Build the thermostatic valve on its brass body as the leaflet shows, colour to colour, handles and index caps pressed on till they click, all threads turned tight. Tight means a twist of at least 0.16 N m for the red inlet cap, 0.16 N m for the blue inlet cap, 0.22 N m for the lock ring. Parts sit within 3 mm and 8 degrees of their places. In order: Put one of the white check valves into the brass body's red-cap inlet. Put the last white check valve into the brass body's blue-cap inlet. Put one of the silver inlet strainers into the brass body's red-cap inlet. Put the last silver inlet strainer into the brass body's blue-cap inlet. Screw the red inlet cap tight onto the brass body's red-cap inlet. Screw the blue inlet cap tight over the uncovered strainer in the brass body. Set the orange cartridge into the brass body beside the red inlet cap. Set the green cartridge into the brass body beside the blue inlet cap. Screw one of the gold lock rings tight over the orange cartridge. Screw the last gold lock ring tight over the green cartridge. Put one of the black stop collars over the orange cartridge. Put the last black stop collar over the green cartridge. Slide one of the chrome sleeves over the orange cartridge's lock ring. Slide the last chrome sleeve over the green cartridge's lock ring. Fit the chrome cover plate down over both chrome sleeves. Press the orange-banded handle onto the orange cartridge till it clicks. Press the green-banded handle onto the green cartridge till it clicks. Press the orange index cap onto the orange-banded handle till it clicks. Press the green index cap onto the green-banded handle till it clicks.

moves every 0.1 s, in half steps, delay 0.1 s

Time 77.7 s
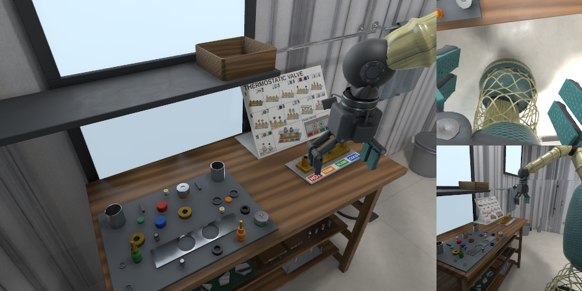C535 R566598368500600500600500510112e667486333

hold
B501500504
B502500513
B504500526
R497500501 B506500539
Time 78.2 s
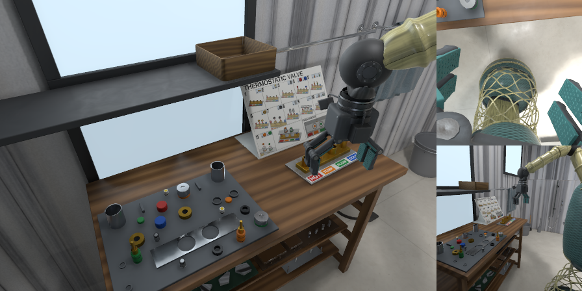C535 R563598368500600500599500512112e665486334

R496500500 B508500550
B510501559
B511501566
R498500499 B511501573
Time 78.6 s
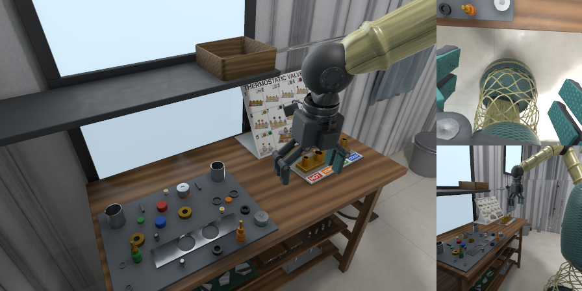C535 R543598362500600500596500528112e651486344

B512501575
B513501576
B512501574
B511501570
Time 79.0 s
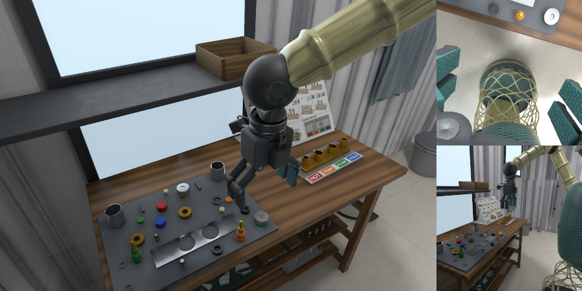C535 R517598348500600500587500549112e626486355

B510501563
B509501556
B508500545
R502500501 B506500533
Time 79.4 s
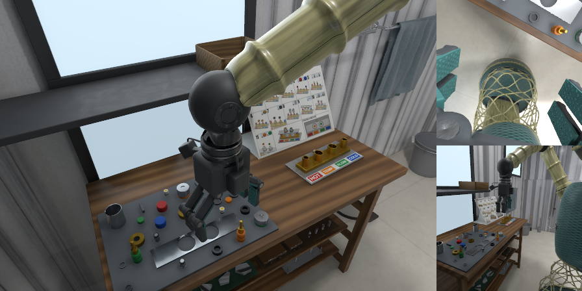C535 R498598333500600500577500564112e604486360

B503500521
hold
R504498500
hold
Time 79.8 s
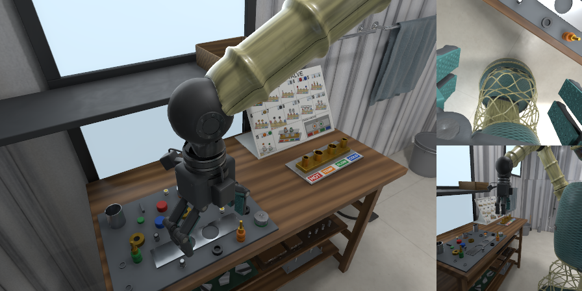C535 R494598329500600500574500568112e595486361

hold
hold
hold
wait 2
R498502499e495506509
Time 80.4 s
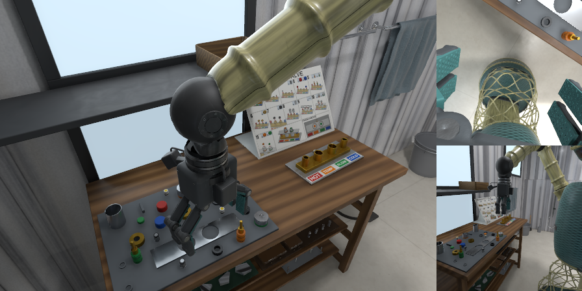C535 R494598329500600500574500568112e596486361

R496502498501498498500e492510516
R496504500499498497500e490514520
R494504499499498497500e490518524
R493506496499496497500e486522531
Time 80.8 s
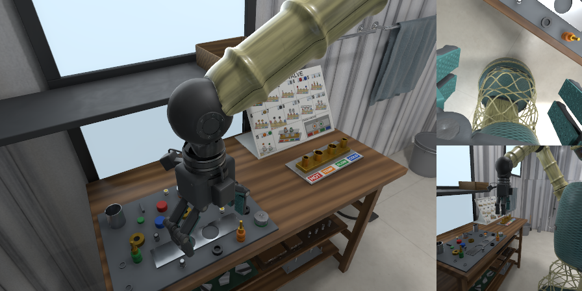C535 R494599329501600500573499568112e595488364

R492506498e485526535
R489506499498498499500e483530538
R488506501499498497500e483534543
R487506504499498497500e479540546
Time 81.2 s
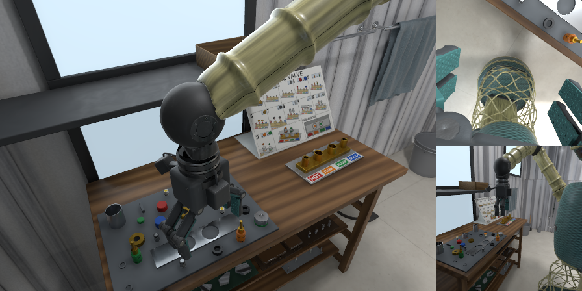C535 R492600329502600500572499569112e591494371

R486508506e479544550
R486508506498498499500e480548553
R482506509e480554553
R480506512e480558553
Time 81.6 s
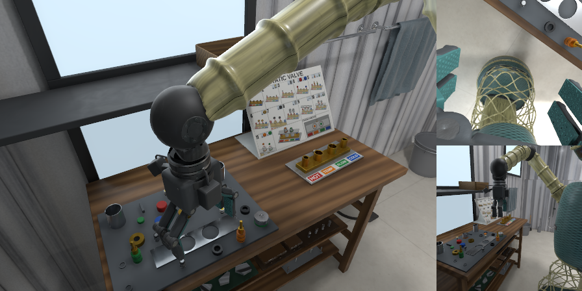C535 R489601330504600499571498571112e587503382

R480506517e480562553
R481506520500502500500e482564554
R479508523499504502500e484568554
R479508528501506503500e485570553
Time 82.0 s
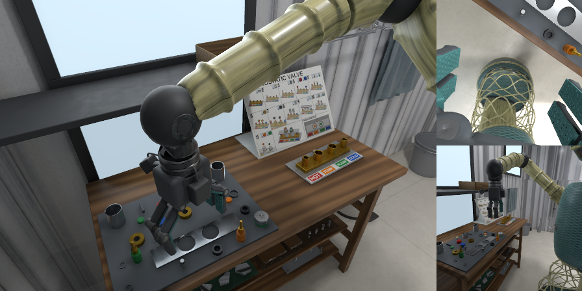C535 R484602334504600498571498570112e583516393

R479510532501506503500e486574549
R480510535501508503500e489576548
R480510539501510503500e490578546
R481512542501510503500e492576543
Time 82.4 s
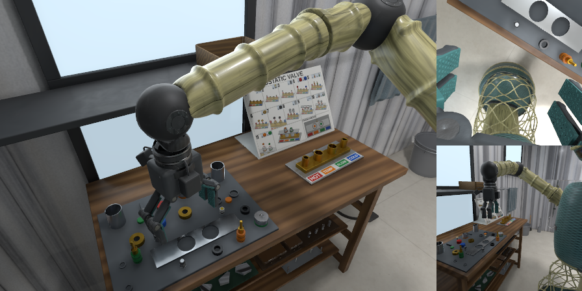C535 R480604341502600499575499566112e580532404

R482514545501512503500e495578540
R485516546501512503500e498574535
R487516547500512500500e500570531
R489516548500514500500e501570530
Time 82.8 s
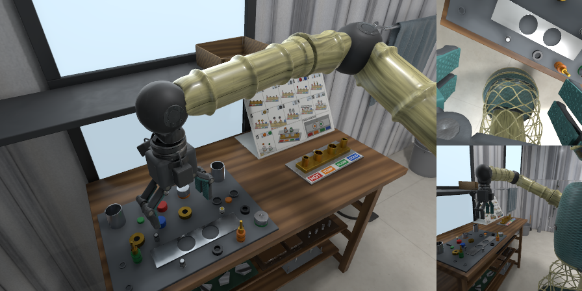C535 R476607351500600499580501560112e579549413

R490518546502514501500e502570528
R493520546502514501500e503566524
R495520545502514501500e505560521
R497518541502514501500e507552517
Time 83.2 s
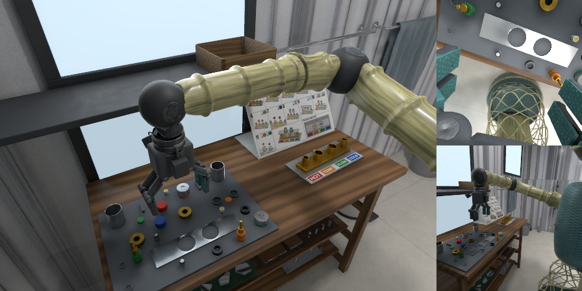C535 R474611361500600499586501551112e579564419

R498518539502512501500e506548514
R500516536501510498500e505542512
R500516531501510498500e506534510
R500514527502510501500e503534508
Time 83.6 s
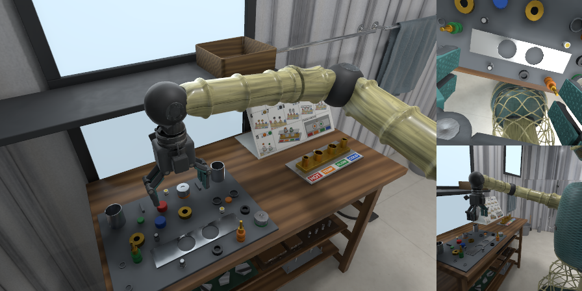C535 R474615370500600499590501543112e580575422

R501510521502506501500e505528507
R502508514501504498500e503516504
R502504510501504498500e499512502
R500502504e504504502
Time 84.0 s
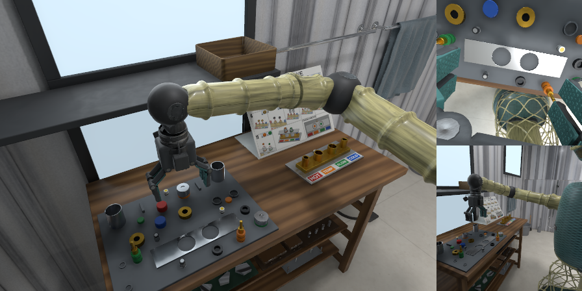C535 R474617375500600500593500538112e581580424

Re502502501
hold
hold
hold
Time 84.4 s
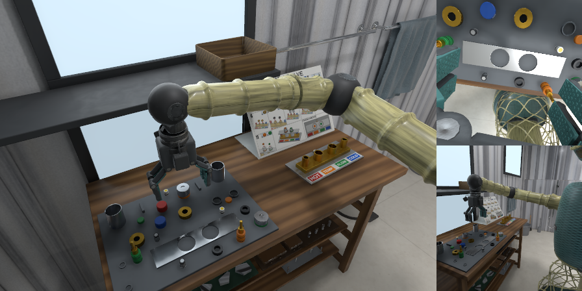C535 R474618376500600500593500537112e581581424

hold
R492494512504500502460e504472497
R484492528507500504460e507450495
R474510547513500505460e503466495
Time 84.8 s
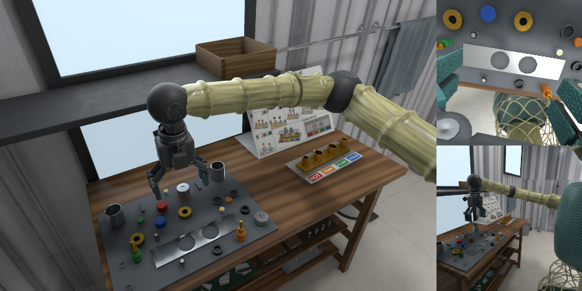C535 R473617378499600502593500537100e581579424

R463538564517500506460e495500497
R455560576521502508471e489518499
R452566581522502509500e489522499
R452566581522500509500e486524497
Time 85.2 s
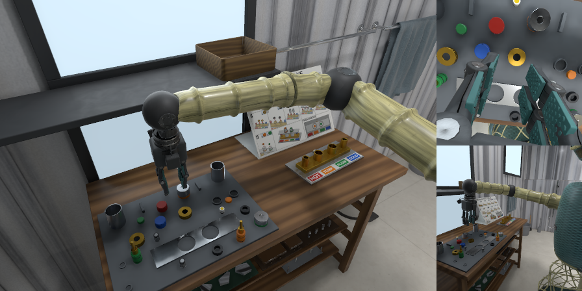C535 R464626392495599514593500536039e580577423

R453568579522500509500e484526496
R460566570520500510500e487526498
R468558555516500508500e492522498
R478546538511500505500e494520499
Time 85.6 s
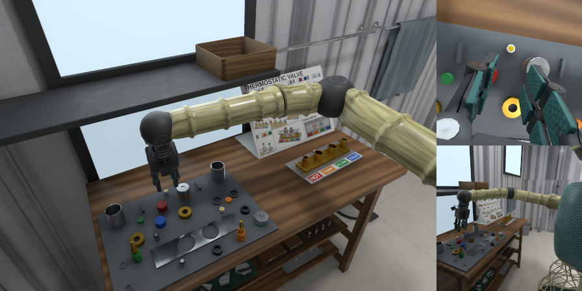C535 R455640408489595528594500535039e577582422

R487534521e496518500
R495518509504500502500
R499506502
hold
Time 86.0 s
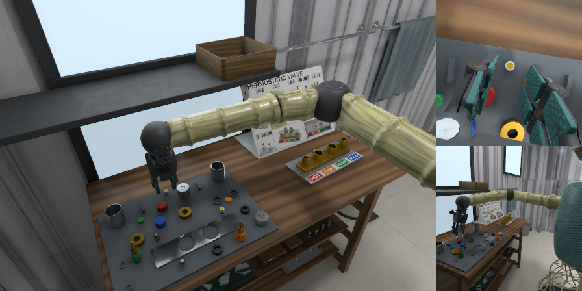C535 R452646412488594532594500535039e576585422

hold
R499514506487500495486
R496528512475500492500
R494538517470500489500e490540497
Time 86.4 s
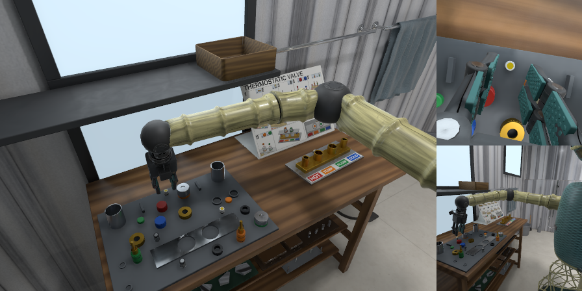C535 R452648413490596526594500535032e575586422

R494540517468500488500e485548495
R495536515471500487500
R495532513476500490500
R496518507487500495500
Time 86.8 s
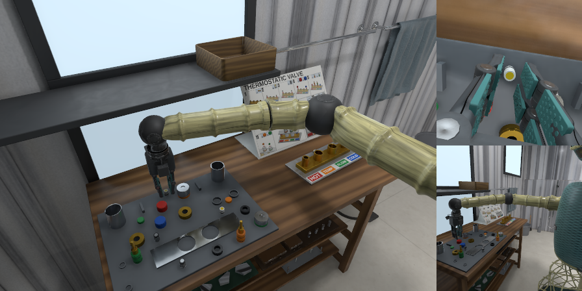C535 R451656417499600504593500536025e572595420

hold
R501498498
R501500498500500500483
hold
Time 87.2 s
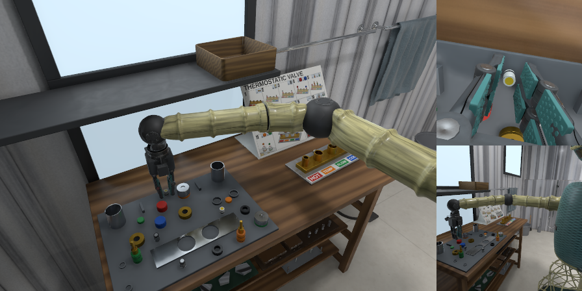C535 R451658417500600500593500535024e571597420

hold
hold
hold
R500500500500500500497
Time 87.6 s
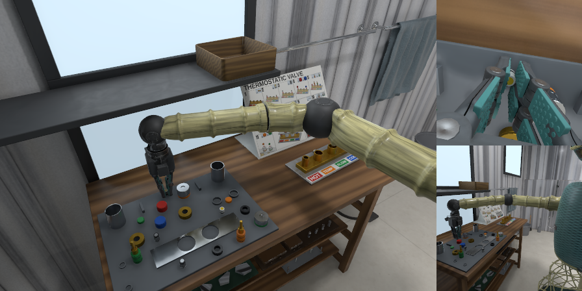C535 R451658418500600500593500535010e571597420

hold
hold
R500484496510500503500
R503470490517500506500
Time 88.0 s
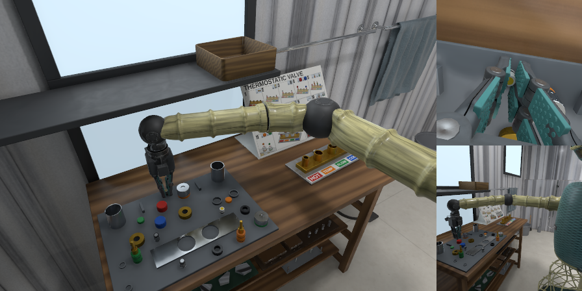C535 R451658418500600500594500535009e571597420

R506462483524500510500e520470510
R509464482529500510500e522466509
R507462481532500512500e517462506
R510456480530500511500
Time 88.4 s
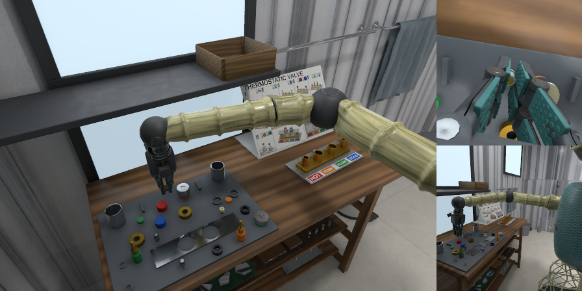C535 R452650414492598520594500535009e574590421

R533454488517500506500
R562460502
R591470519495500497500e586486534
R611484529491500495500e605500540
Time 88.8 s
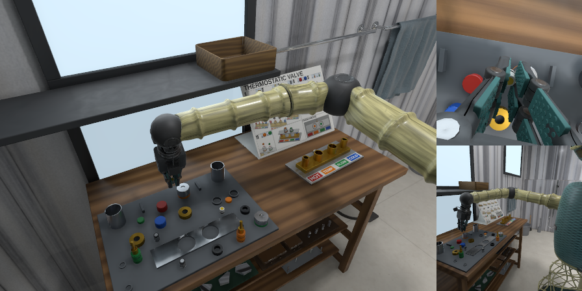C535 R462641413488595530593501535009e582582424

R620490534489500495500e615504538
R619490536489500495500e616502532
R619490536489500495500e619504527
R620490534489500495500e615504520
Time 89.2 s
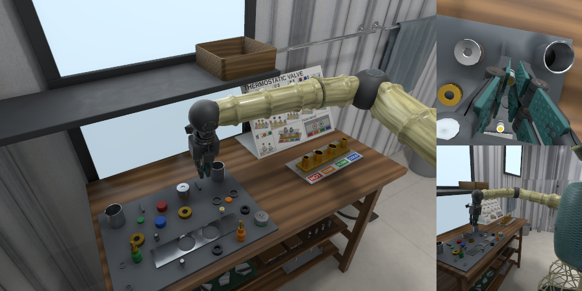C535 R487638420490597524593501536009e606582433

R623492536489500495500e622504515
R621490536489500495500e619506509
R621490535489500495500e620508502
R621490535489500495500e616506496
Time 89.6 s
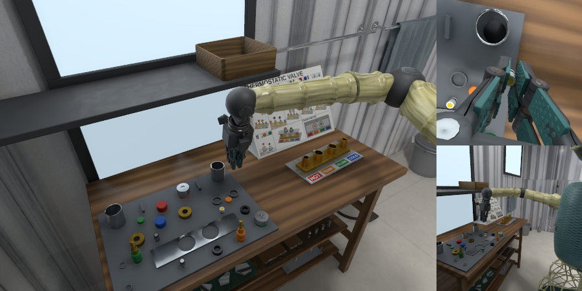C535 R513636428493598518593500536009e632583436

R620492534489500495500e615508491
R621492536489502495500e617510485
R621490536489500495500e611508480
R619490536489500495500e611512476
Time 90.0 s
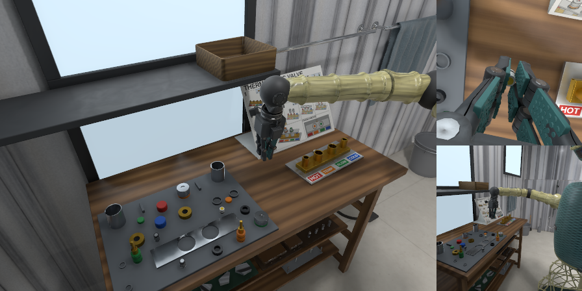C535 R539635435495599511594500535009e658585434

R620490534489500495500e607514471
R618492533489500495500e599512467
R609496533489500495500e593514467
R594504527491500495500
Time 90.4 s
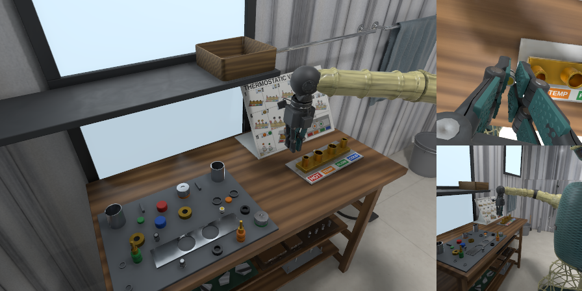C535 R564633442498600504593500536009e681587428

R563516518
R536522509497500496500
R513516505
hold
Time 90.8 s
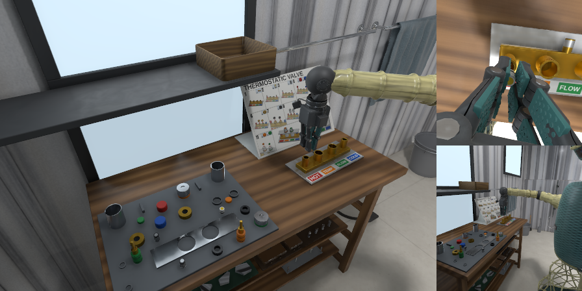C535 R576636446500600500593500536009e693589423

R498500499500500500500
hold
R501500498
R499510497
R497520496
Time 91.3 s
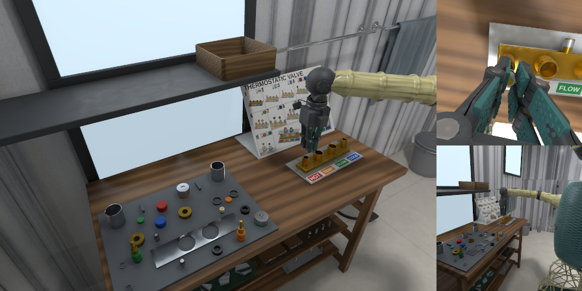C535 R576637446500600500593500536009e693590423

R496524496
R497520496
R499510497
hold
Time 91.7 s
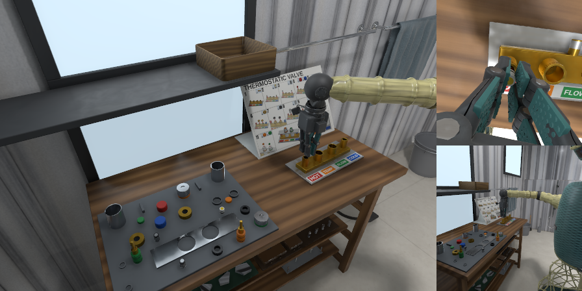C535 R576642446500600500593500536009e693591423

hold
hold
hold
R498498499
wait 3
R499502497
R499506497
R500508500
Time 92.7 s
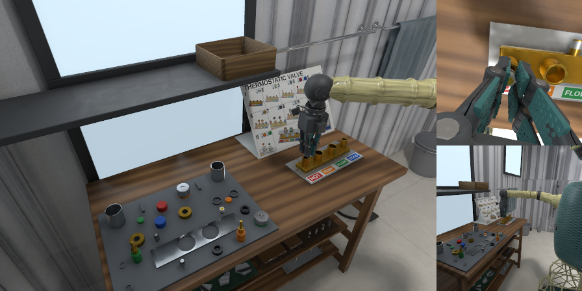C535 R576642445500600500593500536009e693591423

R500510500
R500510500
R498510499
R499510497
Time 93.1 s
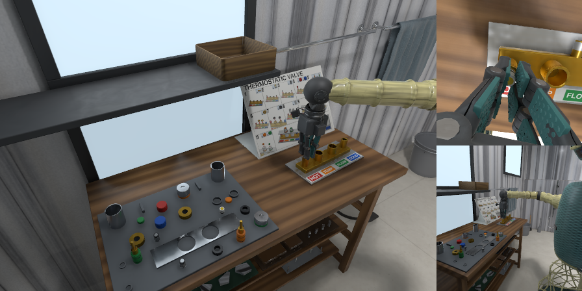C535 R576644446500600500593500536009e693591423

R501510498
R500508500
hold
hold
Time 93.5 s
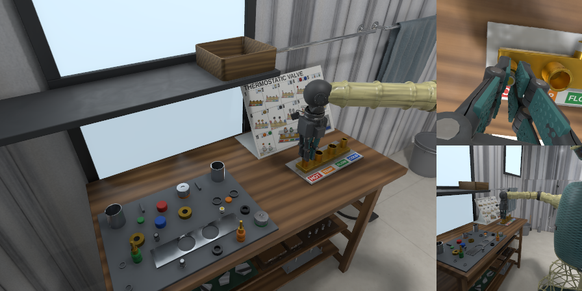C535 R576646446500600500593500536009e693592423

R499498497500500500515
hold
hold
R500500500
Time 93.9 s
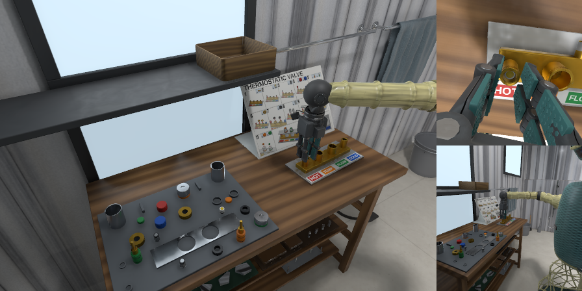C535 R576646445500600500593500536025e693591423

hold
hold
hold
R488484492500500500514
R473472482e477496511
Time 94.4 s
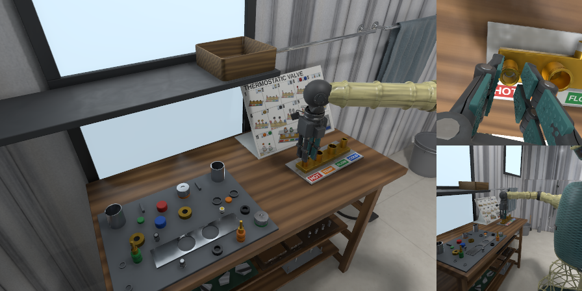C535 R576646446500600500593500536025e693592423

R446474466500496500500e456494520
R422486451500494500500e436492528
R406494441500494500500e414488533
R400500436500494500500e405490533
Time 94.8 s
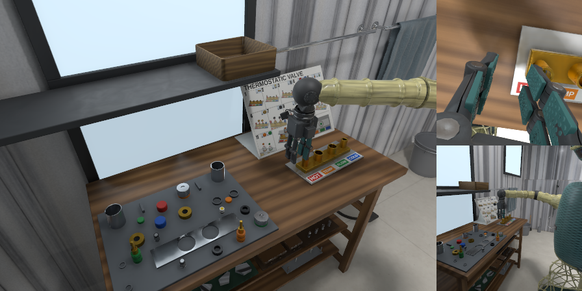C535 R562642437500600500592500538039e684590427

R397502434500494500500e401492531
R397502434500494500500e397488526
R398504435500494500500e397494522
R398502435499492502500e391494516
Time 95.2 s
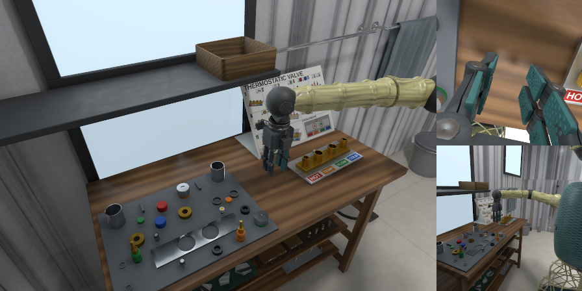C535 R540642423501600500591499543039e662588434

R397502434499492502500e391492512
R399502433499494502500e387490506
R400502436502494501500e387492501
R402502437502494501500e392496497
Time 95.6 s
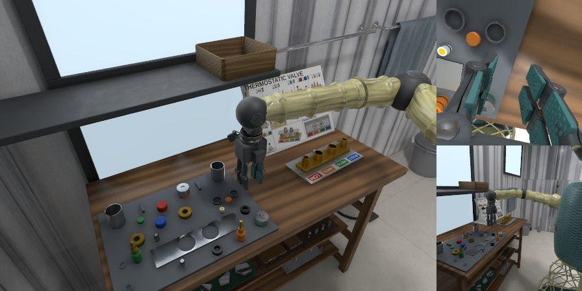C535 R518643409500600500588500547039e637586436

R408508442499494502500e396504492
R424516450499494502500e417510492
R451524468
R475526483
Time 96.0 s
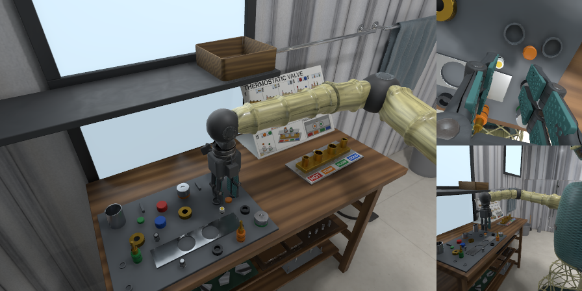C535 R500645397500600500586500551039e615586435

R492516494
hold
R500500500
hold
R500502500500500500486
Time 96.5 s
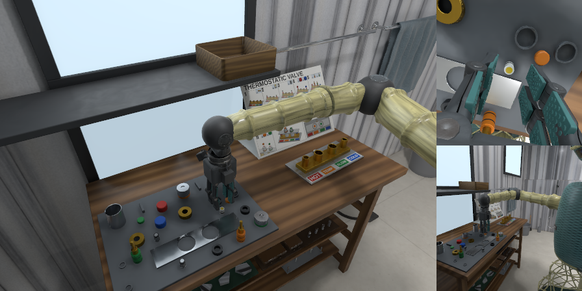C535 R498648396500600500586500551039e611587434

R501520498
R503538499e497522501
R501544498e497526501
R501538498e502516501
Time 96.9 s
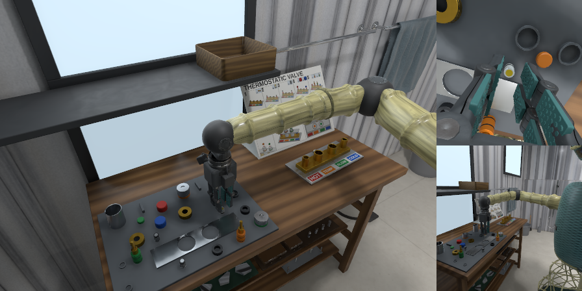C535 R498652396500600500586500551025e611589434

R501520498e502512501
R500504500e502504501
hold
hold
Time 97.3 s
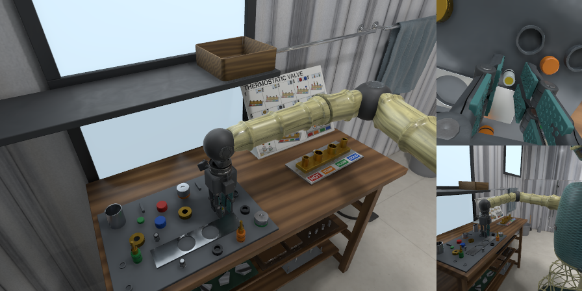C535 R498657396500600500586500551025e611592435

R500500500500498500483
hold
hold
hold
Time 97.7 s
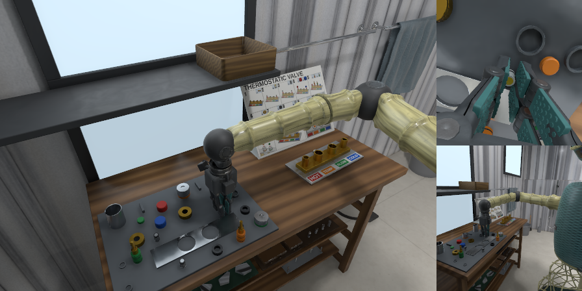C535 R498658396500600500586500552010e611592435

hold
R501500498500500500497
hold
hold
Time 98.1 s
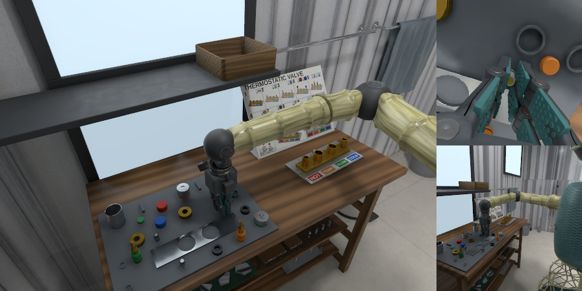C535 R498658396500600500585500552009e611592435

hold
R510482507
R525466517
R553464533e559488507
R578472549e589494509
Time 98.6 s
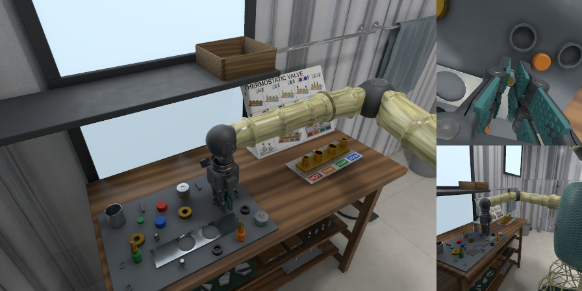C535 R501654398500600500586500552009e614590435

R595478560e606496507
R603478563e615498502
R604480564e616494496
R604482564e615498491
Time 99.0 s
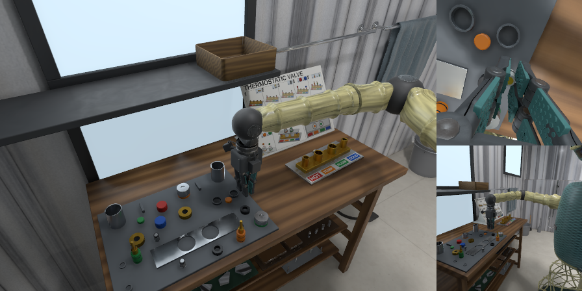C535 R520649410499600500586501552009e637589437

R604482564e613502485
R604482564e611498480
R605480567e607502476
R604480564e599506472
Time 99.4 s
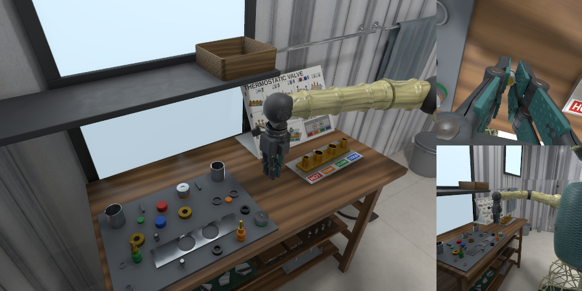C535 R543645424499600500585501552009e663589434

R604482564e599504467
R603482563e591508466
R603480566
R602482565
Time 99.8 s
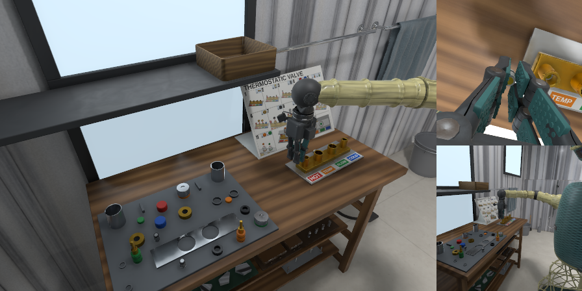C535 R563642437499600500585501552009e685590427

R603482566
R604482564
R603482563
R602482565
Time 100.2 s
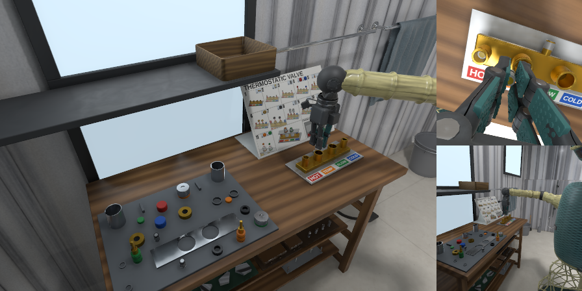C535 R589637453499600500585501552009e703591418

R603482566
R601486562
R587504553
R566526542
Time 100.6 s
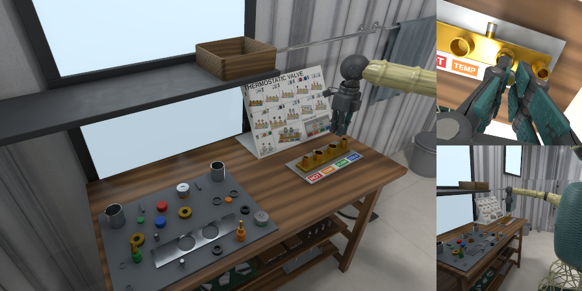C535 R611634467499600499585501552009e715593409

R538538526
R515538510
R500522500
hold
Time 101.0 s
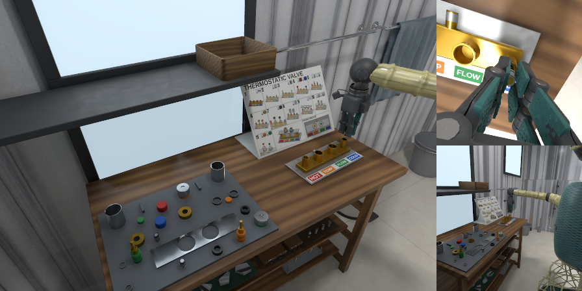C535 R621641473499600499586501552009e720595406

hold
R497496496
hold
hold
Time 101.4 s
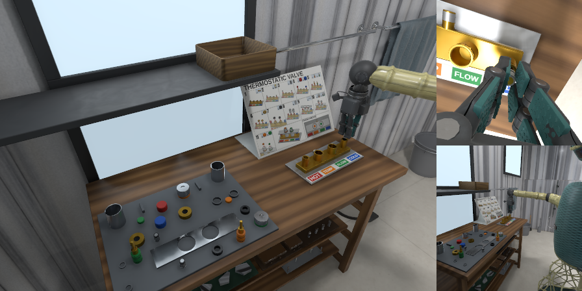C535 R621642473500600500586500552009e720595406

hold
R498500499
R498500499
hold
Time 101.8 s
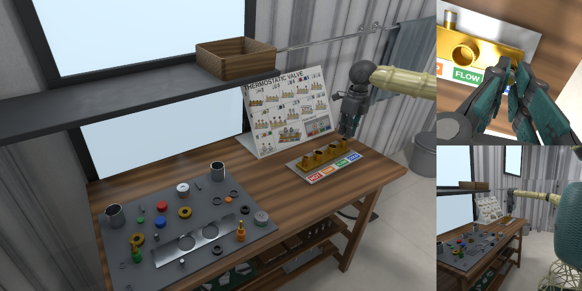C535 R621642473500600500586500552009e720595406

hold
hold
R501502498
R501506498
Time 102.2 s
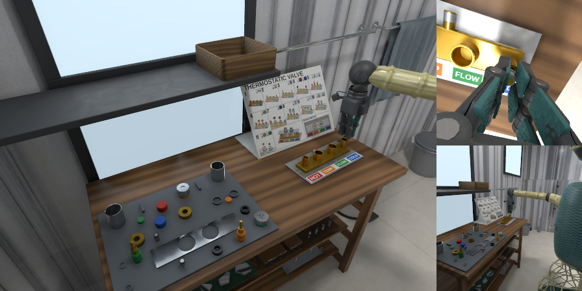C535 R621642473500600500586500552009e720595406

R501510498
R498510499
R498510499
R498508499
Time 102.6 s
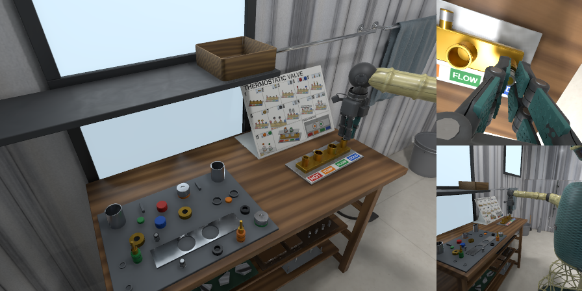C535 R621644473500600500586500552009e720595406

R500510500
R500510500
hold
hold
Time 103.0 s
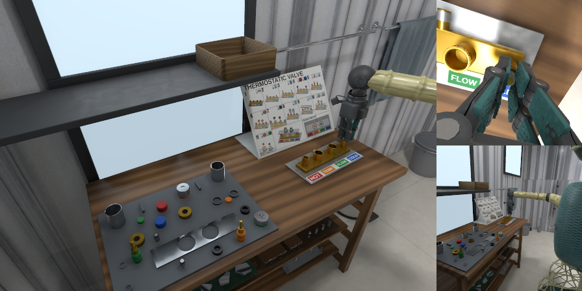C535 R621646473500600500585500552009e720596406

hold
R501498498501502498515
hold
R498500499500500500500
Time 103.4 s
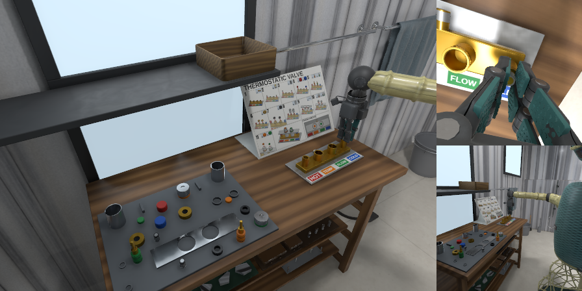C535 R621647473500600500586500552010e720596406

R498500499
hold
hold
hold
hold
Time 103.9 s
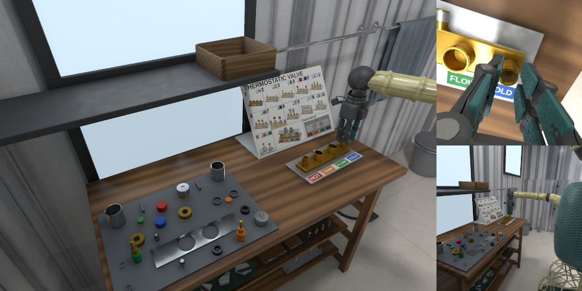C535 R621647473500600500586500551025e720596406

R500498500
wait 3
R488484489500500500514
R472470477
R444470456
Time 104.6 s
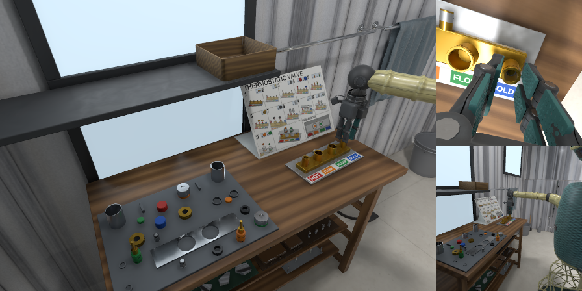C535 R620644472500600500586500551032e720595406

R421482435e472498524
R405490423e461498532
R400494418e453494535
R397496416e447492538
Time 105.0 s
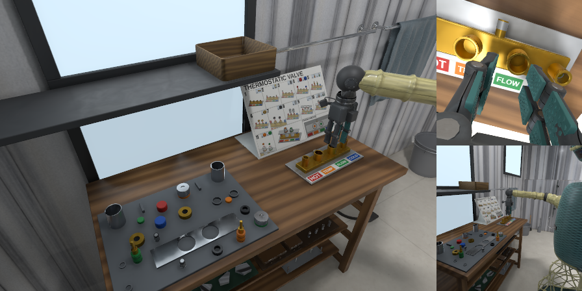C535 R603641458500600500586500551039e713594411

R398498417e443492538
R400498418
R403498422
R401500421
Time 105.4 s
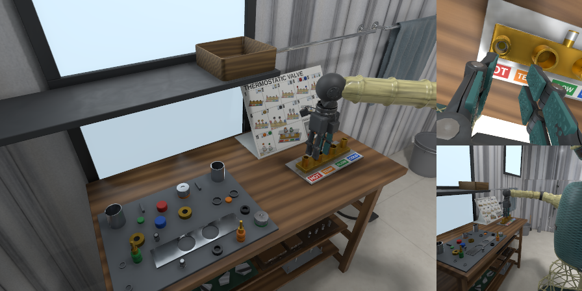C535 R581640440500600501586499551039e700592419

R399498420e412486541
R398494417e401488540
R399496420e396488537
R399498420e393488533
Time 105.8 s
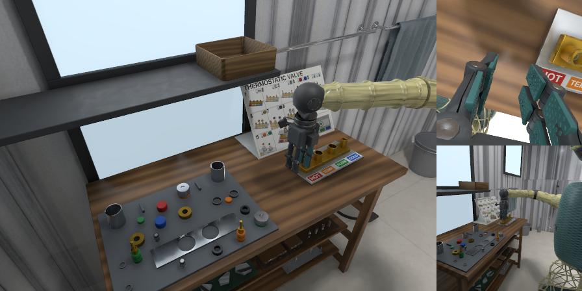C535 R559640423500600500586499551039e681588428

R400498418e387486528
R398498417e383482524
R398496419e376486518
R399496420e377486512
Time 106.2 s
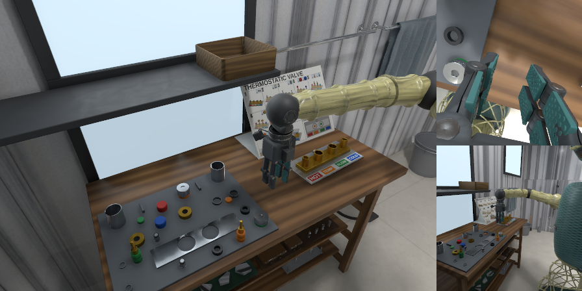C535 R537639405500600500586499551039e656585435

R400498418e372488505
R400498418e373490498
R400498418e372490491
R399498420e371492484
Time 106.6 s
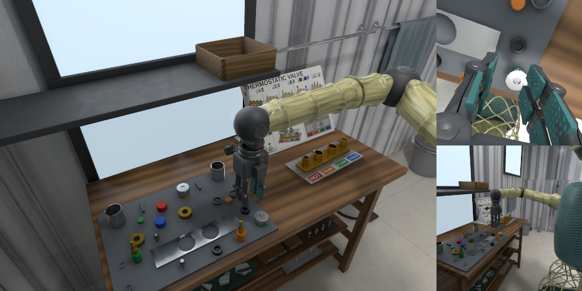C535 R515639387500600500586500551038e628582436

R399496420e373488476
R399496420e376490471
R399496420502500501500e377494464
R398498422e378498458
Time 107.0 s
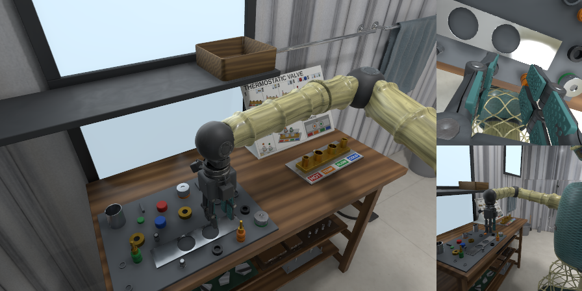C535 R494638370501600500586499551039e600580431

R404504424e388500455
R417518433e405504457
R434536449e428516466
R463544472e462522483
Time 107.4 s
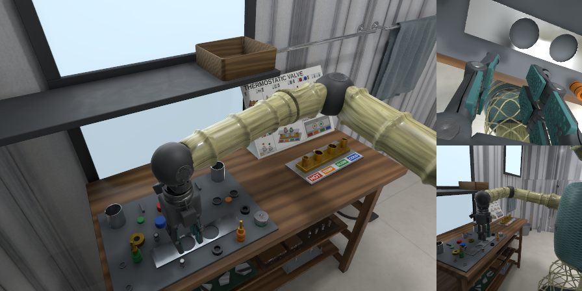C535 R474641354501600501586499551039e575579421

R486540493e485520495
R500524500e501516503
hold
R499500502
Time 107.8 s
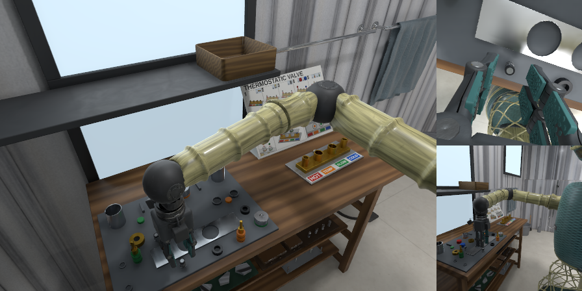C535 R471648351500600500586499551039e569584418

hold
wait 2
R502500501
hold
hold
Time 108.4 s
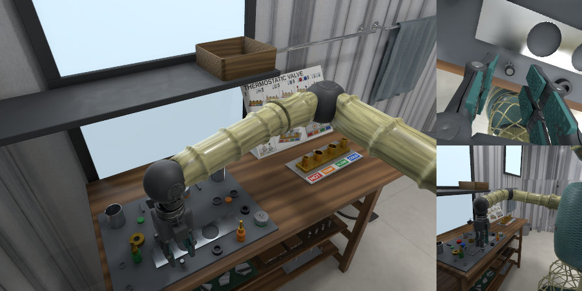C535 R471648352500600501586500551039e570584418

hold
R501520498500500500486
R504538497
R504542497e499524502
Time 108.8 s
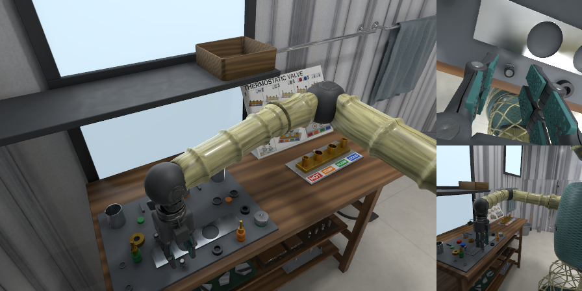C535 R471651352500600500586500551034e570584418

R501534498e499524502
R500520500
R500506500
hold
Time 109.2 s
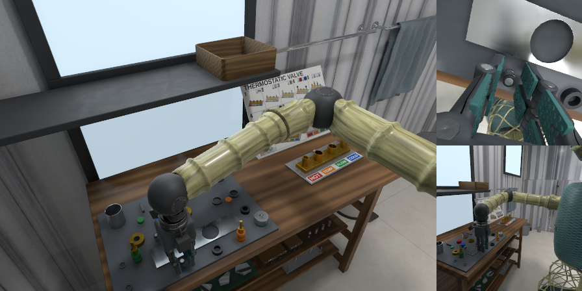C535 R471657352500600500586500551024e570588419

R501500498500500500483
hold
hold
R500498500
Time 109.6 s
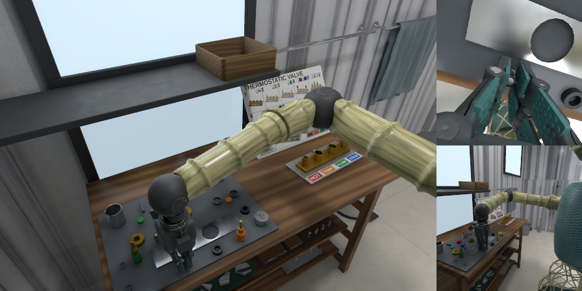C535 R472657351500600500586500551010e570588419

hold
R500500500500500500497
R500500500
hold
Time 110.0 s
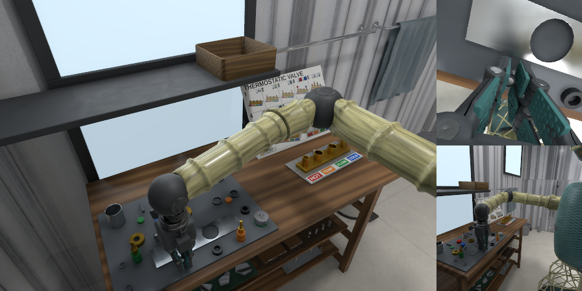C535 R472657351500600500586500551009e570588419

hold
R504476504
R512454511e520480510
R537446532e548480524
R565456558e583480540
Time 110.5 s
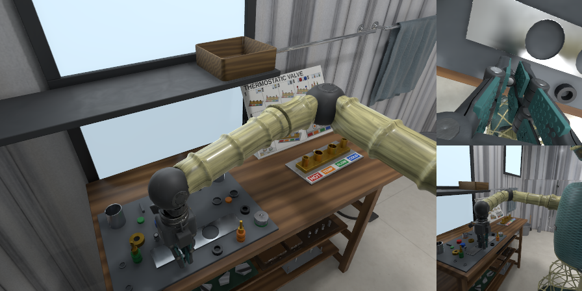C535 R473652353500600500586500551009e571586420

R585470579e606486547
R593482585e616494545
R597490587e625494541
R599492588e626502535
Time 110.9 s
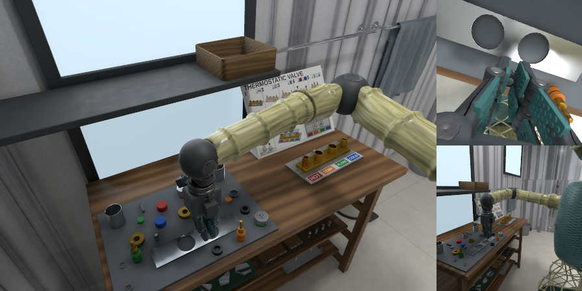C535 R489645368499600501586500551009e592583429

R597488587e627504528
R597490587e630498521
R597490587e630500514
R597490587e624506507
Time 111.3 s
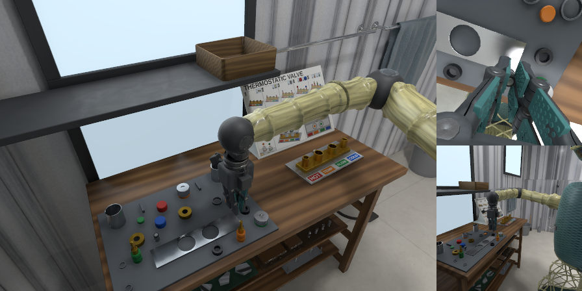C535 R511643387499600500586500551009e620583435

R597490587e625506501
R597490587e626506494
R598488590e623510488
R595490586e616508483
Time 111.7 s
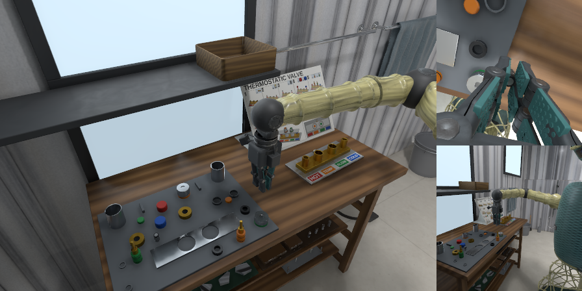C535 R529641403499600500586500551009e648584436

R596490589e610506477
R597490587e603510474
R595488586500500500500e600512470
R593490585e592514468
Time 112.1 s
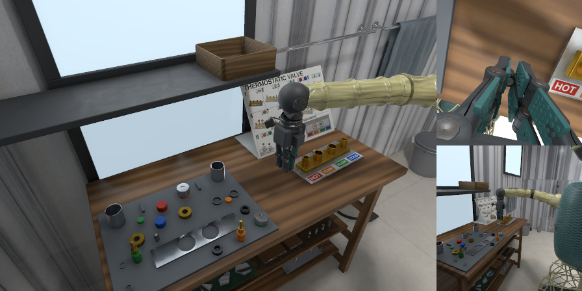C535 R553638425500600500586500551009e673586431

R589496581
R578504571
R553514547
R528522525
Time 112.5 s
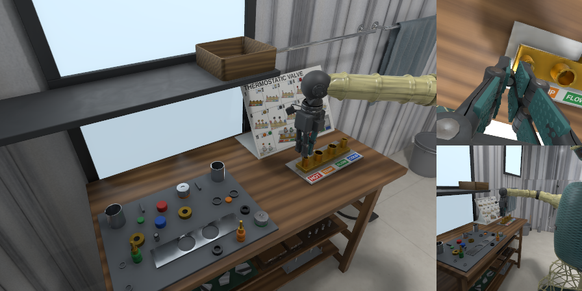C535 R572638442499600500586501552009e691589424

R509518509
hold
hold
hold
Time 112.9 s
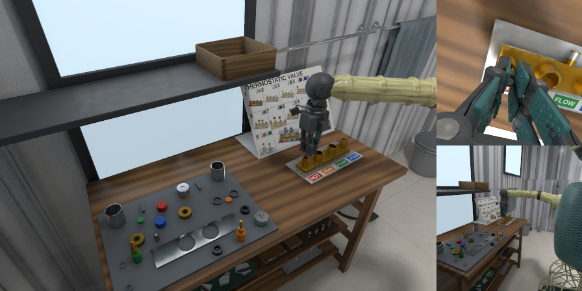C535 R576641446500600500586500551009e694590423

hold
hold
R496498498
hold
hold
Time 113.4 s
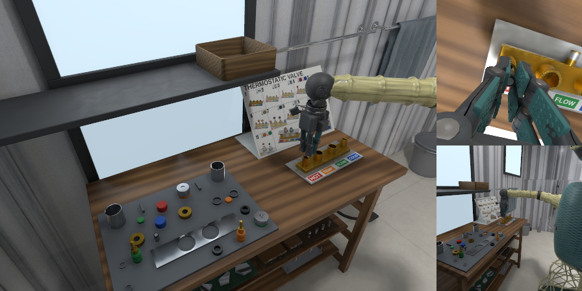C535 R576641446500600500586500551009e693590423

hold
R499502497
R499506497
R498510499
R498510499
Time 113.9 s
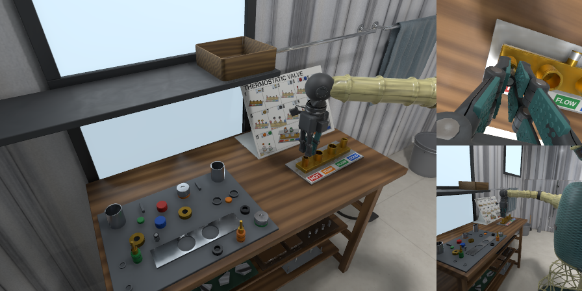C535 R576641446500600500586500551009e693590423

R498510499
R501508498
R501508498
R498510499
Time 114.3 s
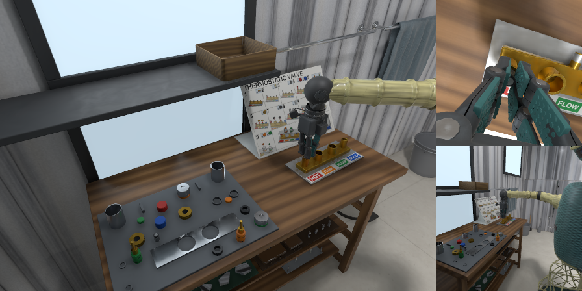C535 R576644446500600500586500551009e693590423

R498510499
R500510500
R501506498
hold
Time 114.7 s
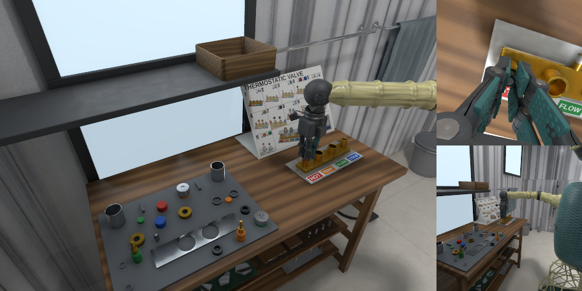C535 R576646446500600500586500551009e693591423

hold
R498500499
hold
R500500500500500500515
hold
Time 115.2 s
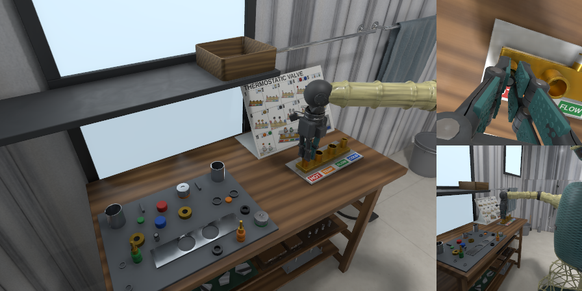C535 R576647446500600500586500551009e693591423

hold
hold
hold
hold
R499476497e497502501
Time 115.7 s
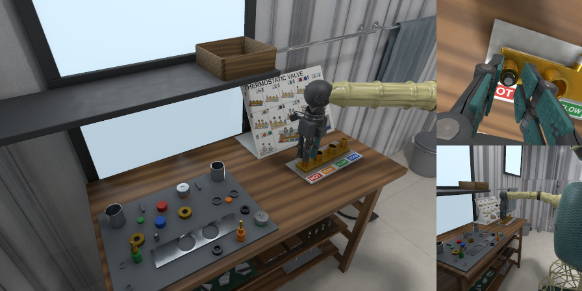C535 R576647446500600500586500551025e693591423

R492454494500500500514
R463452479500502500500
R430464460501504498500
R405482445499506497500e415484535
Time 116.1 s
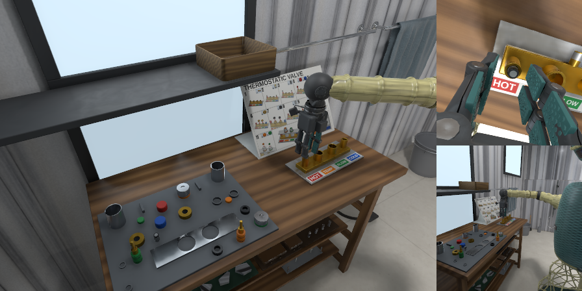C535 R573639444499600500586501551039e691590424

R395498438498506499500e403490536
R393506437500506500500e401490533
R393504437502506501500e396488528
R391504436500506500500e393488524
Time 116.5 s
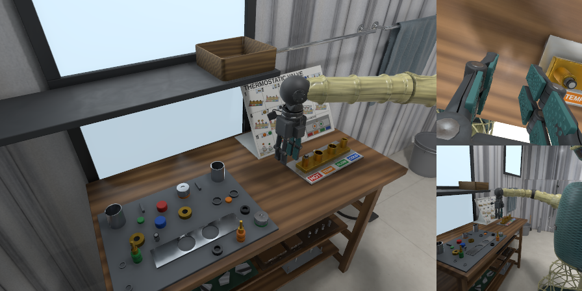C535 R551638431501600500588500547039e670586432

R389504435499506502500e387488519
R393504437499506502500e390492514
R393504437500506500500e384492508
R391504436500508500500e382494503
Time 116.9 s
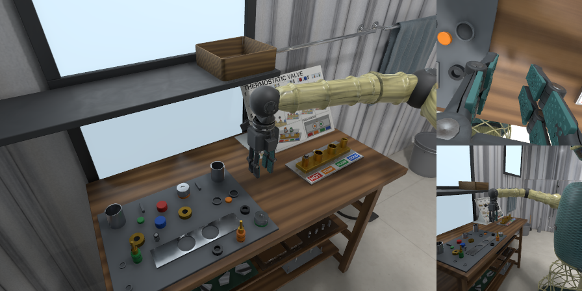C535 R528639418501600500590500543039e646584436

R391506436e383494497
R393504437501506503500e384494490
R393504437501508503500e382500485
R393506437499506502500e385500480
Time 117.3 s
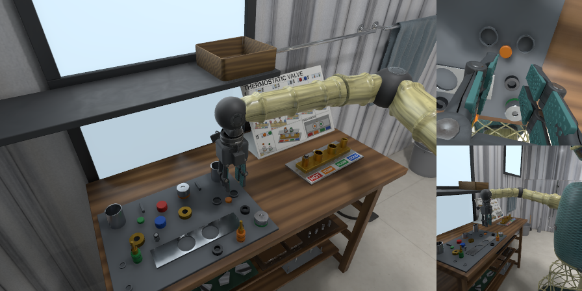C535 R507640405501600500592499539039e619582435

R393506437500506500500e384496473
R395504438502506501500e387498467
R393504437501506503500e389500462
R390504438501506503500e392500456
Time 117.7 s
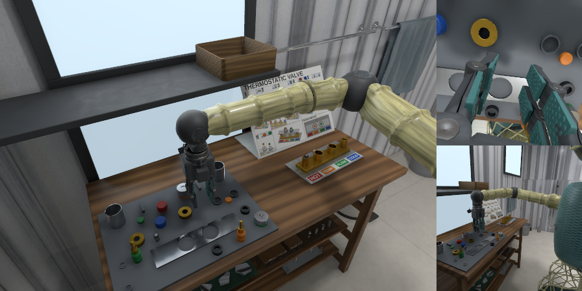C535 R481641390501600500594499534039e593582429

R394506440501506503500e395502451
R403510444501506503500e404508451
R417516451499506502500e422508456
R444524469e448510469
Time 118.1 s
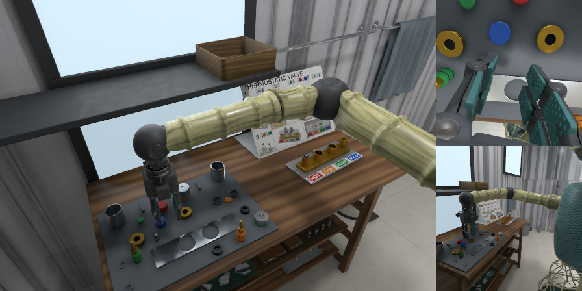C535 R458643377501600500596499529039e570582418

R471528486e474516485
R490518497e493510496
Re499508502
R500498500502500501500
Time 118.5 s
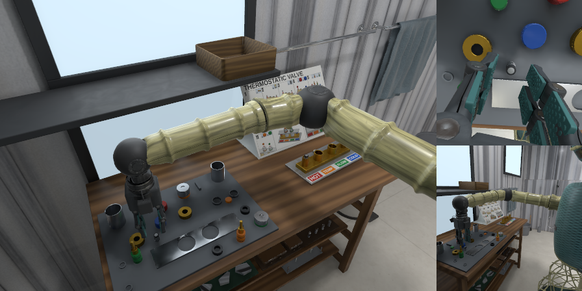C535 R450648372501600499596500528039e562585413

R502500501
R502504501500500500486
R504518502
R506536501
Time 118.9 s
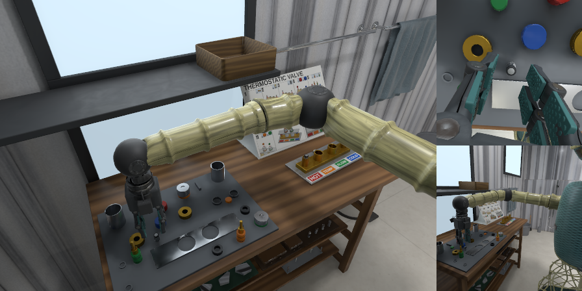C535 R450648372500600500596500528038e562585414

R504542500e501524503
R504536500e499524502
R503520499
R500504500
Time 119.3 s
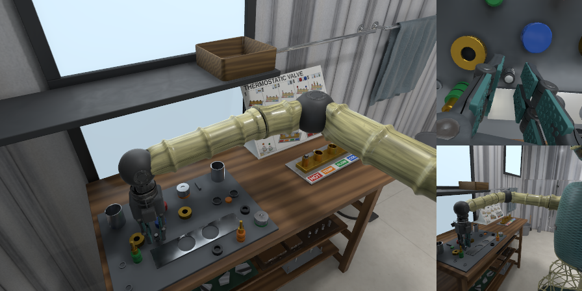C535 R451656372501600500596500528025e562589414

hold
R498500499500500500483
R500500500
hold
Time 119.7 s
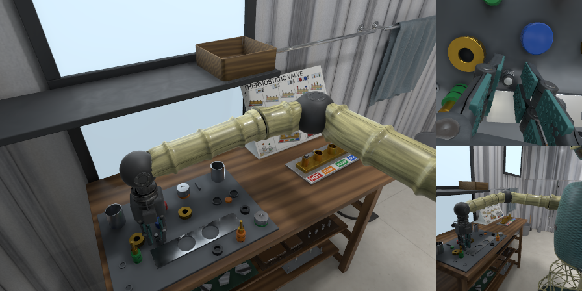C535 R451657372500600500596500528023e562590414

hold
hold
R500500500500500500497
hold
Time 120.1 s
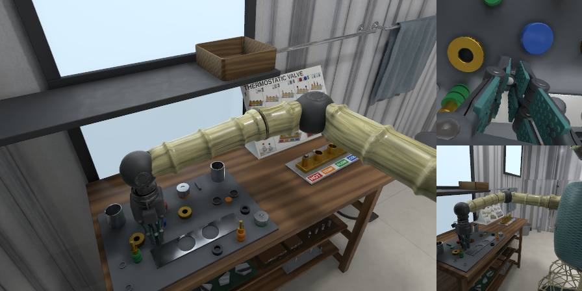C535 R451657372500600500596500528010e563590414

hold
hold
hold
R501500498
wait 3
R515484505
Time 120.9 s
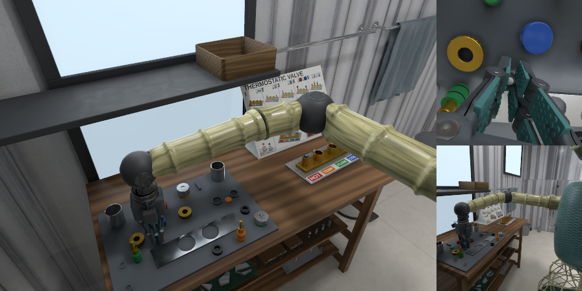C535 R451657372500600500596500528009e563590415

R534468513
R565466526e561484535
R591476537e590488548
R612486545e610490553
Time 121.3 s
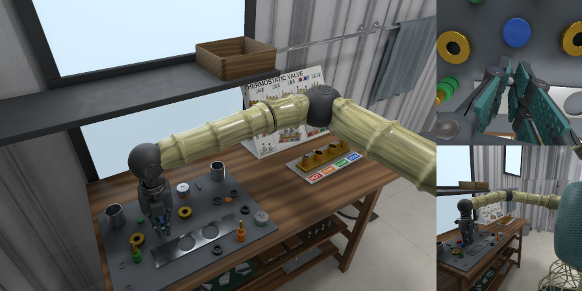C535 R459652375500600500596500528009e570586419

R618488546e616490550
R621488548e621492545
R621490548e620500538
R622490551e627498533
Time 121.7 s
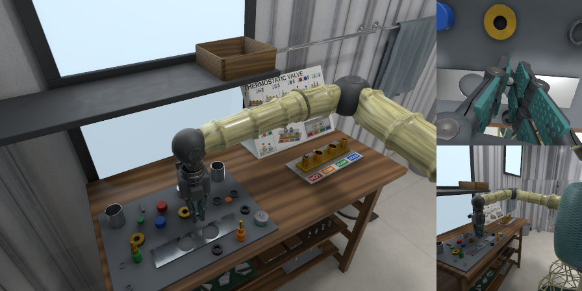C535 R483649385499600500596501528009e594584430

R621490553e630496526
R620488554e628500518
R618490555e629504511
R615490556e628502504
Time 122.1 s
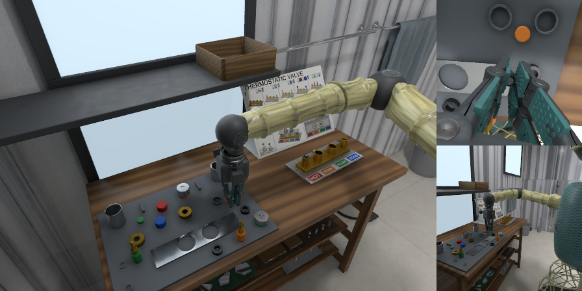C535 R509646396499600500596501528009e623584436

R616490559e631502497
R615490561e631504490
R616490563e630508483
R614488567e626508477
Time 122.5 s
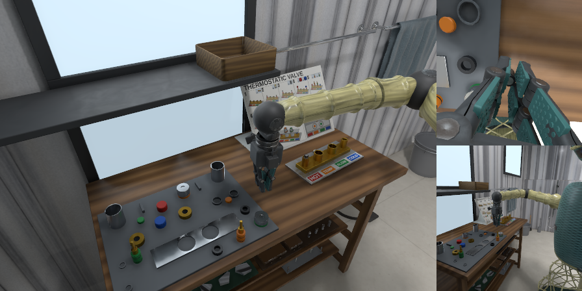C535 R534644409499600500596501528009e651585435

R611488568e624512471
R611488569e614512466
R607490572e611514462
R605490576
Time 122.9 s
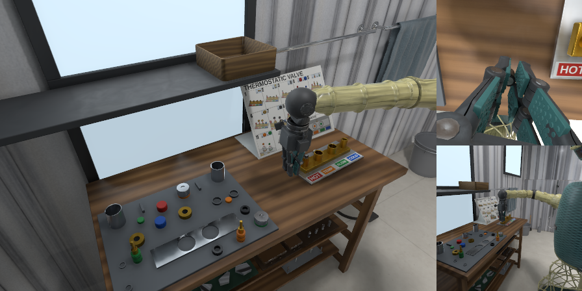C535 R559642424500600500596500528009e678588429

R604490577
R603490579
R601488580
R601488580
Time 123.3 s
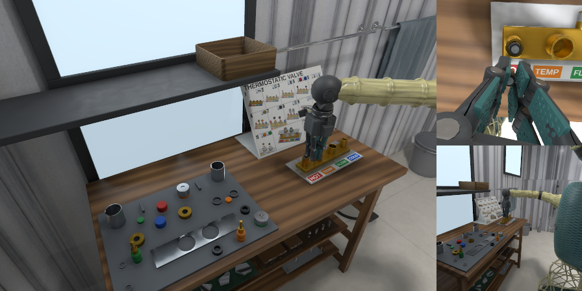C535 R581640440500600500596500528009e699590420

R601490580e559522463
R600488582e552520464
R598492581
R590494575
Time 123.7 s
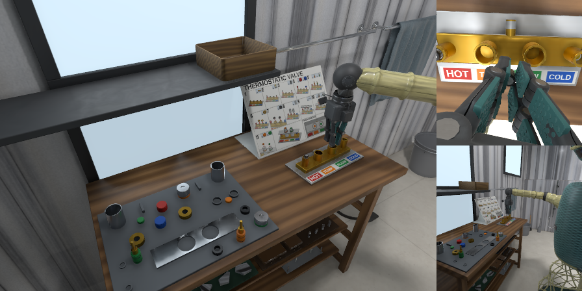C535 R603638458500600499596500528009e713593411

R581502566
R555514546
R528522525
R509516509503500499500
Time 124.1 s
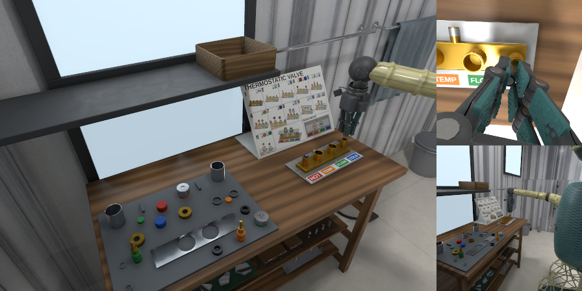C535 R620639472500600499596500528009e719595406

hold
R497498496
hold
hold
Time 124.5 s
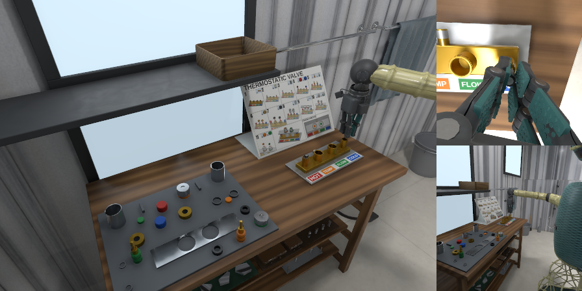C535 R622641473500600500596500528009e720595406

hold
R496498498
R496498498
hold
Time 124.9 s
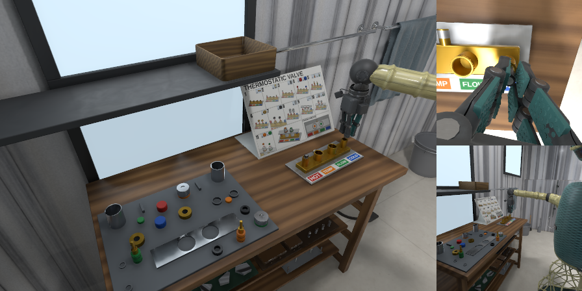C535 R622641473500600500596500528009e720595406

R500500500
hold
hold
R500502500
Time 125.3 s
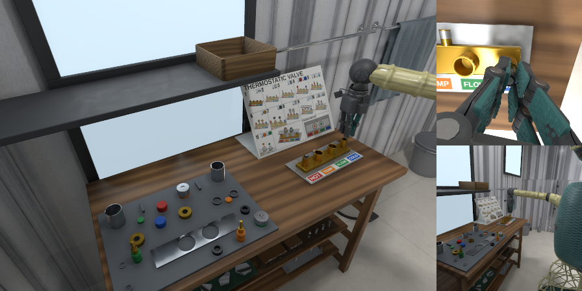C535 R621641473500600500596500528009e720595406

R498504499
R499508497
R499508497
R499508497
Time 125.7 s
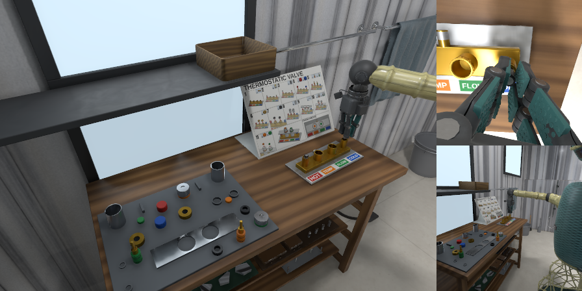C535 R621642473500600500596500528009e720595406

R498510499
R498510499
R500510500
R501510498
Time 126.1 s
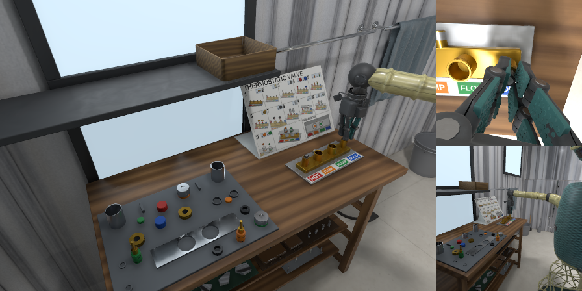C535 R621644473500600500596500528009e720596406

R501510498
R498508499
hold
hold
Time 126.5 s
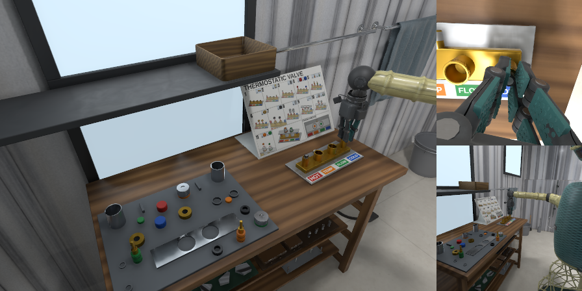C535 R621647473500600500596500528009e720596406

hold
hold
R501500498
R503500499
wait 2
R502500501500500500515
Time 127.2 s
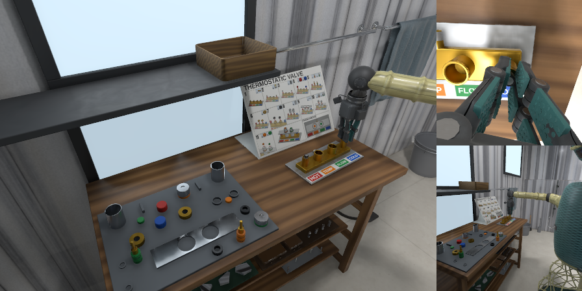C535 R621647473500600500596500528009e720596405

hold
hold
R498502499
hold
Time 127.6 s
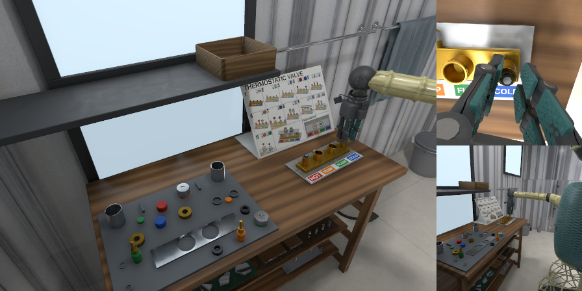C535 R622646473500600500596500528024e720596405

hold
R498478499
R492456494500498500532
R465452471500484500500
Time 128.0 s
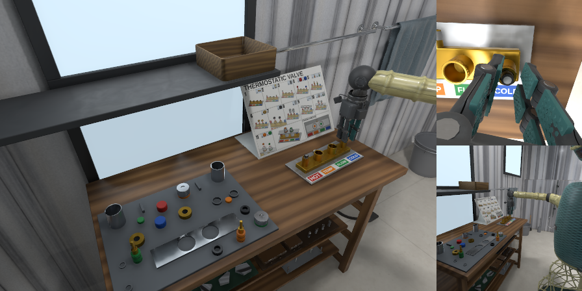C535 R622645473500600500596500528025e720596405

R434464444500470500500
R412480426501462498500
R402496415500456500500
R399502413500454500500e456496534
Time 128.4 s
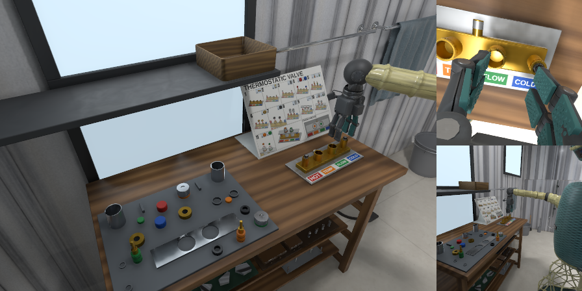C535 R610638463500600500589500546057e715593409

R399504413498454499500
R399508415497454501500
R400508423499454502500
R403508426499454502500
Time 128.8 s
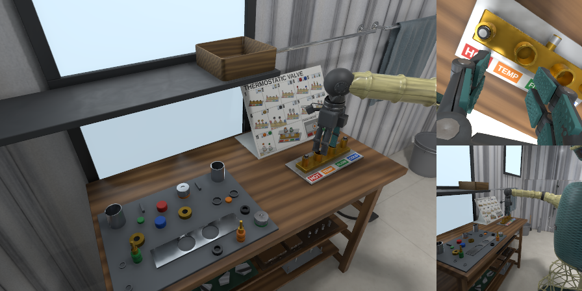C535 R588638444501600501568499573057e704591417

R397508430497454501500e415488544
R390506429497452501500e403490545
R389504432499452502500e393490542
R385504439499454502500e388490540
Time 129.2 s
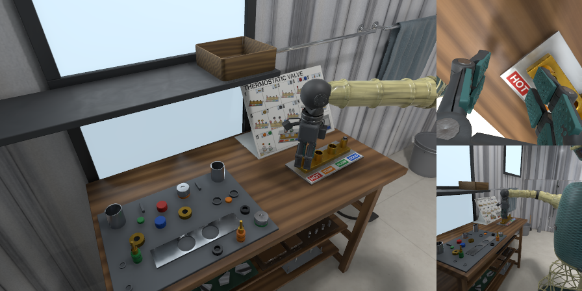C535 R566640429501600500539500592057e685588427

R384508446500454500500e379490535
R380506448500452500500e377490530
R380504453499454502500e375492522
R379504461501454503500e376494515
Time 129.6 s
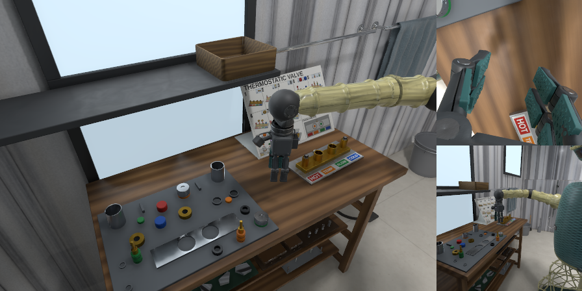C535 R541642417501600500504500600057e658586434

R376506466501454503500e370498508
R375506472499456502500e371502502
R372506478499456502500e370502495
R373506485501456503500e374502488
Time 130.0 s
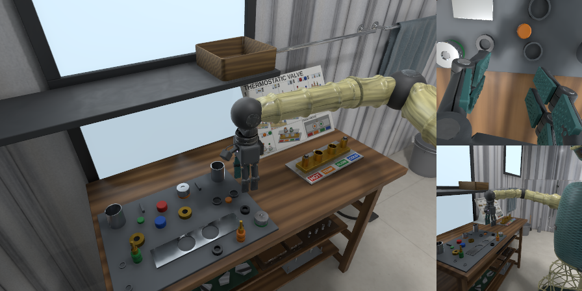C535 R514643409501600499470501595057e630585436

R371506489501456503500e375504481
R370506490502458501500e376506475
R372504491504458502500e381504469
R372504491503458504500e382506463
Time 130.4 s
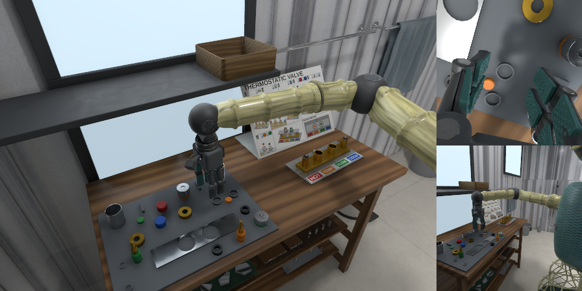C535 R486644405501600499440501580057e602586432

R374506492501458503500e389508457
R385510493501462503500e393510455
R400516494501466503500e412514457
R432522497501476503500e439514469
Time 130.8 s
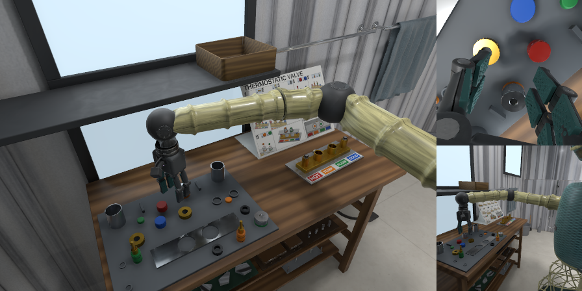C535 R459646403501600499419501558057e577588423

R464528500502488501500e471512483
R488518505e489510495
hold
R501500503501500503500
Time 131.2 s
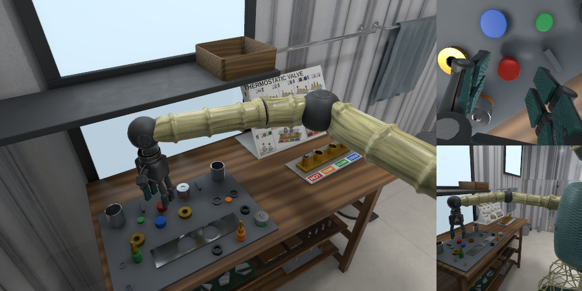C535 R449650402501600499412501548057e568590418

hold
hold
hold
hold
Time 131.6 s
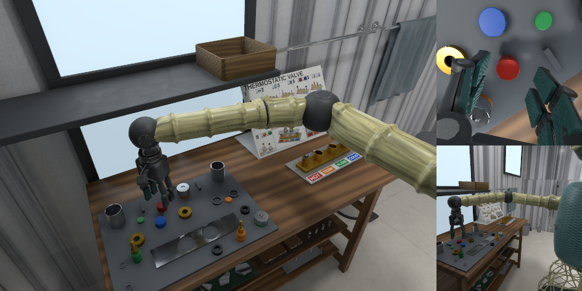C535 R450651402500600500412500548057e568591418

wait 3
R504518497500500500486
R504536496
R502542496
R499532497e502520501
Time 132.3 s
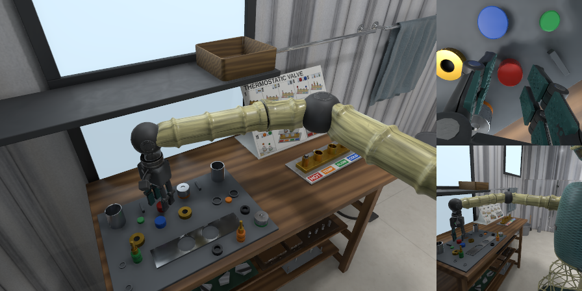C535 R450656402500600500412500548043e569592418

R501518498
hold
hold
R498498499500500500480
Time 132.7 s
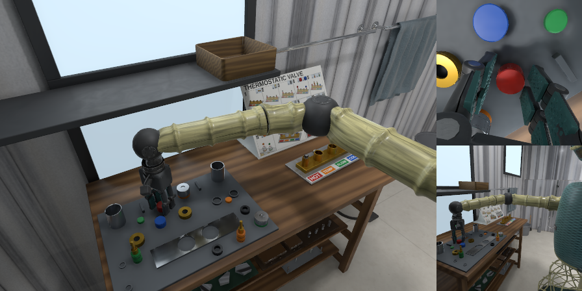C535 R450659402500600500412500548043e569595419

hold
hold
hold
hold
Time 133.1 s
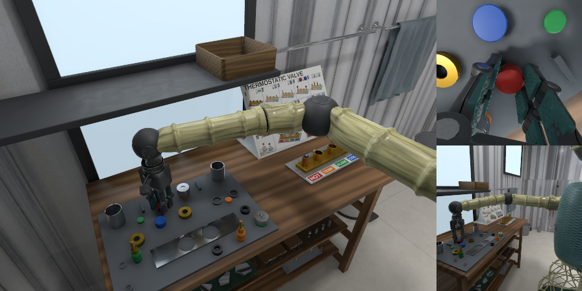C535 R450659402500600500412500548029e568595418

hold
R506478501
R517454502500496500500
R547444504500486500500e546472524
R580452509500476500500e575482538
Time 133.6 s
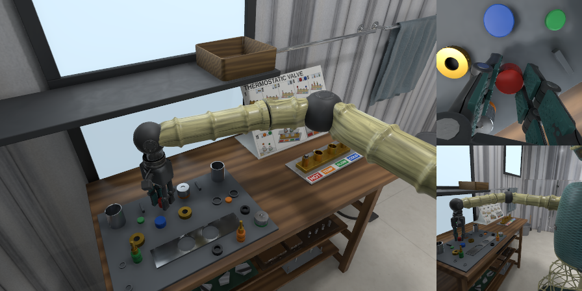C535 R453653402500600500411500546029e570591419

R608470517500470500500e600486546
R622482517499466497500e612492545
R626488517499464497500e614494540
R625488519499462497500e617498535
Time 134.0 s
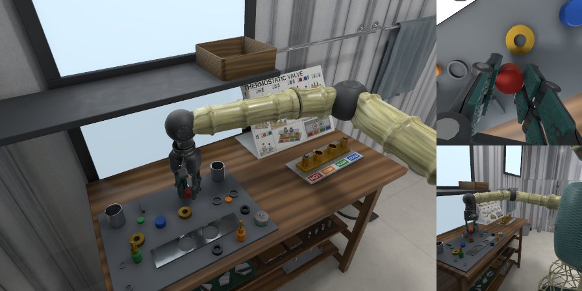C535 R476647405499600501403499524029e590588429

R628488522496462498500e626502530
R626490526496462498500e623498522
R624490529499462497500e624498516
R625488532499462497500e625504510
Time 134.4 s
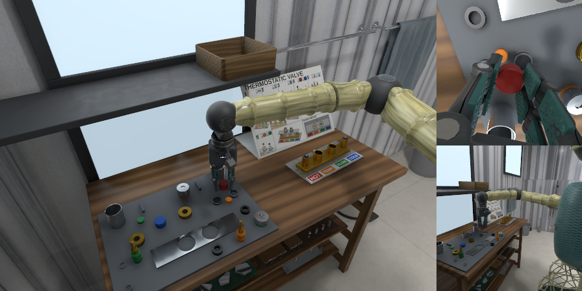C535 R503644410499600500400499496029e617588435

R622488537499462497500e626504503
R622488542499462497500e625502496
R620488547501460498500e626504490
R616488550500460500500e621504483
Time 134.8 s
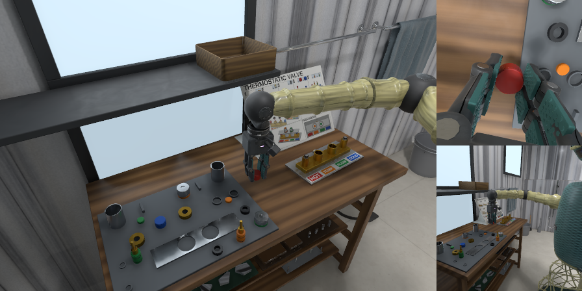C535 R530642419499600500405500468029e645588436

R612488557499462497500e616504478
R611488563499462497500e612510474
R610488567501462498500e607508469
R606490565500462500500e600506466
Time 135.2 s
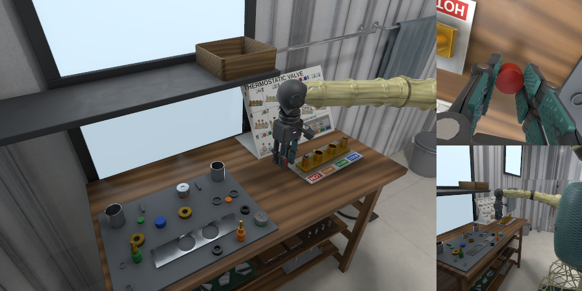C535 R554639432500600500418500442029e671590432

R597494560500464500500e584508466
R585502554501470498500e572508469
R557514538501480498500e544510480
R530522520501488498504
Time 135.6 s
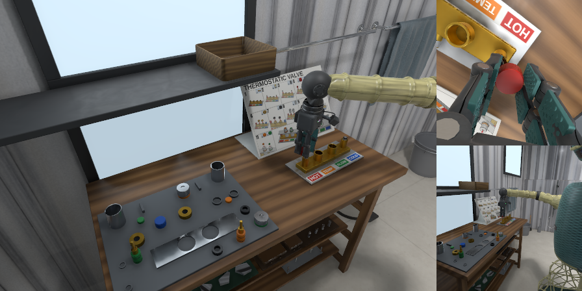C535 R574639444499600500435500424029e690591425

R511516505
R503506499
hold
hold
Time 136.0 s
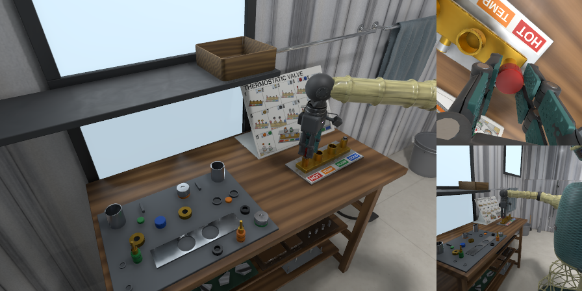C535 R576642446500600500438500422029e693593423

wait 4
R496500498
hold
hold
hold
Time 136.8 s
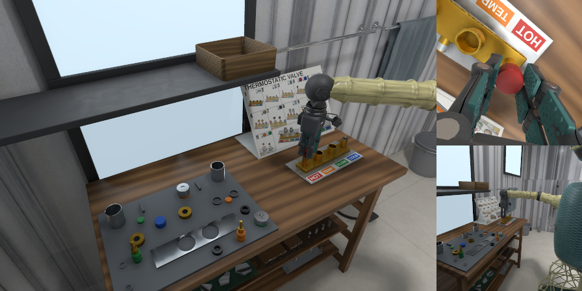C535 R576642445500600500437500422029e693593423

R498500499
R497504501
R497508501
R498510499
R499510497
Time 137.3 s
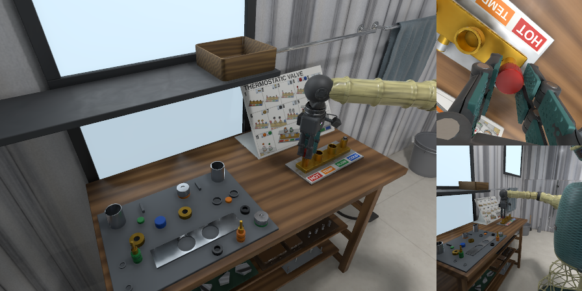C535 R576643446500600500437500422029e693593423

R501508498
R500508500
R498508499
R498508499
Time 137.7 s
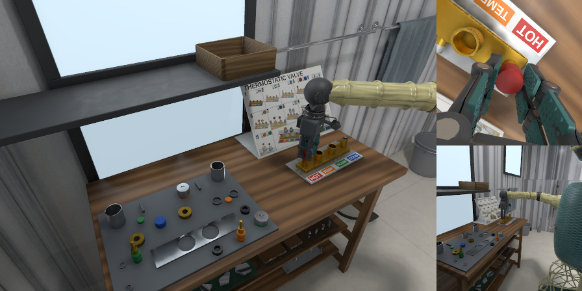C535 R576645446500600500437500422030e693593423

hold
R500500500
hold
hold
hold
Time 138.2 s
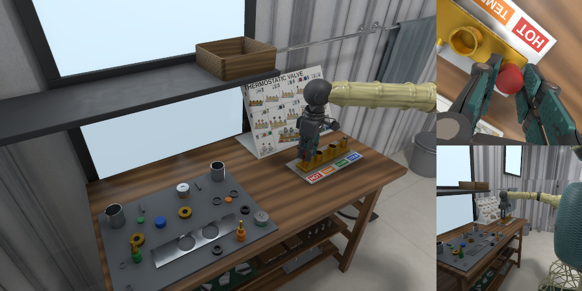C535 R576646446500600500437500422030e693593423

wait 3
R500502500500504500500
R500502500500522500500
R500502500500548500500
R500502500500576500500
R500504500500594500500e503502499
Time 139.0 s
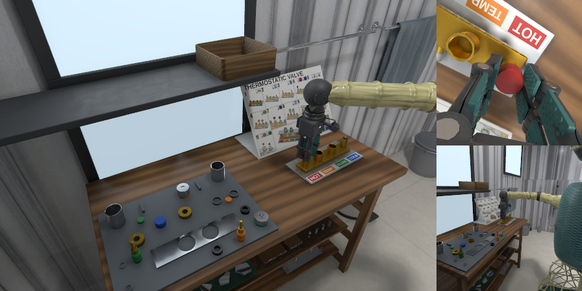C535 R576646446500600500425500434030e693593423

R500504500500602500500
R500504500500606500500
R500504500500606500500e503504499
R500504500500606500500
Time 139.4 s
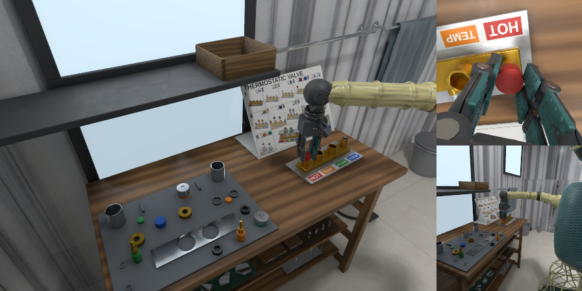C535 R576646446500600500400500502030e693592423

R500504500500606500500
R500504500500606500500e503502499
R500504500500604500500
R500504500500606500500
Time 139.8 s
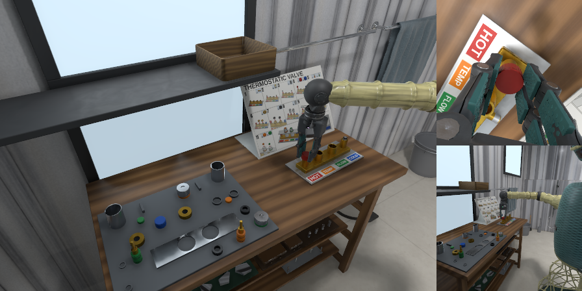C535 R576646446500600500430500572030e693593423

R500504500501608498500e497502501
R500504500501606498500
R500504500500606500500
R500504500500606500500e500500500
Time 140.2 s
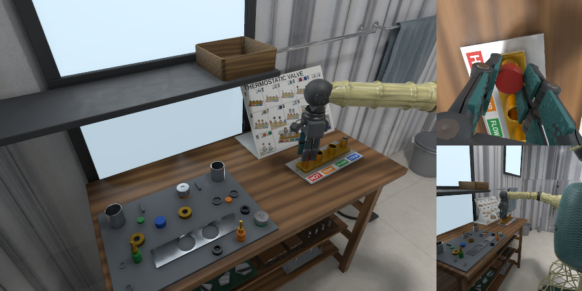C535 R576646446500600500491500600030e693593423

R500504500500606500500
R500504500500606500500
R500504500498606499500e497500501
R500504500498606499500
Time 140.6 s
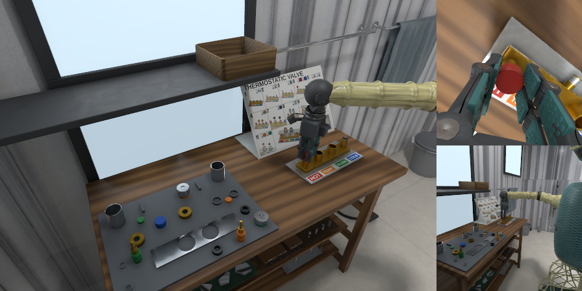C535 R576646445500600501571500570030e693592423

R500504500500606500500e497506501
R500502500500604500500
R500502500498606499500
R500502500498602499500
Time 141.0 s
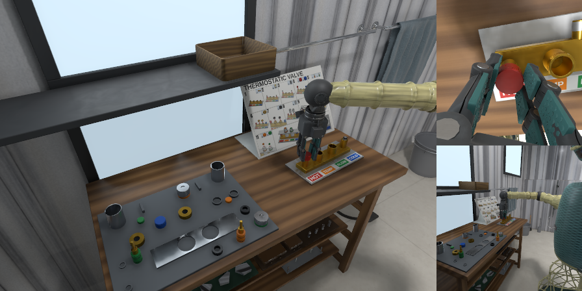C535 R576646445500600500600500499030e693592423

R500502500500586500500e500504500
R500502500500564500500
R500502500500534500500
R500502500500512500500
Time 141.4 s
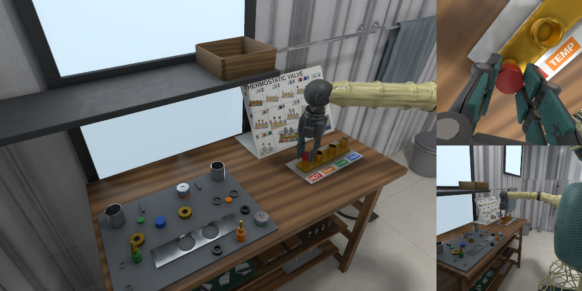C535 R576646445500600500580501440029e693592423

hold
hold
R500500500
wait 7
R500500500500500500511
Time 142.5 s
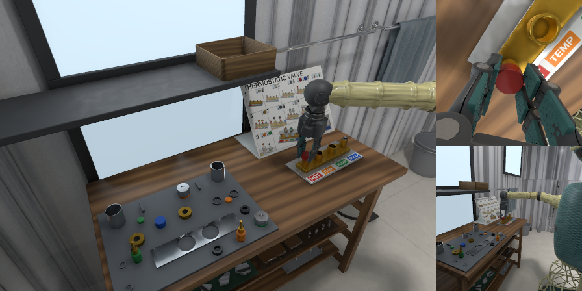C535 R576646445500600500577501436029e693592423

hold
hold
R499498497
R499498497500496500500
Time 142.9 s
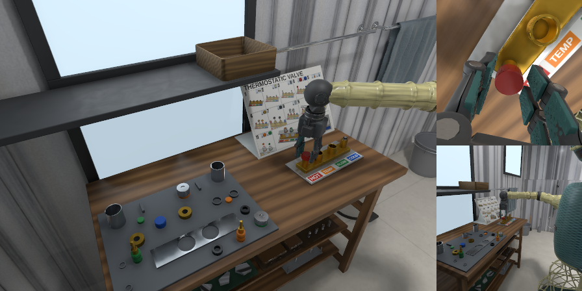C535 R576646446500600500577501436041e693592423

R498500499500476500500
R500502500500450500500
R500502500500424500500
R500500500500406500500e497502501
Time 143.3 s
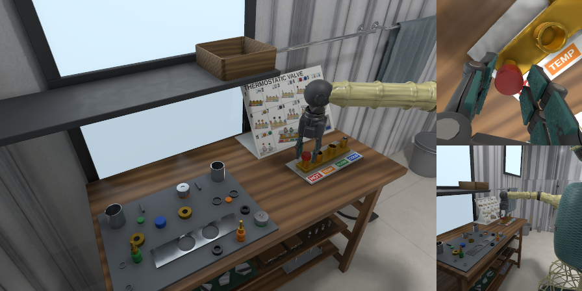C535 R576646446500600500591500458041e693592423

R498498499500398500500
R499498497500396500500e497502501
R499498497500398500500
R499500497500396500500e497504501
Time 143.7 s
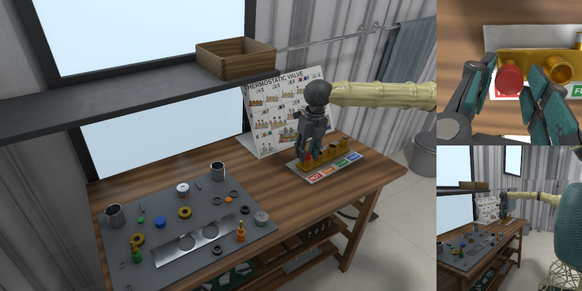C535 R576646446500600500595500533041e693592423

R500498500500396500500
R500498500500398500500
R498498499502398501500e497502501
R498500499502396501500
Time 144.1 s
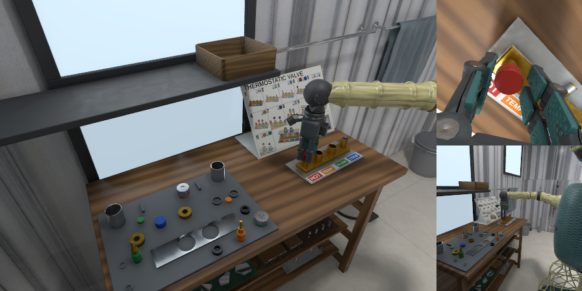C535 R576646446500600500545500589041e693592423

R500500500500398500500
R501498498500398500500e497504501
R499498497500396500500
R498500499500396500500
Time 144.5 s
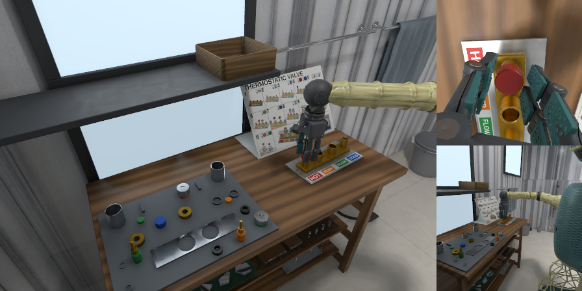C535 R576646446500600500469500595041e693592423

R500498500500398500500
R501498498500398500500e500506500
R499498497500398500500
R498500499500396500500
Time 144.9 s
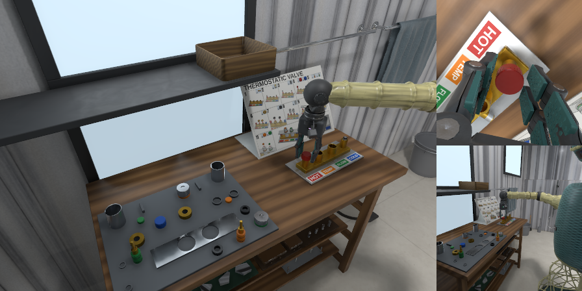C535 R576646445500600500412500547041e693593423

R498498499499396502500
R500498500499398502500e500506500
R500498500500396500500
R500500500500400500500
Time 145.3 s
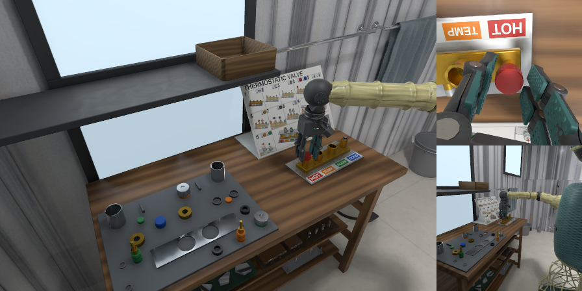C535 R576646446500600500404500471041e693593423

R499498497502418501500
R499498497502442501500
R498500499500470500500
R500500500
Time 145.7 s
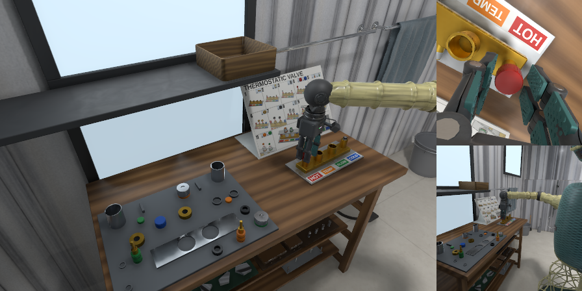C535 R576646445500600501433500426041e693592423

Re500506500
R501498498500500500484
R498500499
hold
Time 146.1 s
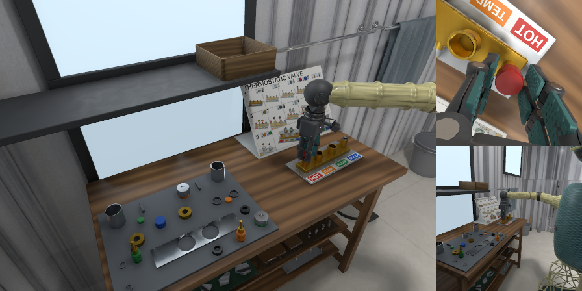C535 R576646445500600500434500425030e693593423

hold
R498498499500506500500
R498498499500526500500
R498498499500550500500
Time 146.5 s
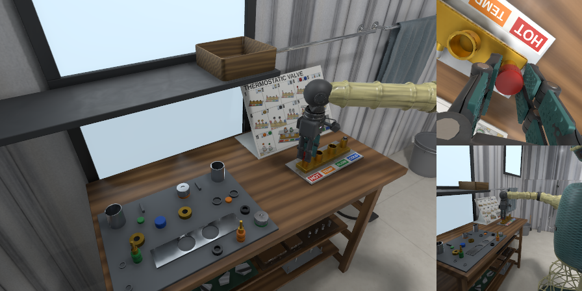C535 R576646445500600500431500428030e693593423

R498500499500576500500e497502501
R500500500500596500500
R500500500500604500500
R500498500500604500500e500502500
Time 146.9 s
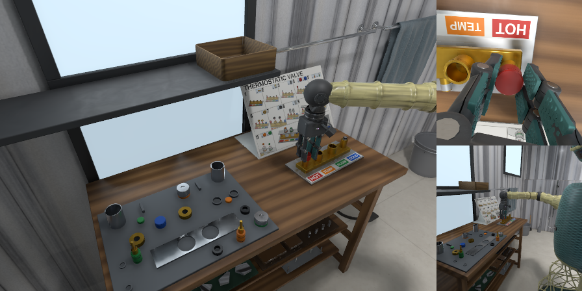C535 R576646445500600500402500479030e693593423

R500498500500606500500
R500498500500606500500
R500498500500604500500e500502500
R500498500500604500500
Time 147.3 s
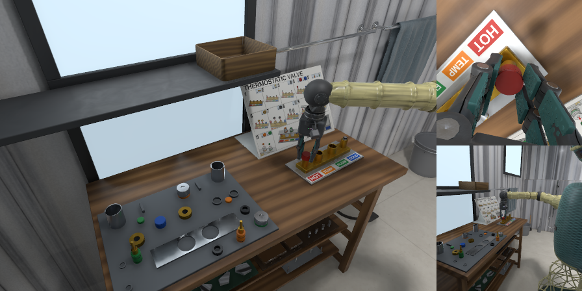C535 R576646445500600500416500555030e693592423

R500498500500606500500
R500498500498606499500
R500498500498604499500e497500501
R500498500501604498500
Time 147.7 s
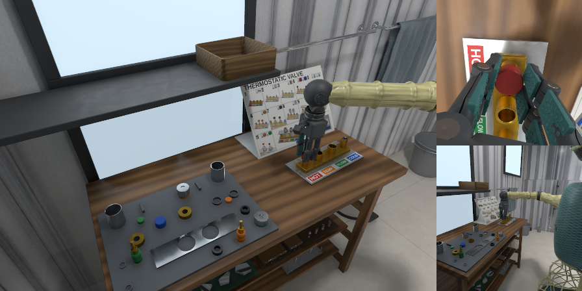C535 R576646446499600500479500598030e693592423

R500498500498606499500e497502501
R501498498498604499500
R501498498500604500500
R501498498500604500500e500502500
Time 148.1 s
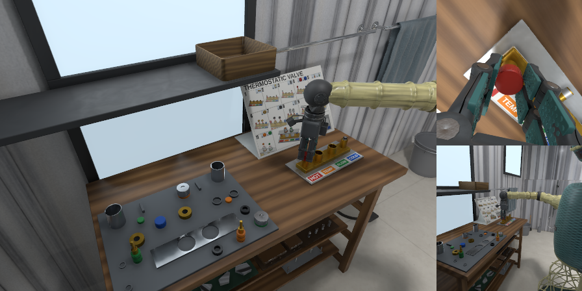C535 R576646446500600500555500584030e693592423

R501498498498604499500
R501498498498604499500
R501498498498604499500e497502501
R499498497500604500500
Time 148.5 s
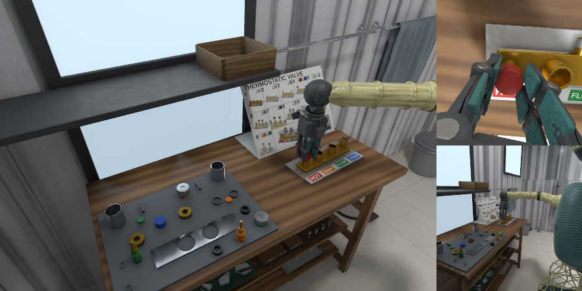C535 R576646446500600500598500521030e693592423

R499498497500604500500
R499498497498600499500
R499498497498582499500e500500500
R499498497500560500500
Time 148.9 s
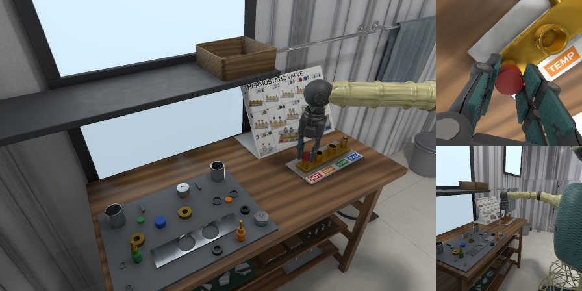C535 R576646446500600500590500456030e693591423

R499498497500532500500
hold
hold
R498498499500498500511
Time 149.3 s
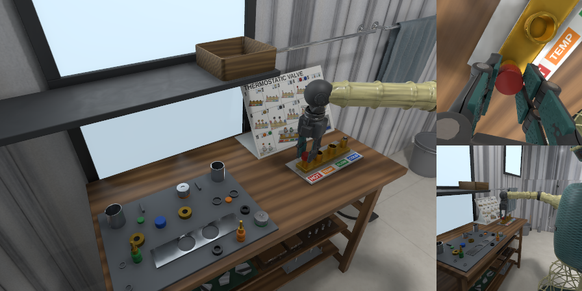C535 R576646446500600500573501432030e693591423

hold
hold
hold
R501500498
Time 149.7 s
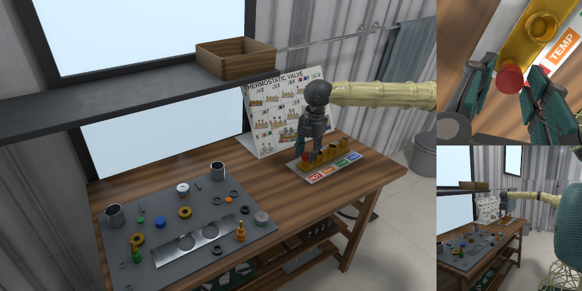C535 R576646446500600500574501432041e693591423

R501500498500486500500
R498500499500462500500
R498498499500436500500e502504501
R500498500500412500500
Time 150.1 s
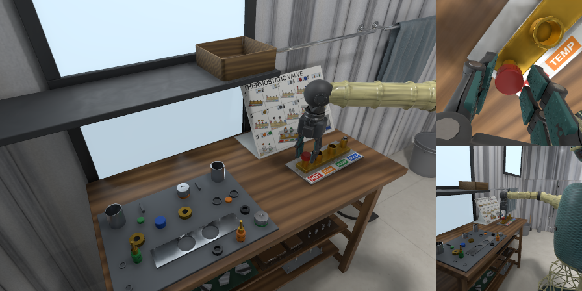C535 R576646446500600500585501448041e693591423

R501500498500400500500
R499500497500396500500e500506500
R498498499500396500500
R500500500500396500500
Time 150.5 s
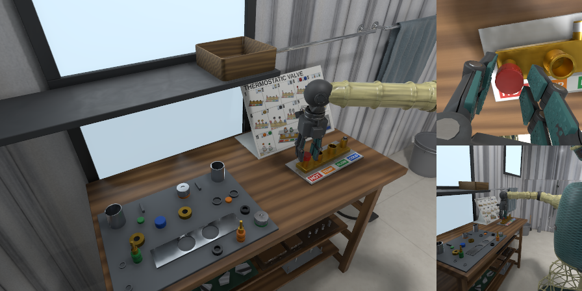C535 R576646445500600500598500519041e693592423

R500498500500394500500e497500501
R499498497500396500500
R498500499502396501500
R498498499502396501500e497504501
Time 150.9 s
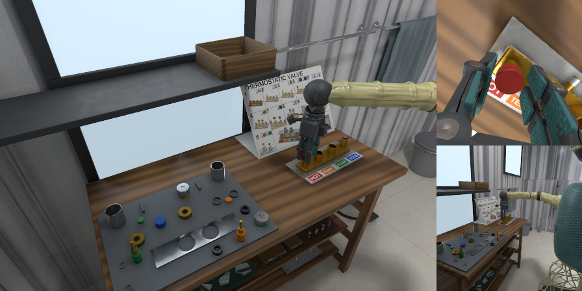C535 R576646446500600500556500583041e693592423

R501498498500396500500
R501500498500396500500
R500500500500396500500
R498498499500396500500e502504501
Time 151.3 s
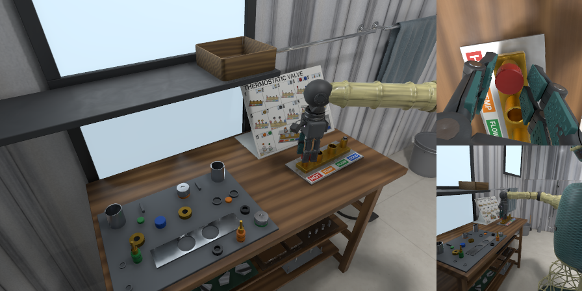C535 R576646446500600500481500598041e693592423

R498498499500396500500
R501500498500396500500
R500500500502396501500e503506499
R498498499502396501500
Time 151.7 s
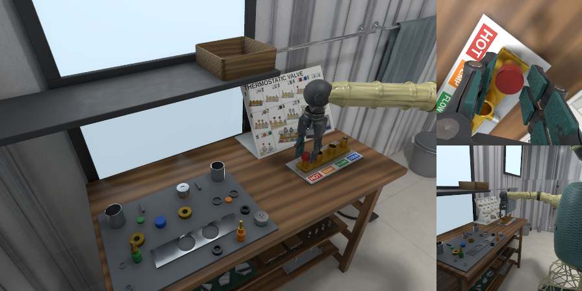C535 R576646446500600500417500556041e693592423

R499500497500396500500
R498498499500396500500
R500498500500396500500e500502500
R500500500500396500500
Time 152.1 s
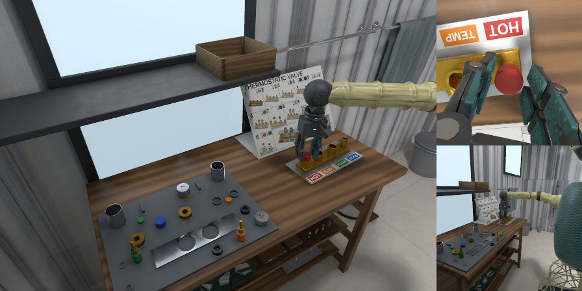C535 R576646446500600500402500481041e693592423

R501500498500408500500
R498498499500428500500e497504501
R499498497500454500500
R498500499500482500500
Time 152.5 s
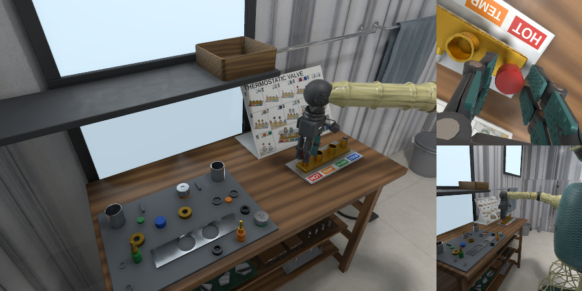C535 R576646446500600500431500427041e693593423

R500498500
R499498497500500500484
hold
R500500500
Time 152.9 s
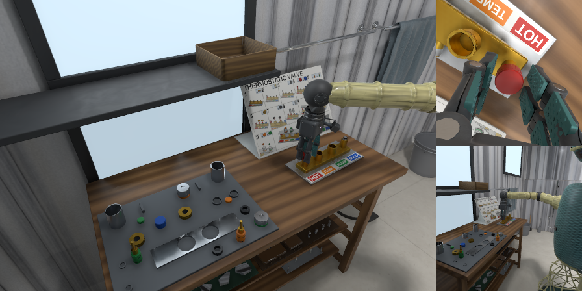C535 R576646446500600500435500424041e693593423

R500500500
hold
hold
hold
hold
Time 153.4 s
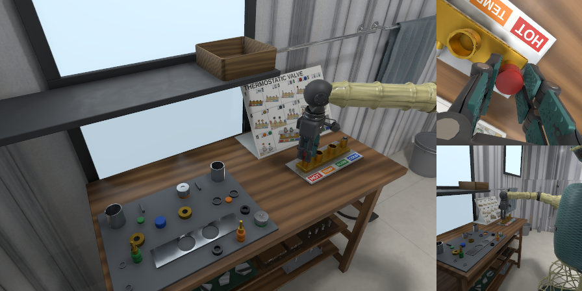C535 R576646446500600500434500424030e693593423

hold
R498500499500514500500
R498500499500538500500
R500500500500564500500
R500500500500588500500e497502501
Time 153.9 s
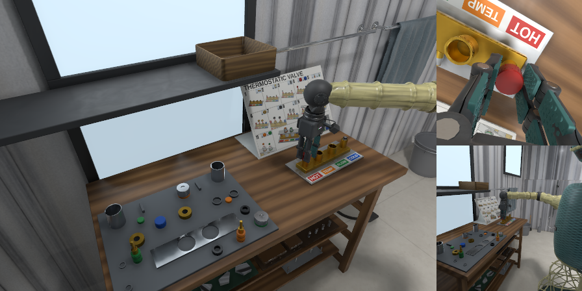C535 R576646446500600500425500434030e693593423

R500500500500600500500
R500500500500604500500
R500500500500604500500e500502500
R500500500500606500500
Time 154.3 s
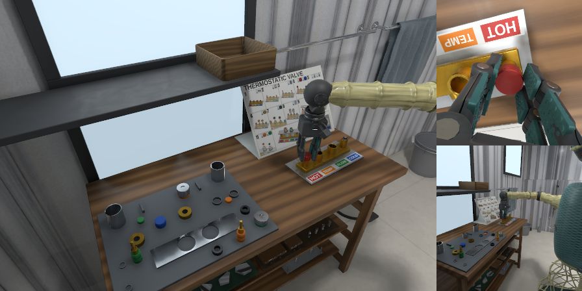C535 R576646446500600500400500508030e693592423

R500500500500604500500
R500500500500606500500e500502500
R500500500500604500500
R500500500500604500500
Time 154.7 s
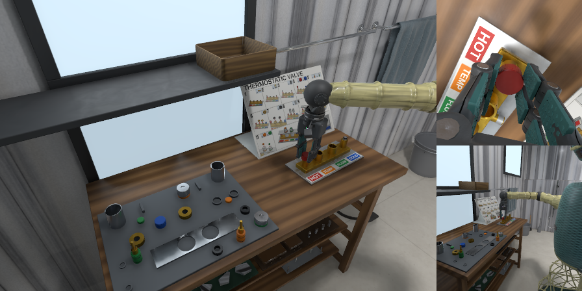C535 R576646446500600500435500576030e693593423

R500500500498604499500e497500501
R500500500498604499500
R500500500500604500500
R500500500500606500500e500500500
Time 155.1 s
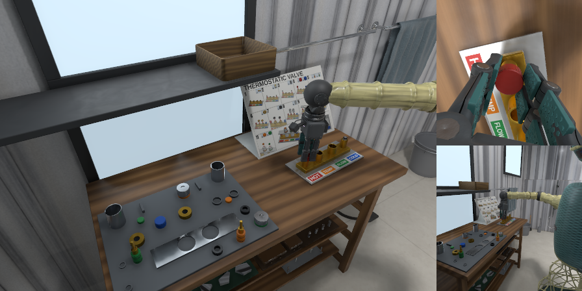C535 R576646446500600500507500600030e693592423

R500500500498606499500
R500500500498604499500
R500500500500604500500e500502500
R500500500500606500500
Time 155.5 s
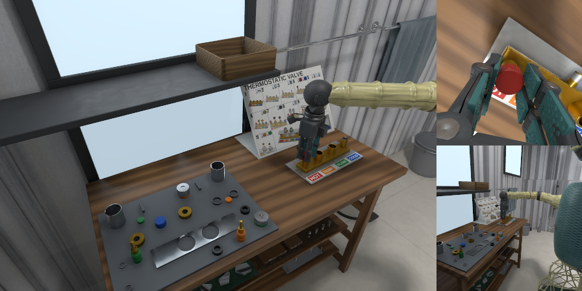C535 R576646446500600500569500572030e693592423

R500500500500606500500
R500500500500604500500e503500499
R500500500500604500500
R500500500500604500500
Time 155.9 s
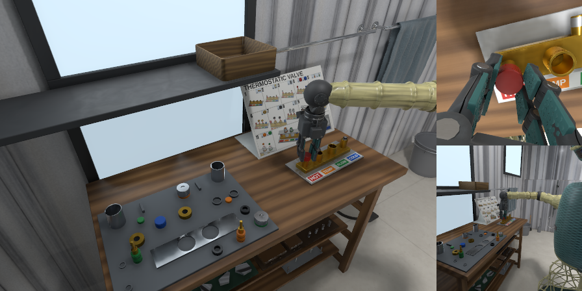C535 R576647446500600500600500492030e693592423

R500500500500592500500e500504500
R500500500500574500500
R500498500500546500500
hold
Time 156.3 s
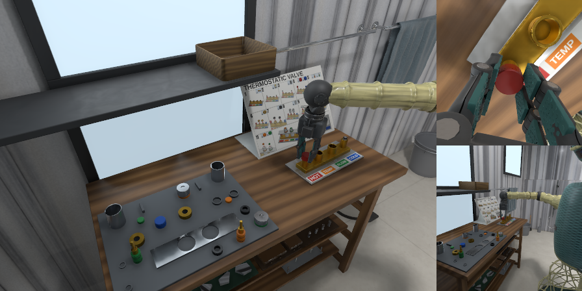C535 R576647446500600500579500439030e693592423

R498498499500504500500
hold
R500498500500500500511
hold
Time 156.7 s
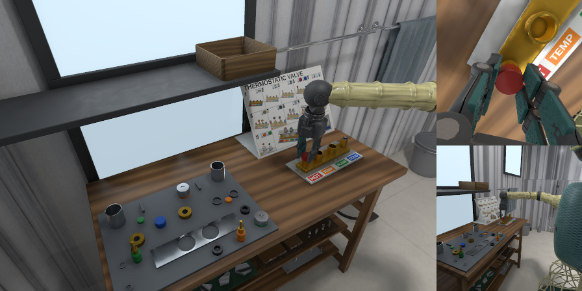C535 R576647446500600500574500433030e693592423

hold
R499500497
hold
R498500499500484500500
R498498499500462500500
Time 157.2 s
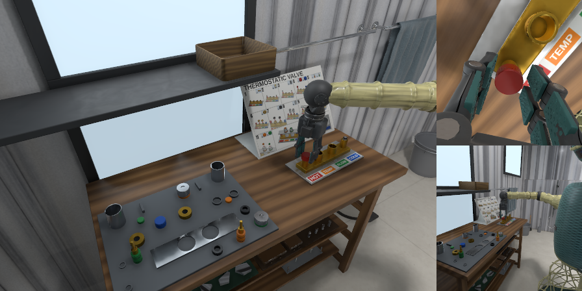C535 R576647446500600500574500433041e693592423

R498498499500436500500
R501500498500412500500e500504500
R501500498500400500500
R500500500500396500500
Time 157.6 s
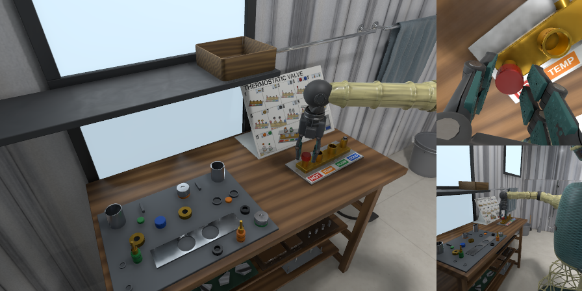C535 R576646446500600500596500472041e693592423

R498498499500396500500e497502501
R499498497500396500500
R499500497500394500500
R500498500500396500500e497502501
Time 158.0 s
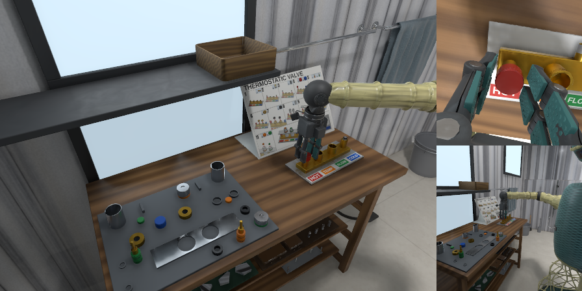C535 R576647445500600500588500548041e693592423

R498498499500396500500
R500500500500396500500
R500498500500396500500e502504501
R499498497500396500500
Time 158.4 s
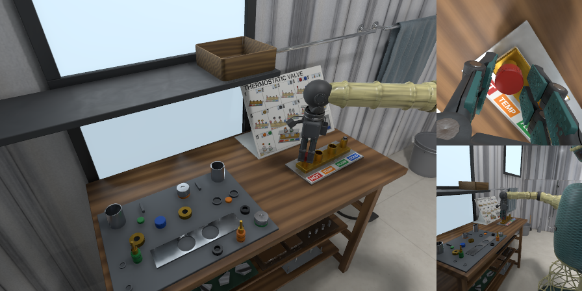C535 R576647446500600500528500596041e693592423

R499502497500396500500
R498500499502396501500
R500498500501396503500e501504498
R500498500500396500500
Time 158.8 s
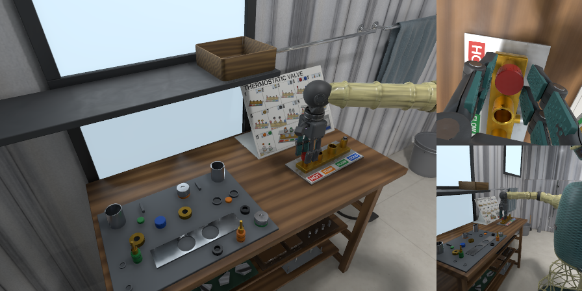C535 R576647446500600500453500588041e693592423

R500498500500396500500
R498498499500396500500e502506501
R499500497500396500500
R501502498500398500500
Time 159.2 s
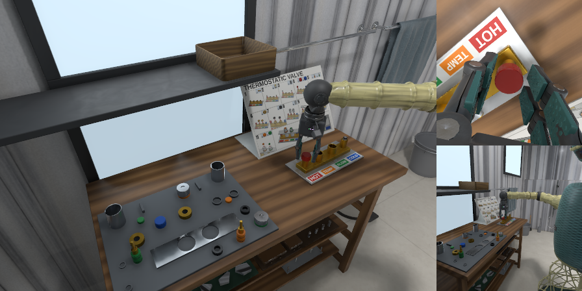C535 R576646446500600500407500538041e693593423

R500500500500396500500
R500498500500396500500e500504500
R498498499500408500500
R499500497500428500500
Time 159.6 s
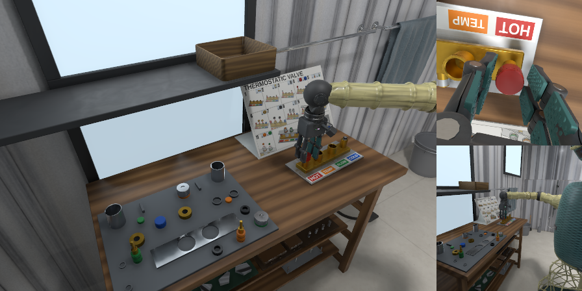C535 R576647446500600500412500453041e693593423

R498498499500454500500
R498498499500480500500
hold
R501500498500500500484
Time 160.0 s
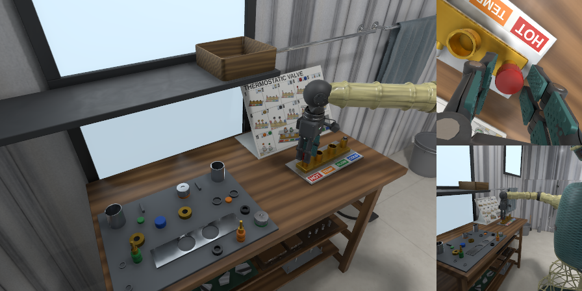C535 R576647446500600500435500424041e693593423

hold
hold
hold
hold
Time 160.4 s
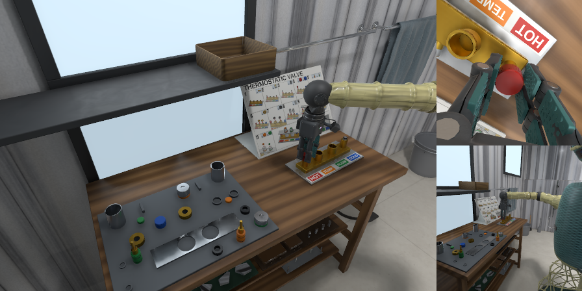C535 R576647446500600500435500424030e693593423

R498498499500516500500
R498498499500538500500
R498498499500564500500e500504500
R500498500500588500500
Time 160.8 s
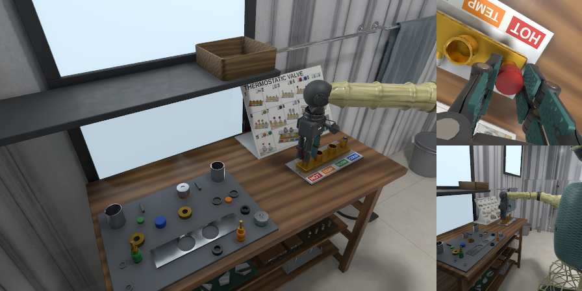C535 R576647446500600500421500438030e693593423

R500498500500600500500
R500498500500604500500e500500500
R500498500500606500500
R500498500500606500500
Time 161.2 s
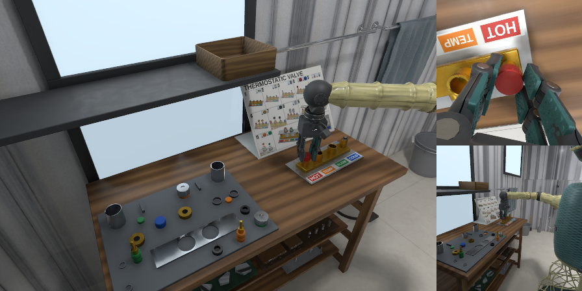C535 R576647446500600500400500508030e693593423

R500498500501604498500e497502501
R500498500501604498500
R500498500500606500500
R500498500500606500500e497498501
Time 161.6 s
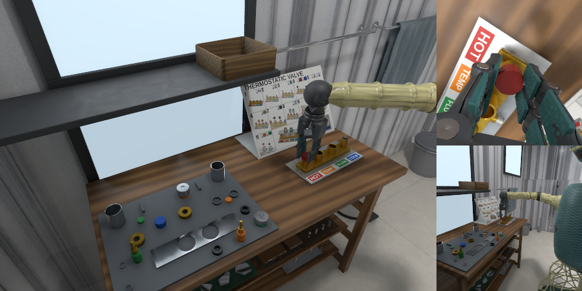C535 R576647446500600500435500576030e693593423

R500498500500606500500
R500498500500604500500
R500498500498604499500e495502502
R500498500498604499500
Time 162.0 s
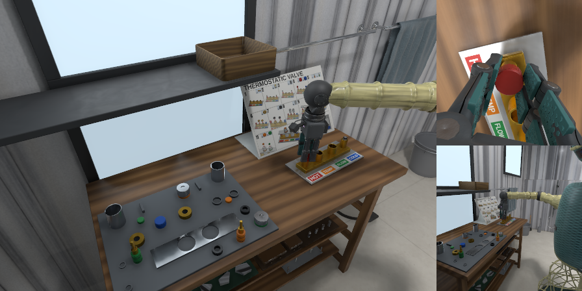C535 R576647446500600500508500600030e693592423

R500498500500604500500
R501498498498604499500e500500500
R501498498498604499500
R501498498498604499500
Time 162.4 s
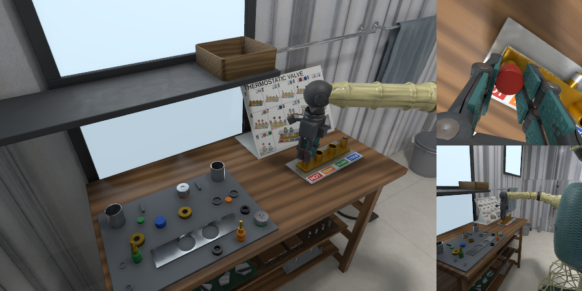C535 R576647446500600500576500565030e693592423

R501498498500606500500e503500499
R501498498500606500500
R501498498498604499500
R499498497498604499500e497500501
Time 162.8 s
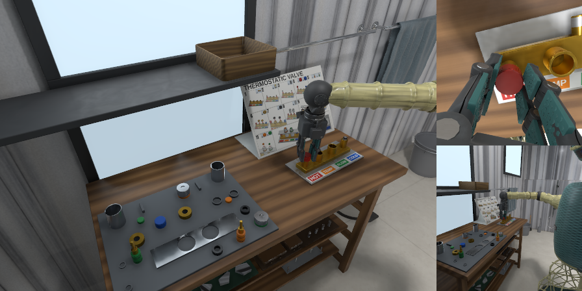C535 R576647446500600500600500492030e693592423

R499498497500592500500
R499498497500572500500
R501498498500548500500
hold
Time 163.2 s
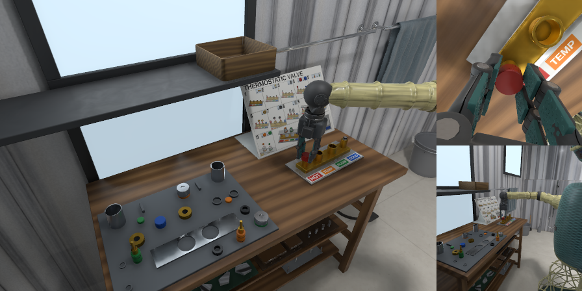C535 R576647446500600500578500437030e693592423

R500498500
hold
R500498500500502500511
hold
hold
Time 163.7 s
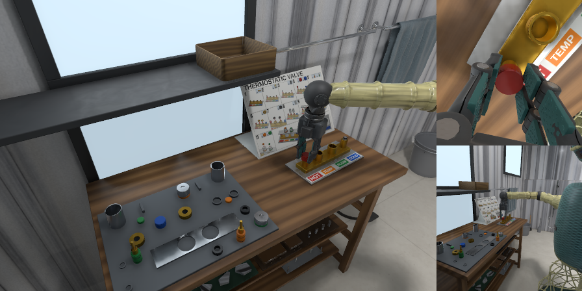C535 R576647446500600500575501434030e693591423

hold
hold
hold
R497474496
R491448495500496500516e491494504
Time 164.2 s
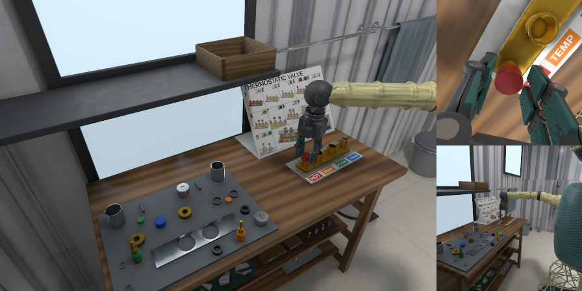C535 R576647446499600500574501433041e693591423

R468432484500482500500
R440438472501464498500
R408464456501444498500
R387494445500430500500e393486538
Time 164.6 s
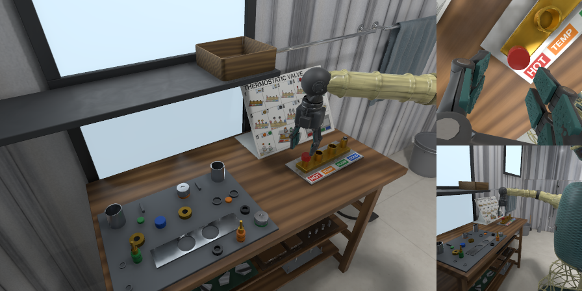C535 R569634443499600500583501444057e687588426

R380508444498426499500e390494536
R379510443500426500500e381492532
R380510441499426502500e382494525
R380512441499426502500e380498520
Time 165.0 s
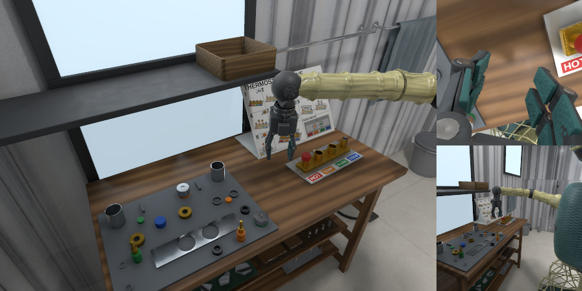C535 R544634431500600500600500494057e663585433

R380512444499426502500e376498514
R380510444499426502500e377500507
R380510441501426503500e372502500
R380510441501426503500e373506494
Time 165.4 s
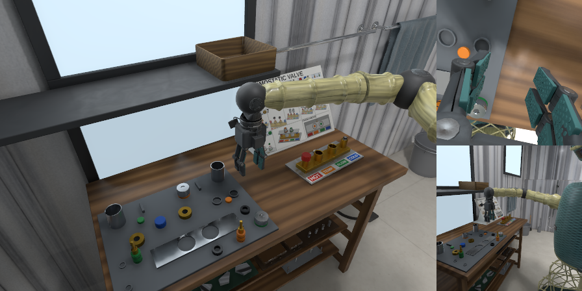C535 R518637418501600499587500549057e636585436

R380510441501424503500e374506488
R379512443501424503500e373508481
R380510444502426501500e372508473
R380510444500426500500e378508467
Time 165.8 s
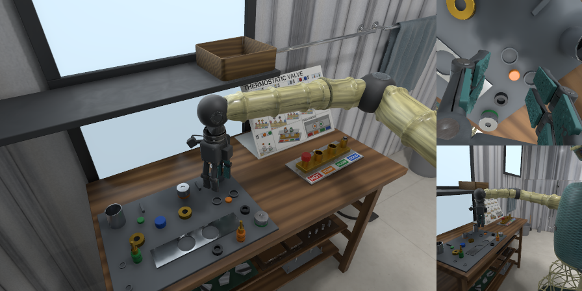C535 R492639406500600499547500588057e608586433

R380510444499426502500e381504460
R380512444501426503500e384510455
R388514450501432503500e392512452
R404518456501440503500e409512454
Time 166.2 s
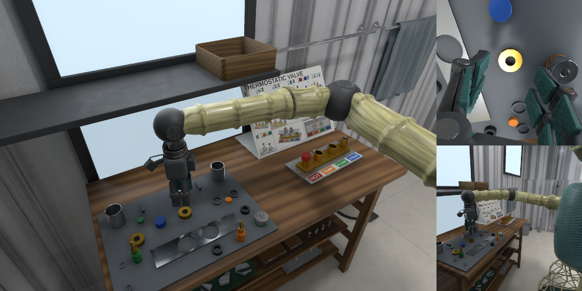C535 R466642393501600499493501600057e581587425

R437526470501460503500e444514469
R467530486501480503500e470520485
R487520498501492503500
hold
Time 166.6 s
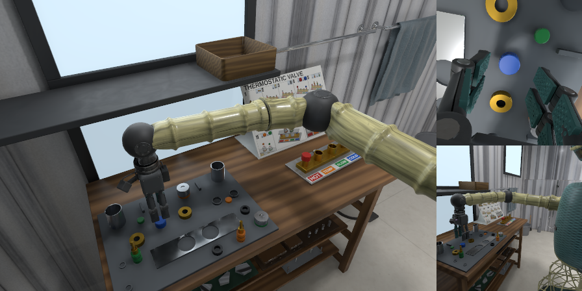C535 R451647386501600500462501592057e566590417

hold
hold
hold
hold
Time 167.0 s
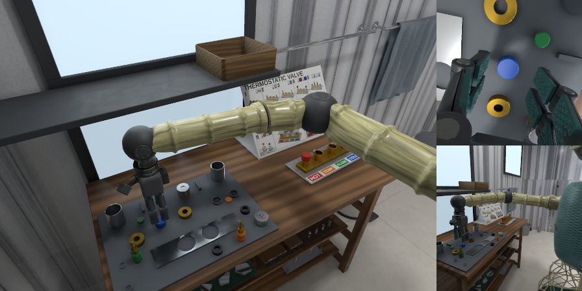C535 R451648386500600500461500592057e566591417

R502500501
hold
R502500501
hold
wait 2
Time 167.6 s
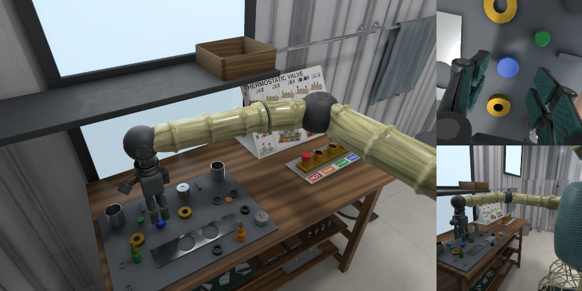C535 R451648386500600500461500592057e567591417

R501514498500500500486
R502530496
R502540496
R501538498e502522501
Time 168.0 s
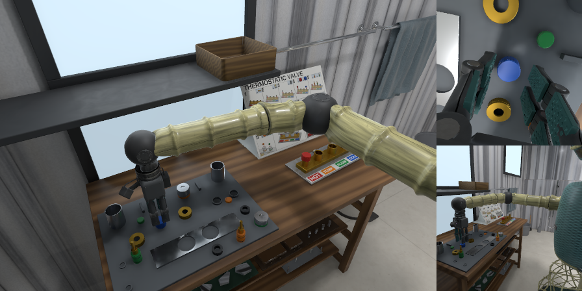C535 R451652386500600500461500592043e567592417

R499532497e502526501
R500526500
R500512500
hold
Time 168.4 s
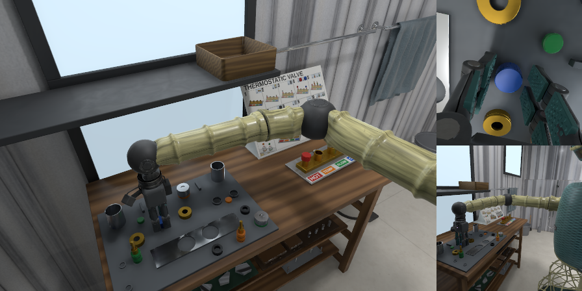C535 R451658386500600500461500592043e567597417

hold
R500500500500500500479
hold
hold
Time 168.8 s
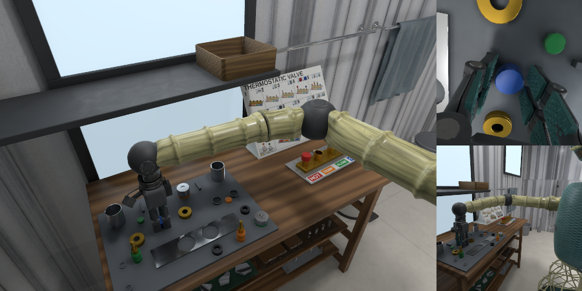C535 R451659386500600500461500592032e567597417

hold
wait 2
R504476502
R514452507500496500500
R545444523500488500500e544476524
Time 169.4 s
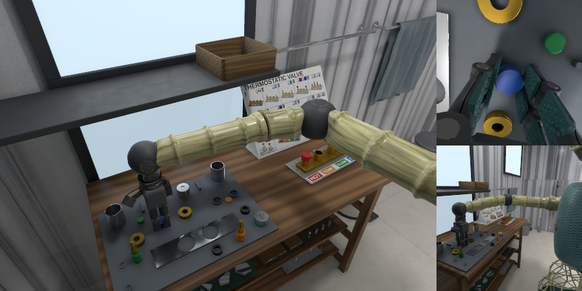C535 R452658386500600500461500592030e567596418

R577454539500478500500e574486540
R601468553498472499500e599488548
R612480557498470499500e612490548
R616488559498468499500e617498544
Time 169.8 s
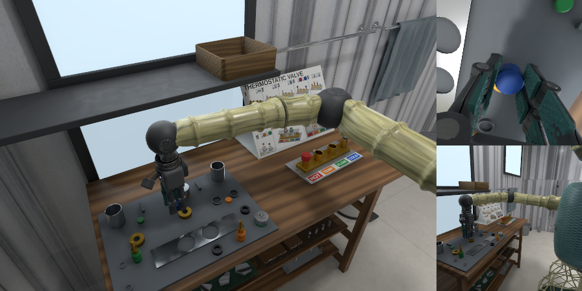C535 R466647394499600500448500585030e582591425

R618488560499466497500e618500537
R618490560499468497500e617500530
R616490559501468498500e624496525
R618490560501466498500e625498519
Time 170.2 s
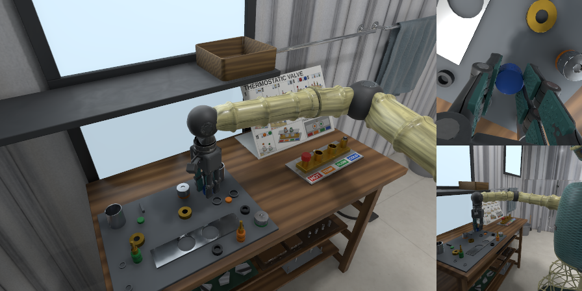C535 R491645406499600500429500571030e608591434

R618488560498466499500e626502512
R618488560498468499500e621504505
R618488560499468497500e622500499
R616488559501468498500e618500493
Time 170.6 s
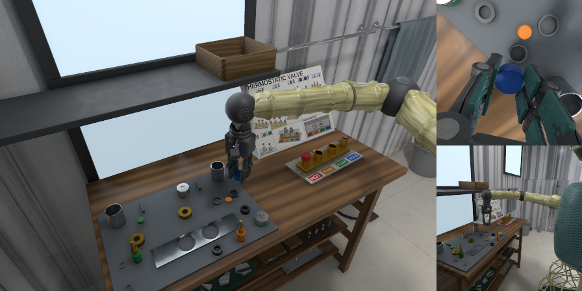C535 R516642419499600500414499551030e635591437

R614488558501468498500e616500487
R616488559500468500500e617504481
R618488560498466499500e616504476
R616488559499468497500e608504472
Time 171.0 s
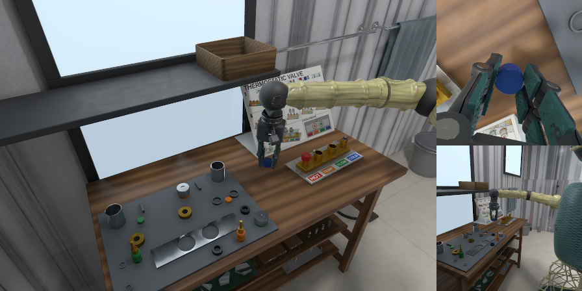C535 R541640432499600500404499529030e661591434

R614486558501468498500e604506467
R612486557501468498500e601508464
R616488559500468500500e597504459
R615488561500468500500e591508458
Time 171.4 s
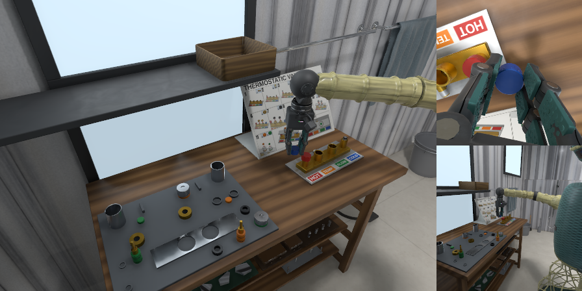C535 R567637445500600500400500505030e684593427

R611488559501468498500
R614488558501468498500
R616488559501468498500
R614486558500468500500
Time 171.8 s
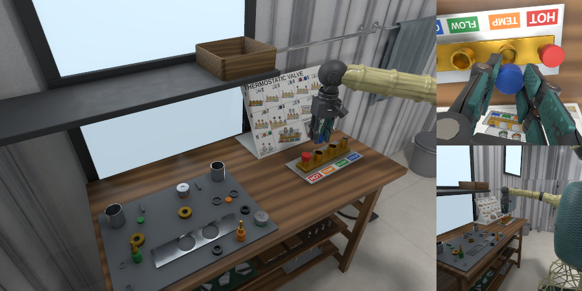C535 R592635458500600500402500481030e703593418

R610490558500468500500e559512458
R596508549503472499500e548516464
R575530538503478499500
R545538523501486498500
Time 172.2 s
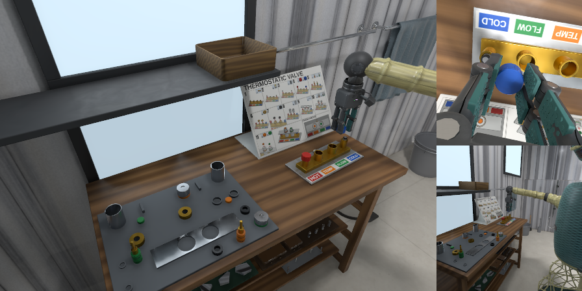C535 R615634470499600499409499459030e716596409

R517538506
R500524500
hold
R496496496
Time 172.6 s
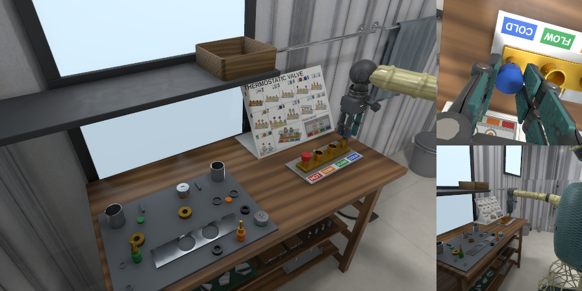C535 R622642474500600500412500453030e719597406

hold
hold
hold
R497500496
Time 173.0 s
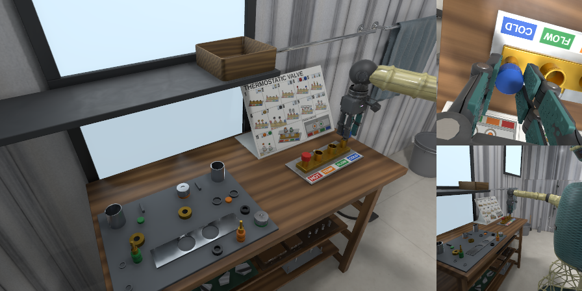C535 R622641473500600500412500453030e719597406

R496500496
hold
hold
hold
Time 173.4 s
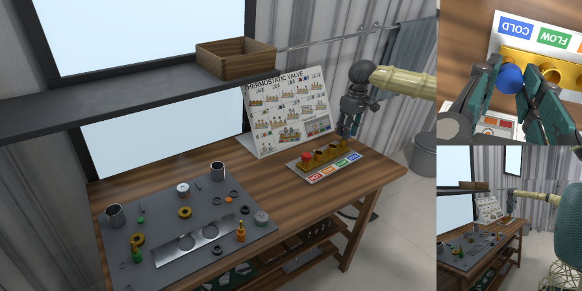C535 R621641473500600500412500453030e719597406

hold
R500502500
R500504500
R500506500
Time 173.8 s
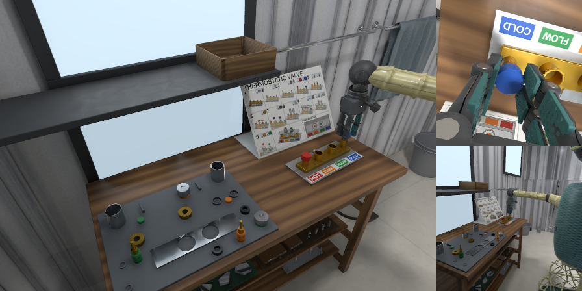C535 R621642473500600500412500453030e719597406

R500508500
R500508500
R499508497
R499508497
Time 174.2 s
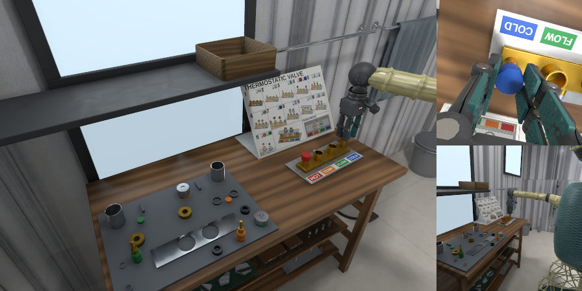C535 R621644473500600500412500453030e719597406

R501508498
R500508500
R500510500
hold
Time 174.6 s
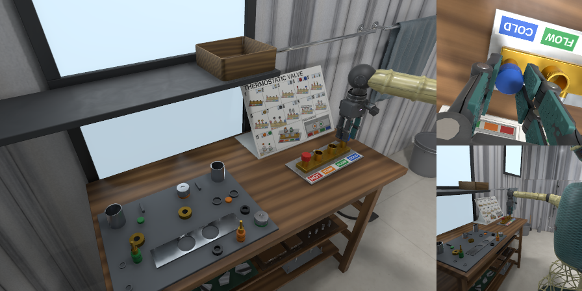C535 R621645473500600500412500453030e720597406

R500496500
hold
hold
hold
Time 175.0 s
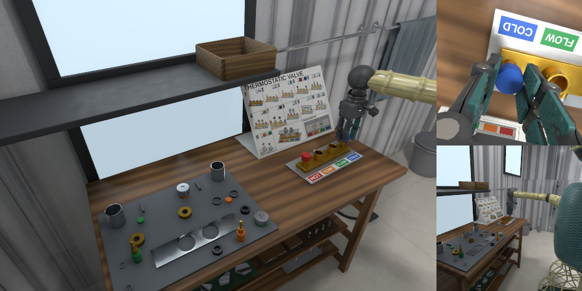C535 R621646473500600500412500453030e720597406

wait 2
R502498501
R502500501500504500500
R502500501500524500500
R502500501500548500500
R502500501500574500500
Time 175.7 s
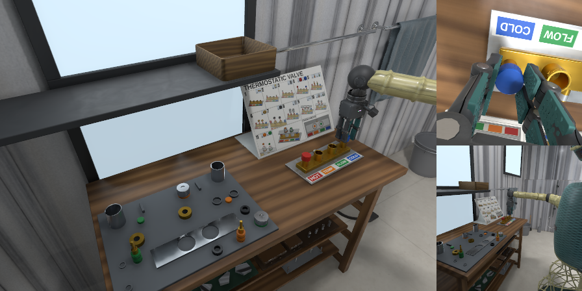C535 R621646473500600500407500464030e720597406

R502500501500594500500
R502500501500604500500
R502500501500608500500
R502500501500606500500
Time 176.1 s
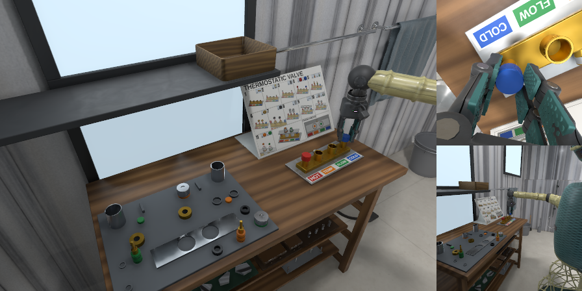C535 R621646473500600500405500532030e720597406

R502500501500604500500
R502500501500606500500
R502500501500606500500
R501500503500606500500
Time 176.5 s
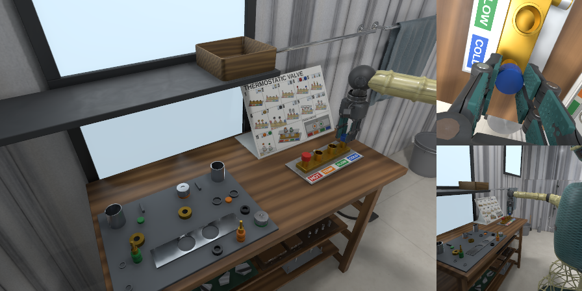C535 R621646473500600500456500590030e720597406

R501500503500606500500
R501500503500606500500
R501500503498606499500
R501500503498606499500
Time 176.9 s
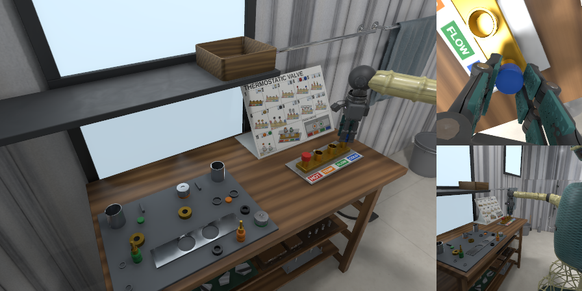C535 R621646473500600500532500595030e720597405

R501500503500606500500
R501500503500606500500
R501500503498606499500
R501500503500608500500e500506500
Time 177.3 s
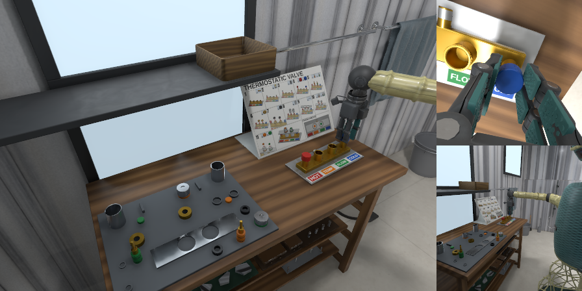C535 R621646473500600500584500554030e720596406

R501500503500606500500
R501500503500606500500
R501500503500606500500
R501500503500606500500
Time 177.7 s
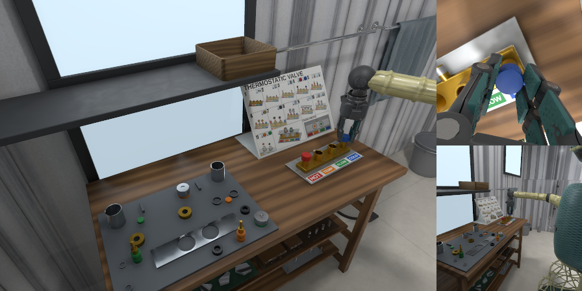C535 R621646473500600500595500469030e720597406

R501500503500602500500
R501500503498586499500
R504500502498566499500
R504500502500536500500
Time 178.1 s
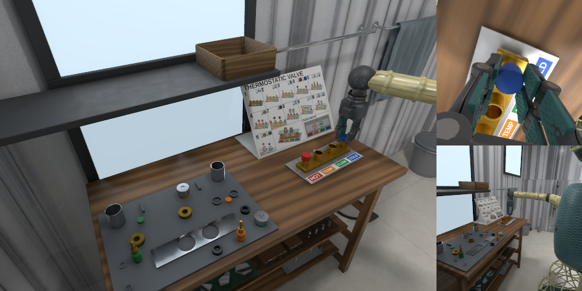C535 R621646473499600500554500416030e720597406

hold
hold
R500500500500500500500
hold
hold
hold
R500498500
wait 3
R500498500500500500511
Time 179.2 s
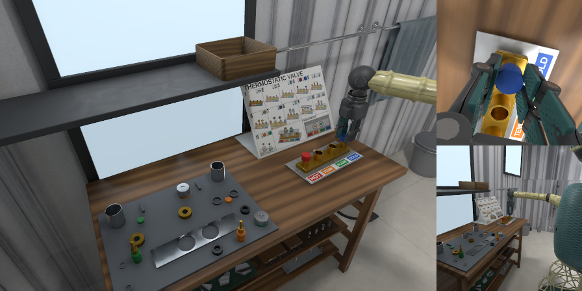C535 R621646473499600500546500411029e720597405

hold
hold
hold
hold
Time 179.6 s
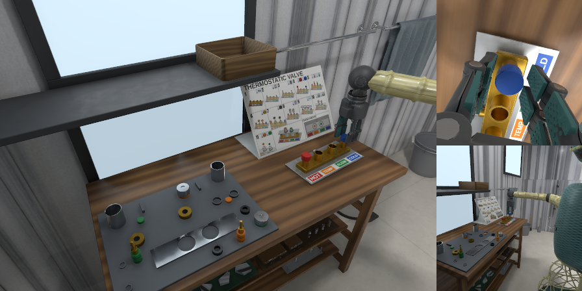C535 R621646473499600500546500411041e720597405

R498500499500486500500
R500500500500464500500
R502498501501438498500
R501498498501414498500
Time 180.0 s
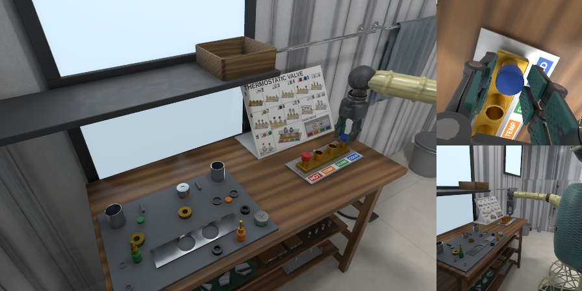C535 R621646473499600500561500421041e720597406

R499498497500402500500
R498498499500398500500
R498498499500396500500
R498498499500396500500
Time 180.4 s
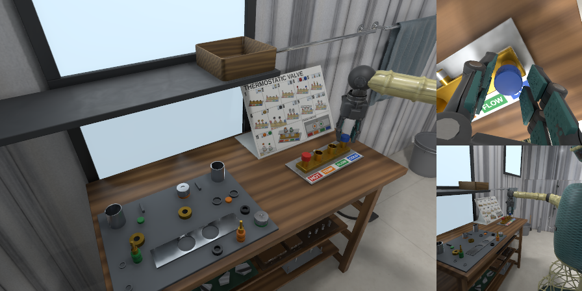C535 R621646473500600500598500482041e720597406

R500498500500396500500
R501498498500398500500
R499498497500398500500
R498498499500396500500
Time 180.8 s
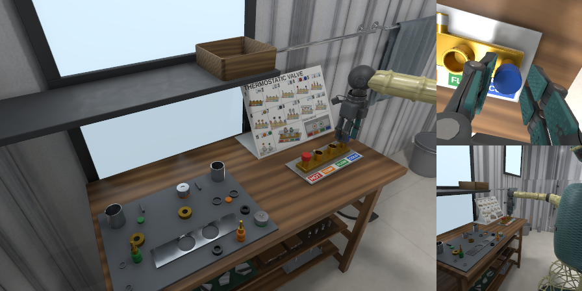C535 R621646473500600500582500557041e720596406

R498498499500396500500
R500500500500398500500
R500500500502396501500
R498498499501396503500
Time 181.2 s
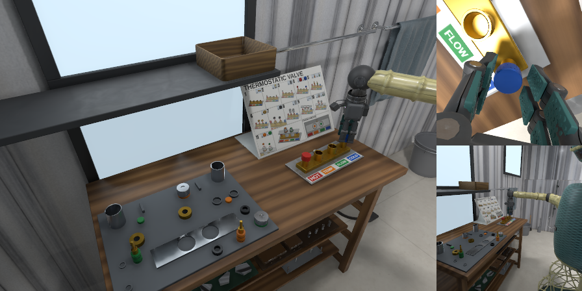C535 R621646473500600500520500598041e720596406

R499496497500396500500
R499498497500398500500
R498498499500398500500
R500498500500398500500
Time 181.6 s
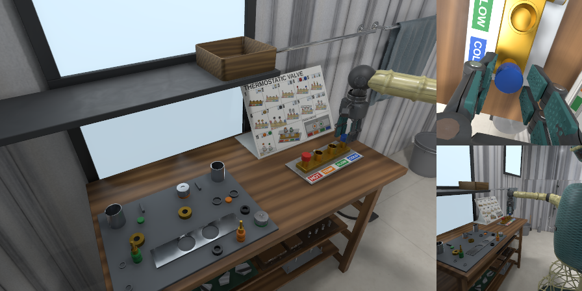C535 R621646473500600500453500588041e720596406

R500498500500396500500e502506501
R499498497502396501500
R499498497502398501500
R498496499500396500500
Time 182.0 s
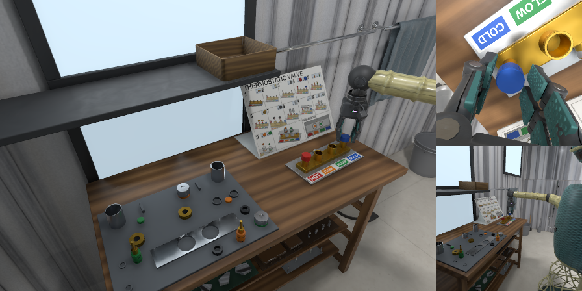C535 R621646473500600500402500521041e720597406

R498500499500408500500
R498500499500430500500
R499498497500456500500
R498496499500482500500
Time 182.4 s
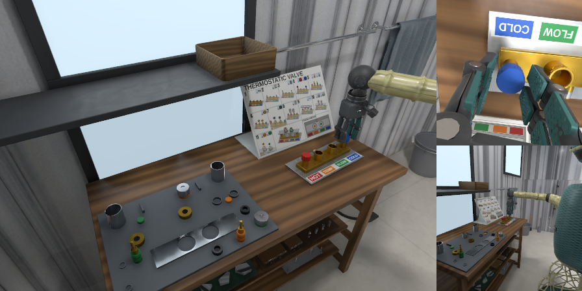C535 R621646473500600500408500461041e720596406

R500498500500496500500
R500498500500500500484
hold
hold
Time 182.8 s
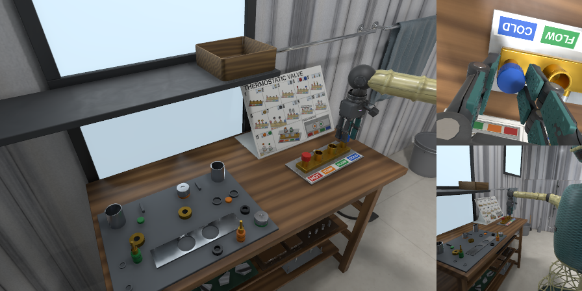C535 R621646473500600500410500457035e720596406

hold
hold
R502498501501516498500
R502498501501538498500
R502498501500564500500
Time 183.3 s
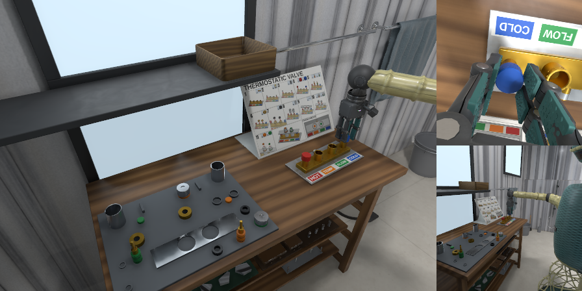C535 R621646473500600499406500465030e720596406

R502498501501588498500
R500498500501602498500
R500498500501606498500
R500498500501606498500
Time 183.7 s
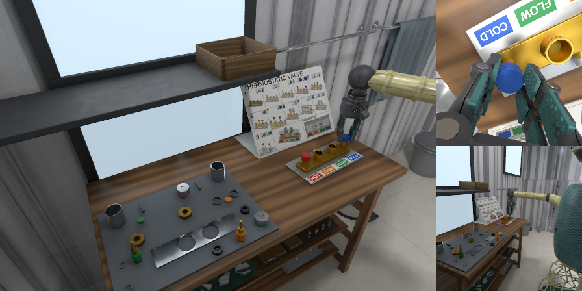C535 R621646473499600500404499529030e720596406

R500498500500606500500
R500498500498606499500
R500498500499606497500
R500500500499606497500
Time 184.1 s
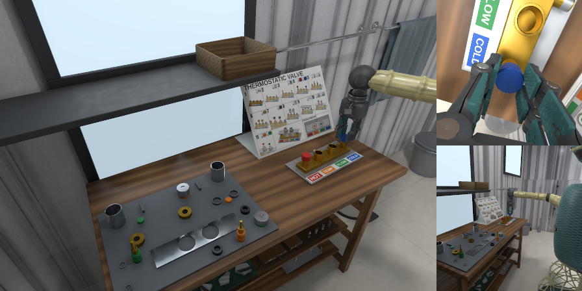C535 R621646473499600500453500588030e720596405

R500500500500606500500
R499500502500606500500
R499500502498606499500
R499500502500608500500
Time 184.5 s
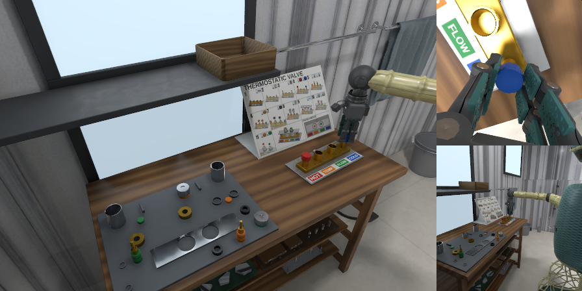C535 R621646473500600500529500596030e720596405

R499500502500606500500
R499500502500606500500
R501500503500606500500
R501500503500608500500
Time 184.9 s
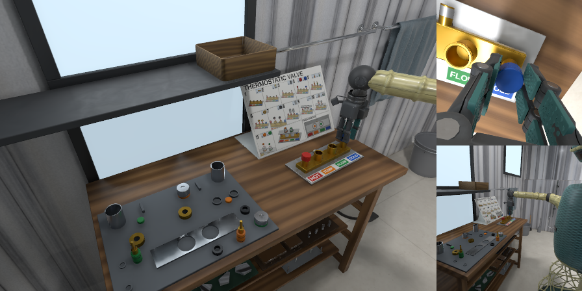C535 R621646473500600500588500548030e720596405

R501500503500606500500
R501500503500606500500
R501500503498606499500
R501500503498608499500
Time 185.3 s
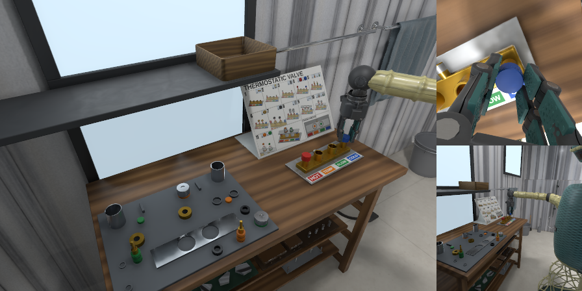C535 R621646473499600500596501472030e720596405

R501500503501608498500
R501500503501594498500
R501500503501574498500
R503500504501548498500
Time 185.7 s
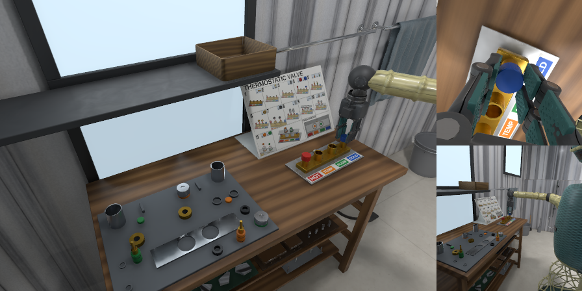C535 R621646473499600500554500416030e720595405

hold
hold
R500500500500500500500
hold
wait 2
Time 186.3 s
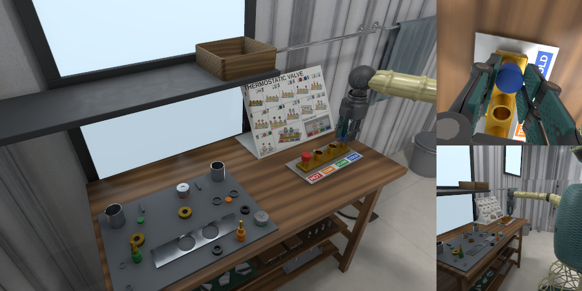C535 R621646473499600500541500409030e720595405

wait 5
R500498500500500500511
hold
hold
R499500497
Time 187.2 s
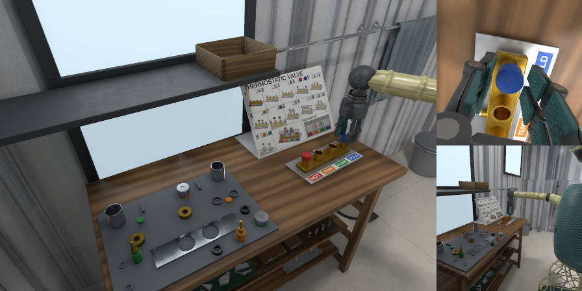C535 R621646473499600500541500409041e720595405

R499500497500494500500
R500498500501474498500
R501498503501448498500
R500498500500422500500
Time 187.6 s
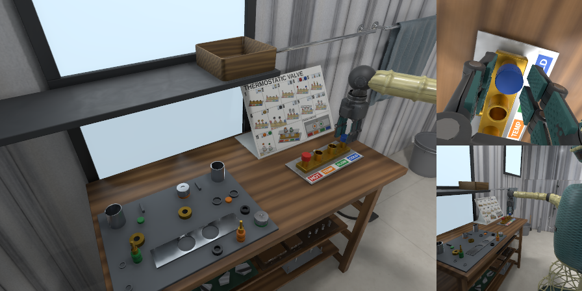C535 R621646473500600500553500415041e720595405

R500498500500404500500
R500498500500398500500
R498498499500396500500
R499500497500394500500
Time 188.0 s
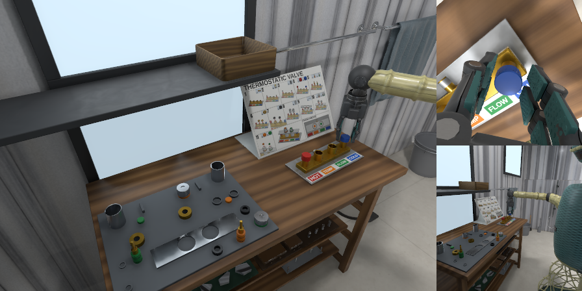C535 R621646473499600500596500470041e720595406

R499500497500394500500
R499498497500396500500
R498498499500398500500
R498498499502396501500
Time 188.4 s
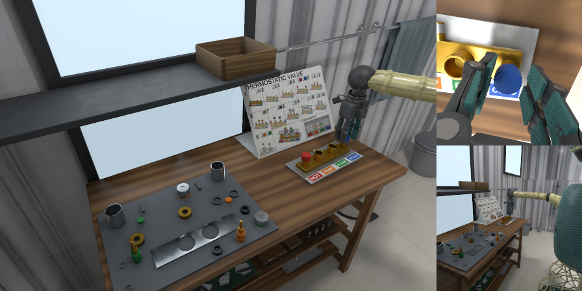C535 R621646473500600499588500547041e720595406

R498498499502396501500
R501498498500394500500
R501498498500396500500
R498500499500396500500
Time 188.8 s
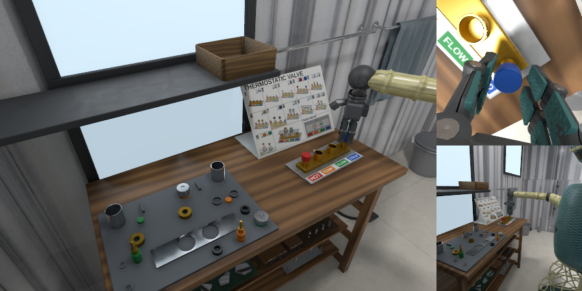C535 R621646473500600500529500596041e720595406

R498500499500396500500
R498498499500396500500
R499498497502398501500
R501498498502396501500
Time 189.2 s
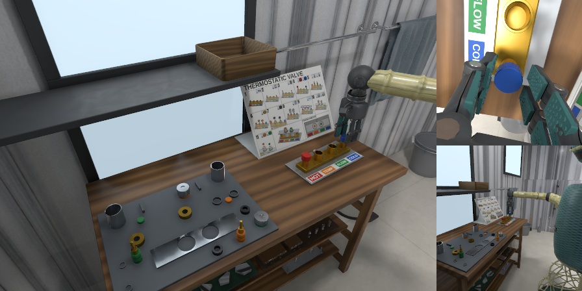C535 R621646473500600500453500588041e720594406

R500498500500396500500
R498498499500396500500
R498500499500396500500
R499498497500396500500e502506501
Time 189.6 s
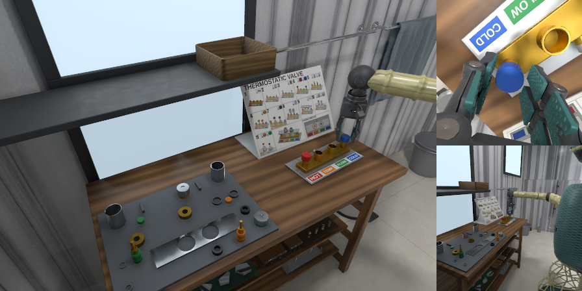C535 R621646473500600500404500529041e720594406

R499498497500402500500
R501500498500420500500
R500498500500444500500
R498498499500472500500
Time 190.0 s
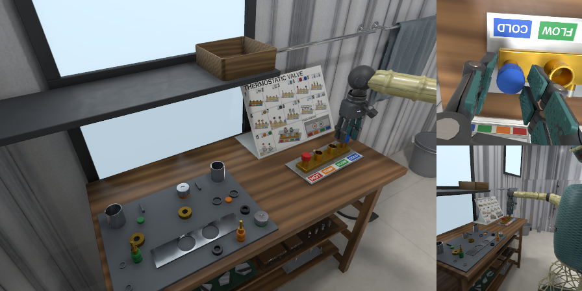C535 R621646473500600500407500464041e720595406

R498498499500492500500
hold
R499498497500500500484
hold
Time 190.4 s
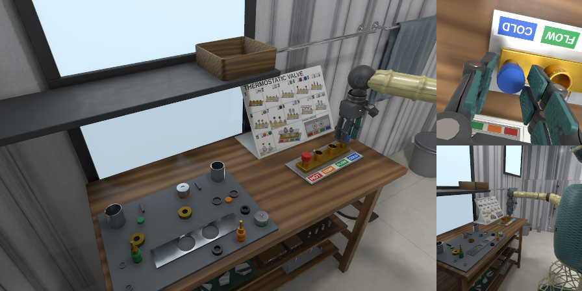C535 R621646473500600500409500457041e720595406

hold
hold
R502500501500508500500
R502500501500530500500
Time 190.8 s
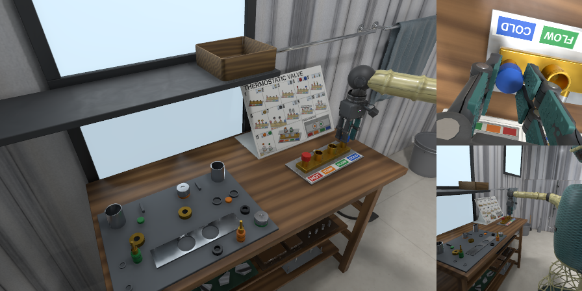C535 R621646473500600499409499458030e720595406

R502500501501554498500
R502500501501580498500
R502500501500598500500
R502500501501606498500
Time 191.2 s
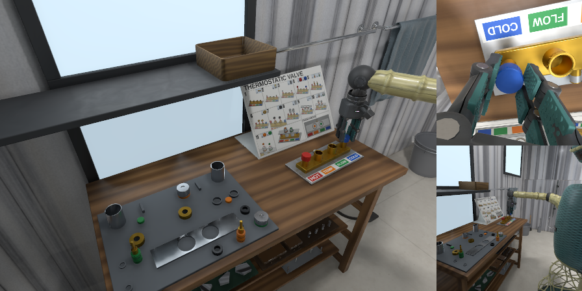C535 R621646473499600500400499503030e720595406

R500500500501606498500
R500500500501606498500
R500500500498606499500
R502500501498606499500
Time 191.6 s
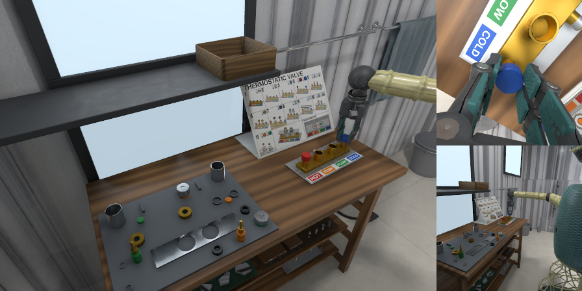C535 R621646473499600500431500572030e720595405

R502500501499606497500
R500500500499608497500
R499500502498606499500
R499500502500606500500
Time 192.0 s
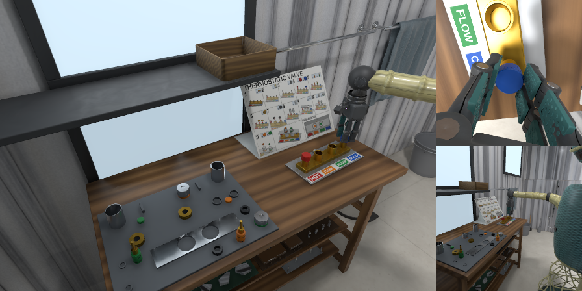C535 R621646473500600500503500600030e720595405

R501500503500606500500
R501500503500606500500
R501500503500606500500e498504504
R501500503498608499500
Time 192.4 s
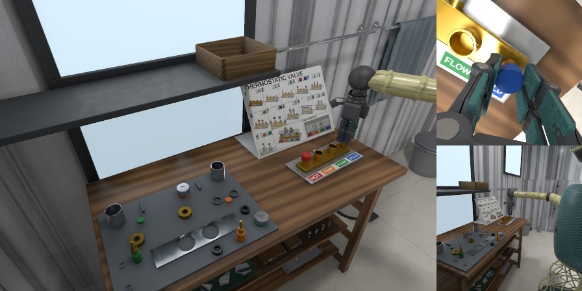C535 R621646473500600500572500569030e720594405

R501500503500606500500
R501500503501606498500
R501500503501606498500
R501500503501606498500
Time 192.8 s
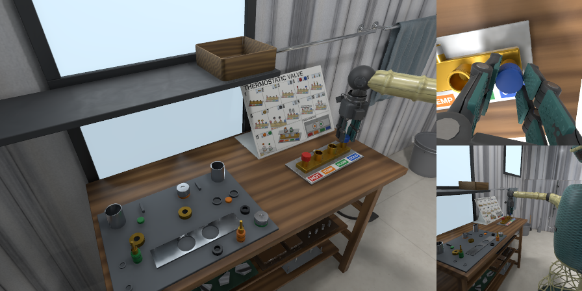C535 R621646473500600499600500498030e720595406

R501500503501606498500
R501500503501606498500
R501500503501600498500
R501500503501582498500
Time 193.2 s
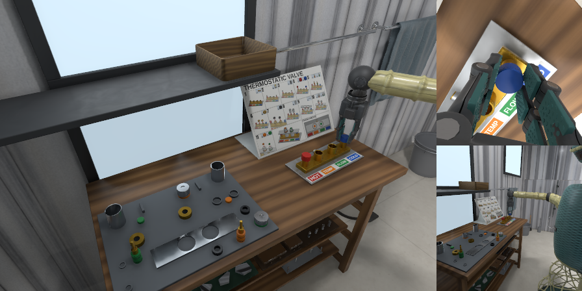C535 R621646473499600500570500428030e720595405

R501500503500560500500
R501498503500532500500
hold
hold
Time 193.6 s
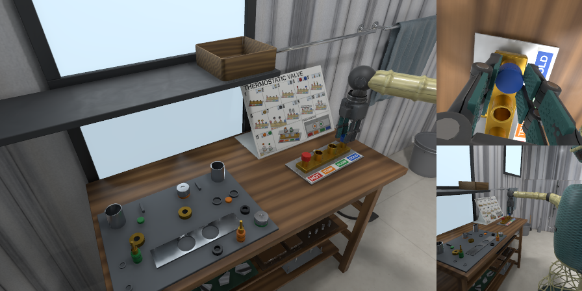C535 R621646473499600500541500409030e720595405

R500500500500500500500
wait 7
R498498499500500500511
hold
hold
hold
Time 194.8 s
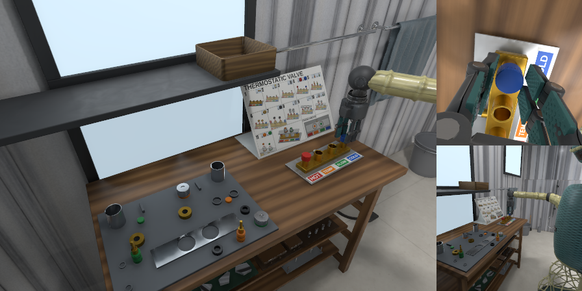C535 R621646473499600500541500409042e720595405

hold
R500500500501482498500
R502500501501458498500
R502498501500432500500
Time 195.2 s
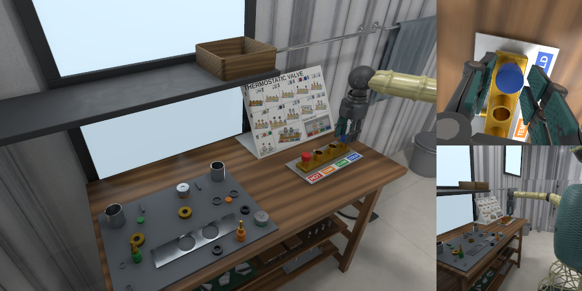C535 R621647473500600500545500411041e720594405

R502498501500410500500
R501498498500398500500
R499498497500396500500
R498498499500394500500
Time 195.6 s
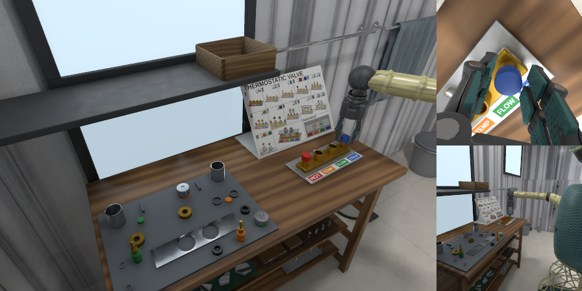C535 R621646473500600500589500454041e720594405

R498498499500396500500
R498498499500396500500
R499498497500396500500
R499498497500396500500
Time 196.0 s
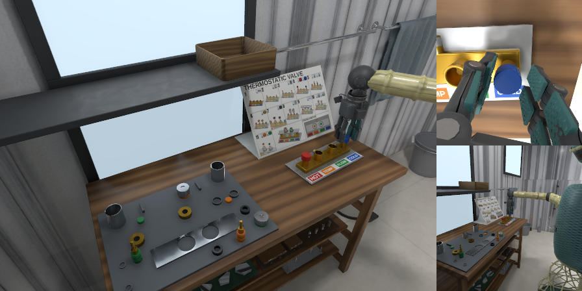C535 R621646473500600500595500531041e720594406

R500500500500396500500
R500500500500396500500
R498498499502398501500
R499498497502396501500
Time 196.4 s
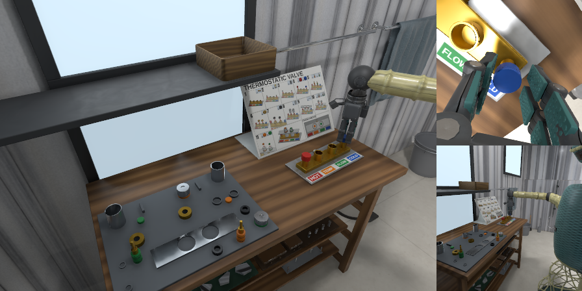C535 R621647473500600499546500589041e720594406

R499498497500396500500
R498498499500394500500
R498498499500396500500
R501500498500396500500
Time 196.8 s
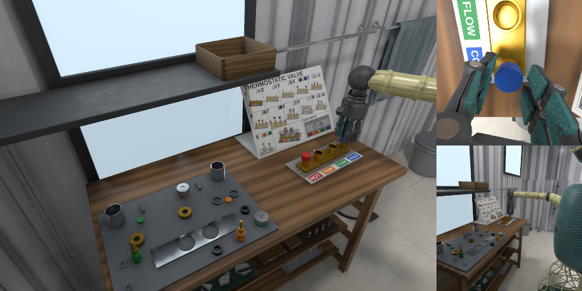C535 R621646473500600500470500595041e720594405

R500500500500396500500
R498498499500396500500
R498498499500396500500
R499498497500394500500
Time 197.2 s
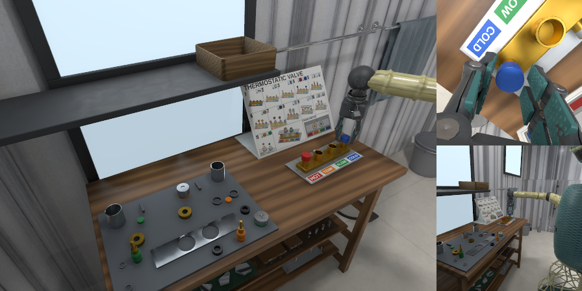C535 R621647473500600500411500546041e720593406

R501498498500396500500e504510500
R500498500499412502500
R500502500500432500500
R498498499502460501500
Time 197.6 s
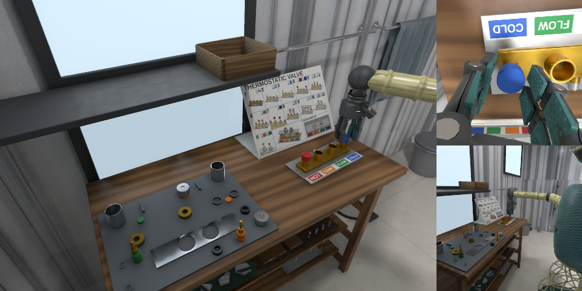C535 R621647473500600499403500475041e720595405

R499498497500484500500
hold
R496498498500500500484
hold
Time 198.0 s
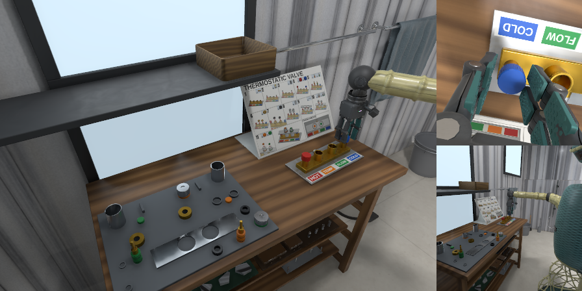C535 R621647473500600500410500457041e720595405

hold
hold
R502498501500502500500
R502498501500520500500
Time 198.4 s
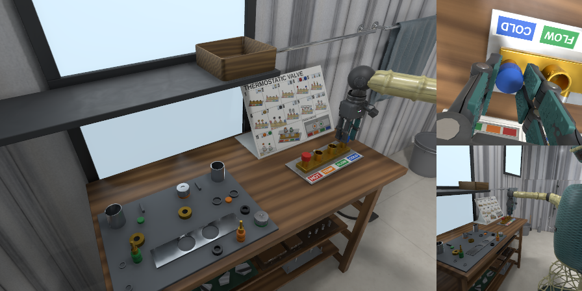C535 R621647473499600500410499457030e720595406

R502498501501544498500
R502498501501570498500
R502498501500592500500
R502498501501604498500
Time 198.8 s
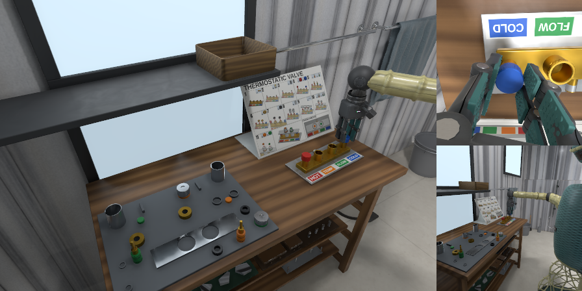C535 R621647473499600500401499486030e720595405

R502498501501606498500
R502498501501606498500
R502498501499608497500
R502498501498606499500
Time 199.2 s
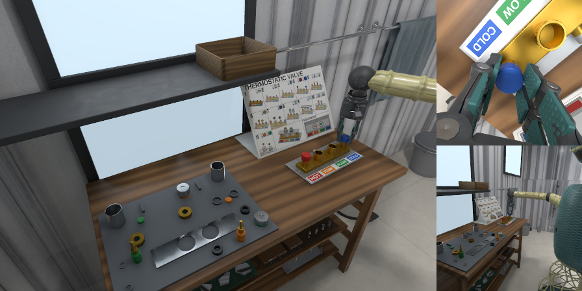C535 R621647473499600500419499559030e720594405

R502498501499606497500
R502498501499606497500
R500498500499608497500
R501498503500606500500
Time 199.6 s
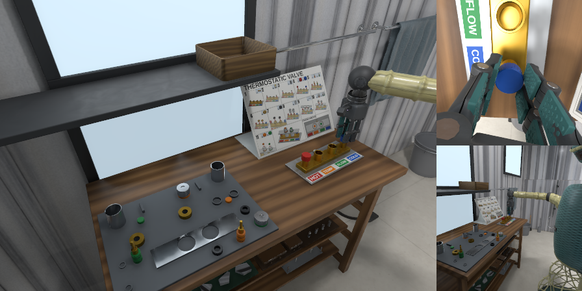C535 R621647473499600500475500597030e720594405

R501498503500606500500
R501498503498606499500
R501498503498606499500
R501498503500606500500
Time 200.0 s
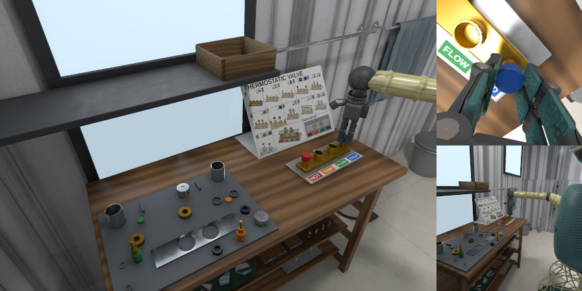C535 R621647473499600500551500586030e720594405

R501498503501606498500
R501498503501608498500
R501498503501608498500
R501498503501606498500
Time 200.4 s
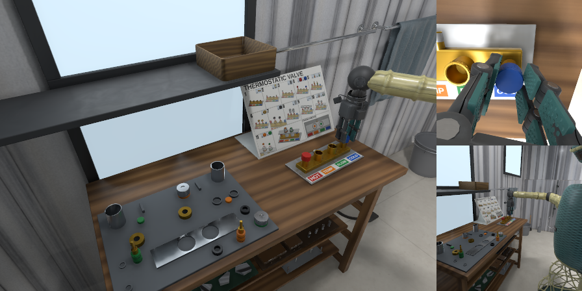C535 R621647473500600499599500515030e720594405

R501498503501604498500
R503498504501606498500
R503498504501604498500e501508503
R503498504501592498500
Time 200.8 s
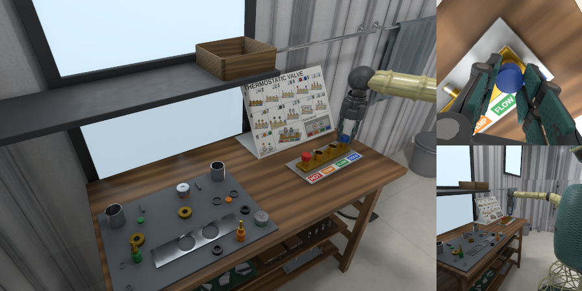C535 R621647473499600499581500442030e720594405

R503498504501574498500
R502498501501544498500
R502498501501518498500
hold
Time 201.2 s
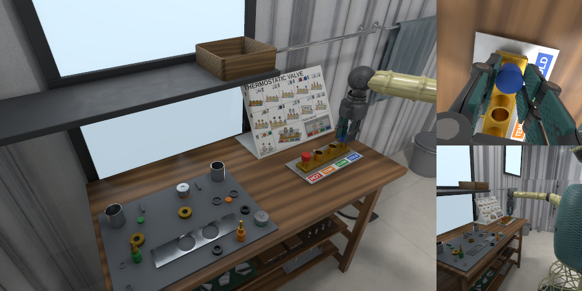C535 R621647473500600500543500410030e720595405

hold
R498498499500500500500
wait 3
R501498498500500500511
hold
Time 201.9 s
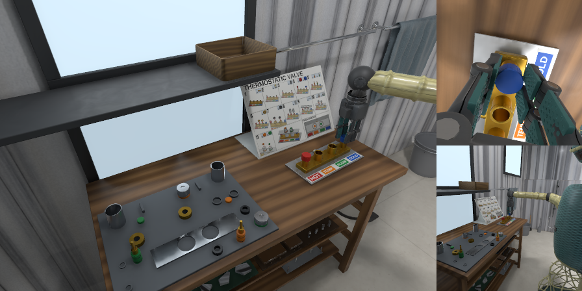C535 R621647473500600500542500409030e720594405

hold
hold
hold
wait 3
R500500500500504500500
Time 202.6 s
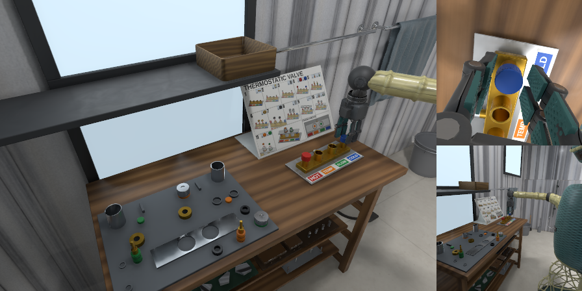C535 R621647473500600499542500409041e720595405

hold
hold
R500494500
R500474500
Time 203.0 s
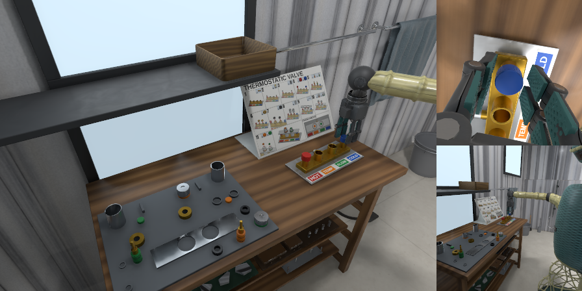C535 R621647473500600499540500409041e720595405

R496450496500500500508
R478434478501494498500
R452432458501486498500
R426452433500478500500
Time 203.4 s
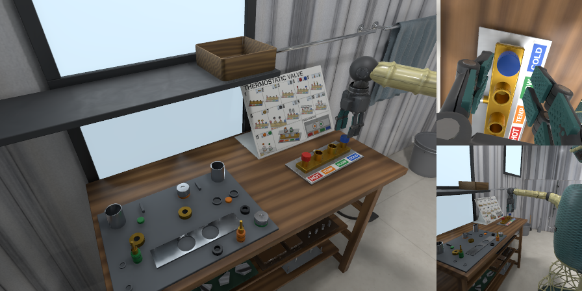C535 R620638471499600500542500409049e719593406

R408482415500472500500
R401498407500470500500
R399502406500470500500
R402504410498472499500e449464530
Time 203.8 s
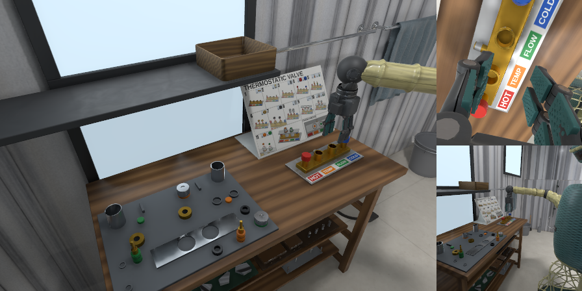C535 R599632453500600500561500421049e712585411

R404504411497472501500e443468532
R405506414499470502500
R407506415499470502500
R404506411497470501500
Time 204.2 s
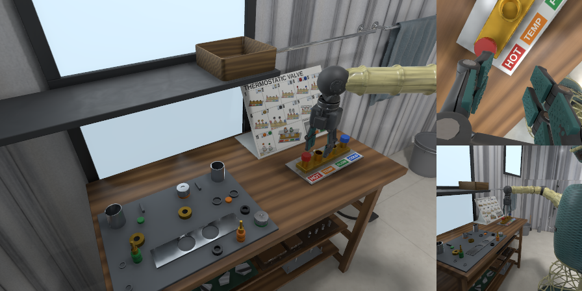C535 R579633433500600501577500436049e699576418

R400504409497470501500e409458533
R400502409499470502500e401462531
R402504410499470502500e394460527
R402504410499470502500e390458523
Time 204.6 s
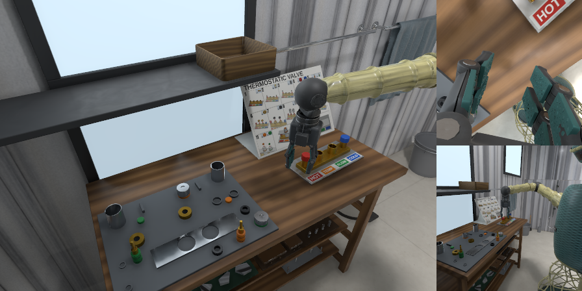C535 R558634414501600501589500455049e679566424

R400504409499470502500e381462518
R401504412499470502500e379466513
R402504410497470501500e373470507
R402504410497472501500e371474502
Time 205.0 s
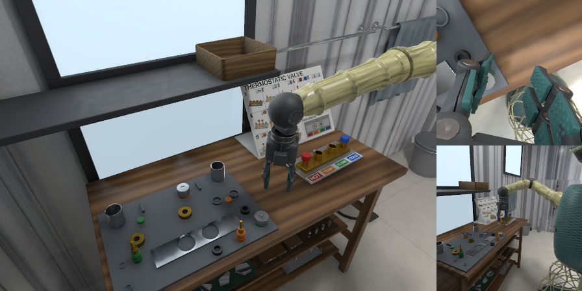C535 R537634395501600501597500476049e653557428

R403504413499472502500e372480496
R409508418499472502500e380488493
R420514428499476502500e393496490
R446524452499484502500
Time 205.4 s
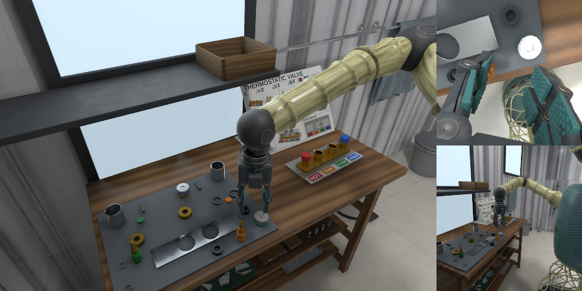C535 R517636376501600501600499496049e625552427

R471530474498492504500
R487520491498496504500
hold
hold
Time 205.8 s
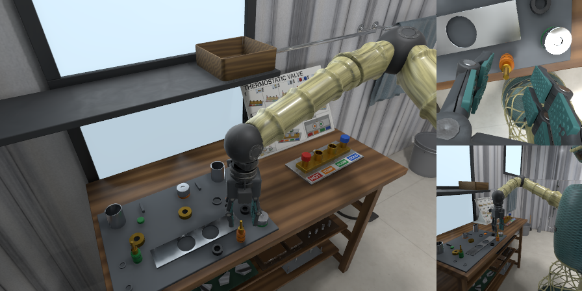C535 R512640371500600500600500502049e614553426

hold
R500500500
hold
R500500500
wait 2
R499516497500500500477
R497532496e487514503
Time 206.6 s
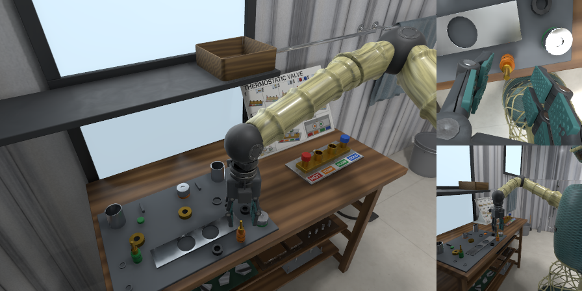C535 R511640371500600500600500502049e614553426

R497540496e486522506
R499538497e487520504
R501534498e489518504
R499526497500500500500e492514503
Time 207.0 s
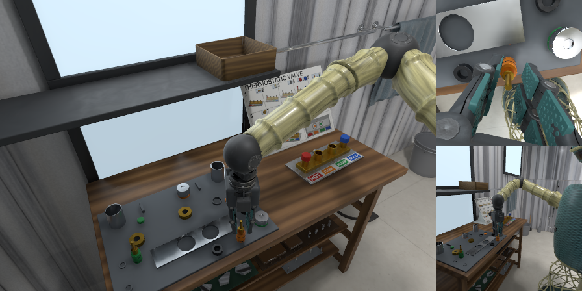C535 R511648371500600500600500502026e611557427

R501514498
hold
hold
R498500499500500500481
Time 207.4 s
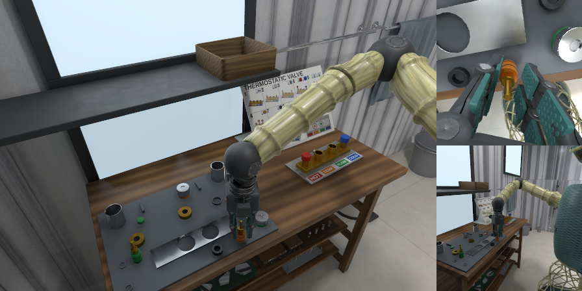C535 R511652371500600500600500502026e611559427

R498500499
hold
hold
hold
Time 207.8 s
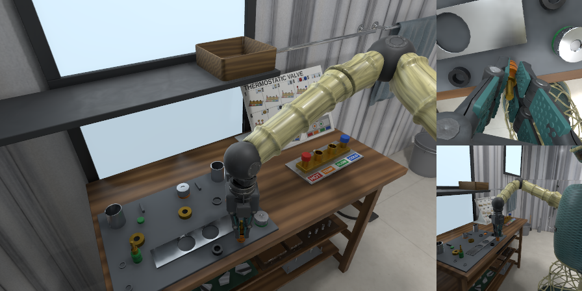C535 R511652371500600500600500502011e610559427

R500500500500500500496
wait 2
R504476502
R511454510e526480497
R532444534e559484503
R553448558e590490508
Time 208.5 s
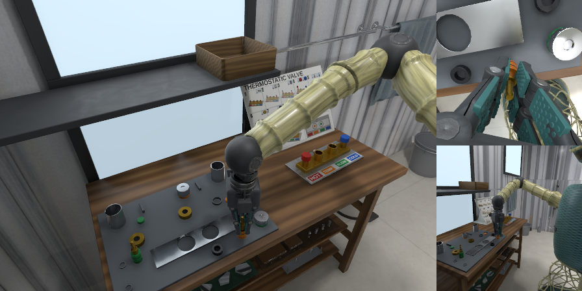C535 R512647372500600500600500502011e613556427

R573462577e609506510
R582476586e621514510
R585484588e622518503
R586484591e620522498
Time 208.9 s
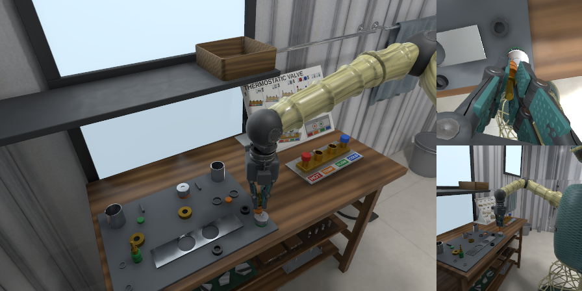C535 R527639387499600500600501502011e636557429

R588484592e615530493
R586484591e611530489
R586484591e605530484
R586482591e600528479
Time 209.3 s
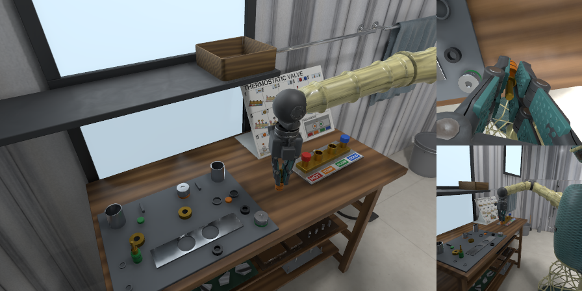C535 R545635407499600499600501502011e663563428

R588482592e592534477
R586482591e586536476
R585484593e581532474
R584484592e572532474
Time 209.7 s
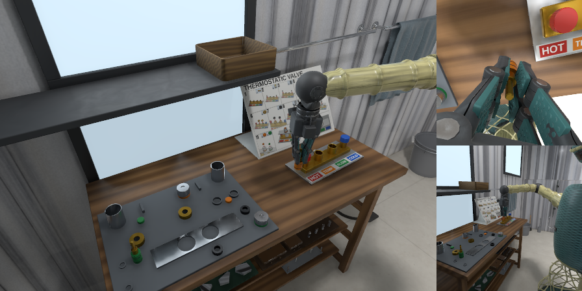C535 R564632427499600499600501502011e684570424

R584484590e565534474
R583488589e556534477
R573506577
R557528560
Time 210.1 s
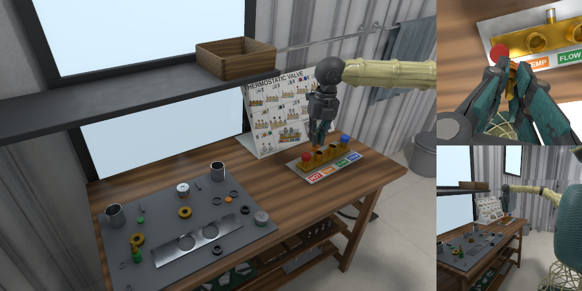C535 R581629444499600499600501502011e699578418

R533538537
R511538514
R501522503
hold
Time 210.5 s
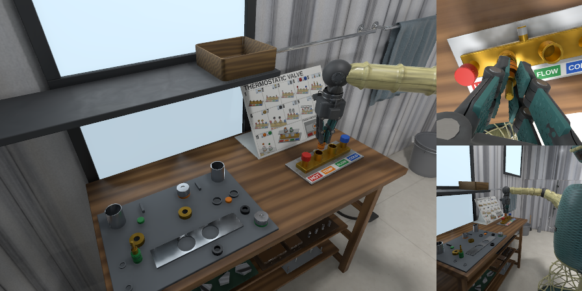C535 R591636455500600499600500502011e704582416

hold
hold
R498500499
hold
hold
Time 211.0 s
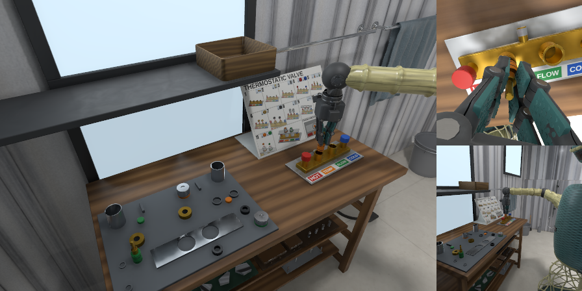C535 R591637455500600500600500502011e704583416

R498498499
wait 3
R496502496
R494504495
R494506495
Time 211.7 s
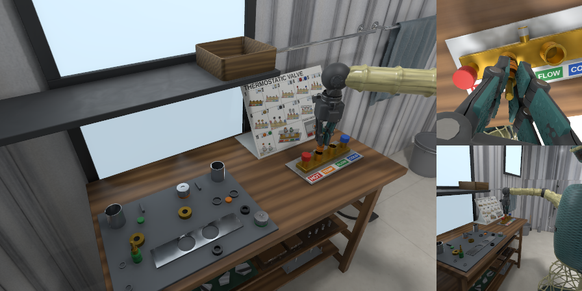C535 R591637455500600500600500502011e704582416

R496508496
R497508496
R498508499
R500508500
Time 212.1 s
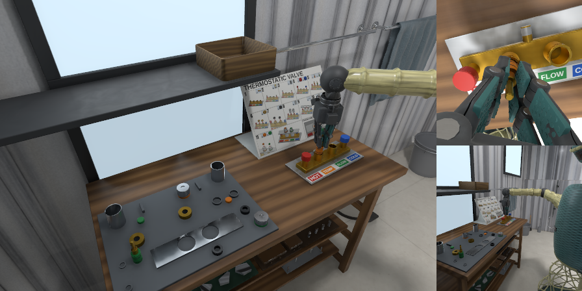C535 R590639454500600500600500502011e703582416

R501510498
R499510497
R498508499
R500508500
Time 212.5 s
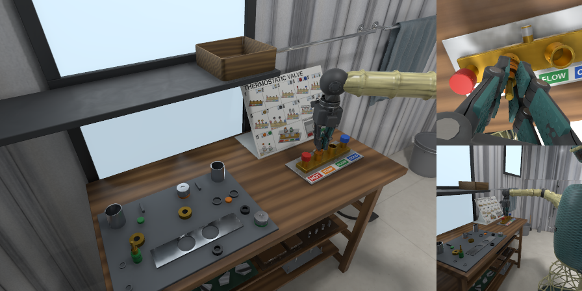C535 R590642454500600500600500502011e703583416

R501510498
R499510497
R498508499
R498508499
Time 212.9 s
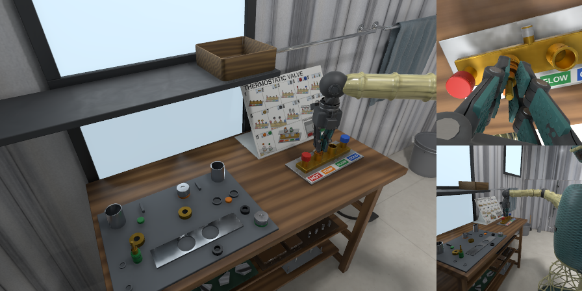C535 R590644454500600500600500502011e703583416

R501510498
R501510498
R498508499
R498502499
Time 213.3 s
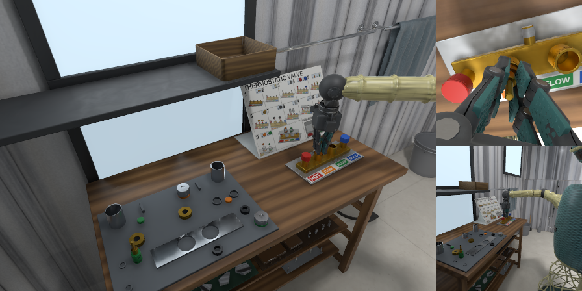C535 R590646454500600500600500502011e703584416

hold
hold
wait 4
R501498498500500500515
hold
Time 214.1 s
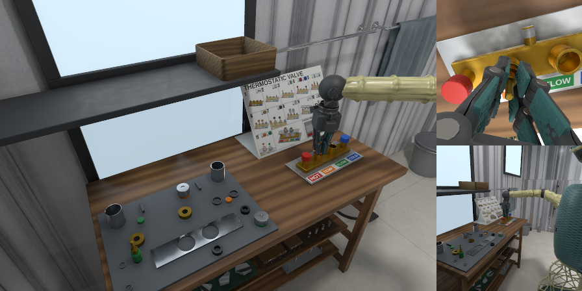C535 R590647454500600500600500502011e703584416

hold
hold
hold
hold
R498476499
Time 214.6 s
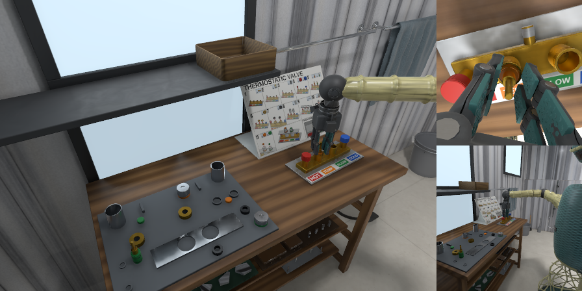C535 R590646454500600500600500502026e704584416

R498448499
R498422495
R493414487501498498523e496482500
R462432465501494498500e474474511
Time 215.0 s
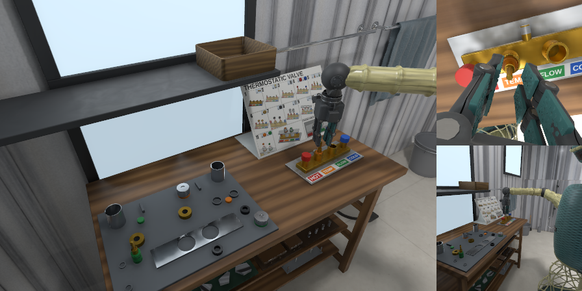C535 R590637454500600500600500502026e704582416

R425460444500492500500e448462523
R402482432500490500500e426454530
R394494431500490500500e417454532
R392498430500490500500e408456532
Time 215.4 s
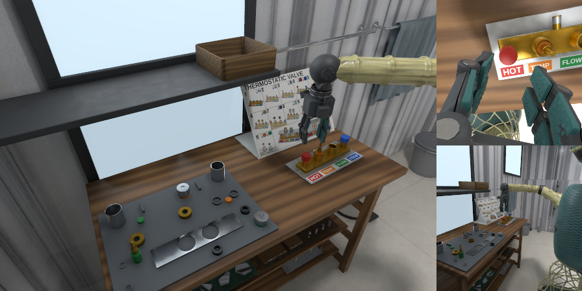C535 R574626442500600501600500509049e694574420

R392500430500490500500e402458529
R392500430500490500500e400460525
R391500431499488502500e393464522
R389502431499488502500e390466518
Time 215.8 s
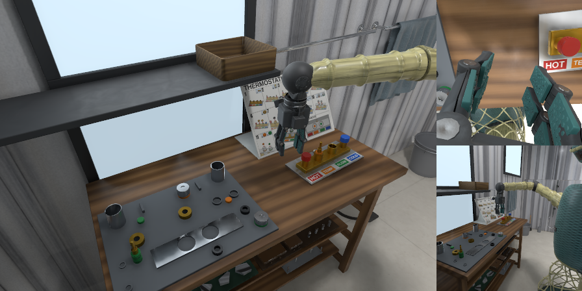C535 R551626427501600501599499516049e673564426

R389504431499490502500e385470514
R391504431499490502500e386472507
R391506431499490502500e382476503
R391506431499490502500e382480498
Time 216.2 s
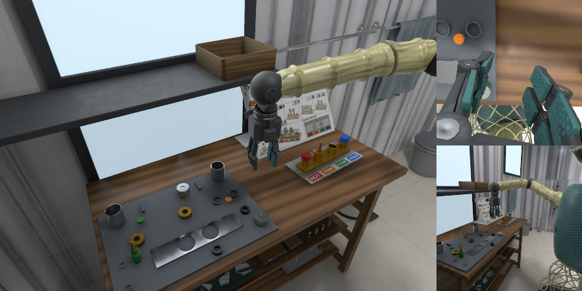C535 R527627412501600501597499524049e648557429

R391506431499488502500e380484493
R391508431499488502500e378490488
R391510431499490502500e380494484
R391510431499490502500e381496478
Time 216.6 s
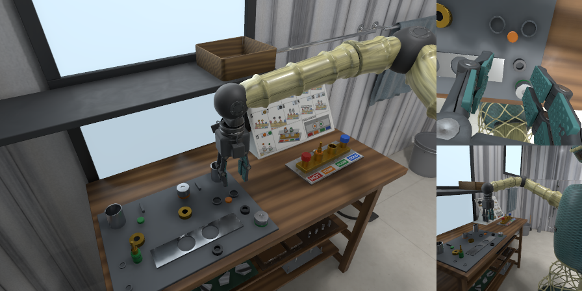C535 R504628397501600500595499532049e621553427

R391512431501488503500e379502473
R392514434501488503500e382506467
R392516434499490502500e384510464
R392516434499490502500e385512457
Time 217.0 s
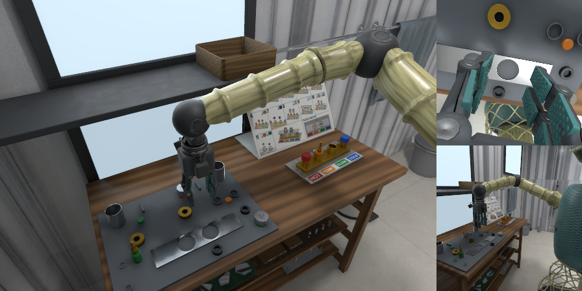C535 R484631384501600500592499539049e595553421

R392518434501490503500e388516452
R391518431501490503500e390518447
R393518432501490503500e392522443
R401520439501490503500e403526444
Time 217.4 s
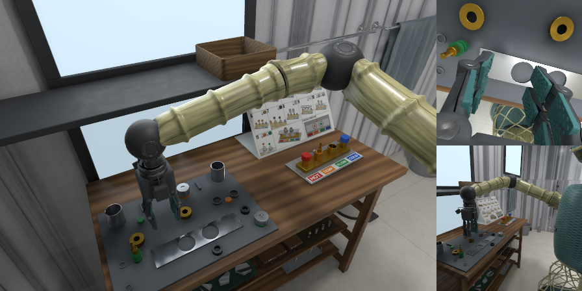C535 R458635367501600500588499547049e570556411

R415522450501490503500e419524448
R441526466e442526464
R465524480501498503500
R485516495
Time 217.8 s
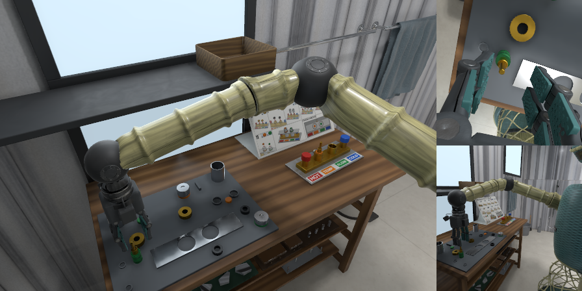C535 R443639357501600500586499551049e553562400

hold
R500500500500498500500
hold
R500500500500500500500
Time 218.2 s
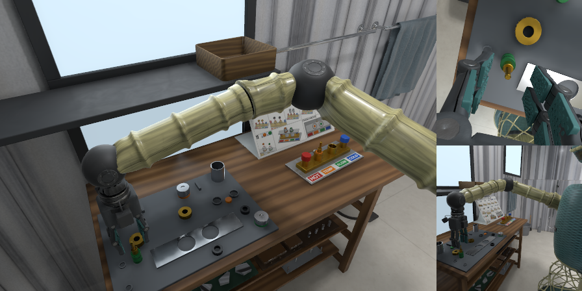C535 R441641357500600500585499552049e551563398

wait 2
R502500501
R502502501
hold
R500500500
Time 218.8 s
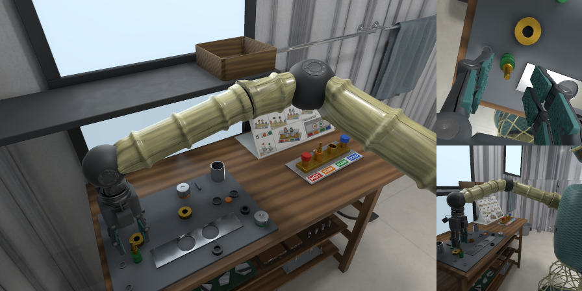C535 R441641357500600500585499552049e551563399

hold
hold
R498514499500500500477
R496530498
R497538496
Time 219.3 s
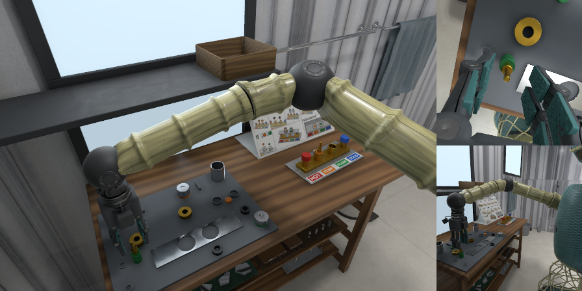C535 R441643357500600500585499552037e551563399

R499534497e496522504
R501530498
R500526500
R500514500
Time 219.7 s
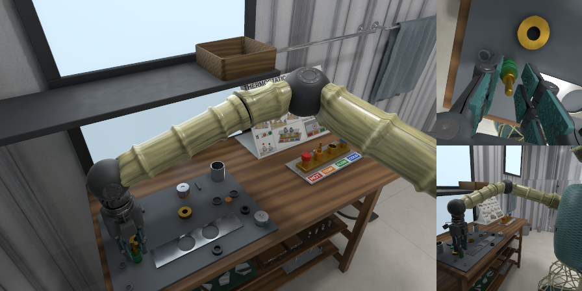C535 R441651356500600500585499552026e549567399

hold
hold
R500500500500500500481
hold
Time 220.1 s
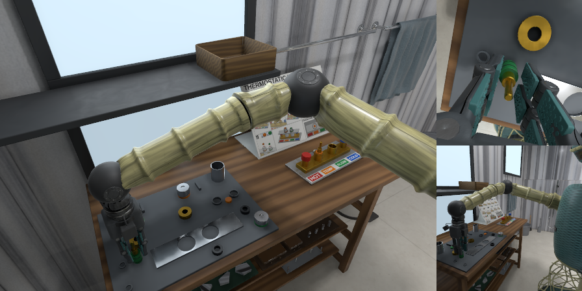C535 R441652356500600500585499552026e549568399

hold
R500498500
hold
hold
R500500500500500500504
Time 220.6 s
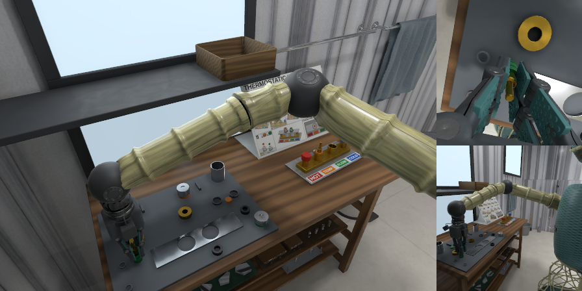C535 R441652356500600500585499552011e549568399

hold
hold
hold
hold
R504476502
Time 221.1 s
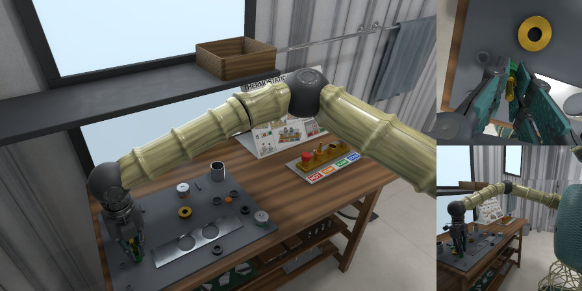C535 R441652356500600500585499552011e549568399

R513452509e521476508
R541442525e546470528
R570450544e573466546
R591460560e592468558
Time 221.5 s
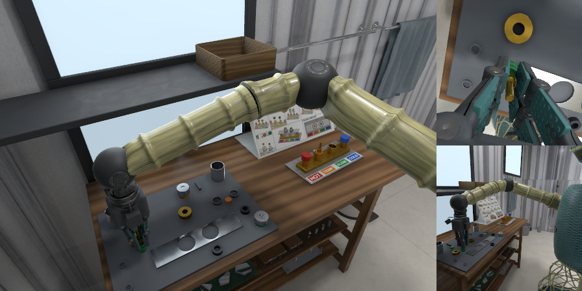C535 R447643360500600501585500552011e554564401

R603474566e603476561
R607482568e609484560
R608484570e613488555
R609484569e614490549
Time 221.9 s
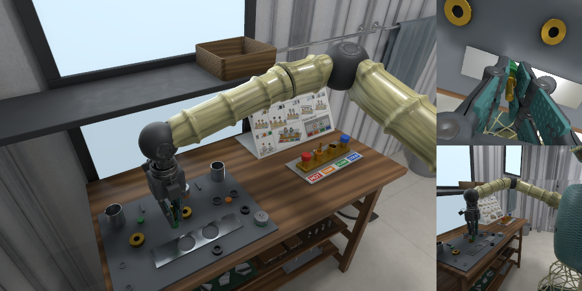C535 R465638372499600501585500552011e575558414

R607482568e617490544
R609484569e619496540
R608484570e620500534
R608484570e621502527
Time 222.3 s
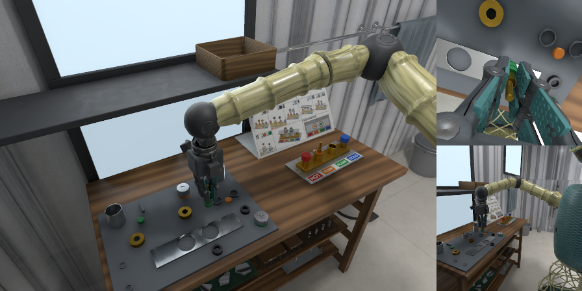C535 R491634389499600501585500552011e601556424

R609482569e623506522
R607482568e622506515
R609484569e623508509
R609484569e623514504
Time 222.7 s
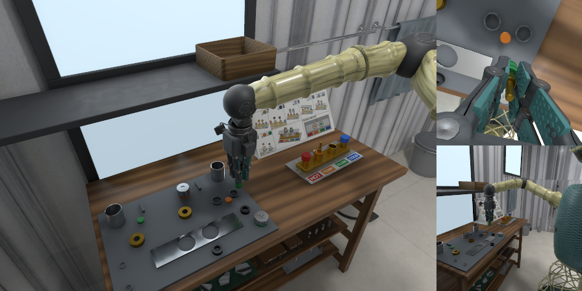C535 R514630404499600501585500552011e627557429

R608482570e621522501
R606482569e617522494
R606482569e615522489
R609482569e614526484
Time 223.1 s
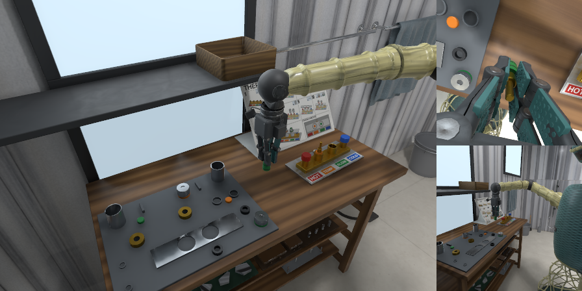C535 R538627419499600501585500552011e654561429

R609484569498500499500e609528479
R608484570e604534476
R608482570e599536474
R609482569e591534470
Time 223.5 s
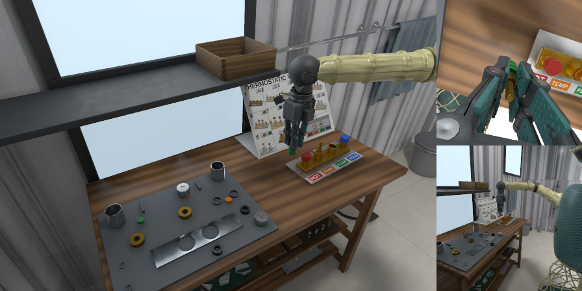C535 R561623434499600500585501552011e678568425

R607482568e585536469
R606482569e576536469
R606484569e569540470
R607488568
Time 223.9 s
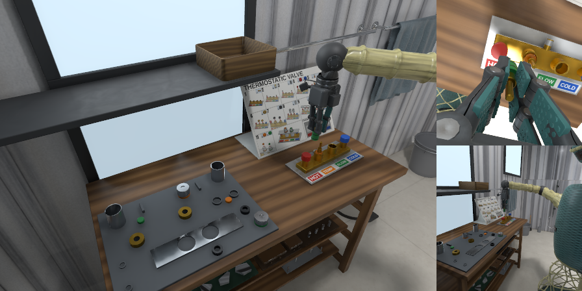C535 R584619449499600499585501552011e697576419

R603494566
R581518552
R557546538
R530566520
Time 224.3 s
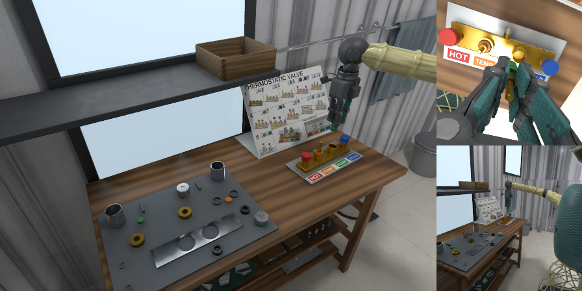C535 R604621462499600499585501552011e710584412

R513570509
R504562502
R501546498
R499522497
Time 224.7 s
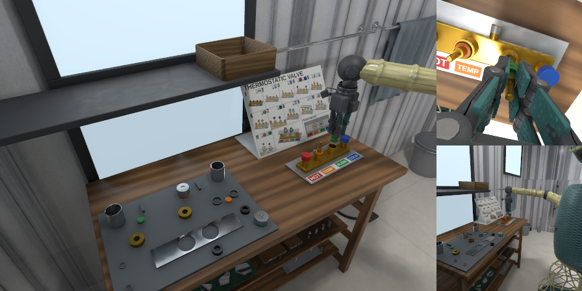C535 R606636464500600500585500552011e713588411

R499506497
hold
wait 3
R498496499
R496496498
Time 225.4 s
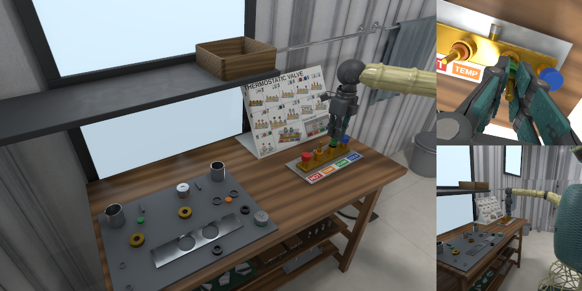C535 R606638464500600500585500552011e713589410

hold
R499498497
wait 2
R498500499
R500504500
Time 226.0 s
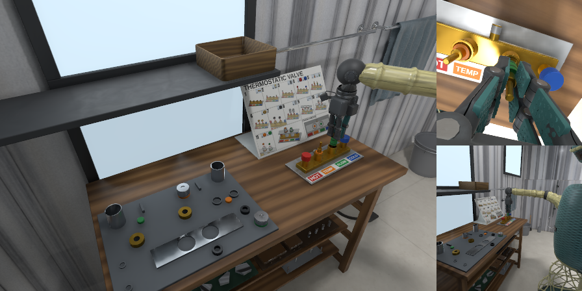C535 R606637464500600500585500552011e713589411

R500508500
R500510500
R500510500
R501510498
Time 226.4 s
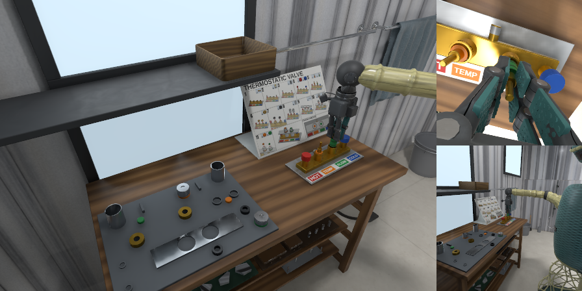C535 R606639464500600500585500552011e713589411

R501510498
R499508497
R498508499
R498510499
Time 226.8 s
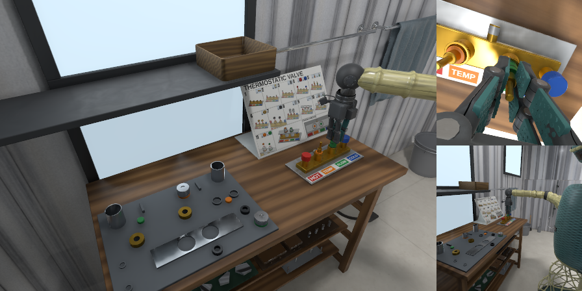C535 R606641464500600500585500552011e713590410

R500510500
R501510498
R499510497
R499510497
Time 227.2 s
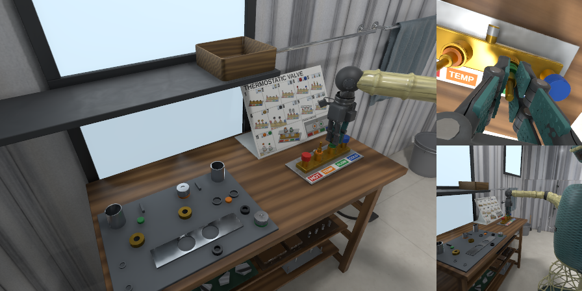C535 R606644464500600500585500552011e713590410

R498508499
R500508500
R500506500
hold
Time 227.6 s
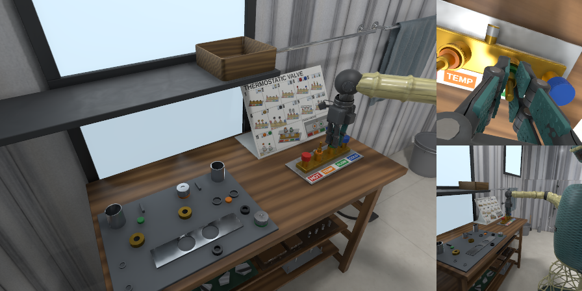C535 R606646464500600500585500552011e713591410

hold
hold
R498498499502500501515
hold
hold
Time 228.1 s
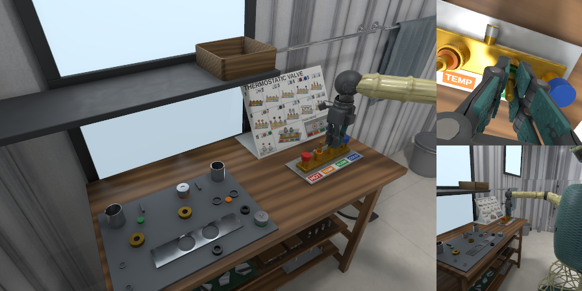C535 R606647464500600500585500552012e714591410

hold
hold
hold
R499476497
R499450497
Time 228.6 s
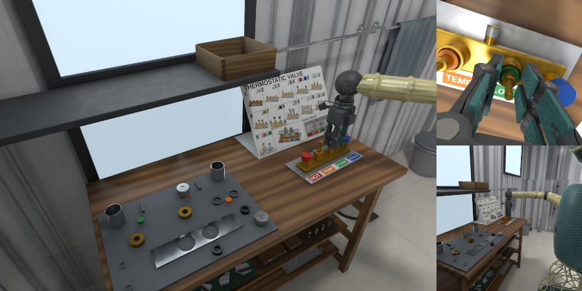C535 R606647464499600500585500552026e714591410

R496424496
R488414492499494497540
R457432478499480497500e467476521
R422460463500464500500e452468529
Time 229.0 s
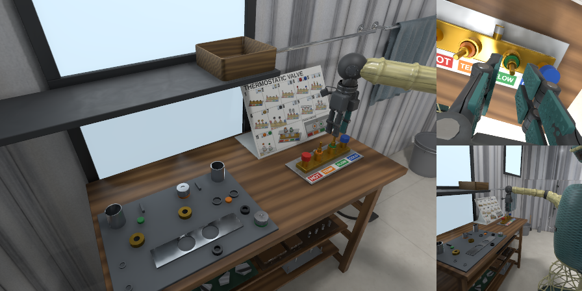C535 R605630463500600500584500555038e713587411

R401492452500454500500e440464535
R395508447500450500500
R392518443500450500500
R393518446500450500500
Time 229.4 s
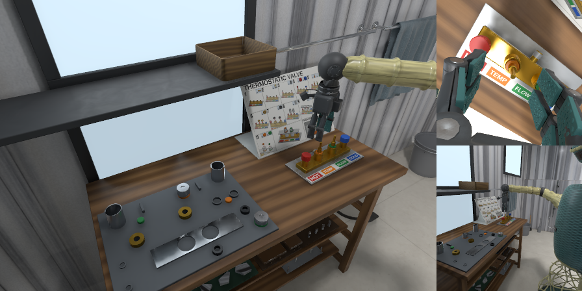C535 R584629452500600501560499580066e700580418

R395520447499450502500e415474535
R393520446499450502500e411478534
R393520446499450502500e406478531
R392518448499450502500e405480528
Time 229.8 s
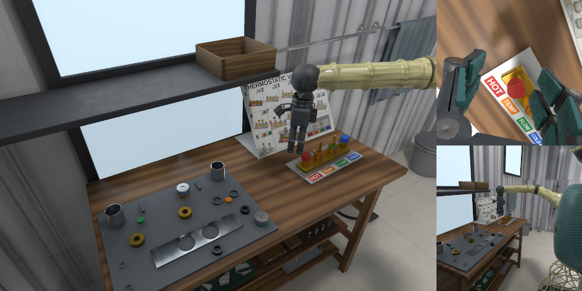C535 R563633442500600500531499595066e682573425

R393518446500450500500e397482526
R393518446500450500500e394486523
R392518448499448502500e394492518
R394518448499450502500e394494514
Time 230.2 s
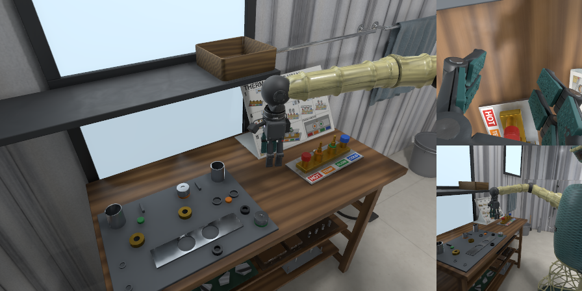C535 R537637430501600500489500599066e659569431

R395518447499450502500e393494508
R393518446499450502500e390500505
R392518448501450503500e390504500
R392518448501450503500e390506496
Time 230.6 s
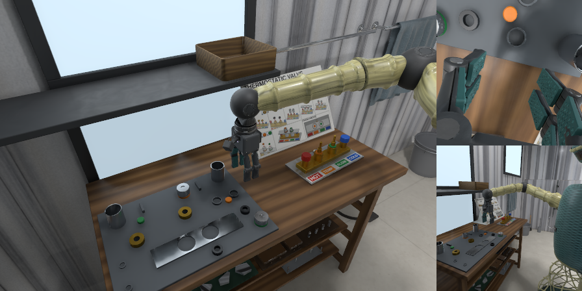C535 R514641418501600500452501588066e635568433

R394518448499450502500e388508490
R394518448500450500500e388512486
R392520448502452501500e388516482
R394520448501454503500e393516477
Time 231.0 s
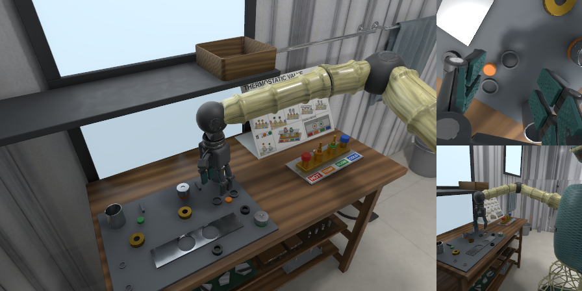C535 R494644408501600500426501568066e610569431

R406518455501466503500e407514475
R423516461501478503500e424514477
R443514471499488502500e445510481
R461512480e460510486
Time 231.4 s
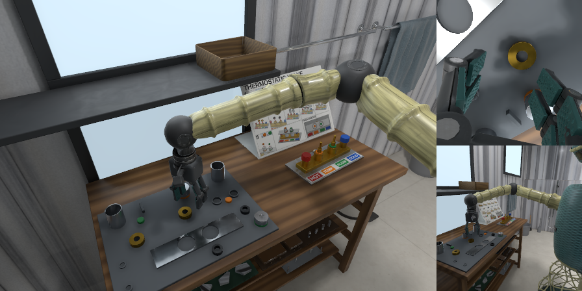C535 R473648397501600500411500545066e589572425

R480506490
hold
R500498500
hold
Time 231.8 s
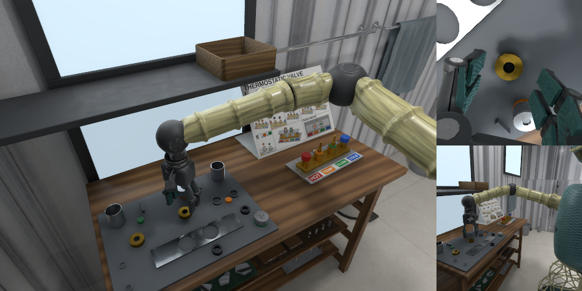C535 R469650395500600500410500544066e583574423

R498502499502500501486
R501514498
R501526498
R501534498
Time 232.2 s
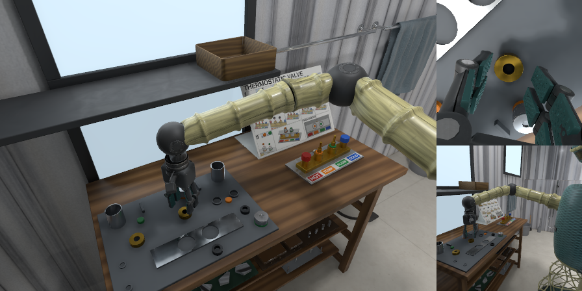C535 R469652395500600501410500544052e583574423

R501534498e496522503
R501530498
R500524500
R498512499
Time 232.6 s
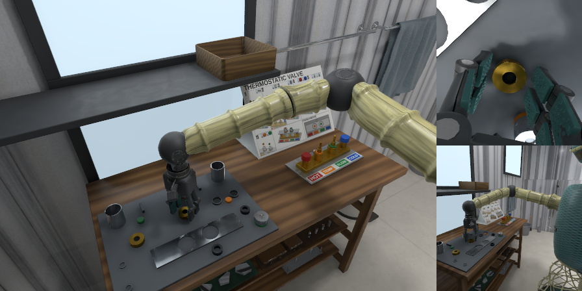C535 R469659395500600501410500544052e583578424

R498504499
R500500500
R500500500500500500479
hold
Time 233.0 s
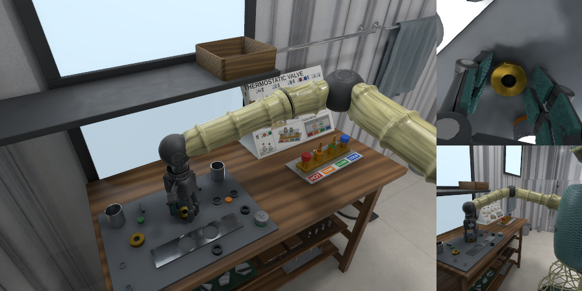C535 R469660395500600501410500544051e582578424

hold
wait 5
R502500501
hold
hold
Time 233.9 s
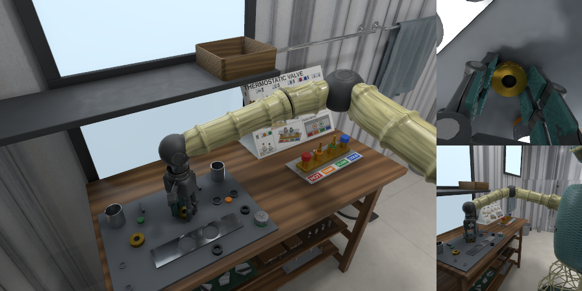C535 R469660395500600501410500544039e582578424

hold
R512482504500496500500
R528466512500492500500
R556460526500484500500e561486522
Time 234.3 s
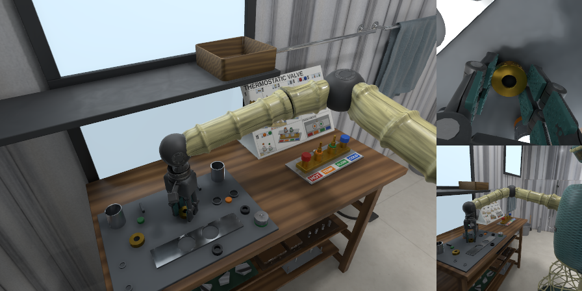C535 R470659395500600501410500543039e584577424

R583466540498476499500e586494530
R600472551498472499500e607494532
R608474552498468499500e613494528
R611474552499468497500e618494524
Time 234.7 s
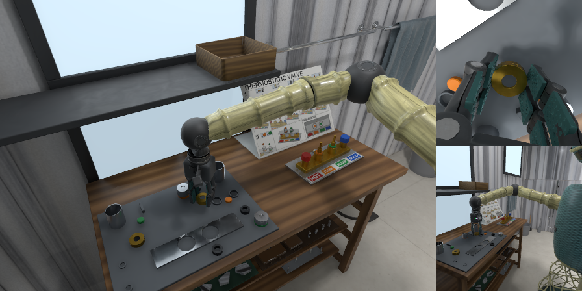C535 R486651403499600501404499529039e601575430

R612476552499468497500e619496518
R612478554501468498500e620498511
R612476554501468498500e620504507
R612474554499468497500e618508502
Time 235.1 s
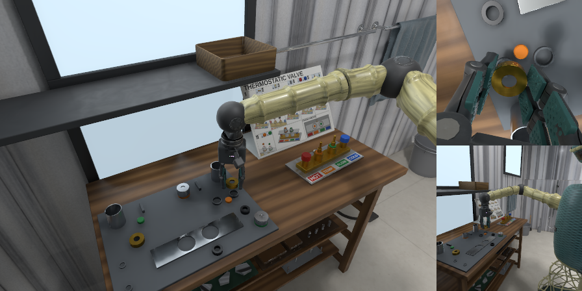C535 R510646415499600501400499504039e627574434

R610476553499468497500e619506495
R608476552500468500500e615508489
R610474553500466500500e615514485
R612476554499466497500e611514480
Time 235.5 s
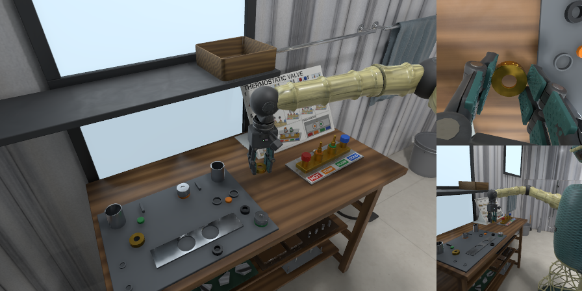C535 R534641427499600500402499481039e653576433

R612476557499468497500e607516476
R611474556501468498500e602516471
R610474553501468498500e599518467
R610474553501468498500e596526466
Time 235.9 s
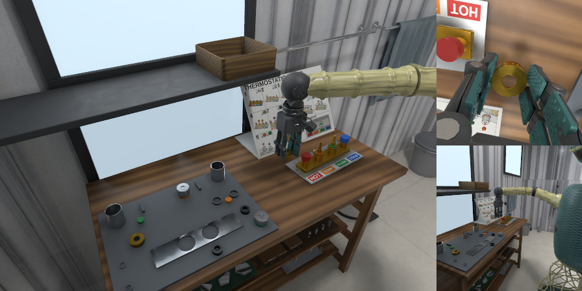C535 R555637437499600500408499460039e677579428

R610476553501468498500
R602484552501470498500
R587492542501474498500
R559506530501482498500
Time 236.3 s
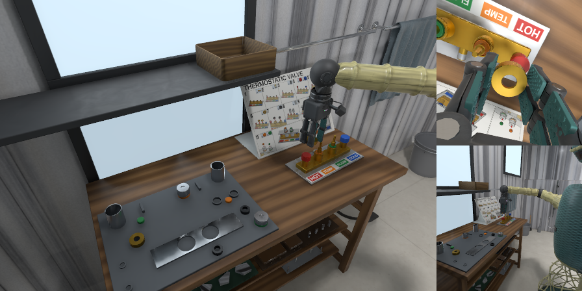C535 R581631450499600500422500437039e697585420

R532518516501490498500
R512516506
hold
hold
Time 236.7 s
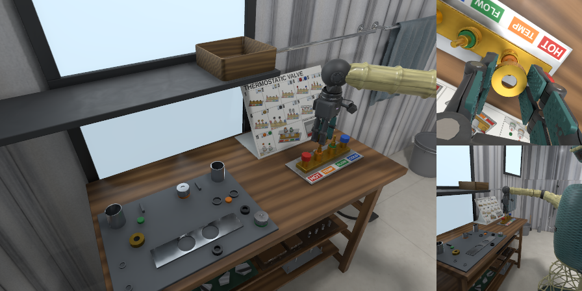C535 R590634454500600501428500430039e703587417

hold
R498512499
R499526497
R499534497
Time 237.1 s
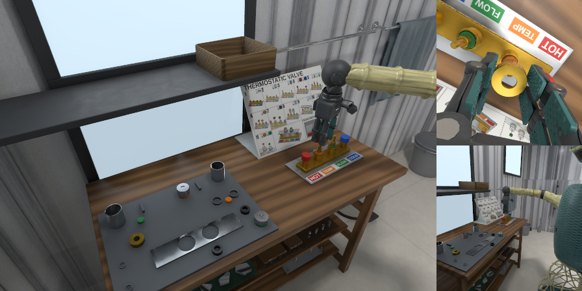C535 R590635454500600501428501430039e703587417

R499534497499500502500
R501530498
R500524500500500500500
R498512499
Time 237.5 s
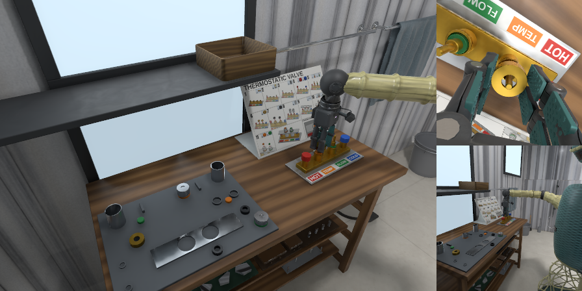C535 R590643454500600500428500430039e704589417

hold
R499498497
hold
hold
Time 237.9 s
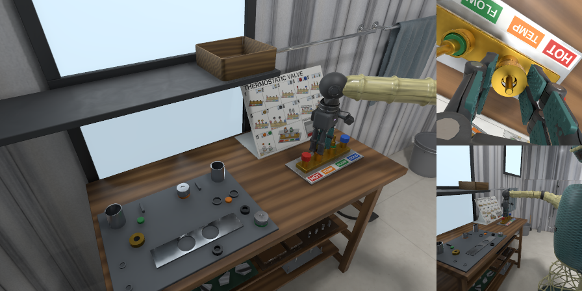C535 R590644454500600500428500430039e704589417

R500502500
R500506500
R501508498
R501508498
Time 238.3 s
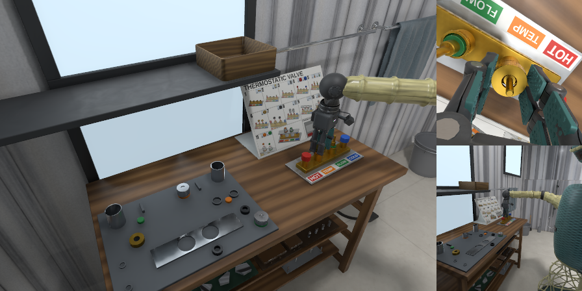C535 R590645454500600500428500430039e704589417

R499506497
R498506499
R498508499
R500508500
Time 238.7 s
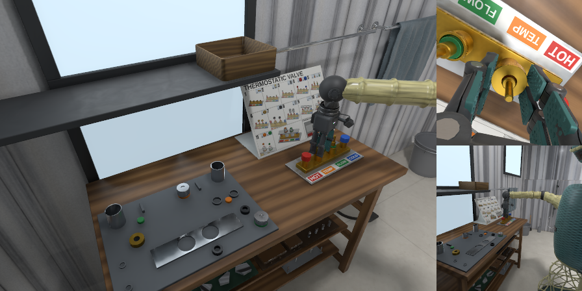C535 R590647454500600500428500430039e704590417

R499498497
hold
hold
hold
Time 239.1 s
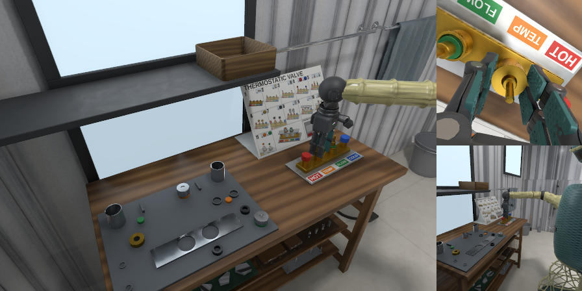C535 R590648454500600500428500430039e704590417

hold
R501498498
hold
R501500498
R501502498
R501502498500516500500
R501502498500540500500
R499502497500568500500
R499502497500588500500
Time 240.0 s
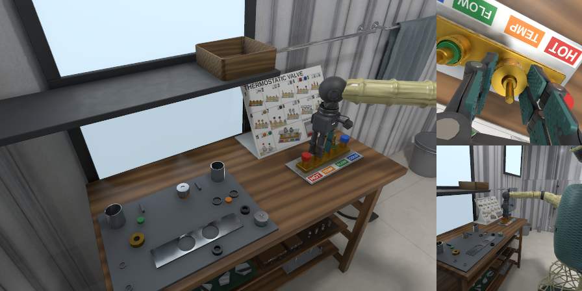C535 R590648454500600500419500441039e704590417

R499502497500598500500
R499502497500600500500e500504500
R499504497500602500500
R499504497498602499500
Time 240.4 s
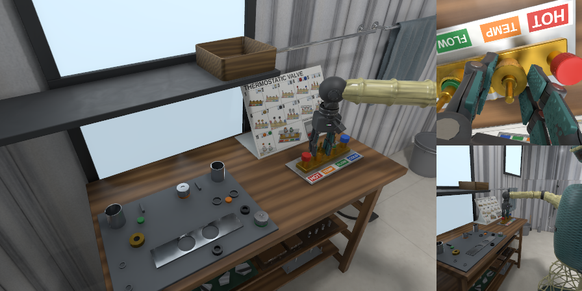C535 R590648454500600500400500506039e704589417

R499502497498602499500
R499504497498600499500
R499504497498602499500e499506502
R499504497498602499500
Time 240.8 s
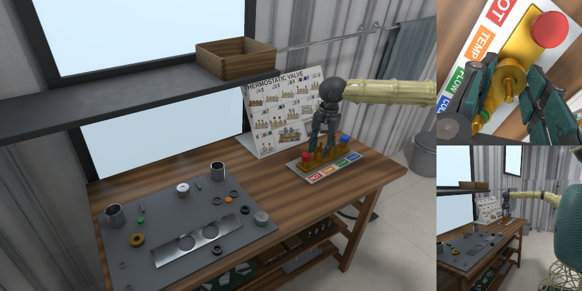C535 R590648454499600500431499572039e704589417

R499504497498602499500
R498504499498602499500
R498504499498602499500
R500504500498602499500
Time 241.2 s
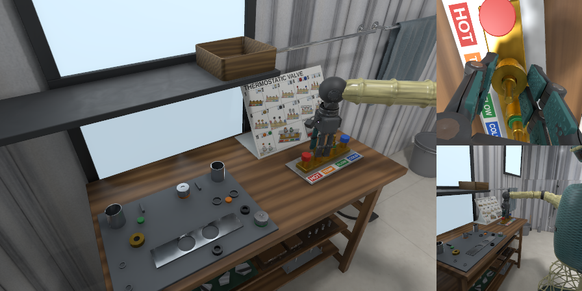C535 R590648454500600501499499600039e704589417

R500504500498600499500e500502500
R500504500498602499500
R500502500498602499500
R500502500500602500500e500502500
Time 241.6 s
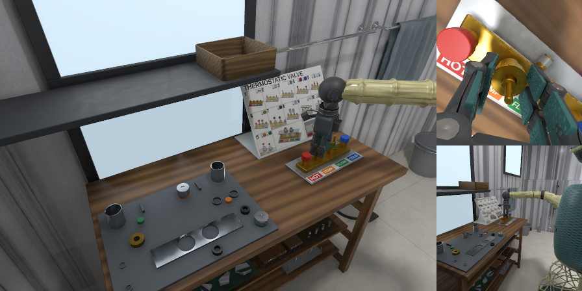C535 R590648454500600500568500573039e704589417

R500502500500602500500
R500502500500602500500
R500502500500600500500
R500502500500602500500e503502499
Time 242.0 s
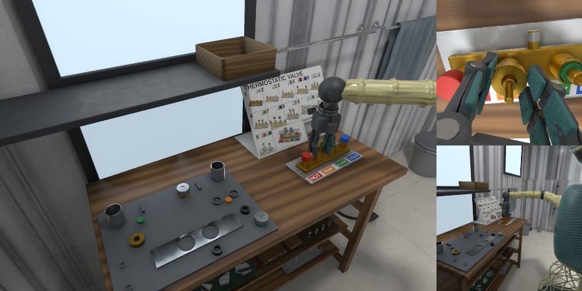C535 R590648454500600500600500507039e704588417

R500502500500600500500
R500502500500590500500
R500502500500572500500
R500502500500546500500
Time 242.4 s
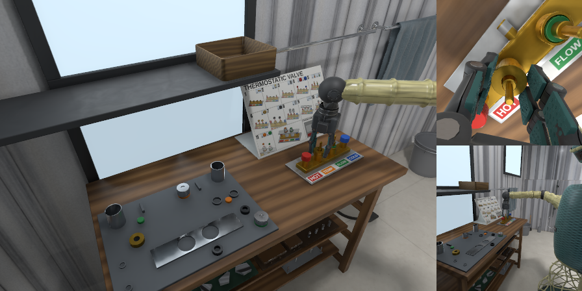C535 R590648454500600500579500439039e704588417

R500502500500518500500
R500502500500504500500
hold
R500500500
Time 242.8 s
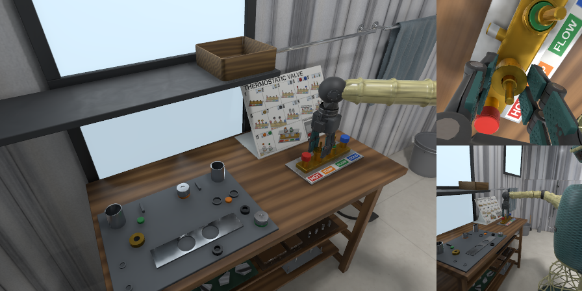C535 R590648454500600500565500424039e704588417

hold
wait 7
R500500500500500500511
hold
hold
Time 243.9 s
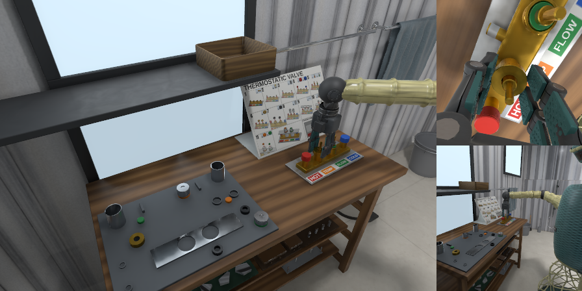C535 R590648454500600500565500424045e704588417

hold
R499498497500492500500
R499500497500472500500
R498502499500446500500
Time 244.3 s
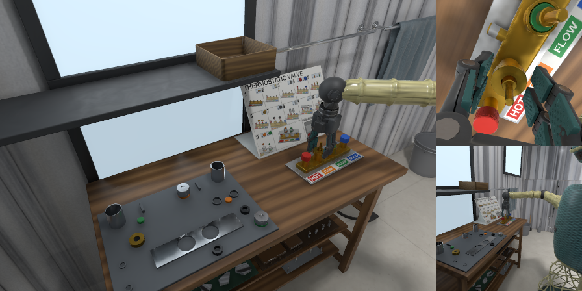C535 R590648454500600500568500427050e704588417

R498500499500422500500
R501498498500408500500
R501498498500402500500
R498498499500400500500e499508502
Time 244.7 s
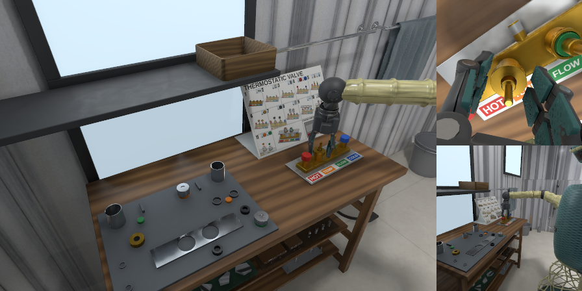C535 R590648454500600500598500478050e704587417

R498500499500400500500
R501500498500400500500
R499498497500398500500
R498498499500400500500
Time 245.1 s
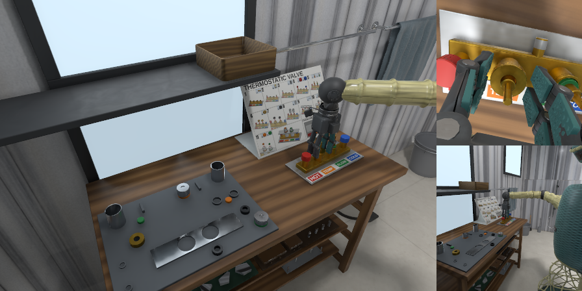C535 R590648454500600500586500551050e704588417

R498498499500400500500
R500498500500400500500e503504499
R499498497500400500500
R498500499499400502500
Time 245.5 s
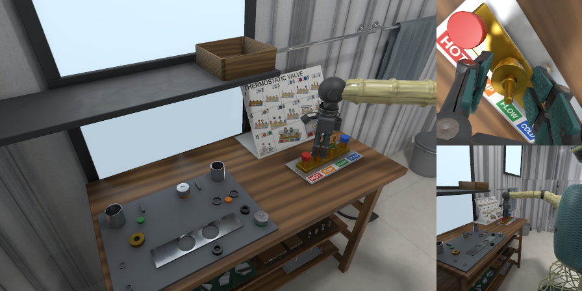C535 R590648454500600500528500596050e704588417

R498498499499400502500
R501498498500398500500e503504499
R501498498502400501500
R498500499502400501500
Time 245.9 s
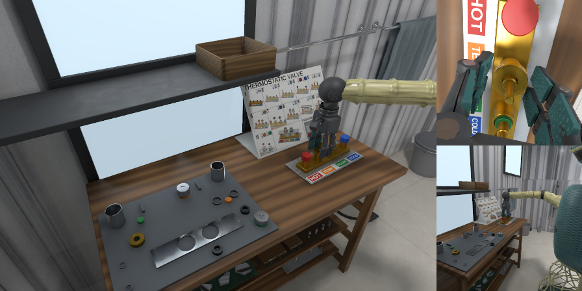C535 R590648454500600500455500589050e704588417

R498498499500400500500
R498498499500400500500
R498498499500400500500e499508502
R501498498500400500500
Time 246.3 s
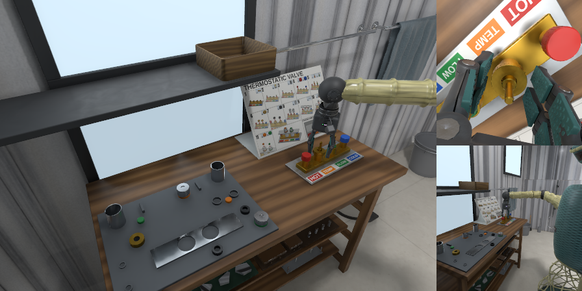C535 R590648454500600500406500534050e704588417

R501500498500400500500
R499500497500400500500
R498498499500404500500
R498498499500418500500
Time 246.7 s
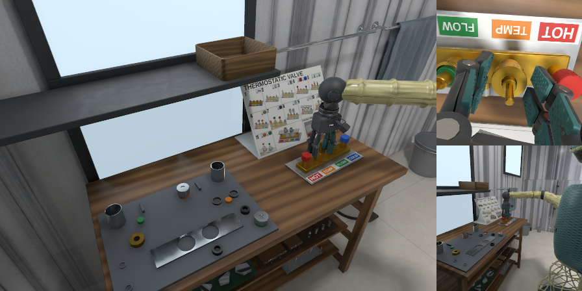C535 R590648454500600500408500461050e704589417

R498498499500440500500
R499498497500468500500
hold
R500500500
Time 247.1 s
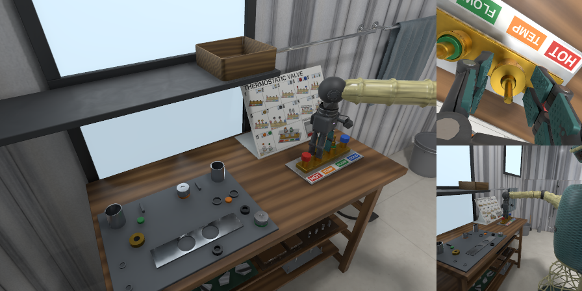C535 R590648454500600500428500430050e704588417

R500500500500502500484
hold
hold
hold
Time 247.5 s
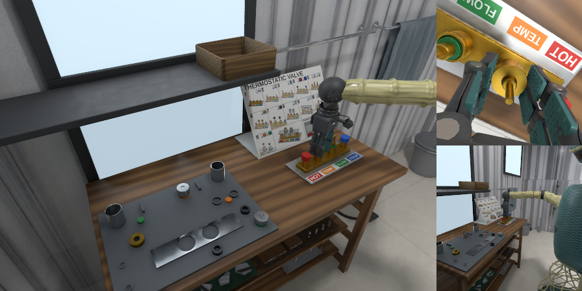C535 R590648454500600500428500431039e704588417

R499498497500504500500
R499498497500526500500
R499498497500550500500e503504499
R499498497500576500500
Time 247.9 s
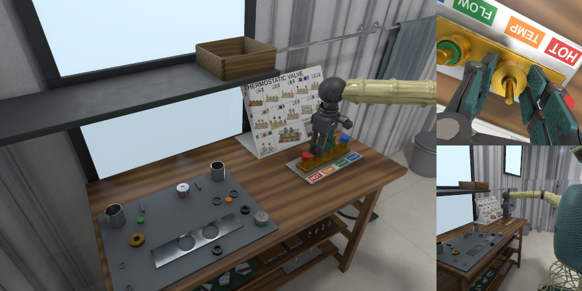C535 R590648454500600500420500441039e704588417

R498498499500594500500
R498498499500600500500
R498498499500600500500e503502499
R501498498500600500500
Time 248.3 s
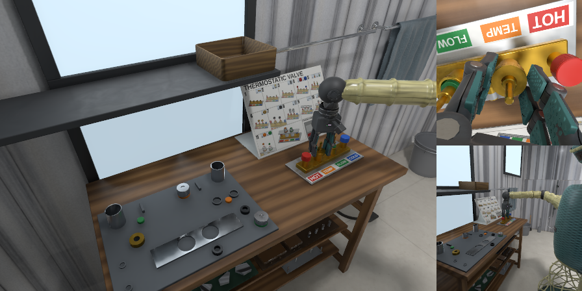C535 R590648454500600500400500505039e704588417

R501498498500600500500
R501498498500602500500e500502500
R501498498500600500500
R501498498500600500500
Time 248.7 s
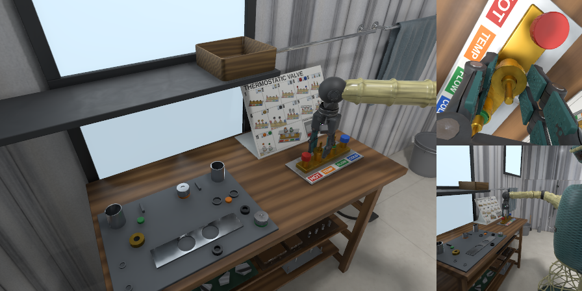C535 R590648454500600500431500572039e704589417

R501498498501602498500
R501498498499600497500e499504502
R501498498498600499500
R501498498500600500500
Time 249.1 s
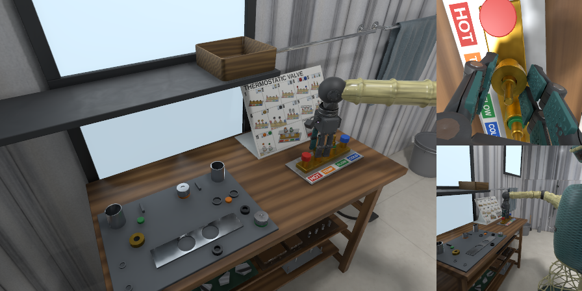C535 R590648454500600500499500600039e704588417

R502498496500600500500
R502498496498600499500
R502498496498600499500
R502498496498600499500e497502501
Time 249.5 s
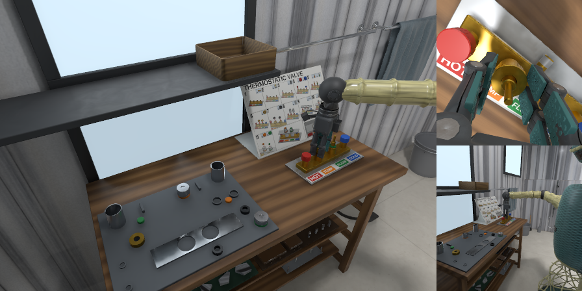C535 R590648454499600500568500574039e704588417

R502498496498600499500
R500498496498600499500
R500498496498600499500
R500498496498600499500e500500500
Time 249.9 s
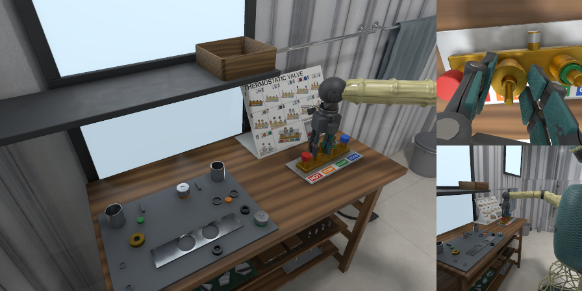C535 R590648454500600500600500508039e704588417

R500498496498600499500
R500498496500598500500
R500498496500582500500
R500498496498562499500e499506502
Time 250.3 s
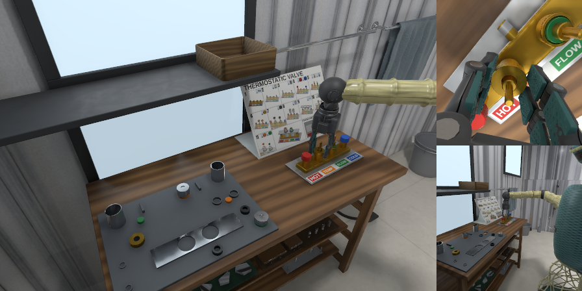C535 R590648454500600501579501439039e704587416

R500498496498534499500
R499498497500512500500
hold
hold
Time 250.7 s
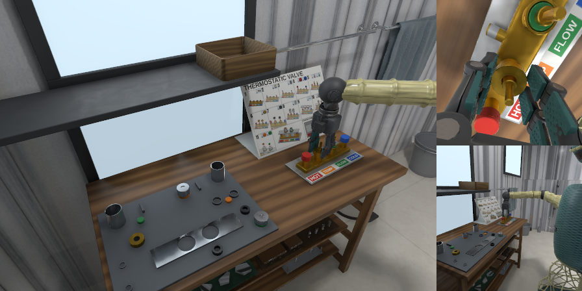C535 R590648454500600501564500423039e704588417

R499498497500500500510
hold
hold
hold
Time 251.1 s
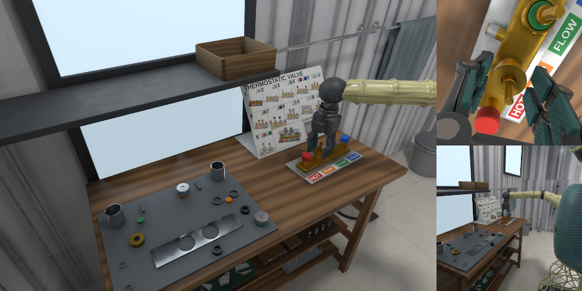C535 R590648454500600500564500423049e704588417

R499500497498494499500
R499500497500476500500
R498498499500452500500
R500498500500426500500
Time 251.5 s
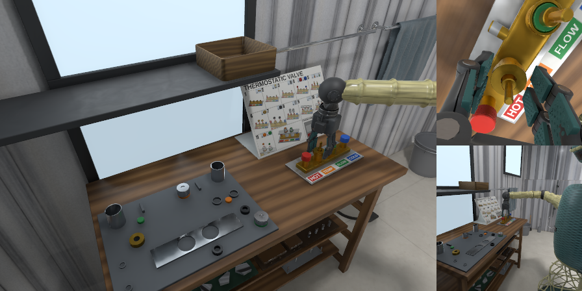C535 R590648454500600500573500432050e704588417

R500498500500408500500
R501500498500402500500
R499500497500400500500
R498500499500400500500e500504500
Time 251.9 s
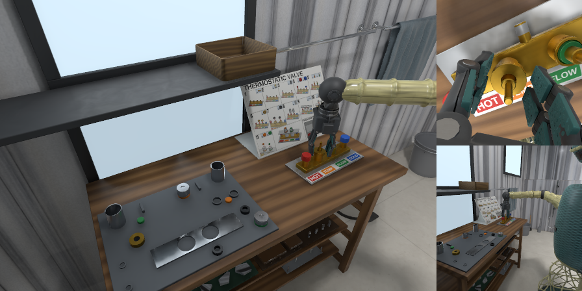C535 R590648454500600500600500493050e704587417

R498498499500400500500
R500498500500400500500
R500498500500400500500
R499498497500400500500e499508502
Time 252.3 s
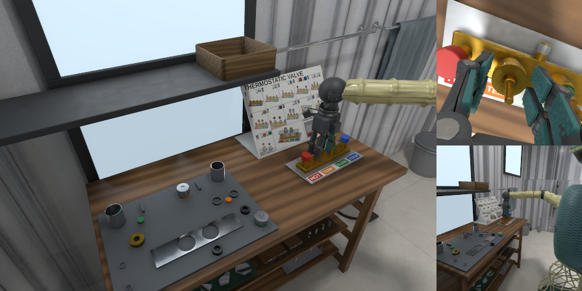C535 R590648454500600500578500563050e704588417

R499498497500400500500
R500502500500400500500
R498500499500398500500
R498498499500398500500
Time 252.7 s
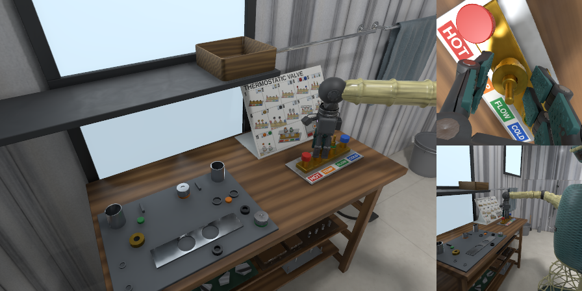C535 R590648454500600500514500599050e704588417

R498498499500400500500
R500498500499400502500e503508499
R501498498499400502500
R501500498500400500500
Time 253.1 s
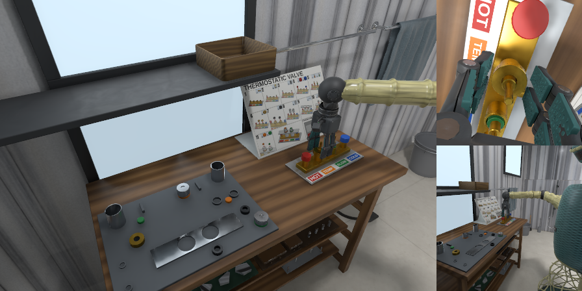C535 R590648454500600500442500581050e704588417

R498498499502400501500
R498498499502400501500
R499500497500400500500
R498500499500400500500e499508502
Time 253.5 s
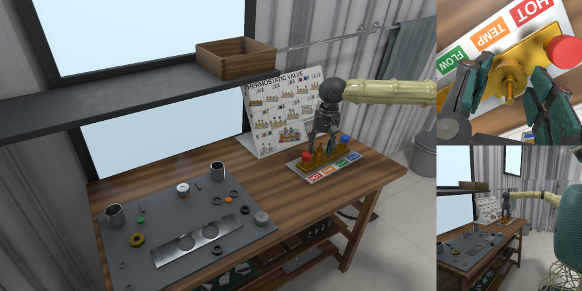C535 R590648454500600500402500519050e704588417

R498498499500400500500
R501500498500402500500
R500498500500416500500
R498498499500436500500
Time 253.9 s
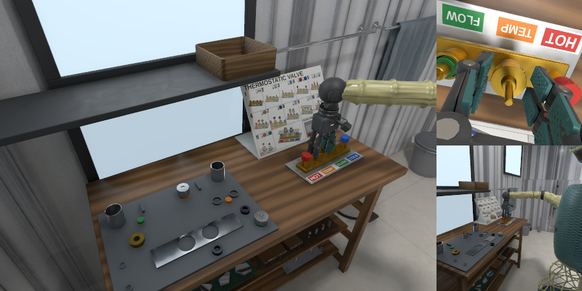C535 R590648454500600500410500456050e704589417

R498500499500464500500
R501500498500486500500
hold
R498498499500500500485
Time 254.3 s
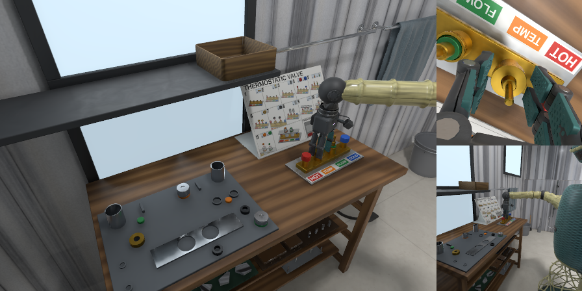C535 R590648454500600500429500430050e704589417

hold
hold
hold
R499500497500504500500
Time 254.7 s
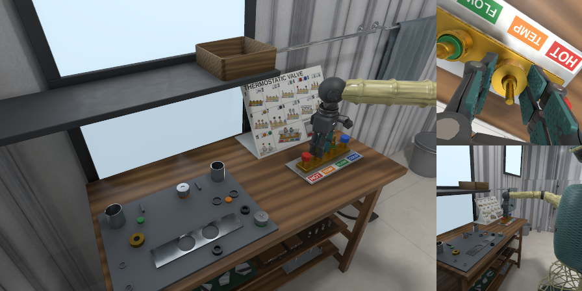C535 R590648454500600500428500430040e704589417

R499500497500522500500
R499500497500546500500
R499500497500572500500
R499500497500590500500e500504500
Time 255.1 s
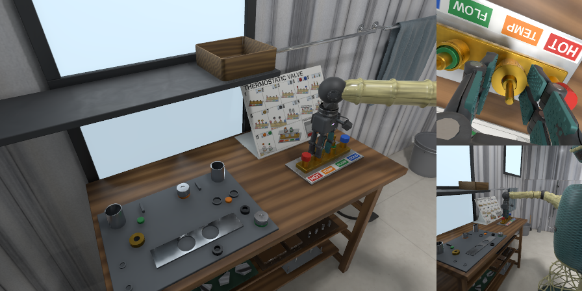C535 R590648454500600500414500449040e704589417

R499500497500598500500
R499500497500600500500
R499500497500600500500
R499500497500602500500
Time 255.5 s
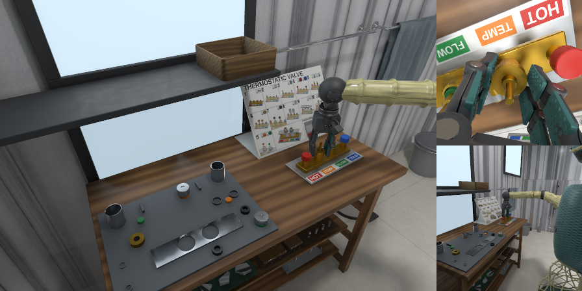C535 R590648454500600500402500519040e704589417

R499500497500602500500e500502500
R499500497500602500500
R499500497500600500500
R499500497500600500500e500502500
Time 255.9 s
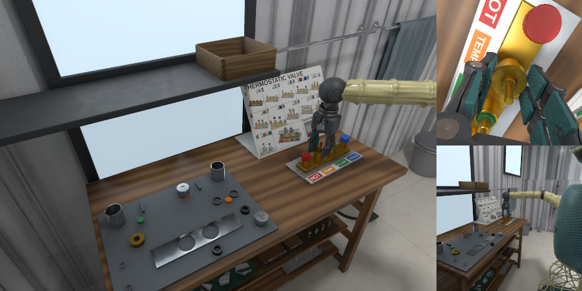C535 R590648454500600500434500576040e704588417

R499500497498602499500
R499500497498602499500
R499500497498600499500
R499500497498600499500e499506502
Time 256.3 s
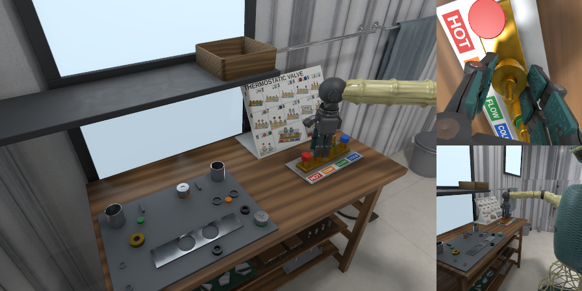C535 R590648454500600500513500599040e704588417

R501500498498600499500
R501500498498600499500
R499500497498602499500
R499500497500602500500
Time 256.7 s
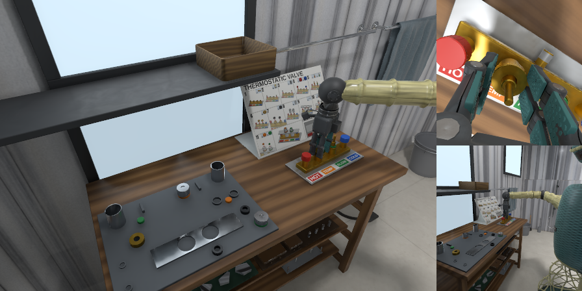C535 R590648454500600500578500563040e704588417

R499500497500600500500
R499500497500598500500
R499500497498600499500e500502500
R499500497498600499500
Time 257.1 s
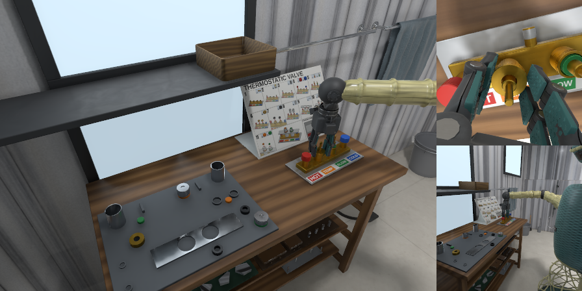C535 R590648454500600500600500493040e704587417

R499500497500600500500
R499500497500586500500
R499500497500568500500e503502499
R499498497500540500500
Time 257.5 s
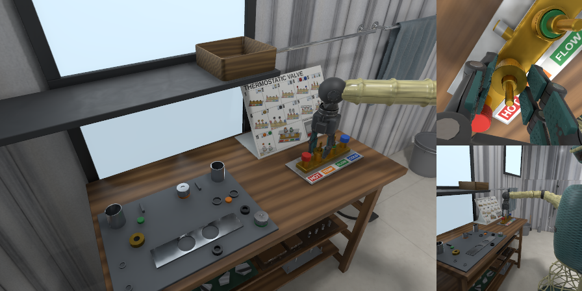C535 R590649454500600500574500432040e704587417

R499498497500516500500
hold
hold
R499498497500498500510
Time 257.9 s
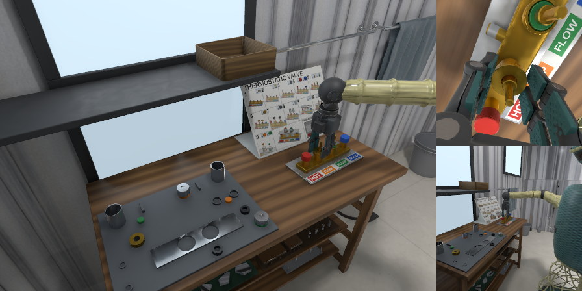C535 R590649454500600500564500423040e704587417

hold
hold
hold
R500500500500492500500
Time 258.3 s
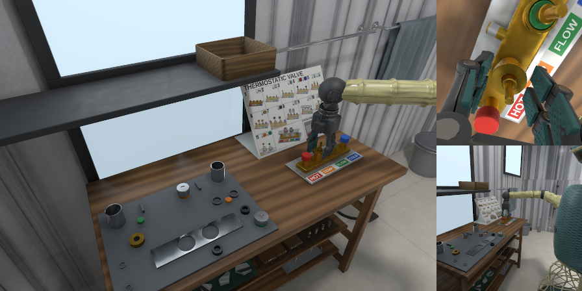C535 R590648454500600500565500424050e704587417

R501500498500470500500
R501500498500444500500
R500498500500420500500
R498498499500406500500e499508502
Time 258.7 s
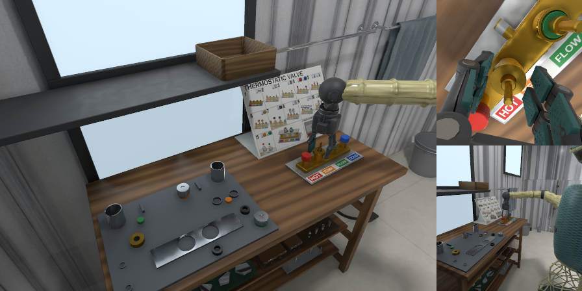C535 R590649454500600500585500447050e704587416

R498498499500402500500
R501500498500400500500
R498498499500400500500
R498500499500398500500
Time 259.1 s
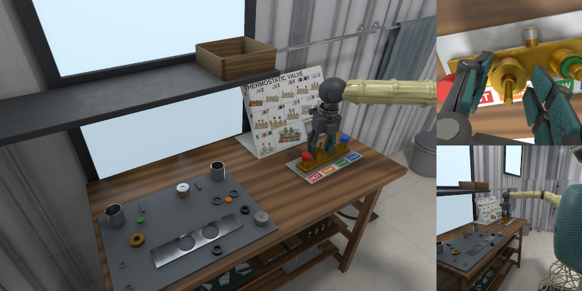C535 R590648454500600500598500518050e704588417

R498500499500400500500
R501500498500402500500e500504500
R501498498500400500500
R498498499500400500500
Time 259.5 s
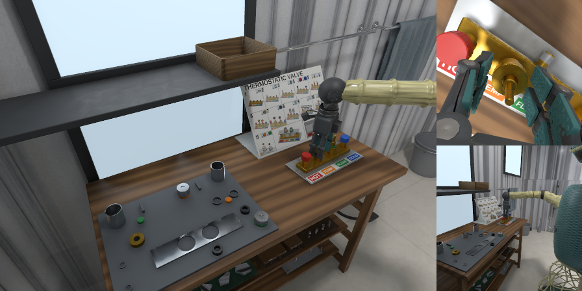C535 R590649454500600500560500580050e704588417

R498498499500400500500
R498500499500400500500e499506502
R500498500500402500500
R501500498500400500500
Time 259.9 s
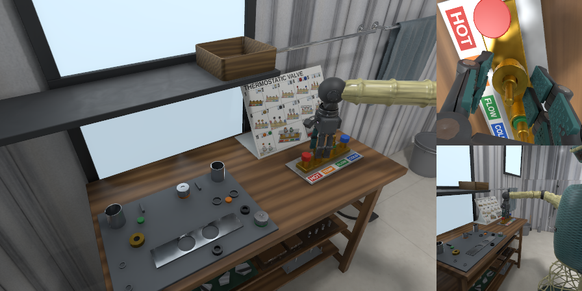C535 R590648454500600500489500599050e704588417

R499498497499398502500
R498498499499400502500
R498498499502400501500e500506500
R498500499502400501500
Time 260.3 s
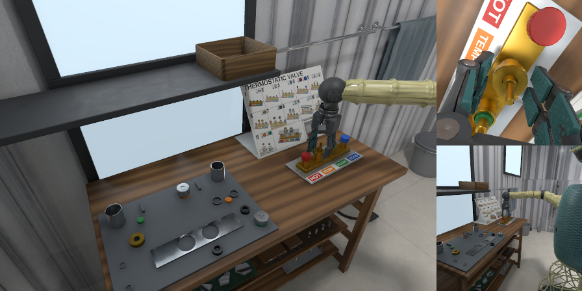C535 R590648454500600500424500565050e704588417

R501500498500398500500
R500498500500400500500
R498498499500400500500
R498498499500400500500
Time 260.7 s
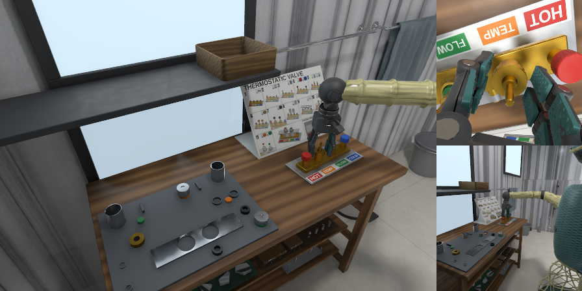C535 R590649454500600500400500495050e704589417

R501500498500406500500e500504500
R501500498500422500500
R498500499500444500500
R498498499500470500500
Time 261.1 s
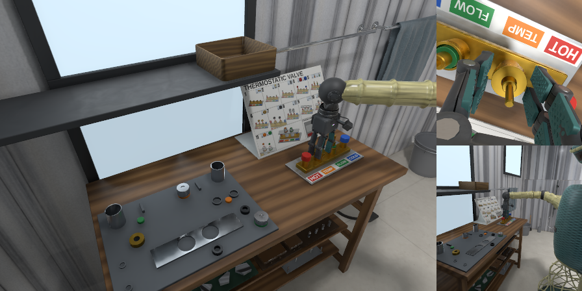C535 R590649454500600500420500440050e704589417

hold
hold
R498498499500502500485
R498498499
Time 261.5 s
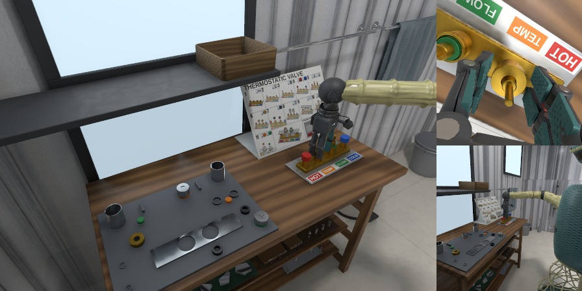C535 R590649454500600500428500430050e704589417

hold
hold
R499500497500506500500
R499500497500528500500
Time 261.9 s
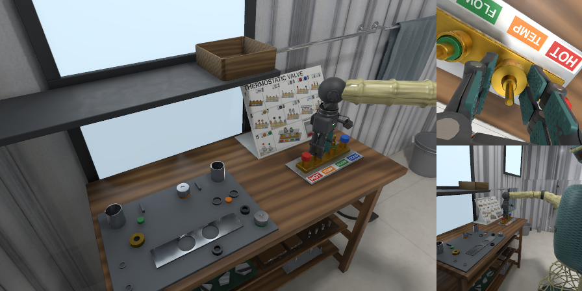C535 R590648454500600500428500431040e704589417

R499500497500554500500
R499500497500578500500e503504499
R499500497500592500500
R499500497500600500500
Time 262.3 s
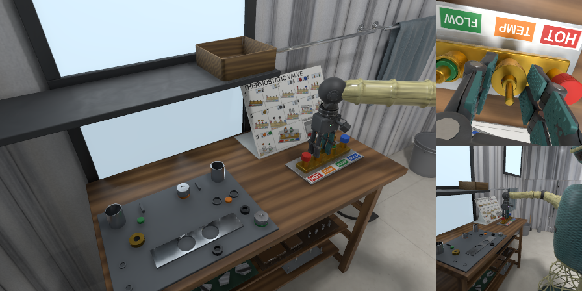C535 R590648454500600500405500469040e704589417

R499500497500602500500
R501500498500602500500e500502500
R501500498500602500500
R501500498500602500500
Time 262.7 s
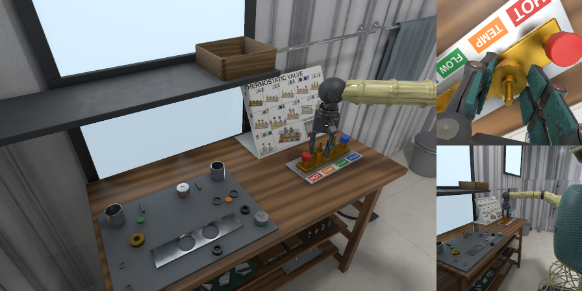C535 R590648454500600500409500542040e704588417

R501500498500602500500e500504500
R501500498500600500500
R501500498500600500500
R501500498498600499500
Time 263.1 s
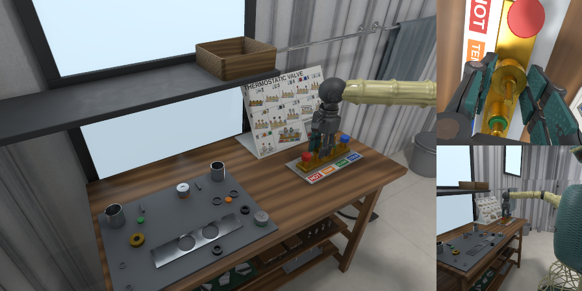C535 R590649454499600500463500593040e704589417

R501500498498602499500
R501500498498602499500e500502500
R501500498498602499500
R502500496498602499500
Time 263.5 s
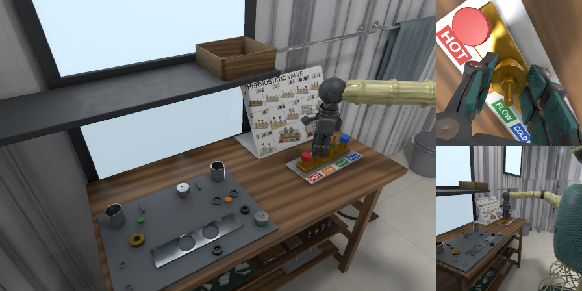C535 R590649454499600500537500593040e704588417

R502500496498600499500
R500500496498600499500e499506502
R500500496498600499500
R500500496498600499500
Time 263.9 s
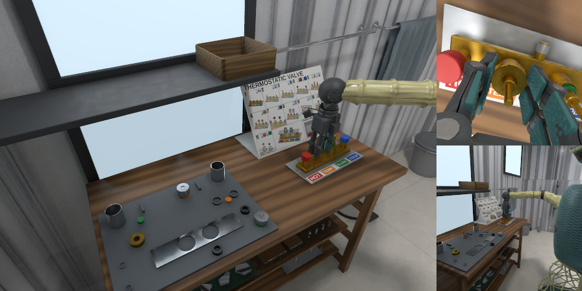C535 R590649454500600500586500551040e704588417

R500500496500602500500
R500500496500602500500
R500500496498600499500
R499500497498596499500e499506502
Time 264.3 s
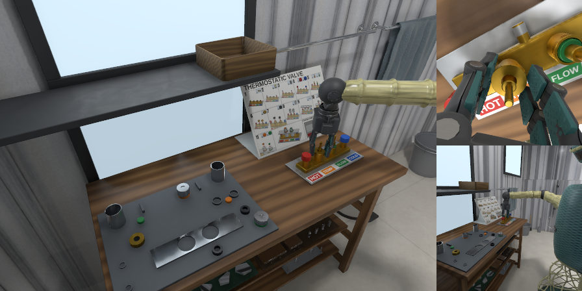C535 R590649454500600501598500478040e704588417

R499500497498582499500
R499500497500560500500
R499500497500534500500
hold
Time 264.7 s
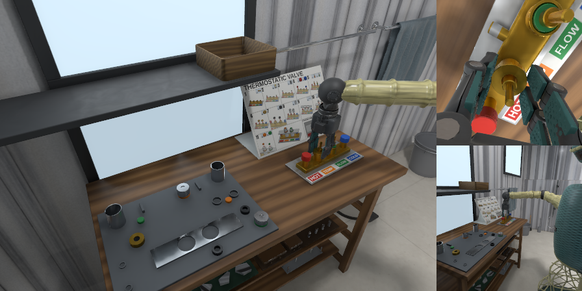C535 R590649454500600500569500427040e704588417

hold
R498498499500500500500
hold
hold
hold
R498498499500500500500
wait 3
R498498499500500500510
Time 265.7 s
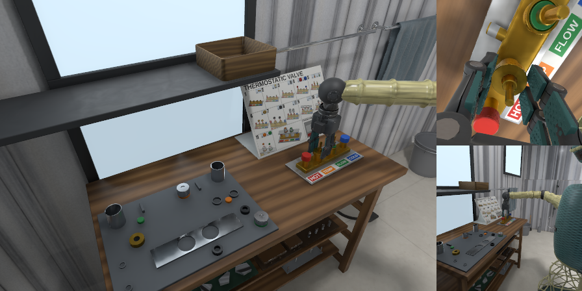C535 R590649454500600500565500424040e704588417

hold
hold
R501500498
hold
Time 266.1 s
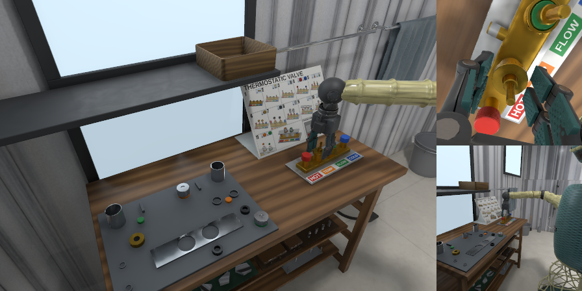C535 R590649454500600500565500424050e704588417

hold
R499476497
R494450495500498500516
R472432484500486500500
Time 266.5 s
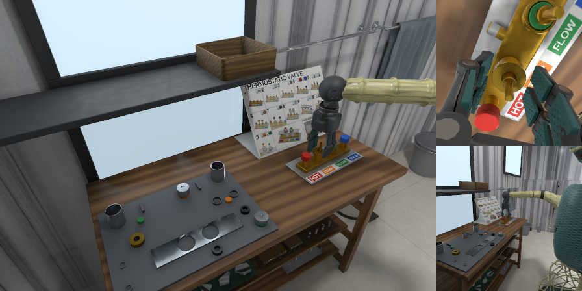C535 R590645454500600500565500424050e704588417

R447434471500472500500
R417460456500456500500
R396490445500444500500e416466538
R386506438500438500500e403472541
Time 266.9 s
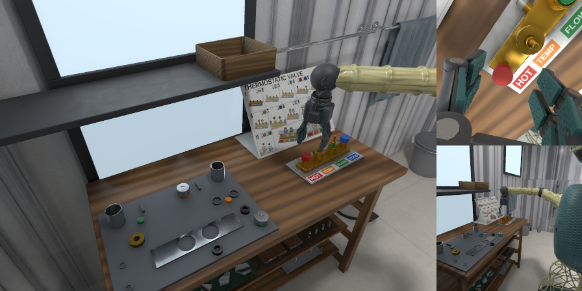C535 R576635446500600500582500443066e696581420

R386508438500436500500e401474537
R389508437500436500500e393474533
R386508438499438502500e391480530
R386508438499438502500e391482525
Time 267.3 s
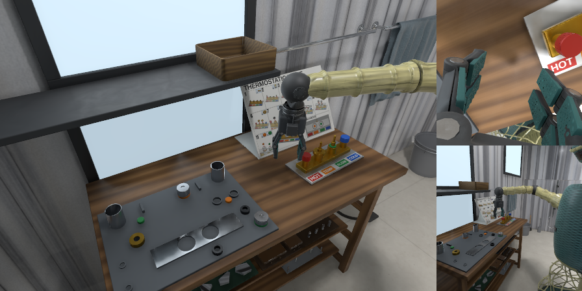C535 R552636433501600500599499488066e674575428

R388508439499436502500e385484520
R386508438499436502500e380488515
R386508438499438502500e380492511
R385508439499438502500e378494506
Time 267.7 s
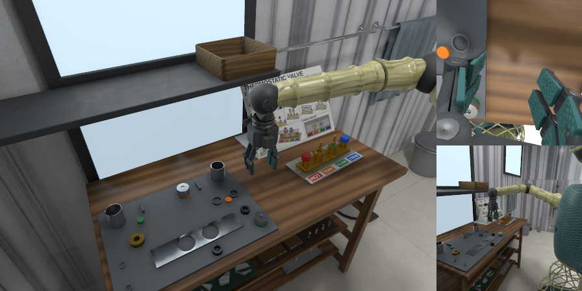C535 R527638420501600500594500535066e649571433

R386508438499438502500e379498499
R388510439499438502500e376504493
R387508440501438503500e380506489
R385508439501436503500e378510483
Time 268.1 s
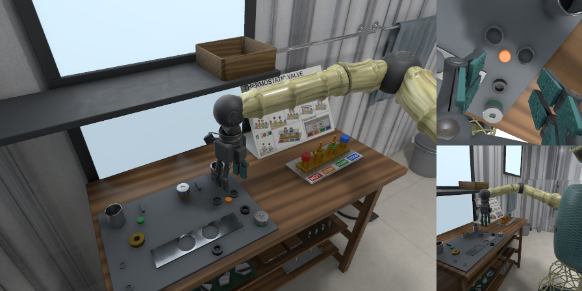C535 R503640406501600499568500573066e622570433

R386508438501436503500e382508476
R388508439499438502500e383510470
R385506439499438502500e381516464
R385508439501438503500e384518459
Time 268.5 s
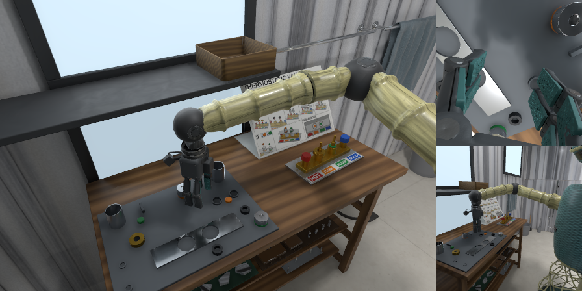C535 R478642393501600499526501596066e595572427

R387508440501438503500e389516453
R387508440501438503500e388520446
R389508441501438503500e395522442
R396512445501442503500e402526441
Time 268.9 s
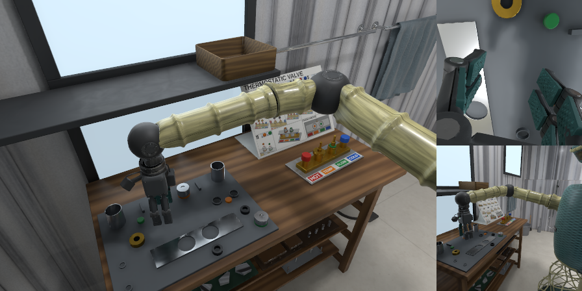C535 R454643380501600499480501598066e570576417

R412518453501450503500e418522445
R441526470501468503500e443524462
R469528486501484503500
R487520498501494503500
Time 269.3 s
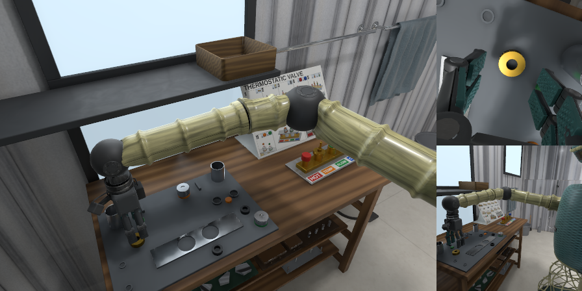C535 R437648371501600499450501587066e552581405

hold
hold
hold
hold
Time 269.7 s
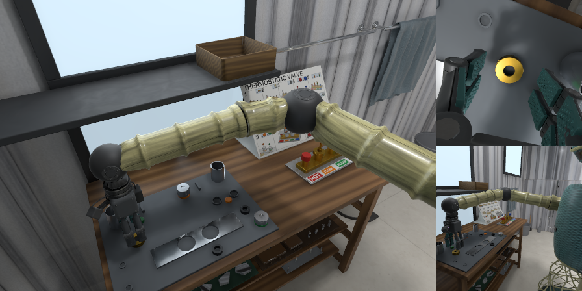C535 R436650370500600500449500586066e551583404

hold
R502514501500500500486
R504528502
R504536504
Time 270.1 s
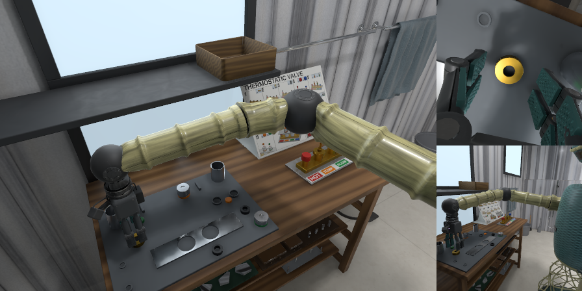C535 R437652371500600500449500586058e551583404

R503534504e503518504
R502530501e501520503
R501524498e497516501
R501512498e497510501
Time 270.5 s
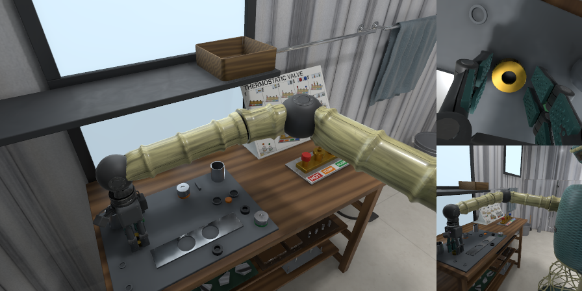C535 R437659371500600500449500586052e551587405

R501504498
hold
R500498500500500500480
hold
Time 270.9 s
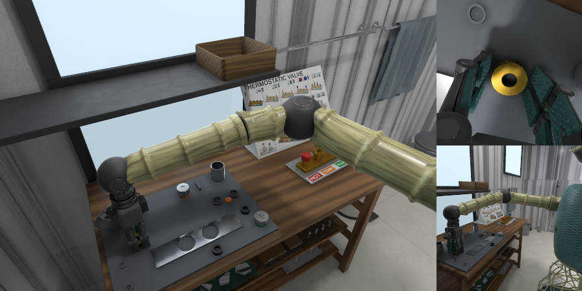C535 R437660371500600500449500586051e551588405

hold
hold
R500500500
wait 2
R504478502500498500500
R514454507500496500500
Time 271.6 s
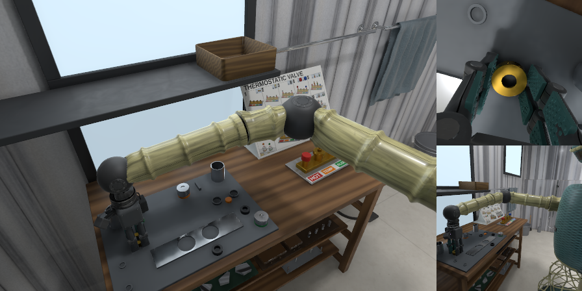C535 R437660371500600500449500586039e551588405

R544444524500488500500e541472530
R573450542500480500500e571476550
R597464556498474499500e594478561
R609478560499470497500e607486563
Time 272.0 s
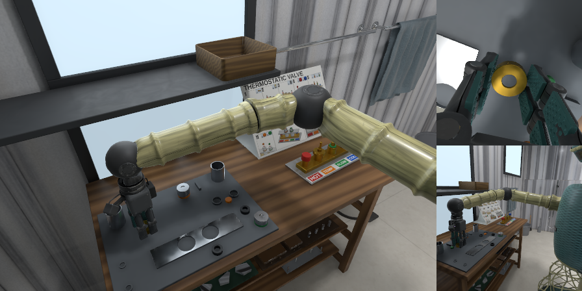C535 R446650376499600500442499581039e560582411

R613486560499468497500e611496561
R614486562499468497500e612498554
R616486563499468497500e617494548
R612484561498468499500e618498542
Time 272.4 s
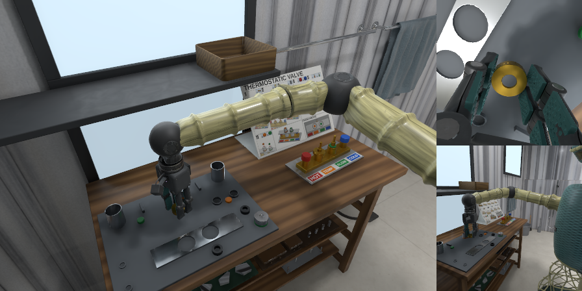C535 R470646389500600500425500566039e584580425

R612486561498468499500e619500536
R614486562499468497500e620500529
R615486561501468498500e621502523
R614486562501468498500e622504517
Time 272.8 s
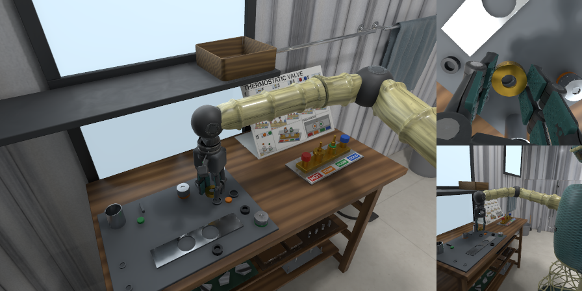C535 R494643402500600500411500546039e610580433

R614486562499468497500e622504510
R614486562498466499500e623508504
R614484562500466500500e626510499
R614486562501468498500e618510493
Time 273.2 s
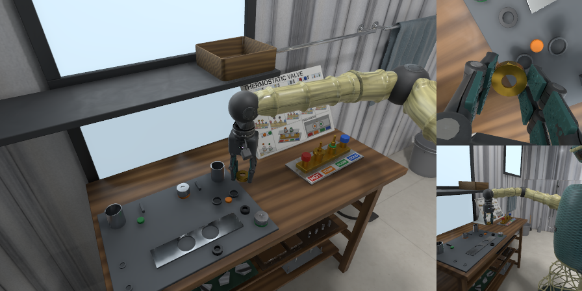C535 R519640416500600500403500523039e637581435

R612486561499470497500e616514487
R612486561499468497500e615514482
R612486561500468500500e611512476
R612486561501468498500e608514472
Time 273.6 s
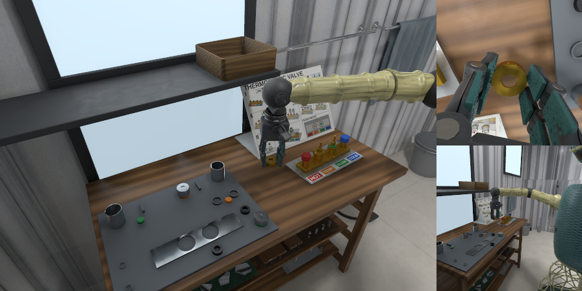C535 R543636429500600500400500499039e663584433

R612486561501468498500e601516468
R612486561501468498500e599518465
R612486561500468500500e594516460
R612484561500468500500e588520459
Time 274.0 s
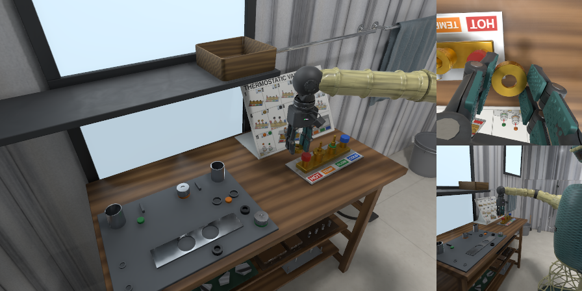C535 R567634443500600500403500475039e686587426

R612484561501470498500
R611486561501470498500
R602490556501470498500
R589498550501474498500
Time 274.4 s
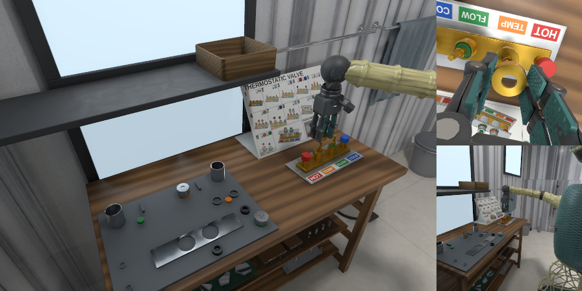C535 R592631456500600500411499454039e704591417

R562512533501482498500
R534522517
R511516505501496498500
R502504501
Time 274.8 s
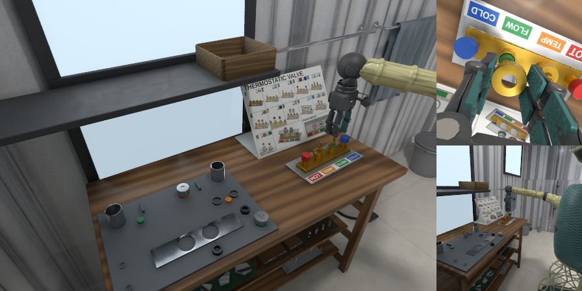C535 R606633464500600500419500442039e712594412

hold
hold
hold
hold
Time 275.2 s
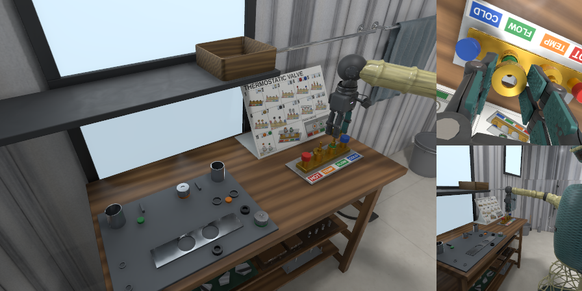C535 R607634464500600500419500441039e712594411

R499512497
R499526497
R499534497
R498534499
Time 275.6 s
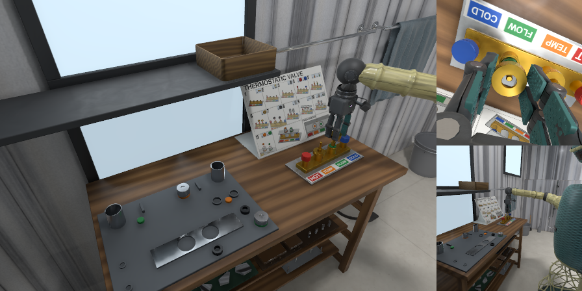C535 R607638464500600500419500441039e713594411

R499530497
R499524497
R501512498
hold
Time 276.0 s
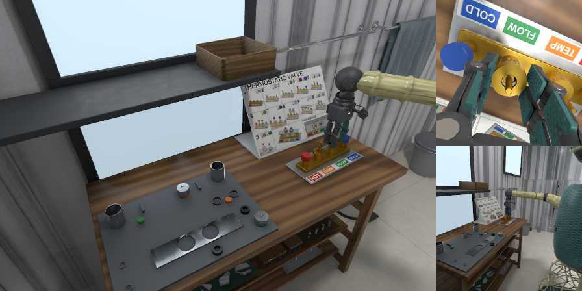C535 R607644464501600500419500441039e713595411

R498498499
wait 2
R498502499
R498506499
R498508499
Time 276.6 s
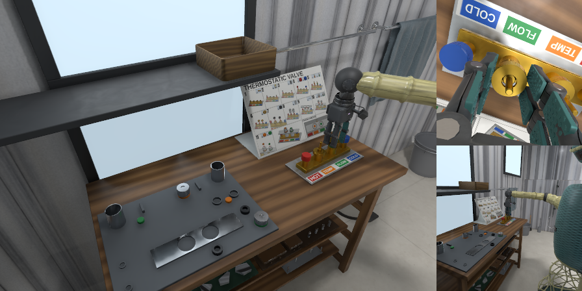C535 R607644464500600500419500441039e713595411

R501508498
R501508498
R500506500
R498506499
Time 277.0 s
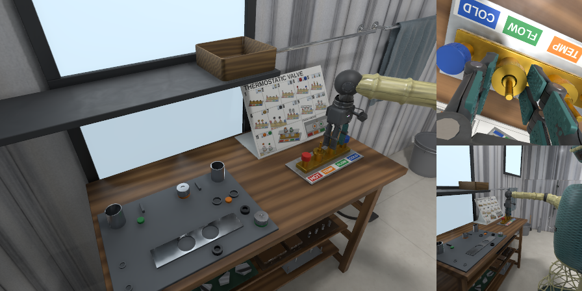C535 R607646464500600500419500441039e713596411

R499506497
R498504499
hold
hold
hold
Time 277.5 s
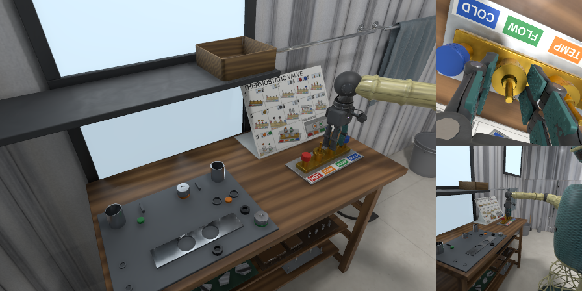C535 R607647464500600500419500441039e713596411

R498504499500506500500
R498504499500524500500
R498504499500548500500
R498504499500574500500
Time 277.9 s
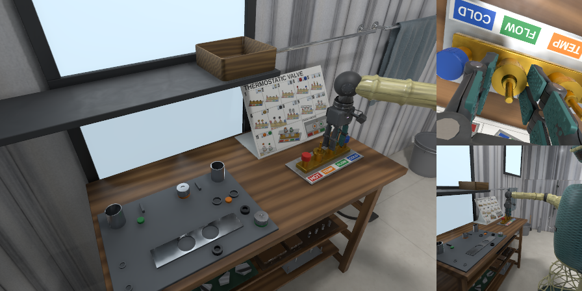C535 R607648464500600500412500452039e713596411

R498504499500592500500e502508501
R498504499500600500500
R498504499500600500500
R498504499500600500500
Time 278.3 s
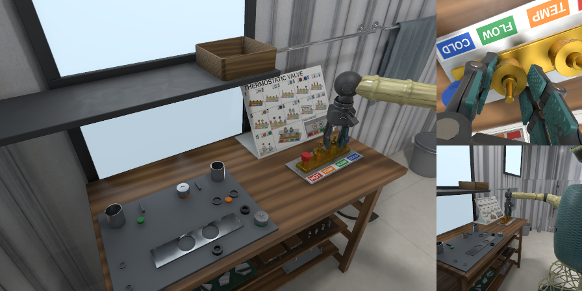C535 R607648464500600500401500517039e713596411

R498504499500602500500
R498504499500602500500
R498504499500602500500
R498504499500602500500
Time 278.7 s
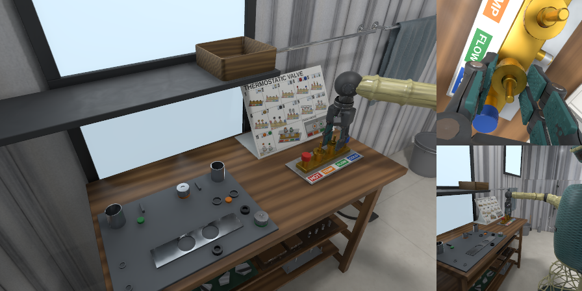C535 R607648464500600500440500580039e714596411

R498504499500600500500
R497504501500602500500
R497504501498602499500e498506504
R497504501498602499500
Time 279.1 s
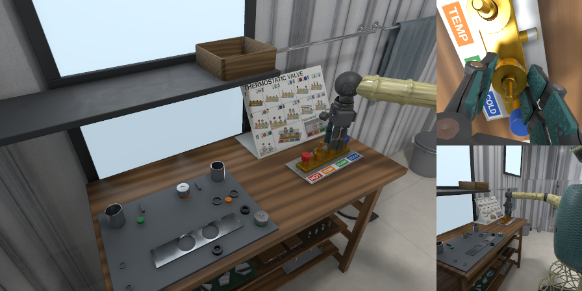C535 R607648464500600500511500599039e714596411

R497504501500602500500
R497504501500602500500
R497504501500600500500
R497504501500602500500
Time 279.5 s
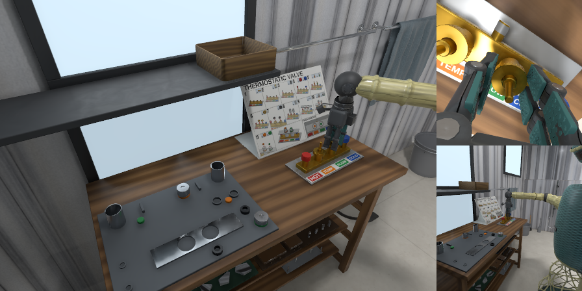C535 R607648464500600500576500565039e713596411

R497504501500602500500
R497504501501602498500
R499504502501600498500e498506504
R499504502500602500500
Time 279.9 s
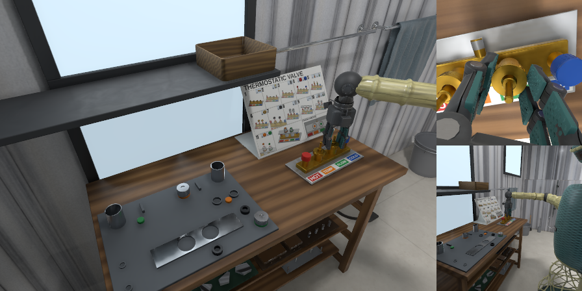C535 R607648464500600500600500496039e713596411

R500504500500602500500
R500504500500600500500
R500504500500586500500
R498504499500566500500
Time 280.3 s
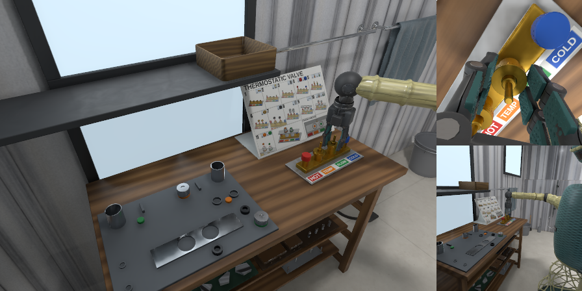C535 R607648464500600500571500430039e714596411

R498504499500538500500
hold
hold
R498498499
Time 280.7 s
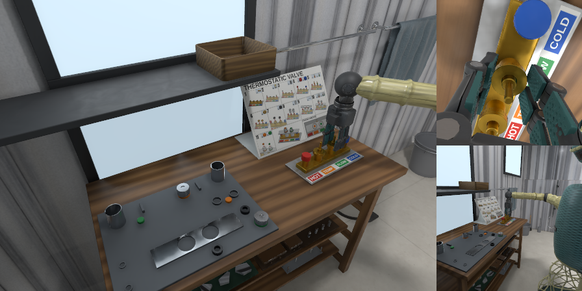C535 R607648464500600500554500416039e714596411

hold
hold
hold
R500500500500500500511
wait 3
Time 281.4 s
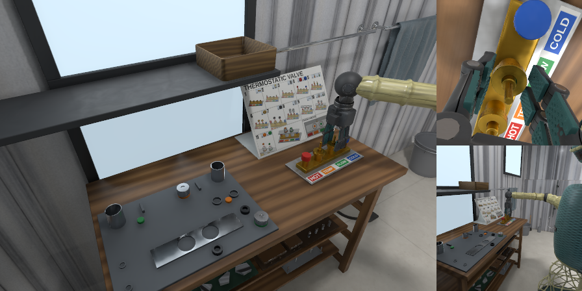C535 R607648464500600500554500416051e714596411

hold
R498500499500484500500
R498502499500460500500
R498502499500434500500
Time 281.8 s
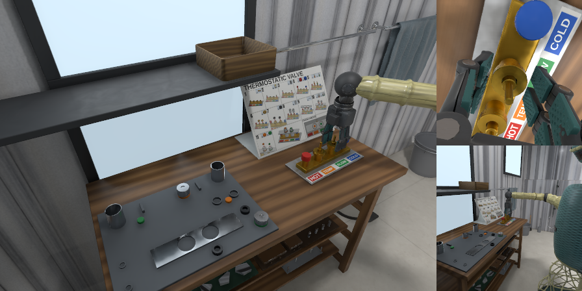C535 R607648464500600500557500418050e714596411

R501500498500414500500
R501498498500404500500
R498498499500400500500
R498498499500400500500
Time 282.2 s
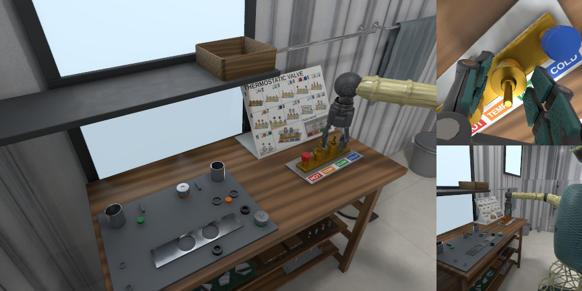C535 R607648464500600500593500464050e714596411

R498498499500400500500
R499498497502400501500
R499498497502400501500e499506502
R501498498500400500500
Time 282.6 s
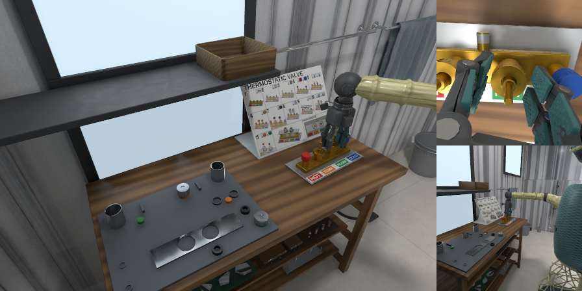C535 R606648464500600500593500538050e713595411

R500500500500400500500
R498498499500400500500
R498498499500400500500
R498498499500400500500
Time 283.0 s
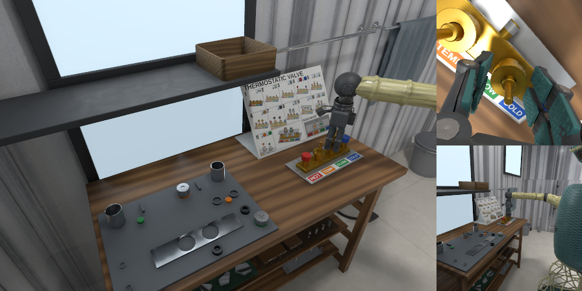C535 R607648464500600500542500591050e713596411

R498498499500400500500
R499498497500400500500
R499498497500402500500e502506501
R500498500502402501500
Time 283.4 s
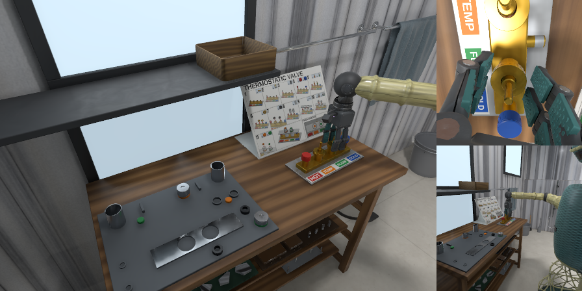C535 R606648464500600500468500595050e713595411

R500500500500400500500
R498498499500400500500
R498498499500400500500
R499498497500400500500
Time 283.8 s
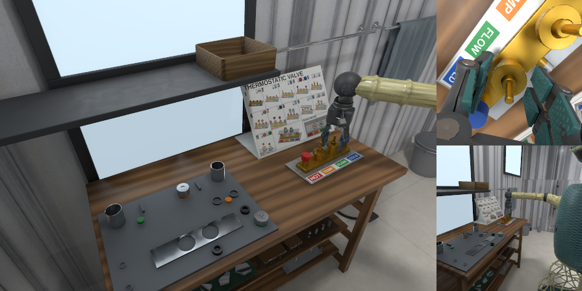C535 R606648464500600500412500548050e713596411

R499498497499400502500
R498498499499400502500
R500498500500412500500
R500498500500430500500e502508501
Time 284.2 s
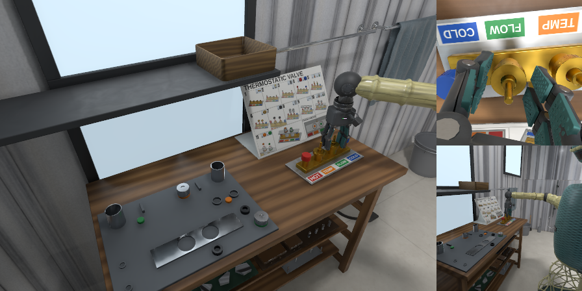C535 R606648464500600500403500475050e713595411

R499498497500454500500
hold
R498498499502496501500
R498498499500500500484
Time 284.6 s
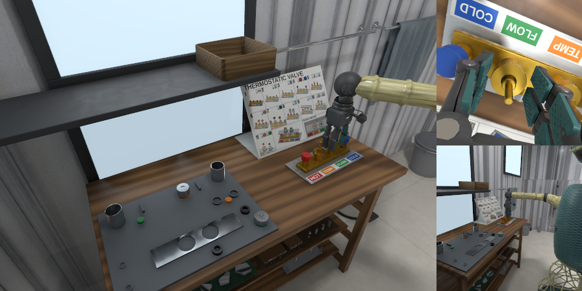C535 R606648464500600500418500442050e713596411

R500498500
hold
hold
hold
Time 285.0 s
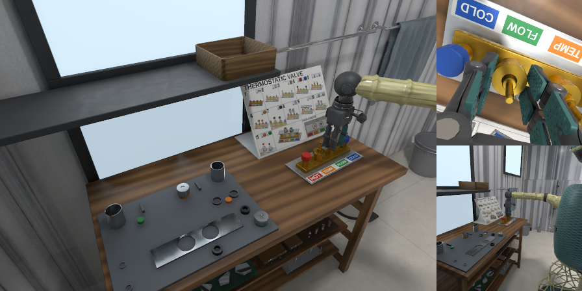C535 R606648464500600500418500442039e713596411

R498500499500514500500
R498500499500538500500
R498500499500564500500
R498500499500586500500
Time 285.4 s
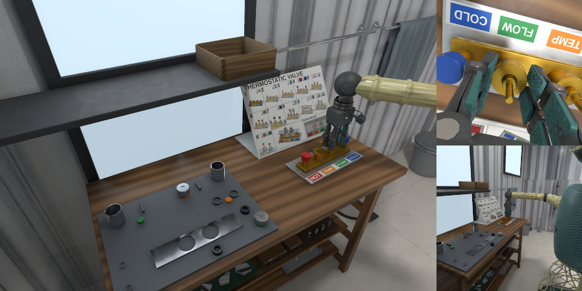C535 R606648464500600500409500459039e713596411

R498500499501598498500
R498500499501600498500
R498500499500598500500
R498500499500600500500
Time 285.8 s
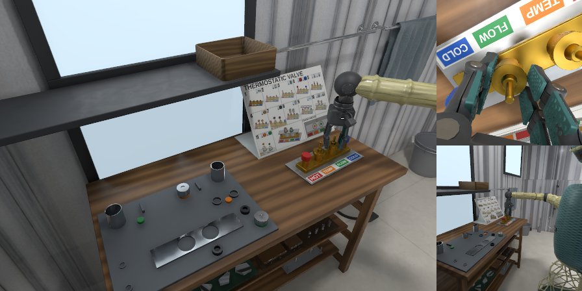C535 R607648464500600500404500529039e713596411

R498500499501600498500
R498500499501602498500
R498500499500600500500e499506502
R498500499500600500500
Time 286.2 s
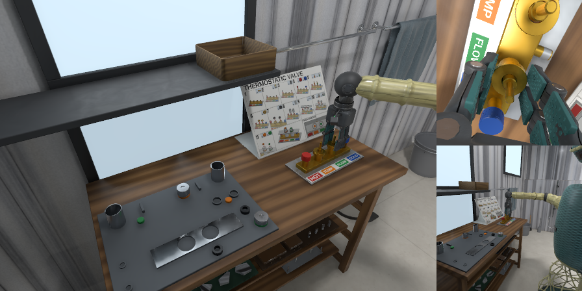C535 R607648464500600500450500587039e714595411

R498500499500602500500
R498500499500602500500
R498500499500600500500
R498500499498600499500
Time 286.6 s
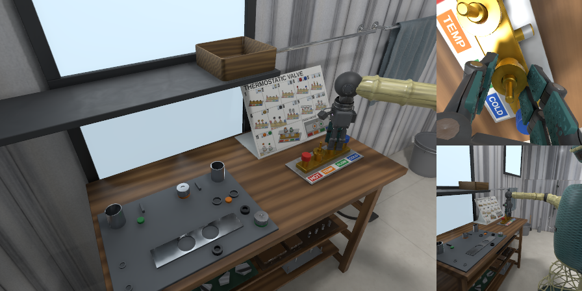C535 R607648464500600500523500597039e714596411

R498500499498600499500
R498500499500600500500
R498500499500602500500e498508504
R498500499500600500500
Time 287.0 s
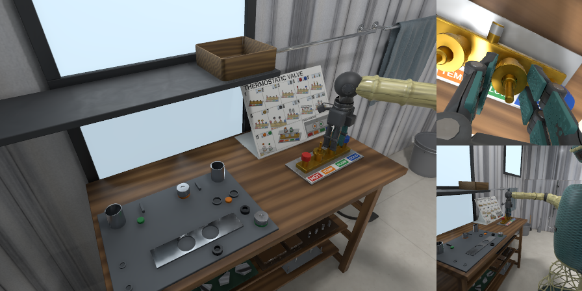C535 R607648464500600500584500555039e714595411

R498500499500600500500
R498500499500600500500
R498500499500600500500
R498500499500600500500
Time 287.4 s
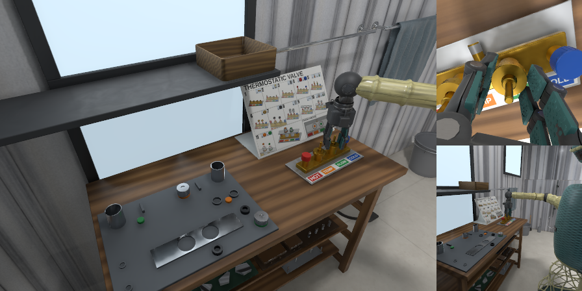C535 R607648464500600500599500483039e714596411

R498500499500600500500
R498500499500590500500
R498500499500574500500
R498500499500548500500
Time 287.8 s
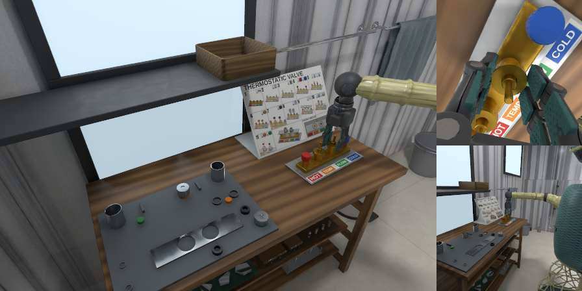C535 R606648464500600500565500424039e714595411

R498500499500522500500
hold
hold
R498500499500500500510
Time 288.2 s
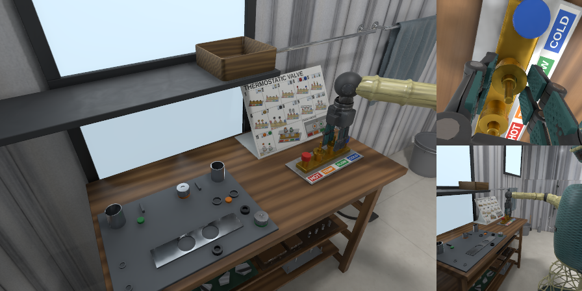C535 R606648464500600500552500415039e714595411

hold
hold
R500498500
R500498500500496500500
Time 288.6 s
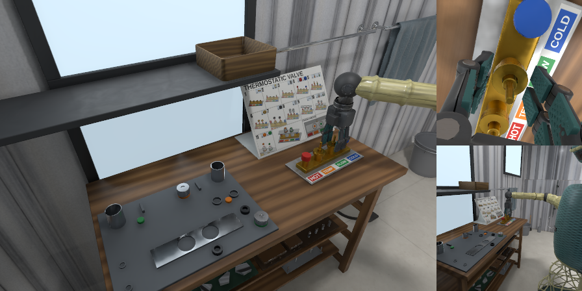C535 R606648464500600500552500415049e713595411

R500498500500476500500
R499498497500452500500
R499498497500428500500
R498498499500408500500
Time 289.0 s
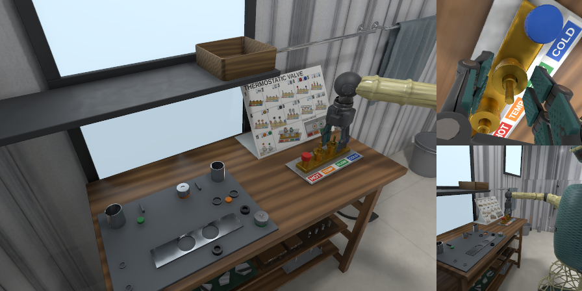C535 R606648464500600500571500430049e713595411

R500500500500400500500e499504502
R501500498500400500500
R501500498500400500500
R498498499500400500500
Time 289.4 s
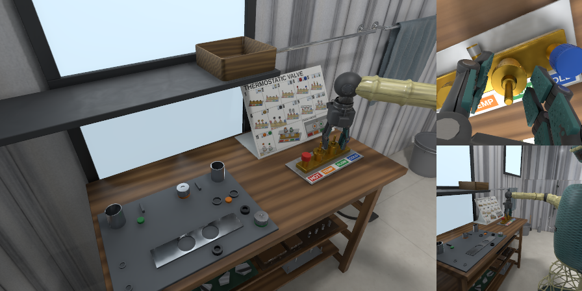C535 R607648464500600500600500497049e714596411

R498498499500400500500
R498498499500400500500
R498498499500400500500e502506501
R498498499500400500500
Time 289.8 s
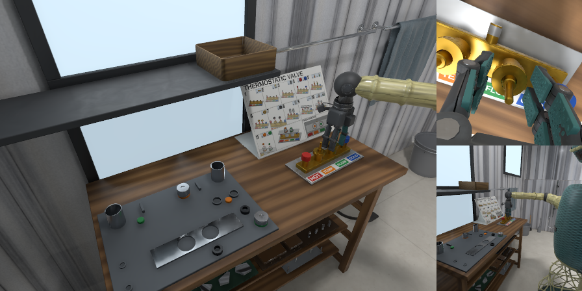C535 R606648464500600500575500566049e713595411

R501500498500400500500
R499498497502400501500
R499498497502400501500
R500498500500400500500
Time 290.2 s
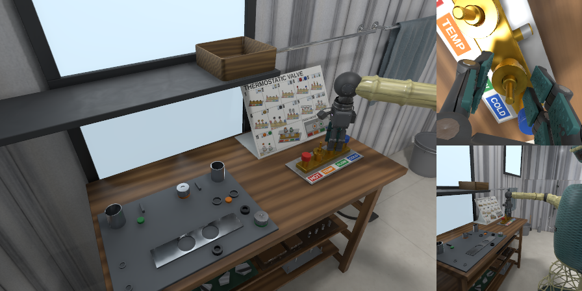C535 R606648464500600500509500600049e713596411

R500500500500400500500
R498500499500400500500
R498498499500400500500
R498498499500400500500e502506501
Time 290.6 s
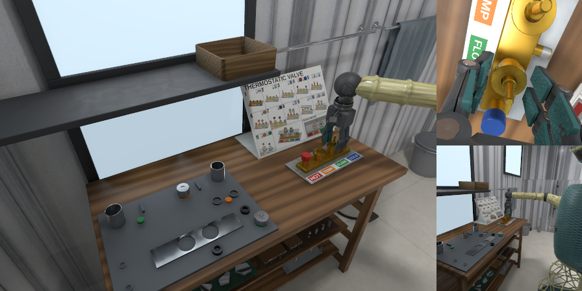C535 R606648464500600500439500579049e713595411

R500500500500400500500
R501500498500400500500
R498498499500400500500
R499498497500400500500
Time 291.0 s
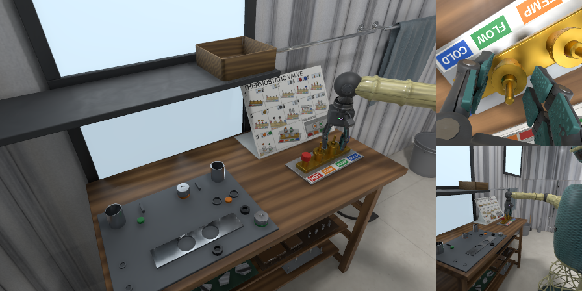C535 R606648464500600500401500516049e713596411

R498498499500400500500
R500498500500416500500
R500500500500436500500
R499500497500462500500
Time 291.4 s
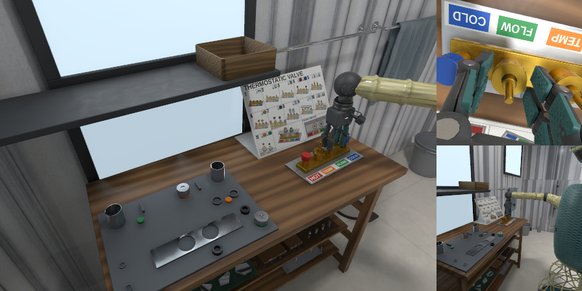C535 R606648464500600500410500456049e713595411

hold
hold
R500498500500500500485
hold
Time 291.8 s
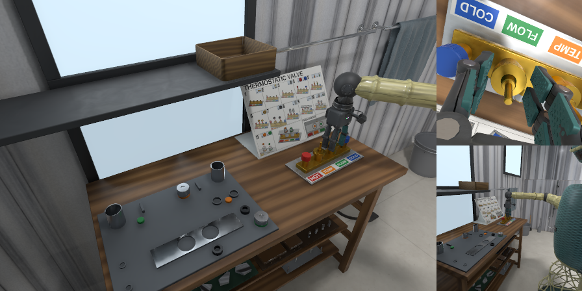C535 R606648464500600500419500442049e713595411

hold
hold
R498498499500504500500
R498498499500522500500
R498498499500546500500
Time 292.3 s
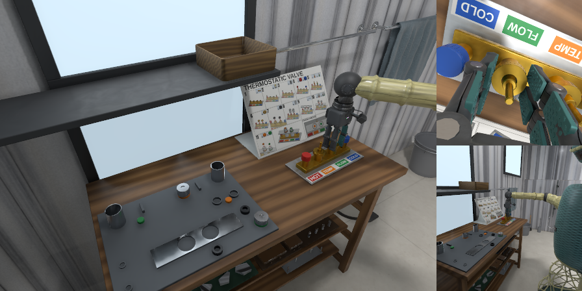C535 R606648464500600500418500442039e713595411

R498498499500572500500e502506501
R498498499500590500500
R498498499500598500500
R498498499500600500500
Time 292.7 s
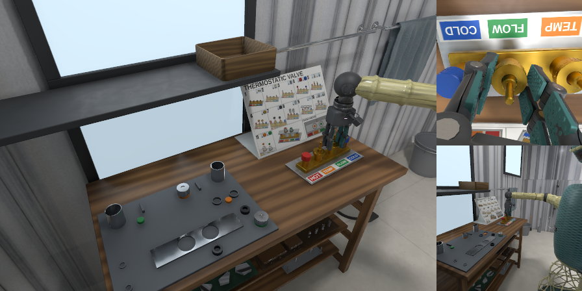C535 R607648464500600500401500488039e713596411

R498498499500600500500
R498498499500600500500
R498498499501600498500
R498498499501600498500
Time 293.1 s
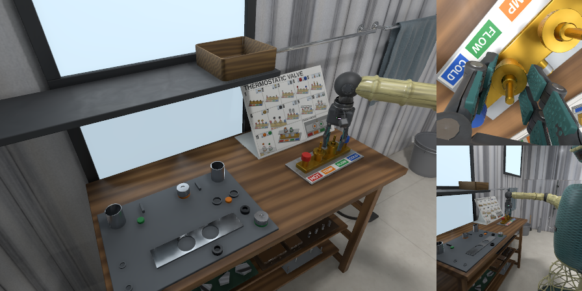C535 R607648464500600500419500559039e714595411

R498498499500600500500e499506502
R498498499500600500500
R498498499500600500500
R498498499500602500500
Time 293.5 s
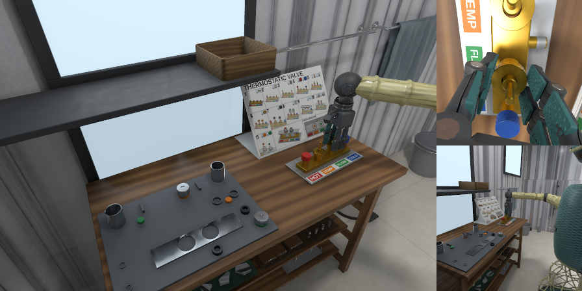C535 R607648464500600500481500598039e713596411

R498498499500600500500
R498498499500600500500
R498498499500600500500
R498498499500600500500
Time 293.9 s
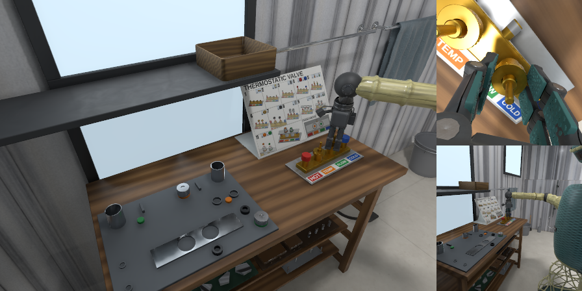C535 R607648464500600500554500584039e714595411

R498498499500600500500
R498498499500600500500e498506504
R498498499500600500500
R498498499500600500500
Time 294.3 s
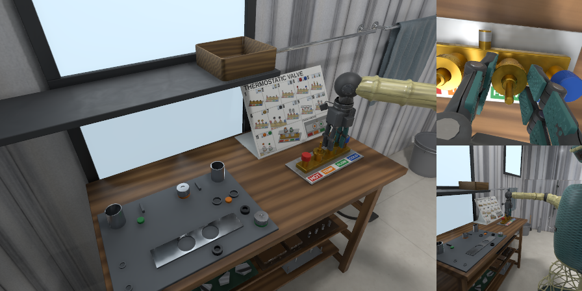C535 R607648464500600500597500525039e714596411

R498498499500600500500
R498498499500602500500
R498498499500600500500
R498498499500586500500
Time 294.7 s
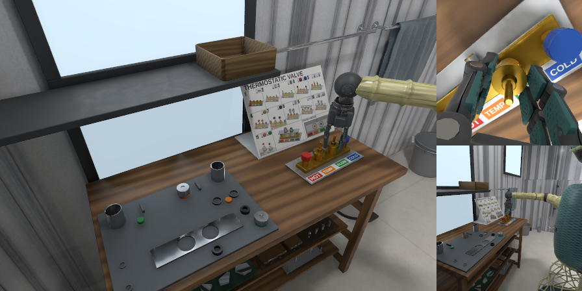C535 R607648464500600500592500461039e714596411

R498498499500566500500
R498498499498540499500
hold
R498498499500502500500
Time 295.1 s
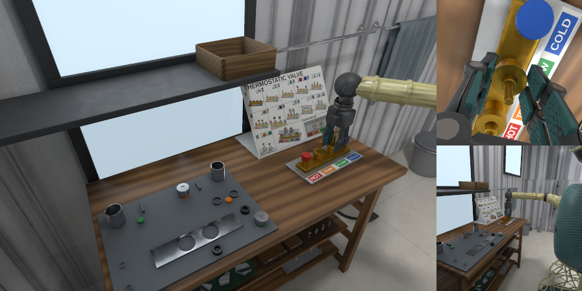C535 R606648464500600500554500416039e714595411

hold
R498498499500500500510
hold
hold
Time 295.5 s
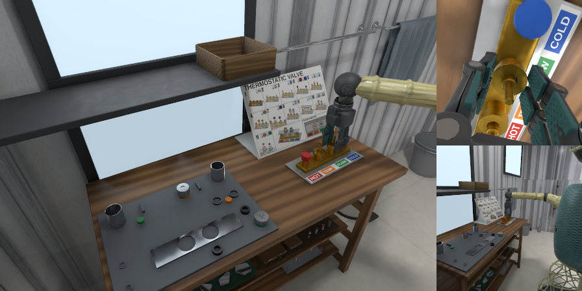C535 R606648464500600500553500415048e713595411

hold
R501500498500498500500
R501500498500480500500
R498500499500458500500
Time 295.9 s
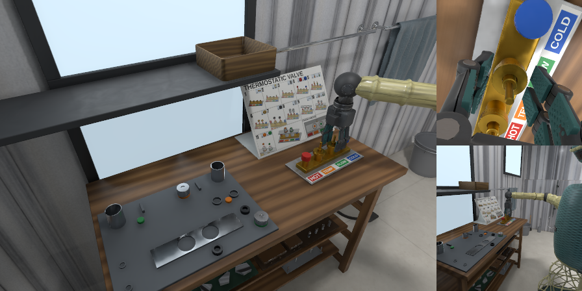C535 R606648464500600500555500416049e713595411

R498498499500432500500
R498498499500412500500e499504502
R501498498500402500500
R501500498500400500500
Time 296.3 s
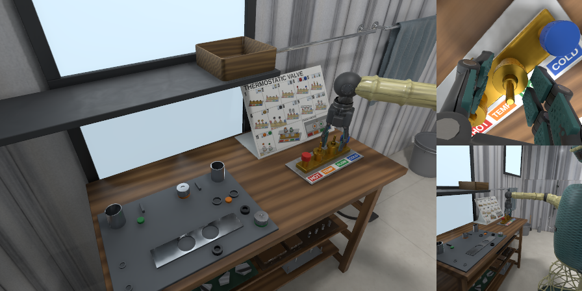C535 R606648464500600500591500458049e713595411

R498498499502400501500
R498498499502400501500
R500498500500400500500
R500500500500400500500
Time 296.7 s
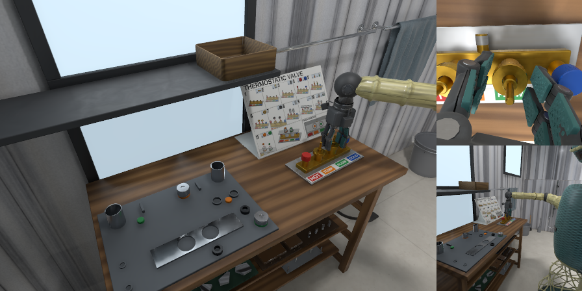C535 R606648464500600500595500531049e714595411

R498500499500400500500e499504502
R499498497500400500500
R499498497500402500500
R498498499500400500500
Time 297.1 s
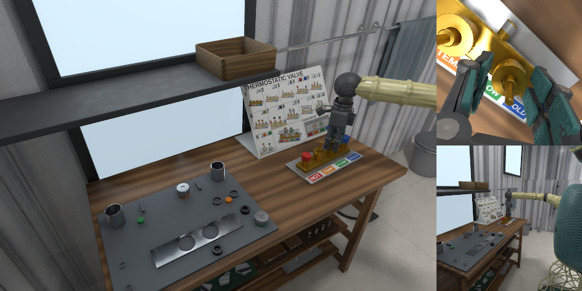C535 R606648464500600500548500588049e713596411

R498498499500400500500
R500498500500400500500
R501500498502400501500e503506499
R499500497502400501500
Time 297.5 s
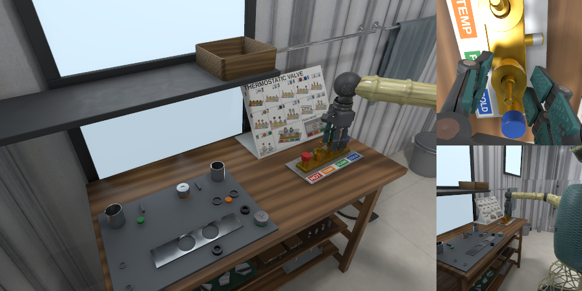C535 R606648464500600500475500597049e713595411

R498500499500400500500
R498496499500400500500
R500498500500400500500
R501498498500402500500
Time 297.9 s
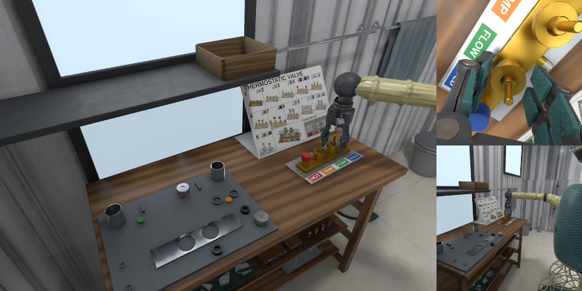C535 R606648464500600500416500554049e713596411

R498500499500400500500
R498500499500400500500
R500498500500402500500e502506501
R501498498500412500500
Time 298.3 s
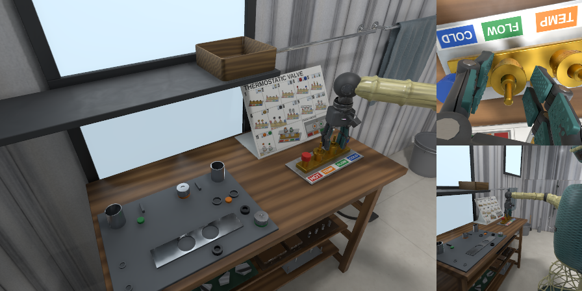C535 R606648464500600500402500482049e713595411

R501500498500430500500
R498498499500458500500
R498498499500484500500
hold
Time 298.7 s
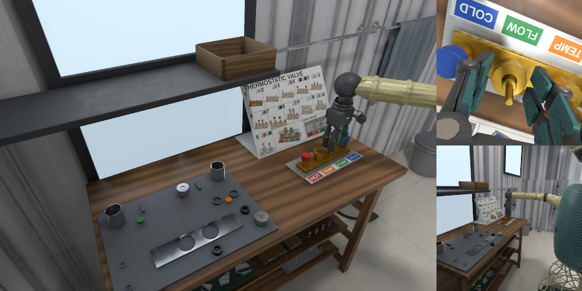C535 R606648464500600500418500442049e713596411

R498500499500500500485
hold
hold
R499498497
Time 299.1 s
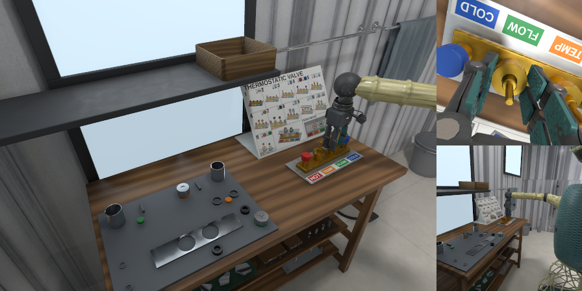C535 R606648464500600500419500442040e713596411

hold
R499498497500518500500
R499498497500540500500
R499498497500566500500
R499498497500588500500
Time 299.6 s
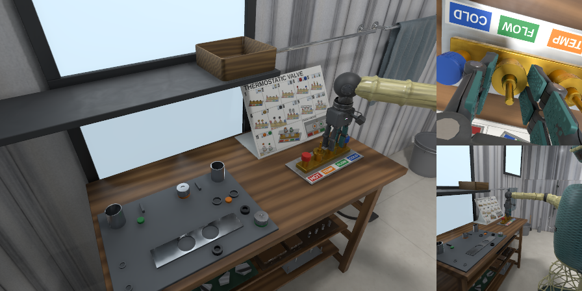C535 R606648464500600500409500459040e713596411

R499498497500598500500
R499498497500602500500
R499498497500602500500
R499498497500602500500e502508501
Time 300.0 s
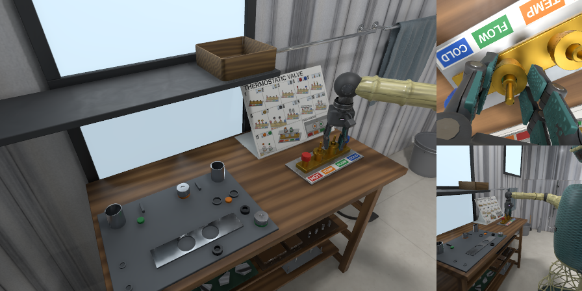C535 R607648464500600500402500521040e713595411

R499498497500600500500
R496498498500600500500
R496498498500602500500
R496498498500602500500
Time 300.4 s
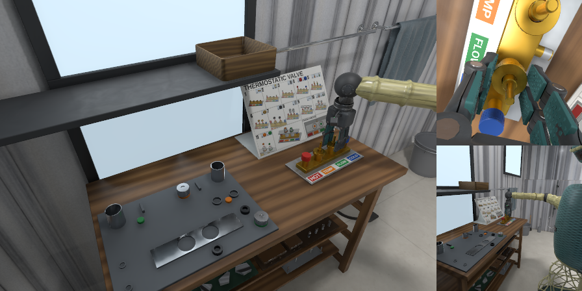C535 R607648464500600500451500587040e714596411

R498498499500600500500
R498498499500600500500
R498498499500600500500
R498498499500602500500
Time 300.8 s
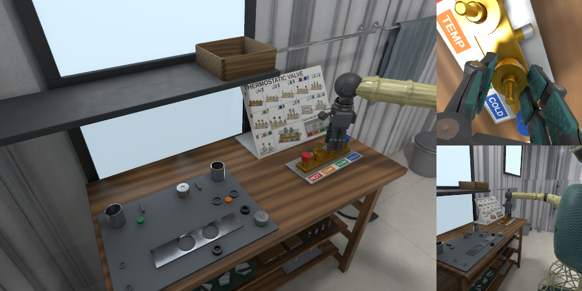C535 R607649464500600500524500597040e714596411

R498498499500602500500
R498498499500602500500e496506504
R497498501500600500500
R497498501500600500500
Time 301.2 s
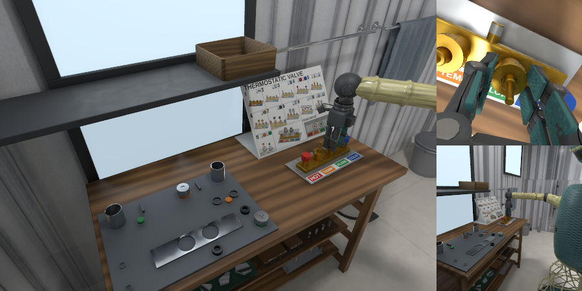C535 R607649464500600500584500554040e714596411

R497498501500602500500
R497498501500600500500
R498498499500600500500
R498498499500602500500
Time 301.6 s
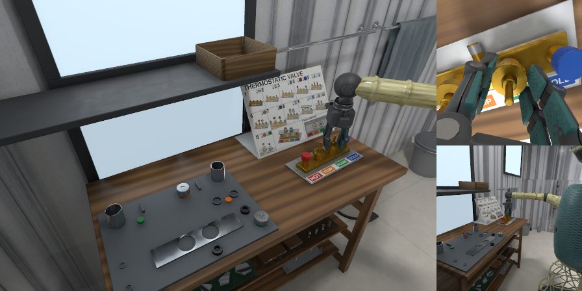C535 R607649464500600500598500483040e713596411

R498498499500602500500
R498498499500590500500
R498498499500570500500
R500498500500544500500
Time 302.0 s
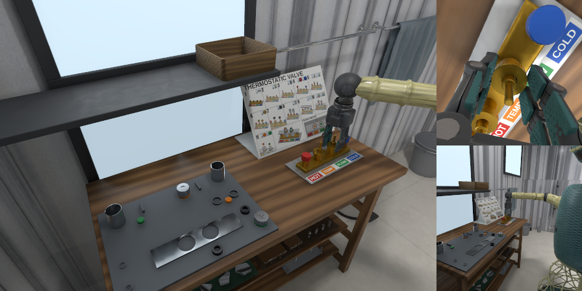C535 R606649464500600500564500424040e714595411

R500498500500522500500
hold
hold
R498498499501502498510
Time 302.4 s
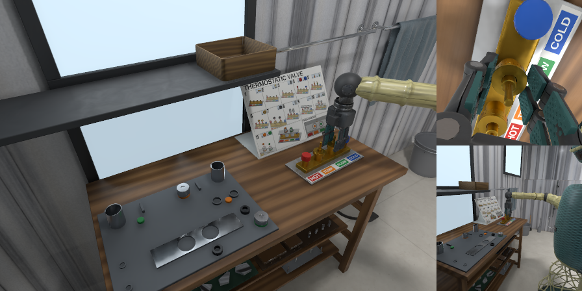C535 R607649464500600500553500415039e714595411

hold
hold
hold
hold
hold
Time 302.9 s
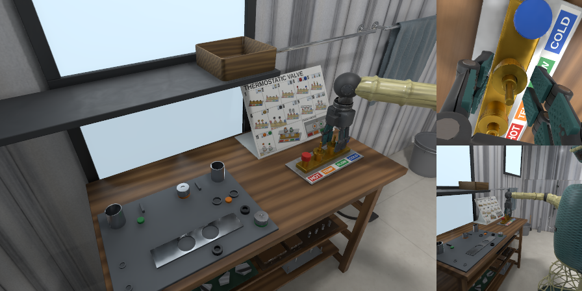C535 R606649464500600500553500415049e713595411

R498476499
R499448497e499498502
R492422494500498500500e493494505
R481414484500494500504
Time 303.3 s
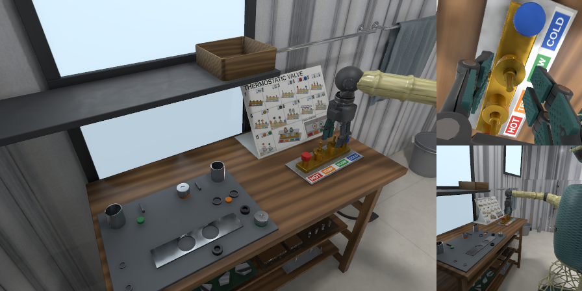C535 R606641464500600500553500415049e713595411

R455432460500484500500
R430462435498474499500
R411490419498466499500
R405508414500464500500e445484533
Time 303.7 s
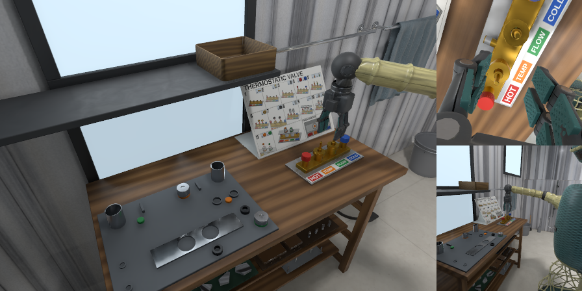C535 R595629454500600500565500424053e708591414

R406516412500464500500e440486535
R405516414499466502500e433484535
R405514414499466502500e426484536
R404516411497464501500e418486537
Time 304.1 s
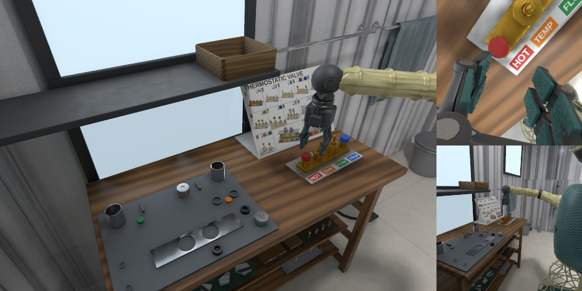C535 R575632435500600501582500443053e695587422

R404514411497464501500e412486536
R405514414499464502500e405482533
R406516412500464500500e399484532
R404516411500464500500e389488529
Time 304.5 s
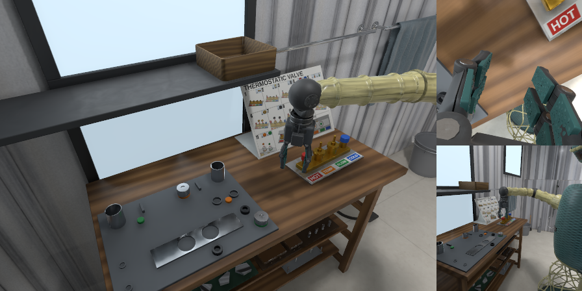C535 R554635417500600501595500467053e676583429

R403516413499464502500e383492524
R405516414497464501500e381490518
R403514413497464501500e375490513
R405514414499466502500e376492506
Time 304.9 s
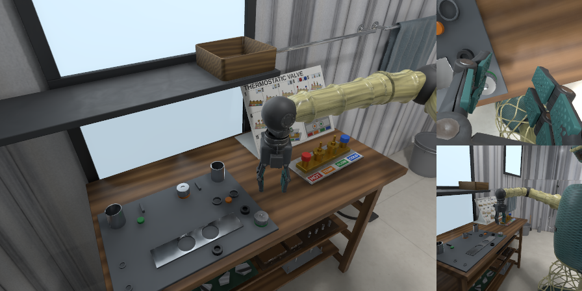C535 R534639398501600500600499494053e650581434

R405514414499466502500e377494500
R405514414499464502500e373500494
R405516414499464502500e374502488
R407516415499466502500e375504481
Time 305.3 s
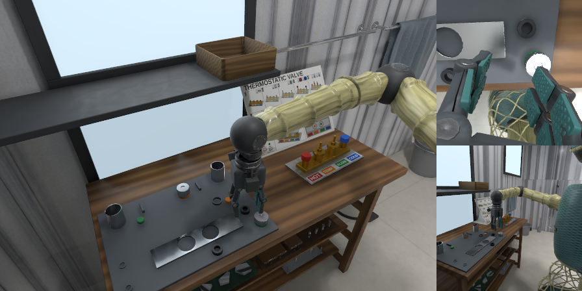C535 R516641381501600500599499517053e622579434

R415520421499468502500e386508478
R425524431499472502500e402512477
R450530457499482502500e435516483
R475530478501490503500e468520493
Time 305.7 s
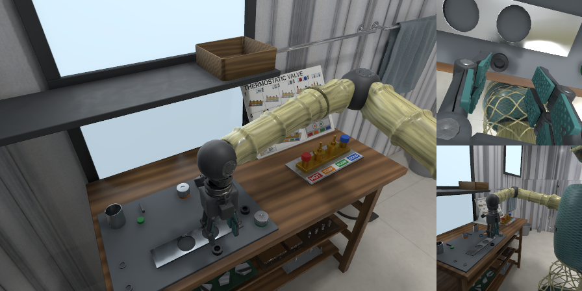C535 R496646363501600500591499542053e597580430

R492520494e491514500
Re498502499
hold
R500498500
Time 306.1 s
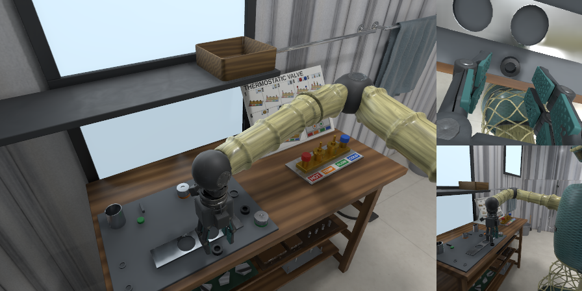C535 R494650361500600500590500544053e593583428

hold
hold
R500514500500500500486
R502528501
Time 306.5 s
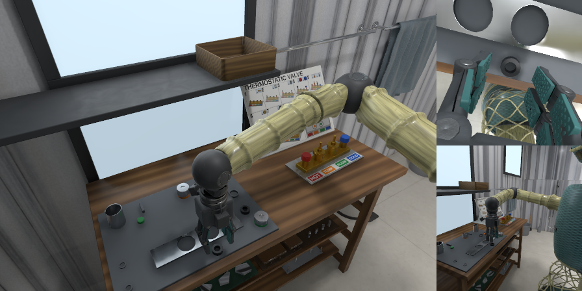C535 R494650361500600500590500544053e593582428

R502534501e497520501
R502534501e497522501
R500530500e497518501
R500522500e499514502
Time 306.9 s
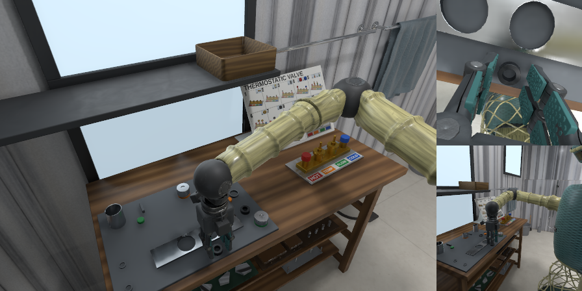C535 R494657362500600500590500544039e592586429

R500512500
hold
hold
R500500500500500500482
hold
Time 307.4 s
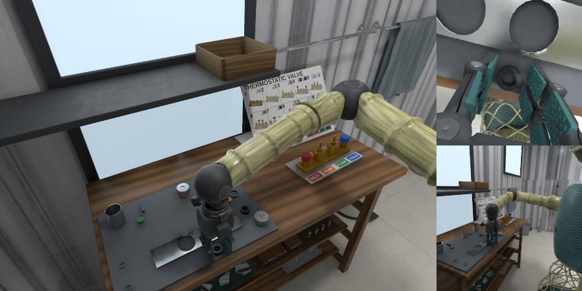C535 R494660362500600500590500544040e592588429

hold
hold
hold
hold
R504476502
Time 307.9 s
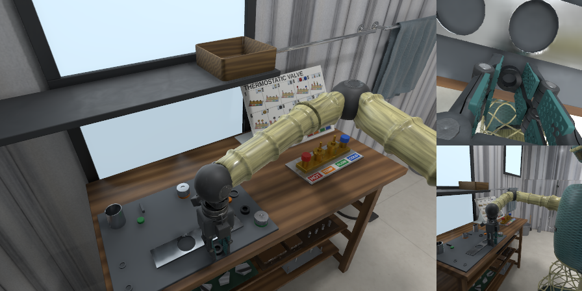C535 R494660362500600500590500544027e592588429

R511454510
R532442530e548472511
R556448553e579482520
R577460575e606490525
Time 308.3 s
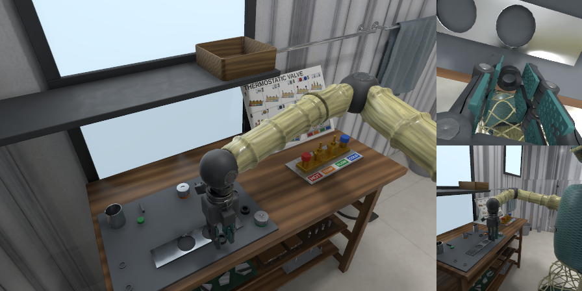C535 R499650366499600500590501544027e597583430

R585472584e619496522
R589480585e622502517
R589482585e622500510
R589482585e622500503
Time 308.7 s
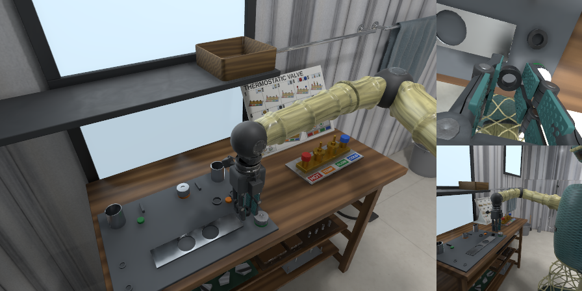C535 R518644385499600500590501544027e623582435

R591482586e623504497
R591480586e616508492
R591478586e615506486
R589480585e610508482
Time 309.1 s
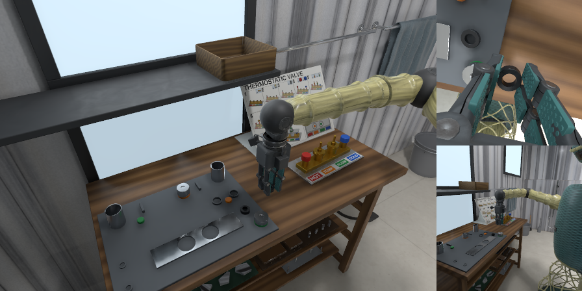C535 R537640403499600500590501544027e650583435

R589482585e601510477
R589482585e599510474
R589480585e593510471
R589478585e585510469
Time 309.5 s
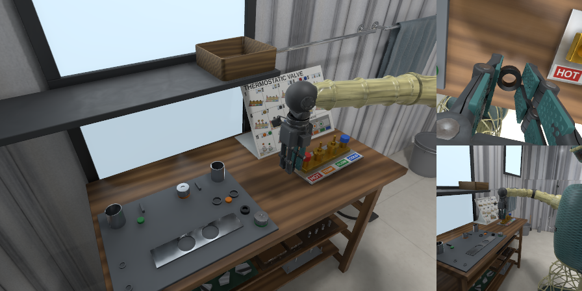C535 R557636422499600500590501544027e674586430

R588480587e579512468
R589482585e570512468
R586482586e565510468
R579486578e555510472
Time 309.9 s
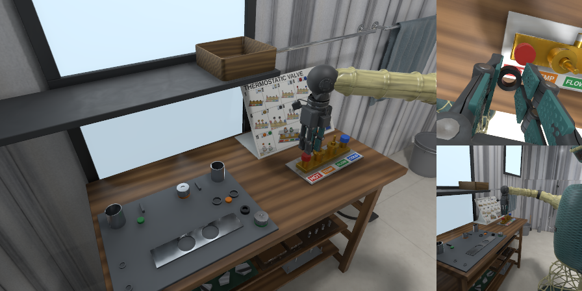C535 R577632441500600499590501544027e692588423

R569494568e543512477
R548510547e528512485
R525520526
R509516509
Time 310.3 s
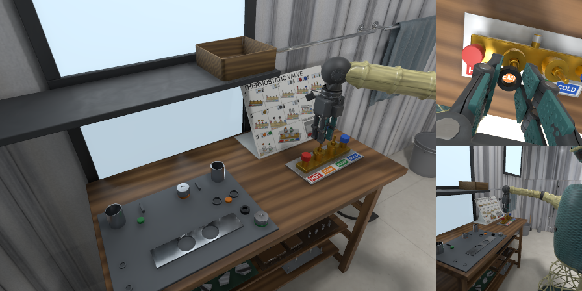C535 R590632454500600500590500544027e702591418

hold
hold
R498500499
hold
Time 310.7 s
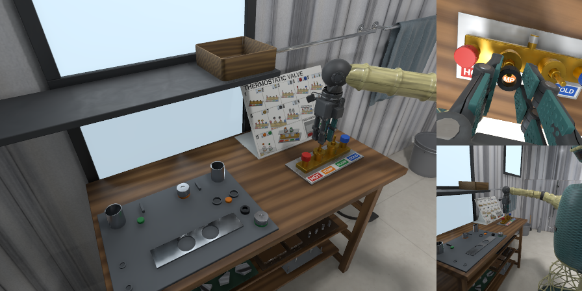C535 R590634454500600500590500544027e703591417

hold
R498500499
R498504499
R498508499
R498510499
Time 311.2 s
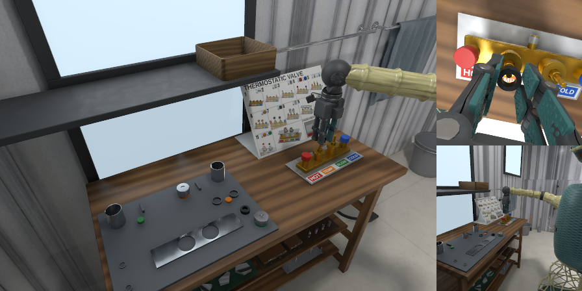C535 R590635454500600500590500544027e703592418

R498510499
R498510499
R499508497
R499508497
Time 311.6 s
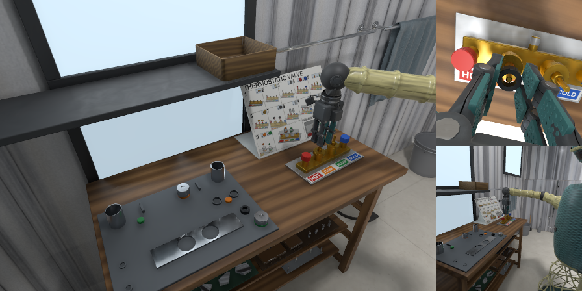C535 R590637454500600500590500544027e703592418

R501510498
R500510500
R498510499
R498508499
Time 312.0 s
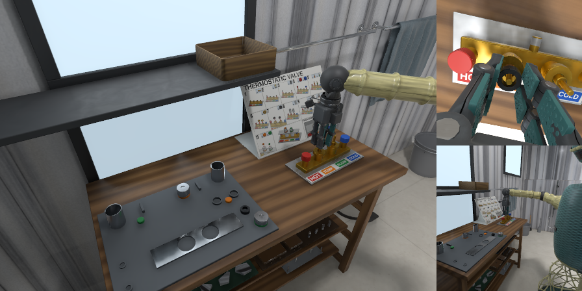C535 R590639454500600500590500544027e703592417

R499508497
R499508497
R500510500
R500510500
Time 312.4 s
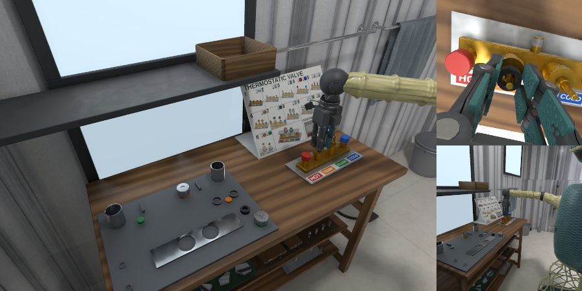C535 R590641454500600500590500544027e703593417

R498508499
R499510497
R498514499
R500512500
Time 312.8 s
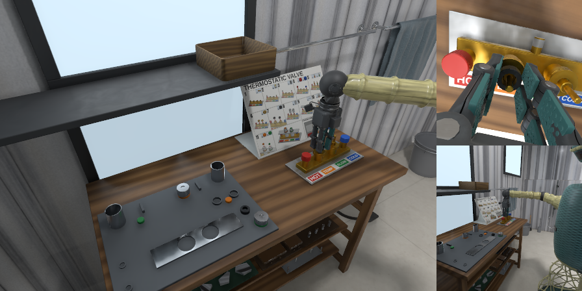C535 R590643454500600500590500544027e704593417

R498506499
hold
hold
R498500499500500500513
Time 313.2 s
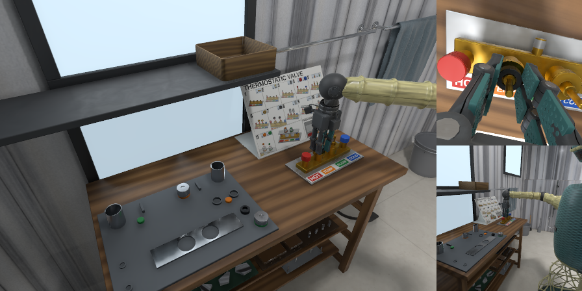C535 R590645454500600500590500544027e704593417

hold
hold
hold
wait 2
R500476500
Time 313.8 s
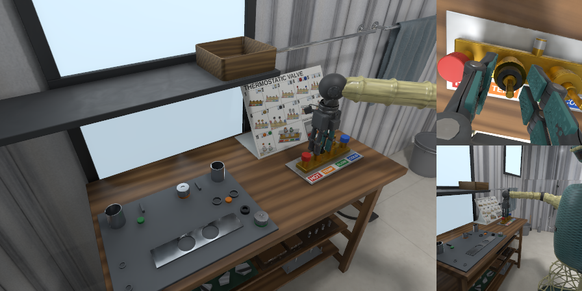C535 R590645454500600500590500544040e704593417

R498450499
R494424495
R484414487500500500514e482482509
R455434464500498500500e463484519
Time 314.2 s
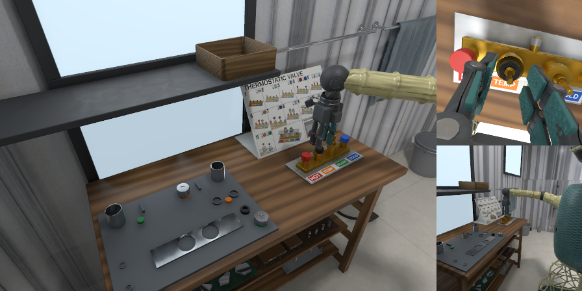C535 R590636454500600500590500544040e703591418

R427472441e445482528
R407504426499496497500e435486535
R403522422
R403528422500496500500
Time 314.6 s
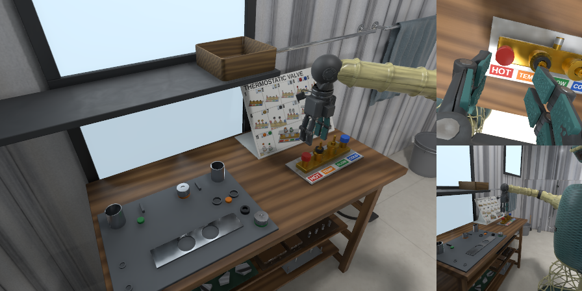C535 R576628443500600500589500545054e692588423

R401528421499496502500
R401528421e410492531
R403526422499498502500e402500529
R403528422499496502500e400494525
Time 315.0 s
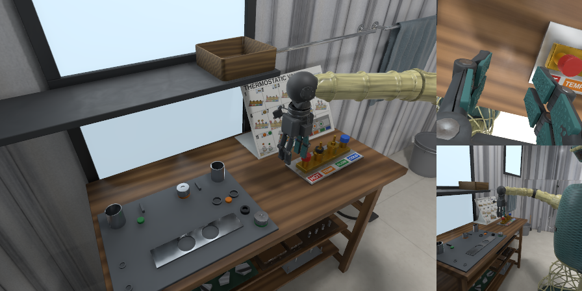C535 R555634426501600500588499547054e674584430

R403528422499496502500e391490521
R403528422500496500500e392500519
R405528423e390500514
R412532431499498502500e395502507
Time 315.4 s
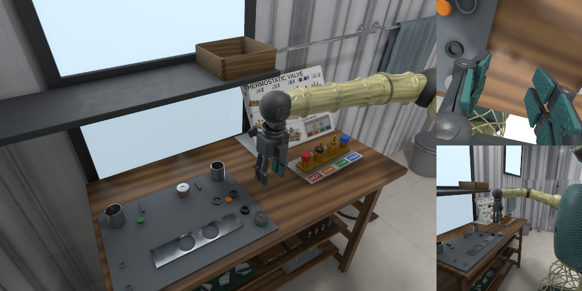C535 R534640409501600500587499550054e650583435

R425534440499496502500e411508504
R450534461e441512501
R476532481e470514501
R492520494
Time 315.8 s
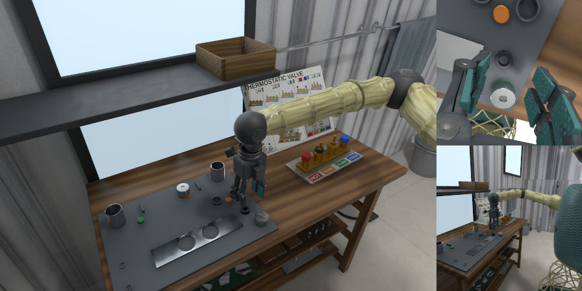C535 R518647397501600500586499552054e631584436

hold
hold
hold
R499514502500500500486
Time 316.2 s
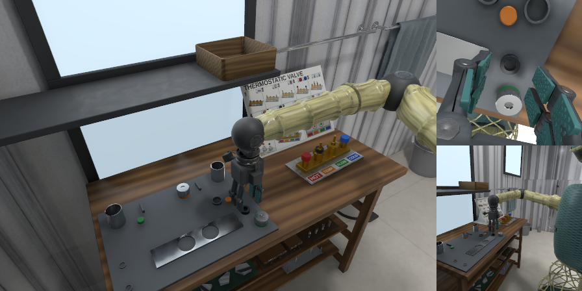C535 R517650396500600500586500552054e629586436

R497528505
R497536505
R496534503e499518502
R497528501e501520503
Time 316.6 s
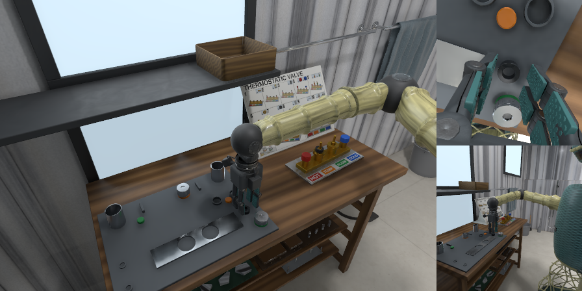C535 R516656397500600500586500552040e629587436

R500524500
hold
R501504498
hold
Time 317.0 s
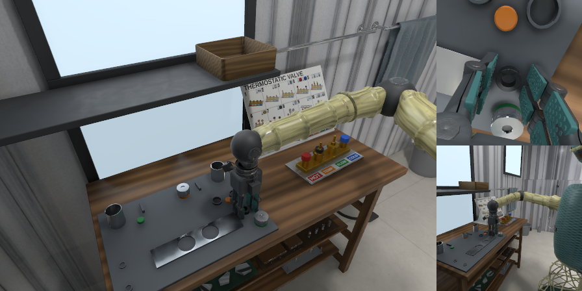C535 R516660397500600500586500552040e628590436

R500500500500500500481
hold
hold
hold
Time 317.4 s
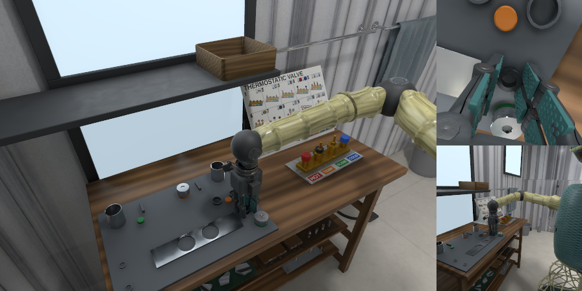C535 R516660397500600500586500552027e629590436

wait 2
R504476502
R510454507
R533442523e547476499
R559442543e577488499
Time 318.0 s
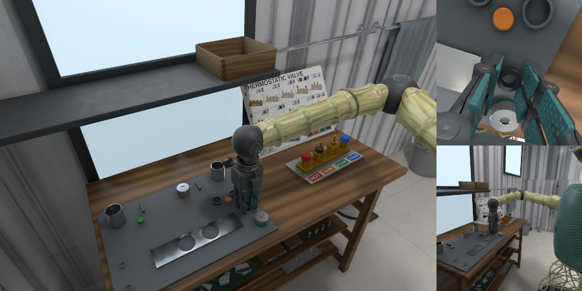C535 R517655398500600500586500552027e630588436

R579452560e597492495
R593466569e608494490
R596470571e613500485
R598472572e611502480
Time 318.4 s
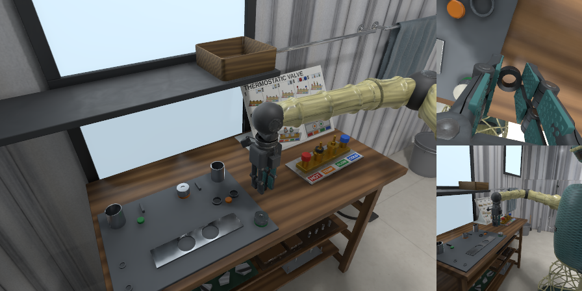C535 R533645410500600500586501552027e651585435

R596472571e608504476
R596472571e601506473
R595472573e596508470
R597472574e591510467
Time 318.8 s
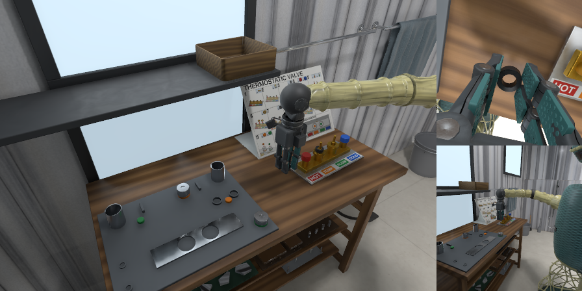C535 R555639425500600499586501552027e674586430

R595472573e587512466
R596470571
R597470574503500499500
R595472573
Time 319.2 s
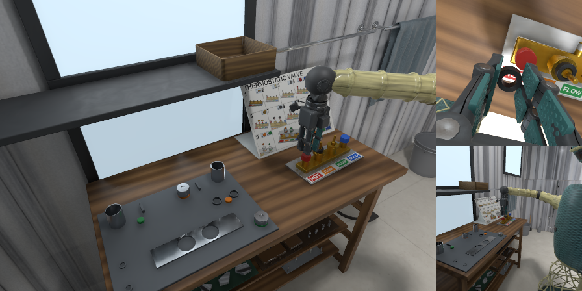C535 R576633441500600499586501552027e693589423

R595472573
R593476569
R582496559
R565520549
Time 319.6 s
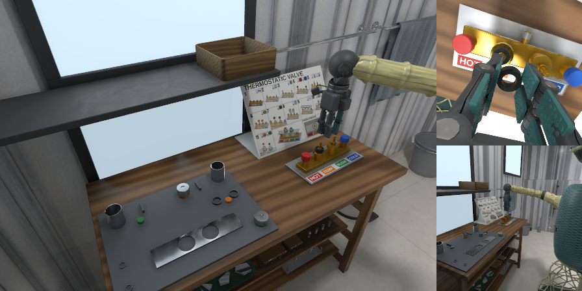C535 R597627457499600500586501552027e707591415

R538534531
R514536512
R502522501
hold
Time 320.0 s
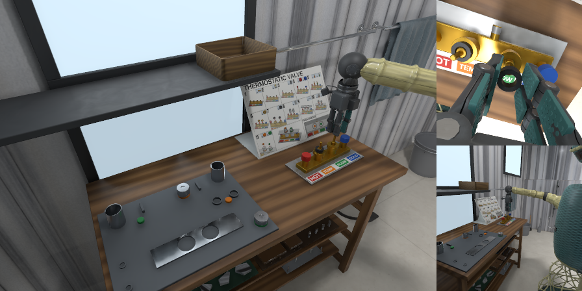C535 R607633464500600500586500552027e712593411

hold
hold
hold
R498504499
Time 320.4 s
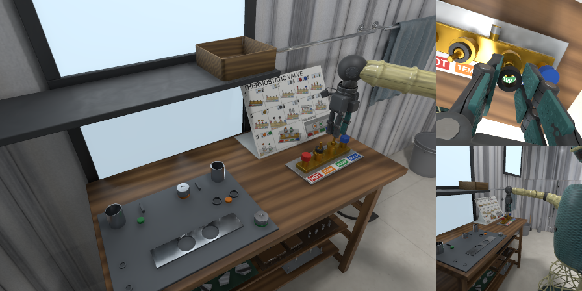C535 R607634464500600500586500552027e713593411

R499508497
R499510497
R499510497
R498510499
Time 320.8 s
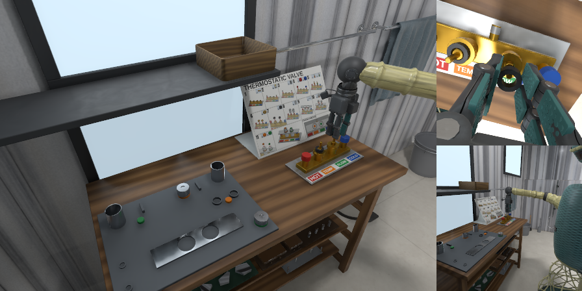C535 R607636464500600500586500552027e713594411

R498510499
R500510500e502512501
R501510498e500510500
R501512498
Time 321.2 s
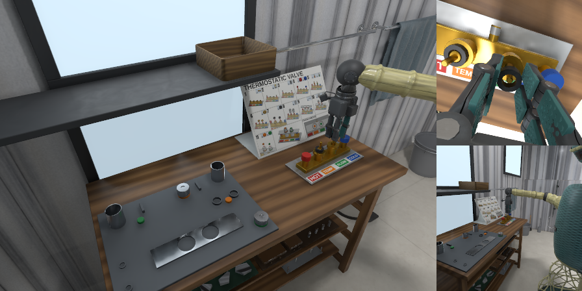C535 R606638464500600500586500552027e713595411

R498508499
R496510498
R498510499
R501510498
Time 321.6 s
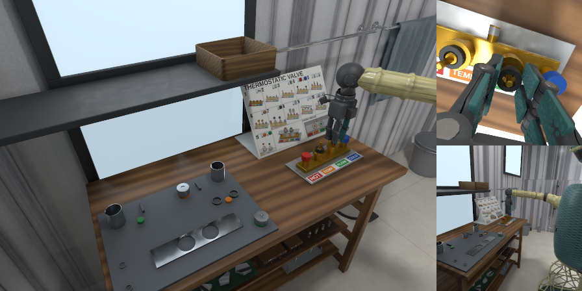C535 R606641464500600500586500552027e713595411

R501510498
R499510497
R498510499
R498510499
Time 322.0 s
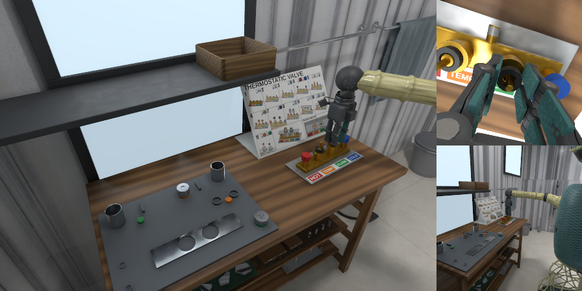C535 R607643464500600500586500552027e713596411

R498510499
hold
hold
hold
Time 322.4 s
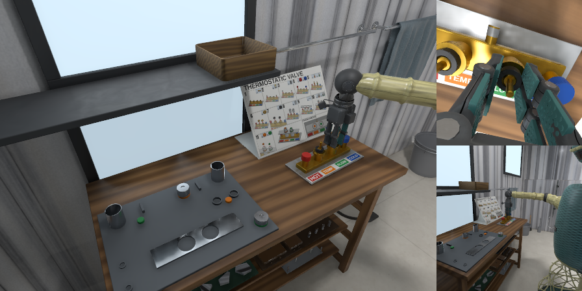C535 R606645464500600500586500552027e713596411

hold
R500500500500500500513
hold
hold
R499498497
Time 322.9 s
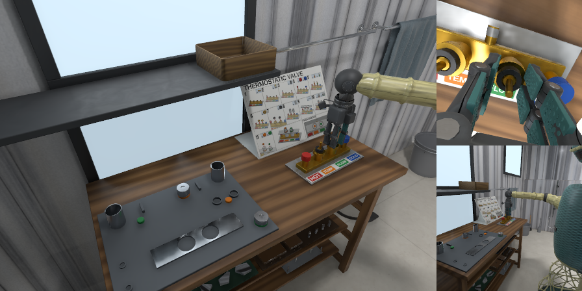C535 R606645464500600500586500552040e713596411

hold
hold
hold
R500474500
R498446499
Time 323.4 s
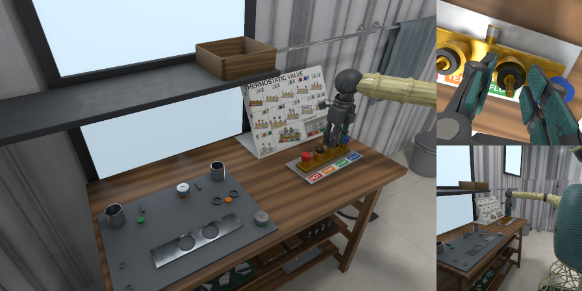C535 R607645464500600500586500552040e713596411

R490420497
R477412493500500500533
R442432482502500501500
R407462471504500502500
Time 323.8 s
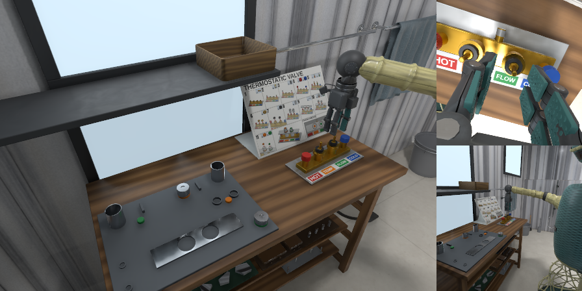C535 R603628463499600500586500552050e711593412

R385490466505500503500e428484544
R378506463505500503500
R376512462507500504500
R374510461507500504500
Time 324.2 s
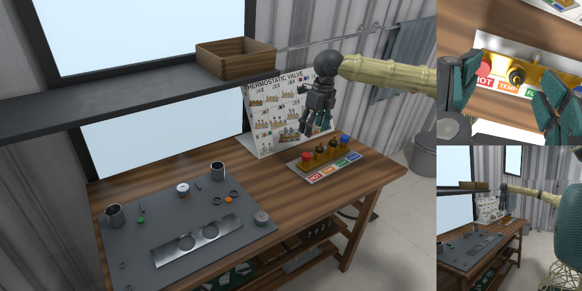C535 R582626457498600504586500552073e696588421

R374510461506500505500e407486538
R374510461506500505500e401490535
R376512462506500505500e397486531
R376512462506500505500e397486526
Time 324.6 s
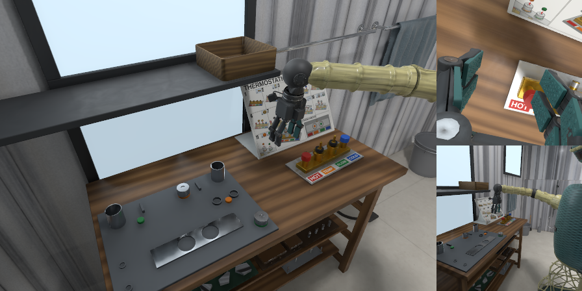C535 R551629448495599509586499552073e675585430

R376512462506500505500e390488523
R375512464506500505500e390492518
R373510463506500505500e384490513
R376512462506498505500e386494507
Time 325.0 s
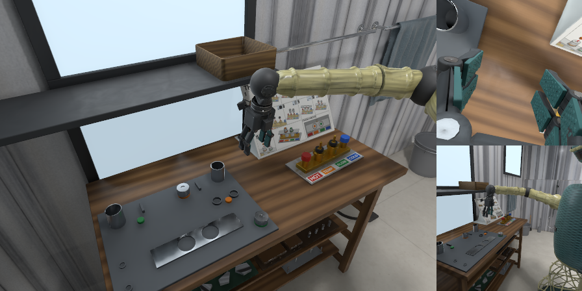C535 R524631439492599513586500551073e651582435

R387516467506498505500e394496502
R404522474505500503500e409500499
R433528486e434506498
R462528496503500504500e469512500
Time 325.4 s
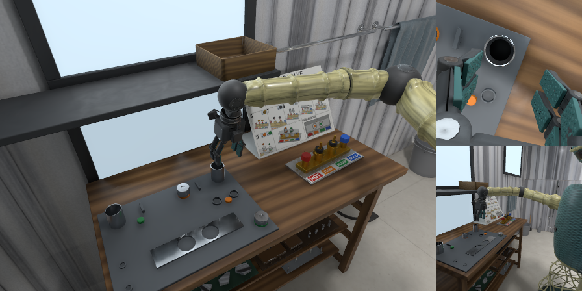C535 R501636433491598517586499552073e628580435

R486518502
hold
hold
hold
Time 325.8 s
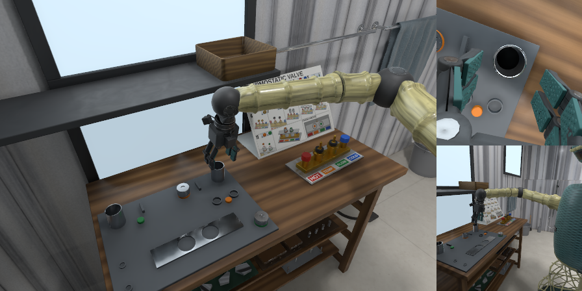C535 R498639433489598518586500552073e623582435

R496516503498500499486
R495536506495500497500
R493548510494500495500e486526502
R493550510494500495500e486530502
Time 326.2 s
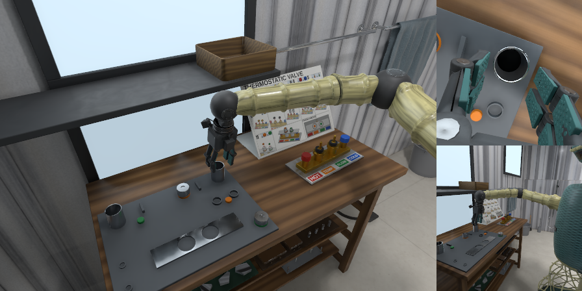C535 R497644434491598515586500552059e622583435

R492548507489500495500
R493540510486500493500
R494534508483500489500
R495528506483500489500
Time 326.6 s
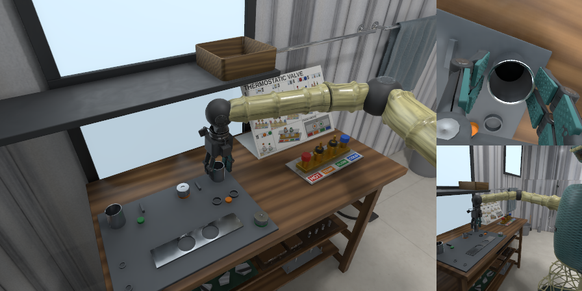C535 R496654436496600506586500552059e618589435

R496516503
hold
R500498500500500500500
R500498500500500500483
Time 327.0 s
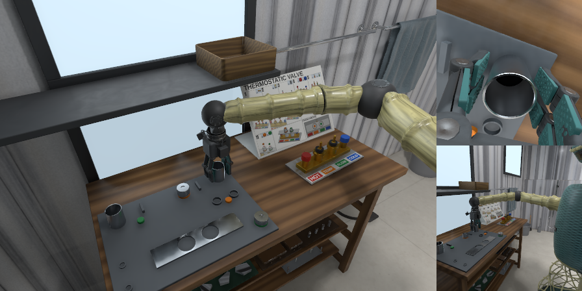C535 R495657437500600500586500552059e615591435

hold
hold
hold
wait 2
R502484496509500505500e513498502
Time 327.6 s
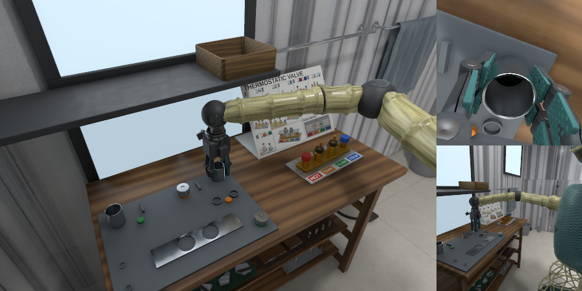C535 R495657437500600500586500552046e615591435

R505466491515500510500
R507448486519500512500
R508440484519500512500
R508434484514500507500e523466498
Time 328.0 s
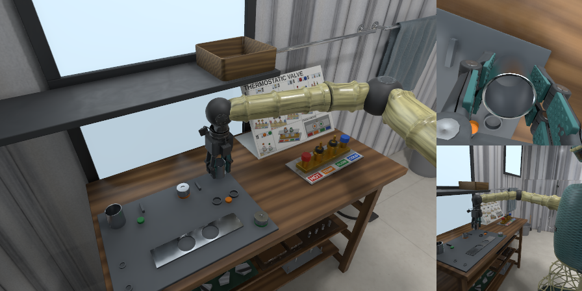C535 R496650435494599510586500552046e619588435

R513432487509500505500e523472498
R538440497502500501500e540478500
R570450508496500498500e569482501
R602468520493500496500e596496501
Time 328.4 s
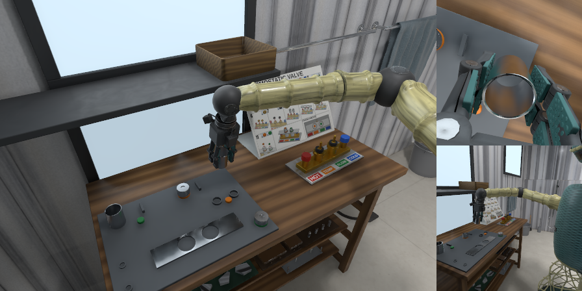C535 R500636433490598517586500552046e626581435

R621482527494500495500e613506499
R628488531492500494500e620508493
R629490529492500494500e616508487
R628490531492500494500e619512482
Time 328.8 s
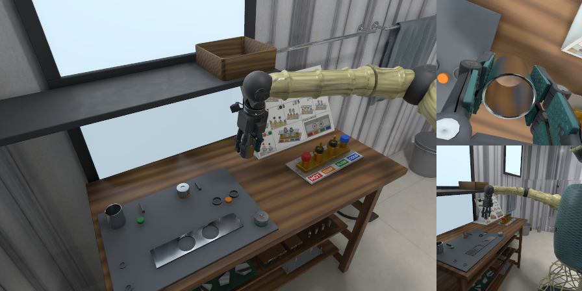C535 R521632437491599514586500552046e649581435

R628490531492500494500e610514477
R630490532492500494500e608514472
R629490529492500494500e608518467
R629488529492500494500e604516463
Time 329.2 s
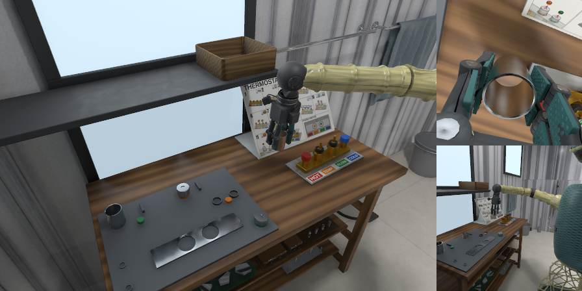C535 R552629445495600508586500552046e674584430

R628490531492500494500e599520460
R617496530492500494500
R604504526494500495500
R572514516496500496500
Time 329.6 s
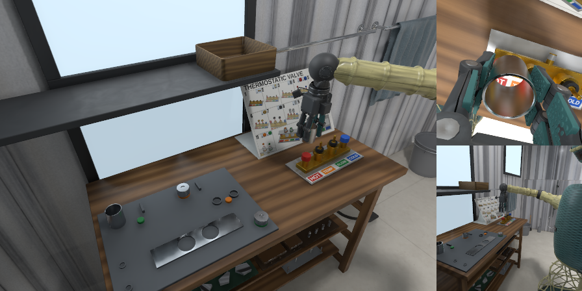C535 R579627452498600502586501552046e695588422

R540524509
R514518503
hold
hold
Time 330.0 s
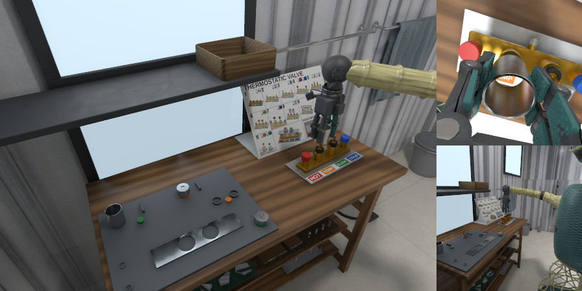C535 R590631454500600500586500552046e703591418

hold
R500512500
R500526500
R500534500
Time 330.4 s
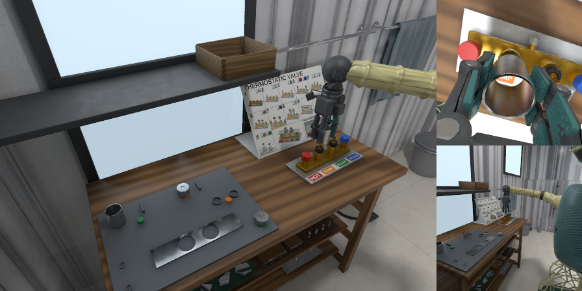C535 R590631454500600500586500552046e703591418

R498534499
R499530497
R499522497
R499512497
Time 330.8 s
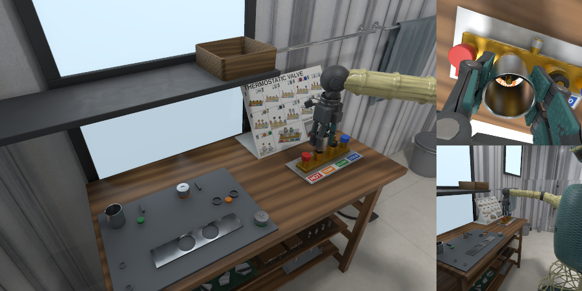C535 R590639454500600500586500552046e703592417

hold
hold
hold
R500502500
R500506500
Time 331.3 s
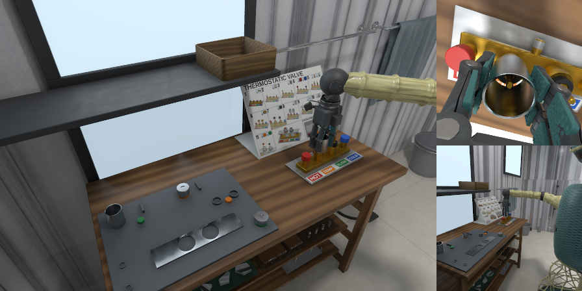C535 R590641454500600500586500552046e704592417

R500508500
R500510500
R501510498
R499510497
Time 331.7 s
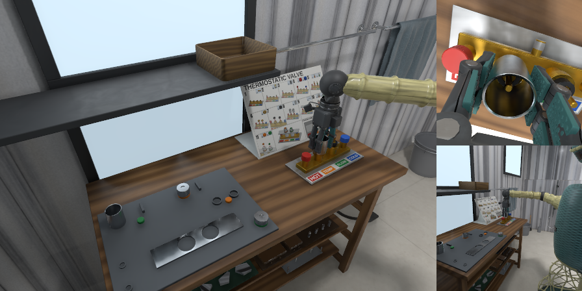C535 R590643454500600500586500552046e704593417

R498508499
R498508499
R500508500
R501510498
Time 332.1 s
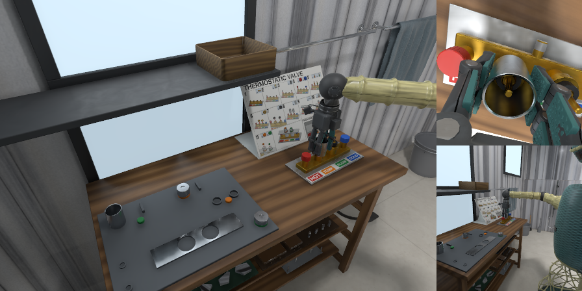C535 R590645454500600500586500552046e704593417

R499510497
R498510499
R498508499
R500510500
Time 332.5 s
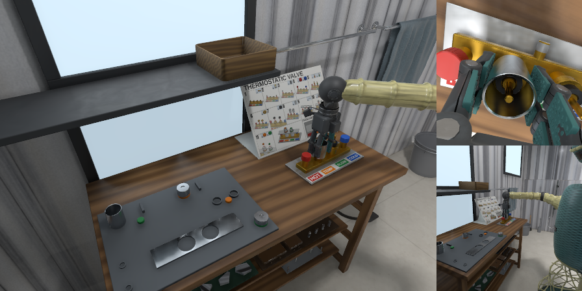C535 R590647454500600500586500552046e704594417

R501510498
R499510497
R498508499
R498510499
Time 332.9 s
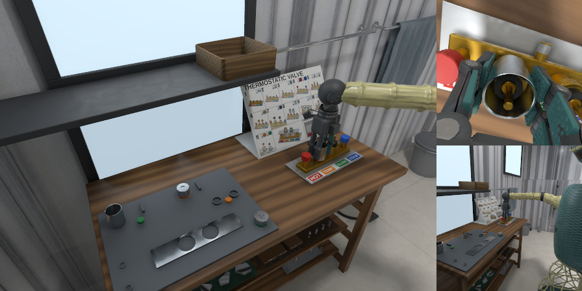C535 R590650454500600500586500552046e704594417

R500508500
hold
hold
hold
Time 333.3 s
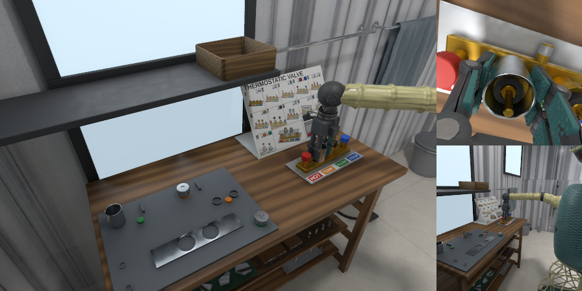C535 R590652454500600500586500552046e704594417

R499500497500500500510
hold
hold
R500498500
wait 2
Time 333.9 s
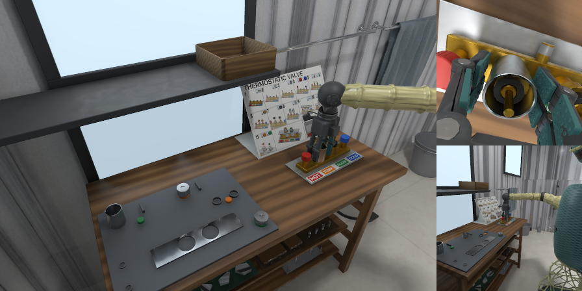C535 R590652454500600500586500552056e704594417

hold
R498476499e499506502
R498448499e500498500
R498422499
R496404498500500500516
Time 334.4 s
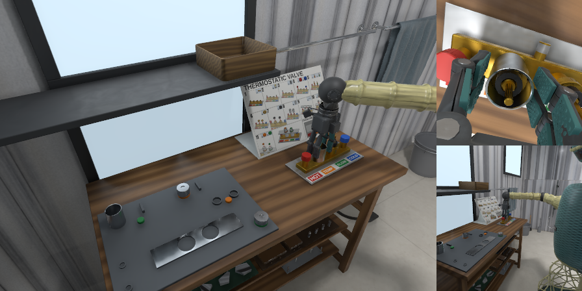C535 R590647454500600500586500552056e704594417

R483398494
R463410484
R428442470502500501500e443474529
R397472459504500502500e422480539
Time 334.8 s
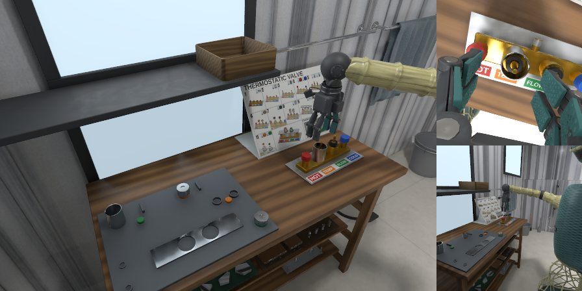C535 R588628453500600500585500552073e700588419

R383498452504500502500
R380506450504500502500
R380508448504500502500e401482535
R380508450504500502500e399484532
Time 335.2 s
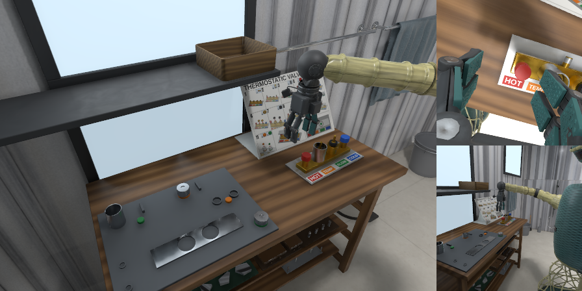C535 R563624443499600503586500552072e681583427

R380510450503500504500e394484527
R380508450504500504500e393482522
R380508450e388484517
R380508450505500503500e384488513
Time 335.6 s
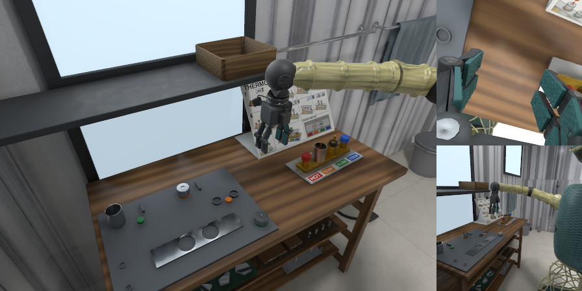C535 R541625434498600505586500552072e658579433

R380510450e382490507
R380510450504500504500e383490501
R381508451e384490495
R381508451504500504500e380492489
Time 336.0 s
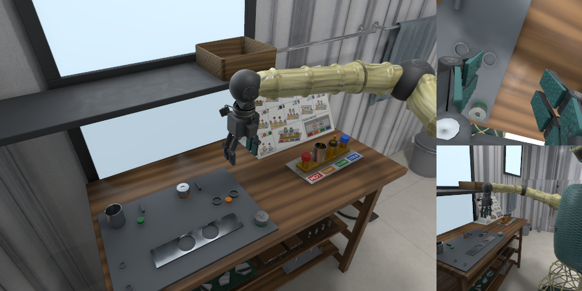C535 R511627422496600508586499552072e632577435

R379508452504500504500e383494483
R379508452504500504500e379496477
R380508453504500504500e382498472
R381508451504500504500e385500466
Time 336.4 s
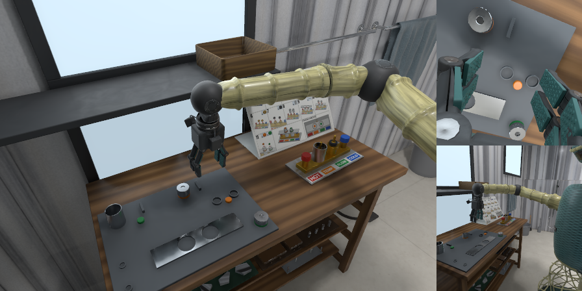C535 R485629411494599511586500551072e605575431

R381510451504500504500e386502460
R380510453504500504500e385502453
R380508453504498504500e390500447
R380506453504498504500e389500439
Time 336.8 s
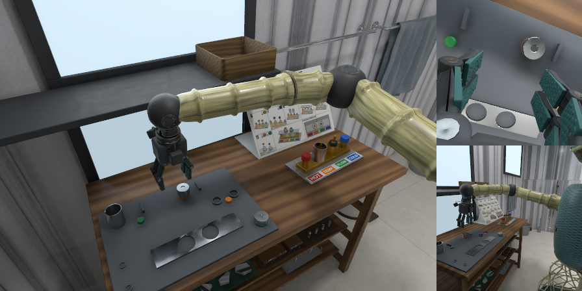C535 R463631402493599513586500551072e580575422

R380508453505500503500e389506432
R382510454507500504500e391512427
R389514457506500505500e406512428
R405518466e422514433
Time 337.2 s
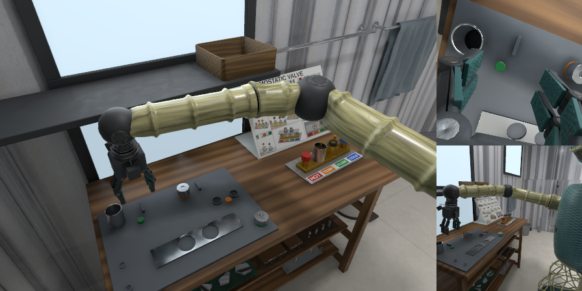C535 R434633390491598516586499552072e556577407

R435524483503500504500e447516453
R464528495e472518477
R485516503e492512494
R496504503
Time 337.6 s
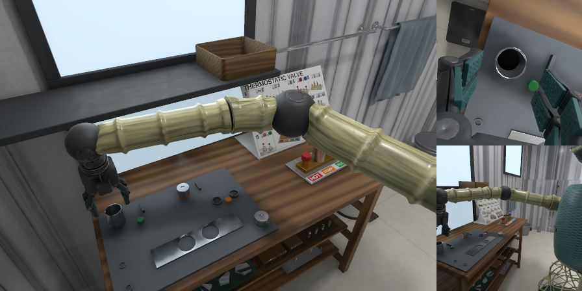C535 R419638385490598517586499551072e542580396

hold
hold
R502522505493500496486
R502542510486500493500
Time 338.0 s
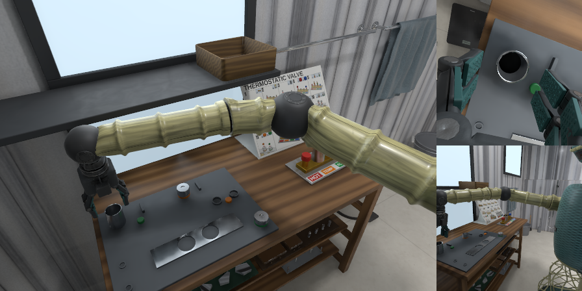C535 R418639385490598517586500552072e542581396

R498552513483500489500
R496546512483500489500e486544488
R496540507487500491500e482542486
R496534507488500494500
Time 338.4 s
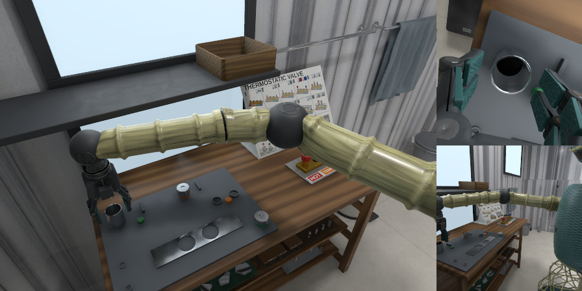C535 R418648387497600506586500552065e539589394

R497520505493500496500
hold
hold
R500500500500500500483
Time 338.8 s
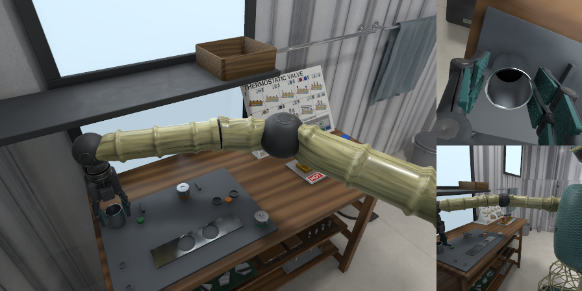C535 R418653388500600500586500552058e537593392

R500500500
hold
hold
hold
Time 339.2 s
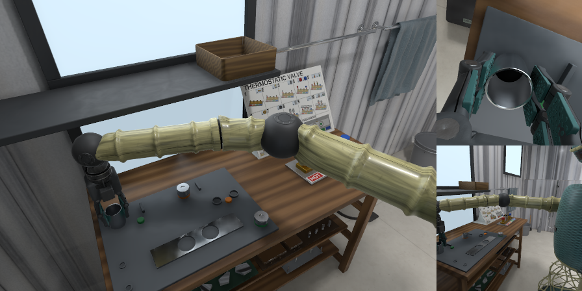C535 R418653388500600500586500552046e537593392

hold
R502482496505500503500
R505462491512500506500
R509446487517500511500e523460521
R510442485521500513500e528454521
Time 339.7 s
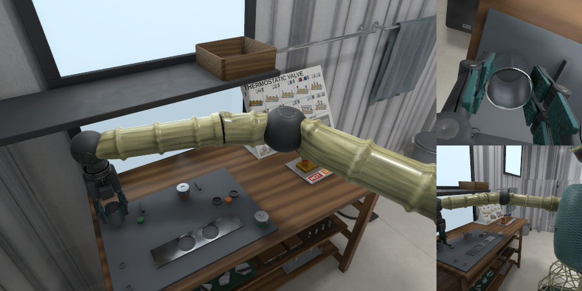C535 R418650388498600504586500552046e539589394

R517438488517500511500e528450521
R530436495512500506500e533452523
R563452516e559466548
R597476538498500499500e587482571
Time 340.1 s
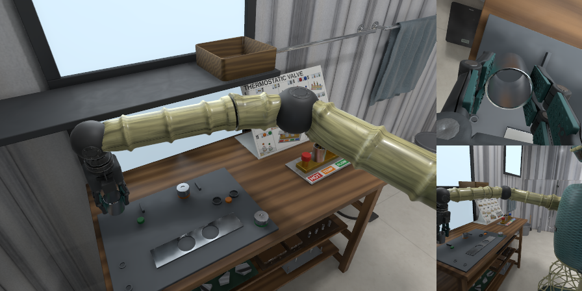C535 R424635385489598518586500552046e546579399

R618488551495500497500e605490580
R623492553493500496500e614490576
R624494552494500495500e616490568
R625494554e615496561
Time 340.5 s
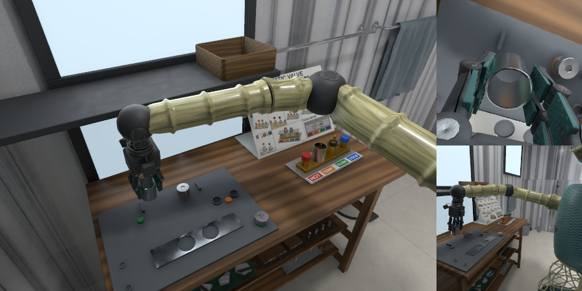C535 R448632396489598516585501552046e567575415

R625492554496500496500e616500554
R621492553494500495500e615504547
R621494553494500495500e621502541
R623494553496500496500e621502535
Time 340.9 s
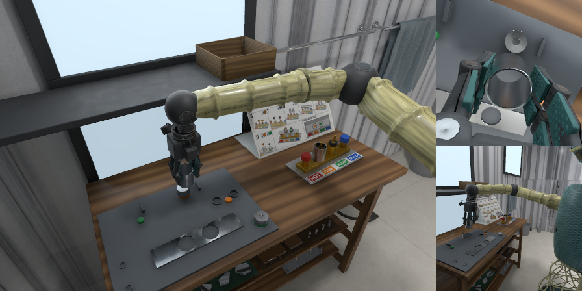C535 R475630407491599513585501552046e593575427

R623494553496500496500e622506528
R621494553496500496500e622508521
R623494553496502496500e622508515
R625492554496500496500e623510509
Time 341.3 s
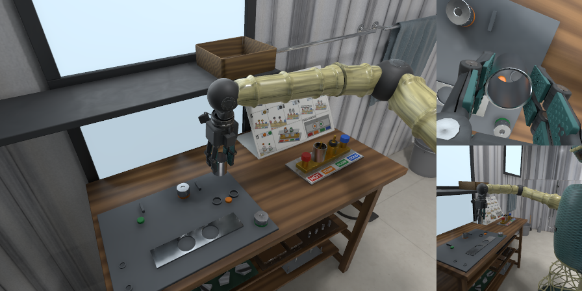C535 R501629419493599511585501552046e620576434

R625492554496500496500e624512502
R623492553496500496500e623516497
R623492553496500496500e619514491
R621494553496500496500e620514485
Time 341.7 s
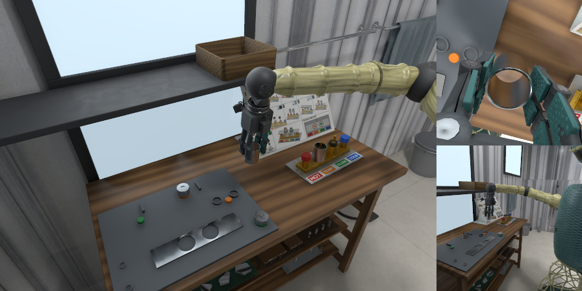C535 R528627430495600508585501552046e647579435

R621494553496500496500e614516479
R623492553e612516474
R623492553497500496500e605518470
R621492553496500496500e602520467
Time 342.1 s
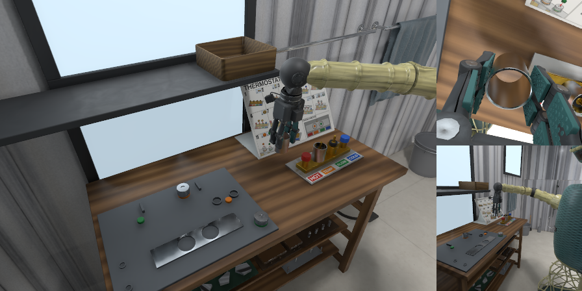C535 R554626442496600506585500552046e672582430

R621492553e595520463
R623492553496500496500e591524461
R623492553
R620494552497500496500
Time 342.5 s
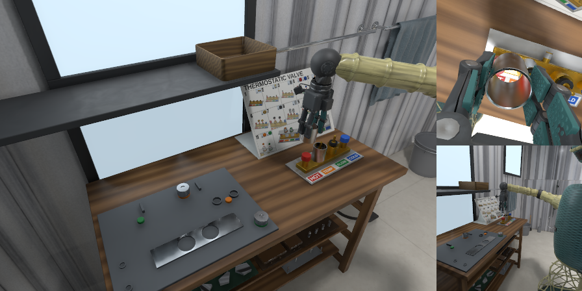C535 R578624452498600503585500552046e693587422

R611498547497500496500
R597504543497500496500
R570516531
R537524516
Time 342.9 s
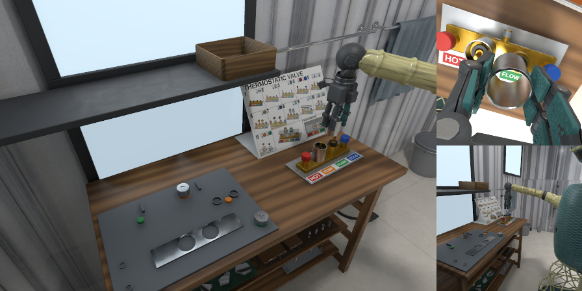C535 R604625463499600500585500552046e709591414

R512518506499500497500
R502504501
hold
hold
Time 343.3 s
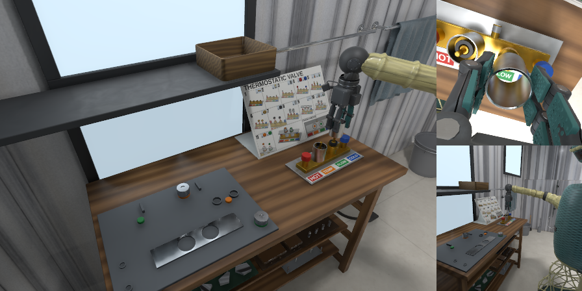C535 R607628464500600500585500552046e712592412

hold
hold
R498514499
R496526498502502501500
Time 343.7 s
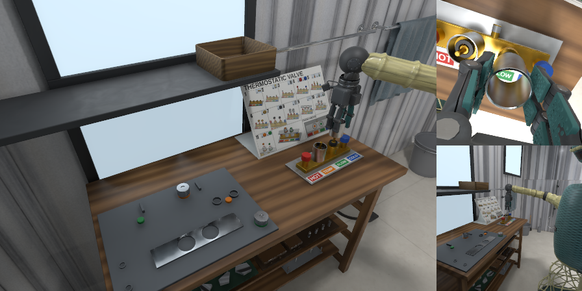C535 R607628464500600500585500552046e712592412

R499532497
R501532498499500502500
R499530497
R498524499
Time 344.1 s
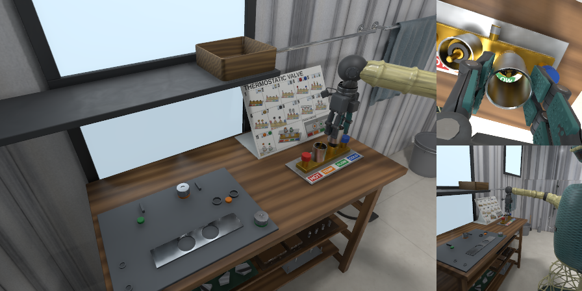C535 R607635464500600500586500552046e713593411

R498512499
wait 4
R499498497
hold
hold
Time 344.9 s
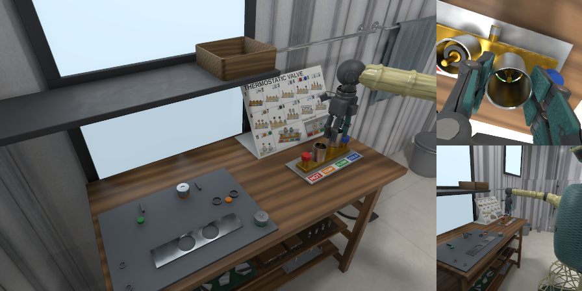C535 R606638464499600500586501552046e713594411

hold
R498500499
R498504499
R501508498
R501510498
R501510498
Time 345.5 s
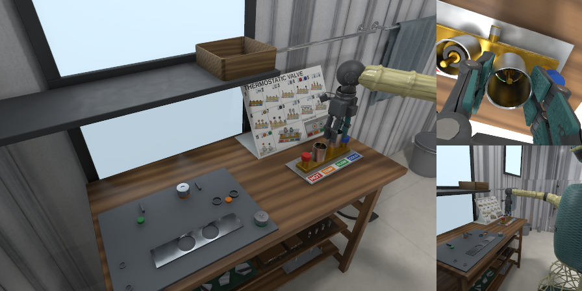C535 R606639464500600500586500552046e713594411

R498510499
R498508499
R498508499
R501510498
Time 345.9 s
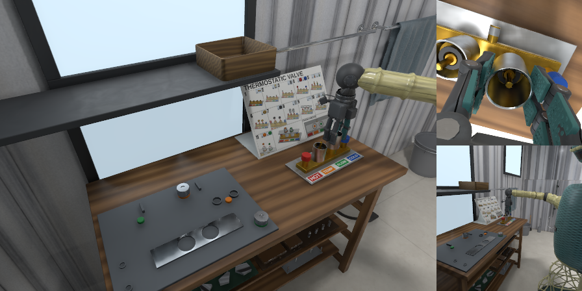C535 R606641464499600500586501552046e713594411

R501510498
R498510499
R498510499
R499508497
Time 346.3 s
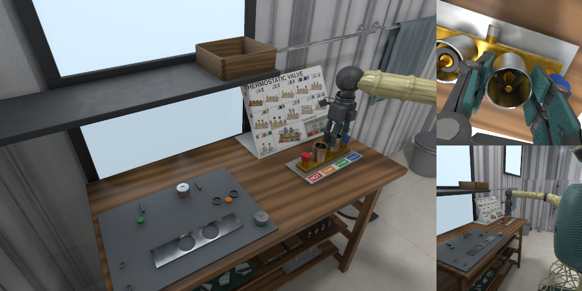C535 R607643464500600500586501552046e713595411

R501508498
R500508500
R498510499
R498510499
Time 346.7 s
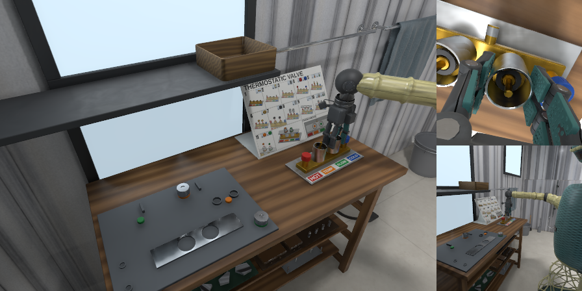C535 R607646464500600500586501552046e714595411

R499508497
R498506499
R500502500
hold
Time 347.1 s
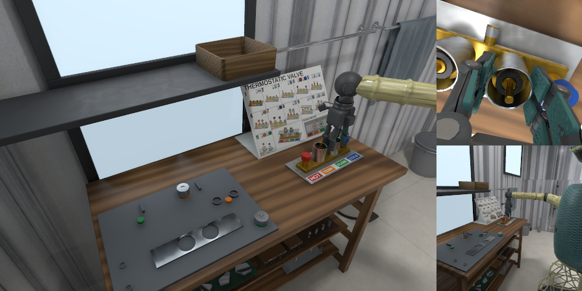C535 R606648464499600500586501552046e714595411

hold
hold
R498498499501500498510
hold
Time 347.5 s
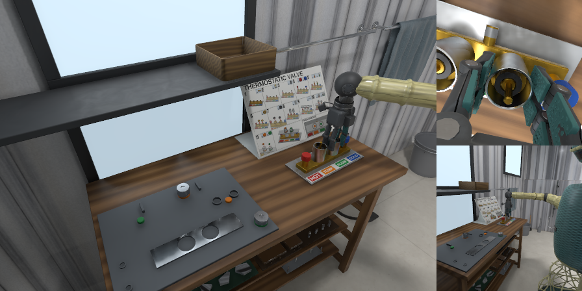C535 R607648464500600500586500552047e714595411

hold
hold
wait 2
R499474497e499504502
R499448497
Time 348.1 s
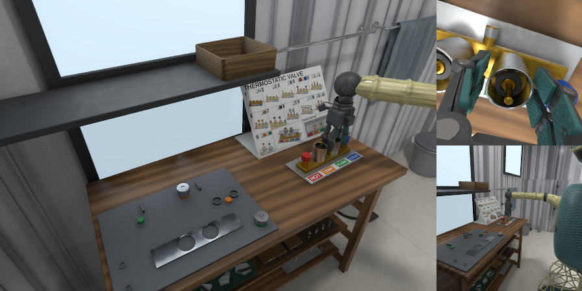C535 R607647464500600500586500552057e713595411

R492422494500498500500
R477410484500492500527
R447434462500482500500
R418468441500472500500
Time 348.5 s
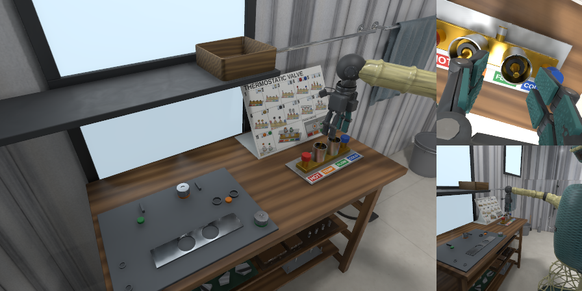C535 R603631462500600500583500555068e711593412

R400496427500466500500e441486537
R394510422498464499500
R396518423498464499500
R394518422500464500500
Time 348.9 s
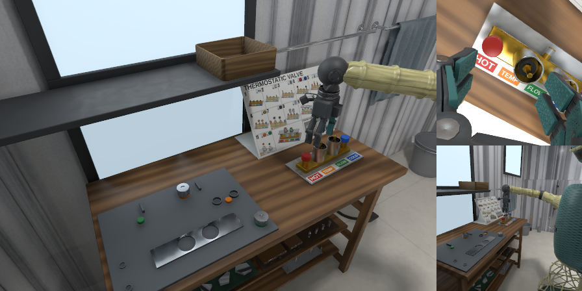C535 R582630446500600500567500574084e700590419

R394516422499464502500e416488538
R394516422499464502500e409488537
R395518424499464502500e401492535
R395516424499464502500e394488532
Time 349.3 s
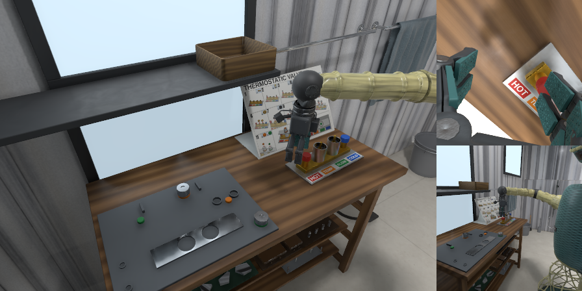C535 R559634430500600501544499590084e681586428

R394518422499464502500e392490528
R394516422499464502500e387490524
R395516424500464500500e385494520
R395518424500462500500e376496514
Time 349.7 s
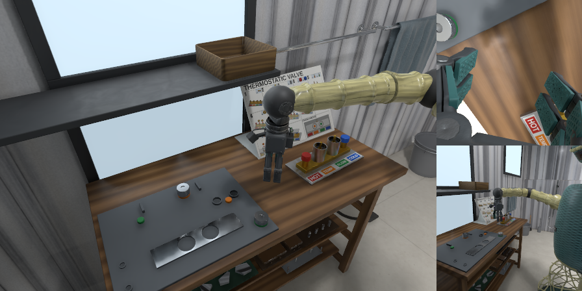C535 R536638413500600500518500598084e657583434

R393518423499462502500e377498507
R393516423499464502500e374500501
R396516423499466502500e373502494
R395518424499464502500e374506488
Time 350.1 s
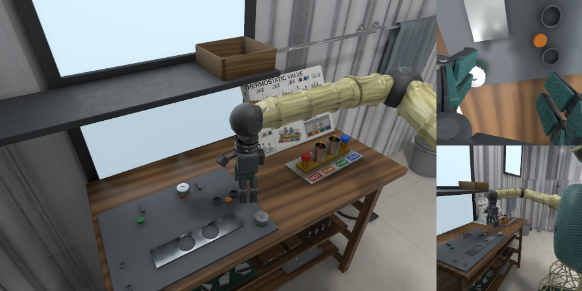C535 R513642396501600500490500600084e629583436

R395518424501464503500e375508481
R397516425501464503500e382504476
R404520429499466502500e388510473
R417524442499472502500e404516472
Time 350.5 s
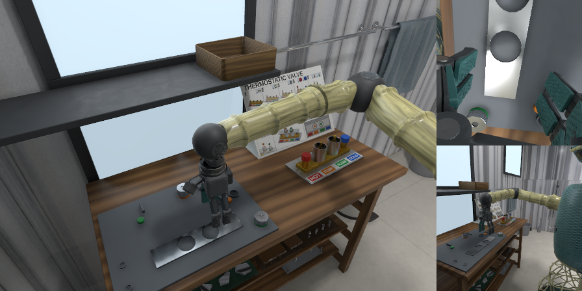C535 R491646380501600500464500593084e602583431

R445530463501482503500e438516480
R470532480501490503500e467520490
R490518493e488510496
R498506499
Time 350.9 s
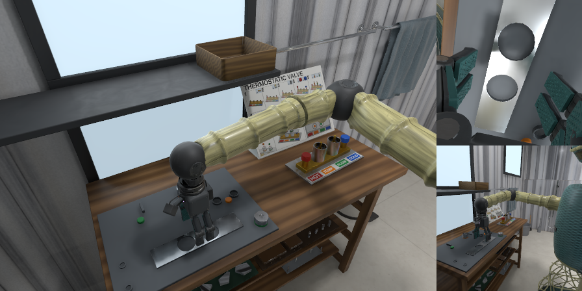C535 R481651372500600501453500588084e587587427

hold
R499498502500500500500
R502502501500500500486
R502518501
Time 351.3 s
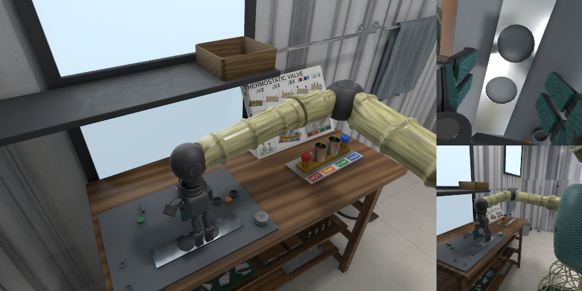C535 R480652372500600500452500588083e587587427

R502536501500498500500
R502540501e499524502
R501532498e499524502
R501520498
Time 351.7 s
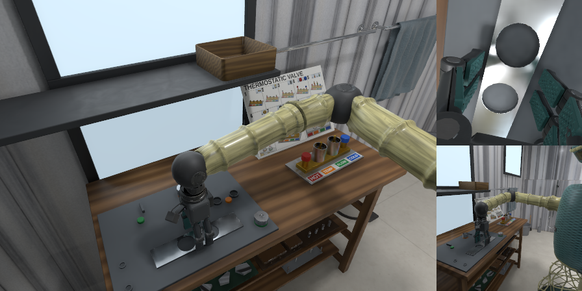C535 R481659373500600500452500588070e587590427

hold
hold
R500498500500500500478
hold
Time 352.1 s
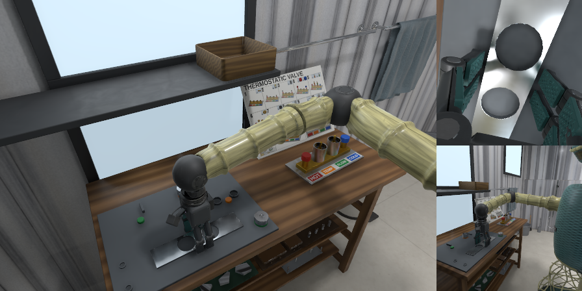C535 R481661372500600500452500588070e587592427

hold
hold
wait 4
R502500501
hold
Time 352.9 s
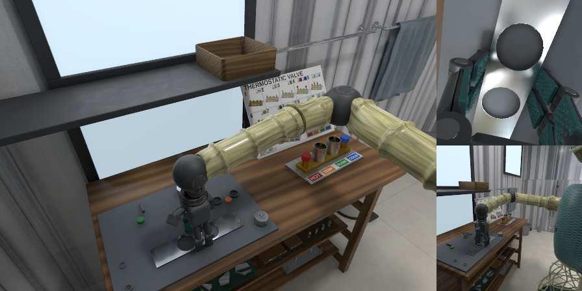C535 R481661373500600500452500588059e587592427

R500502500
hold
hold
R504478502
R513454509e520476505
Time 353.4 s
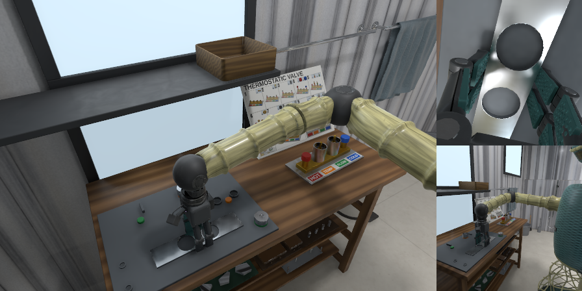C535 R481660373500600500452500588059e587592427

R540442527e546476515
R566446547e578478524
R586456566e604480528
R598468572e614492527
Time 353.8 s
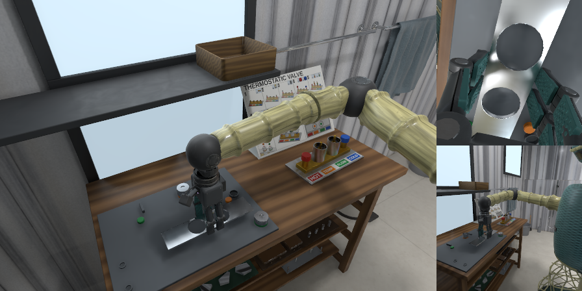C535 R491649380499600501452499588059e597586430

R603476575499498497500e625492523
R603478575e626494517
R603476575e627498511
R601476576e623500504
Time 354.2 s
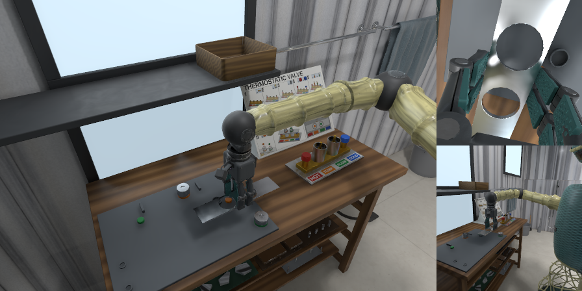C535 R513644396499600500451500587059e623585435

R601478576500498500500e623502497
R602478574e619504491
R602476574e617504485
R601476576e611504480
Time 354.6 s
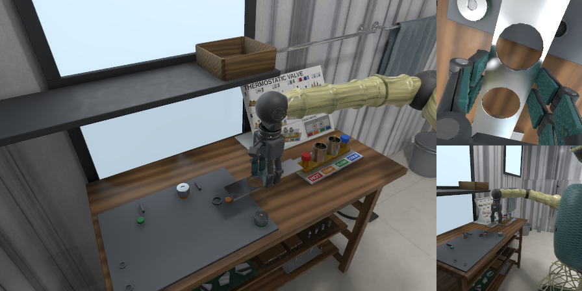C535 R536639413499600500450499587059e650585435

R602478574501498498500e607506476
R603478575e607508471
R602476577e601512468
R602476577
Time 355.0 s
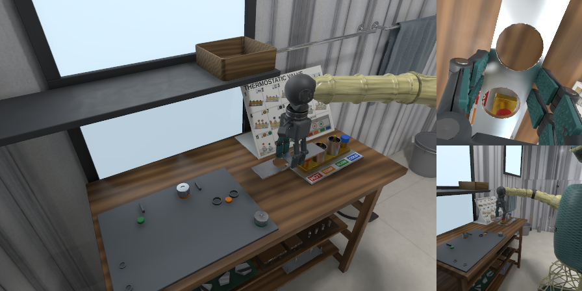C535 R558634429499600500449499586059e675587430

R601478576
R601476576501498498500
R602476574e573514463
R600482573e565522465
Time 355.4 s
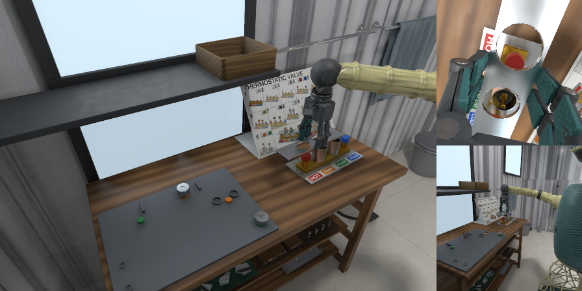C535 R577630444499600500449500586059e694589422

R586500564e554518469
R568520552
R540534532
R516538513
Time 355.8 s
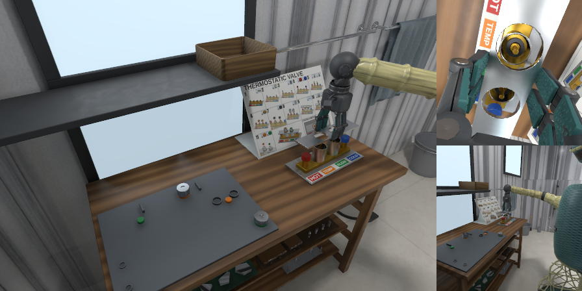C535 R598631458499600500449500586059e707593415

R504524502
R498508499
hold
hold
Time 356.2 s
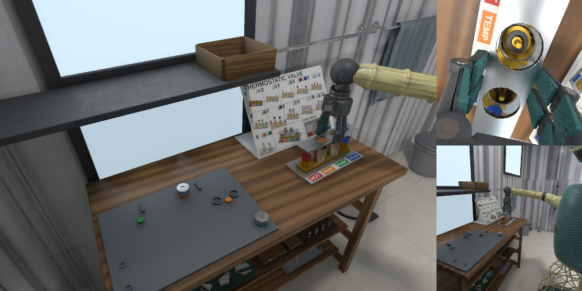C535 R599635459500600500449500586059e708594414

R497508496500498500500
R496518496
R497520496
R499516497
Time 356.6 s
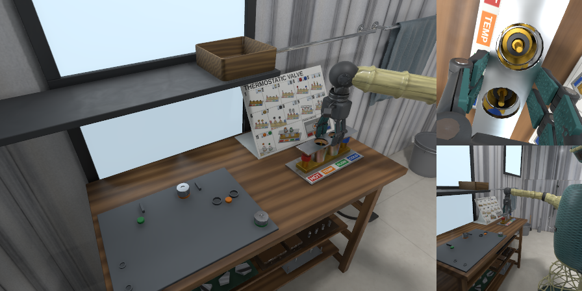C535 R598638459500600500448500585059e708594414

hold
hold
R498498499
hold
hold
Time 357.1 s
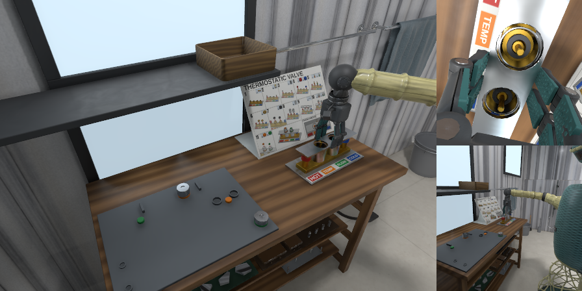C535 R598640459500600500448500585059e709594414

R500502500
R500506500500502500500
R500508500
R498508499
R498512499
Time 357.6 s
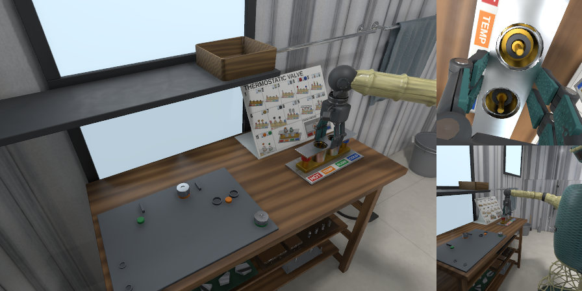C535 R598640459500600500449500586059e709595414

R498516499
R498520499498500499500
R500500500
R498500499500500500500
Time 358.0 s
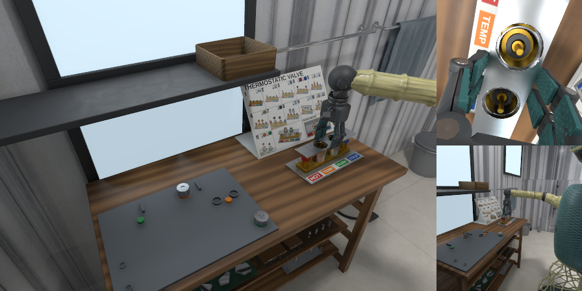C535 R598640459500600500449500586059e708594414

hold
R499500497
hold
hold
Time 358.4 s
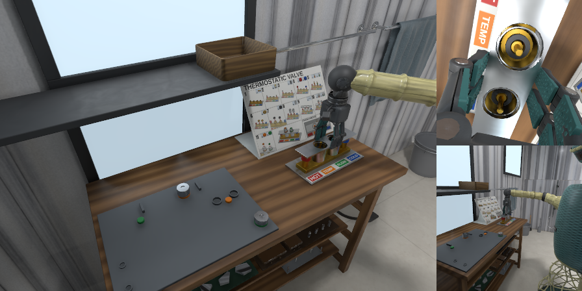C535 R598640459500600500449500586059e708594414

R501502498
R499506497498500499500
R499510497
R501514498
R501518498
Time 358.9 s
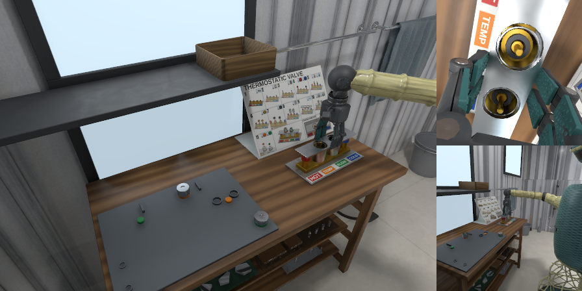C535 R598640459500600500449500586059e708594414

R501522498
R501524498
R500502500500500500500
hold
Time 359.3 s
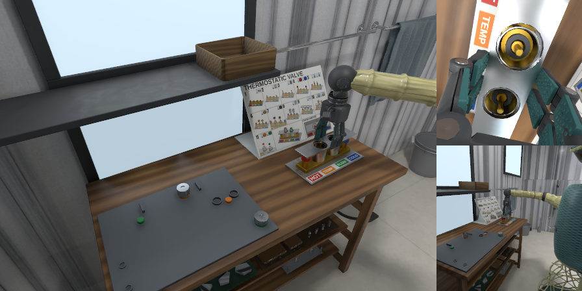C535 R598640459500600500449500586059e708594414

R500502500498500499500
hold
hold
hold
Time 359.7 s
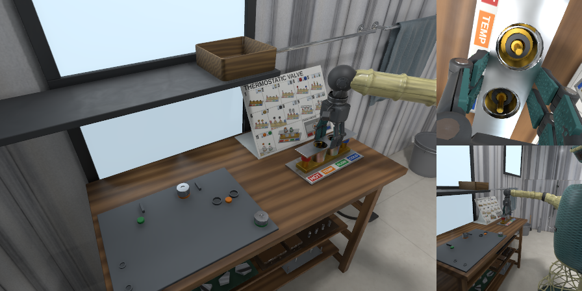C535 R598640459500600500449500586059e708594414

R500496496
R500492496
hold
hold
hold
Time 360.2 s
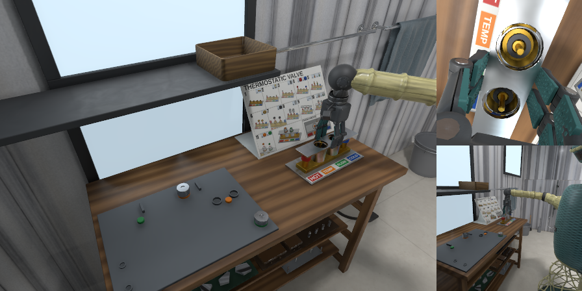C535 R598640459500600500449500586059e708594414

hold
R499502497
R499506497
R499508497500498500500
R499508497
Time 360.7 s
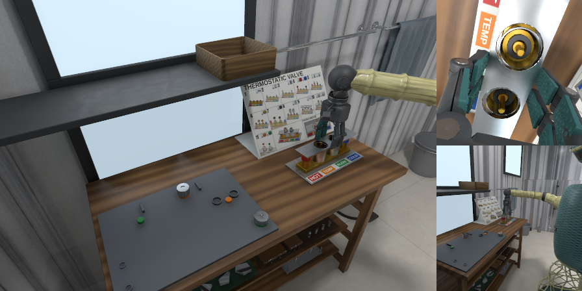C535 R598640459500600500449500586059e709594414

R499512497
R498516499
R500500500500500500500
R498500499
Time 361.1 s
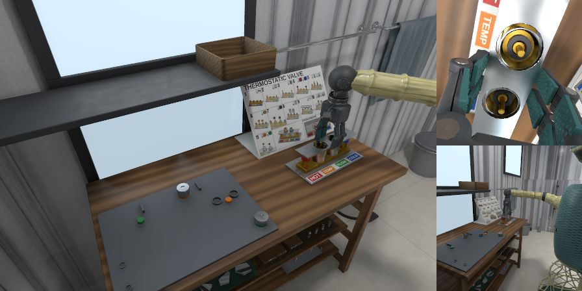C535 R598640459500600500448500585059e709594414

hold
hold
hold
hold
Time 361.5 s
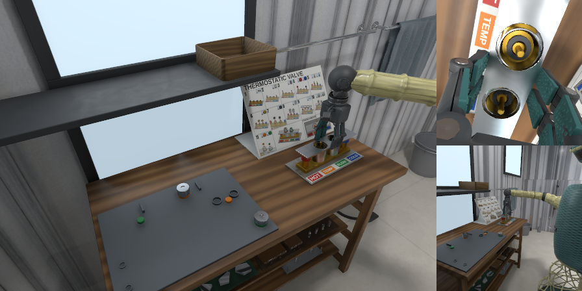C535 R598640459500600500448500585059e709594414

hold
R500502500498500499500
R500506500
R500510500
R501514498
R500518500
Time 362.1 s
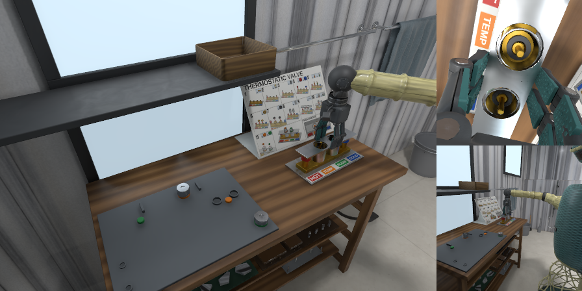C535 R598640459500600500448500585059e709594414

R500522500
R500524500
R499502502500500500500
R500502500498500499500
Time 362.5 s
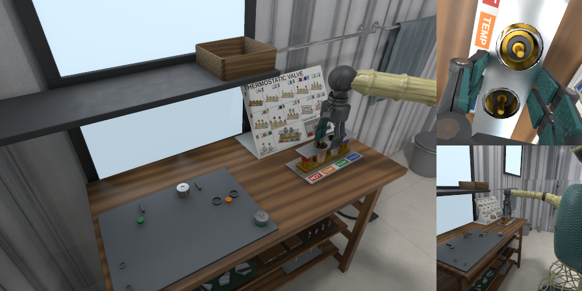C535 R598640459500600500448500585059e709594414

hold
hold
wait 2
R501496498
R501492498
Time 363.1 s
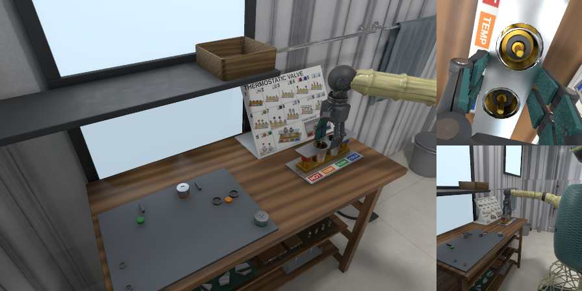C535 R598640459500600500448500585059e708594414

hold
hold
hold
hold
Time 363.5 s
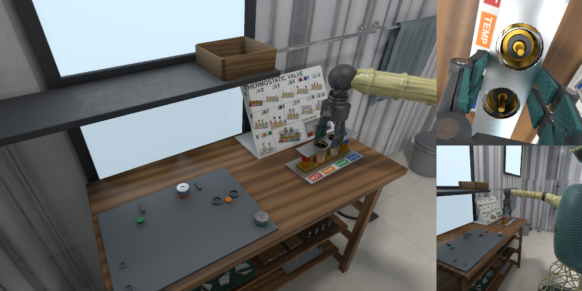C535 R598640459500600499448501585059e708594414

R498502499
R497506501
R497508501
R498508499
R498512499
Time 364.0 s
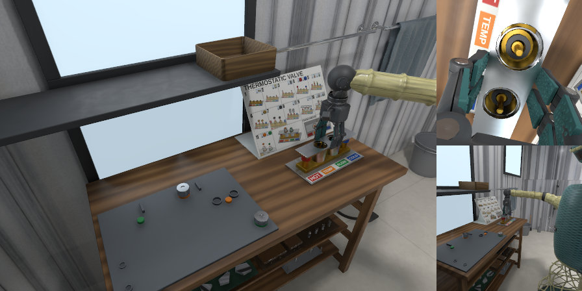C535 R598640459500600499448501585059e708594414

R498516499
R498520499
R500500500
hold
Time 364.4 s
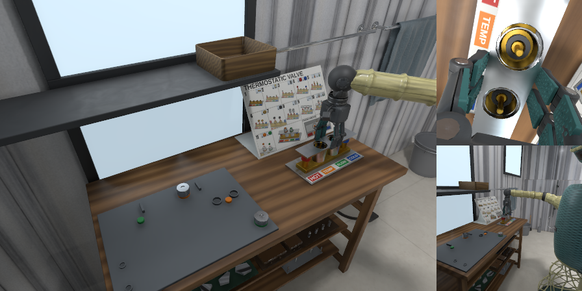C535 R598640459500600500448500585059e708594414

R498500499
hold
hold
hold
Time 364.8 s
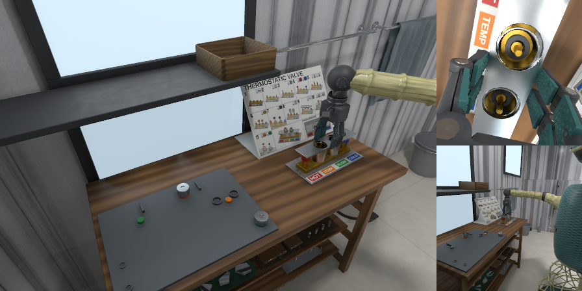C535 R598640459500600499448501585059e708594414

R500502500
R501506498499502502500
R501510498
R501514498
R498518499
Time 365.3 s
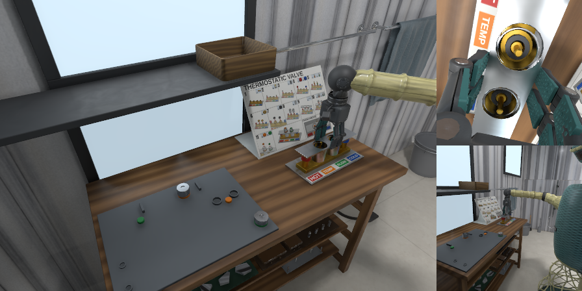C535 R598641459500600500449500586059e708594414

R498522499
R501524498
R499502502500500500500
R500502500
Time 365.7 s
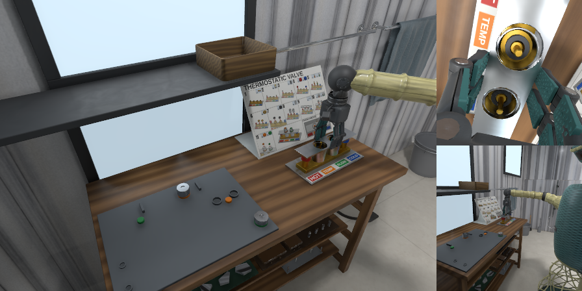C535 R598641459499600500449500586059e708594414

hold
hold
hold
hold
R501496498497500501500
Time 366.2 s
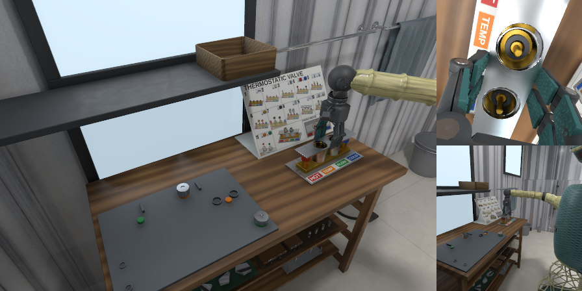C535 R598641459499600500449500586059e708594414

R501492498
hold
hold
hold
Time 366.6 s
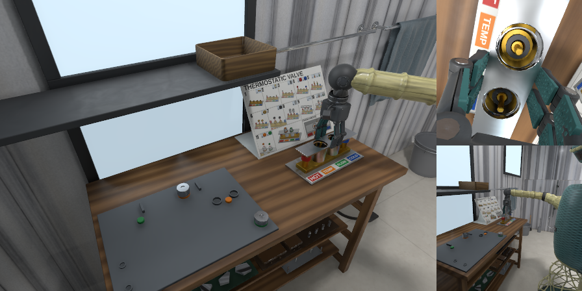C535 R598640459499600499449501586059e709593414

R498498499
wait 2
R500500500
R504502500
R504504500503500499500
R503506499
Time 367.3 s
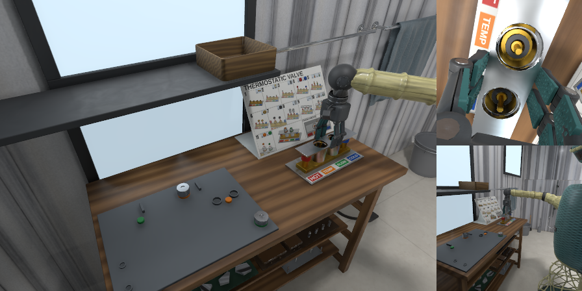C535 R598640459499600499449501586059e709594414

R498508499500500500500
R498510499
R498510499
R501508498
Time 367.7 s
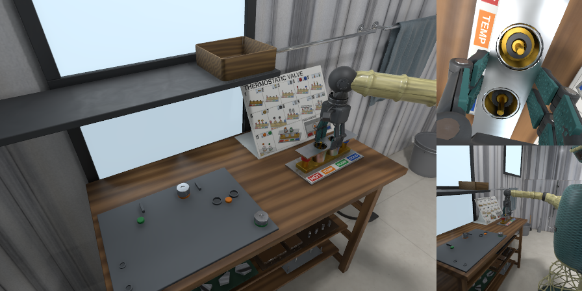C535 R599642459499600499449500586059e709594414

R501506498
hold
R498500499
hold
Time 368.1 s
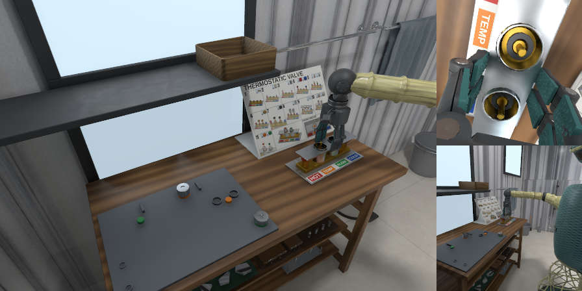C535 R599643459500600500449500586059e709594414

hold
R498500499500500500510
hold
hold
hold
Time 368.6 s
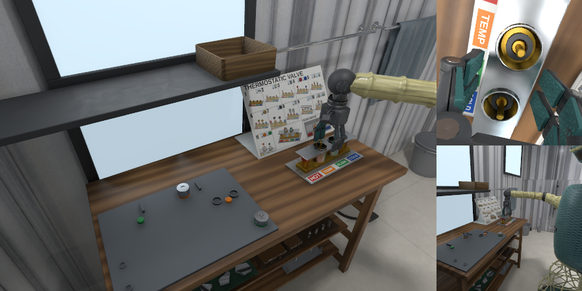C535 R599644459500600500449500586070e709594414

hold
hold
R495476497
R483456494499504502496
R451452482499512502500
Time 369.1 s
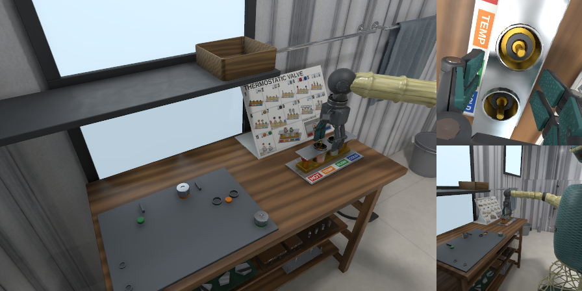C535 R598642459500600499449500586070e709594414

R417464469499520502500
R391482463498526504500e427480542
R379498459497530505500e417482543
R378508458497530505500e414484542
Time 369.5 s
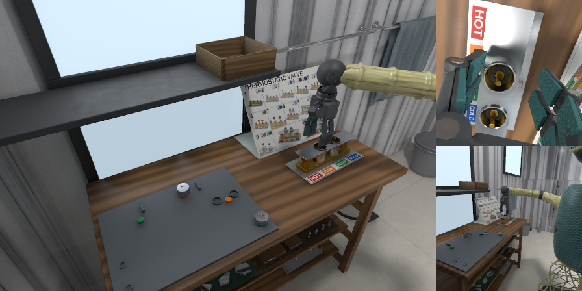C535 R582634454497600499461500592066e698589420

R379506456499530506500e411484538
R379506456499530506500e406484535
R378506458499530506500e403482532
R378506458499530506500e401486528
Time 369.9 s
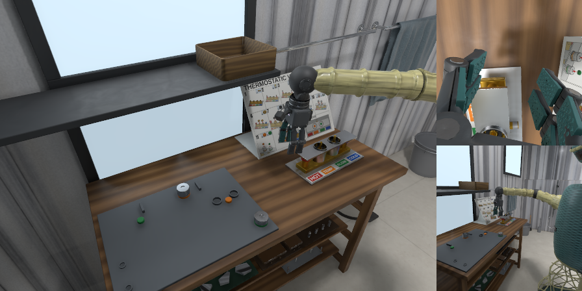C535 R556635445493600499483500599066e678585429

R378506458499530506500e398488524
R378506458501530507500e393488520
R376506457501532507500e393488516
R378506458501530507500e392488510
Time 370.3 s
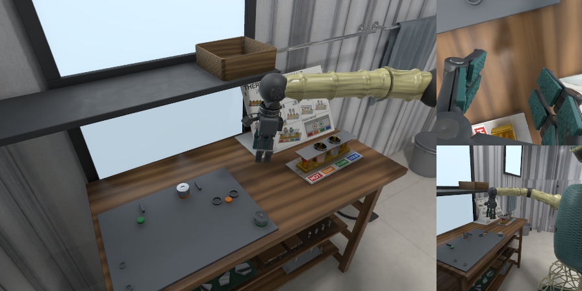C535 R530637436490599500506500600066e655582434

R378506458503530508500e387492506
R378506458503530508500e384488499
R379506461504530506500e386488494
R377506460504532506500e380494489
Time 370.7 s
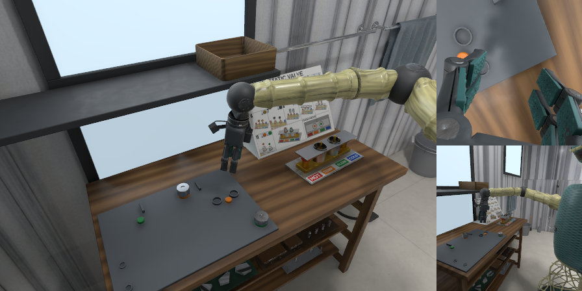C535 R507638428486599503525500597066e631579435

R378508458504530506500e383496483
R388512464504526506500e394498480
R405516470502524505500e405504479
R435526483503516504500
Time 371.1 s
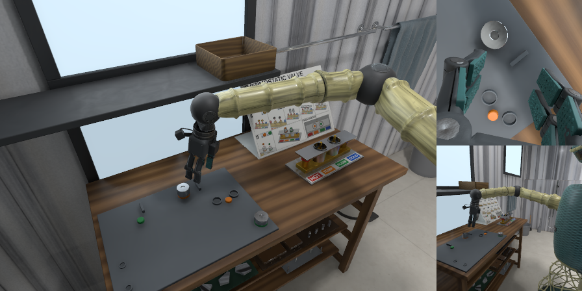C535 R478640418484598509548500588066e606578431

R462528494503508504500
R485518499
R497506501
hold
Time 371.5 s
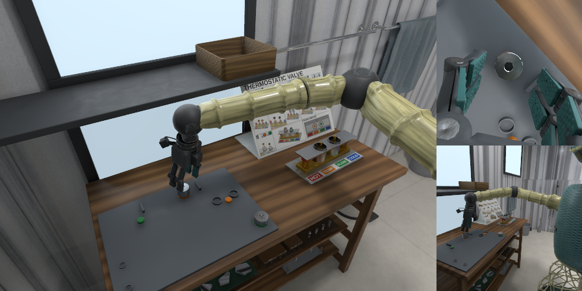C535 R468645416483598511555500583066e596580429

hold
hold
hold
R496516503495500493486
R492534503489500486500
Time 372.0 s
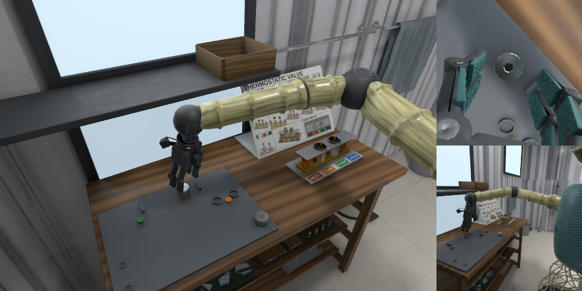C535 R468645416482598511555500583066e596580429

R489544504488500483500e458526490
R492540503490500484500e458528490
R494536504492500485500
R492530503493500487500
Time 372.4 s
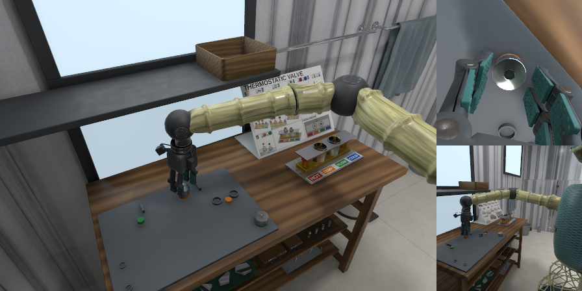C535 R467653417494600504555500583052e589584427

R495516502495500493500
R500504500
hold
R500500500502500501477
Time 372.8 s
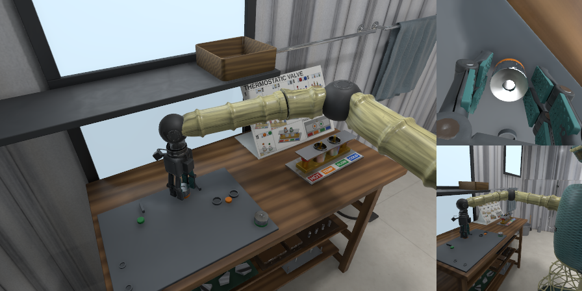C535 R466657417500600499555501583052e584587426

hold
hold
hold
hold
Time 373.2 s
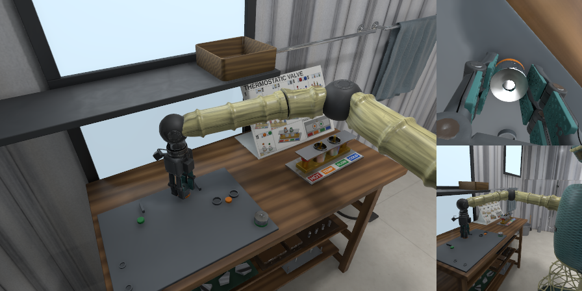C535 R466657417500600500555500583039e584586426

hold
R504482497504500506500
R507464495508500511500e531480509
R513448491512500517500e545476514
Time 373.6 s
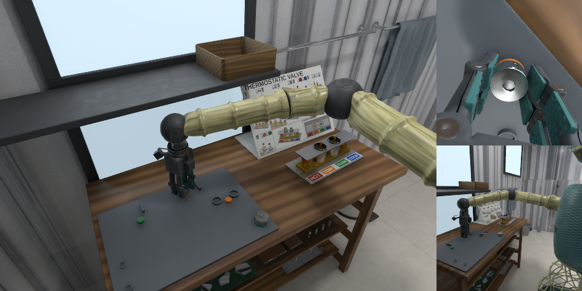C535 R466655417497600502555500583039e586586426

R516442490513500522500e557468516
R527440496510504516500e558466514
R546442503504508509500e561468513
R576458518500516500500e577478517
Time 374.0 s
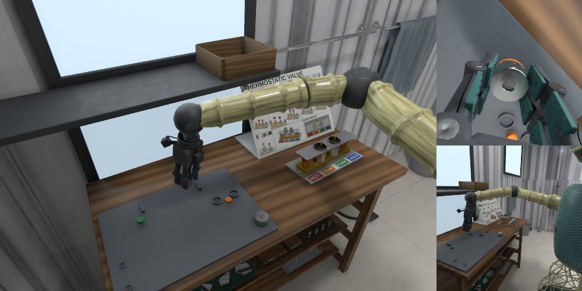C535 R470644416485598510556500583039e596579429

R604476530497522496500e594484518
R618484537496526496500e607492518
R621486539495528493500e609496515
R623486540495528493500e607498510
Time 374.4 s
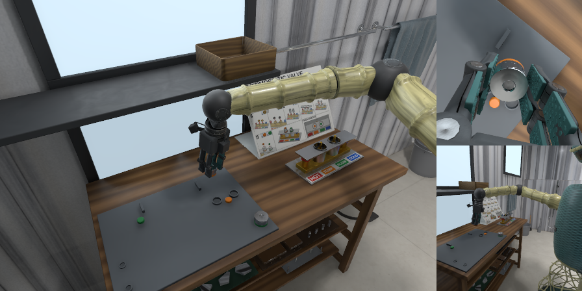C535 R493637422487598512570501571039e616575433

R621488541495528493500e607500505
R622488542494528495500e610502500
R621486539494528495500e610504495
R621486539494528495500e608506490
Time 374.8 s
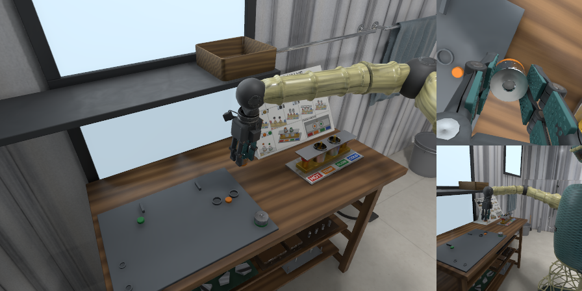C535 R520634431492599510583501556039e640575434

R621486539494528495500e608508485
R621486539494528495500e606514482
R621486539494528495500e606516477
R621486539494528495500e601516473
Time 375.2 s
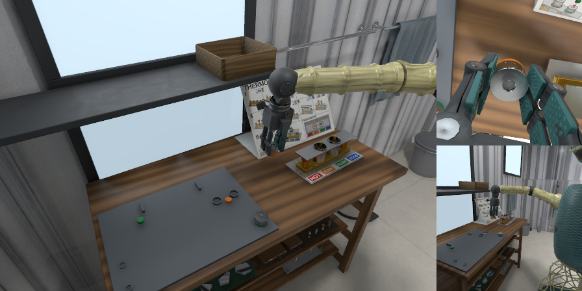C535 R546631440496600507593501537039e665578431

R619486540493528496500e601518468
R621486541493528496500e599522465
R620486538495528497500e593526462
R612492536495526497500
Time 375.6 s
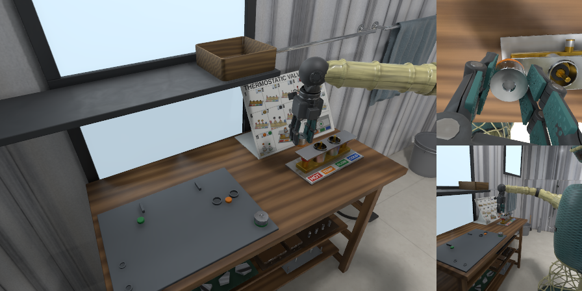C535 R572629448499600503598501517039e687582425

R595500530495522497500
R565514522495514497500
R537524512499508497500
R513518505
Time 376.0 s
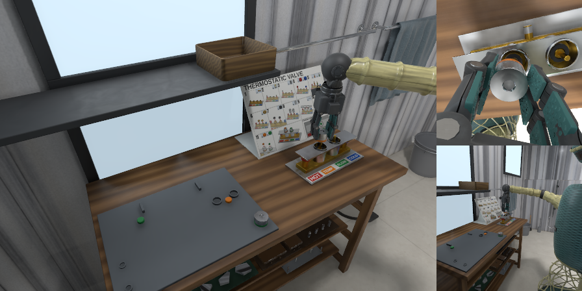C535 R589630454499600499600501504039e702587418

hold
hold
hold
R499502502
R497506501
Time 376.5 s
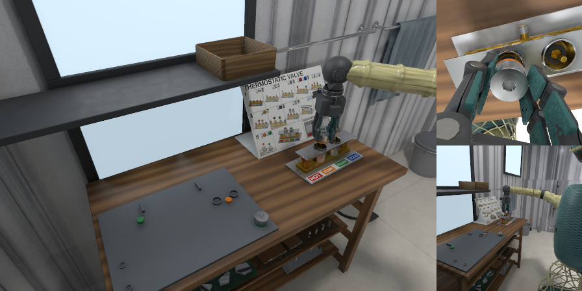C535 R591632454500600500600500503039e703588417

R497508501
R498508499
R499508497
R500510500
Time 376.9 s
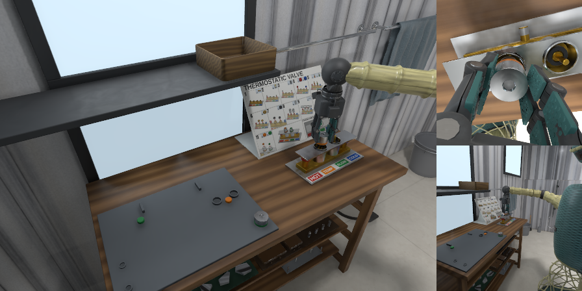C535 R590633454500600500600500503039e703588417

R500510500
R500508500
R500508500500500500500
R500508500
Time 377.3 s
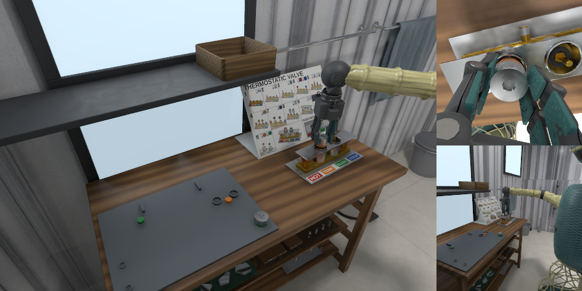C535 R590635454500600500600500503039e703588417

hold
R498502499
hold
hold
R500510500
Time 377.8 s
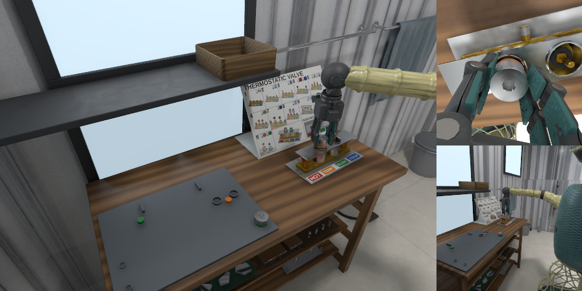C535 R590636454500600500600500503039e703588417

R500516500
R500524500
R500530500
R499532502
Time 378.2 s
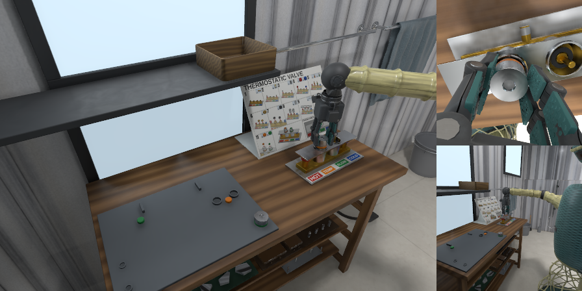C535 R590637454500600500600500503039e704588417

R499534502
hold
R499530502
R499518502
R499504502
R499502502
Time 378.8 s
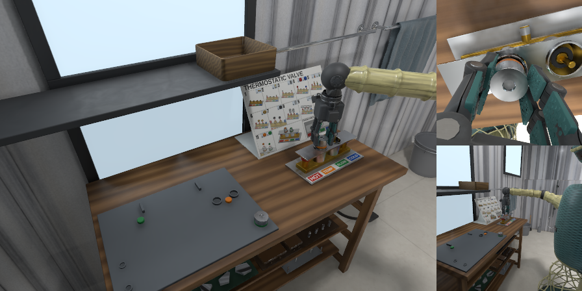C535 R590637454500600500600500503039e703588417

R499500502
hold
hold
R500500500
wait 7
R500500500500500500513
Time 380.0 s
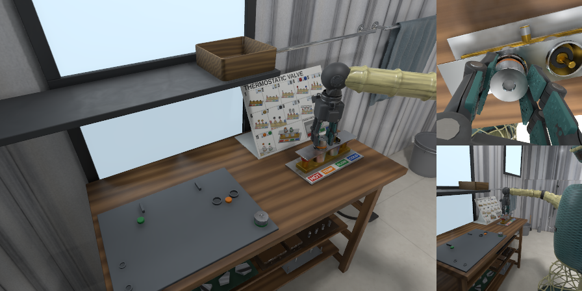C535 R590637454500600500600500503039e704588417

hold
hold
hold
hold
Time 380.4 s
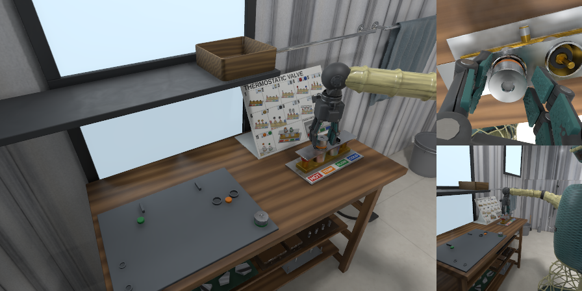C535 R590637454500600500600500503052e704588417

R499498497
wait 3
R498496499
R498478499
R498454499500500500514
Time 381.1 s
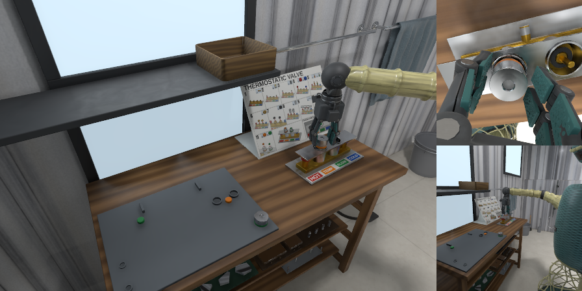C535 R590636454500600500600500503052e704588417

R489434490500498500500
R478430473500494500500
R452460444500488500500
R431498420501480498500e457486523
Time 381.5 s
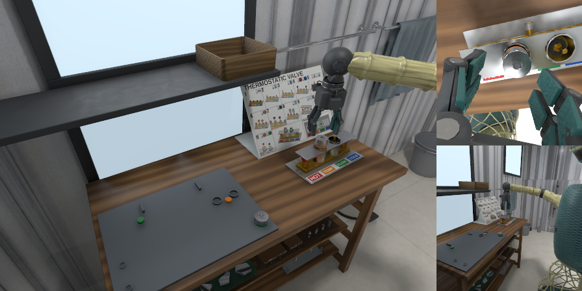C535 R587623450499600500600501506066e702584418

R421524408499478497500
R420534406498478499500
R422534407499478502500
R422534407499476502500e430486527
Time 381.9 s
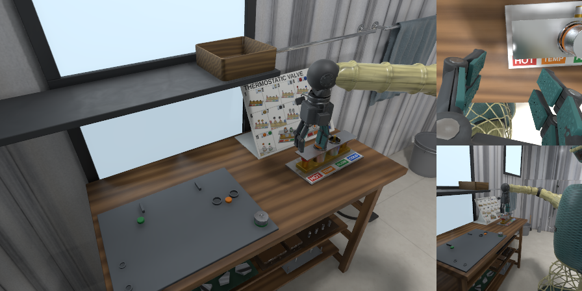C535 R570628431501600500598499522066e691581423

R421536408497478501500e420490529
R420540410497478501500e414488528
R421538408499476502500e410488526
R423536409499478502500e405490524
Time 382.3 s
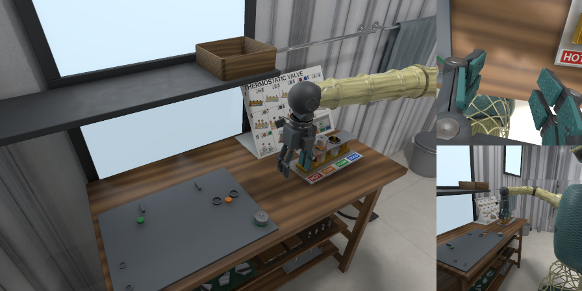C535 R553636412501600500592499538066e674577429

R422536416499482502500e395494521
R423534423500484500500e393494517
R429528437499490502500e402498511
R438522450499494502500e422496508
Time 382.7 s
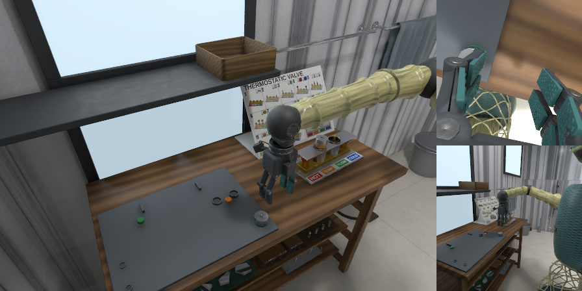C535 R537643394501600500587499550066e651575433

R450518466e437500504
R463512477
R479506489
R493500496
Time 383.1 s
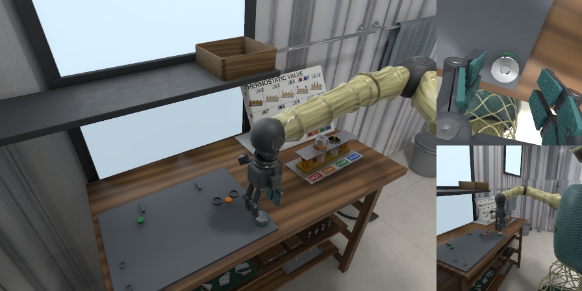C535 R528646388501600500586499551066e637574434

hold
hold
R502516496500498500486
R504532493
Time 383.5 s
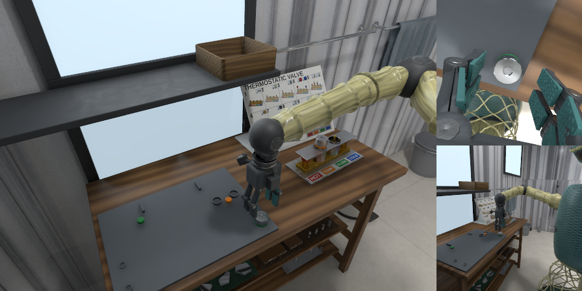C535 R527647387500600500586500552066e636574434

R504540493e497524505
R503540495
R502536496
R501528498
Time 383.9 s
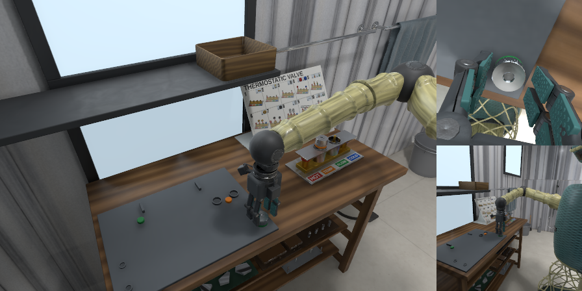C535 R528655386500600500585500552052e635578435

R498514499
hold
R501500498
R501500498500500500476
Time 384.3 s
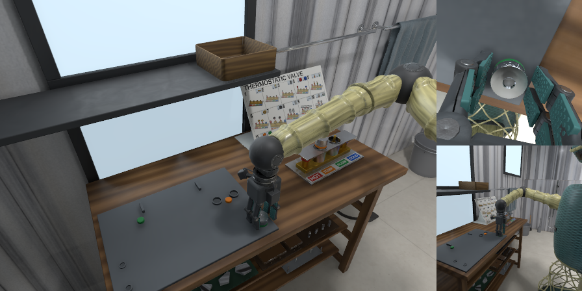C535 R527658386500600500585500552052e634580435

hold
hold
hold
hold
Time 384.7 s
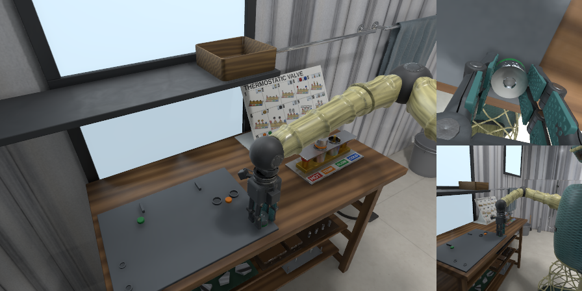C535 R528658386500600500585500552039e634580435

hold
R511480505
R526460515e539488498
R554450530e581490496
R580454545500498500500e608496490
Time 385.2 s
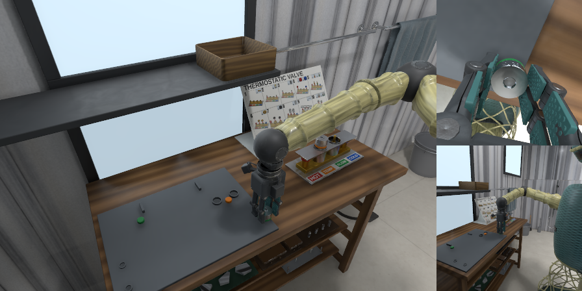C535 R532653388500600500585500552039e638578435

R595456555500496500500e627502484
R603456561e635508477
R602458568501498498500e630512469
R601460571499496497500e625518465
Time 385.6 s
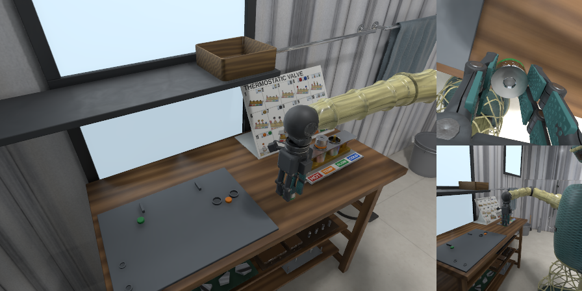C535 R552643401499600500584501554039e665578432

R598460577
R593460581501498498500
R589458585501498498500
R584460590501496498500
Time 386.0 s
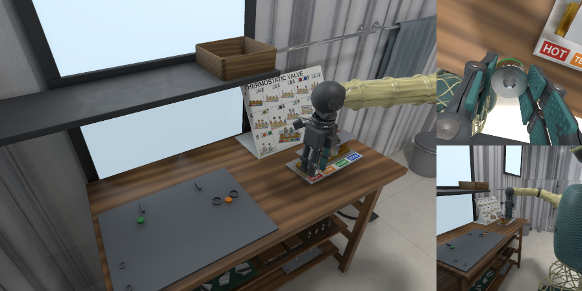C535 R573635417499600499583501556039e691582423

R579462596e564524467
R575462601503498499500e550524472
R570462605503498499500
R567462606
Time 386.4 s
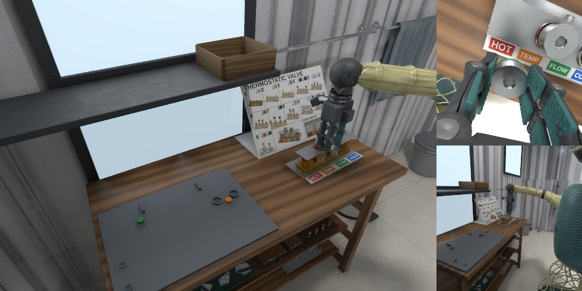C535 R590626438499600499582501557039e705587416

R565470607501498498500
R559482600501496498500
R544516576
R529546548
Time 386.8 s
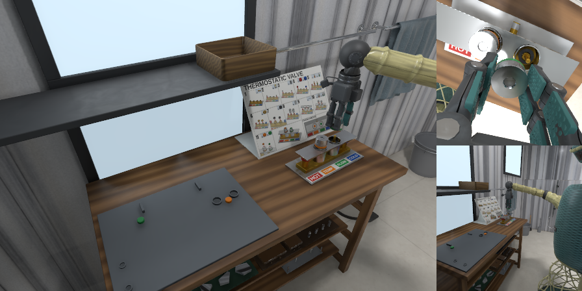C535 R602621457499600499581502559039e711589412

R513556522
R504546509503500499500
R500524500
R498506499
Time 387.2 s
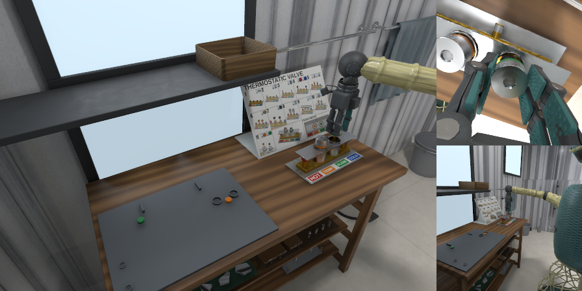C535 R607632464500600499581501559039e712591411

hold
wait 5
R499500497
R497504496
R498506495
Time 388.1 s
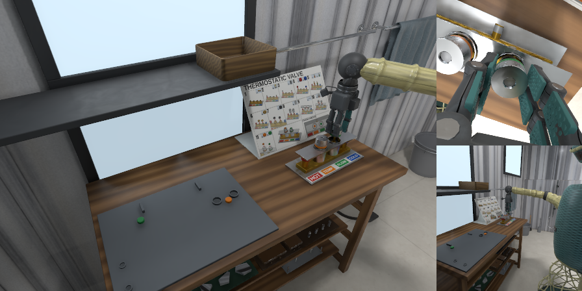C535 R606633464500600500581500559039e712591411

R499508497
R501508498
R501508498
R498510499
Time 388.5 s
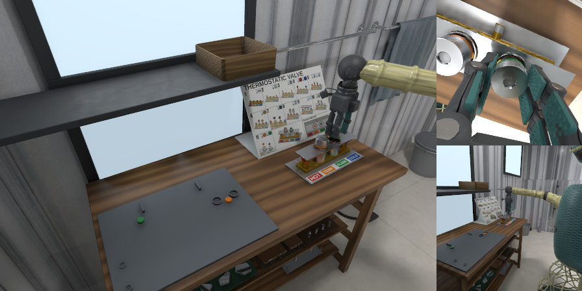C535 R606634464500600500581500559039e713592411

R498510499
R498508499
R498508499
R498506499
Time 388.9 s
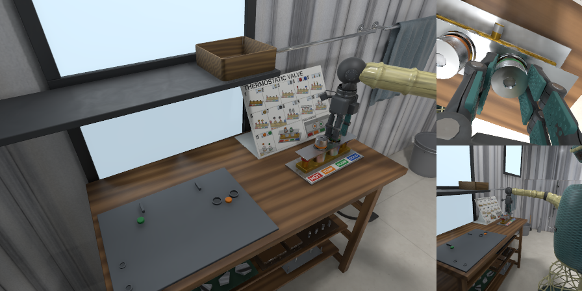C535 R606636464500600500581500559039e713592411

R498504499
hold
hold
R498508499
R498516499
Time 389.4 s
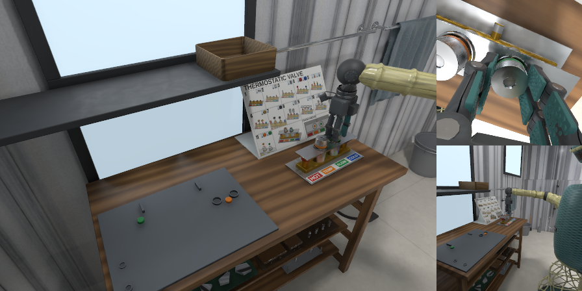C535 R606637464500600500581500559039e713592411

R498524499
R498530499
R498532499
R498532499
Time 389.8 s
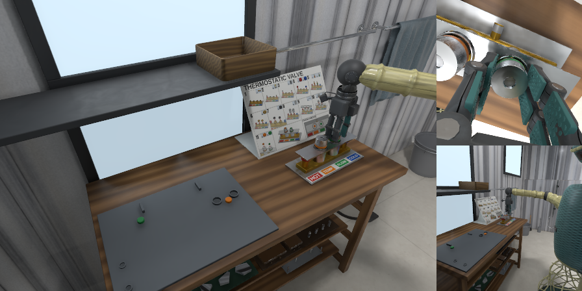C535 R607638464500600501581500559039e713592411

hold
R498530499
R498518499
R498504499
R498500499
hold
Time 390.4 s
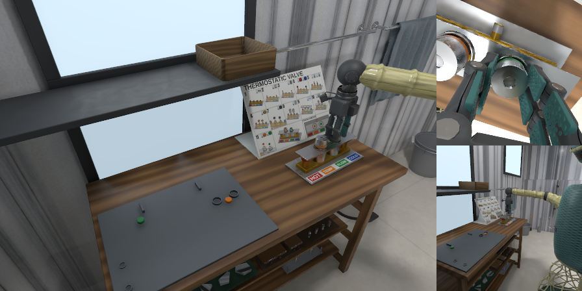C535 R607638464500600501581500559039e713592411

hold
R498500499498500499513
hold
hold
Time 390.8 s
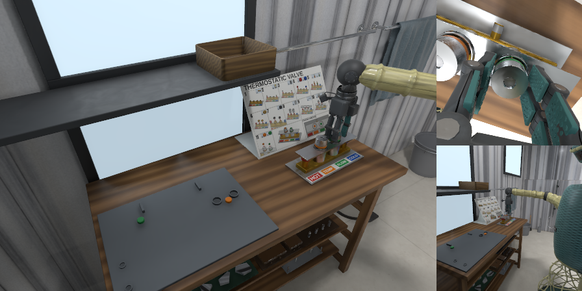C535 R606638464500600500581500559052e713592411

hold
hold
hold
R498476499
R496450498
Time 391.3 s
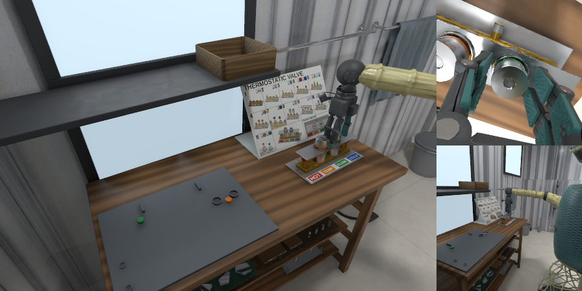C535 R607637464500600500581500559052e713592411

R491426495e489492508
R481418488500500500494
R449440472
R417472456500502500500
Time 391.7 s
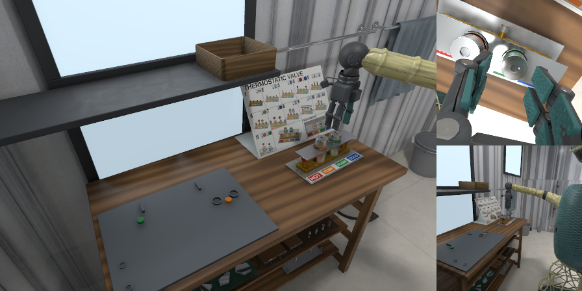C535 R604622462500600500581500559049e711590412

R397506443
R394524440500502500500
R394530440500502500500e430480536
R395532442500502500500e426484536
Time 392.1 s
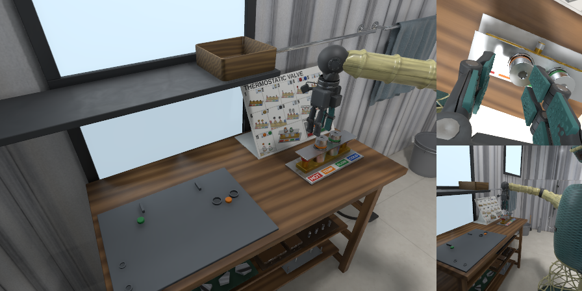C535 R582623450500600500582500558046e698583419

R393534441500504500500e419482535
R392532439e411480534
R392530439499502502500e408486532
R394532440499502502500e407490529
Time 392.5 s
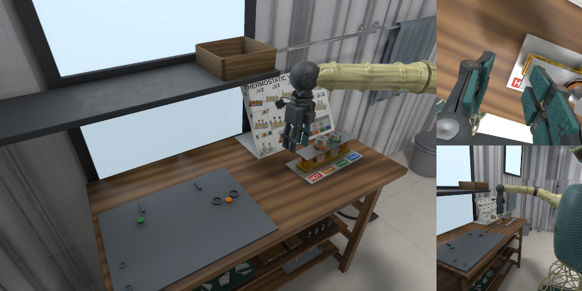C535 R559630438501600500583499556046e680579427

R393532441499502502500e400486525
R393532441499502502500e397490522
R392532439499502502500e393490517
R394532440501504503500e388496513
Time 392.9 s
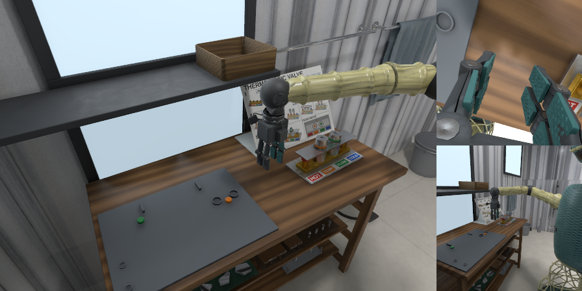C535 R536637425501600500584500555046e658576433

R393532441e384498508
R397532443500502500500e388500504
R405534448499502502500e397504499
R420538455e410512497
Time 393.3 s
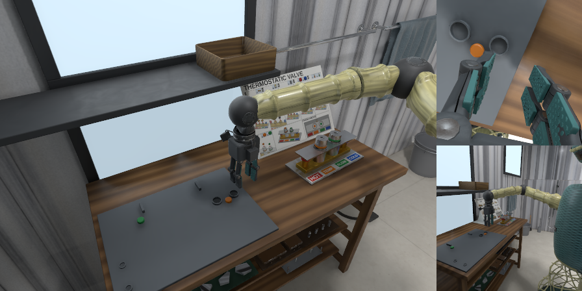C535 R513644412501600500585499553046e633575434

R446536473e443514498
R473534486e473514500
R491520495e493510501
R498506499
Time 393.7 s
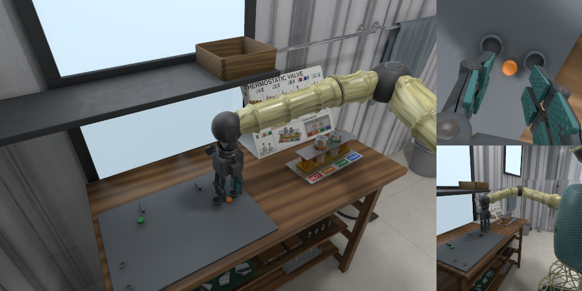C535 R504652407500600500585500552046e619578434

hold
R500500500
hold
hold
R500500500
R500502500
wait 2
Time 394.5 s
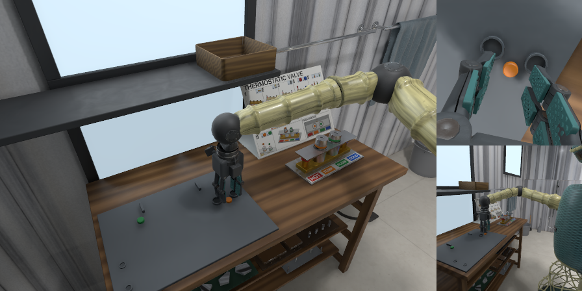C535 R503652407500600500585501553046e619578434

hold
R502514501501502498484
R502528501
R502530501500500500500
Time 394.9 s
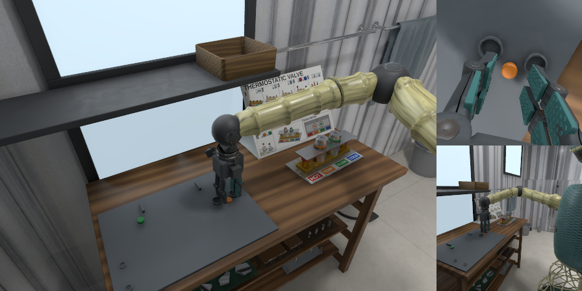C535 R504655407500600500586500552033e619578434

R500524500e501516503
R500514500
hold
R500502500500500500479
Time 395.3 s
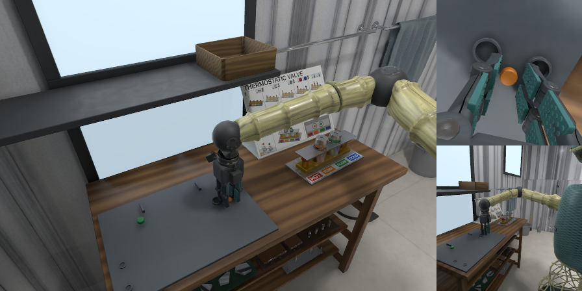C535 R504658407500600500585500552030e619581434

hold
hold
hold
R498502499
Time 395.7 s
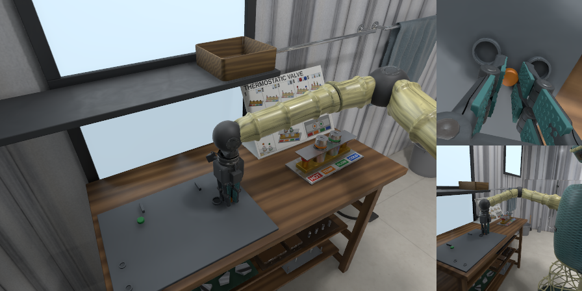C535 R504658407500600500585500552018e619581434

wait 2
R502482501
R511458505500502500500
R534440517500508500500e542480501
R560440533500512500500e571482502
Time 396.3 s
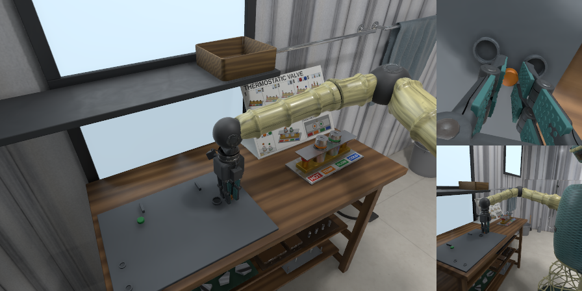C535 R505654408500600500586500552018e620578434

R582450546500516500500e596484501
R597462552500520500500e606492498
R601468553501520498500e610498495
R604468555499522497500e610504491
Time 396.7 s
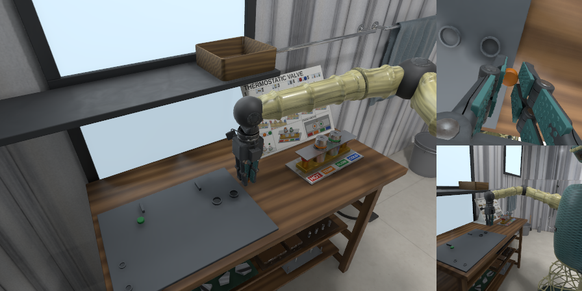C535 R519644415499600500590501543018e640576434

R603468554499522497500e608502485
R603470557501520498500e607504480
R603470554501520498500e601508477
R603468554500522500500e599512474
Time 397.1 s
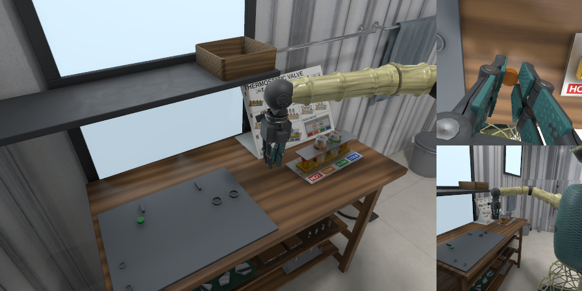C535 R544637429499600500596501526018e664576431

R602468556500522500500e593514471
R602468556499520497500e587518470
R602468556499520497500
R602470556501522498500
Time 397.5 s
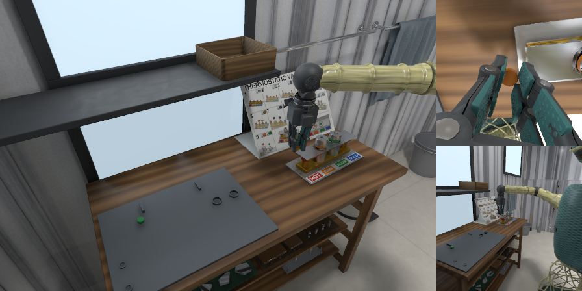C535 R566630441499600500599501511018e685580425

R594478550501520498500
R578486542501516498500
R553504529501510498500
R530518515501506498500
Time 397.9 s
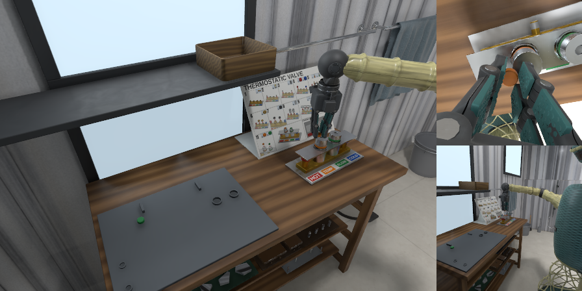C535 R586626452499600500600501496018e700584418

R512516506
hold
hold
hold
hold
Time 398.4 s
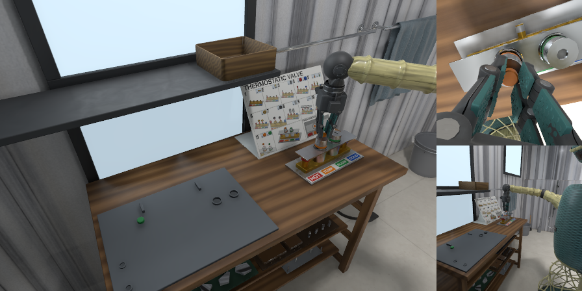C535 R591628454500600500600500494018e703585417

hold
R496498498
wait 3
R500504500
R498508499
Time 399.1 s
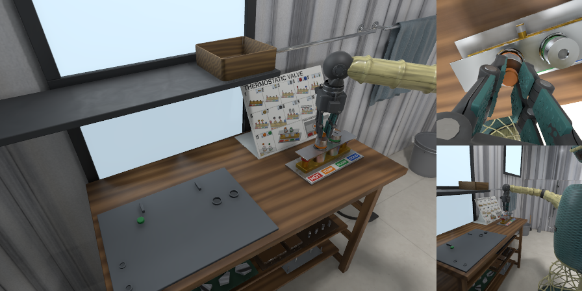C535 R590628454500600500600500494018e703585417

R498512499
R498512499
hold
hold
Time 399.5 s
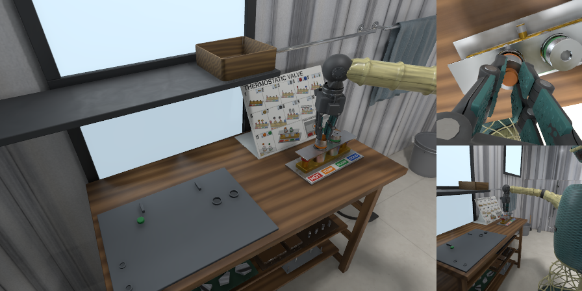C535 R590630454500600500600500494018e703585417

R500510500
R500516500
R500524500
R499530502e502514501
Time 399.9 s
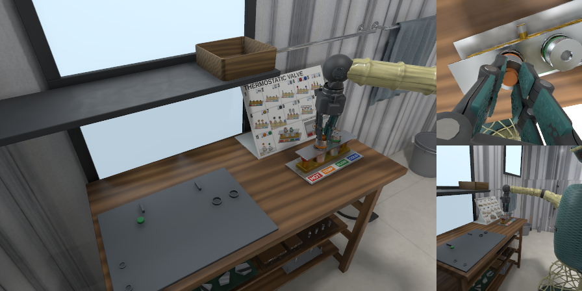C535 R590630454500600501600500494018e703585417

R499530502
R499532502
hold
R499528502
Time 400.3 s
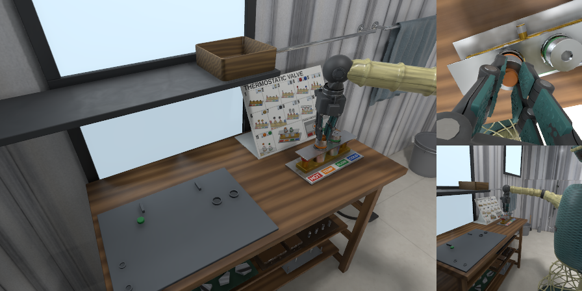C535 R590631454500600501600500494018e703586417

R499514502
R499500502
R499498502
R497496501
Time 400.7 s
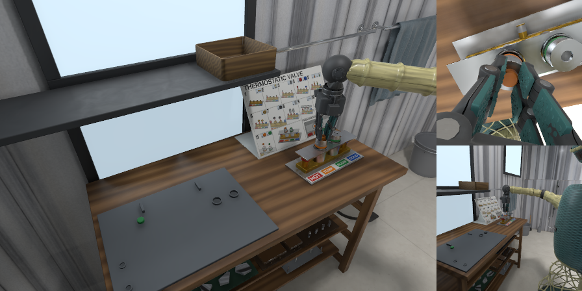C535 R590631454500600500600500494018e703586417

hold
hold
R498500499
hold
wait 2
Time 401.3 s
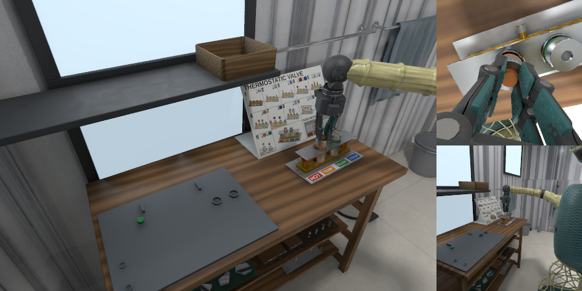C535 R590631454500600500600500494018e703586417

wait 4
R498500499500500500514
hold
hold
hold
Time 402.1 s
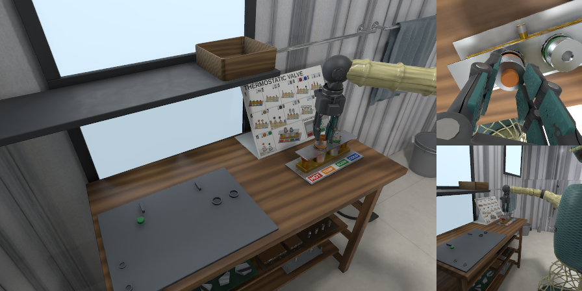C535 R590631454500600500600500494031e703586417

R501498498
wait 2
R498496499
R497474501
R490452497500500500514
R454456481500498500500
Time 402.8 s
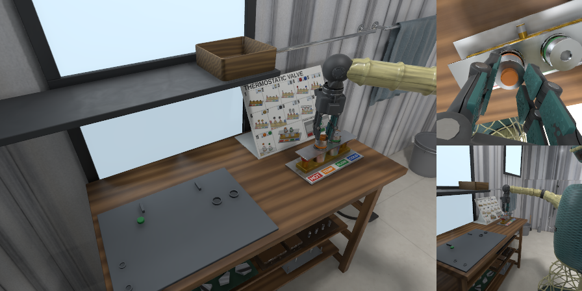C535 R590629454500600500600500494032e703586417

R415474464500496500500
R387498454501496498500e415468540
R380512448500494500500e403474541
R379518447500494500500e401474537
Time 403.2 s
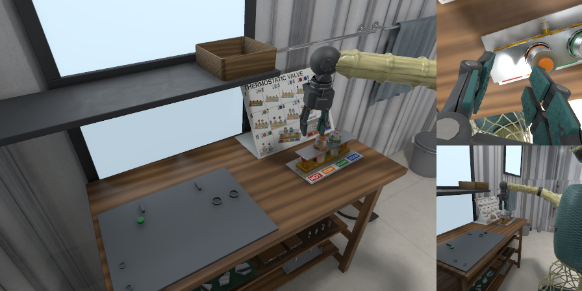C535 R574623448500600500600500496046e690579423

R379518447500494500500e393472533
R376518448499494502500e391478530
R377518447499494502500e386482525
R380520448499494502500e385484520
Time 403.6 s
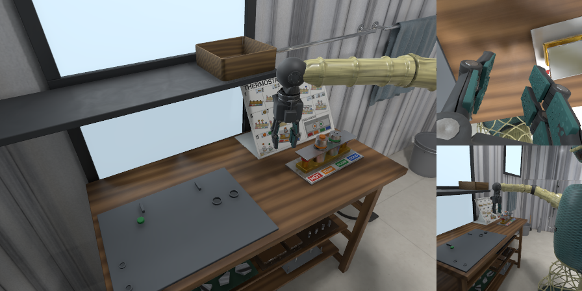C535 R548627437501600500600499501046e667573430

R380520450501494503500e381484514
R378518449502494501500e381488509
R378518449e379492504
R380518450499496502500e376496498
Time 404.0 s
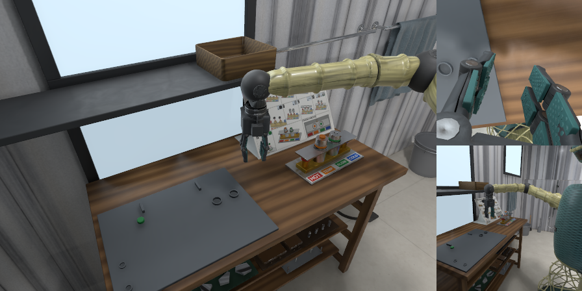C535 R522631426501600500600499505046e641570433

R380518450499494502500e377498491
R380518450501494503500e379502486
R378518449501494503500e378508481
R378518449501494503500e377508473
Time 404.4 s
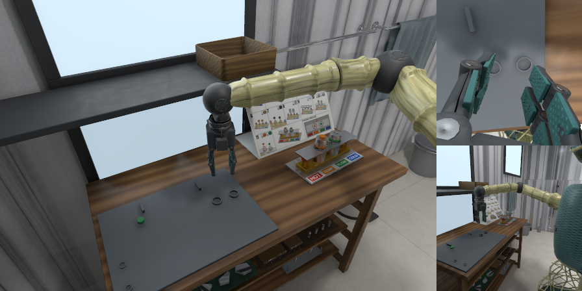C535 R496635415501600500600499509046e614569431

R378518449501494503500e378510467
R380518450501494503500e380514462
R377518451501494503500e382512454
R379520452502494501500e381518447
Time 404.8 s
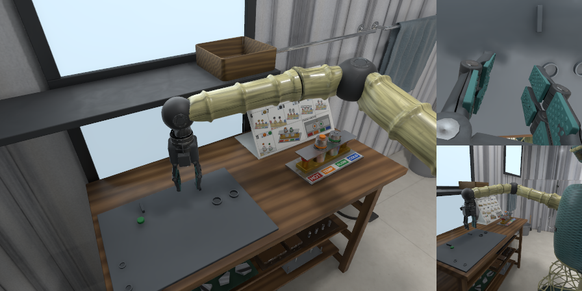C535 R469639403501600500599499514046e587572424

R381518451502494501500e384522441
R388522455501494503500e396522440
R404526460e410522443
R434530475501498503500e441526461
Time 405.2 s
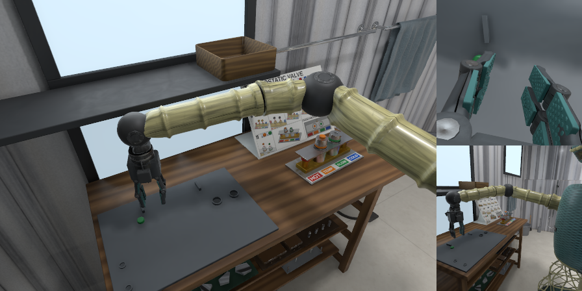C535 R444644393501600500598499518046e561576411

R464532486
R487520498
hold
hold
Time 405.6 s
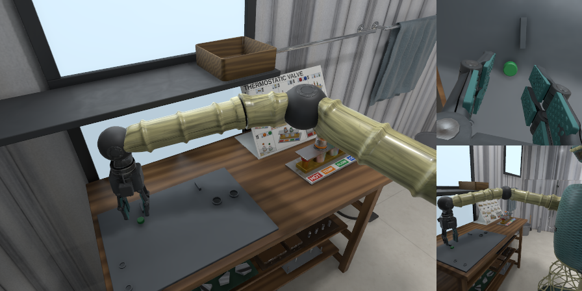C535 R435650389501600500598499519046e552580405

hold
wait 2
R502500501
hold
R502500501
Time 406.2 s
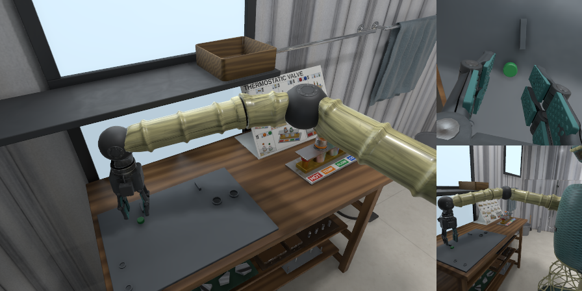C535 R435650389500600500598500519046e553580405

hold
hold
hold
R502520496500498500486
R504540493
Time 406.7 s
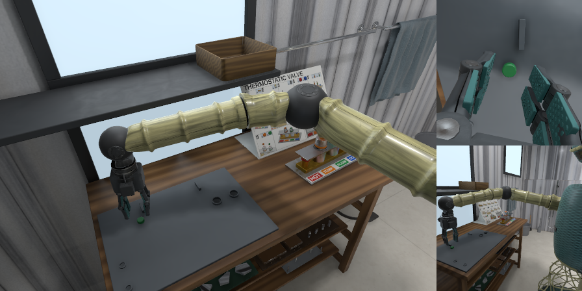C535 R435650389500600500598500519046e553580406

R503548495e496526503
R501538498e496526503
R501522498
hold
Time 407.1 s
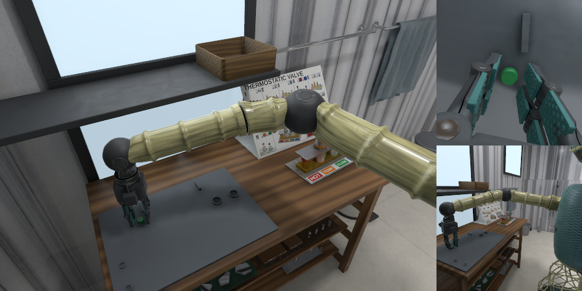C535 R435659388500600500598500520032e553585406

hold
R500498500500500500477
hold
hold
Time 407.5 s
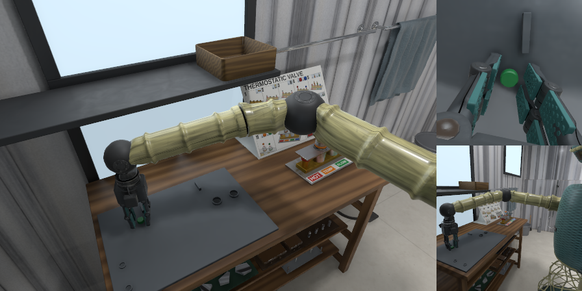C535 R435659388500600500598500520029e553585406

hold
hold
hold
R505476503
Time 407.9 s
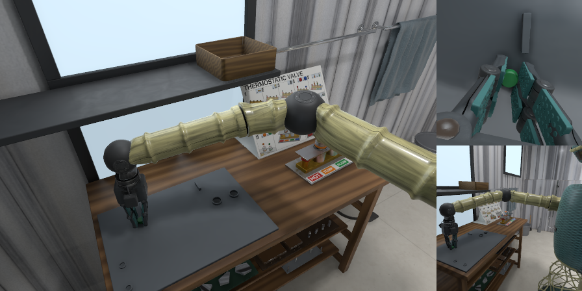C535 R435659388500600500598500520018e553585406

R515454505
R545442518500498500500e542468528
R574448531500494500500e575466547
R600462546498492499500e598470559
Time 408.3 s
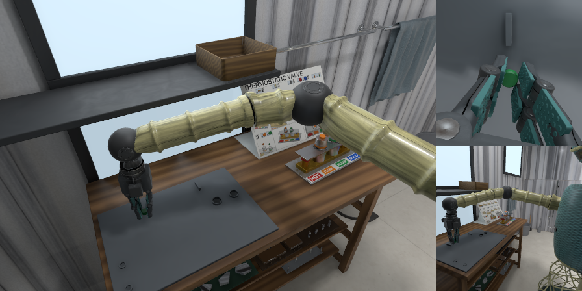C535 R442650391500600501598500521018e557580409

R613474551499492497500e609480560
R618480551499492497500e612488557
R620480552499492497500e618484551
R618480551499492497500e617488544
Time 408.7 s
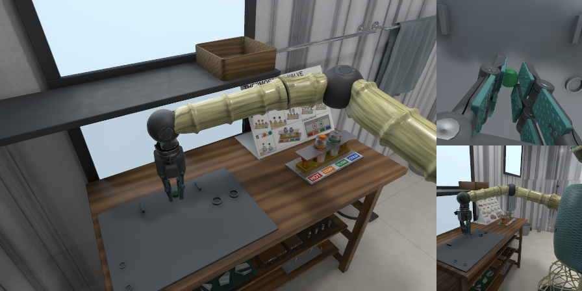C535 R466644402499600501596501527018e580575422

R620482552499490497500e620492538
R619482553499490497500e621492532
R617480553498492499500e619498527
R618480551498492499500e620500520
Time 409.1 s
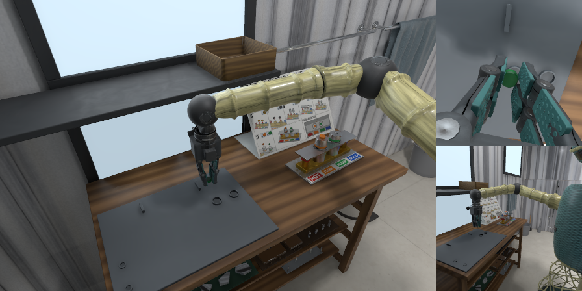C535 R491640413499600500594501533018e606572430

R620480552499492497500e621500514
R619480553499492497500e622502508
R617482553501490498500e620506502
R618482551501490498500e618510497
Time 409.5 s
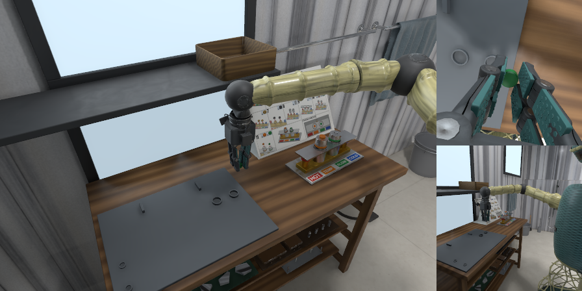C535 R516635424499600500592501539018e633573434

R618480551499492497500e616512492
R617480553499492497500e613510485
R617480553501492498500e611512480
R618480551501492498500e611514476
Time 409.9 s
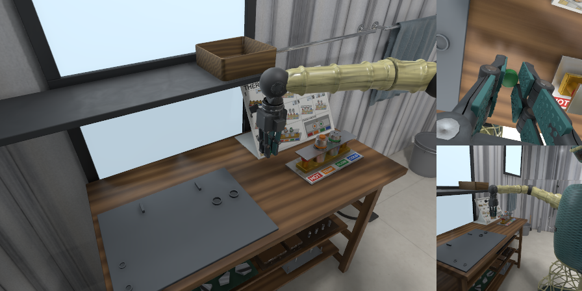C535 R541631436499600500589500545018e658575432

R618480551499490497500e606520473
R615480552498490499500e600526470
R615482552501492498500
R618480551501492498500
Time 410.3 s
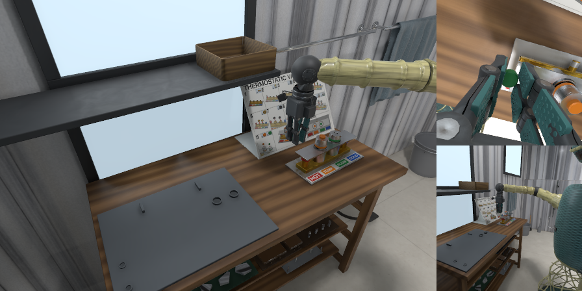C535 R567627447499600500586501551018e682579427

R616478550501492498500
R615480552501492498500
R612486550501492498500e571532462
R601504544501492498500e560534465
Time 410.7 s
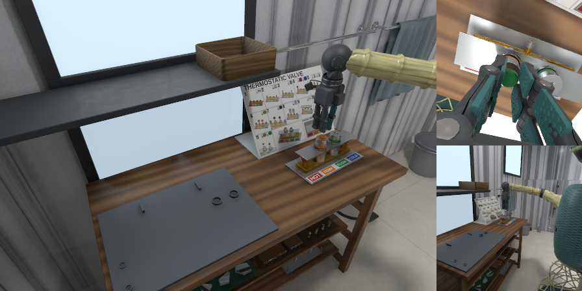C535 R592623458499600500583500556018e701584418

R579524534499494497500e548530471
R546536521
R518538509501498498500
R502522501
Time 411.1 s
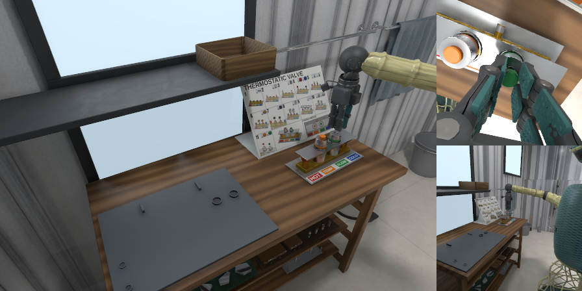C535 R606628464500600500581500559018e711590412

R499506497
hold
hold
R500506500
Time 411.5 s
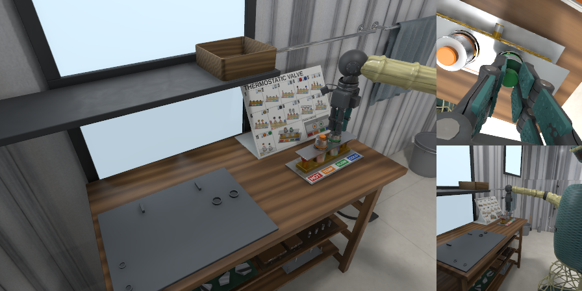C535 R606630464500600500581500559018e712591411

R500512500
R499512497
R499510497
R500506500
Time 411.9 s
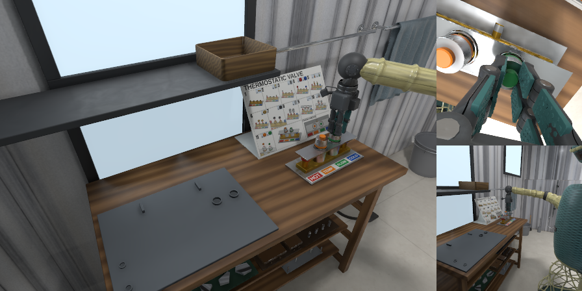C535 R607633464500600500581500559018e712591411

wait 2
R498510499
R498516499
R500524500
R500530500
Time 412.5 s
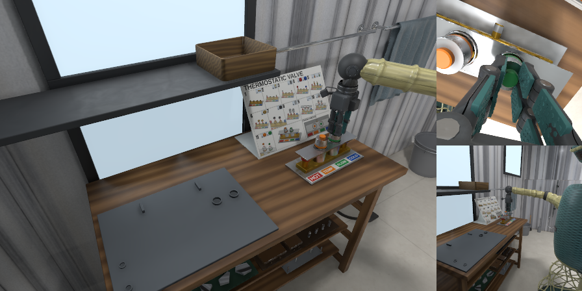C535 R606633464500600501581499559018e712592411

R500532500
hold
R500534500
R500530500
R500516500
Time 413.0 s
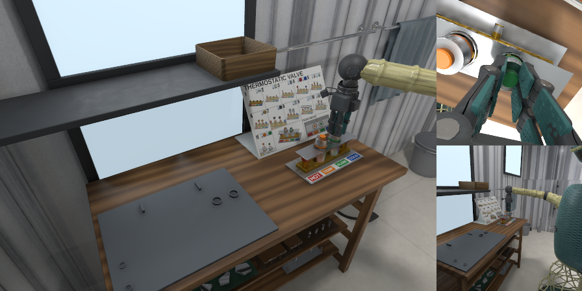C535 R606633464500600501581499559018e713592411

R500504500
R500500500
hold
hold
R500500500500500500514
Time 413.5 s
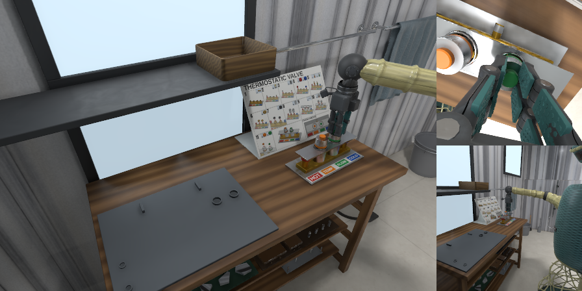C535 R606633464500600500581500559018e713592411

hold
hold
hold
hold
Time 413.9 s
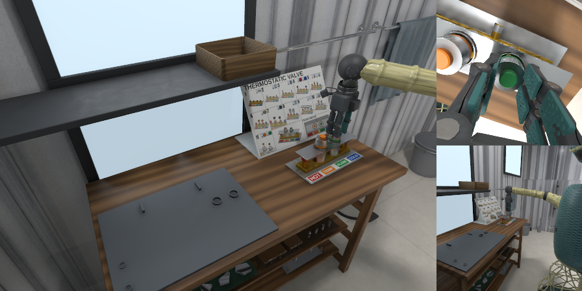C535 R607633464500600500581500559032e713592411

hold
hold
hold
R496498498
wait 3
R499478497500500500540
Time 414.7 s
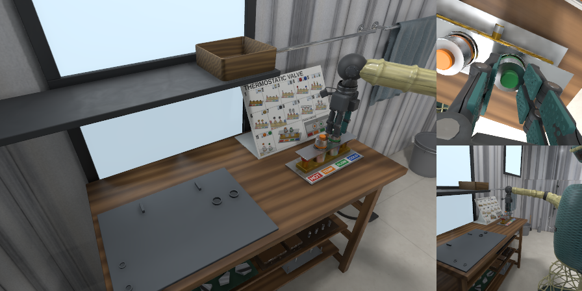C535 R606633464500600500581500559032e712591411

R499452497500500500540
R498428499500500500540
R498412499500500500540
R498406499500500500540
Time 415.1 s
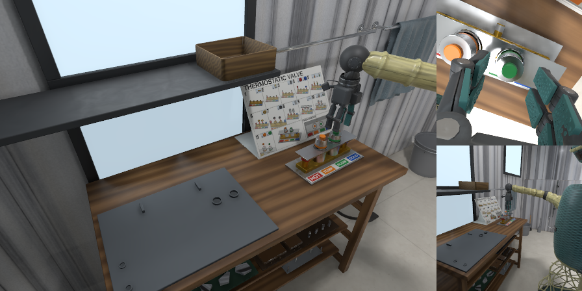C535 R606624464500600500581500559070e712589412

R498412499500500500525
R498432499e487486507
R498452499e487490507
R500478500e494494504
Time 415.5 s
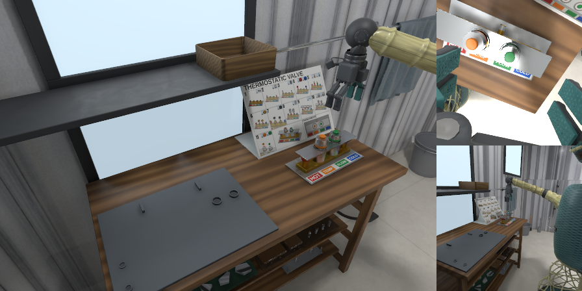C535 R606606464499600500581501559111e709585413

Re496500503
R499500497
hold
hold
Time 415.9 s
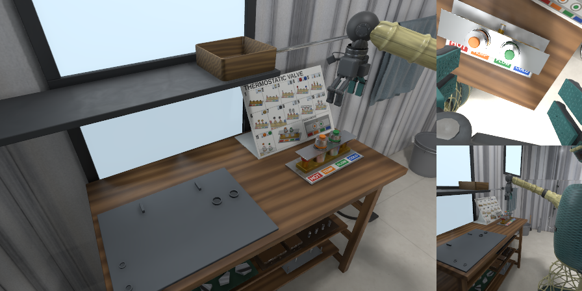C535 R606603464499600500581500559111e708584414

hold
hold
hold
hold
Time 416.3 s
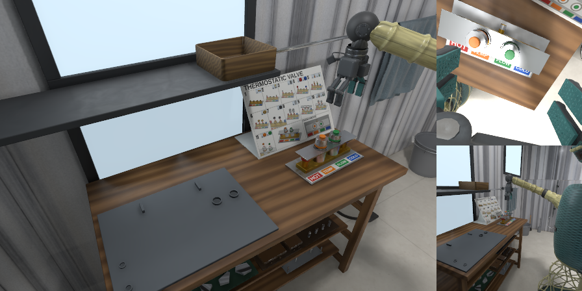C535 R606603464500600500581500559111e708584414

hold
hold
hold
hold
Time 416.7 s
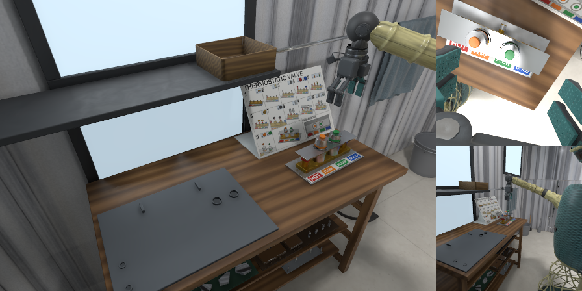C535 R606603464500600500581500559111e708584414

done
